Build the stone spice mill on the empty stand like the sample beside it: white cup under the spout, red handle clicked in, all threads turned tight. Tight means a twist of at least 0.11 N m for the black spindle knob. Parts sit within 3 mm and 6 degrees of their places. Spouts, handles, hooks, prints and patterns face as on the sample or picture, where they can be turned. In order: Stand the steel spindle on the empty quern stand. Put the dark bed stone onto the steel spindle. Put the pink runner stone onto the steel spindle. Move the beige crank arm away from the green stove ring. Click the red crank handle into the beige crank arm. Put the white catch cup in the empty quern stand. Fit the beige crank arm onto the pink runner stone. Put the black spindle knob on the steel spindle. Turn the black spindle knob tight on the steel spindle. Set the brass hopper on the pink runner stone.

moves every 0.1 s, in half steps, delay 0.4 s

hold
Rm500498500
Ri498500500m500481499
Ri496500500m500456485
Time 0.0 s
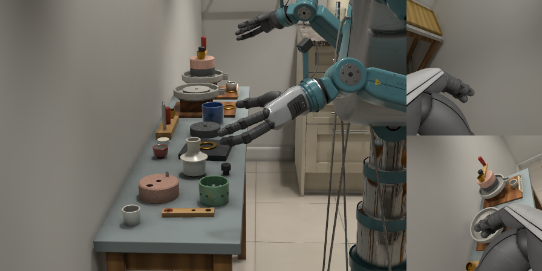C519 R526575715404526490500537593096t515488623i521606624m504606625e630597698 L511587513411528537531477592096t515512623i521394624m504394625e632584522

Ri495500500m501445462
Rm502460457
Ri498500500m502483470
hold
Rm500499494
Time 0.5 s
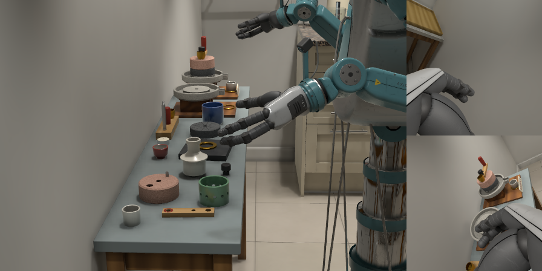C519 R526575715404526490500537593085t515488623i518605624m504571617e630597698 L511587513411528537531477592096t515512623i521394624m504394625e632584522

Rm500500495
Lm500502500
Li498500500m500519499
Li496500500m500544485
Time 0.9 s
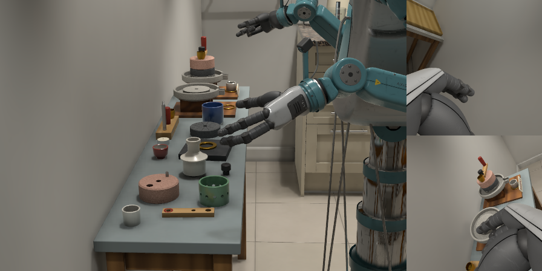C519 R526575715404526490500537593072t515488623i516605624m506543579e630597698 L511587513411528537531477592096t515512623i521394624m504394625e632584522

Li495500500m501554462
Lm502540457
Li498500500m502517470
hold
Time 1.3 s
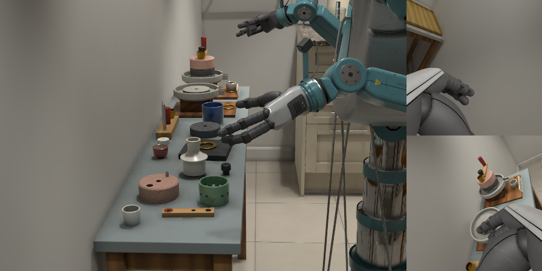C519 R526575715404526490500537593072t515488623i516605624m506543574e630597698 L511587513411528537531477592096t515512623i520394624m504407625e632584522

Lm500501494
Lm500500495
R494512500503500497500t500506501i500495501
R485532499507502491500t500511501i500489501
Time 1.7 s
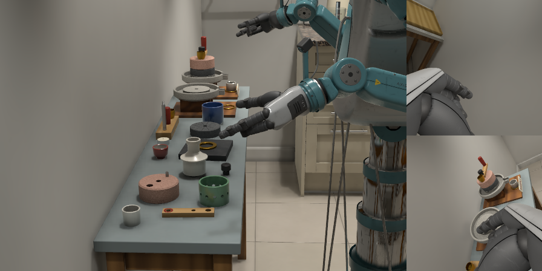C519 R526575715404526490500537593072t515488623i516605624m506543574e630597698 L511587513411528537531477592071t515512623i516395624m506456580e632584522

R472556500511504483500t500512501i500488501
R461574500515506477500t500513500i500487500e466506489
R457584499518508474500t500512500i500487500e460506490
R455586500517508472500t500513500i500487500e454506485
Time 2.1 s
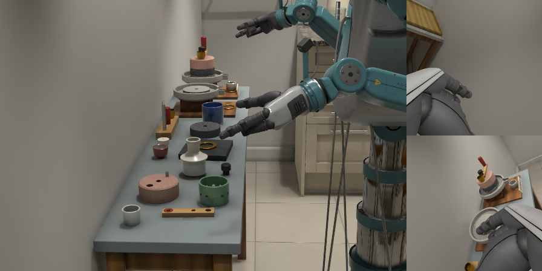C519 R525577715405528491501535594066t515491624i516602625m506543574e630597698 L511587513411528537531477592072t515512623i516395624m506456574e632584522

R455588500517508470500t500513500i500487500e451504482
R455588500517508470500t500511500i500488500e446502482
R455588500515506471500t500509500i500495500e444502481
R457586499515506471500t500507500i500496500e441498480
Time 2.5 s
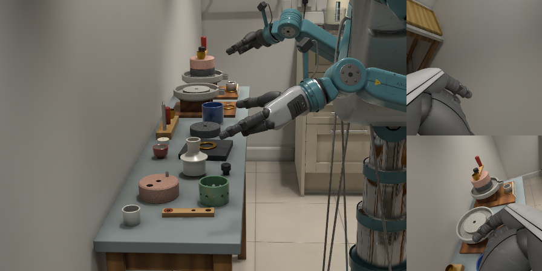C519 R517594715411545499511523597041t515507624i516584625m506543574e624599696 L511587513411528537531477592072t515512623i516395624m506456574e632584522

R463572499512506476500t500503499i500494499e446496482
R472554500508504482500t501517496i502479495m500500497e455492494
R485532499504502488500t500499500i499500500m500501500e472492504
R494512500t501512498i501491498m500500499
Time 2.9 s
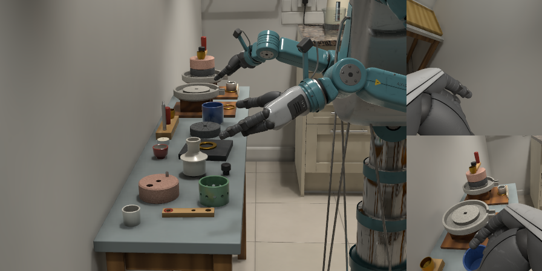C519 R508614716423563510520508598022t515521624i516572625m506543574e612599692 L511587513411528537531477592072t515512623i516395624m506456574e632584522

Rt500494502i499509503m500500502
R500500500500500500500i499507501
Rt499493501m500500501
B505500506
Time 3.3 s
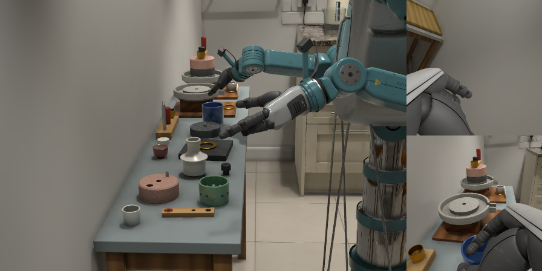C519 R503624716431571516523500597010t515529623i516563624m506544573e603598690 L511587513411528537531477592072t515512623i516395624m506456574e632584522

B518502521
B532504537
B540505544
R496502499 B536504539
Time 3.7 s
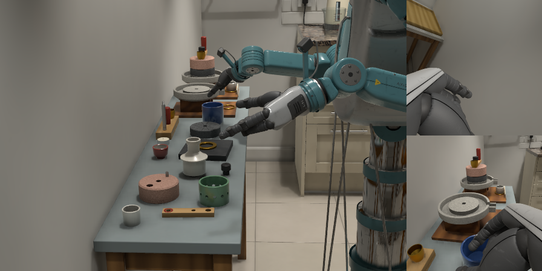C519 R503624716431571516523500597016t515525624i515569625m506544574e602598690 L511587513411528537531477592072t515512623i516395624m506456574e632584522

B522502525
hold
hold
hold
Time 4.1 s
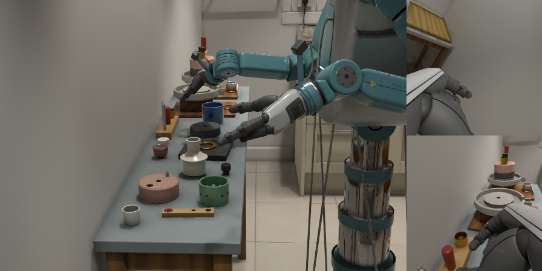C519 R477625704430571508512500599017t515525624i515569625m506544574e582598690 L507587503408529527520477595072t515512623i516394624m506456574e628584526

hold
hold
hold
hold
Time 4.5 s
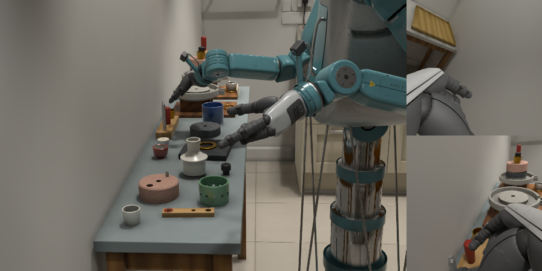C519 R472624700430571506509500600017t515525624i515569625m506544574e573598689 L508586501407528524518477596072t515512623i516394624m506456574e626584527

R490516502
R478534503
R474540502e476492501
R476538501e474488512
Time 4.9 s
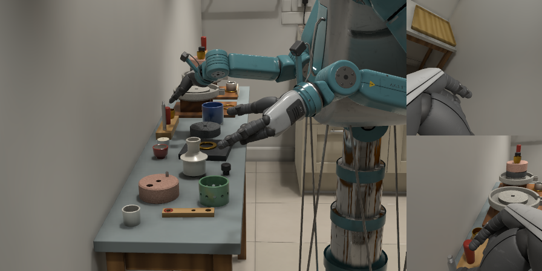C519 R472624700430571506509500600017t515525624i515569625m506544574e574598689 L508587501407528524518477596072t515512623i516394624m506456574e626584527

R480534504e475488508
R484528502
R490518500
hold
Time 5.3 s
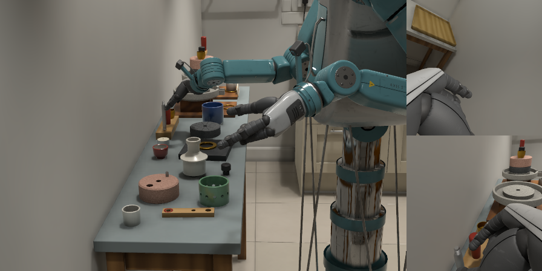C519 R467631701430571507509500600017t515525624i515569625m506544574e570597688 L508587501407528524518477596072t515512623i516394624m506456574e626584527

R500500500
hold
Rt500502500i500499500
Rt500505500i500497500
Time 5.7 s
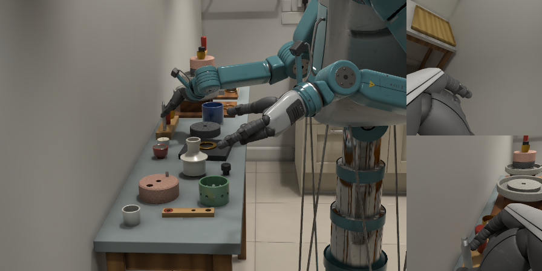C519 R464636701430571507509500600017t515525624i515569625m506544574e566595689 L508587501407528524518477596072t515512623i516394624m506456574e626584527

hold
Rt500504500i500497500
Rt500503500i500497500
Rt500503500i500497500
Rt500503500i500497500
Rt500503500i500496500
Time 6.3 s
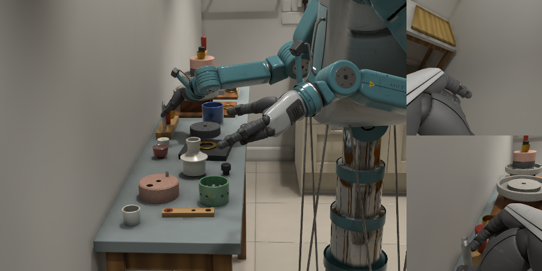C519 R464636701430571506509500600012t515528624i515567625m506543574e566595689 L508587501407528524518477596072t515512623i516394624m506456574e626584527

Rt500503500
Rt500503500i500496500
Rt499503500i500496500
Rt499503500i500496500
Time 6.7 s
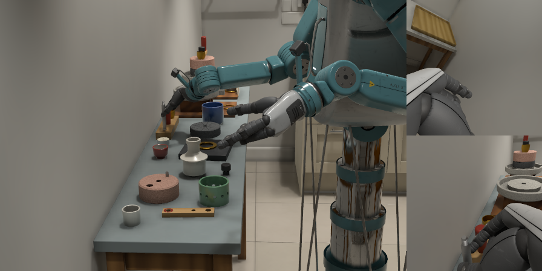C519 R464636701430571506509500600007t515532624i516564625m506543574e566595689 L508587501407528524518477596072t515512623i516394624m506456574e626584527

Rt500501500i500499500
Rt501505498i501496498m500500499
Rt501509497i501492497m500500497
Rt501509497i501491497
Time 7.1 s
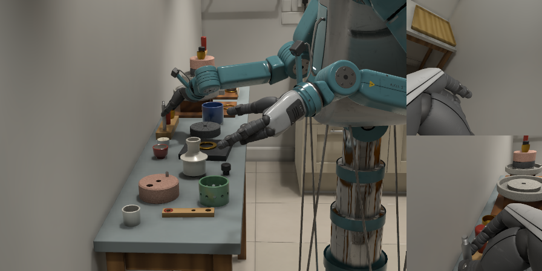C519 R464636701430571506509500600002t515535624i516560625m506543574e566595689 L508587501407528524518477596072t515512623i516394624m506456574e626584527

Rt501509497m500500497
Rm500500497
Rm500500497
Rm500500497
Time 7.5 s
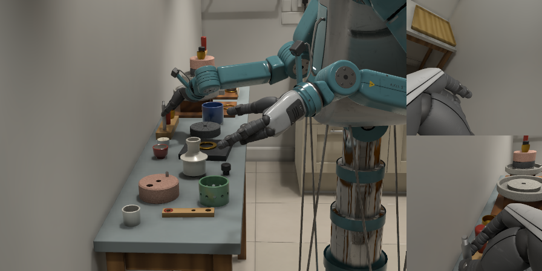C519 R464636701430571506509500600000t515536624i516559625m506544573e566595689 L508587501407528524518477596072t515512623i516394624m506456574e626584527

hold
Rm500500497
hold
R500496500m500500497
R500474500
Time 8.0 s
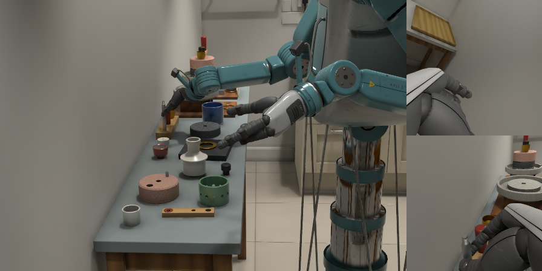C519 R464636701430571506509500600000t515537624i516559625m507544568e566595689 L508587501407528524518477596072t515512623i516394624m506456574e626584527

R500450500m500501498
R500430502
R504416507
R505402515e495492526
R508400527e493488532
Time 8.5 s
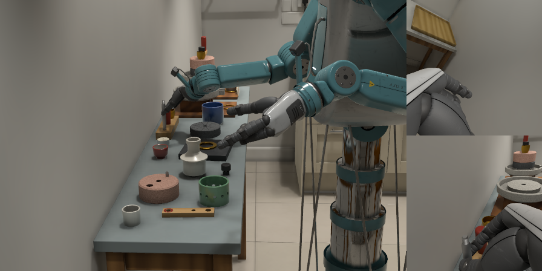C519 R464634701430571506509500600000t515537624i516559625m507544565e566595689 L508587501407528524518477596072t515512623i516394624m506456574e626584527

R518418553500502500500e503488542
R528442578e520488553
R534470597e536490560
R536492605502500502500e547488561
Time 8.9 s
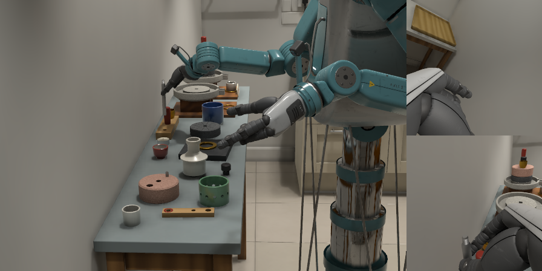C519 R465616703430571506509500600000t515537624i516559625m507545564e566594692 L508587501407528524518477596072t515512623i516394624m506456574e626584527

R536500607e548486559
R536498607e547482555
R538500606500502500500e545478553
R538504604e544474550
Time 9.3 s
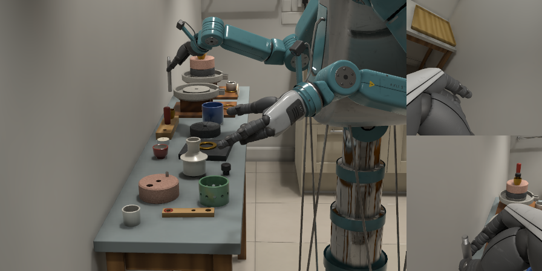C519 R470603718430571507510500600000t515537624i516559625m507545564e570592703 L508587501407528524518477596072t515512623i516394624m506456574e626584527

R536512605502502500500e542476542
R536520605e539476536
R535526601e534478531
R533530593e526480525
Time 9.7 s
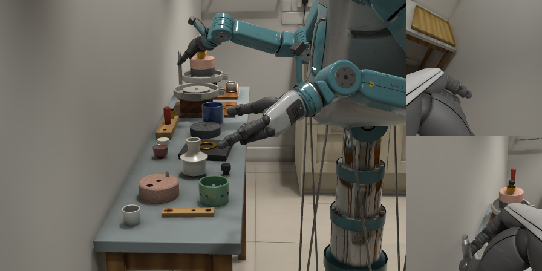C519 R478603742430571508510499599000t515537624i516559625m507545564e581588716 L508587501407528524518477596072t515512623i516394624m506456574e626584527

R525534566e515490513
R515532538e507498503
R505520515e502502498
Re500502498
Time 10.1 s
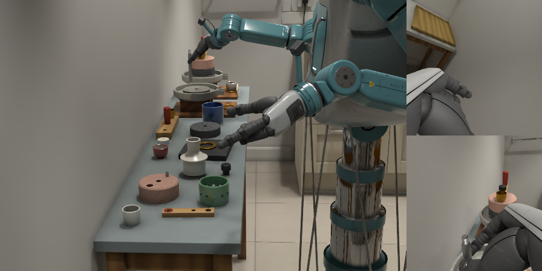C519 R486607764430571508511499599000t515537624i516559625m507545564e589582724 L508587501407528524518477596072t515512623i516394624m506456574e626584527

R500502500500502500500
hold
hold
hold
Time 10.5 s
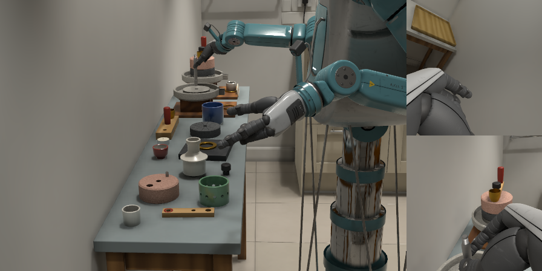C519 R490613774430571509511499599000t515537624i516559625m507545564e591581726 L508587501407528524518477596072t515512623i516394624m506456574e626584527

R500502498
R502504498
R502506500
R500508500
R500510500500498500500
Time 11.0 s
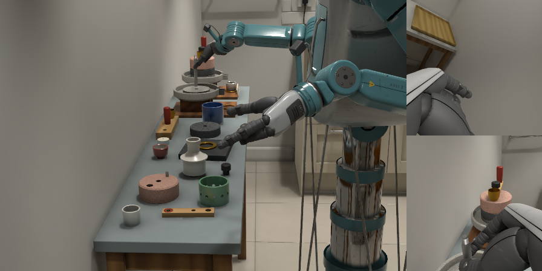C519 R490614774430571509512499599000t515537624i516559625m507545564e591581725 L508587501407528524518477596072t515512623i516394624m506456574e626584527

R500510500
R500510500
R500510500
R500510500
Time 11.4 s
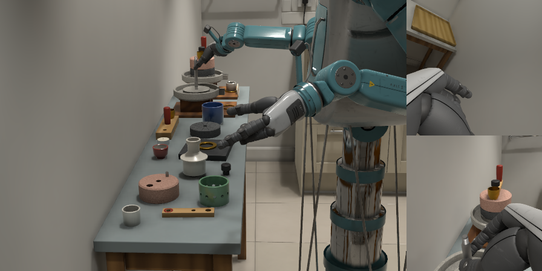C519 R490615774430571509512499599000t515537624i516559625m507545564e591582725 L508587501407528524518477596072t515512623i516394624m506456574e626584527

R500510500
R500510500
R500512500
R500512500
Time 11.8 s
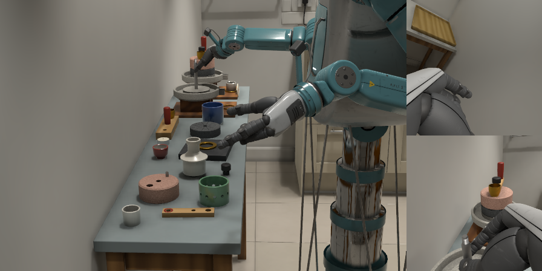C519 R490617774430571509511499599000t515537624i516559625m507545564e591582724 L508587501407528524518477596072t515512623i516394624m506456574e626584527

R500510500
R502510500
R502510500
hold
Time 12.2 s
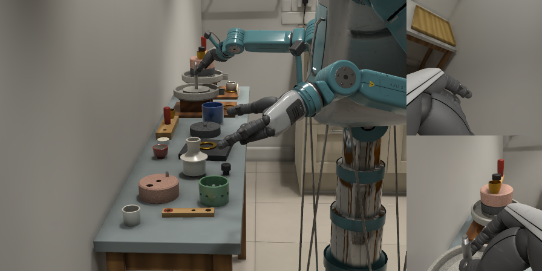C519 R490620774430571509511499599000t515537624i516559625m507545564e590583723 L508587501407528524518477596072t515512623i516394624m506456574e626584527

R500504500
hold
hold
R500500500
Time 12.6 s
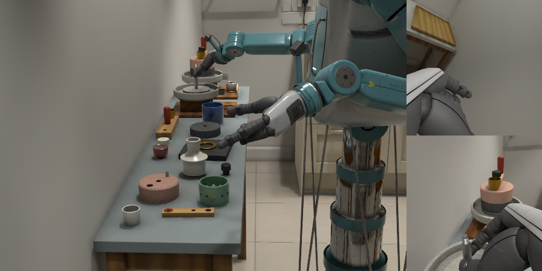C519 R490622774430570509511499599000t516537624i516559625m507545564e590584722 L508587501407528524518477596072t515512623i516394624m506456574e626584527

hold
hold
hold
hold
hold
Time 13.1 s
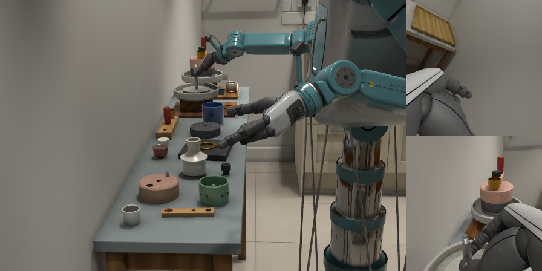C519 R490622774430571509511499599000t516537624i516559625m507545564e590584722 L508587501407528524518477596072t515512623i516394624m506456574e626584527

Rt501504499i501495499
Rt499500500i500499500
Rt500499500i500501500
Rt500499500i500502500
Rt500498500i500502500
Rt500497500i499503500
hold
Rt500497500i500502500m500498503
Rt500497500m500499504
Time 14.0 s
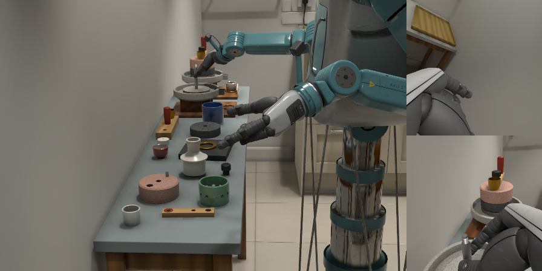C519 R490622774430571509511499599003t516535624i516561625m507545564e590584722 L508587501407528524518477596072t515512623i516394624m506456574e626584527

Ri500501500m500499507
Rt500498500m500500506
Rm500500505
hold
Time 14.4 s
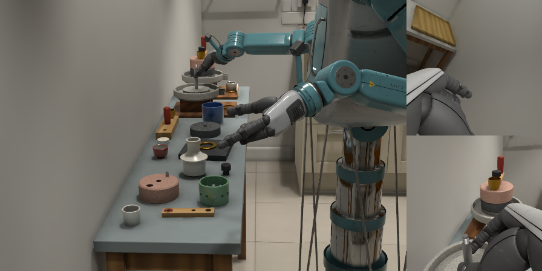C519 R490622774430571509511499599007t515532624i515564625m507544565e590584722 L508587501407528524518477596072t515512623i516394624m506456574e626584527

Rm499500502
hold
R510492498t500494501i500506500m500500501
R526474496t500488501i500511500
R540460487500502500500t500484500i500516500
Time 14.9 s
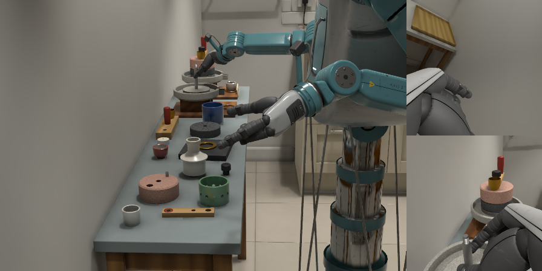C519 R490622774430571509511499599010t515529624i515565625m507543573e590584722 L508587501407528524518477596072t515512623i516394624m506456574e626584527

R545456471500504500500t500482500i500517500
R536466443500510498500t500482500i500517500
R519484412500514498500t500482500i500517500e513528464
R509496393500518498500t500482499i500517499e493538450
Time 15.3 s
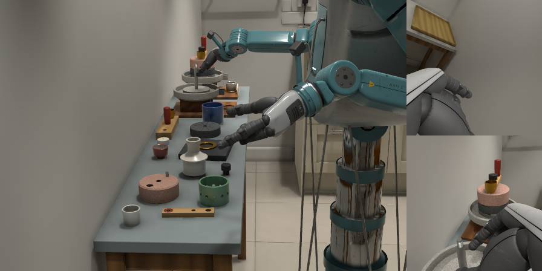C519 R493618774430571509511499599022t515521625i515573626m506543574e593583723 L508587501407528524518477596072t515512623i516394624m506456574e626584527

R503500387500520498500t500486498i500513498e479544441
R501500385500520498500e469544435
R501500385498520498500e464540430
R501506385498520498500e463534426
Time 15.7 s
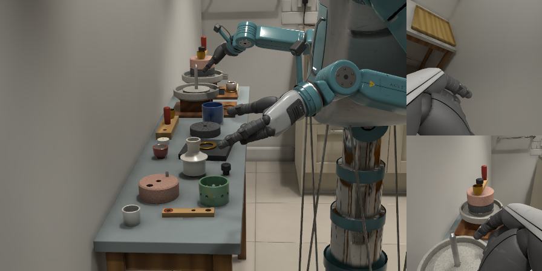C519 R500612759431571514519499598056t515498625i515596626m507543574e601586720 L508587501407528524518477596072t515512623i516394624m506456574e626584527

R499516387500520498500e462530422
R499534396500520498500e466526422
R500560408498520498500e473520426
R500576420498520498500
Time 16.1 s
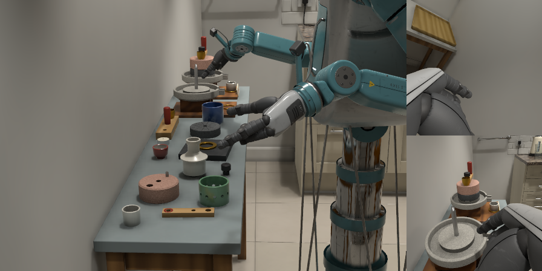C519 R501612735435572524534499594072t515488623i515606624m507543574e596595706 L508587501407528524518477596072t515512623i516394624m506456574e626584527

R500580426498520498500
R502570434498516498500
R501554449500512498500
R501534469500508498500
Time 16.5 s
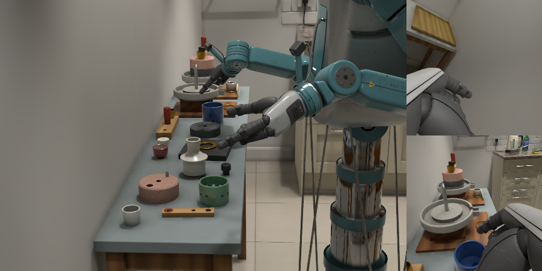C519 R502622714440573533548499588072t515488623i515606624m507543574e589601690 L508587501407528524518477596072t515512623i516394624m506456574e626584527

R501516487
R500504498
hold
hold
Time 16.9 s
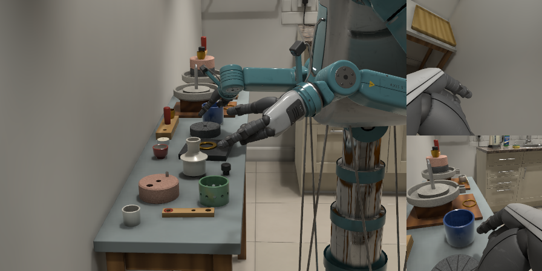C519 R502636702445574539558499582072t515488623i515606624m507543574e584602676 L508587501407528524518477596072t515512623i516394624m506456574e626584527

Rt500499500i500502500m500500502
Rt500494497i502508496m499505512
Rt500485492i504517490m498525533
Rt501481487i505520487m497564537
Rt500483487i504517486m499577519
Rm500556501
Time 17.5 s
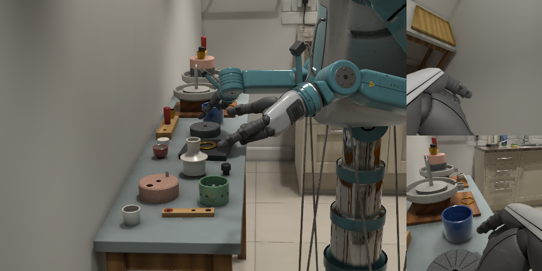C519 R502637701446574539558499581072t515487623i515606624m507543574e584602675 L508587501407528524518477596072t515512623i516394624m506456574e626584527

Rt497496496m501526494
Rt499499498m500511495
Rt501499499m500506497
R497510503t502504505i500494506m500496505
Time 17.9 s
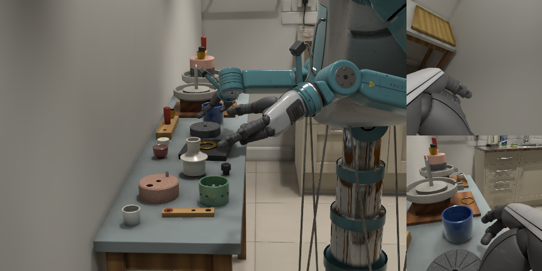C519 R502637701446574539558499581096t515468611i520625611m504601616e584602675 L508587501407528524518477596072t515512623i516394624m506456574e626584527

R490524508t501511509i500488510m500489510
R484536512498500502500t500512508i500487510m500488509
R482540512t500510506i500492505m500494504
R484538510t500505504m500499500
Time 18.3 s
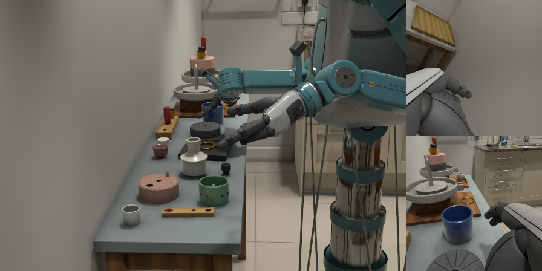C519 R502637701446574539558499581096t514464607i521630607m504629608e584602675 L508587501407528524518477596072t515512623i516394624m506456574e626584527

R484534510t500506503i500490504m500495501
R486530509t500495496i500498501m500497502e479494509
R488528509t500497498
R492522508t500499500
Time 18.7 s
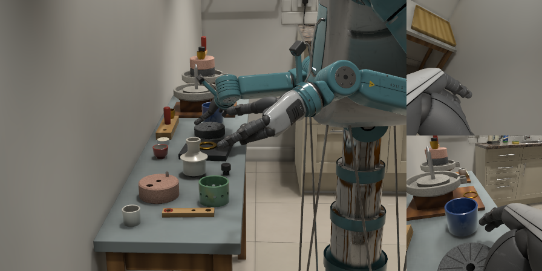C519 R499644703445574539558500581096t515476616i521617617m504618618e581601675 L508587501407528524518477596072t515512623i516394624m506456574e626584527

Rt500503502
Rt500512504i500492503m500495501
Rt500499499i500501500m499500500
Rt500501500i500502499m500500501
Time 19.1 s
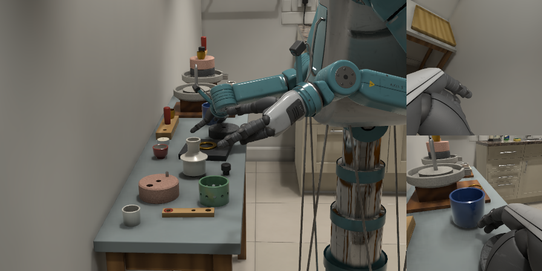C519 R496651705445574539558500581096t515476616i521613619m504615620e577600676 L508587501407528524518477596072t515512623i516394624m506456574e626584527

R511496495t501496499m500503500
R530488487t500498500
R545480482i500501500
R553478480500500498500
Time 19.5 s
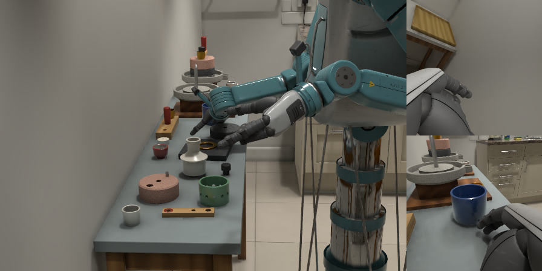C519 R496652706445574539558500581096t515483619i521611620m504613620e576600676 L508587501407528524518477596072t515512623i516394624m506456574e626584527

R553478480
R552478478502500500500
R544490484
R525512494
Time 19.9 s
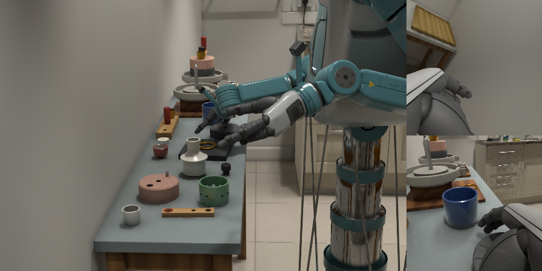C519 R501649703445574539558501581096t515479618i521615618m504616621e582601676 L508587501407528524518477596072t515512623i516394624m506456574e626584527

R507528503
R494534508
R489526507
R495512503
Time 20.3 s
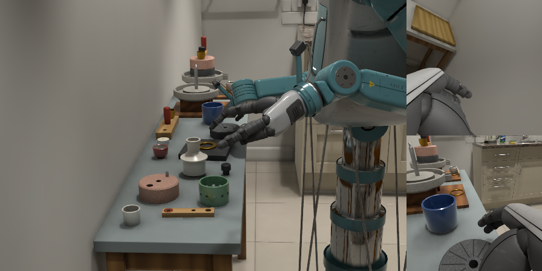C519 R512645699446574539558500582096t515479618i521615619m504616621e593603675 L508587501407528524518477596072t515512623i516394624m506456574e626584527

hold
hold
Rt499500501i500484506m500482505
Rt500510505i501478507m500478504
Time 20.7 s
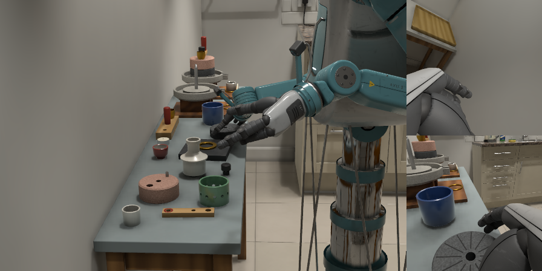C519 R512651700446574539558499582096t515479618i521615619m504616621e592603674 L508587501407528524518477596072t515512623i516394624m506456574e626584527

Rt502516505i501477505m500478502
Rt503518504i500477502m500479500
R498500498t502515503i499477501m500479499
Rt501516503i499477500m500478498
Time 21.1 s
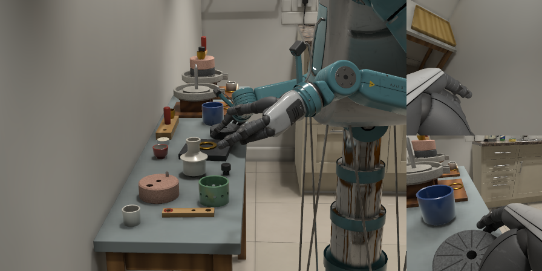C519 R512652700446574539558500582096t515479619i521606622m504606624e592603674 L508587501407528524518477596072t515512623i516394624m506456574e626584527

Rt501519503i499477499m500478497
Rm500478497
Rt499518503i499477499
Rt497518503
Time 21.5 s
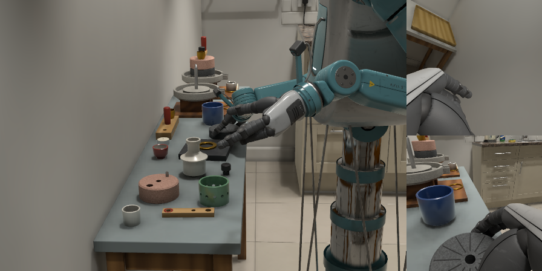C519 R512652700446574539558499581094t516484621i522592625m504593625e592603674 L508587501407528524518477596072t515512623i516394624m506456574e626584527

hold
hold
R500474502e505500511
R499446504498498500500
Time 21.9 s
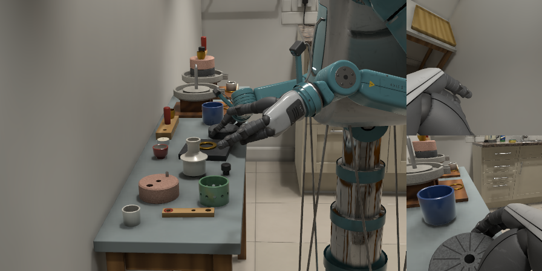C519 R512652700446574539558499582094t518484621i522593625m503594625e592603674 L508587501407528524518477596072t515512623i516394624m506456574e626584527

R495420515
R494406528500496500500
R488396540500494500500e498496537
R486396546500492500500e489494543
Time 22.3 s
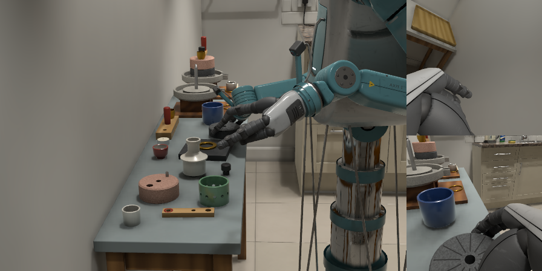C519 R512648701446574539558499582094t517484621i521593625m503594625e592603675 L508587501407528524518477596072t515512623i516394624m506456574e626584527

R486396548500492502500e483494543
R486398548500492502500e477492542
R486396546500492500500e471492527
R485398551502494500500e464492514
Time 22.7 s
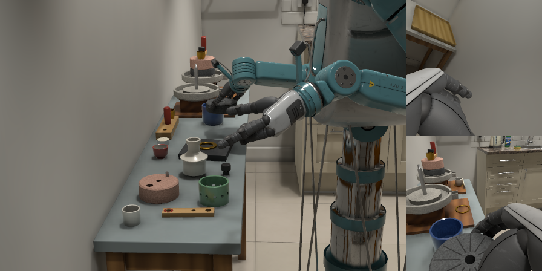C519 R510628707445575536555500584094t517484621i521593625m503594625e593602681 L508587501407528524518477596072t515512623i516394624m506456574e626584527

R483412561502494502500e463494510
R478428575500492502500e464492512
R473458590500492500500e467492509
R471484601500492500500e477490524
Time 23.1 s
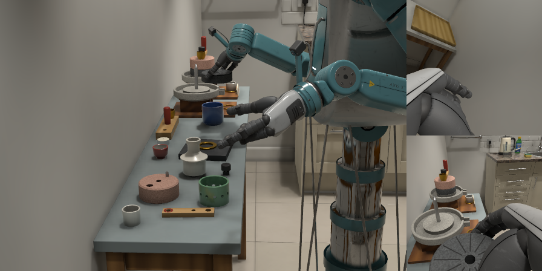C519 R507607718442575533549500587094t517484621i521593625m503594625e589601689 L508586501407528524518477596072t515512623i516394624m506456574e626584527

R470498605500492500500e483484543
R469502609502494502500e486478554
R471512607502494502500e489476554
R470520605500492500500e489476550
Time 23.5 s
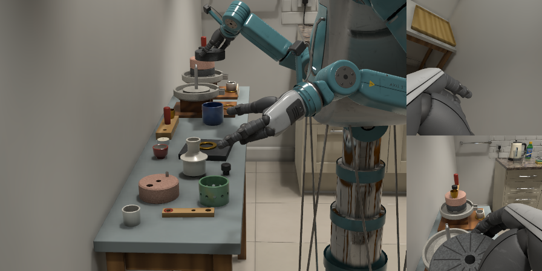C519 R501595735441575529544500590094t517484621i521593625m503594625e581599691 L508587501407528524518477596072t515512623i516394624m506456574e626584527

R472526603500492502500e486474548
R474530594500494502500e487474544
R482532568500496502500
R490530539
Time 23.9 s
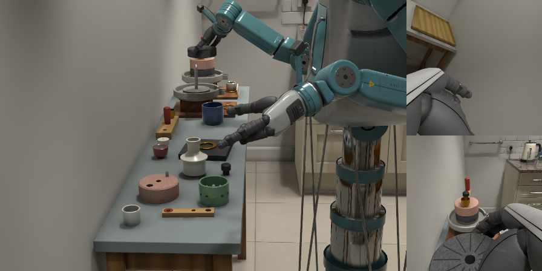C519 R494597758439575526539499592094t517484621i521593625m503594625e577595701 L508587501407528524518477596072t515512623i516394624m506456574e626584527

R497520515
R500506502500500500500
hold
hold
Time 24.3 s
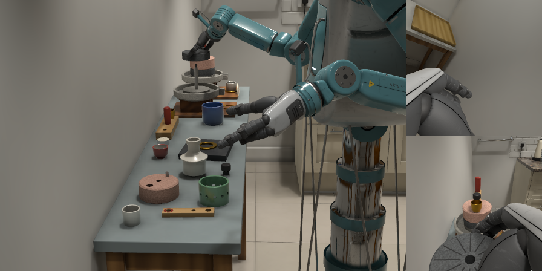C519 R489603776437574523535500594094t517484621i521593625m503594625e574590710 L508587501407528524518477596072t515512623i516394624m506456574e626584527

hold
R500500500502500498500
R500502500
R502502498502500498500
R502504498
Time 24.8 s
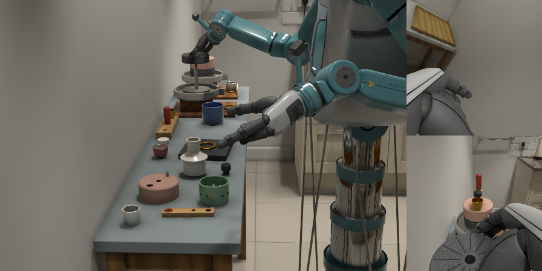C519 R489605777437574523535500594094t517484621i521593625m503594625e574589710 L508587501407528524518477596072t515512623i516394624m506456574e626584527

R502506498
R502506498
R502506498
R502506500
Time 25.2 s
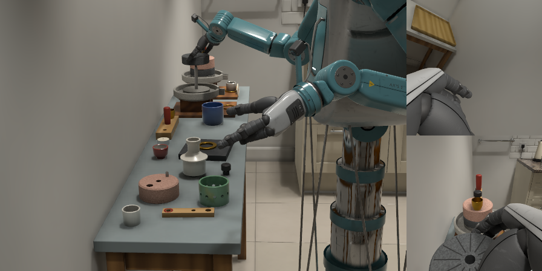C519 R489607777439575524535498594094t517484621i521593625m503594625e574589710 L508587501407528524518477596072t515512623i516394624m506456574e626584527

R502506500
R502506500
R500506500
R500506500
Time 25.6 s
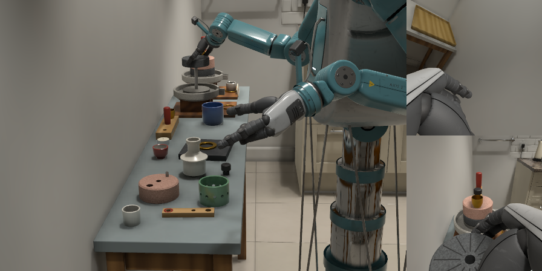C519 R489609776439575524535498594094t517484621i521593625m503594625e574590710 L508587501407528524518477596072t515512623i516394624m506456574e626584527

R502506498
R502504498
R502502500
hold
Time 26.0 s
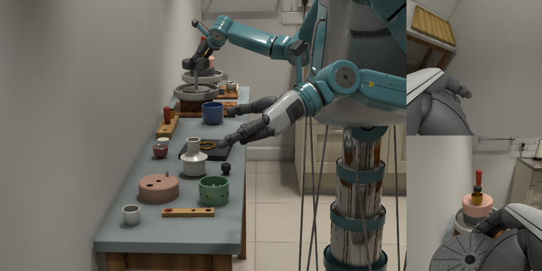C519 R489611777439575524535498594094t517484621i521593625m503594625e574590709 L508587501407528524518477596072t515512623i516394624m506456574e626584527

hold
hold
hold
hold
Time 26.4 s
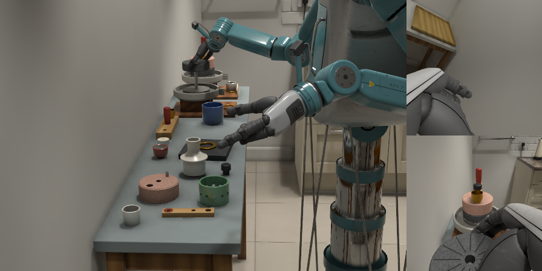C519 R489612777439575524535498594094t517484621i521593625m503594625e574590709 L508587501407528524518477596072t515512623i516394624m506456574e626584527

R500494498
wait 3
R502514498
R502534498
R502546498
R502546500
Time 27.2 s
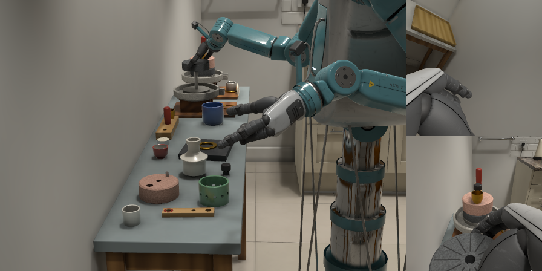C519 R489612777439575524535498594094t517484621i521593625m503594625e574590709 L508587501407528524518477596072t515512623i516394624m506456574e626584527

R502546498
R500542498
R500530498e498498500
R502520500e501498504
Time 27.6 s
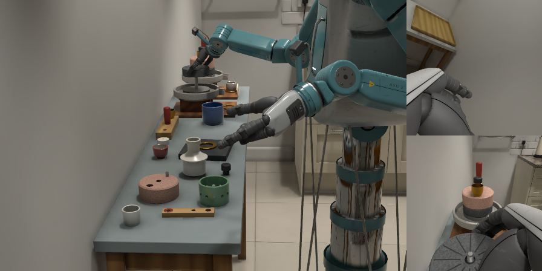C519 R489619776439575524535498594094t517484621i521593625m503594625e575591707 L508587501407528524518477596072t515512623i516394624m506456574e626584527

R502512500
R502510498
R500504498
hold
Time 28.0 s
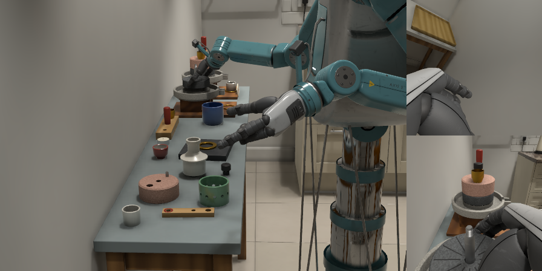C519 R489628776439575524535498594094t517484621i521593625m503594625e574591706 L508587501407528524518477596072t515512623i516394624m506456574e626584527

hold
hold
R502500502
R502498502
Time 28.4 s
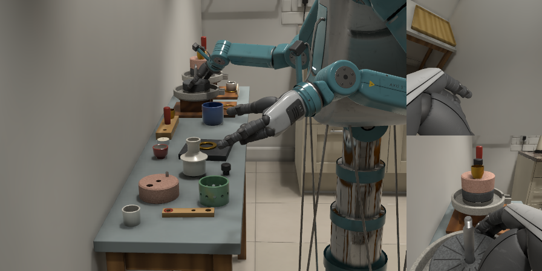C519 R489630776439575524535498594094t517484621i521593625m503594625e574591706 L508587501407528524518477596072t515512623i516394624m506456574e626584527

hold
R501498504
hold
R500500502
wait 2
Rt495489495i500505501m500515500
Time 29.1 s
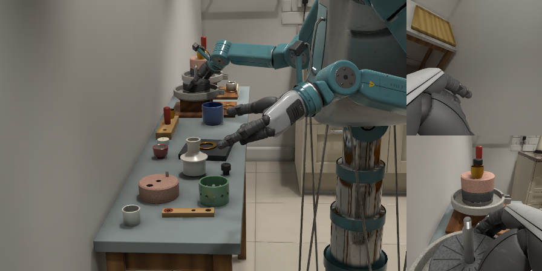C519 R489630776439575524535498594094t517484621i521593625m503594625e574591706 L508587501407528524518477596072t515512623i516394624m506456574e626584527

R500500500t494484492i501519496m500523497
Rt495485491i502522493m500523496
R500504500t497489493i502522492m500519495
Rt499495497i500509497m500509499
Rt500503502m501502501
Rt500505503
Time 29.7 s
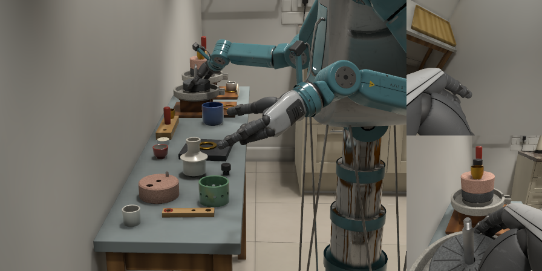C519 R489630777439575524535498594096t514477619i522599625m503605625e574591706 L508587501407528524518477596072t515512623i516394624m506456574e626584527

Rt500505503
hold
Rm500499500
hold
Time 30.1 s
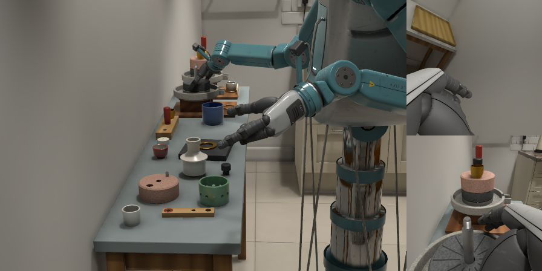C519 R489631777439575524535498594096t512471615i523618618m503622622e574591706 L508587501407528524518477596072t515512623i516394624m506456574e626584527

hold
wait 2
R500502500
hold
hold
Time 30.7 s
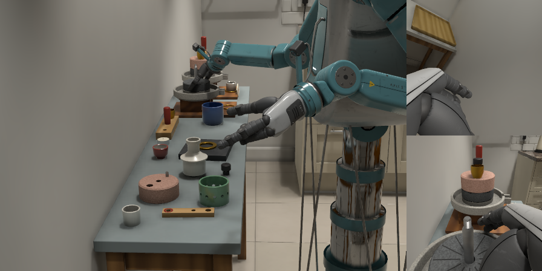C519 R489631777439575524535498594096t512476618i523618619m504620623e574591706 L508587501407528524518477596072t515512623i516394624m506456574e626584527

Rt499500500
hold
R502498500t502506503i499492504m500490501
R513484493t505503499i499497500m500496497
R527466484i499499499
R537452473t502500498i499504497
R537448463t501498499i500506496
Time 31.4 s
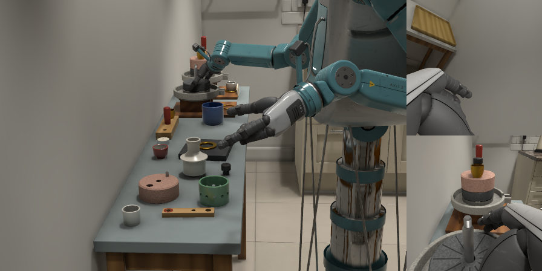C519 R489631776439575524535498594096t511477618i522617619m504619623e574591706 L508587501407528524518477596072t515512623i516394624m506456574e626584527

R524458441500496500500i500506496e541516481
R510472418500494500500t500499500i500505497e532518470
R496486400500494502500t499500500e521520458
R487494394501492504500
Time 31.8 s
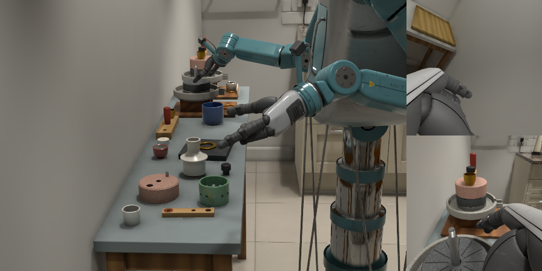C519 R495623772439575524535498594096t516480618i521612621m504616620e580594705 L508587501407528524518477596072t515512623i516394624m506456574e626584527

R484498391500492502500
R482498391500492502500e506512464
R482498391500492502500e509504484
R484500393498492502500e507502496
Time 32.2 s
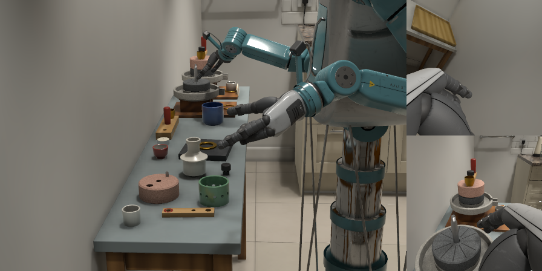C519 R497617754437574522531498595096t516479618i521614621m504616620e587598699 L508587501407528524518477596072t515512623i516394624m506456574e626584527

R484500393498492502500e499502488
R484498393500490502500e493502487
R482496391499490504500e484500493
R484498391499492504500e478500495
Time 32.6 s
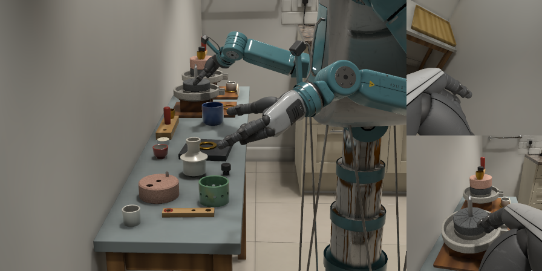C519 R493617730434573519525498597096t516479618i521614621m504616620e589600690 L508586501407528524518477596072t515512623i516394624m506456574e626584527

R484500393498492502500e470498492
R482498393498492502500e465496489
R482498393500492502500e463496480
R485498399500492502500e469500462
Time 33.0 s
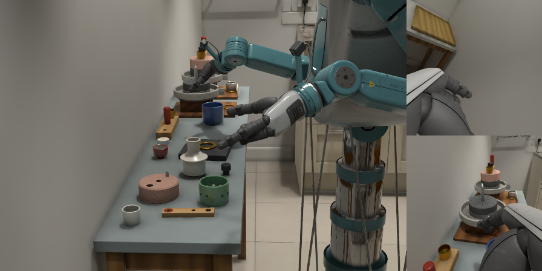C519 R489616706432571514519499598096t516479618i521614621m504616620e587601688 L508587501407528524518477596072t515512623i516394624m506456574e626584527

R488498419498492500500e479502460
R491500441498494500500e487500468
R495500468
hold
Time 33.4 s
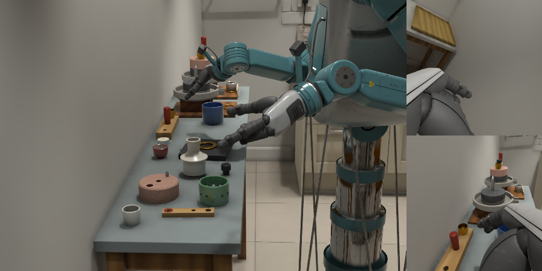C519 R486616682429570511514499599096t516479618i521614621m504616620e580600685 L508587501407528524518477596072t515512623i516394624m506456574e626584527

hold
hold
B500502500
B500510500
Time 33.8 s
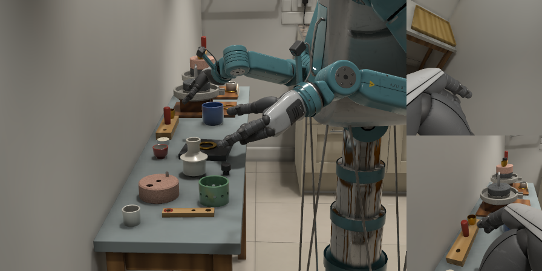C519 R484616671429570508511499599096t516479618i521614621m504616620e576600678 L508587501407528524518477596072t515512623i516394624m506456574e626584527

B500521500
B500531500
B501540500
B501548500
B501555501
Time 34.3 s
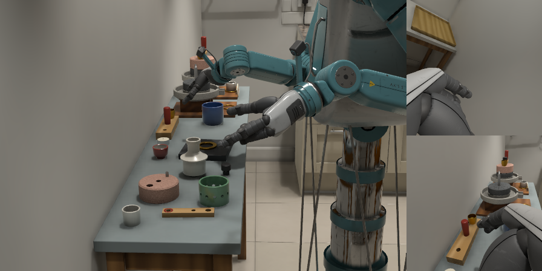C519 R484616671429570508511500599096t516479618i521614621m504616620e576600676 L508586500407528524518477596072t515512623i516394624m506456574e626584525

B501560501
B500563500
B500565500
B501565500
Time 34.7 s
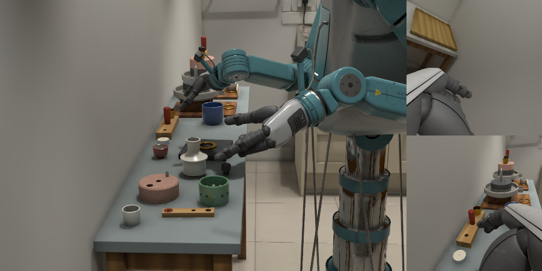C519 R482616653429570508511500599096t516479618i521614621m504616620e574600659 L506586482407528524518477596072t515512623i516394624m506456574e624584508

B501562500
B501558501
B501553501
B500547500
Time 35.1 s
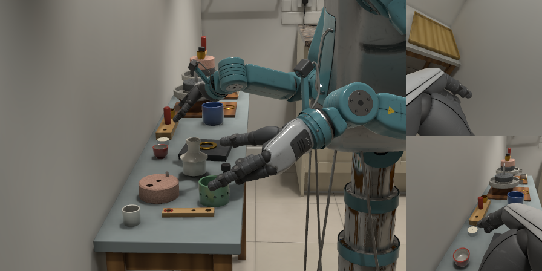C519 R479616625429570508510500599096t516479618i521614621m504616620e571600631 L503587454407528524517477596072t515512623i516394624m506456574e622584480

B500539500
B500530500
B501519500
B501509500
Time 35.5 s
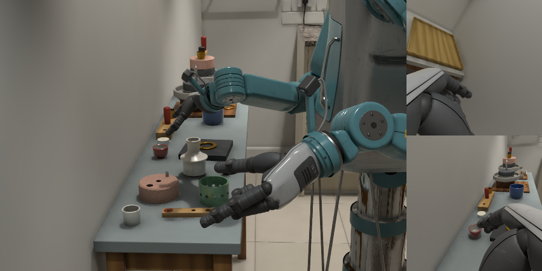C519 R476616598429570508510499599096t516479618i521614621m504616620e568600605 L500587427407528524517477596072t515512623i516394624m506456574e619584454

hold
hold
hold
hold
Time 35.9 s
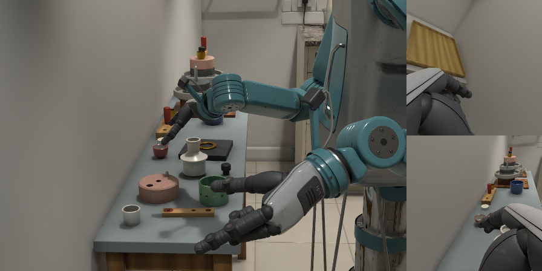C519 R475616583429570508510499599096t516479618i521614621m504616620e567600591 L499587413407528524517477596072t515512623i516394624m506456574e617584440

R500522500
R500544502
R503564503
R503576503
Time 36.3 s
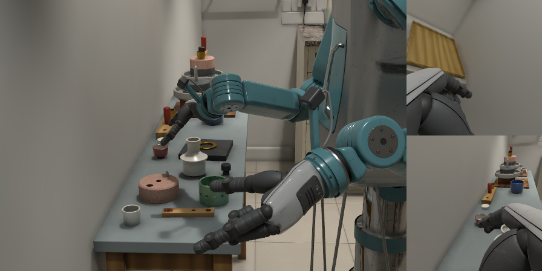C519 R475616584429570508510500599096t516479618i521614621m504616620e567600590 L499587413407528524517477596072t515512623i516394624m506456574e617584439

R503568503
R502548502e503500503
R502524502
hold
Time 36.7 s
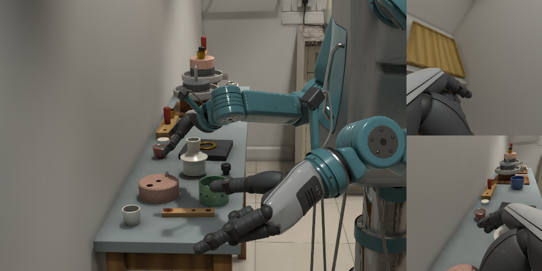C519 R475624584429570508510499599096t516479618i521614621m504616620e569601590 L499587413407528524517477596072t515512623i516394624m506456574e617584439

R500500500
hold
hold
hold
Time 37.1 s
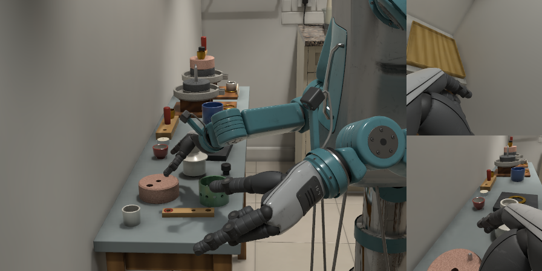C519 R475635584429570508510499599096t516479618i521614621m504616620e570601590 L499587413407528524517477596072t515512623i516394624m506456574e617584439

hold
R498498500
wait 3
R492518502
R482534504498500502500
R479540505
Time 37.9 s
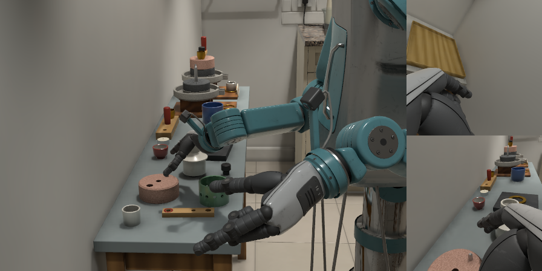C519 R475635584429570508510500599096t516479618i521614620m504616620e570601590 L499587413407528524517477596072t515512623i516394624m506456574e617584439

R478538503
R478536501
R480534502
R482530502
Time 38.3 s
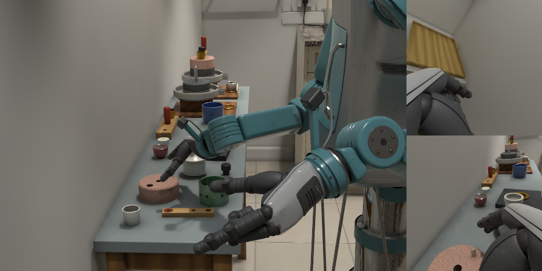C519 R473640585428569507510500599096t516479618i521614620m504616620e569600589 L499587413407528524517477596072t515512623i516394624m506456574e617584439

R486526501
R490514502
hold
R500500500
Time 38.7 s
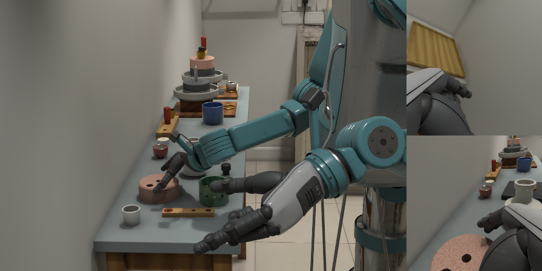C519 R468647586428569507510500599096t516479618i521614620m504616620e564599587 L499587413407528524517477596072t515512623i516394624m506456574e617584439

hold
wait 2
Rt498498500i501490504m500483505
Rt499509505i501487505m500480504
Rt501514506i501497501m500480503
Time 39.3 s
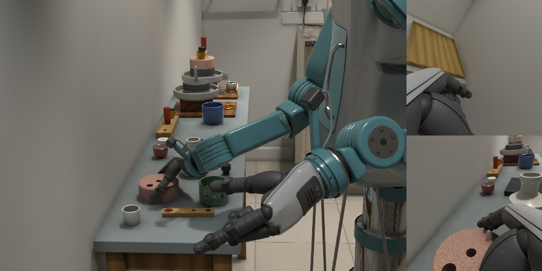C519 R466650586428569507510500599096t516479618i521615620m504616620e561598586 L499587413407528524517477596072t515512623i516394624m506456574e617584439

R499500496500500500500t503516505i500504499m500481502
Rt502515503i500501499m500482501
Rt501514502i500491503m500481500
Rt501520502i500485503
Rt501523502i500487503
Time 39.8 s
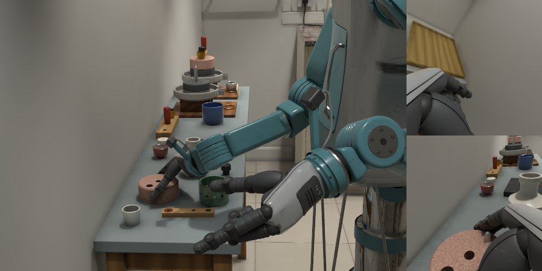C519 R466650586428569507510500599096t515483621i522605624m504598624e561598586 L499587413407528524517477596072t515512623i516394624m506456574e617584439

Rt501524502i500487502
Ri499480502m500481499
Ri499477502
hold
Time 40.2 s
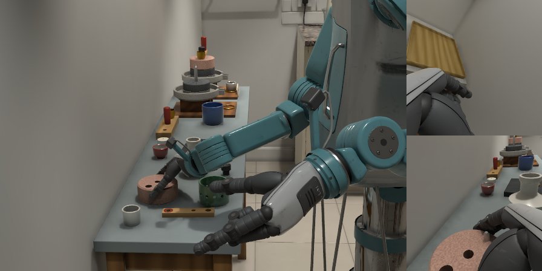C519 R466650585428569508510499599096t517489622i522602625m504597625e561598585 L499587413407528524517477596072t515512623i516394624m506456574e617584439

R501498504 L498502500500500498500t500497501i500502501
R501478504 L493512504496500493500t500492501i500508501
R500454508 L487526505493500485500t500489501i500512501
R502428526498492502500e521504547 L481540506490498475500t500488500i500511500
R509418549500486500500e532504573 L475548508489498470500t500489500i500507499
R513418569500482500500e537498586 L470552511487500468500t500488500i500508499
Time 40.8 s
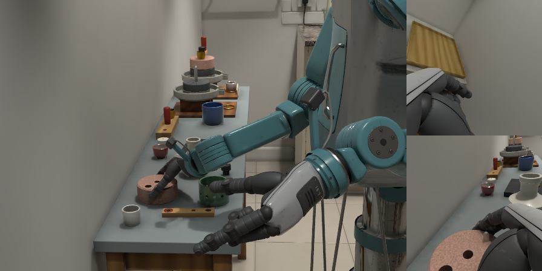C519 R466650585428569508510499599093t517489622i522597626m504597626e561598585 L499587413407529524517477596071t515512623i516395624m506456574e617584439

R513422579500478502500e539490594 L470554511486500466500t500486500i500512500
R512422581500476502500e538480598 L470554511488498466500t500487500i500512500
R511420579500476502500e534470599 L470556511488498466500t500489500i500512500
R512422581500476502500e532460599 L470556511488500466500t500492499i500510499m500500499
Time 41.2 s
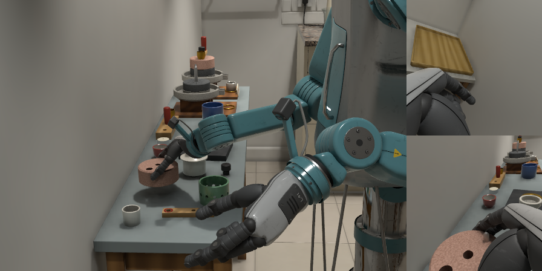C519 R467638591428570504506500600093t517490623i521598625m503598626e566599594 L495595414413545520513481597049t515497624i516410625m506456574e610588437

R514424581500478500500e532450597 L469556509488500466500t500502500i500501500m500500501
R514424581500478500500e531440595 L469556509488498466500t500499500i500501500m500500501
R514424581500478502500e533428595 L467554509488498466500t501489498i501512498m500500499
R514424581500478502500e534418591 L468554511490500465500t500499500i500501500m500500499
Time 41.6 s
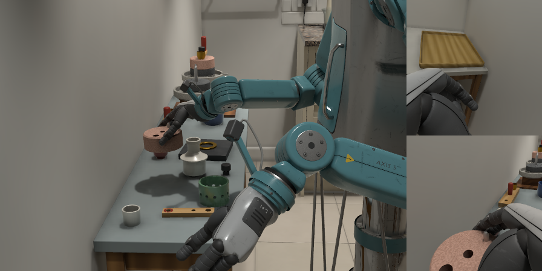C519 R470622608428569492488500599094t518491623i521600625m502599626e574595615 L488608416427567514508488599027t515482624i516424625m506456574e596592434

R513428575500478500500e532410581 L470552511491500467500t500493499i500506499
R509440561500482500500e526420562 L477542507492498473500t499505501i499494501m500500501
R508456543500488500500e517438541 L484530503496500482500
R505476523e509466521 L492516502498500490500
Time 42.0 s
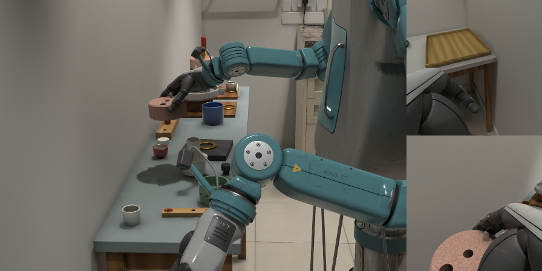C519 R473606625431569479471500596094t518491623i521600625m502599626e581583636 L482621418447584507505495600019t515477624i516430625m506457574e581595433

R502488508e501488506
Re500498500
hold
hold
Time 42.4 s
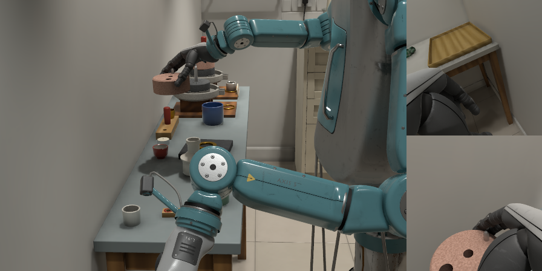C519 R475594638435569469458501591094t518491623i521600625m502600626e587566650 L477631420465594502504500600019t515477624i515430625m506457574e568596435

hold
hold
R504496499
hold
R502496500
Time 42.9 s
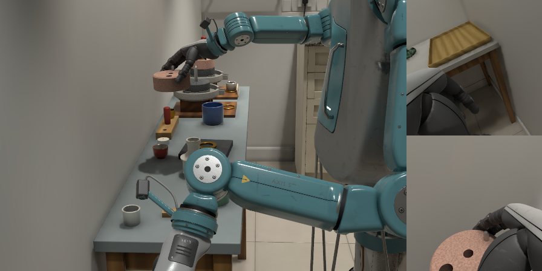C519 R475593639434569470458500591094t518491623i521600625m502600626e587565650 L477631420466594501504500600022t515479624i515428625m506457574e567596435

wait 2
B500498500
B500492500
B500484500
B500476500
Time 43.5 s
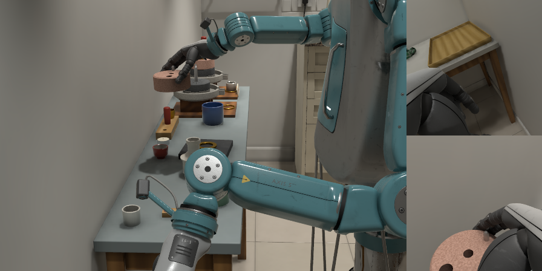C519 R475593639434569470458500591094t518491623i521600625m502600626e587565650 L477631420466594501504500600022t515479624i515428625m506457574e567596435

B500469500
L500500502 B500462500
B500456499
B500450499
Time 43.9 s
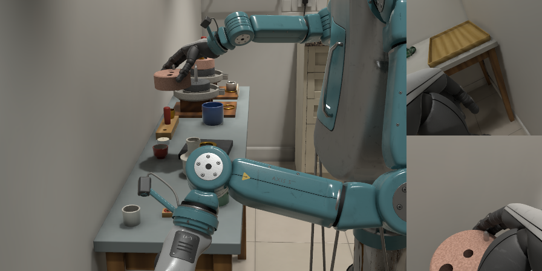C519 R475593643434569470458500591094t518491623i521600625m502600626e588565654 L477632424466594501504500600022t515479624i515428625m506457574e567596439

B499444500
B499440500
B500437500
B500434500
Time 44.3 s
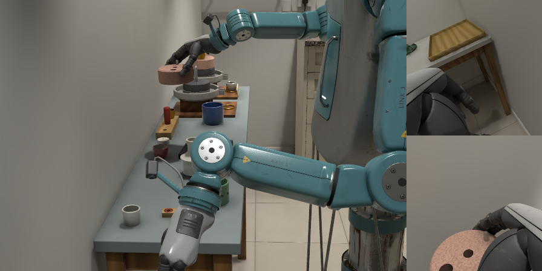C519 R477593661434569470459500591094t518491623i521600625m502600626e589565670 L479632442466594501504500600022t515479624i515428625m506457574e569596455

B500432499
B500432499
B500432500
B500433500
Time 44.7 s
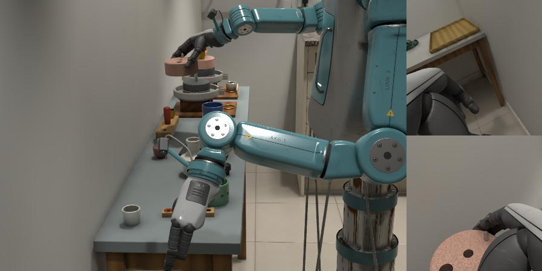C519 R480593689434569470458500591094t518491623i521600625m502600626e592565697 L482632470466594501504500600022t515479624i515428625m506457574e571596482

B499435499
B499437499
B500441500
B500446500
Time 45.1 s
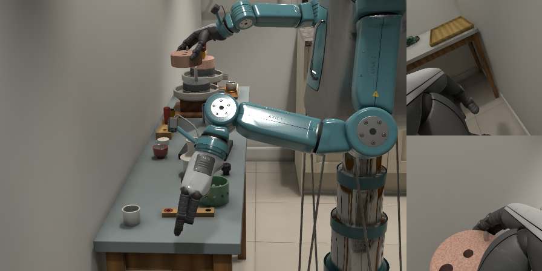C519 R483593720434569470459500591094t518491623i521600625m502600626e595565728 L484632501466594501504500600022t515479624i515428625m506457574e574596512

B500451500
B500457500
B500464500
B500471500
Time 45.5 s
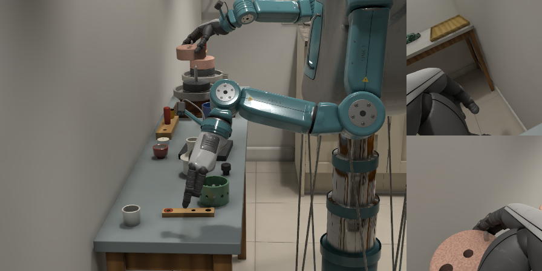C519 R486593748434569470459500591094t518491623i521600625m502600626e598565756 L487631529466594501504500600022t515479624i515428625m506457574e577596541

B500478500
B500486500
B500494500
hold
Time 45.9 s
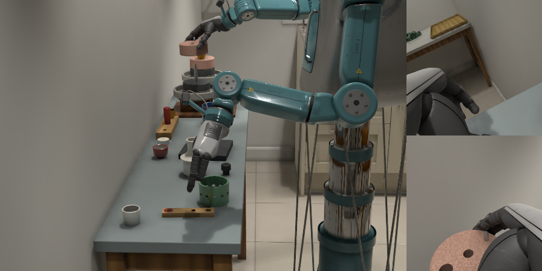C519 R488594767434569470459501591094t518491623i521600625m502600626e600565776 L489631547466594501504500600022t515479624i515428625m506457574e579596560

hold
hold
hold
R502516510
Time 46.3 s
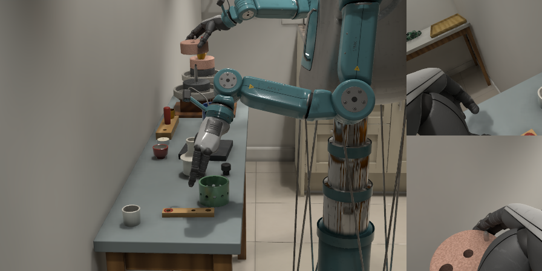C519 R488594772434569470459501591094t518491623i521600625m502600626e601565782 L489631553466594501504500600022t515479624i515428625m506457574e579596567

R502534518
R503540522
R502532520
R502520510
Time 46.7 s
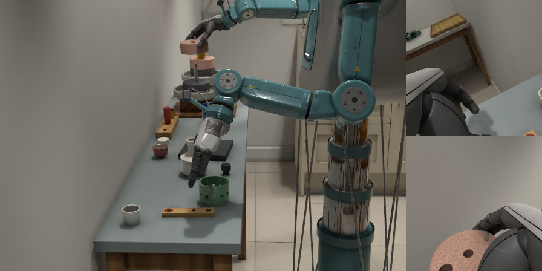C519 R488594771434569470459500591094t518491623i521600625m502600626e601565782 L489632552466594501504500600022t515479624i515428625m506457574e579596567

hold
R502494500
hold
R502496500
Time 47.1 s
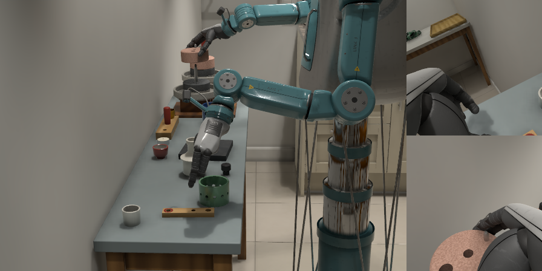C519 R488603776434569470459501591094t518491623i521600625m502600626e602568781 L489632552466594501504500600022t515479624i515428625m506457574e579596567

R502498498500498502500
R503500497501496504500
R505502497501494506500
R505504495501496506500
R503506497
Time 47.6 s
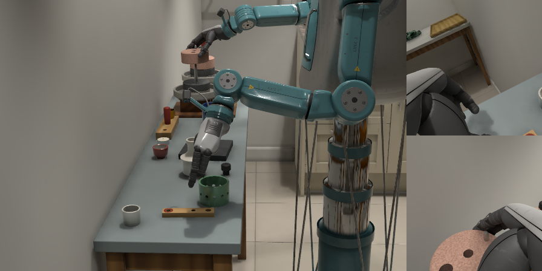C519 R488603776434569470459500591094t518491623i521600625m502600626e602568780 L489632552466594501504500600022t515479624i515428625m506457574e579596567

R502506500
R502506500500498500500
R502506500
R502506500
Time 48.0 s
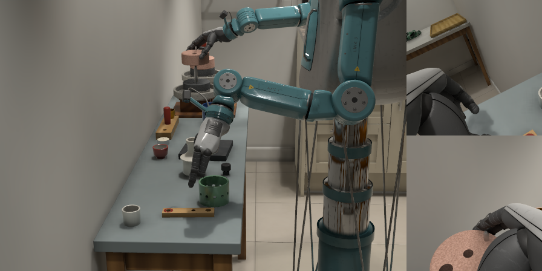C519 R489604775433567468456498590094t518491623i521600625m502600626e604569779 L489632552466594501504500600022t515479624i515428625m506457574e579596567

R502508500
R500508500
R500506500
R502502500e498500500
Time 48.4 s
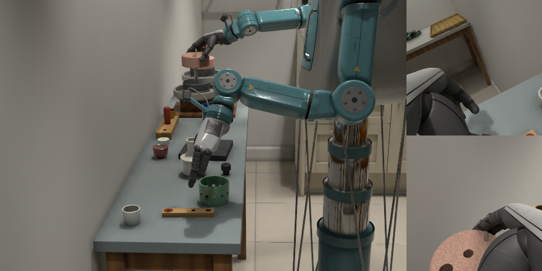C519 R489606775433567468455498589094t518491623i521600625m502600626e605570779 L489632552466594501504500600022t515479624i515428625m506457574e579596567

Re498498502
hold
R502496500
hold
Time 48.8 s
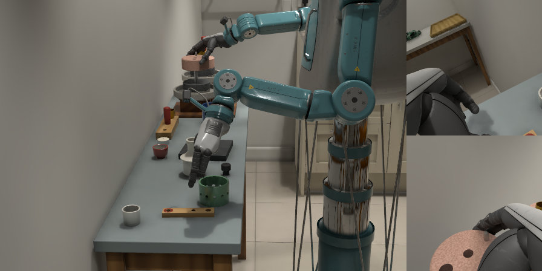C519 R489609775433567468455498589094t518491623i521600625m502600626e604572778 L489632552466594501504500600022t515479624i515428625m506457574e579596567

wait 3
R502494498
hold
hold
R500498500
R500512500
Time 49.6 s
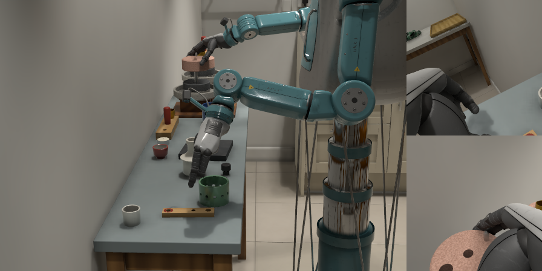C519 R489609775433567468455498589094t518491623i521600625m502600626e605572778 L489632552466594501504500600022t515479624i515428625m506457574e579596567

R500528500
R502538502500502500500e498520484
R502536502e498518484
R502526500e499514486
R500514500e498510490
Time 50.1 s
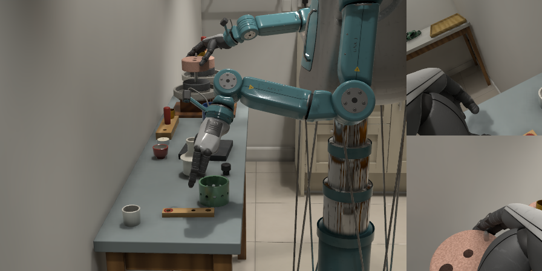C519 R489611775433567468455498589094t518491623i521600625m502600626e604573777 L489632552466594501504500600022t515479624i515428625m506457574e579596567

R500510500e499506494
R502508500e500504498
R502504500e500502500
hold
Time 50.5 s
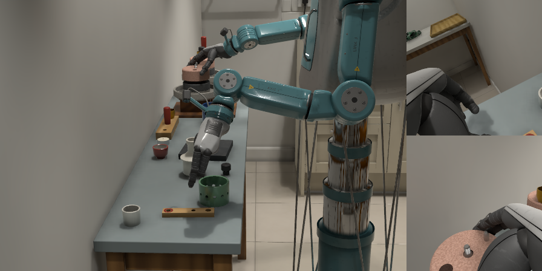C519 R489619775433567468456498590094t518491623i521600625m502600626e604577773 L489632552466594501504500600022t515479624i515428625m506457574e579596567

hold
Rt496493498i501516494m500515498
Rt495481492i502522491m500523494
Rt495481492i503521491m500523494
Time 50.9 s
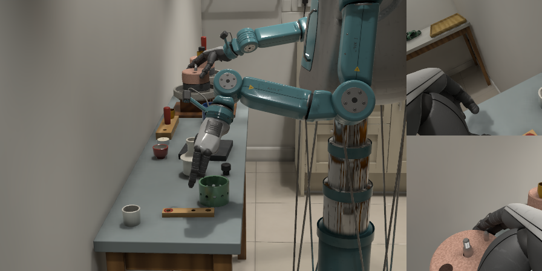C519 R489621775433567468456498590094t518491623i522600625m502600626e604578772 L489632552466594501504500600022t515479624i515428625m506457574e579596567

R502506500500500500500t497484491i501513494m500515496
Rt499494496i499500500m501503500
Rt500502501i499495503m501497502
Rt500505503i499495503m501495502
Rt500505503i500498501
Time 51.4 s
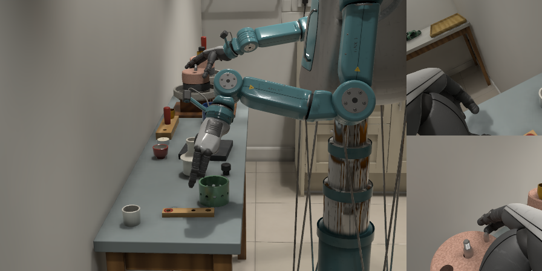C519 R489621775433567468456498590096t514476618i523620617m502620621e604578772 L489632552466594501504500600022t515479624i515428625m506457574e579596567

Rt500503502
hold
hold
R512480506t502505501i498496501m501493499 L503498522
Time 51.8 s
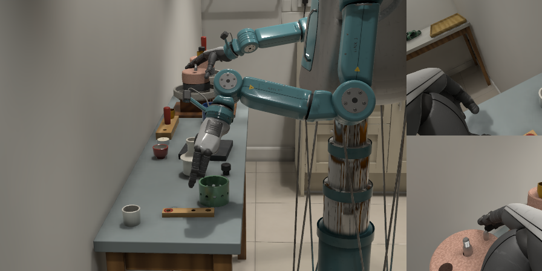C519 R489621775432567468456498590096t513473616i523618619m503621622e604578772 L489632552466594501504500600022t515479624i515428625m506457574e579596567

R523460511t502502500i498498500m501495498 L505494548
R530448514i499499499e528454533 L507490574
R532444513t502500499e530448534 L506488589
R527436512t500500499e526444533 L508490597
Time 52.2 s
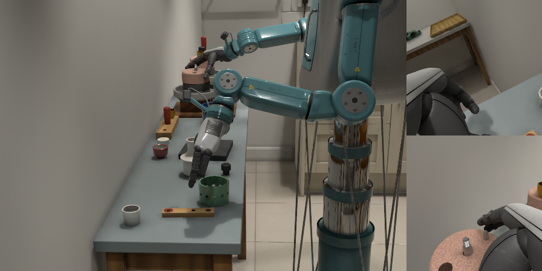C519 R489621775432567468456498590096t513476618i523617619m503620622e604578772 L489632552466594501504500600022t515479624i515428625m506457574e579596567

R520430508e519444531 L508490599
R509436504e508452527 L508488597
R502450500e500464518 L506488591
R500472500 L507492574
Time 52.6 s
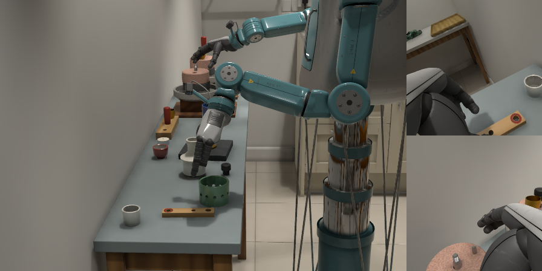C519 R495611777432567469456498590096t515479618i521614619m504615621e610570778 L491630567466594501504500600022t515479624i515428625m506457574e578598574

R500490500 L506494552
L504498526
L500500508
hold
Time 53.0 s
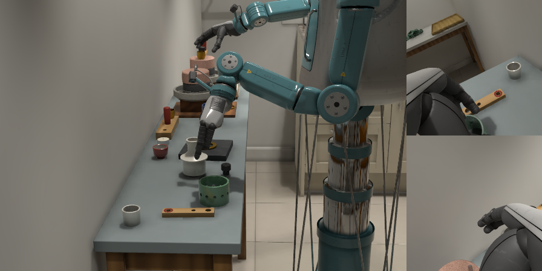C519 R498598778432567468456498590096t515479618i521615619m504615620e612560784 L492627587466594501504500600022t515479624i515428625m506457574e576601586

hold
hold
Rt500500501i499499501m500493501
Rt500503503i497496503m499469499
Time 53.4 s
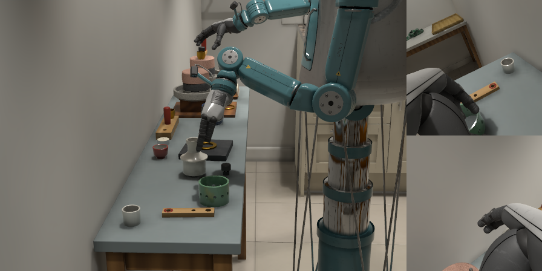C519 R498596778432567468456498590096t515479618i521615619m504615620e613559784 L493627595466594501504500600022t515479624i515428625m506457574e575601590

Rt500507504i495493504m500442481
Rt500508504i495492504m502441460
Rm503464461
Ri499497501m502488478
Rm500497493
Rm500499494
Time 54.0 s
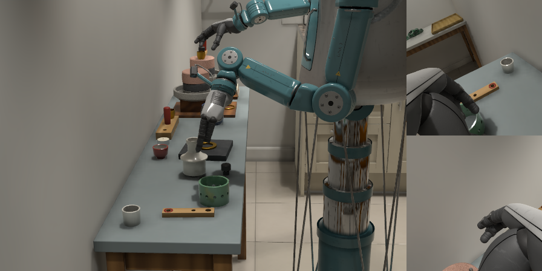C519 R498597778432567468456498590096t515482620i518611621m503580617e613559784 L493627595466594501504500600022t515479624i515428625m506457574e575601590

hold
hold
B500506500
B500519500
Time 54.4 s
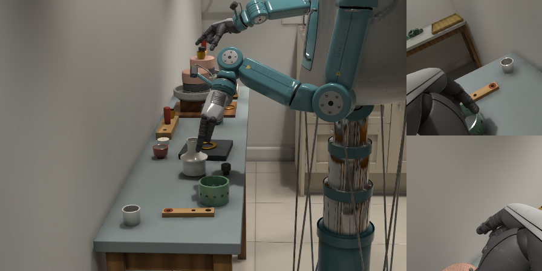C519 R498597778432567468456498590072t515487623i515604624m506544580e613559784 L493627594466594501504500600022t515479624i515428625m506457574e575601590

B500534500
B500546501
B500552501
B500552501
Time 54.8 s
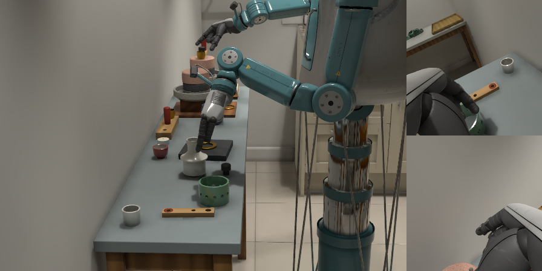C519 R498597778432566468456498590071t515487623i515602625m506544575e612559783 L493626594466594501504500600022t515479624i515428625m506457574e575601589

B500547500
B500537500
B500522500
B500507500
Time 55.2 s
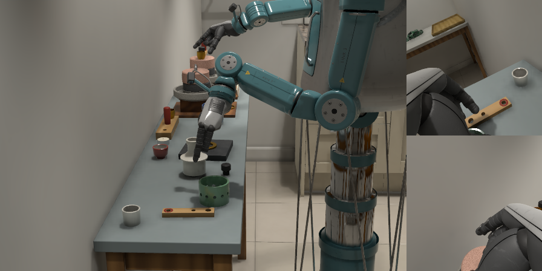C519 R495596759433567468456498590071t515487623i515602625m506544575e610559765 L491627575466594501504500600022t515479624i515428625m506457574e573601571

hold
hold
hold
hold
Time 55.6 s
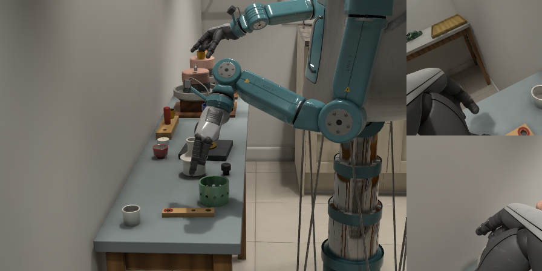C519 R494596741433567468456497590071t515487623i515602625m506544575e609559748 L490627557466594502504500600022t515479624i515428625m506457574e571601554

hold
hold
hold
hold
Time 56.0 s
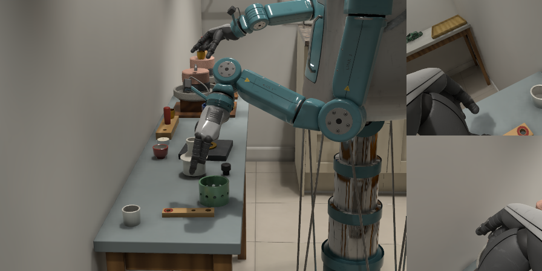C519 R494597742432567468456498590071t515487623i515602625m506544575e609559748 L490627558466594501504500600022t515479624i515428625m506457574e572601554

hold
L500516500
L500536498
L499552496
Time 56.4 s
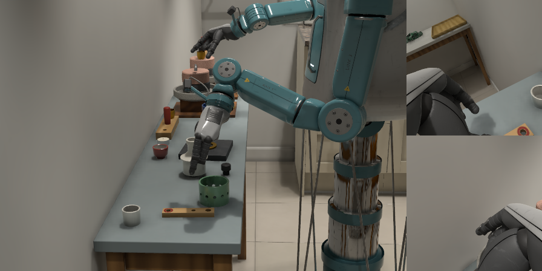C519 R494597742433567468456498590071t515487623i515602625m506544575e609559748 L490627558466594501504500600022t515479624i515428625m506457574e571601554

L499558494
L499550496
L500536498
L500520500
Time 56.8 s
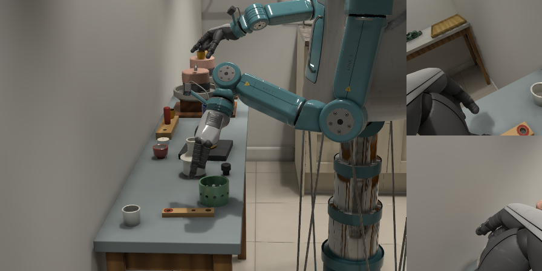C519 R494597742433567468456498590071t515487623i515602625m506544575e609559748 L490630558466594501504500600022t515479624i515428625m506457574e572601554

hold
hold
hold
hold
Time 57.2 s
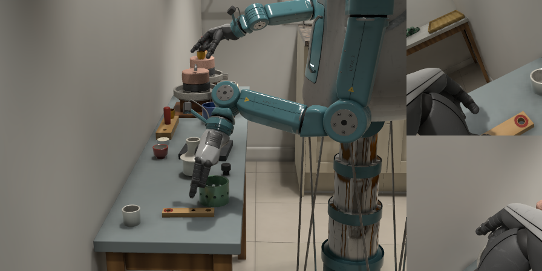C519 R494597742433567468456498590071t515487623i515602625m506544575e609559748 L489641557466594501504500600022t515479624i515428625m506457574e574601554

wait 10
L500504500500502500500e498498490
L496518499e492498481
L492532500e485496479
L490540500e481494478
L490540500e482494482
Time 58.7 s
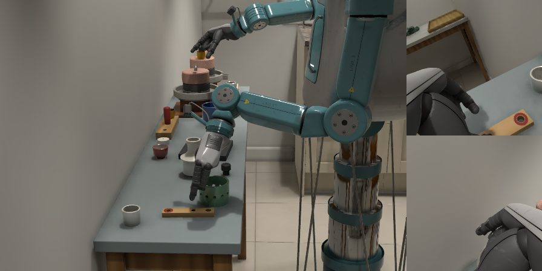C519 R494597742433567468456498590071t515487623i515602625m506544575e609559748 L489642557466594501504500600022t515479624i515428625m506457574e574601555

L492536500e488496490
L494528499
L496518499
L498506500
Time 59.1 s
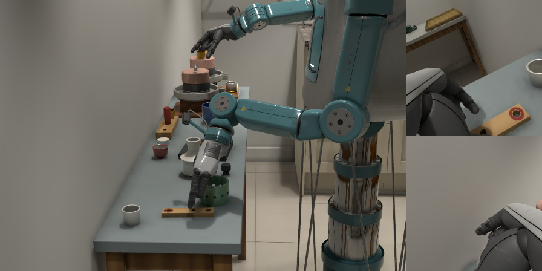C519 R494596742433567468456498590071t515487623i515602625m506544575e609559748 L488648557466594501505500600022t515479624i515428625m506457574e571600550

Lt501500500
hold
L500504500500500500500
hold
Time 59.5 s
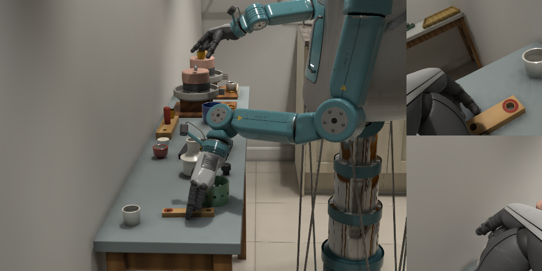C519 R494596742433567468456498590071t515487623i515602625m506544575e609559748 L486653557466594502505500600022t514479624i515428625m506457574e569600550

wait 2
Lt501498500i500503500
Lt501496500i500505500
Lt500496500
Lt500496500i500505500
Lt500497500i500505500
Lt500497500i500506500
Lt499497500i500506499
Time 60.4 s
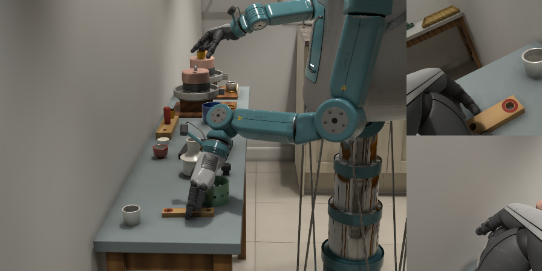C519 R494597742432567468456498590071t515487623i515602625m506544575e609559748 L486654557466594502505500600018t516476624i515430626m506457574e569600550

Lt499497500i500507499
Lt500499500i500504499
Lt500496499i501507498m500500498
Lt501492498i502511497m500500497
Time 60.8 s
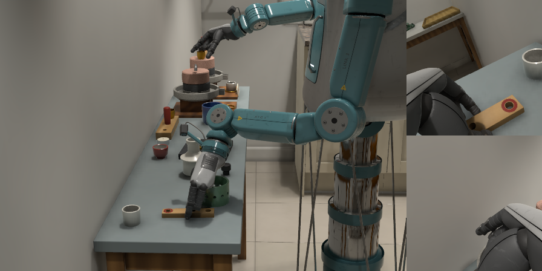C519 R494597742432567468456498590071t515487623i515602625m506544575e609559748 L486653557466594501505500600013t516473624i515433626m506457574e569600550

Lt501491498i502511497m500500497
Lt500491498m500500497
Lm500500497
Lm500500497
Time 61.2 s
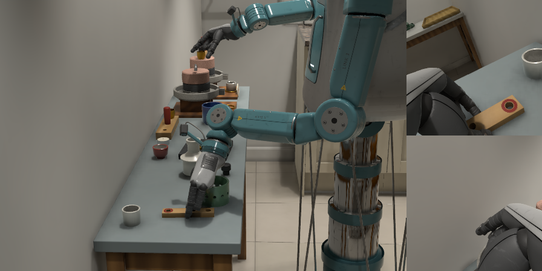C519 R494597742432567468456498590071t515487623i515602625m506544575e609559748 L486654557466594502505500600011t516472624i515435625m506457573e569600550

hold
Lm500500497
hold
Lm500500497
hold
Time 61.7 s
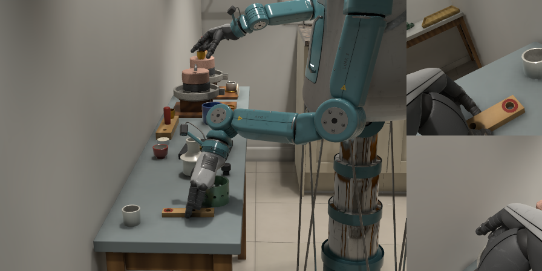C519 R494597742432567468456498590071t515487623i515602625m506544575e609559748 L486654557466594502505500600011t516472624i516436625m506456568e569600550

Lm500499497
hold
hold
hold
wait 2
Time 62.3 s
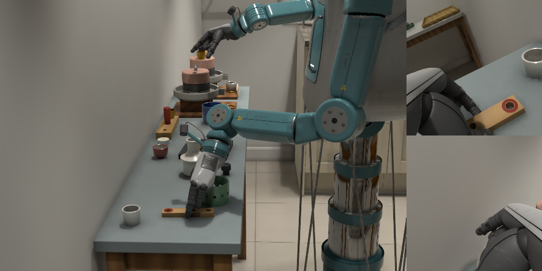C519 R494596742432567468456498590071t515487623i515602625m506544575e609559748 L486654557466594502505500600011t516472624i516436625m507456564e569600550

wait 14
Lt501491498
hold
hold
hold
hold
hold
R498504498500502500500t501504501i500499500 L500498500
R491520486498508500500t501511502i500494501 L500478500
R479538472498518502500t500515501i500489500 L500454500500504500500t501492498i501508498
R468558456499528504500t500513500 L498442500500516500500t501495499i500505499
R459572444497532507500t500510499i500496498 L497442503500528500500t501496499i500504499m500500502
R455578436497536507500t500511500i500494499e442612386 L495446505500534500500t500496499
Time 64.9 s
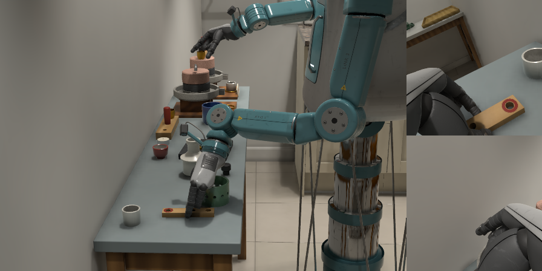C519 R494597742432567469456498590069t515488623i515601625m506544575e609559748 L486654557466594502505500600011t516472624i516436625m507455563e569600550

R455578436497536507500t500514500i500489500 L494452508500536500500m500500503
R455576436497536507500i500487500 L492460512500538500500e500486455
R458574440499534506500t500503500i500496500 L490468519500538500500e495486458
R466560450499528504500t501517497i501483497m500500497 L483478526500536500500
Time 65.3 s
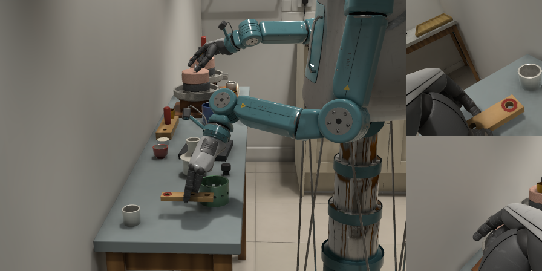C519 R487608734426564480473498596047t515505624i515590625m506544575e601581733 L486642558466594506516500599012t516472624i515435626m507455563e571599545

R476542464499520504500t500501500i500497500m500500499 L480486531500536500500
R488522482500510502500t500506499i500492499 L478492538502538502500
R497508495500504500500t499494501i499505501m500500502 L474496541502538502500
L475500543500536500500t500495499i500505499
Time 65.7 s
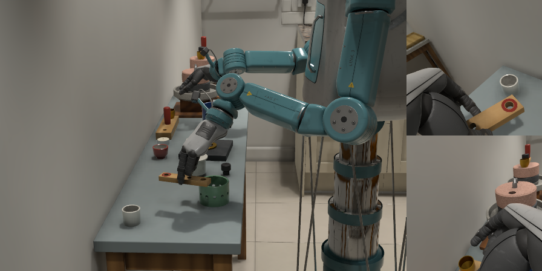C519 R477625721420560500500499600028t515518624i515578625m506544575e587597708 L484633561469594515543500590012t516472624i515435625m507455566e571597536

R500500502t500496501 L473500543500536500500
L475500543500536500500t500496499
L475498543500536500500t500495499i501506499
L475502543502536500500e467484491
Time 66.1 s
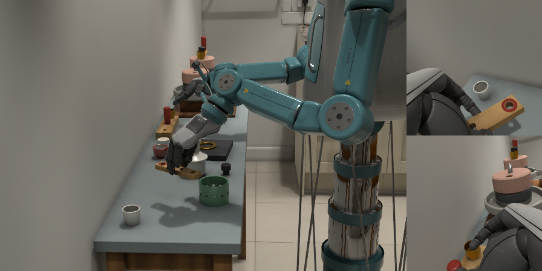C519 R474631716419559508509500600019t515524624i515570625m506543574e581599698 L480631569474594523566500575012t516472624i515435625m507455566e568595533

L474504541502538500500t500494499
L476512538500538500500t500493498i501508498m500500499
L479520535500538500500t500492498i501509498m500500498
L480530531500536500500t500491498
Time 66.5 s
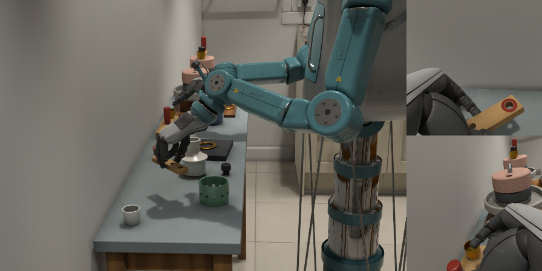C519 R474631717420559508509500600025t515520624i515574625m506544575e581599698 L474631579482594528584500554012t516472624i515435626m507455566e562593532

L482536529502536502500t501490497i502510497m500500498
L484538528502536502500
L484536528500536500500
L482536529500536500500
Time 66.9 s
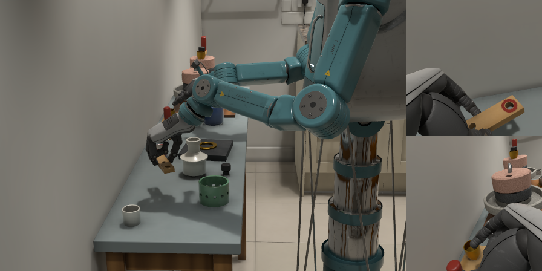C519 R474631717420559508509500600025t515519625i515574625m506544575e581599698 L470634587491594533596500528012t516472624i515435626m507455565e555590532

L483536526500534500500
L487536517500524500500
L494532510500514500500
L499520504t501492498i501508498
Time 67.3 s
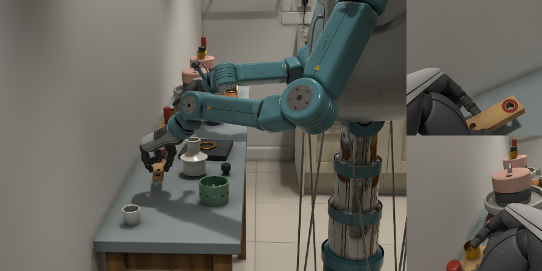C519 R474631717420559508509500600025t515520625i515574625m506544575e581599698 L466642594500594534600500501011t516472624i516436625m507455563e548587533

L498506500t500495499i500505499
Lt500496499i500504499m500500501
L500500500m500500502
Lm500500503
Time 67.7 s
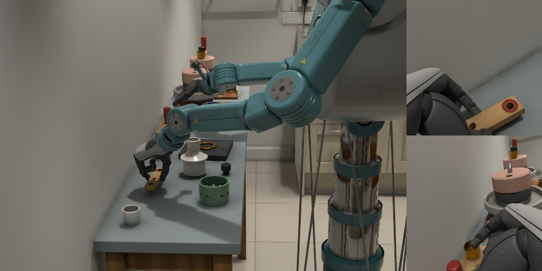C519 R474631717420559508509500600025t515520625i515574625m506544575e581599698 L464650598506594534598500483011t516472624i516435625m507455563e542584537

hold
L500500502
R500500502
L500500502
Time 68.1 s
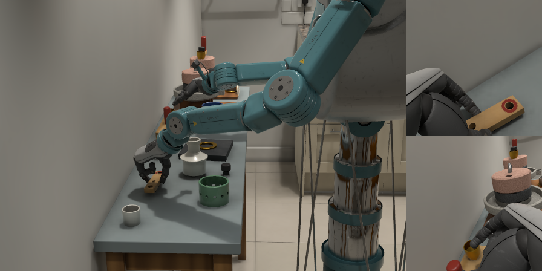C519 R474631717420559508509500600025t515520625i515574625m506544575e581599698 L463651598506594534598500482012t516472624i515435626m507456564e541584537

hold
hold
hold
L500502500502502502500
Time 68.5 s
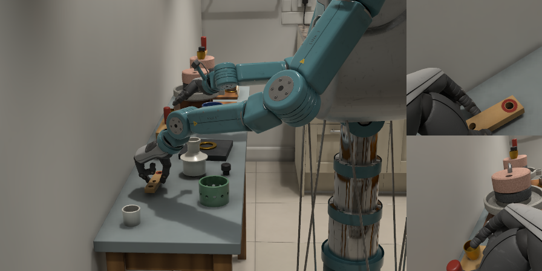C519 R474631717420559508509500600025t515520625i515574625m506544575e582599699 L464651598506594534598500482012t516472624i515435626m507456566e541584538

L500506498504502501500
L499510496
L499510496
L500510500
L500510500
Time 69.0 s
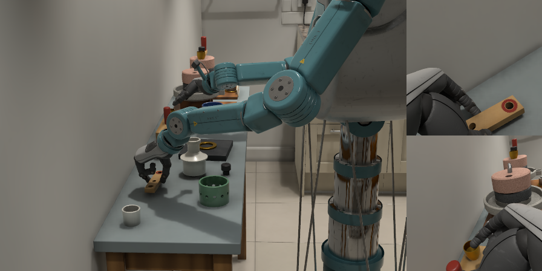C519 R474631717420559508509500600025t515520625i515574625m506544575e582599699 L464651598506594534598500482012t516472624i515435626m507456566e541584538

L500508500
Li500505499
L500500500t501493499i501507499
Lm500500499
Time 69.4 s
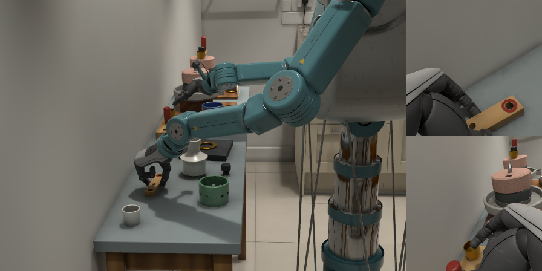C519 R474631717420559508509500600025t515520625i515574625m506544575e582599699 L463653598506593535598501481012t516472624i515435626m507456566e541584538

hold
hold
hold
hold
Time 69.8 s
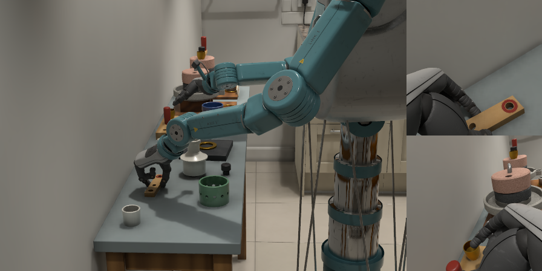C519 R474631717420559508509500600025t515520625i515574625m506544575e582599699 L463653598506593535598501481012t516472624i515435626m507456566e541584538

Lt500496499i500504499m500500499
Lt500499500i500501500m500500499
Lt500501500i500499500m500500501
Lt500501500i500498500m500500501
Lt500502500i500497500
Lt500503500i500497500
Lt500506500i500492500m500500502
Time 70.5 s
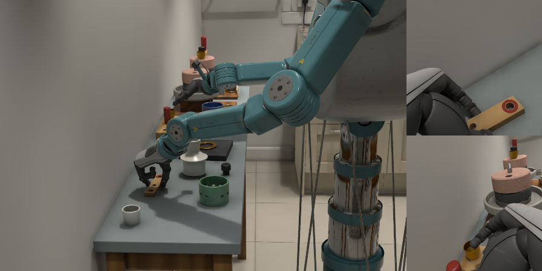C519 R474631717420559508509500600025t515520625i515574625m506544575e582599699 L463653598506593535598501481013t516473624i515435626m507456564e541584538

Lt500507500m500501505
Lt499506500m499500506
Lt499505500i500497499m499500505
Lt499503500m500500504
Li500501500m500500502
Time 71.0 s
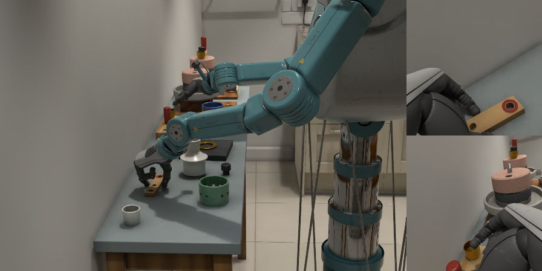C519 R474631717420559508509500600025t515520625i515574625m506544575e582599699 L463653598506593535598501481020t516477624i515429626m507456567e541584538

Lt499501500i500503500m500500502
Lm500500501
Lt499500500
hold
Lt499499500
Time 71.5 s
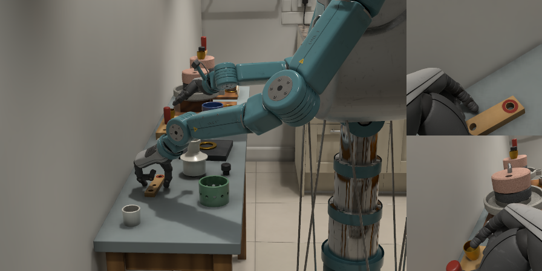C519 R474631717420559508509500600025t515520625i515574625m506544575e582599699 L463653598506593535598500481026t515482624i515425625m506456573e541584538

hold
L500502498
Lt499498500
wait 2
L498478492t499506500i500493500
L499452486t499512500i500489500
L508436474504490501500t500509500
L520434461508476500500
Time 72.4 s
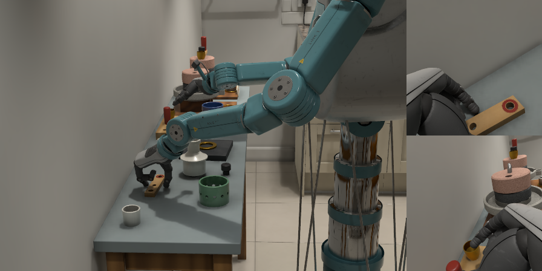C519 R474631717420559508509500600025t515520625i515574625m506544575e582599699 L463653598506593535598500481024t515481624i516428625m506456574e541584538

L537444445514458499500t501500500
L547454434518444500500
L547464426519438502500
L538474422519438504500
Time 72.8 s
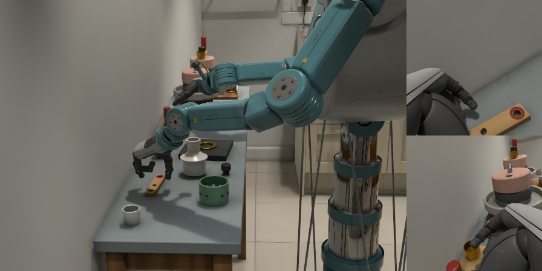C519 R474631717420559507509500600025t515520625i515574625m506544575e582599699 L464645595505593536599501484037t514490624i516418625m506456574e543583532

L522488413518436506500
L506500408516436509500
L491512412517436511500e554530541
L478520419515436511500e532534562
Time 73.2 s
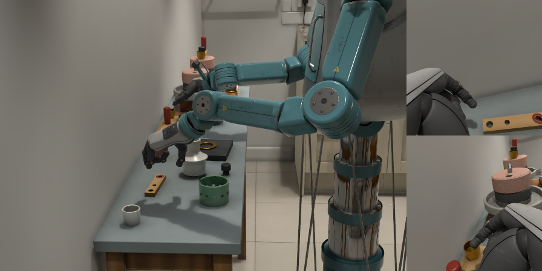C519 R474631717419559507509500600025t515520625i515574625m506544575e582599699 L472634581489588546598501522038t515490624i516417625m506456574e561587522

L462530429511436514500e507538587
L452538441509438514500e485536600
L458534458508450510500e472524586
L469526472506464507500e471510554
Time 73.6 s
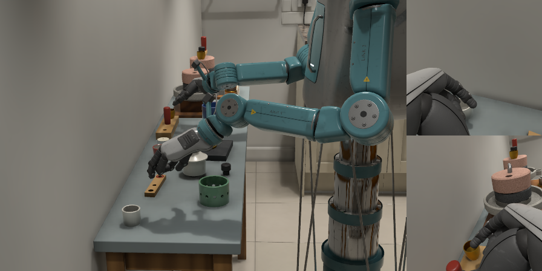C519 R474631717420559507509500600025t515520625i515574625m506544575e582599699 L473632562461580546577501564038t515490624i516417625m506456574e577593526

L483514487503480505500e479502525
L493506497500494502500e492502510
Le499502504
hold
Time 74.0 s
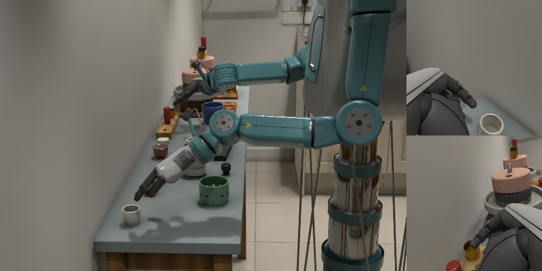C519 R474631717420559507509500600025t515520625i515574625m506544575e582599699 L463638548438572530543500590038t515490624i516417625m506456574e576599543

hold
hold
R488516501
R478532501
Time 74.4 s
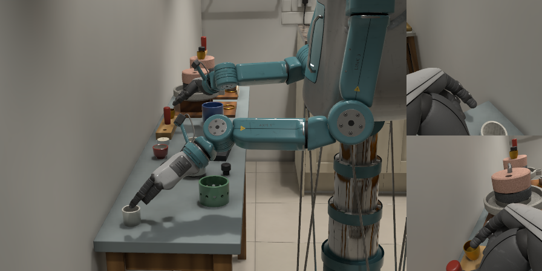C519 R474631717420559507509500600025t515520625i515574625m506544575e582599699 L461640546434570525535500594038t515490624i516417625m506456574e573600546

R472536502
R474534502
R476532501
R480528502
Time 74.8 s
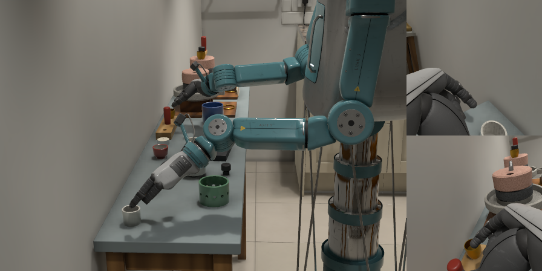C519 R472633717420559508509500600025t515520625i515574625m506544575e581599698 L461640546434570525535500594038t515490624i516417625m506456574e573600546

R490516502
hold
hold
R500500500
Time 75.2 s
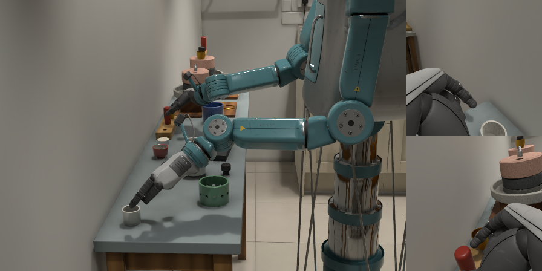C519 R467640717419559508509500600025t515520625i515574625m506544575e574597696 L461640546434571525535500594038t515490624i516417625m506456574e573600546

hold
Rt500506500i500496500
hold
Rt500506500i500496500
Rt500505500i500496500
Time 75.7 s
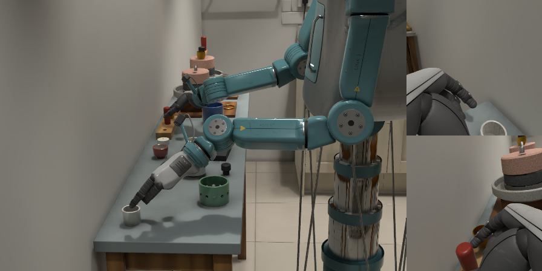C519 R466642718420559508509500600025t515520625i515574625m506544575e572597695 L461640546434570525535500594038t515490624i516417625m506456574e573600546

Rt500505500i500496500
Rt500504500i500496500
Rt500504500i500496500
Rt500504500i500496500
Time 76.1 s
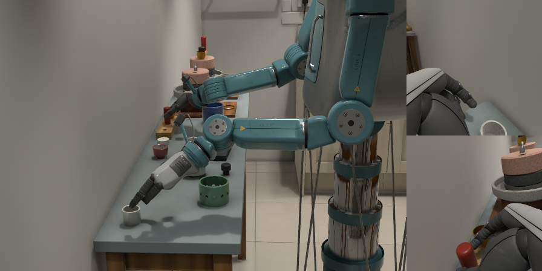C519 R466642718420559508509500600017t515525625i515571625m506544575e572597695 L461640546434570525535500594038t515490624i516417625m506456574e573600546

Rt500502500i500495500
Rt500504499i501496499m500500499
Rt500509497i501492497m500500497
Rt501514495i502488496
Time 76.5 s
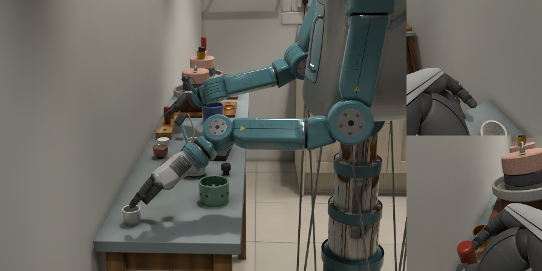C519 R466642718420559508509500600010t516530625i515566625m506544575e572597695 L461640546434571525535500594038t515490624i516417625m506456574e573600546

Rm500500497
Rt501513496m500500497
Rm500500497
Rm500500497
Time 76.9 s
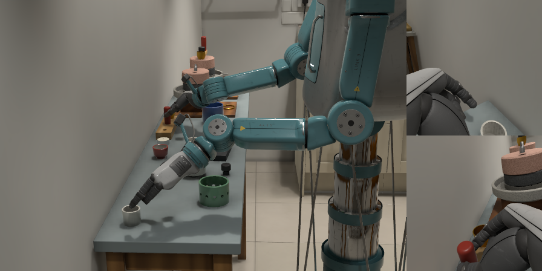C519 R466642718420559507509500600008t515531624i515565625m506544573e572597695 L461640546434571525535500594038t515490624i516417625m506456574e573600546

hold
Rm500500497
hold
R500488500m500500497
R500466500
R501450485500494500500m500501498
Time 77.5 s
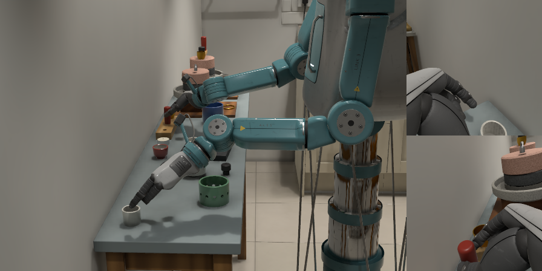C519 R466642718420559507509500600007t516532624i516565625m506544568e572597695 L461640546434571525535500594038t515490624i516417625m506456574e573600546

R500446461500484500500e519502512
R501454438502476500500e521502512
R501468420502468500500e522504507
R498476410500464500500e518504506
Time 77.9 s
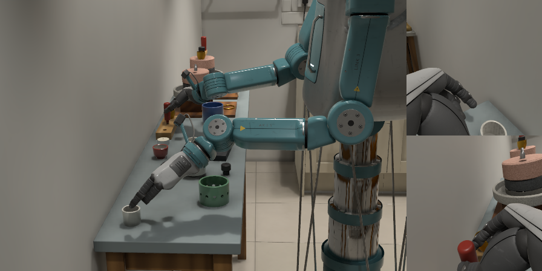C519 R466637717420559507509500600007t516532624i516565625m506544564e573597695 L461640546434571525535500594038t515490624i516417625m506456574e573600546

R500480408500464500500e513502505
R500482408500464500500e507500505
R499486406500462500500e503500505
R499492406500462500500e497500505
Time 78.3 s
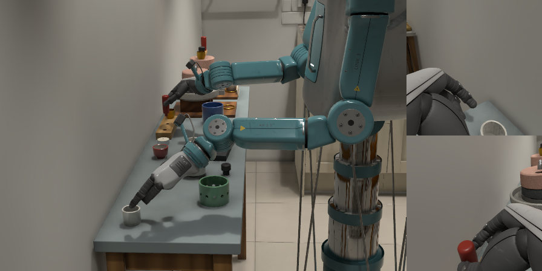C519 R466628702420559492489499599008t516532624i516565625m506545563e577598697 L461640546434570525535500594038t515490624i516417625m506456574e573600546

R497496406500464500500e492498502
R497498406500464500500e485496499
R497500404500464500500e482496500
R497502406502462500500
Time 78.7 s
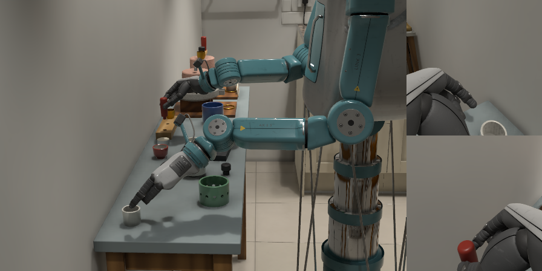C519 R466625681425560470462499593008t516532624i516565625m506545563e579598698 L461640546434570525535500594038t515490624i516417625m506456574e573600546

R497500406502462500500
R497500406500464500500
R497500404500464500500e461488492
R497498404500464500500e456484494
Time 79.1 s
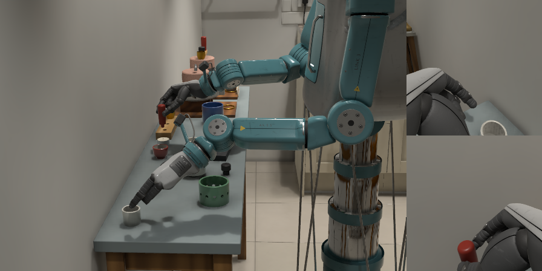C519 R466624659436560452439498579008t516532624i516565625m506545563e576598698 L461640546434571525535500594038t515490624i516417625m506456574e573600546

R497500404500464500500e453482490
R498506408500462500500e449480485
R497512413502462498500e447476483
R496532425502464498500e447474481
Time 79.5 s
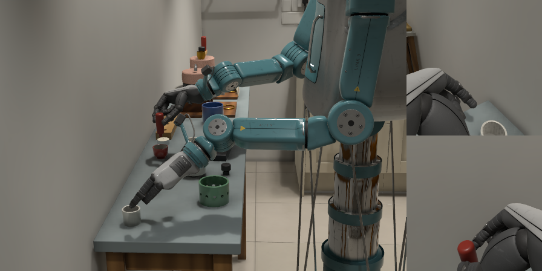C519 R466624638451560437420498560008t516532624i516565625m506545563e570596696 L461640546434571525535500594038t515490624i516417625m506456574e573600546

R496556444500464500500e448472479
R496566466500472500500e458474479
R498556484500484500500
R499538494500492500500
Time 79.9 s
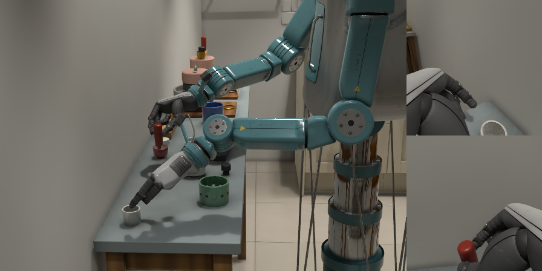C519 R466627618471561427406498535008t516532624i516565625m506545563e559592693 L461640546434571525535500594038t515490624i516417625m506456574e573600546

hold
Rt502512497m500500499
hold
hold
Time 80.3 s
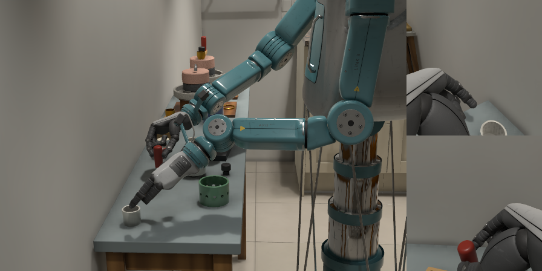C519 R466639611484561423402498518008t515532624i516565625m506545563e550587688 L461640546434571525535500594038t515490624i516417625m506456574e573600546

R500504502
R502506502
R502506500
R502506500
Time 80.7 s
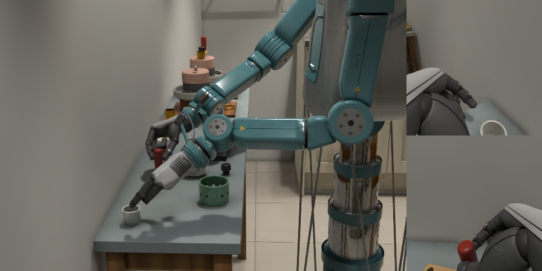C519 R466640611484561422402497518008t516532624i516565625m506545563e550587686 L461640546434570525535500594038t515490624i516417625m506456574e573600546

R502508500
R500510500
R500510500
R500510500
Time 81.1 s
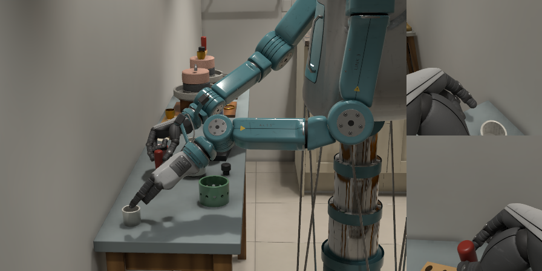C519 R466641611484561423402498518008t516532624i516565625m506545563e550587686 L461640546434571525535500594038t515490624i516417625m506456574e573600546

R500510500
R500512500
hold
hold
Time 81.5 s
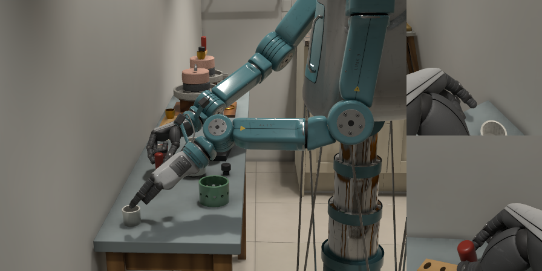C519 R466643611484561422402498518008t516532624i516565625m506545563e550587685 L461640546434571525535500594038t515490624i516417625m506456574e573600546

R502504500t501516494i502484495m500500501
R500506500t503529487i505472488m500500502
R500506500t505540479i507461479m500500501
R502508502
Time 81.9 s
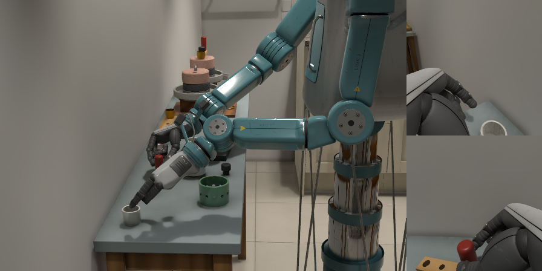C519 R466645611484561422402497518008t517532624i516565625m506545563e550587683 L461640546434570525535500594038t515490624i516417625m506456574e573600546

R502512502t504539479i508461478m500500499
R502514502
R501516504
R501518504
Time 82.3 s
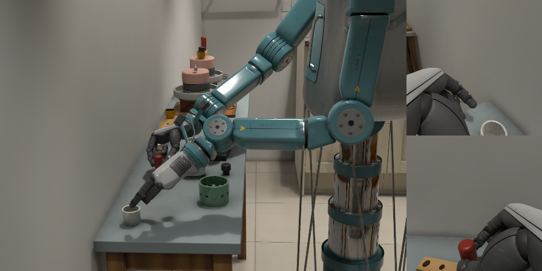C519 R466645611484561422402497518006t517534624i515564625m507545564e550587683 L461640546434570525535500594038t515490624i516417625m506456574e573600546

R503518503
R503522503
R503524503
R503524505
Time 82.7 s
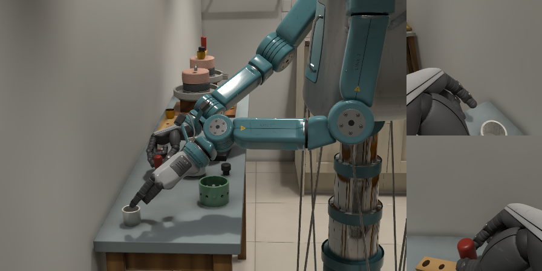C519 R466645611484560422402497518006t519534624i516564625m507545563e550587682 L461640546434570525535500594038t515490624i516417625m506456574e573600546

R503526505
R501528506
R498502500500500500500
R500500500502502498500
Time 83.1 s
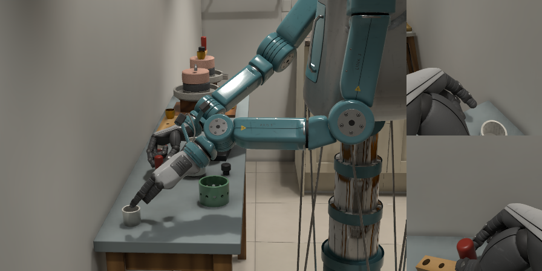C519 R466646611484560422402496517006t519534624i516564624m507545563e550587681 L461640546434570525535500594038t515490624i516417625m506456574e573600546

R500502500
R502504502502500498500
hold
hold
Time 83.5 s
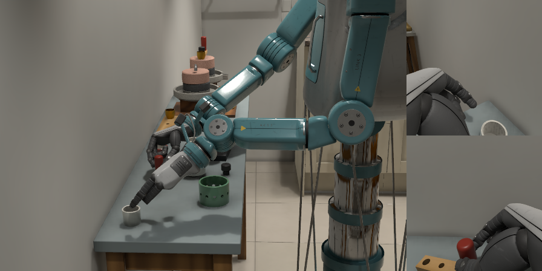C519 R466646611484560421402496517006t520534624i516563624m507545563e550587681 L461640546434570525535500594038t515490624i516417625m506456574e573600546

R502488502503502497500
R502472502t501535483i506467484
R500464500t501531486i505470487
R498468500t500528488i505473489
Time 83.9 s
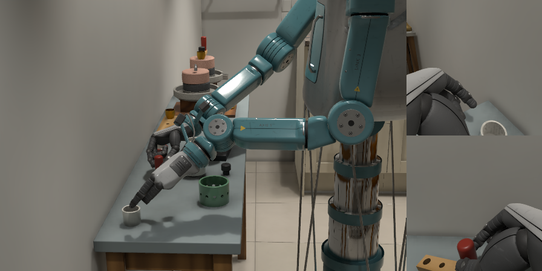C519 R466646610484560422402497517006t519534624i516563624m507545563e550587682 L461640546434570525535500594038t515490624i516417625m506456574e573600546

R500480498t500526489i504474490
Rt500524490i504476490
Rt500523491i502476491
Rt503521492i499476491
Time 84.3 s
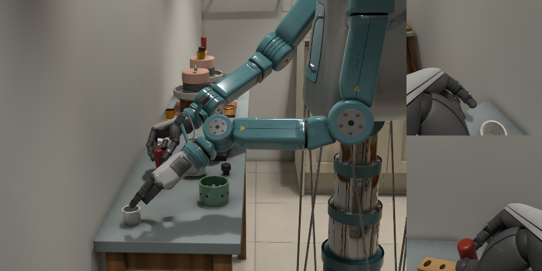C519 R466640611484562423402498518006t519534624i515564625m507545563e551587686 L461640546434570525535500594038t515490624i516417625m506456574e573600546

Rt504521492i504478492
hold
Rt503520492
Rt502520493
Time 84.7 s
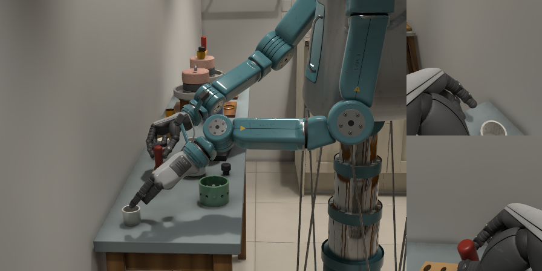C519 R466639611484562423402498518006t516534624i515565625m507545563e550587687 L461640546434571525535500594038t515490624i516417625m506456574e573600546

hold
hold
L493516504
L483530508e477496505
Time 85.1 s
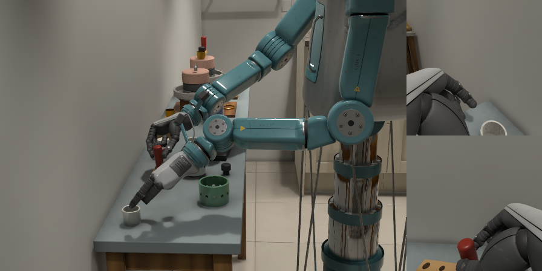C519 R466639611484562423402498518006t519534624i515565625m507545563e550587687 L461640546434571525535500594038t515490624i516417625m506456574e573600546

R498500500 L480536511e469494499
L481534506e472496502
L483530506e474498510
L487526507e477496505
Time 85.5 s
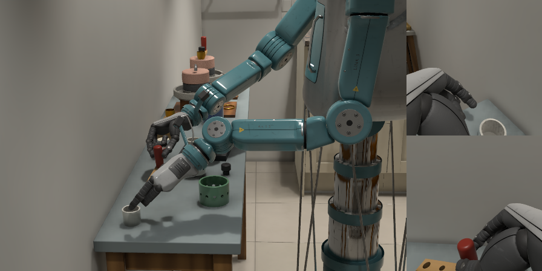C519 R466638611484562423402497518006t519533624i515565625m507545563e550587687 L460642547434571525535499594038t515490624i516417625m506456574e573600547

L493516504e484496500
Le494498499
hold
hold
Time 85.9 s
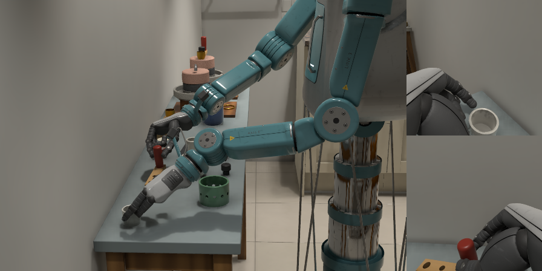C519 R466638611484562423402498518006t519533624i515565625m507545563e550587687 L456649549434570525535500594038t515490624i516417625m506456574e567599548

Lt500497500i500503500
Lt500495500i500506500
L500500500500498500500t500495500
Lt500496500i500505500
Lt500496500i500505500
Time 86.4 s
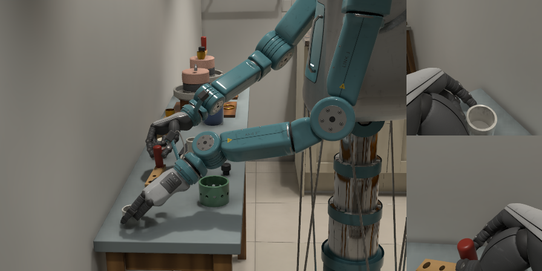C519 R466638611484562423402498518006t519533624i515565625m507545563e550587687 L455650549434570525535500594038t515490624i516417625m506456574e565598548

hold
Lt500496500i500504500
Lt500496500i500504500
Lt500496500i500504500
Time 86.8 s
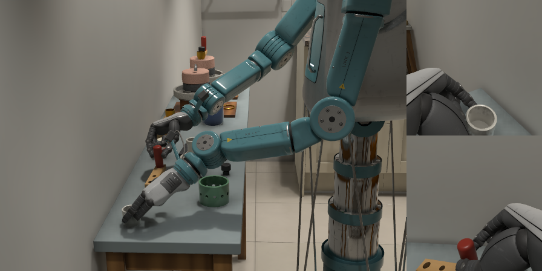C519 R466638611484562423402498518006t519533624i515565625m507545563e550587687 L455650549434570525534500594029t515484624i516424625m506456574e565598548

Lt500498500i500502500
Lt500494499i500505499m500500498
Lt501490498i501509498m500500497
Lm500500497
Lt501489498i501511498m500500497
Lm500500497
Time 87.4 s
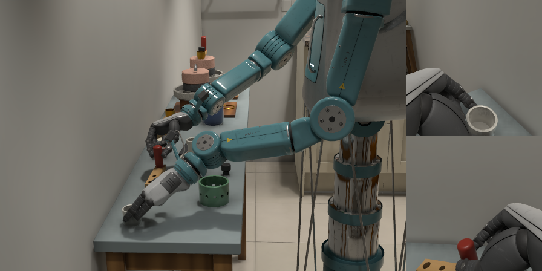C519 R466638611484562423402498518006t519533624i515565625m507545563e550587687 L455650549434570525534500594024t515481625i516428625m506456574e565598548

Lm500500497
Lm500500497
hold
Lm500500497
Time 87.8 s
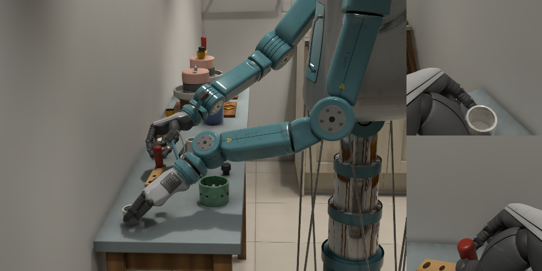C519 R466638611484562423402498518006t519533624i515565625m507545563e550587687 L455650549434571525534500594022t515479624i515429625m506456570e565598548

R500496502 L500496500
R499484523498498500500 L500478500t500490498m500500497
R496470546 L503456505500502500500
R495456571500496500500 L514442526500506500500
R499444586 L527438547500512500500m500499499e531504485
R510440592500496500500 L536438562500516500500e534504486
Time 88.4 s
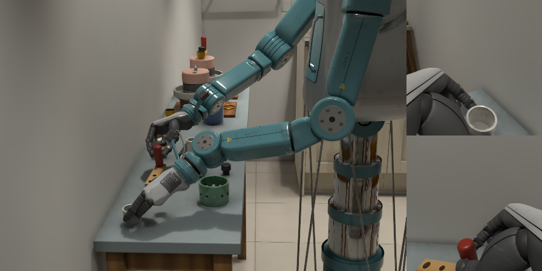C519 R466638611484561423402498518006t519533624i515565625m507545563e550587688 L455650549434571525535500594022t515479624i515429625m506456565e565598548

R526440588500494500500 L542440568500516500500e533504493
R540440585500494498500 L542442570500516500500e528504498
R548442586500494498500 L540442571500518500500e523504501
R553444582498494500500 L540442571500518500500e519504502
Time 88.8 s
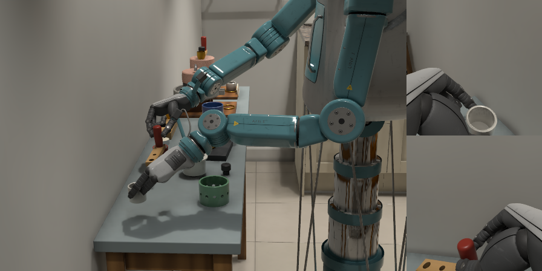C519 R466627627486561422401497516006t519534624i515565625m507545563e549581704 L459637556435571529540500592022t515479624i515429625m506456563e570599546

R558446577498494500500 L540442571500518500500e513502505
R567450571500494500500t502519493 L540442571500518500500e510502510
R574452565500494500500 L540442569500516500500e505502515
R579454562 L540442569500516500500e502504518
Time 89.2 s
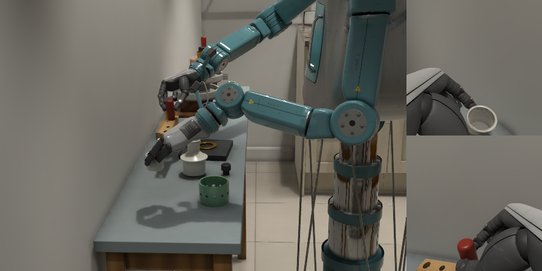C519 R475615646489562422401498512006t519534624i515565625m507545563e554570727 L468624571440571536551500586023t515479624i515429625m506455563e576600545

R579458558500494500500 L540442571502518500500e490502510
R565466545 L540440571502518500500e476498503
R546476531 L540442569500518500500e471498507
R524488517 L538444567500516500500e461496507
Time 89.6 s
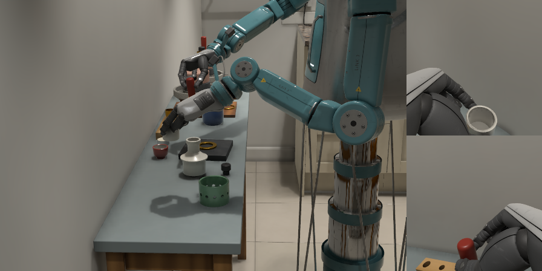C519 R490604661491562422400497509006t520533624i515564625m507545563e566557743 L478612587444571543562500579023t515479624i515429625m506455563e578601547

L537446565500516500500e458496515
R500500500498498500500 L530456553500514500500e462494513
R500500498 L520470536502510500500e464494506
L510484518e477494499
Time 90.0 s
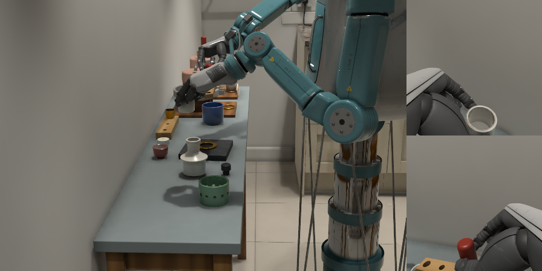C519 R502597670493562422400497507006t520533624i515564625m507545563e579546752 L487599602451571551571500570023t515479624i515429625m506455563e575601549

hold
hold
hold
hold
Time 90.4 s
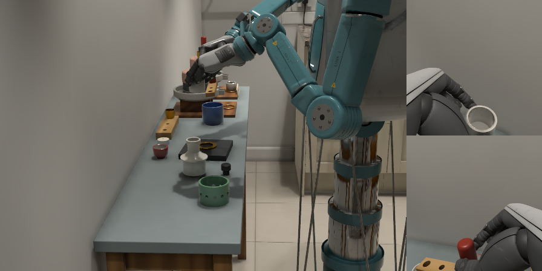C519 R503597670493561421400497506006t520533624i515564625m507545563e580545753 L493591613455570555577500564023t515479624i515429625m506455563e566600551

hold
B500496500
Lt502490499 B500490500
B500483500
B500475500
B500468500
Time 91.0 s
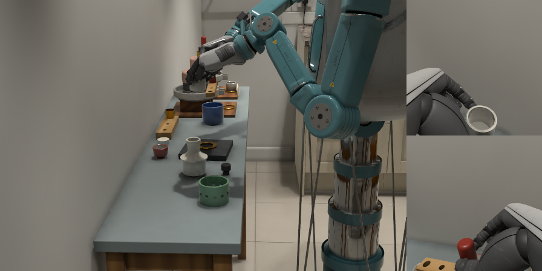C519 R503597670493561421400497506006t520533624i515564625m507545563e580545753 L493590613455570555577500564023t515479624i515429625m506455563e565599551

B500462500
B500457500
B500452499
B500447499
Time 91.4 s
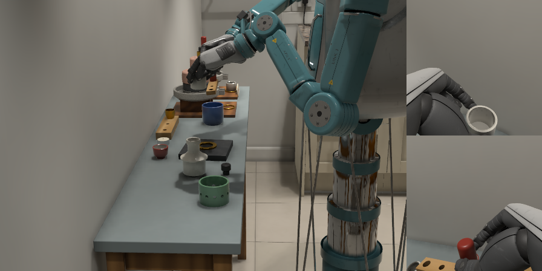C519 R503597677493561421400497506006t520533624i515564625m507545563e581545760 L494590620455570555577499564023t515480624i515429625m506455563e566599558

B500442500
B500438500
B500435500
B500433500
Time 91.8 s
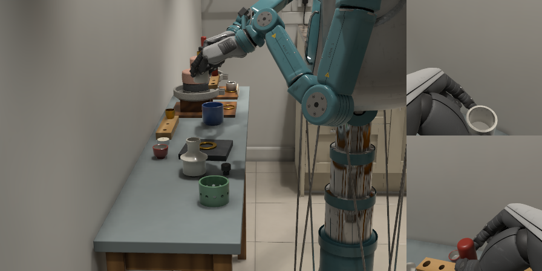C519 R505597696493561421400497506006t520533624i515564625m507545563e583545779 L495590639455570555577499563023t515480624i515429625m506455563e568599577

B500432499
Rt499519493 B500431499
B500431500
B500431500
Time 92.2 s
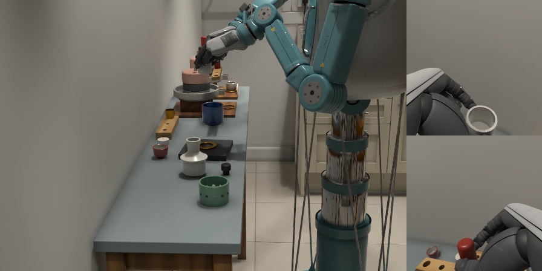C519 R508597724493561421400497506006t520533624i515564625m507545563e585545806 L498590667455570555577500563023t515480624i515429625m506455563e570599605

B500432500
B500435499
B500438499
B500441500
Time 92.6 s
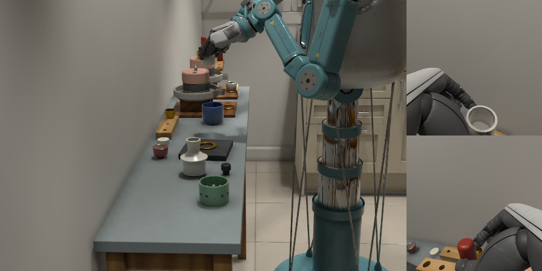C519 R511597755493561421400497506006t519533624i515564625m507545563e588545837 L501590698455570555577500563023t515480624i515429625m506455563e573599636

B500445500
B500449500
B500454500
B500461500
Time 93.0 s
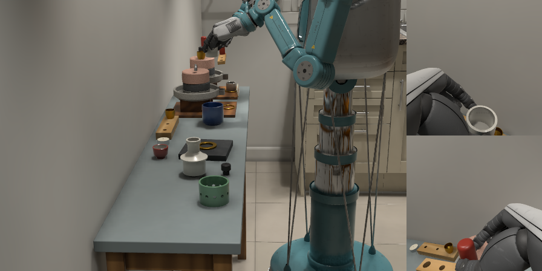C519 R514597785493561421400497507006t519533624i515564625m507545563e592545867 L504590728455570555577500563023t515480624i515429625m506455563e576599666

B500467500
B500473500
B500480499
B500487499
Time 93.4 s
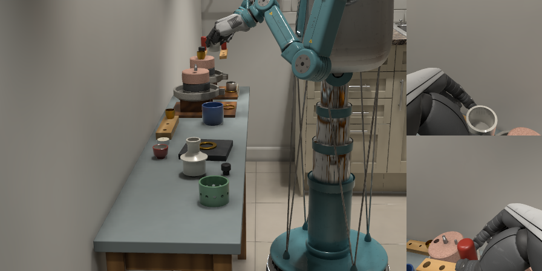C519 R516597808493561421400497507006t519533624i515564625m507545563e594545890 L506590751455570555577500563023t515480624i515429625m506455563e578599689

B500494500
hold
Lt500490498
hold
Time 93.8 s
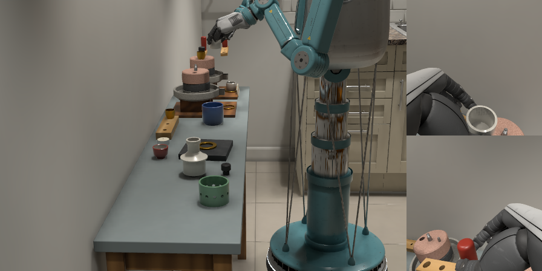C519 R517597821493561421400497507006t519533624i515564625m507545563e595545903 L507590764455571555578500563023t515480624i515429625m506455563e579599701

hold
hold
hold
hold
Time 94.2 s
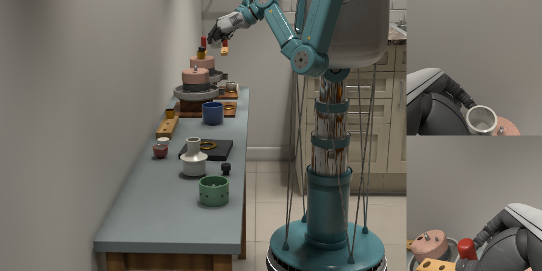C519 R517597822493561421400497507006t519533624i515564625m507545563e595545904 L507590765455570555578500563023t515480624i515429625m506455563e579599703

L511524502
L522552505
L533578509
L541594509e559504472
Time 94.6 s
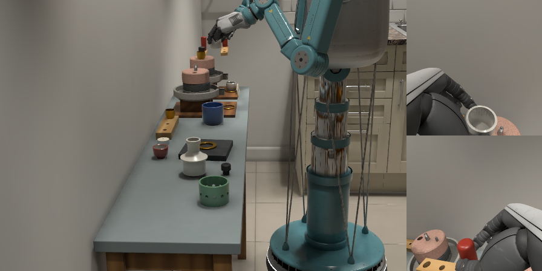C519 R517597822493561421400497507006t519533624i515564625m507545563e595545904 L507590765455570555578500563023t515480624i515429625m506455563e579599703

L543602511e555500473
L543604511e551498480
L543604511e547498489
L543602511500498500500e540500497
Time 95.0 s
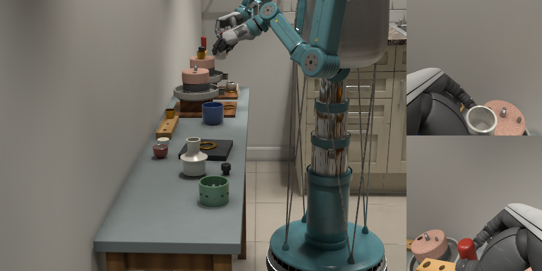C519 R517597822493561421400497507006t519533624i515564625m507545563e595545904 L513603766455570555577500563023t515480624i515429625m506455563e587600700

L537602510e532500505
L527594510e519502510
L498568509
L469538507
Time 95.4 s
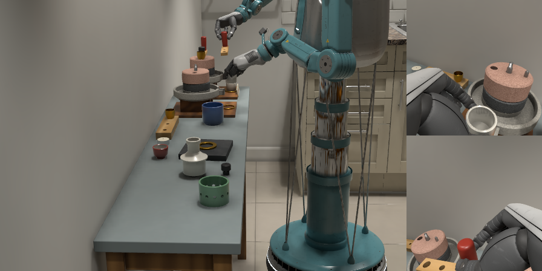C519 R517597822493561421400497507006t519533624i515564625m507545563e595545904 L522626768455570555577500563023t515480624i515429625m506455563e598600695

L456520504
L460510503
L478504501
L492500500
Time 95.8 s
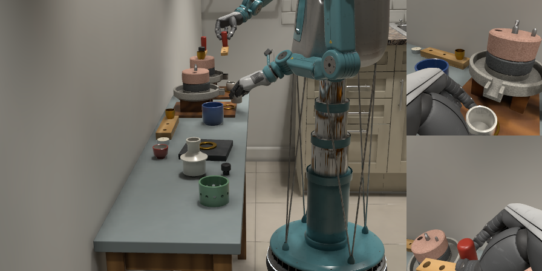C519 R517597822493561421400497507006t519533624i515564625m507545563e595545904 L524643771455570555577500564023t515480624i515429625m506455563e602601697

hold
hold
hold
L502500500
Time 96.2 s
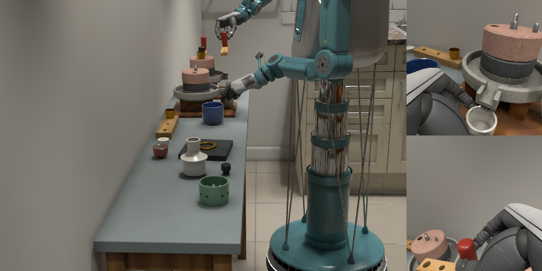C519 R517597822493561421400497507006t519533624i515564625m507545563e595545904 L518645771455570555577500564023t515480624i515429625m506455563e597601700

L502502498
L502508498
L502510500
L500510500
L500510500
hold
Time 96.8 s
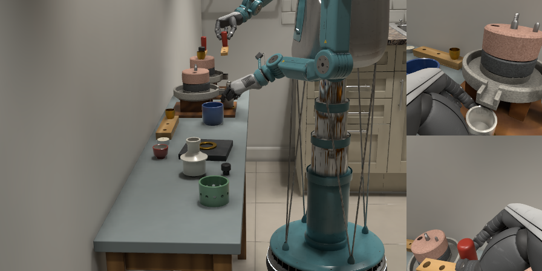C519 R517597822493561421400497507006t519533624i515564625m507545563e595545904 L518646771455570555577500564023t515480624i515429625m506455563e597601700

L500504500
hold
L500500500
hold
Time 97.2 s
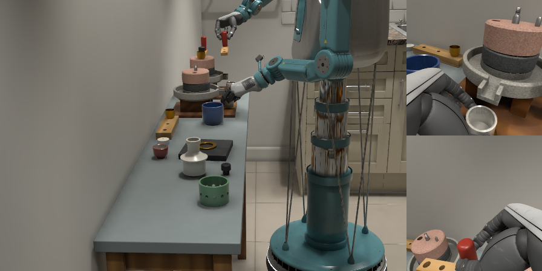C519 R517597822493561421400497507006t519533624i515564625m507545563e595545904 L518648771455570555577500564023t515480624i515429625m506455563e597601700

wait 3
Rt501518494
Li501510498
Lt500495499i500505499
Lt500501500i500499500
hold
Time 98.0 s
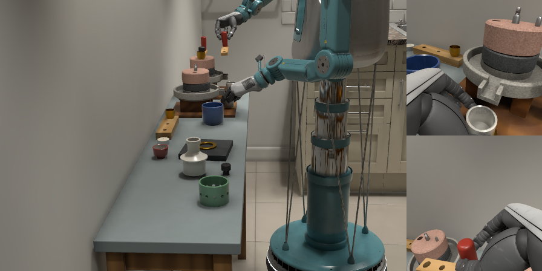C519 R517597822493561421400497507006t519533624i515564625m507545563e595545904 L518648771455570555577500564023t515480624i515429625m506455563e598601700

Lt500502500i500499500
Lt500502500i500498500
Lt500503500i500497500
Lt500504500i500495500m500501505
Lm500502507
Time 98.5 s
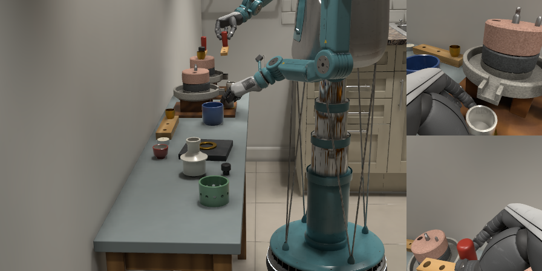C519 R517597822493561421400497507007t519533624i515564625m507545563e595545904 L518648771455570555577500564025t515481624i515427625m506455563e598601701

Li500497500m500502507
Lm500500506
Lm500499504
Lm500499503
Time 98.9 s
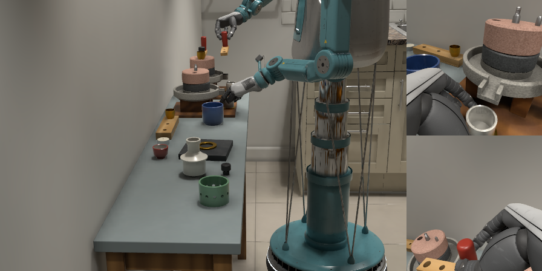C519 R517597822493561421400497507007t519533624i515564625m507545563e595545904 L518648771455570555577500564030t515485624i515423625m506456566e598601701

hold
hold
L510486490t500503500i500496500
L517472478t500504500
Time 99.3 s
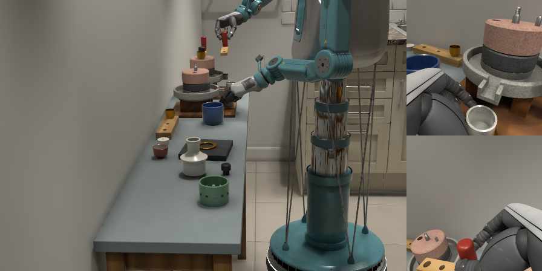C519 R517597822493561421400497507007t519533624i515564625m507545563e595545904 L518648771455570555577500564032t515486624i515421625m506456573e598601701

L524464470
L524462470
L522466472i500499500
L518472479
L509484488
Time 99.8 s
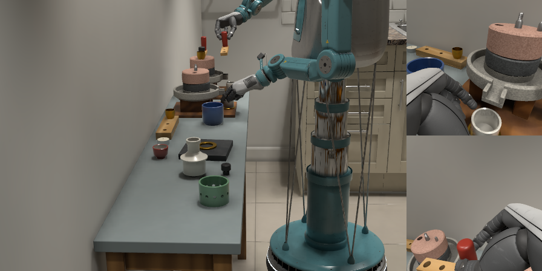C519 R517597822493561421400497507007t519533624i515564625m507545563e595545904 L520645769455570555577500564036t515488624i515418625m506456574e599601698

hold
hold
hold
Li500499500m500500501
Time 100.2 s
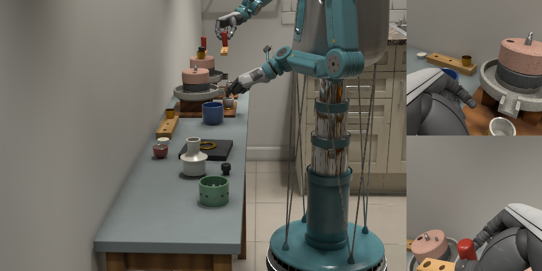C519 R517597822493561421400497507007t519533624i515564625m507545563e595545904 L525637763455570555577500564038t515490624i515417625m506456574e604599691

Lt500505501i502493501m499499512
Lt500513501i505486501m498486535
Lt500519499i506481499m499463546
Lt500516498i506488499m501443536
Li504493498m502454515
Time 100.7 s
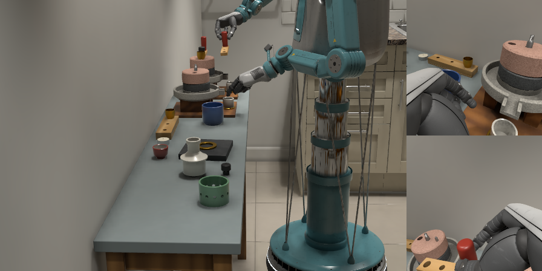C519 R517597822493561421400497507007t519533624i515564625m507545563e595545904 L525637762455570555577500564039t515490624i515416625m506456575e604599690

Lm502472502
hold
hold
L498484482497496497500t500495501i500509501m500507499
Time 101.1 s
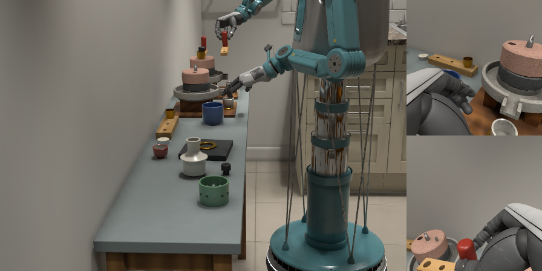C519 R517597822493561421400497507007t519533624i515564625m507545563e595545904 L525637762455570555577500564091t515510624i522397625m505411626e604599690

L497468460495492495500t500490501i500515501m500512499e495492477
L495464433492488492500t500486501i500514501m500511500
L491468416489486488500t500488500i500512500m500512500
L490480404489484486500t500489500i500512500m500513500e497480451
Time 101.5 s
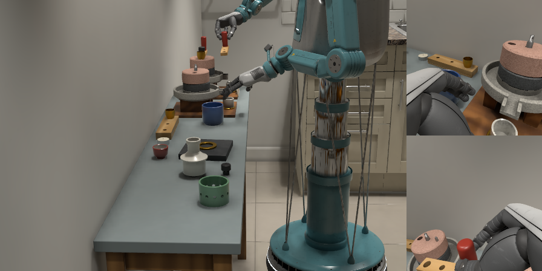C519 R517597822493561421400497507007t519533624i515564625m507545563e595545904 L525636762455571554577500564096t515511623i523395624m507394626e604599690

L489492400489484488500t500488500i500511500m500512500e496476448
L489498398489484488500t500488500i500511500m500512500e496472448
L489500398491484488500t500489500i500505500m500510500e496470448
L489500398491484488500t500497500i500504500m500505500e495468450
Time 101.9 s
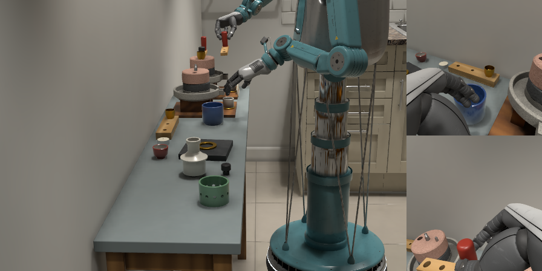C519 R517597822493561421400497507007t519533624i515564625m507545563e595545904 L523629746456577546570499571069t515496624i523414625m507410625e604596683

L489500398489484486500t500497500m500503500e493466452
L487498398489484486500t500500499m500501500e492464455
L488498396489484488500t500495499i500503499m500503499e492462455
L488500396491484488500t500499500i500501500m499500500e492460457
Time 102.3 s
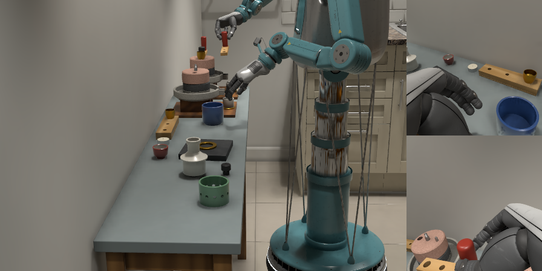C519 R517597822493561421400497507007t519533624i515564625m507545563e595545904 L521629723458584535561498579043t515483625i523425625m507425625e603590671

L489500398491484486500t500496500i500502500m500501500e491460461
L487498398491484486500t500500501i500499501m500499501e488460464
L489500398491484486500i500499500e488460466
L488500396493484485500t500501500e487460470
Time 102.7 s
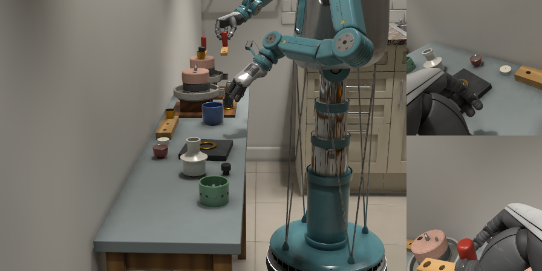C519 R517597822493561421400497507007t519533624i515564625m507545563e595545904 L519629700463590523552499586037t515480624i523428625m507427625e602582661

L486500396493484485500e486462475
L486504396493484485500e485468479
L486508396494484485500e484474483
L489514398494484485500e481482488
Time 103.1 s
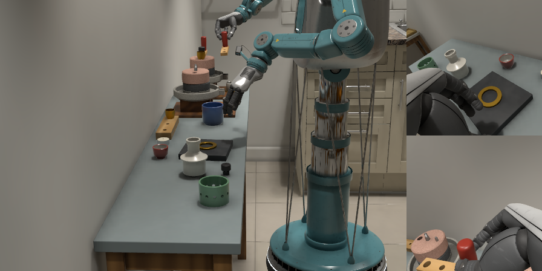C519 R517597822493561421400497507007t519533624i515564625m507545563e595545904 L517629678471595514541499591038t515480625i523428626m506426626e600573652

L487516398494484485500e478490495
L487518398496484484500e473496500
L487520398496484484500e470502505
L489522400494484485500e465508510
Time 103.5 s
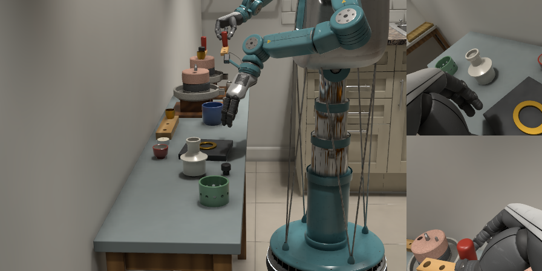C519 R517597822493561421400497507007t519533624i515564625m507545563e595545904 L514631655481598507529499596038t515480624i523427625m506426626e596566648

L489520406495486487500
L491514424497488488500
L494510446498492492500
L498506474497496497500
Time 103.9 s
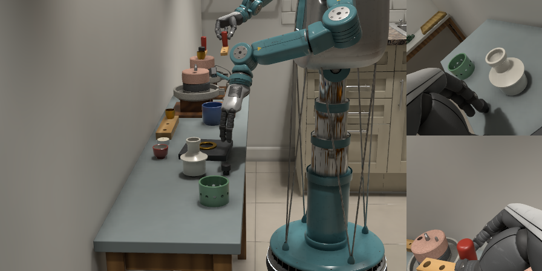C519 R517597822493561421400497507007t519533624i515564625m507545563e595545904 L512635632492600503518499598038t515480624i523427625m506426626e591564647

L500502492
hold
hold
L496518501
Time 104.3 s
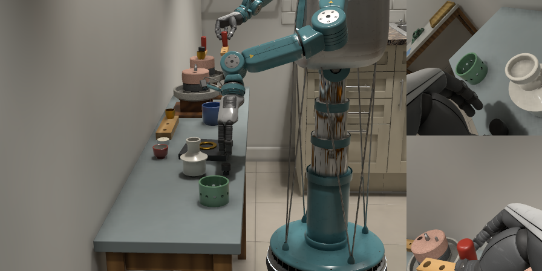C519 R517597822493561421400497507007t519533624i515564625m507545563e595545904 L510638618500600501510499600038t515480624i523427625m506426626e583567650

L496534501
L496540501
L498540500
L498536500
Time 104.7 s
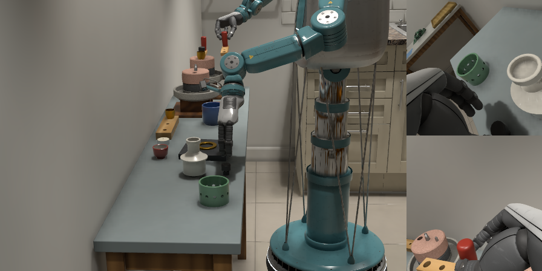C519 R517597822493561421400497507007t519533624i515564625m507545563e595545904 L510639617500600500509500600038t515480624i523427625m506426626e583567650

L500530500
L500516500
L500506502
hold
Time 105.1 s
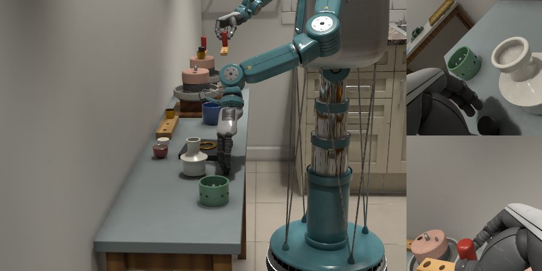C519 R517597822493561421400497507007t519533624i515564625m507545563e595545904 L510647617500600501509499600038t515480624i523427625m506426626e580571654

hold
Lt500497500i500502500m500503500
Lt500495500i500505500m500506500
hold
Lt500496500i500505500m500506500
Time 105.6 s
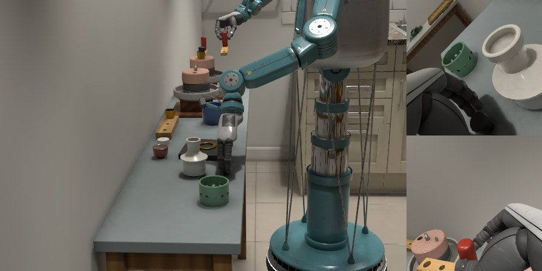C519 R517597822493561421400497507007t519533624i515564625m507545563e595545904 L510650617500600500510500600038t515480624i523427625m506426626e579573656

Lt500496500i500505500m500506500
Li500505500m500506500
Lt500496500i500505500m500506500
Lt500501500i500505500m500501499
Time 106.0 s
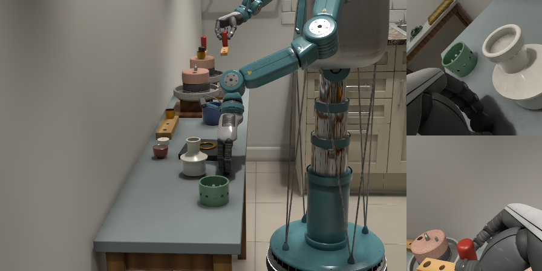C519 R517597822493561421400497507007t519533624i515564625m507545563e595545904 L510650617500600500509500600028t515475624i523432625m506432626e579573656

Lt500496499i500501499m500502498
Lt501489497i500503498m500505497
Lt501484496i499504498m500506498
Lt501488497i499504499m500505499
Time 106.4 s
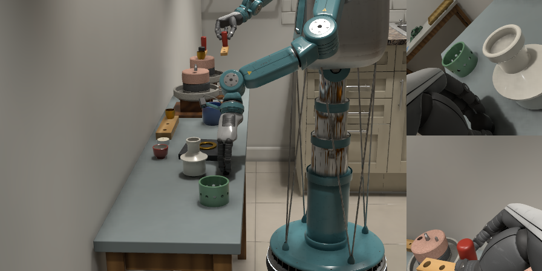C519 R517597822493561421400497507007t519533624i515564625m507545563e595545904 L510650617500600500509500600022t515474625i524437626m506437626e579573656

hold
Li499505499m499506498
Lm499507497
Lt501489497
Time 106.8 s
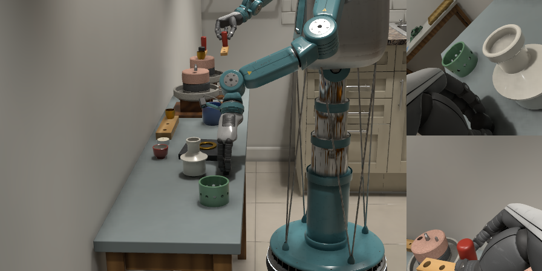C519 R517597822493561421400497507007t519533624i515564625m507545563e595545904 L510650617500600500509500600020t515472624i524437625m507437625e579573656

Li499506498
Lt501488497
Lt500488497
R498498498 L500498500t500487497
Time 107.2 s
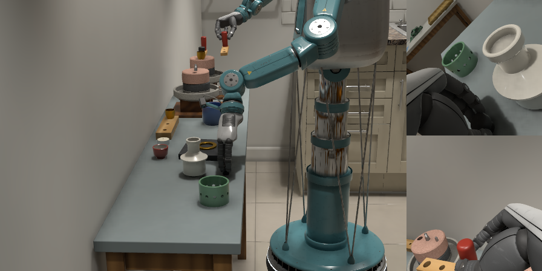C519 R517597822493561421400497507007t519533624i515564625m507545563e595545904 L510650617500600500509500600020t516472624i523437625m506437625e579573656

R487486487 L500486500
R471474474 L500470500
R453466457 L498466500t501486496m500507497
R440466446 L498470500500500498500i499506498
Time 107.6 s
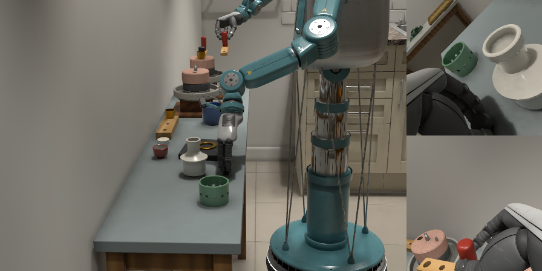C519 R517597822493561421400497507007t519533624i515564625m507545563e595545904 L510650617500600500509500600019t515472624i523437625m506438625e579573656

R430478438498500502500 L500482500
R428498435 Li499507498
R433524440 Lt501485496m500508497
R443542447
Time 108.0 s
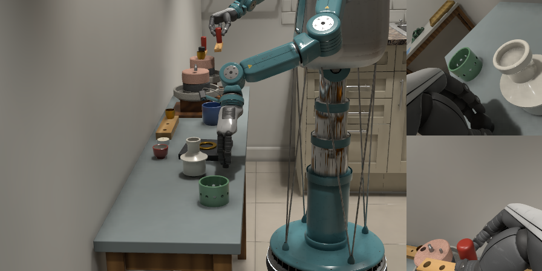C519 R510591815493561421400497507007t519533624i515564625m507545563e589546902 L510644617500600500509500600019t515472624i523437625m506438625e580571654

R461546466
R480540484
R493524495498500502500
hold
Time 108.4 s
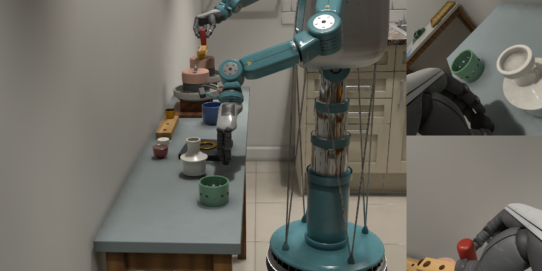C519 R495593802493560421400497506007t519533624i515564625m507545563e573553893 L510643617501600500509500600019t515472624i523437625m506438625e581570653

hold
hold
hold
hold
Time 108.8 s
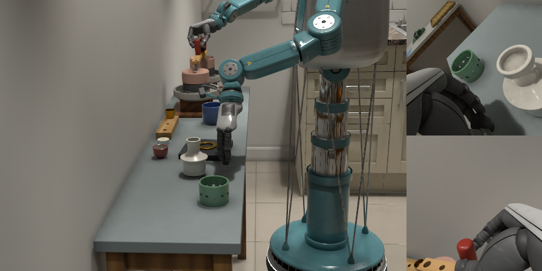C519 R491600798493560420400496506007t519533624i515564625m507545563e568559886 L510643617501600500509500600019t515472624i523437625m506438625e581570653

R500504500497500505500
R500508502495502507500
R502512502
R502510500
R500510500498500500500
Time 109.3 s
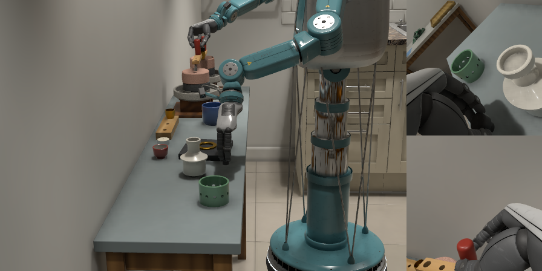C519 R491600798492560420400495506007t519533624i515564625m507545563e568559886 L510643617501600500509500600019t515472624i523437625m506438625e581570653

R498512500
R500512500
R500510500
R500510502
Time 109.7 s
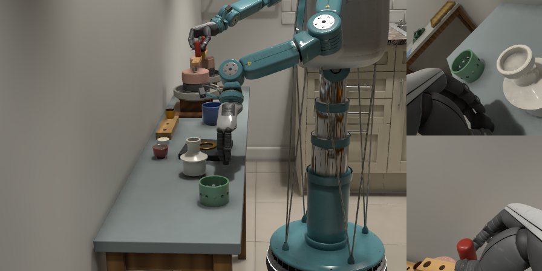C519 R491602798490558419401493507007t519533624i515564625m507545563e570562886 L510643617501600500509500600019t515472624i523437625m506438625e581570653

R500512500
R500512500
R500510500
R500508500
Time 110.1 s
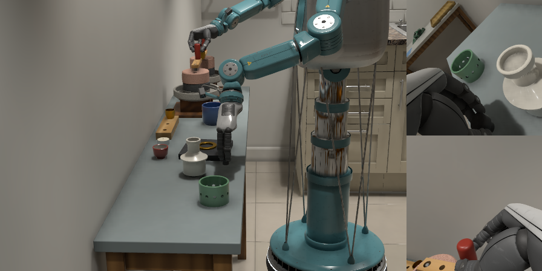C519 R491604798490557419401493507007t519533624i515564625m507545563e571564885 L510643617501600500509500600019t515472624i523437625m506438625e581570653

hold
R500500500
hold
L500498500
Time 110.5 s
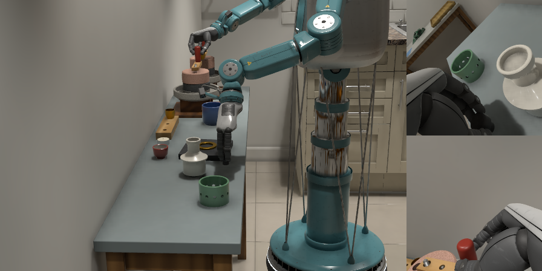C519 R491607798490557419401493507007t519533624i515564625m507545563e571565884 L510643617501600500509500600019t515472624i523437625m506438625e581570653

L497486515
L495468534
L492448553e509482486
L491436570e505480485
L491430576
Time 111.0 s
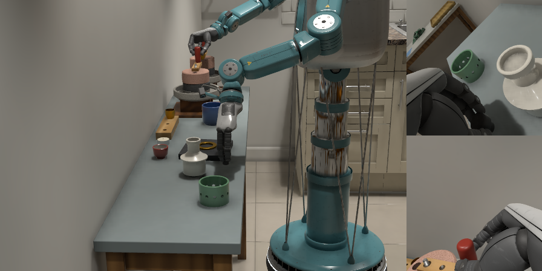C519 R491607798490557419401493507007t519533624i515564625m507545563e571565884 L510642618501600500509500600019t515472624i523437625m506438625e581570653

L489426578
L489424578
L490426580
L488426581
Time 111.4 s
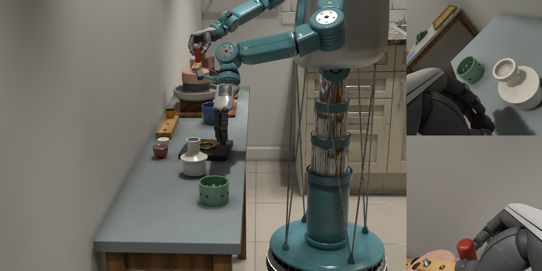C519 R491607798490557419401493507007t519533624i515564625m507545563e571565884 L508631630500600500510500600019t515472624i523437625m506438625e582567650

L488428581
L489440576e456492512
L487454571e449450491
L489464566e442418480
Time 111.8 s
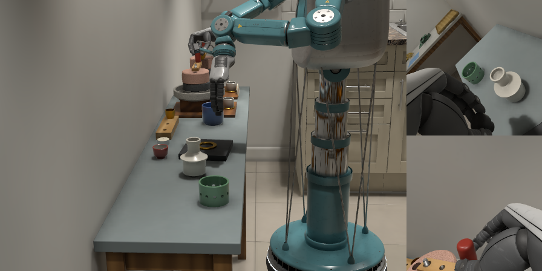C519 R491607798490557419401493507007t519533624i515564625m507545563e571565884 L506615647500600499510501600019t515472624i523437625m506438625e579566651

L491472570e440416489
L493482576502498500500e436428507
L490488582e433440522
L487494593e427452537
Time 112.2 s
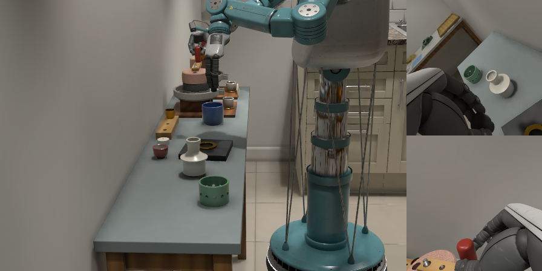C519 R491607798490557419401493507007t519533624i515564625m507545563e571565884 L503603664500600499510501600019t515472624i523437625m506438625e570563652

L484496602e424464552
L485498606e425470565
L486500608e429474574
L486500608e434480581
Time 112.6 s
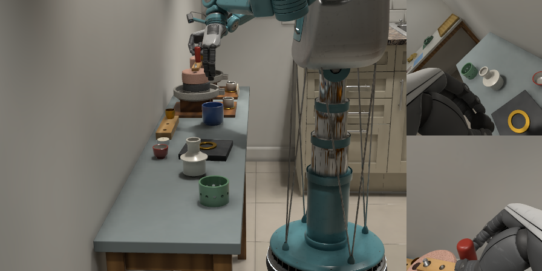C519 R491607798490557419401493507007t519533624i515564625m507545563e571565884 L501599681500600500509500600019t515472624i523437625m506438625e556547653

L486500608e442486585
L485500606e449488590
L486500608e454480597
L486500608e460468604
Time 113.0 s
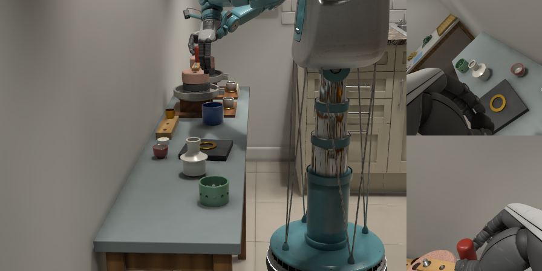C519 R491607798490557419401493507007t519533624i515564625m507545563e571565884 L498599704500600500509500600019t515472624i523437625m506438625e539540667

L486498608e469462606
L486498608t500485495m500507497e477462614
L485500606e489478611
L485498606e499500611
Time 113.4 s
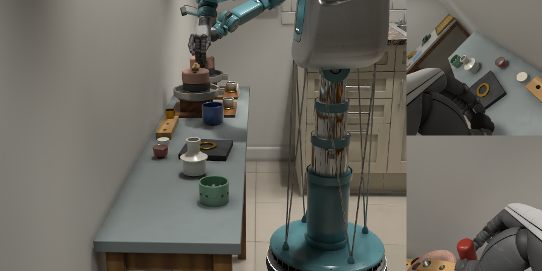C519 R491607798490557419401493507007t519533624i515564625m507545563e571565884 L495599727500600500509500600019t515472624i523437625m506438625e528537687

L485498606
L485500606e519528610
L488506591e527536599
Rt500519493 L493516559e524532570
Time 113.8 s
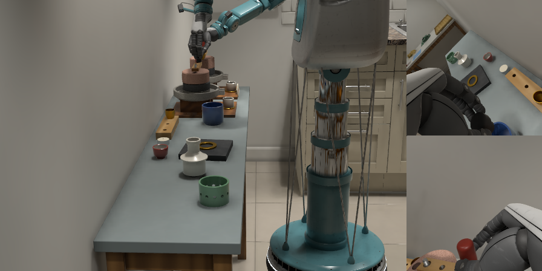C519 R491607798490557419401493507007t519533624i515564625m507545563e571565884 L492599751500600500509500600019t515471624i523437625m507437625e523530711

L495520530e518524541
L496512511500500502500
hold
hold
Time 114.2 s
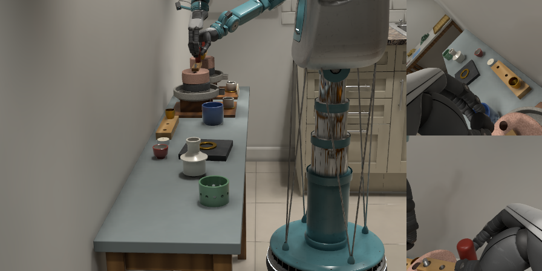C519 R491607798490557419401493507007t519533624i515564625m507545563e571565884 L489599772501600500509500600019t515471624i523437625m507437625e526535735

hold
L500502500
L500506500500500498500
L500510500
L498512500499500496500
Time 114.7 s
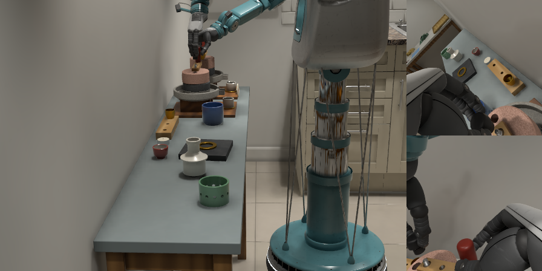C519 R491607798490557419401493507007t519533624i515564625m507545563e571565884 L489601774500600500509500600019t515471624i523437625m507437625e529538741

L498512502
L500512502
L500510500
L500510500
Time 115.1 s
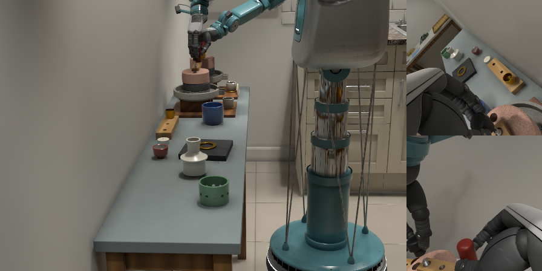C519 R491607798490557419401493507007t519533624i515564625m507545563e571565884 L489603774501600500509500600019t515471624i523437625m507437625e529539741

L500510500t502485496
L500510500
L500510500
L500510500
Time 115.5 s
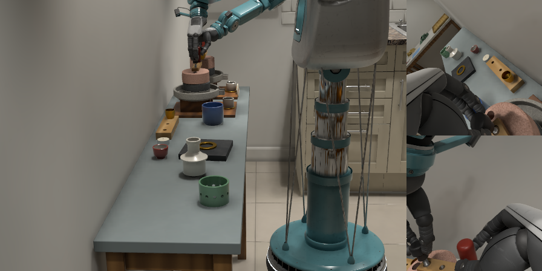C519 R491607798490557419401493507007t519533624i515564625m507545563e571565884 L488605774503600499509500600019t515471624i523437625m507437625e530540743

L500508500
L500506500
L500500500
hold
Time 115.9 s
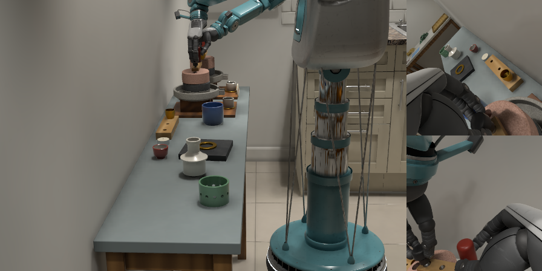C519 R491607798490557419401493507007t519533624i515564625m507545563e571565884 L488608774503600499509500600019t515471624i523437625m507437625e531542744

hold
hold
hold
hold
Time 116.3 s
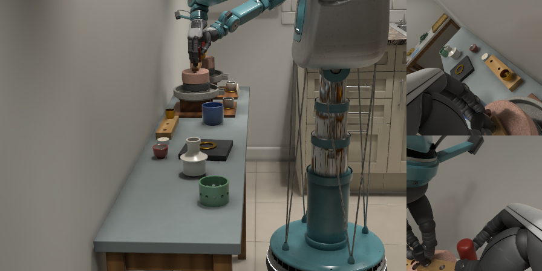C519 R491607798490557419401493507007t519533624i515564625m507545563e571565884 L488608774502600499509500600019t515471624i523437625m507437625e531542744

L500500500500520498500t501484496e493504479
L500500500502544500500
L500502498502570500500i499508498e475506426
L498502498502592500500t501484495
L498500500504602499500
L500502500504604499500
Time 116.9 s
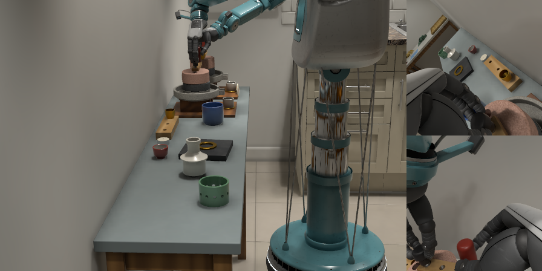C519 R491607798490557419401493507007t519533624i515564625m507545563e571565884 L489608774503600499515500599019t515471624i523437625m507437625e530542742

L500502500504604499500e488472410
L500502500502604498500
L500502500502604498500
L500502500503606497500e505476415
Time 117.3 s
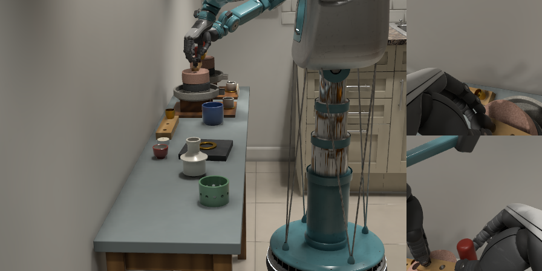C519 R491607798490557419401493507007t519533624i515564625m507545563e571566884 L488608774502600499570499571019t515471624i524437625m507438625e525541725

L500502500503606497500
L502502500503600497500e508474445
L502502500504584499500
L502502500503568497500
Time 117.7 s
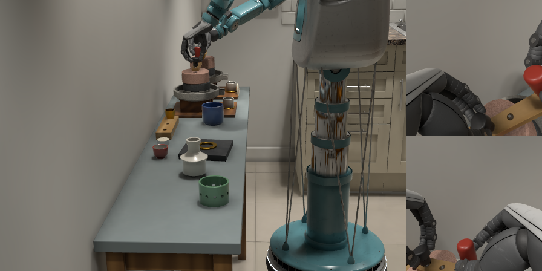C519 R491607798490557419401493507007t519533624i515564625m507545563e571565884 L488608774503600499600497501019t516471624i524437625m507438625e523536706

L502502500502560498500
L500502500502556498500
L498502500502554498500
L498502500502554500500e503548497
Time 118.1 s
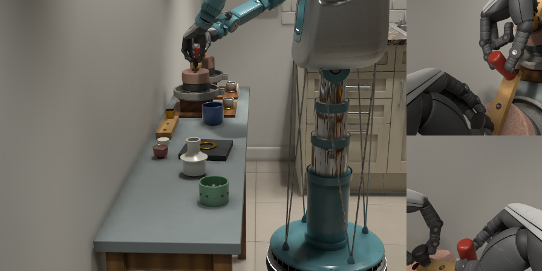C519 R491607798490557419401493507007t519533624i515564625m507545563e571566884 L489608774502600499575498434019t516471624i524437625m507437625e525531694

L500502500502556500500e508568498
L500502500500566500500e508578517
L500502500500582500500
L502502500502584500500
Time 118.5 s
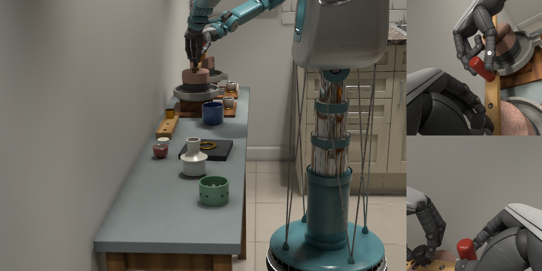C519 R491607798490557419401493507007t519533624i515564625m507545563e571565884 L489608775503600499541498409019t515471624i524437625m507437625e525530694

L502502500504570499500
L502500500502546500500
hold
hold
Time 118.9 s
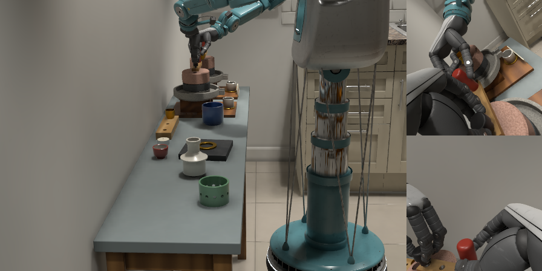C519 R491607798490557419401493507007t519533624i515564625m507545563e571565884 L489608774503600499492499400019t516471624i524437625m507437625e526544698

hold
Lt501491498i499504499m500504499
L500502500t500499500i500501500m500501500
Lt500501500i500499500m500499500
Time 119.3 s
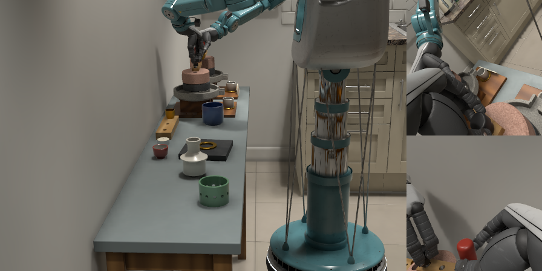C519 R491607798490557419401493507007t519533624i515564625m507545563e571565884 L489608774503600500458502409019t515471624i524437625m507437625e525546708

L500502500498498500500t500501500i500498500m500498500
L500502500498482500500t500501500i500498500m500498500
L498500500498460502500t500502500i500497500m500497500
L500500498498438502500t500503500i500497500m500497500
L500500498498422500500i500497500m500497500e509476430
L500498500498420500500t500501500
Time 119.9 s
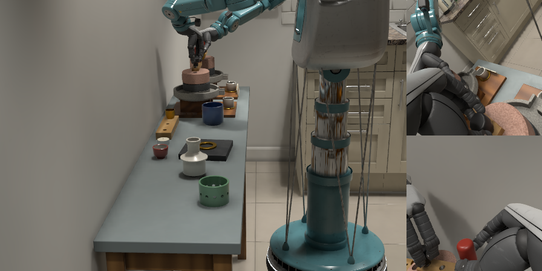C519 R491607798490557419401493507007t519533624i515564625m507545563e571565884 L489608775503600499460501408023t515474624i524436626m507435625e525546708

L500498500500428500500i500498500
L500500500500432500500i500499500m500499500
L500500500500434500500
L502500502500434500500
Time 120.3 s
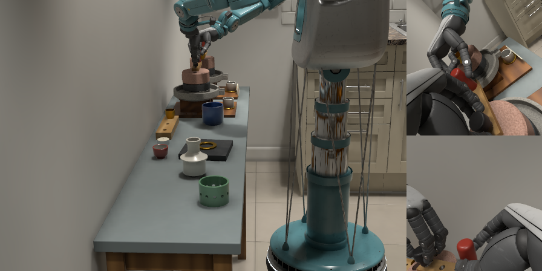C519 R491607798490557419401493507007t519533624i515564625m507545563e571565884 L489608774503600498507498400029t515476624i524432626m507432625e526544696

L500500500498432498500
L498500500498422500500
L498500502498408500500
L498498502498400502500
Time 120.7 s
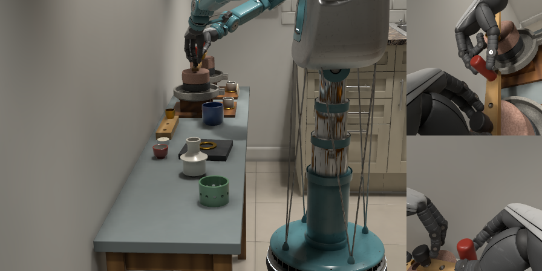C519 R491607798490557419401493507007t519533624i515564625m507545563e571565884 L489608774503600499554498416031t515476624i524431626m507431625e526537691

L498498500497398503500
L498500500496398501500e493520584
L500500500496398501500
L500500500496398501500
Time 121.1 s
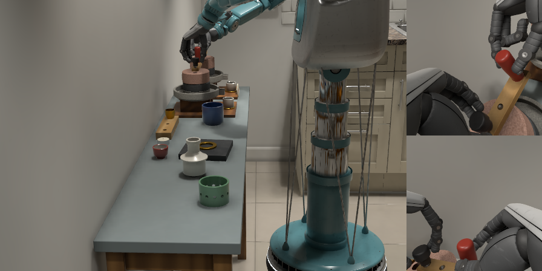C519 R491607798490557419401493507007t519533624i515564625m507545563e571565884 L489608774504600500593497463031t515476624i524431626m507431625e526541694

L500500500496398499500e512520596
L502502500496398499500
L502502502496398499500e520502598
L502502502496414501500e517484584
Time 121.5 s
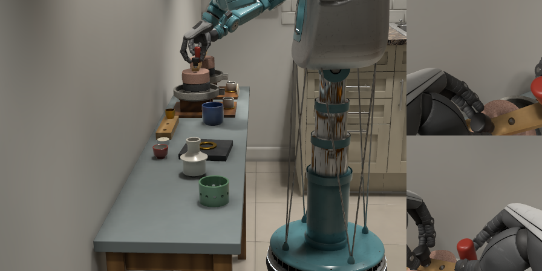C519 R491607798490557419401493507007t519533624i515564625m507545563e571565884 L488608775502600500593498537031t515476624i524431626m507431625e525546710

L500498500496436501500
L500498498498462500500
L502502500
L500502500500498500500
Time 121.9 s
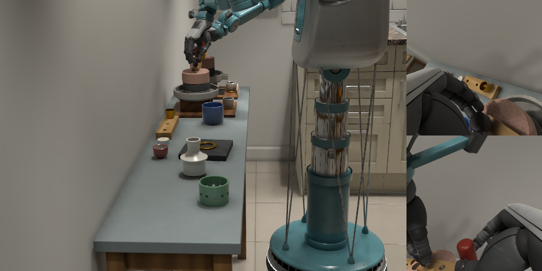C519 R491607798490557419401493507007t519533624i515564625m507545563e571565884 L489608775503600500543499590031t515476624i524431626m507431625e528549731

L500500500
Li500501500m500501500
Lt500495500i500506500m500505500
Lm500505500
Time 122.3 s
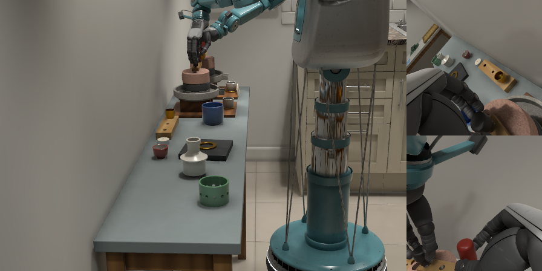C519 R491607798490557419401493507007t519533624i515564625m507545563e571565884 L489608774503600499520500598031t515476624i524431626m507431625e531548740

Lt500495500i500506500m500506500
Lt500501500i500501500m500506500
Lt500501500m500503500
Lt501492498i499505498m500502498
L500500502500512500500t501485496i499508498m499504497
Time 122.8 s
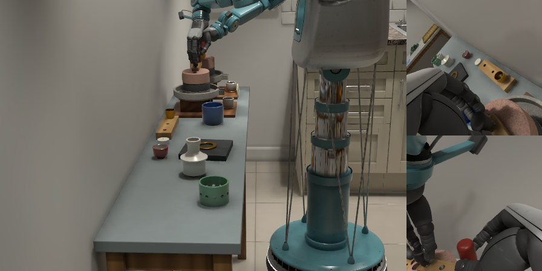C519 R491607798490557419401493507007t519533624i515564625m507545563e571565884 L489608774503600499520500598023t515473624i524435626m507435626e531548740

L500500502502530500500i499507498
L498500500502556502500t501488497m500505498
L498500498502582502500i499508498e474486422
L500500498504596499500t501488497m500506498
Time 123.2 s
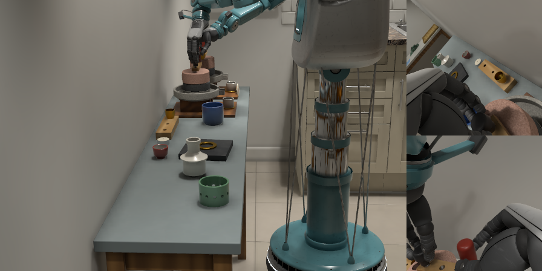C519 R491607798490557419401493507007t519533624i515564625m507545563e571565884 L489608774503600499520500598022t515473624i524437626m507437626e531548740

L500500500503600497500t501486496i499509497
L500500500502602498500t501484495m499507497e488474410
L500500500504600499500t502483495i498509497
L500500500504600499500
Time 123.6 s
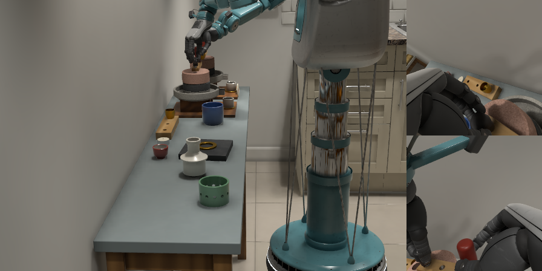C519 R491607798490557419401493507007t519533624i515564625m507545563e571565884 L489608775502600499557499582020t515471624i524437626m507437625e527547729

L500500500503600497500e504476419
L500500500503600497500
L500500500504600499500e507472443
L502500502504590499500
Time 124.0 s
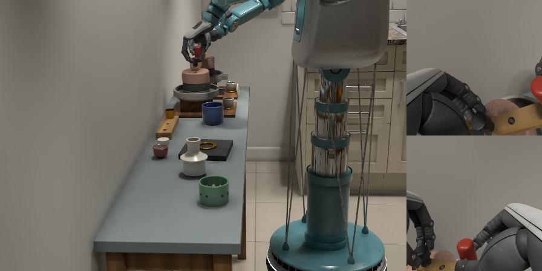C519 R491607798490557419401493507007t519533624i515564625m507545563e571565884 L488608774503600499598498520019t515471624i524437625m506438625e524542709

L502500500503574497500e499464488
L500500500502564498500
L498500500502560500500
L498500500502558500500
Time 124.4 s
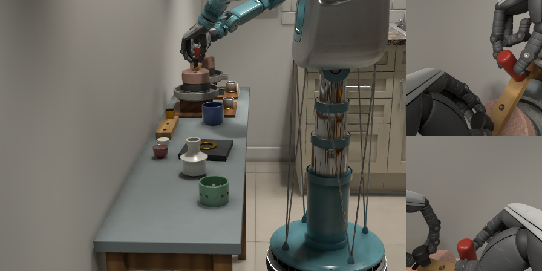C519 R491607798490557419401493507007t519533624i515564625m507545563e571565884 L489608774503600499585497448019t515471624i524437625m506438625e525537694

L498498500502558500500t500484495m500506498e503542503
L500498502502560500500e506564507
L500500500502572500500e506574527
L500500500502586500500
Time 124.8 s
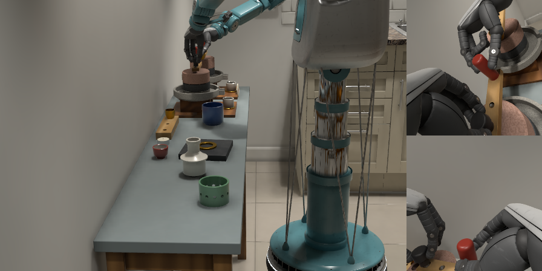C519 R491607798490557419401493507007t519533624i515564625m507545563e571565884 L489608774503600499548498413019t515471624i524437625m506438625e525531693

L502500500502580500500
L502498500502562502500
L502498500502538502500
L500498500500516500500
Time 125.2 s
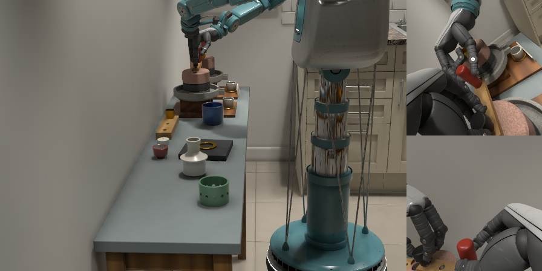C519 R491607798490557419401493507007t519533624i515564625m507545563e571565884 L488608774503600499504499400019t515471624i524437625m506438625e526543695

L500498500
hold
hold
hold
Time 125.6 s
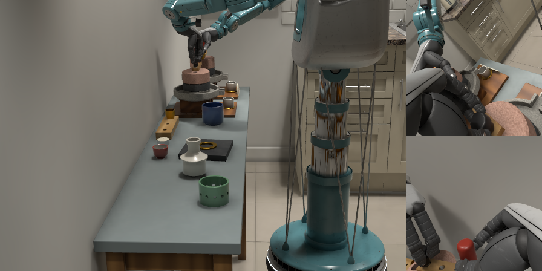C519 R491607798490557419401493507007t519533624i515564625m507545563e571565884 L489608774503600500459501409019t514471624i524437625m506438625e525547707

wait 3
Lt501490497i499507498m500504498
Lt500498500i500502500m500501500
L500498498t500501500i500499500m500499500
L500498498500496500500t500501500i500498500m500498500
L500498500500480500500t500501500i500498500m500498500
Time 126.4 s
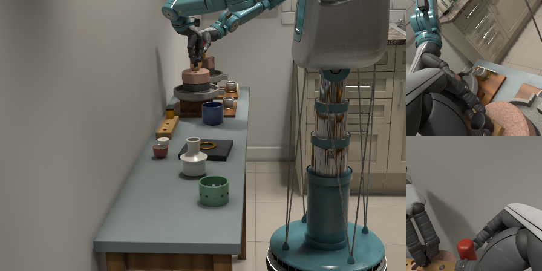C519 R491607798490557419401493507007t519533624i515564625m507545563e571565884 L489608774503600500457501410019t514471624i524437625m506437625e525547708

L500500500498460500500t500502500i500498500m500498500
L500502498498438500500t500503500i500497500m500497500
L500500498498422500500i500497500m500497500e507476431
L500498500498420500500t501501500m500497500
L502500502498424500500
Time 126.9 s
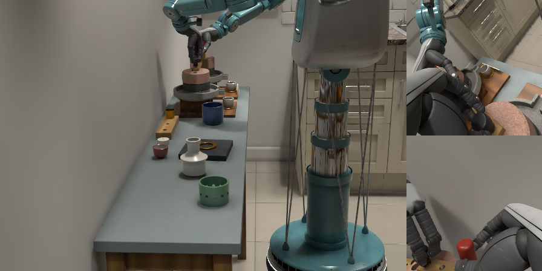C519 R491607798490557419401493507007t519533624i515564625m507545563e571565884 L488608774503600499467500406024t514473624i524434626m506435625e525547706

L502500502500428500500e501474477
L502500500500430500500
L500500500498430498500
L498498500498428500500
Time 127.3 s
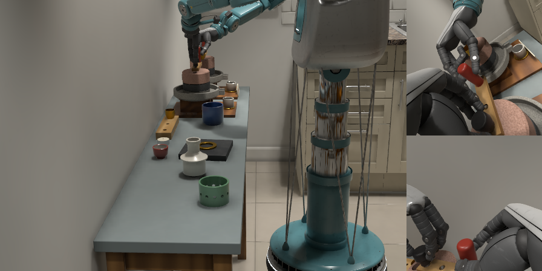C519 R491607798490557419401493507007t519533624i515564625m507545563e571565884 L488608774502600498521498402029t514476624i524431626m506431625e527542693

L498500502498418502500
L498500502498404502500
L498498500498398500500
L498498500498398500500
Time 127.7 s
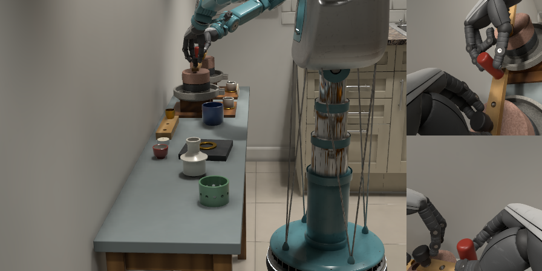C519 R491607798490557419401493507007t519533624i515564625m507545563e571565884 L489608774503600498567496426030t515476624i524431626m506431625e527539690

L500500500496398501500e495520585
L500502500496398501500
L500500502496398501500
L502502502496398499500e513516600
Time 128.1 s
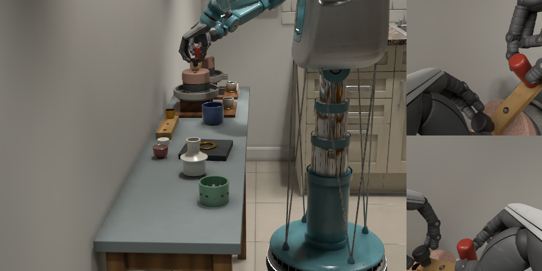C519 R491607798490557419401493507007t519533624i515564625m507545563e571565884 L489608774503600500599497487030t515476624i524431626m506431625e526545698

L502502500496398499500e515502599
L502502500496400499500e516486597
L502500500496420501500
L500498500496444501500e517488556
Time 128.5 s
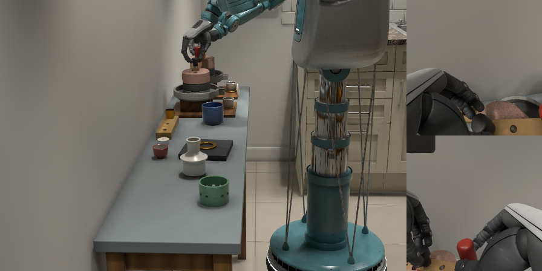C519 R491607798490557419401493507007t519533624i515564625m507545563e571565884 L488607774503600500581498559030t515476624i524431626m506431625e526550716

L502500500498470500500
hold
hold
L500502500500500500500
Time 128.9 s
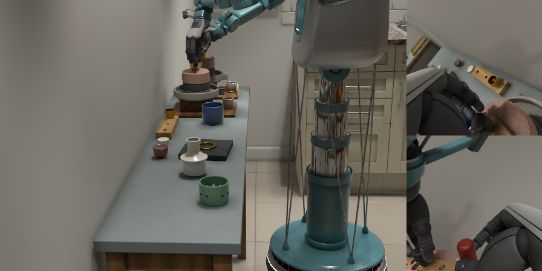C519 R491607798490557419401493507007t519533624i515564625m507545563e571565884 L489608774503600499528500596030t515476624i524431626m506431625e530548736

hold
hold
hold
hold
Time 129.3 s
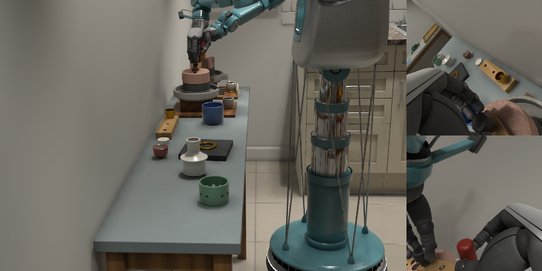C519 R491607798490557419401493507007t519533624i515564625m507545563e571565884 L489608774503600499520500598030t515476624i524431626m506431625e531548740

hold
L498500502
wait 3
Lt500495500i500507499m501505500
hold
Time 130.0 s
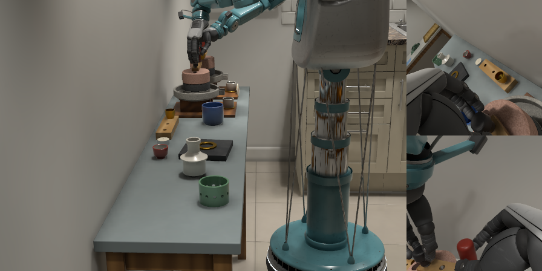C519 R491607798490557419401493507007t519533624i515564625m507545563e571565884 L489608775503600499520500598030t515476624i524431626m506431625e531548740

Li500506500m500505500
Lt500501500i500499500m500505500
Lt500499500i500501500m500501500
L500500500500504500500t501492499i499504499m500503499
L500500500502520500500t501486496i499506498m499505497
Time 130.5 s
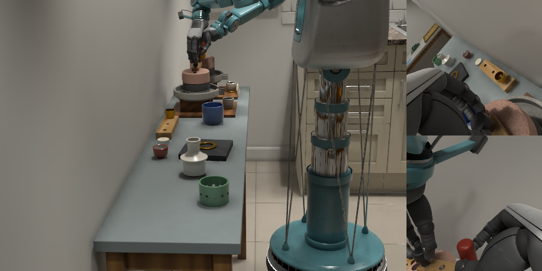C519 R491607798490557419401493507007t519533624i515564625m507545563e571565884 L489608775503600499520500598022t515473624i524436625m507435625e531548740

L500500500502540500500t501489498m499504498
L500500498502566500500t501489497m500505498e477492436
L500500498502590500500
L500500498504600499500t500489497i499506499
L500500500504600499500t500487496i499507498m500506497e483476409
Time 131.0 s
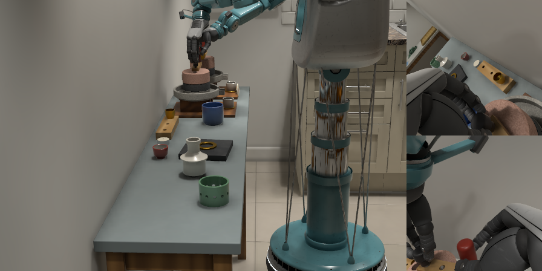C519 R491607798490557419401493507007t519533624i515564625m507545563e571565884 L489608775503600499526500597020t515471624i524437625m506436625e530548738

L500500500504600499500t500485496i499508498m500507497
L500502500503600497500t500484495
L500502500503600497500e501476416
L500502500504602499500
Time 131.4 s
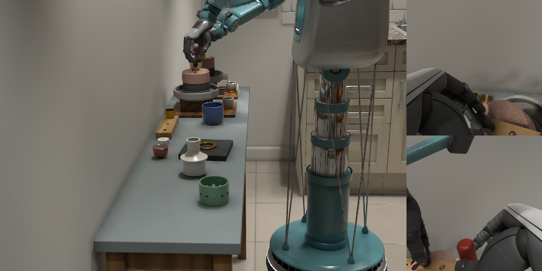C519 R491607798490557419401493507007t519533624i515564625m507545563e571565884 L489608774503600499576498564020t516471624i524437625m506436625e525546722

L500502500504602499500
L500502500503598497500e508472447
L500502500503584497500e502458473
L500502500504570499500
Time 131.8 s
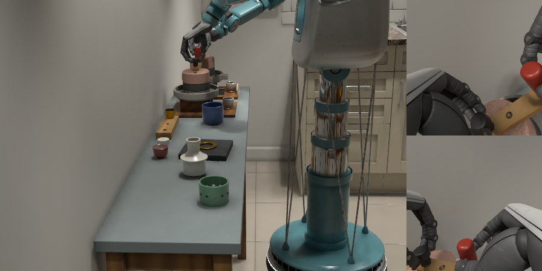C519 R491607798490557419401493507007t519533624i515564625m507545563e571565884 L489608774503600499600497495019t515471624i524437625m507437625e524540703

L500502498502562500500
L498502498502560500500
L498502498502560500500
L498502500502560500500e505552505
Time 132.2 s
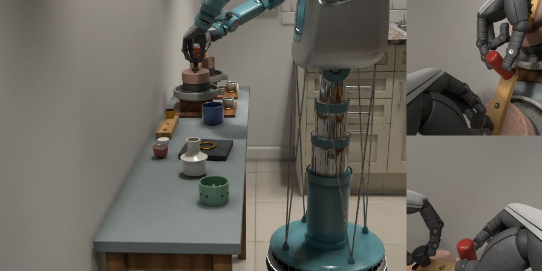C519 R491607798490557419401493507007t519533624i515564625m507545563e571565884 L489608774503600499572497431019t515470624i524437625m507436625e526534692

L498500500500566500500e508574517
L500502500502580500500
L500502500502586500500
L502502500502572500500
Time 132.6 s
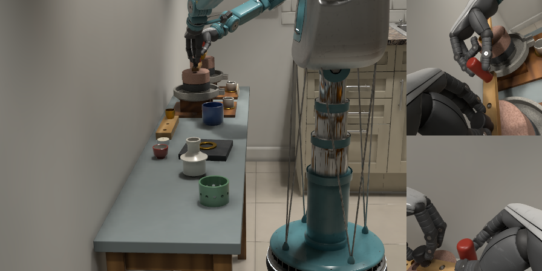C519 R491607798490557419401493507007t519533624i515564625m507545563e571565884 L489608774503600499534499406019t515470624i524437625m507436625e526534692

L502500500502550500500
L502500500500526500500
hold
hold
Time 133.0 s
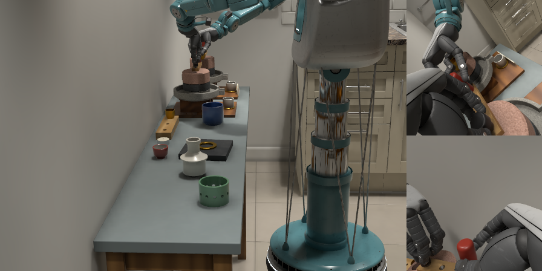C519 R491607798490557419401493507007t519533624i515564625m507545563e571565884 L489608774503600499479500402019t515470624i524437625m507436625e526546700

Lt501487496m499507498
L500502500t500494498i499503499m500503499
Lt500501500i500499500m501500500
L500502500500496500500m500499500
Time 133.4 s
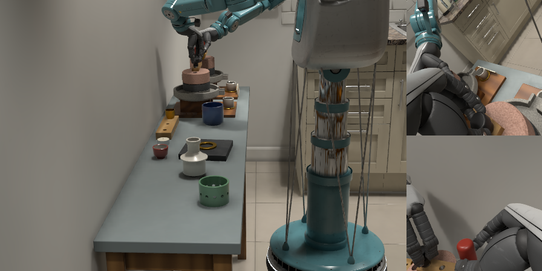C519 R491607798490557419401493507007t519533624i515564625m507545563e571565884 L489608774503600500457501410019t515470624i524437625m507436625e525547708

L500500500500480500500t500501500i500498500m500498500
L500500500498460500500t500501500i500498500m500497500
L498502498498438500500t500503500i500496500m500496500
L498500498498422500500i500497500
L500500500498418500500i500497500e505468443
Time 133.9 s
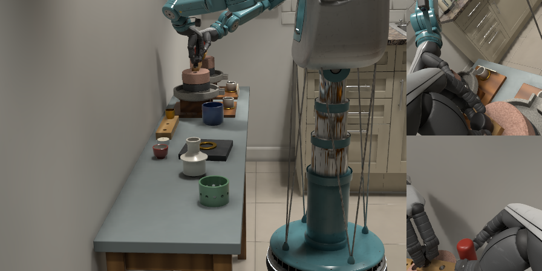C519 R491607798490557419401493507007t519533624i515564625m507545563e571565884 L489608774503600499460501408022t515472624i524436625m507435625e525547708

L500498500498424500500
L502498502500430500500
L502500502500430500500i499500500e501488487
L500500502500430500500
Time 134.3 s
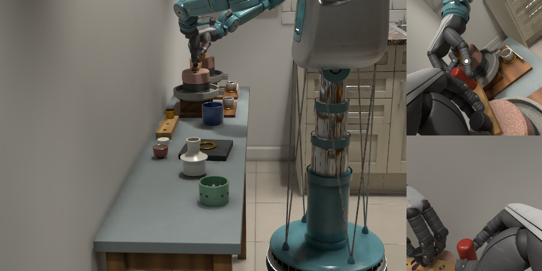C519 R491607798490557419401493507007t519533624i515564625m507545563e571565884 L488608774503600498508498400029t514475624i524432625m507431625e527546696

L498500500498428500500
L498500500498416500500
L496500501498404500500
L497498503498400502500t501500500e492524561
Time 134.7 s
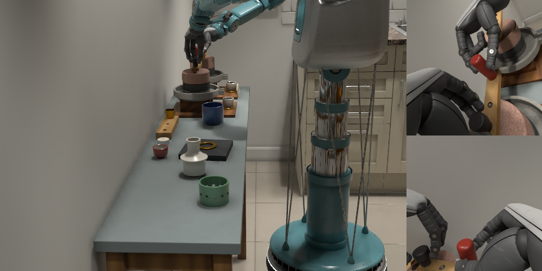C519 R491607798490557419401493507007t519533624i515564625m507545563e571565884 L489608774503600499557497418030t514475624i524431625m507431625e527539690

L498498502497398503500
L498500500496398501500
L500502500496398501500e501520592
L500500500496398501500
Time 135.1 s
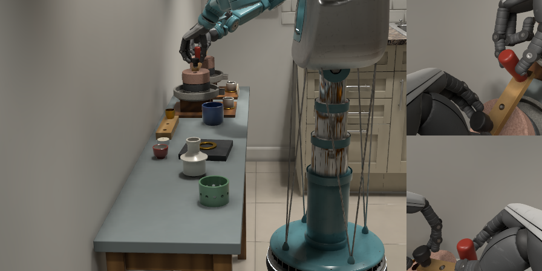C519 R491607798490557419401493507007t519533624i515564625m507545563e571565884 L489608774504600500595496468030t514475624i524431625m507431625e527544694

L502500500496398499500
L502502502496398499500e517506599
L502502502496400499500e517484599
L500500500496420501500
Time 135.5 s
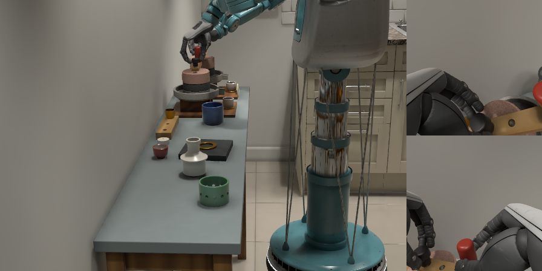C519 R491607798490557419401493507007t519533624i515564625m507545563e571565884 L488608774502600500591498542030t515475624i524431625m507431625e526549711

L502500500496444501500e513480558
Rt499518494i504478492 L502500500498470500500
hold
hold
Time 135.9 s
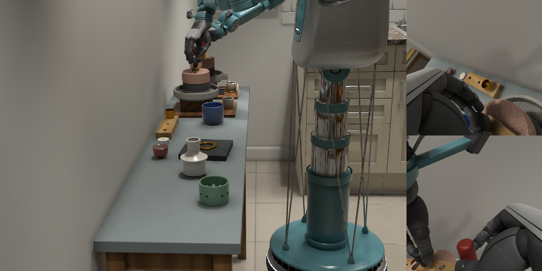C519 R491607798490557419401493507007t519533624i515564625m507545563e571565884 L488608775503600500538499592030t515475624i524431625m507431625e529550732

L500502500500500500500
Rt501520493
L500500500
Lt500499500i500502500m500502500
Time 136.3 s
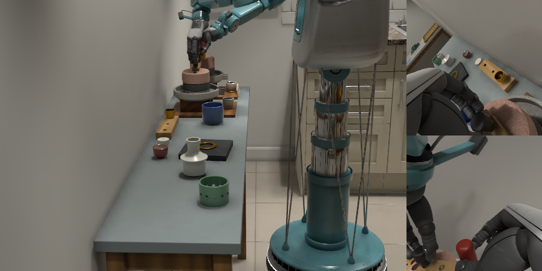C519 R491607798490557419401493507007t518532624i517563625m507545563e571565884 L489608775503600499520500598030t515475624i524431625m507431625e531547740

Lt500496500i500505500m500505500
Li500505500
Lt500496500i500505500m500505500
Lt500501500i500505500m500505500
Rt503520493 Lt500498499i500502499m500501499
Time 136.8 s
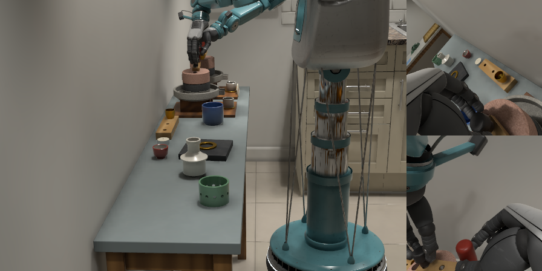C519 R491607798490557419401493507007t518532625i517563625m507545563e571565884 L489608774503600499519500598028t515475624i524432625m507432625e531547740

L498500500500504500500t501490498i499503499m499503498
L500500502502518500500t501483496i499505498m499505497
L500500500502536500500t501483495i499507497m499507497
L498500498502564500500i499509497m500508497
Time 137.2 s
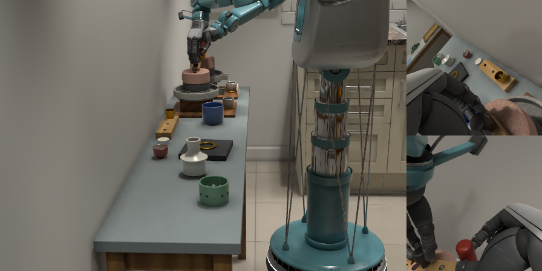C519 R491607798490557419401493507007t518532625i517563625m507545563e571565884 L489608774503600499519500598022t515474624i524437626m507437626e531547740

L500500498502588500500e475484418
L500500500504598499500
L500500500504600499500t501484496
L500500500504602499500e487474409
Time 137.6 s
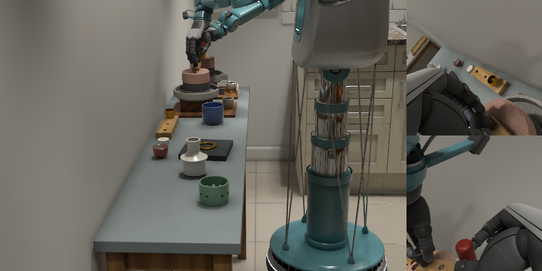C519 R491607798490557419401493507007t520532625i517563625m507545563e571565884 L489608775503600499539499592019t516470624i524436625m506436625e529547736

L500500500504600499500
L500500500504600499500
L500500500503600497500e506474421
L500500500503602497500
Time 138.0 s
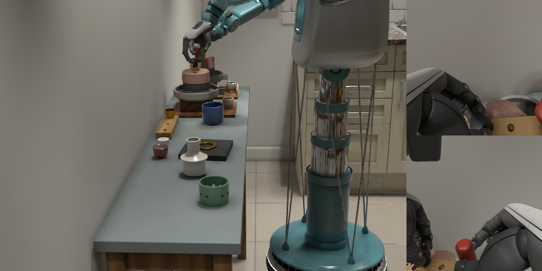C519 R491607798490557419401493507007t520532625i517563625m507545563e571565884 L488608775503600499591498542019t516471624i524437625m506437625e525544718

L500500500504600499500
L500500500504584499500e502466473
L500500500504568499500
L498500500502560498500
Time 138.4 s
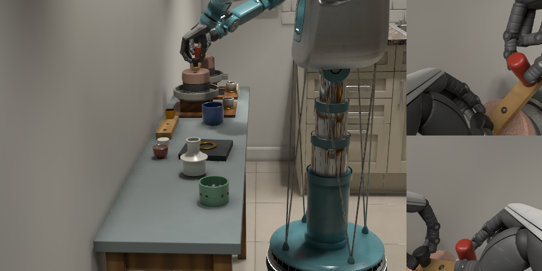C519 R491607798490557419401493507007t520532625i517563625m507545563e571565884 L489608774503600499595497468019t516471624i524437625m506437625e524538700

Rt503520493 L498500498502558500500
L498500500502558500500
L498500500502558500500e506554501
L500500500502562500500e508574508
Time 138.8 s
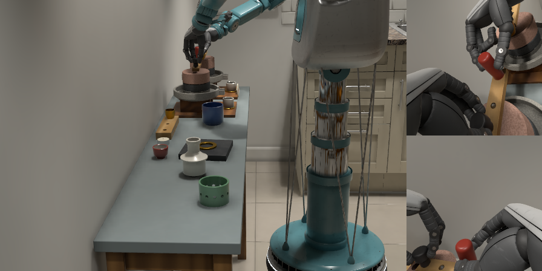C519 R491607798490557419401493507007t520532625i517563625m507545563e571565884 L489608774503600499560497420019t516471624i524437625m506437625e525532693

L500498500502576500500t499484495m500507498e509578531
L500500500502588500500
L500500500504578499500
L500498500502558502500
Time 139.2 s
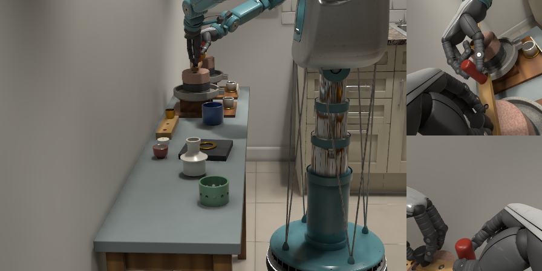C519 R491607798490557419401493507007t522532625i517563625m507545563e571565884 L489608774503600499522498402019t516471624i524437625m506437625e526536693

L500498500500532502500
hold
L500498502500502500500
hold
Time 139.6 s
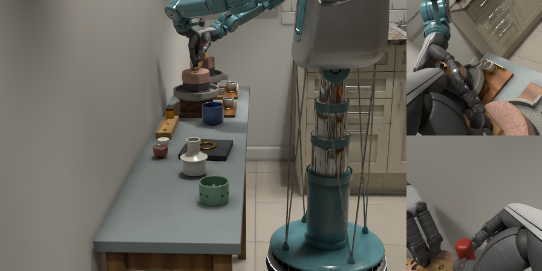C519 R491607798490557419401493507007t522532625i517563625m507545563e571565884 L489608774504600500466501406019t515471624i524437625m507436625e526548704

Lt501487496i499507498m499507497
L500500500t500495499i500502499m500502499
Lt500501500i500499500m500499500
Lt500501500i500498500
L500500500500496500500t500501500i500498500m500498500
L500500500498482500500t500502500i500498500m500497500
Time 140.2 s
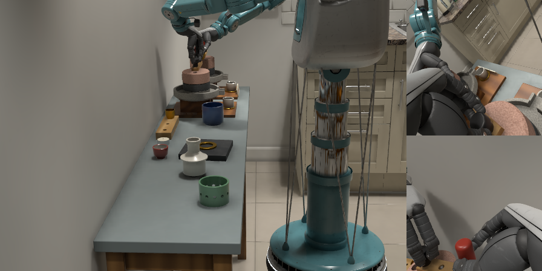C519 R491607798490557419401493507007t522532625i517563625m507545563e571565884 L489608774503600500457501410019t515471624i524437625m506436625e526548709

L500500500498464500500t500503500i500497500m500496500
L500500498498440500500
L500502498498420500500t500501500i500498500e508482426
L500500500498416500500
L502500500500422500500i500499500
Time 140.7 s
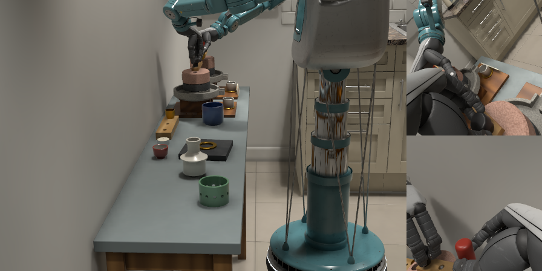C519 R491607798490557419401493507007t522532625i517563625m507545563e571565884 L489608775503600499466500406026t515474624i524434625m507433625e526548707

L502498502500428500500e504484474
Rt500521493 L502500502498430500500
L500500500498428500500
L498500500500424500500
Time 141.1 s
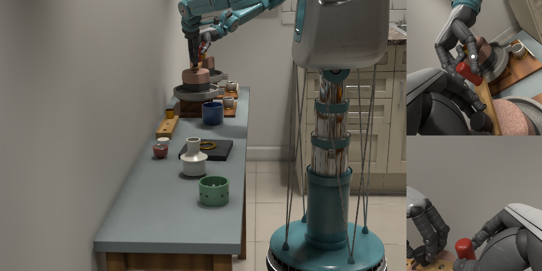C519 R491607798490557419401493507007t522532625i517563625m507545563e571565884 L488608774503600498521498402029t515476624i524432625m507431625e527544693

L498498500498414500500
L498500500498404500500
L498498502498398502500e492524563
L498500502497398503500
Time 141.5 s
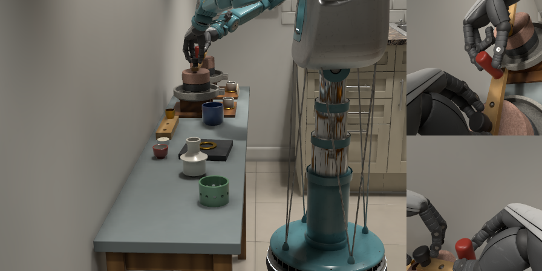C519 R491607798490557419401493507007t522532625i517563625m507545563e571565884 L489608774503600499568497427030t515476624i524431625m507431625e528542690

L498500500496398501500
L500500500496398501500e501520594
L502502500496398499500
L500500500496398499500
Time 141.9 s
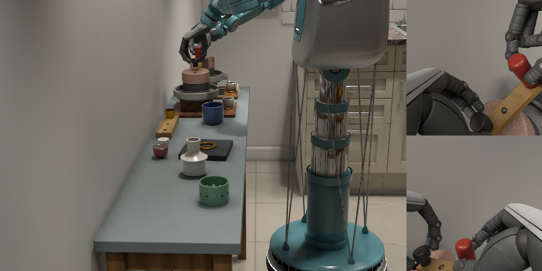C519 R491607798490557419401493507007t522532625i517563625m507545563e571565884 L489608775503600500599497489030t515476624i524431625m507431625e527548698

L502502502496398499500e513492600
L504502501496402499500e510466596
L500498500496422501500e510466578
L500498500496446501500e513476557
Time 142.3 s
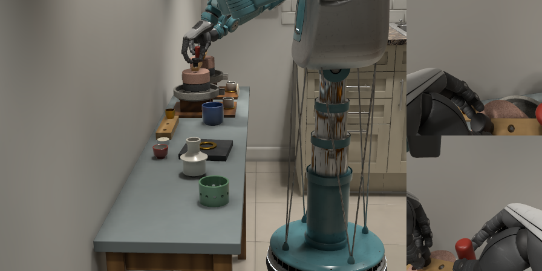C519 R491607798490557419401493507007t522532625i517563625m507545563e571565884 L488608774503600500580498560030t515476624i524431625m507431625e527553717

L500500500498472500500
hold
hold
hold
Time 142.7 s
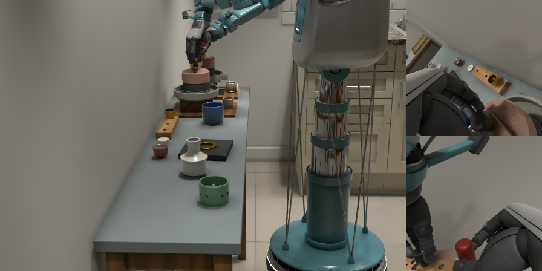C519 R491607798490557419401493507007t522532625i517563625m507545563e571565884 L489608775503600499527500596030t515476624i524431625m507431625e530549736

Lt500495500i500504500m500505500
hold
Lt500495500i500504500m500506500
Lt500495500i500505500m500506500
Lt500497499i499501500m500502499
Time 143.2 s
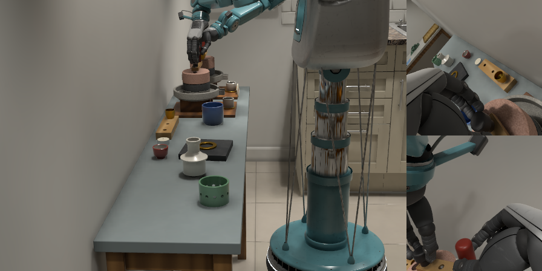C519 R491607798490557419401493507007t522532625i517563625m507545563e571565884 L489608775503600499520500598029t515475624i524431625m507431625e531547740

L500500500500504500500t501491497i499503499m500504498
L500500500502520500500t501484495i499506498m499507496
L500500500502540500500t501483495i499508498
L498500500502566502500m500509496e477490436
L498500498502588500500m500508497
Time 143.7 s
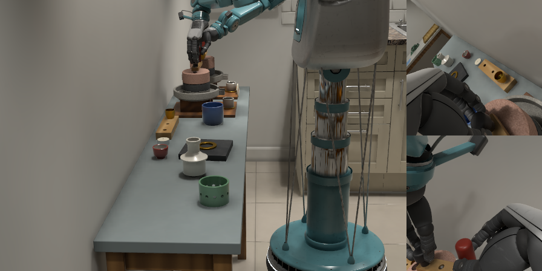C519 R491607798490557419401493507007t522532625i517563625m507545563e571565884 L489608775503600499520500598021t515472625i524436626m507436626e531547740

L500500498504598499500
L500500500504600499500e483476407
L500500500504602499500
L500500500503602497500
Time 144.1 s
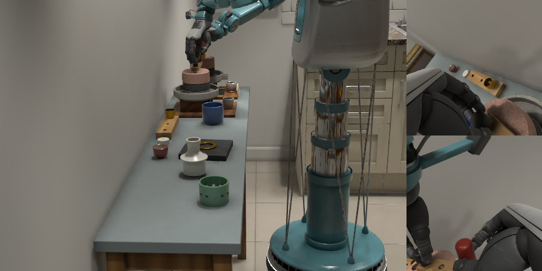C519 R491607798490557419401493507007t522532625i517563625m507545563e571565884 L489608775502600499548499588019t515470624i524436625m506437625e528547732

L500500500502600498500e502474418
L500500500504600499500
L500500500503600497500
L500500500503598497500e507472451
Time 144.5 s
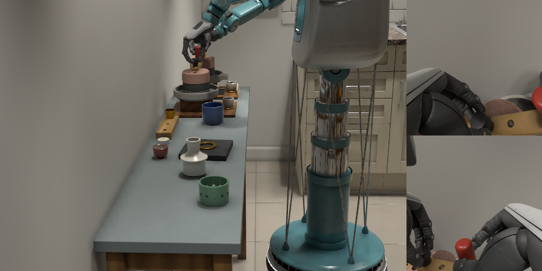C519 R491607798490557419401493507007t522532625i517563625m507545563e571565884 L489608774502600499595498531019t515470624i524436625m506437625e524542712

L500500502504584499500e501462477
L500500500504568499500
L500500500502562500500
L500500500502560500500
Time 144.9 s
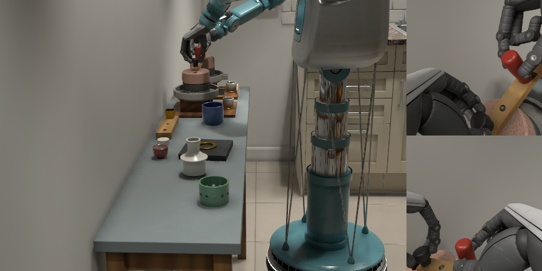C519 R491607798490557419401493507007t522532625i517563625m507545563e571565884 L489608774503600499591497458019t515470624i524436625m506437625e525537696

L500500502502558500500
L500500502502558500500e505558503
L500500502502562500500e509576510
L500500500502576500500e506576536
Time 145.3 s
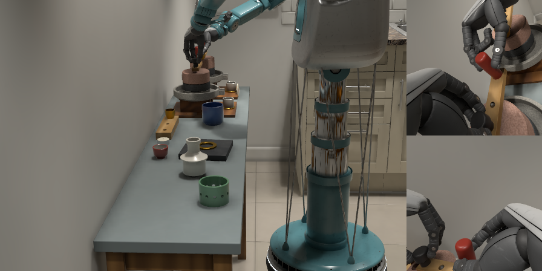C519 R491607798490557419401493507007t521532625i517563625m507545563e571565884 L489608774503600499555498416019t515470624i524436625m506437625e525531693

L502500500502588500500
L502500502502576500500
L502500502502556500500
L502500500500530500500
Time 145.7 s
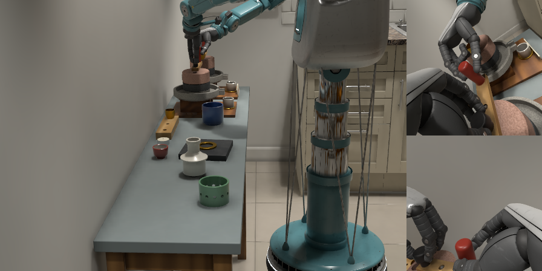C519 R491607798490557419401493507007t521532625i517563625m507545563e571565884 L488608774503600499514499401019t515470624i524436625m506437625e526541693

hold
hold
Lt500488496i499506498m500505498
Lt500496499i500502499m500502499
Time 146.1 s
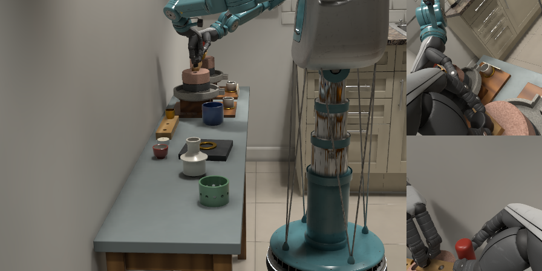C519 R491607798490557419401493507007t521532625i517563625m507545563e571565884 L489608774503600500461501408019t515470624i524436625m506437625e526548707

Lt500501500i500499500m500499500
L500500500500496500500t500501500i500499500m500499500
L500500500500482500500t500501500i500498500m500498500
L500500500498462500500t500502500i500497500m500498500
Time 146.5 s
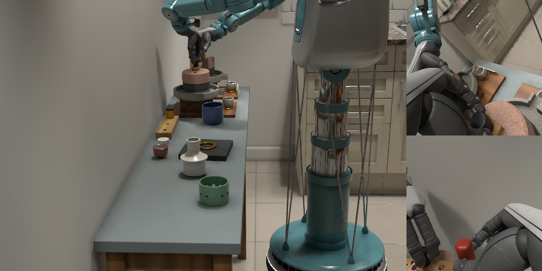C519 R491607798490557419401493507007t521532625i517563625m507545563e571565884 L489608774503600499458501409019t515470624i524436625m506437625e525548708

L500500498498436500500t500503500i500496500m500496500
L500500498498418502500m500497500
L500500498498418502500e507470441
L502500502500424500500m500499500
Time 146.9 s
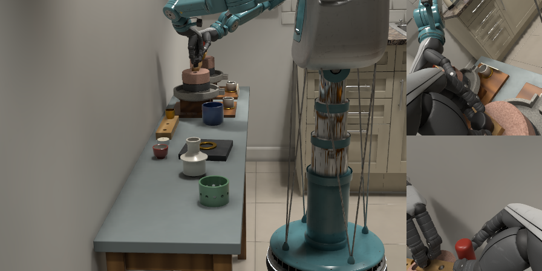C519 R491607798490557419401493507007t521532625i517563625m507545563e571565884 L489608774503600499467500406024t515473624i524434625m506435625e526548706

L502500502500428498500e501482479
L502500502500430498500
L500498500498428500500
L498498500498424500500
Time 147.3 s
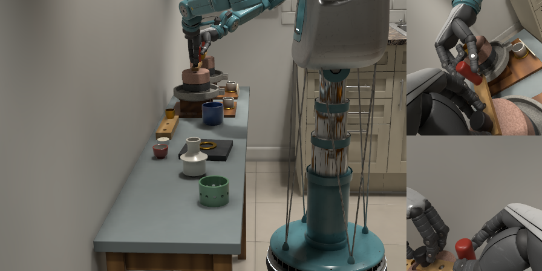C519 R491607798490557419401493507007t521532625i517563625m507545563e571565884 L488608774502600498522498403029t515475624i524430625m506431625e527545693

L498500502498414502500
L498500500498402502500
L496498501498398502500e492524563
L498500500496398501500
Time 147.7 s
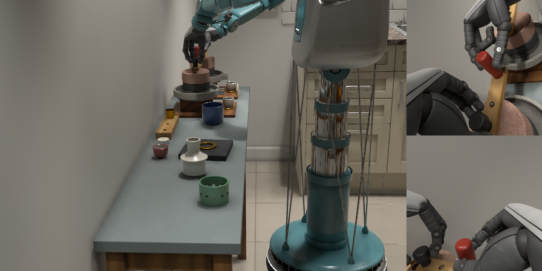C519 R491607798490557419401493507007t521532625i517563625m507545563e571565884 L489608774503600499569497427030t515475624i524430625m506431625e528542690

L500500500496398501500
L500500500496398501500e502520596
L500502500496398499500
L500500502496398499500
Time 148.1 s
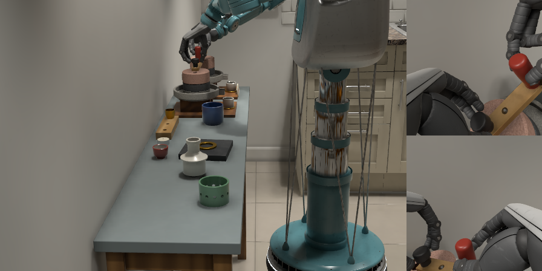C519 R491607798490557419401493507007t521532625i517563625m507545563e571565884 L489608774503600500599497490030t515475624i524430625m506431625e527548698

L502502502496398499500e511490600
L504502499496404499500e509466592
L500498500496424501500e513468573
L500498500498448500500e510476553
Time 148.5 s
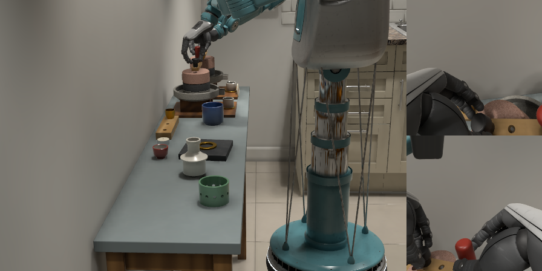C519 R491607798490557419401493507007t521532625i517563625m507545563e571565884 L488608774503600500579498561030t515475624i524430625m506431625e527553717

L502500500498474500500
L500500500
L500500500500500500500
hold
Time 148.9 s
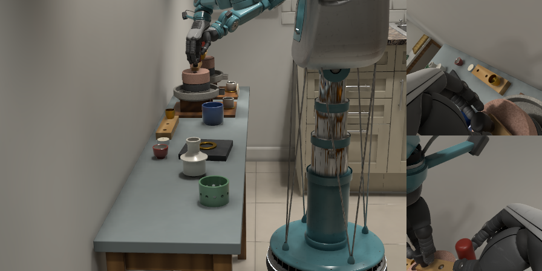C519 R491607798490557419401493507007t521532625i517563625m507545563e571565884 L489608774503600499527500596030t515475624i524430625m506431625e530549736

Lt500497500i500504500m500503500
Lt500495500i500505500m500505500
Li500505500m500505500
Lt500499500i500505500m500505500
Lt500501500i500501500m500505500
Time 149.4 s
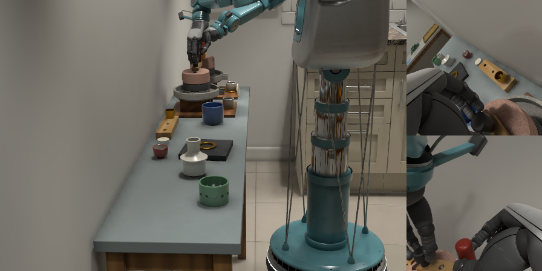C519 R491607798490557419401493507007t521532625i517563625m507545563e571565884 L489608774503600499520500598030t515475624i524430625m506431625e531547740

Lt501496499i499502499m500501499
L500502500500506500500t501489497i499504498m500503498
L500502502502522500500t501486497i499506499m500504498
L500500500502542500500i499506499
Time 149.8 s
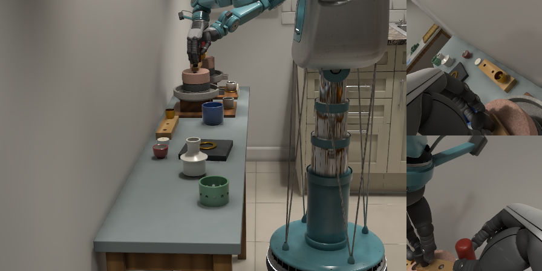C519 R491607798490557419401493507007t521532625i517563625m507545563e571565884 L489608774503600499520500598022t515473625i524436626m506437626e531547740

L498500498502568500500m500505498
L498500500502590500500i499507498e477484417
L500500500504600499500t501487497
L500502500504600499500t501486496i499508498m500506498e483472409
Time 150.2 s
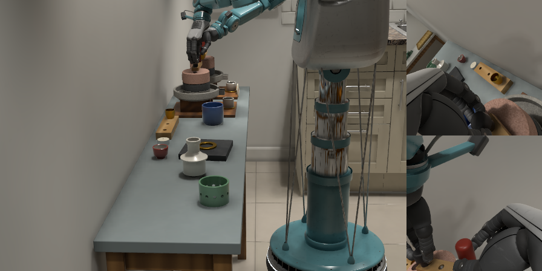C519 R491607798490557419401493507007t521532625i517563625m507545563e571565884 L489608775503600499531500595020t515471624i524436626m506437625e530547738

L500502500504600499500t501484495i498508497m500507497
L500502500503600497500
L500502500503600497500e501476416
L500500500504600499500i499508498
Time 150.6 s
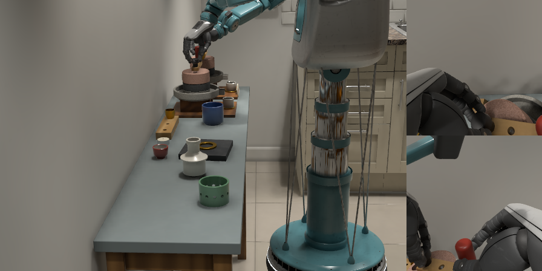C519 R491607798490557419401493507007t521532625i517563625m507545563e571565884 L489608774503600499583498555019t515471624i524436625m506437625e525545722

L502500502504602499500
L502502502503598497500e508472453
L500502500503582497500e501462479
L500502500502566500500
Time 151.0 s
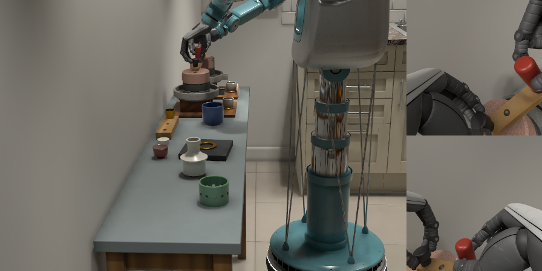C519 R491607798490557419401493507007t521532625i517563625m507545563e571565884 L489609774503600499599497483019t515471624i523436625m506437625e524539703

L500502500502560500500
L500502500502558500500
L498500502502558500500
L500500502502558500500e506558501
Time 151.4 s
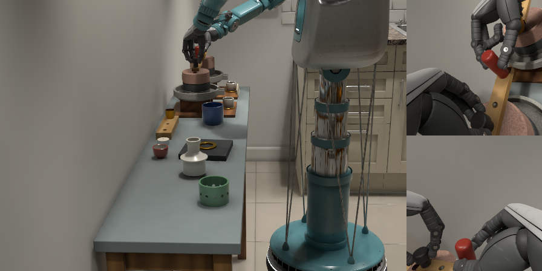C519 R491607798490557419401493507007t521532625i517563625m507545563e571565884 L489609774503600499567497426019t515470624i524436625m506437625e525533693

L500502502502562500500e509576510
L500500500502576500500e507576537
L502502500502586500500
L502502502502576500500
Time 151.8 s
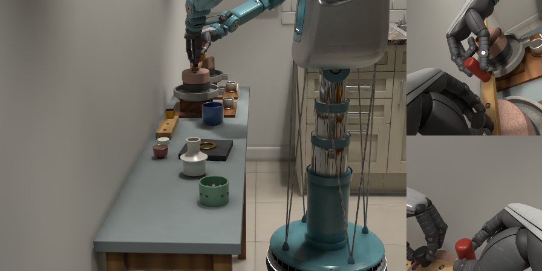C519 R491607798490557419401493507007t521532625i517563625m507545563e571565884 L488608774503600499530498405019t515470624i524436625m506437625e525533693

L502500502502556500500
L502500500500530500500
hold
hold
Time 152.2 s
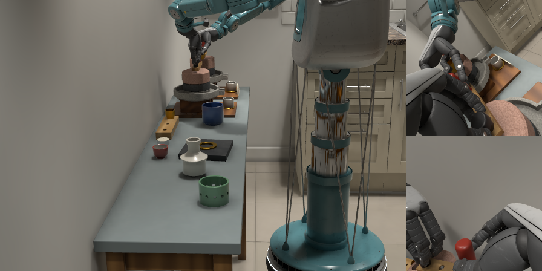C519 R491607798490557419401493507007t521532625i517563625m507545563e571565884 L489609774503600499475500403019t515470624i524436625m506437625e526547700

Lt501488496i499506498m500505498
Lt500496499i500502499m500502499
Lt500501500i500499500m500499500
L500500500500496502500t500501500i500499500m500499500
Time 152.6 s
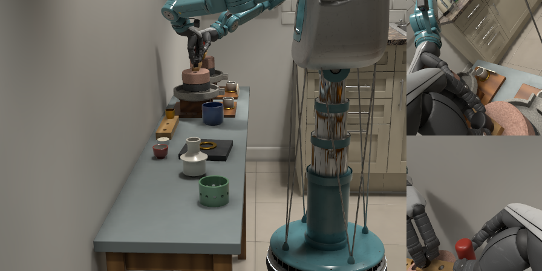C519 R491607798490557419401493507007t521532625i517563625m507545563e571565884 L489609774504600500457501410019t515470624i524436625m506437625e526548709

L500500500500480502500t500501500i500498500m500498500
L500502498498460500500t500502500i500497500m500497500
L500502498498438500500t500503500i500496500m500496500
L500500500498420500500m500498500e508482428
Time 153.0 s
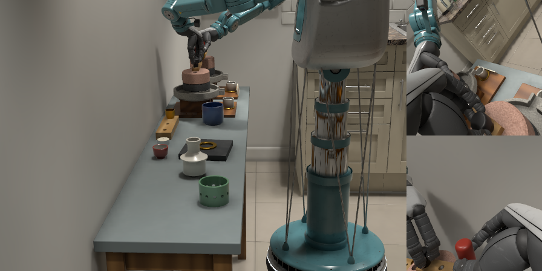C519 R491607798490557419401493507007t521532625i517563625m507545563e571565884 L489609775503600499458501409022t514472624i524435625m506436625e526548709

L500498500498416500500m500498500
L500498500500424500500
L500500502500428500500t501500500
L502500502500428498500e503492487
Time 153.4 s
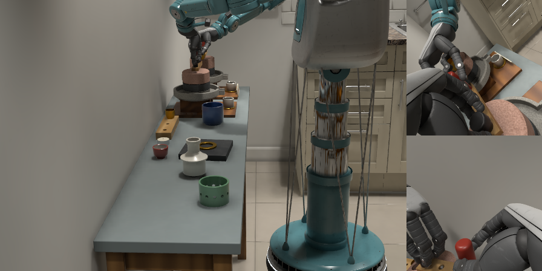C519 R491607798490557419401493507007t521532625i517563625m507545563e571565884 L489609774502600498492499400028t514475624i524432625m506432625e527548699

L500500500498428500500
L500500498498424500500
L498498500498414500500
L497500503498404502500
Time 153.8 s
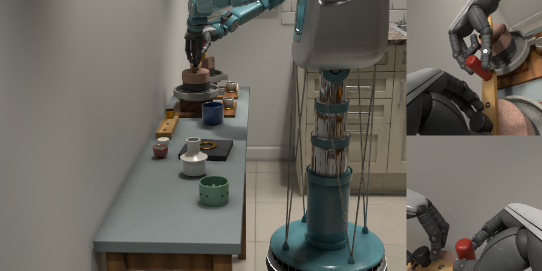C519 R491607798490557419401493507007t521532625i517563625m507545563e571565884 L489609774503600499547498412030t515476624i524431625m506431625e527542690

L497500503497398503500
L500500500496398501500e493522577
L500500500496398501500
L498500500496398501500
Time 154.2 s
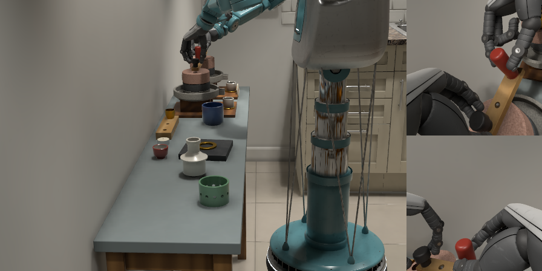C519 R491607798490557419401493507007t521532625i517563625m507545563e571565884 L489609774504600499589496454030t515476624i524431625m506431625e528545692

L500502500496398501500e508518597
L502500500496398501500
L504502501496398499500e512488598
L504502501496404499500e510466596
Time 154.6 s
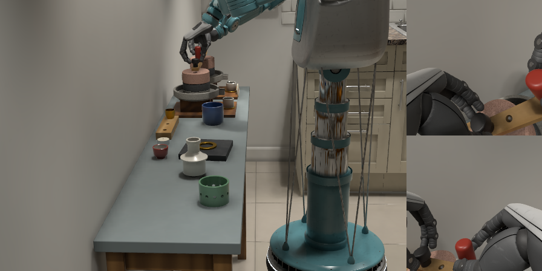C519 R491607798490557419401493507007t521532625i517563625m507545563e571565884 L488609774503600500596497528030t515476624i524431625m506431625e527551707

L498498500496424501500
L500498500498448500500e512484553
L502500500498474500500
hold
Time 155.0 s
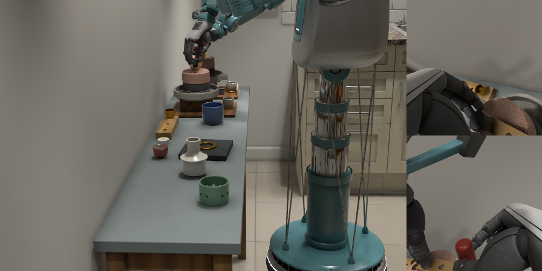C519 R491607798490557419401493507007t521532625i517563625m507545563e571565884 L489609774503600500550498586030t515476624i524431625m506431625e529552728

hold
Li500501500
Lt500496500i500505500m500504500
hold
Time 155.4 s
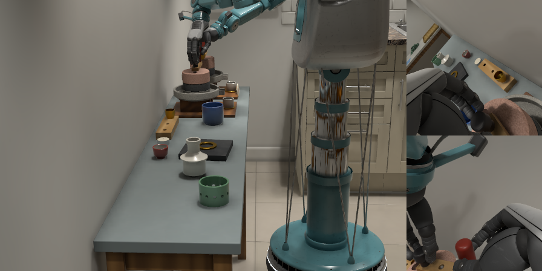C519 R491607798490557419401493507007t521532625i517563625m507545563e571565884 L489609774503600499520500598030t515476624i524431625m506431625e531548740

Lt500496500i500505500m500504500
Lt500496500i499505500m500504500
Lt500501500i499500500m500504500
L500500500502504500500t500498499i499502499m500501500
L500500500502520500500t501491498i499505499m500502499
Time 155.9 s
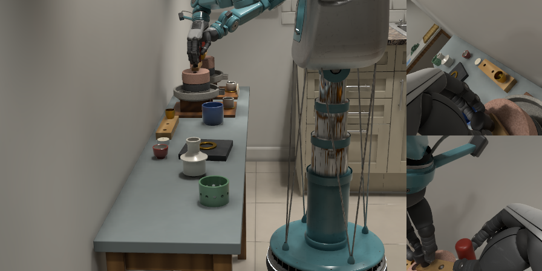C519 R491607798490557419401493507007t521532625i517563625m507545563e571565884 L489609774503600499520501598023t515473624i524435625m506434625e531548740

L498500500502540500500t501487497i499507498m500503498
L498500500502566500500m500504498
L500500500502588500500t500488497i499508498m500505498e475484419
L500500498504600499500
Rt500521492i502480492 L500500498504602499500t501486496i499509498m499506498
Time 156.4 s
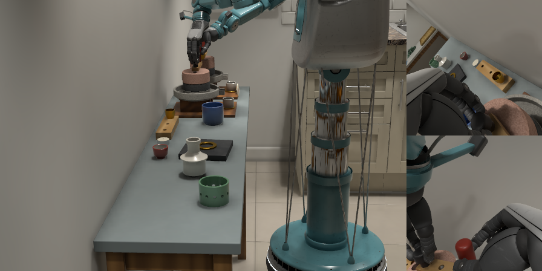C519 R491607798490557419401493507007t521532625i517563625m507545563e571565884 L489609775503600499526500596021t515472624i524436626m506436625e530548738

L500500500504600499500t501484495i499509497
L500500500504600499500t501483495m500506498e495474415
L500500500503600497500
L500500500503600497500
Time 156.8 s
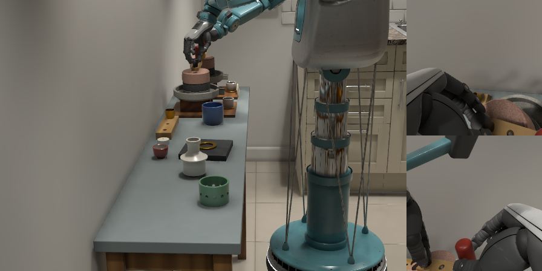C519 R491607798490557419401493507007t521532625i517563625m507545563e571565884 L489609774503600499577498564020t515471624i524437626m507437625e526546722

L500500500504600499500e508476435
L500502500504598499500
L502502502503584497500e501464477
L500500500503570497500
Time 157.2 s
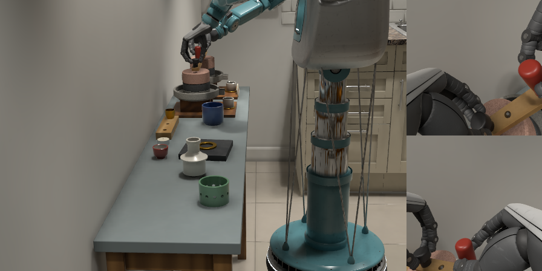C519 R491607798490557419401493507007t521532624i518563625m507545563e571565884 L489609774503600499600497494019t515471624i524437625m506437625e524541703

L500500500502562500500
L498500500502560500500
L498500500502558500500t501484496
L500500500502558500500t501485496e505546503
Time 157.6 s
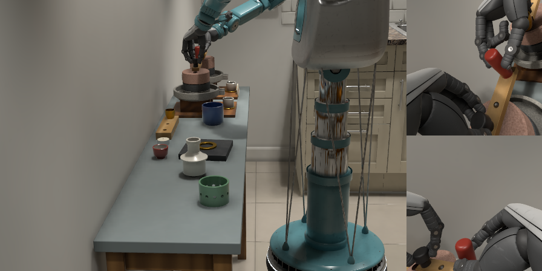C519 R491607798490557419401493507007t521532624i518563625m507545563e571565884 L489609774503600499572497431019t515471624i524437625m507437625e526535692

L500500500502564500500t501484495e507570515
L500500500502580500500
L502500500502586500500
L502500502502574500500m499507497
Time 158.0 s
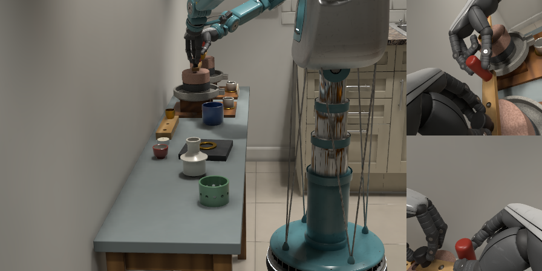C519 R491607798490557419401493507007t521532624i518563625m507545563e571565884 L488609774503600499535498406019t515471624i524437625m507437625e525534693

L502500500502554500500
L502500500502528502500
Lt501487496i499508498m500505498
Lt501489497i499507498m500504499
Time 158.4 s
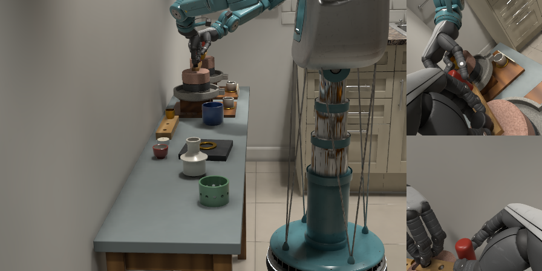C519 R491607798490557419401493507007t521532624i518563625m507545563e571565884 L488609774503600499481500402019t515470624i524436625m507437625e526546701

hold
Lt501492498i499505499m500503499
Lt500498500i500501500m500501500
Lt500501500i500499500m500499500
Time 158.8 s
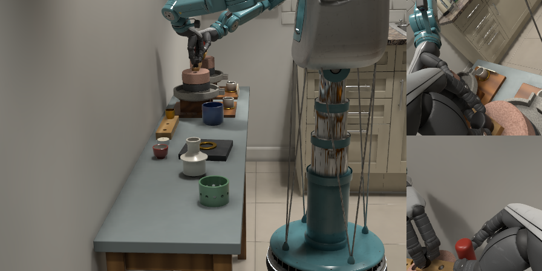C519 R491607798490557419401493507007t521532624i518563625m507545563e571565884 L489609774503600500457501410019t515471624i524437625m506437625e525547708

Lt500501500i500499500
L498500500498496500500t500501500i500498500m500498500
L500500500498478500500t500502500i500498500m500497500
L500500500498458500500t500503500i500497500m500497500
L500502498498436500500i500497500
L500500498498420500500t500501500m500498500
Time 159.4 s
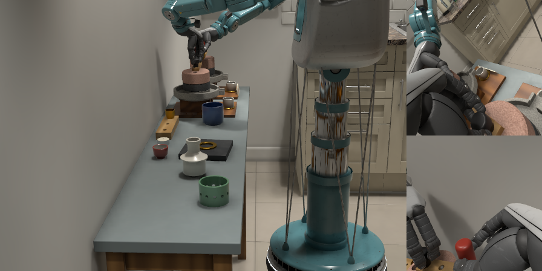C519 R491607798490557419401493507007t521532624i518563625m507545563e571565884 L489609774503600500457501410023t515473624i525435626m506436625e525547708

L500498500500420500500
L500498502500428500500
L502500502500432500500i499500499
L502500500498432500500
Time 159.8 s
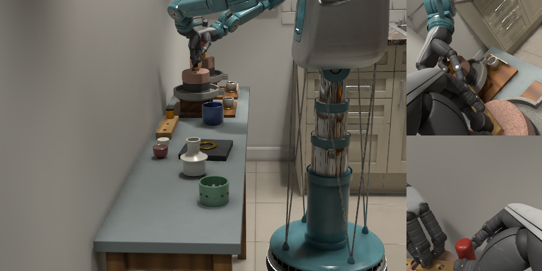C519 R491607798490557419401493507007t521532624i518563625m507545563e571565884 L488609774502600498486499401028t515475624i525432626m506432625e526546699

L500500500498430498500
L498500500498428500500
L498500502498418502500
L498500502498406502500
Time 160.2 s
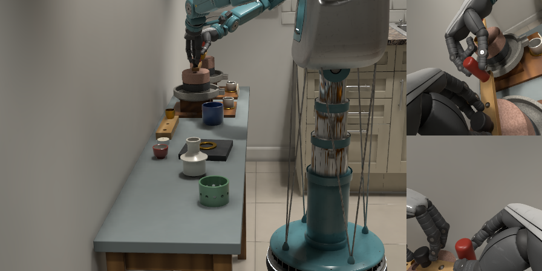C519 R491607798490557419401493507007t521532624i518563625m507545563e571565884 L489609774502600499540498408030t515476624i524431626m506431625e527540691

L498500500498398500500
L498500500498396500500e492522574
L498500500496398501500
L500500500496398501500
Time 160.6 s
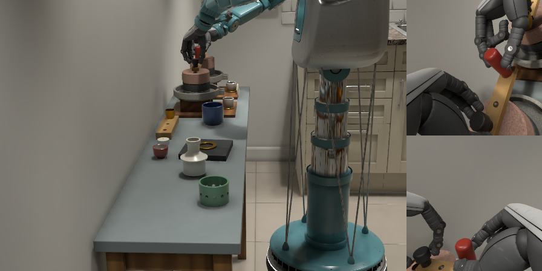C519 R491607798490557419401493507007t521532624i518563625m507545563e571565884 L489609774503600498582497443030t515476624i524431625m506431625e527542692

L502500500496398501500
L502500500496398501500e510512598
L502502502496398499500
L500500502496402499500e517486599
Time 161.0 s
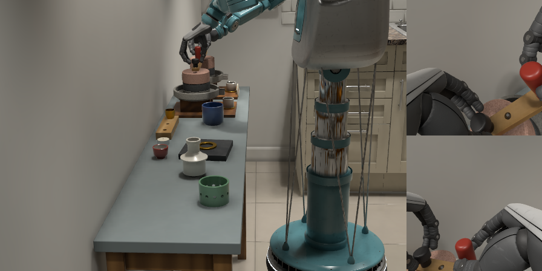C519 R491607798490557419401493507007t521532624i518563625m507545563e571565884 L488609774503600500599497515030t515476624i524431625m506431625e526548707

L502502500496420499500
L500498498496442501500e513478558
L502502500498470500500
Rt501521493i501480492 L500498500500490502500
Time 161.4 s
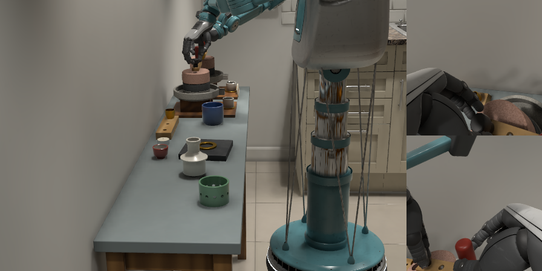C519 R491607798490557419401493507007t521532624i518563625m507545563e571565884 L488609774503600500561498579030t515475624i524431625m506431625e528552727

hold
hold
hold
Lt500495500i500503500m500504500
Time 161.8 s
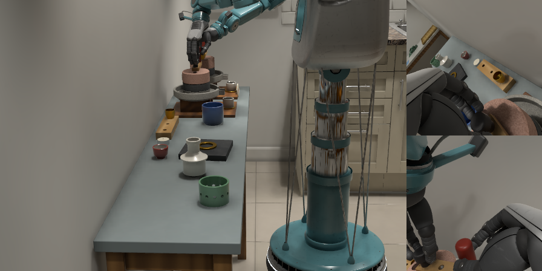C519 R491607798490557419401493507007t521532624i518563625m507545563e571565884 L489609774503600499521500598030t515475624i524431625m506431625e531548740

L498500500m500505500
Lt500495500i500503500
Lt500501500i500504500m500505500
Lm500505500
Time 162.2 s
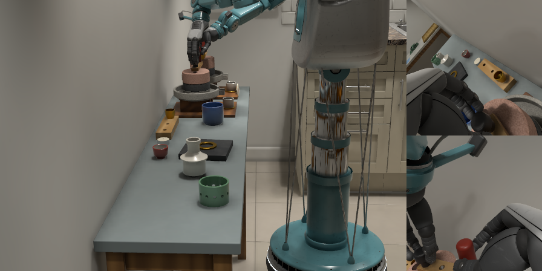C519 R491607798490557419401493507007t521532624i515563625m507545563e571565884 L489609774503600500520500598030t515475624i524431625m506431625e531548740

L500500500500504500500t500499500i500499501m501500500
L500500500500520500500t501491498i500500499m500501499
L500500500500540500500t502484496i499504499m500504498
L500500498502562500500t501484495i499506498m500506497e478492439
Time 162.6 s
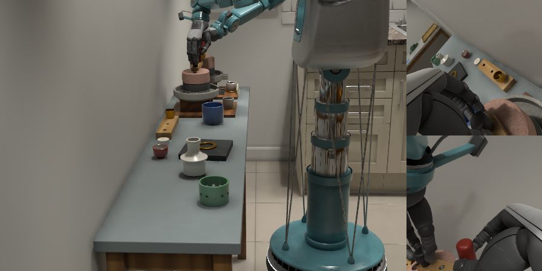C519 R491607798490557419401493507007t521532625i515563625m507545563e571565884 L489609774503600500520500598022t515472625i524435625m506436625e531548740

L500500498504580499500i499507498m500507497
Rt499521493 L500500498504588499500t501484496m500508497
L498500500502592500500t501484495e484478420
L498500500502592500500
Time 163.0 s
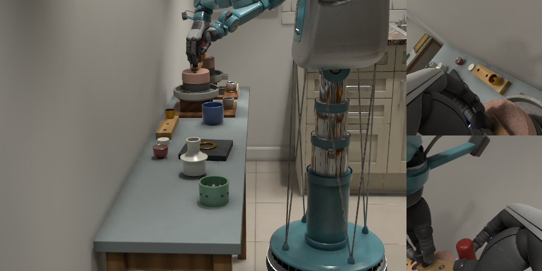C519 R491607798490557419401493507007t521532625i515563625m507545563e571565884 L489609775503600499535500594020t515471624i524435625m506437625e529548736

L500500500504586499500
L500500500503572497500e497480435
L500500500502552500500
L500500502502528500500
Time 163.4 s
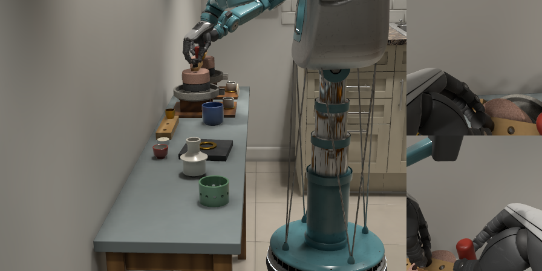C519 R491607798490557419401493507007t521532625i515563625m507545563e571565884 L489609774502600499584498555019t515470624i523435625m506437625e525544719

hold
hold
L500500500500520500500
L500500500500542500500
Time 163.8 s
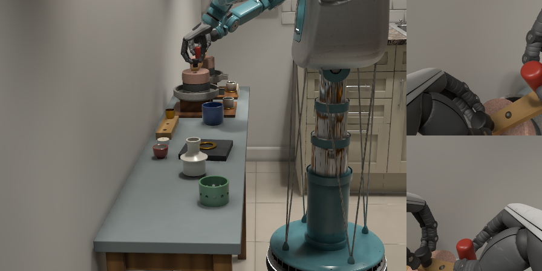C519 R491607798490557419401493507007t521532625i515563625m507545563e571565884 L489609774502600499600498504019t516470624i524435625m506437625e524541705

L500500500502550500500t499485495
L500500502502548500500e503484469
L500500502502530500500
hold
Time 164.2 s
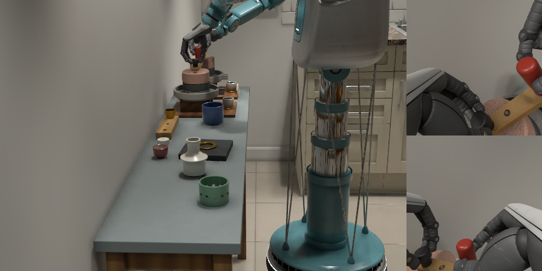C519 R491607798490557419401493507007t521532625i515563625m507545563e571565884 L489609774502600499600497494019t516470624i524435625m506437625e524540703

hold
L500500502500516498500t496484495
L500500502502530498500
L500500502502536500500
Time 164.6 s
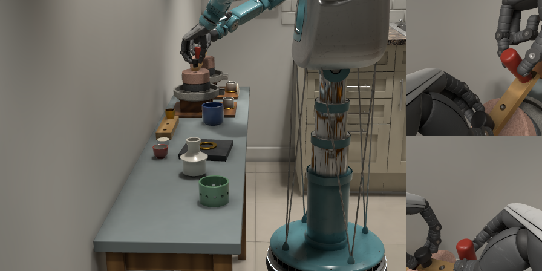C519 R491607798490557419401493507007t521532625i515563625m507545563e571565884 L489609774502600499593498463019t518470624i523435625m506438625e525538697

Rt499521492 L500500502502534500500
L501500504502522500500t495485495m500506497
hold
hold
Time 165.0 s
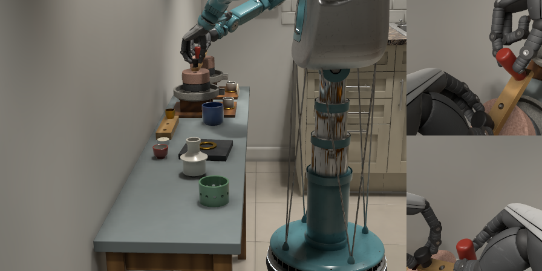C519 R491607798490557419401493507007t521532625i515563625m507545563e571565884 L489609774503600499588497453019t518470624i523435625m506438625e525537695

L500500500500500500500
Lt494485495m500505498
hold
L500500502
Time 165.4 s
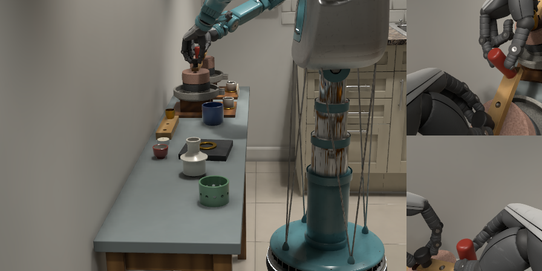C519 R491607798490557419401493507007t520532624i515563625m507545563e571565884 L488609774502600500579498439018t518470624i523435625m506439624e526536693

Lt494487496i500506498m500504498
Lt498495498i500503499m500502499
Lt500501500i500499500m500499500
hold
Lt500501500i500498500m500498500
Lt500501500i500497500m500498500
Rt498521493 Lt500501500i500498500m500498500
Lt500501500i500501500
hold
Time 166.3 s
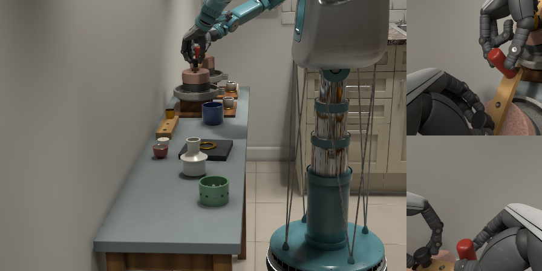C519 R491607798490557419401493507007t520532624i515563625m507545563e571565884 L488609774502600500579498439022t517472624i524434625m505437625e526536693

Lm500499500
Lt499501500i500500501m501498500
Lt498501500i500499500m501497500
Li500499500
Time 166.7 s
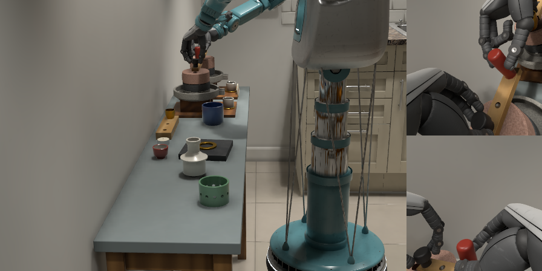C519 R491607798490557419401493507007t519532625i515563625m507545563e571565884 L489609774502600500579498439025t517473624i524432625m505435625e526536693

Lt499499500i500502500m500500501
Lt499496500i500504500m500504500
L500500502i500504500m500504500
Lt500496500i500505500m500505500
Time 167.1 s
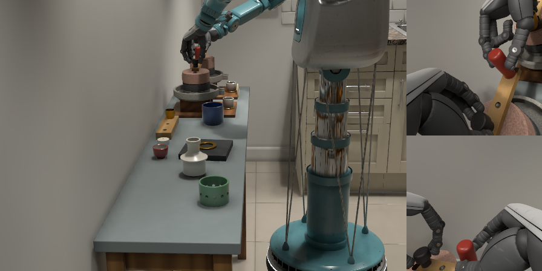C519 R491607798490557419401493507007t518532625i515563625m507545563e571565884 L488609774502600500579498439026t517474624i524433625m506433625e526536693

Lt500501500i500499500m500504500
Rt501521492 L500500500500494498500t500495499i500502499m500501499
L500500500500488498500t501487497i499505498m500503498
L500500500500486500500t501485496i499506498
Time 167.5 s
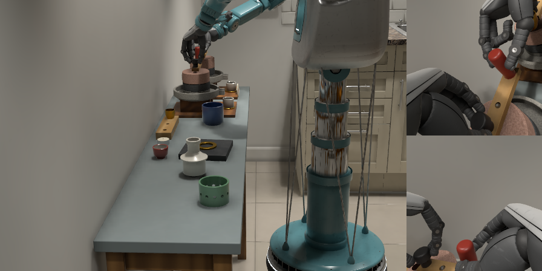C519 R491607798490557419401493507007t518532625i515563625m507545563e571565884 L489609774502600500579498439022t515472624i524435626m506435625e526536693

L500500500498486502500t501488497
L500500500498490500500i499507498m500506498
Lt502488497
hold
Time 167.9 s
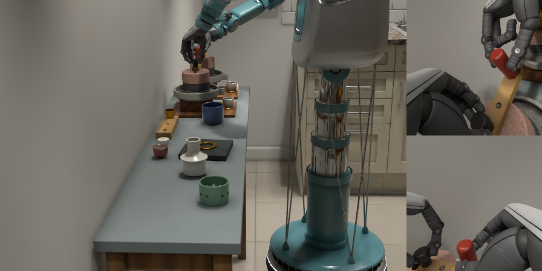C519 R491607798490557419401493507007t519532624i515563625m507545563e571565884 L489609774503600500583497444020t515471624i524436625m506436625e526537693

hold
Rt500513496i502488496 Lt501492498i499504499m500504499
Rt500502500i500498500 Lt500499500i500501500m500501500
Rt500499500i500501500 Lt500501500i500499500m500499500
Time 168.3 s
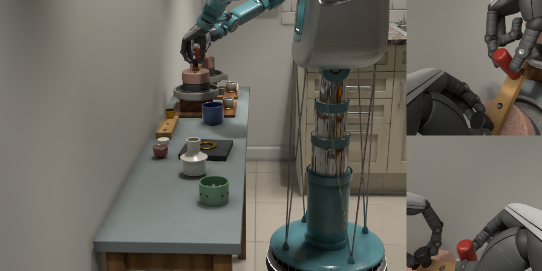C519 R491607798490557419401493507007t519532624i515563625m507545563e571565884 L489609774503600499586497449020t515471624i524436625m507436625e525537694

Rt500499500i500501500 L500502500t500501500i500498500m500498500
Rt500498500i500501500 Lt500502500i500498500m500498500
Rt500498500i500502500 Lt500502500i500497500m500497500
Rt499493500i500505500m500499503 Lt500505500i500496500m500495500
Rt498495500m500499505 Lt500504500
Rt497496499i500502500m500498507
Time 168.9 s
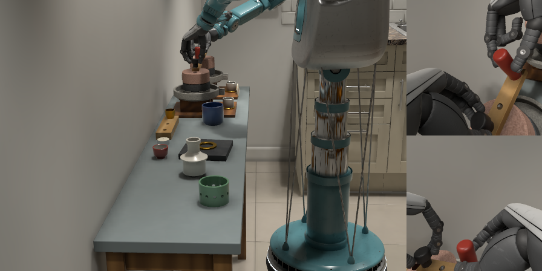C519 R491607798490557419401493507011t519530625i515565625m507545563e571565884 L488609774503600499586497449024t515473624i524434625m507434625e525537694

Rm500500506 Li500499500
Rm500500506
Rt499500500m500500502
Rm500500502
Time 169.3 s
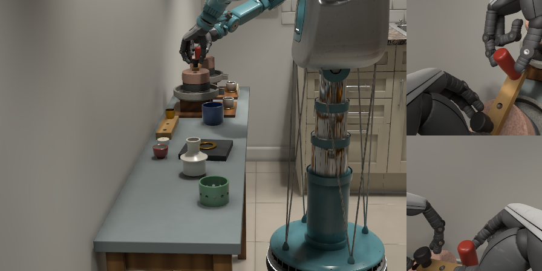C519 R491607798490557419401493507018t517524625i515570625m507543567e571565884 L488609774503600499586497449032t515477624i524430625m507430625e525537694

Rm500501502
hold
L500492500t501502500i500497500m500498500
L500474500
L500458500t500502500
L500448500
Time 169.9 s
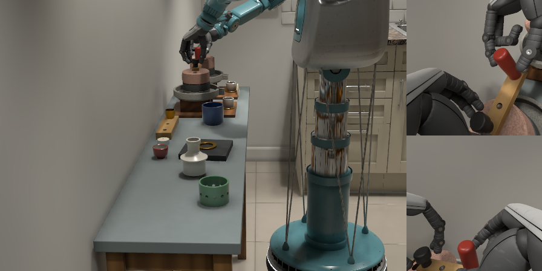C519 R491607798490557419401493507018t515523624i515570625m507543574e571565884 L489609774503600499586497448033t515477624i524429625m507429625e525537694

L498446500e499464494
L498452500e499466496
L500464500e500476498
L500482500
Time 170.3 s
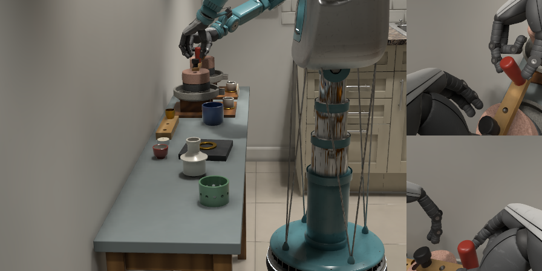C519 R491607798490557419401493507019t515523624i515570625m507544574e571565884 L489603774503600499586497449037t515479624i524427625m507427625e525535693

hold
hold
Li499499500
Lt500506501i498493502m499506497
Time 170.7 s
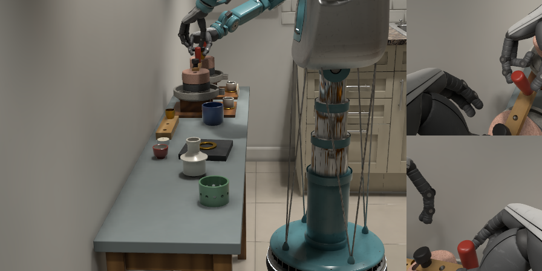C519 R491607798490557419401493507019t515523624i515570625m507544574e571565884 L488594775503600499586497448038t515479624i524427625m507427625e525528693

Lt500517502i496481502m498519483
Lt500526500i495474499m499528464
Lt500525497i494477496m501520458
Lt500516497i495487497m501508473
Lm501501486
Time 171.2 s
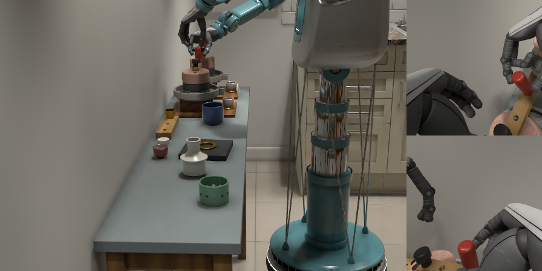C519 R491607798490557419401493507019t515523624i515570625m507544574e571565884 L488593774503600499586497449042t515483625i523421627m506432623e525528692

Lm500501494
Lm500500496
R501496504t500496500i500504500 L499504494504496499500t500497501i499510502
R501482514 L494516481510482498500t500491501i499515501
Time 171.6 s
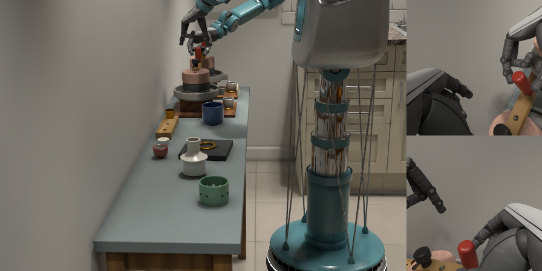C519 R491607798490557419401493507019t515523624i515570625m507544574e571565884 L488594774503600499586497449070t515511623i516395624m506456579e525528692

R503470522 L488530464516468496500t500486501i500515501
R504462528 L482542449521456493500t500487500i500511500
R504462528i500501500 L478552439527448492500t500489500i500512500
R503468524 L479556437530444495500t500488500i500505500
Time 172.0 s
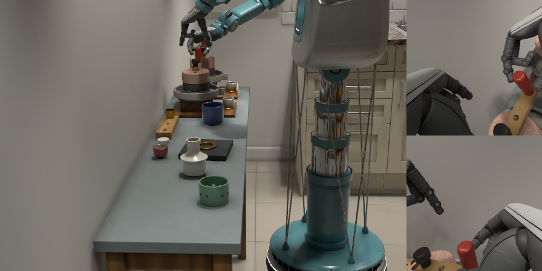C519 R491606799490557419401493507021t515522624i515572625m507544574e571565884 L488594774503600501587498451067t515510624i515401625m506456574e525528692

R502476518 L481556437530442497500t500494500i500504500e533552456
R500488510 L482554439529442502500t500496500i500503500e534550461
L482556439528444506500t500497500e538556467
L484556438528444508500t500497500e539560473
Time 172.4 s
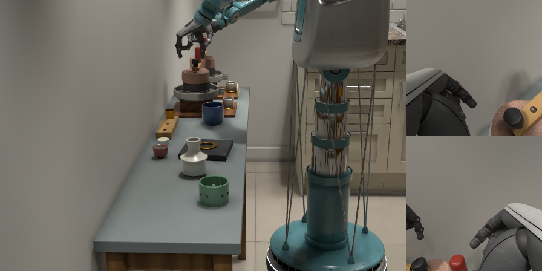C519 R492598805490557419401492507024t515520624i515574625m507544574e572558890 L484604763505598520599499483042t515494624i515418625m506456574e529537683

L484556438529442510500t500501500e539560481
L484556440526442515500t501496500i501506500m500500499e537560491
L484556440522442517500t501500500i500501500m500501500e535560500
L485554444523444519500t500498500i500499500e531560511
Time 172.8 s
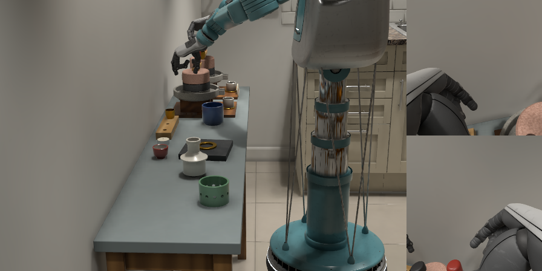C519 R492596807490557419401493507025t515520624i515574625m507544574e573555892 L479616750490591540597499525034t515487624i515421625m506456574e537549674

L487550452521450520500m500500501e529558518
L490540463514460517500e527552520
L494526475509472510500e522542517
L497512488505486505500e512522509
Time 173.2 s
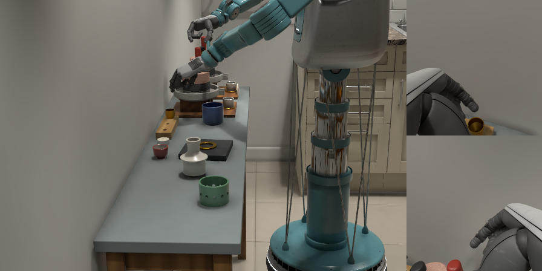C519 R492596807490557419401493507025t515520624i515574625m507544574e573555892 L475627737462580546577500563031t516486625i515424626m506457574e545562672

Le505506503
hold
L500500500
L497506503
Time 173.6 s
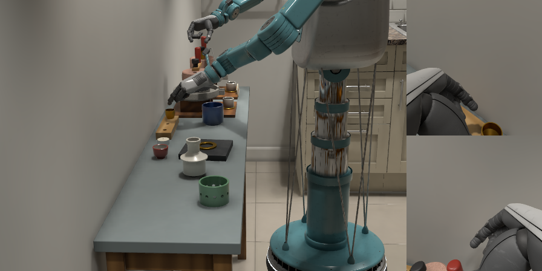C519 R492596807490557419401493507025t515520624i515574625m507544574e573555892 L472634730443571541558500581031t515485625i515422625m506457575e551573675

L489518507e504516518
L484530512500500498500e509528529
L484536512e510532535
L484534512e510530535
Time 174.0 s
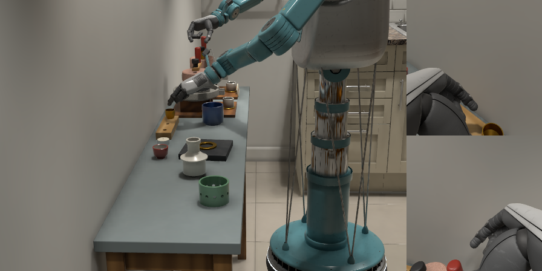C519 R492596807490557419401493507025t515520624i515574625m507544574e573555892 L472635730442570541558500582031t515485625i515422625m506457575e551573676

L486530509e510528533
L489522507e508522527
L495512503
hold
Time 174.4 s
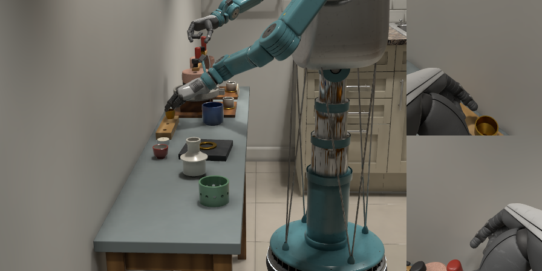C519 R492596807490557419401493507025t515520624i515574625m507544574e573555892 L469641732443571541558499582031t515485625i515422625m506456575e553578681

hold
Lt500498500i500502500
Lt500495500i500505500
Lt500495500i500505500
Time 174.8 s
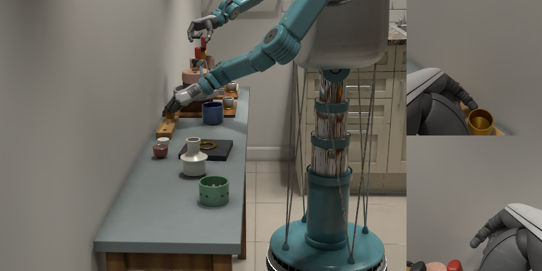C519 R492596807490557419401493507025t515520624i515574625m507544574e573555892 L467645733443571541558499582031t515485625i515422625m506456575e554583686

Lt500495500i500505500
Lt500495500i500505500
Lt500496500i500505500
Lt500496500i500506500
Lt500495500i500506500
Lt500498499i500503499m500500499
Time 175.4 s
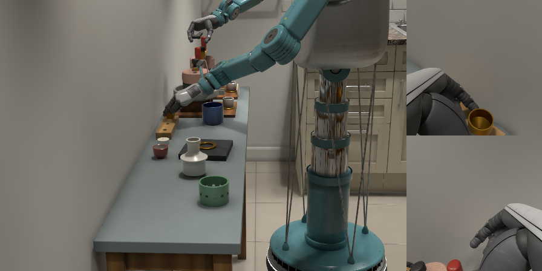C519 R492596807490557419401493507025t515520624i515574625m507544574e573555892 L467645733443571541558499582024t515480625i515427626m506457575e554583686

Lt500494498i500506498m500500498
Lt500490497i501509497m500500497
Lt501489498i501510498m500500497
Lm500500497
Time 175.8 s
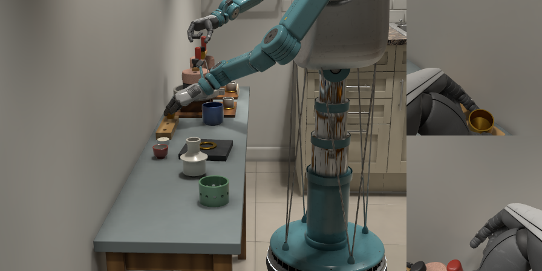C519 R492596807490557419401493507025t515520624i515574625m507544574e573555892 L467645733443571541558499582018t515477625i515431626m506456575e554583686

Lm500500497
Lm500500497
Lm500500497
hold
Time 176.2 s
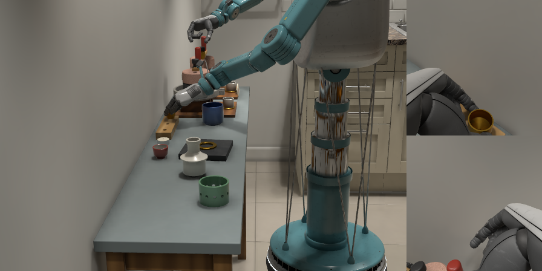C519 R492596807490557419401493507025t515520624i515574625m507544574e573555892 L467645733443571541558499582017t515476624i515432625m506456572e554583686

Lm500500497
hold
Lm500500497
L500482500
L500460502
L507440505500504500500m500499499
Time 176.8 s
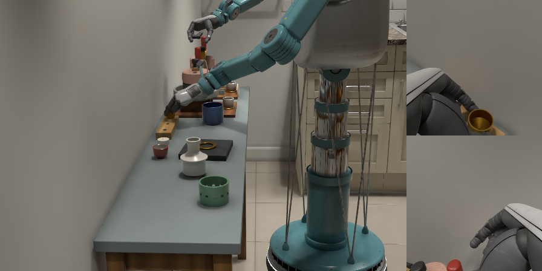C519 R492596807490557419401493507025t515520624i515574625m507544574e573555892 L467645733443571541558499582016t515475624i515432626m506456566e554583686

L513426505498508500500
L525416511498512500500e499468451
L535412517500518500500e500464449
L541412517500520500500e503464450
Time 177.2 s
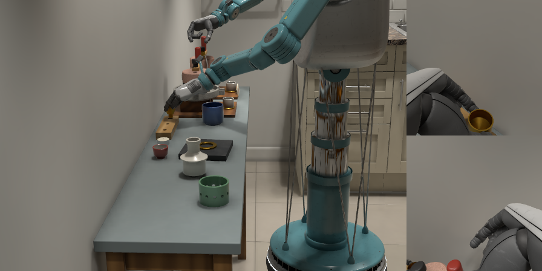C519 R492596807490557419401493507025t515520624i515574625m507544574e573555892 L467639733443571541558499581016t515475624i515432626m506456564e554582684

L541410519500520500500e502462454
L541412519502522500500e501462459
L541412519502522500500e500462463
L546424530500522500500e497470476
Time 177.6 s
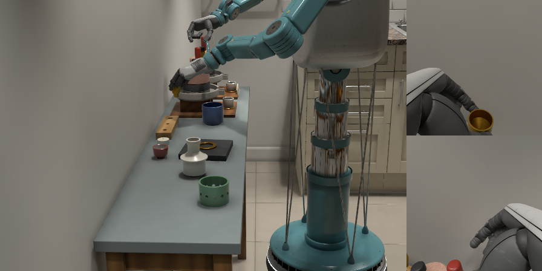C519 R492596807490557419401493507025t515520624i515574625m507544574e573555892 L474621736447571546566500575017t515475624i515432626m506455563e554576675

L548440547500522500500
L545470563500522500500
L539498579500522500500
R500500500 L511524582500522498500
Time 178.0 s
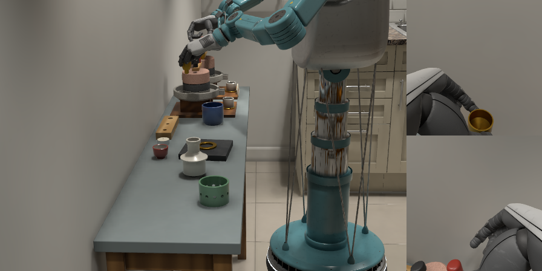C519 R492596807490557419401493507025t515520624i515574625m507544574e573555892 L483602741455571554577500564017t515475624i515432626m506455563e555568665

L480538574500520500500e474518547
L473542551502514500500e482512537
L483540526502508500500e495512522
L494526510
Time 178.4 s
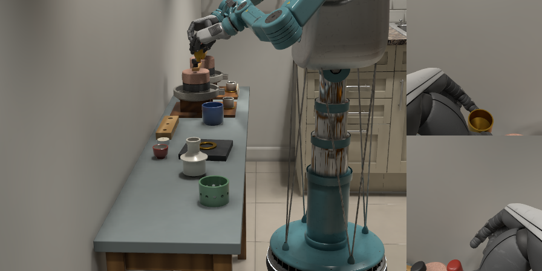C519 R492596807490557419401493507025t515520624i515574625m507544574e573555892 L492597756465571561587500550017t515475624i515432626m506455563e552568668

hold
hold
hold
L498504500498500500500
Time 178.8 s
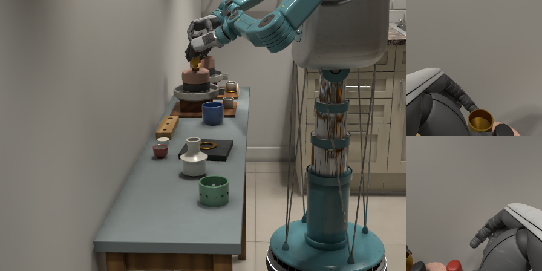C519 R492596807490557419401493507025t515520624i515574625m507544574e573555892 L488606765471571564591499542017t515475624i515432626m506455563e549571676

L498508498
L498508498
L500510498498500502500
L500510500
L500512500
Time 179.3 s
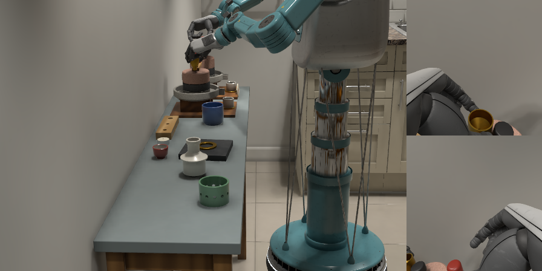C519 R492596807490557419401493507025t515520624i515574625m507544574e573555892 L488607766471571564591500542017t515475624i515432626m506455563e549572677

L500512500
L500512500
L500510500
L500510500
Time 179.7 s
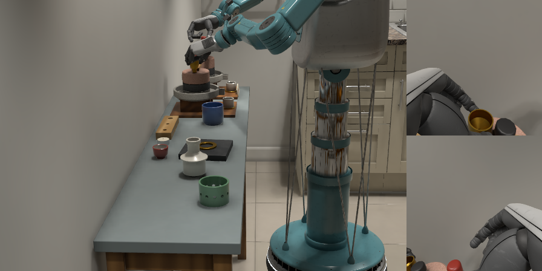C519 R492596807490557419401493507025t515520624i515574625m507544574e573555892 L488609765470571563591501542017t515475624i515432626m506455563e550573677

L500512500i502511497
L500512500
hold
L500500500
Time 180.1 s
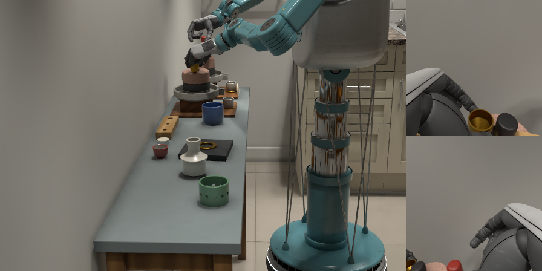C519 R492596807490557419401493507025t515520624i515574625m507544574e573555892 L488612765470572563591501542017t515475624i515432626m506455563e550574677

hold
hold
hold
hold
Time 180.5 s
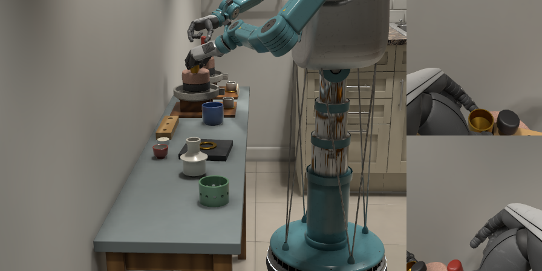C519 R492596807490557419401493507025t515520624i515574625m507544574e573555892 L488613765470571563591501542017t516476624i515433625m506455563e551575678

hold
Lt499491498i501509498
Lt500496499i501504499
Lt500501500i500499500
hold
Lt500502500i500499500
Lt500502500i500498500
Lt500504500i500496500
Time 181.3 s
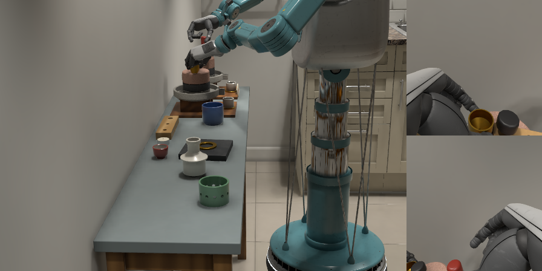C519 R492596807490557419401493507025t515520624i515574625m507544574e573555892 L488613765470572563591501542018t516477624i516432625m506455563e551575678

Lt500504500i500494500m500501505
Lm500502507
Lm500501507
Lm500500506
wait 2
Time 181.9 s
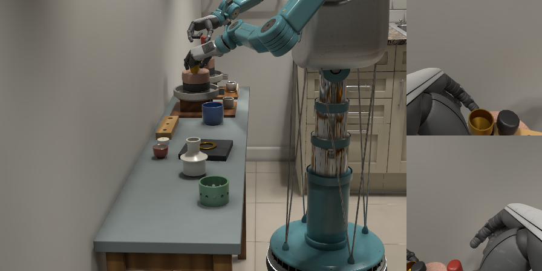C519 R492596807490557419401493507025t515520624i515574625m507544574e573555892 L488613765470572563591501542025t515481624i515426625m506456566e551575678

R501484512 L504482491t500503500i500497500m500500501
R504466526 L510462479m500500501
R504452536 L512450473
R505448540 L514442470
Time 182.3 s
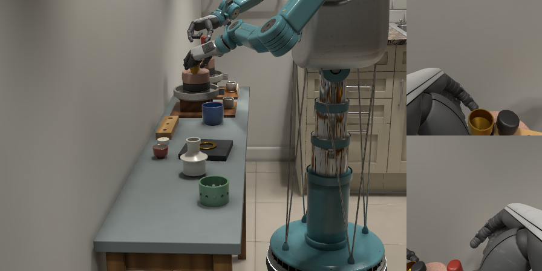C519 R492596807490557419401493507025t515520624i515574625m507544574e573555892 L488613765470572563591501542027t515482624i515424625m506457573e551575678

R506440546 L515432466e499460461
R507434550 L516428463
R506444542e514420517 L515440468
R503460530e512444509 L511458477
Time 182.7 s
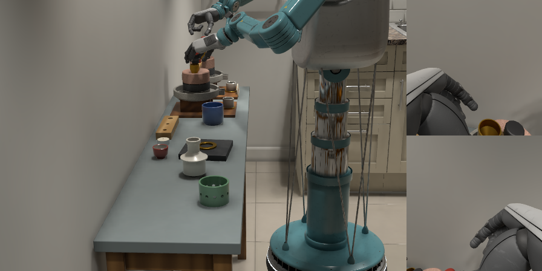C519 R493588812490557419401492507025t515520624i515574625m507544574e574548895 L490605761470571563591501542030t515485624i515422625m506457574e551572673

R502478516e507472505 L506478488
L502492498
hold
hold
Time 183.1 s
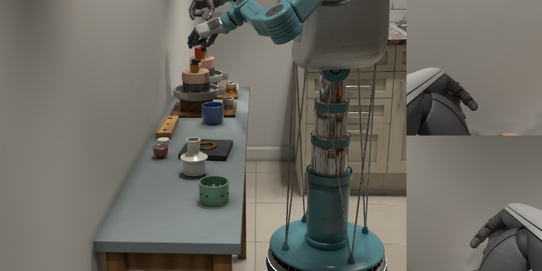C519 R494576822490557419401492507025t515520624i515574625m507544574e578531900 L493591754470572563591501542031t515485624i515422625m506457574e552564665

hold
hold
hold
hold
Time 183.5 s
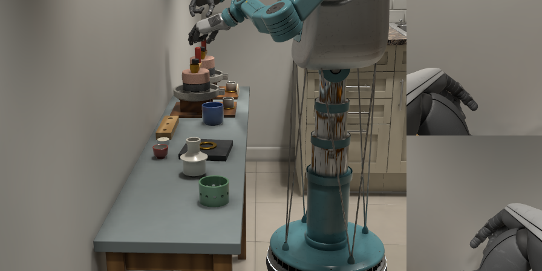C519 R494574823490557419401492507025t515520624i515574625m507544574e579528901 L494589753470571563591501542031t515485624i515422625m506457574e552562664

hold
hold
hold
hold
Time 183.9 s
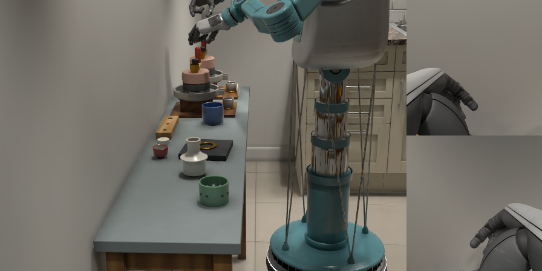C519 R494574823490557419401493507025t515520624i515574625m507544574e579528901 L494589753470572563591501542031t515485624i515422625m506457574e552562664

hold
hold
hold
hold
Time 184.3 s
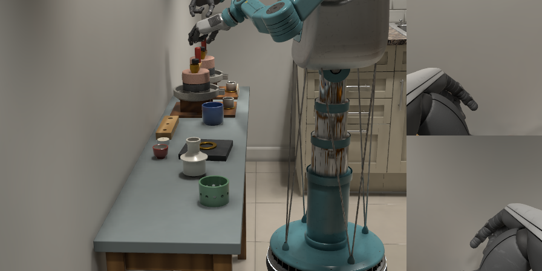C519 R494574823490557419401493507025t515520624i515574625m507544574e579528901 L494589753470572563591501542031t515485624i515422625m506457574e552562664

done
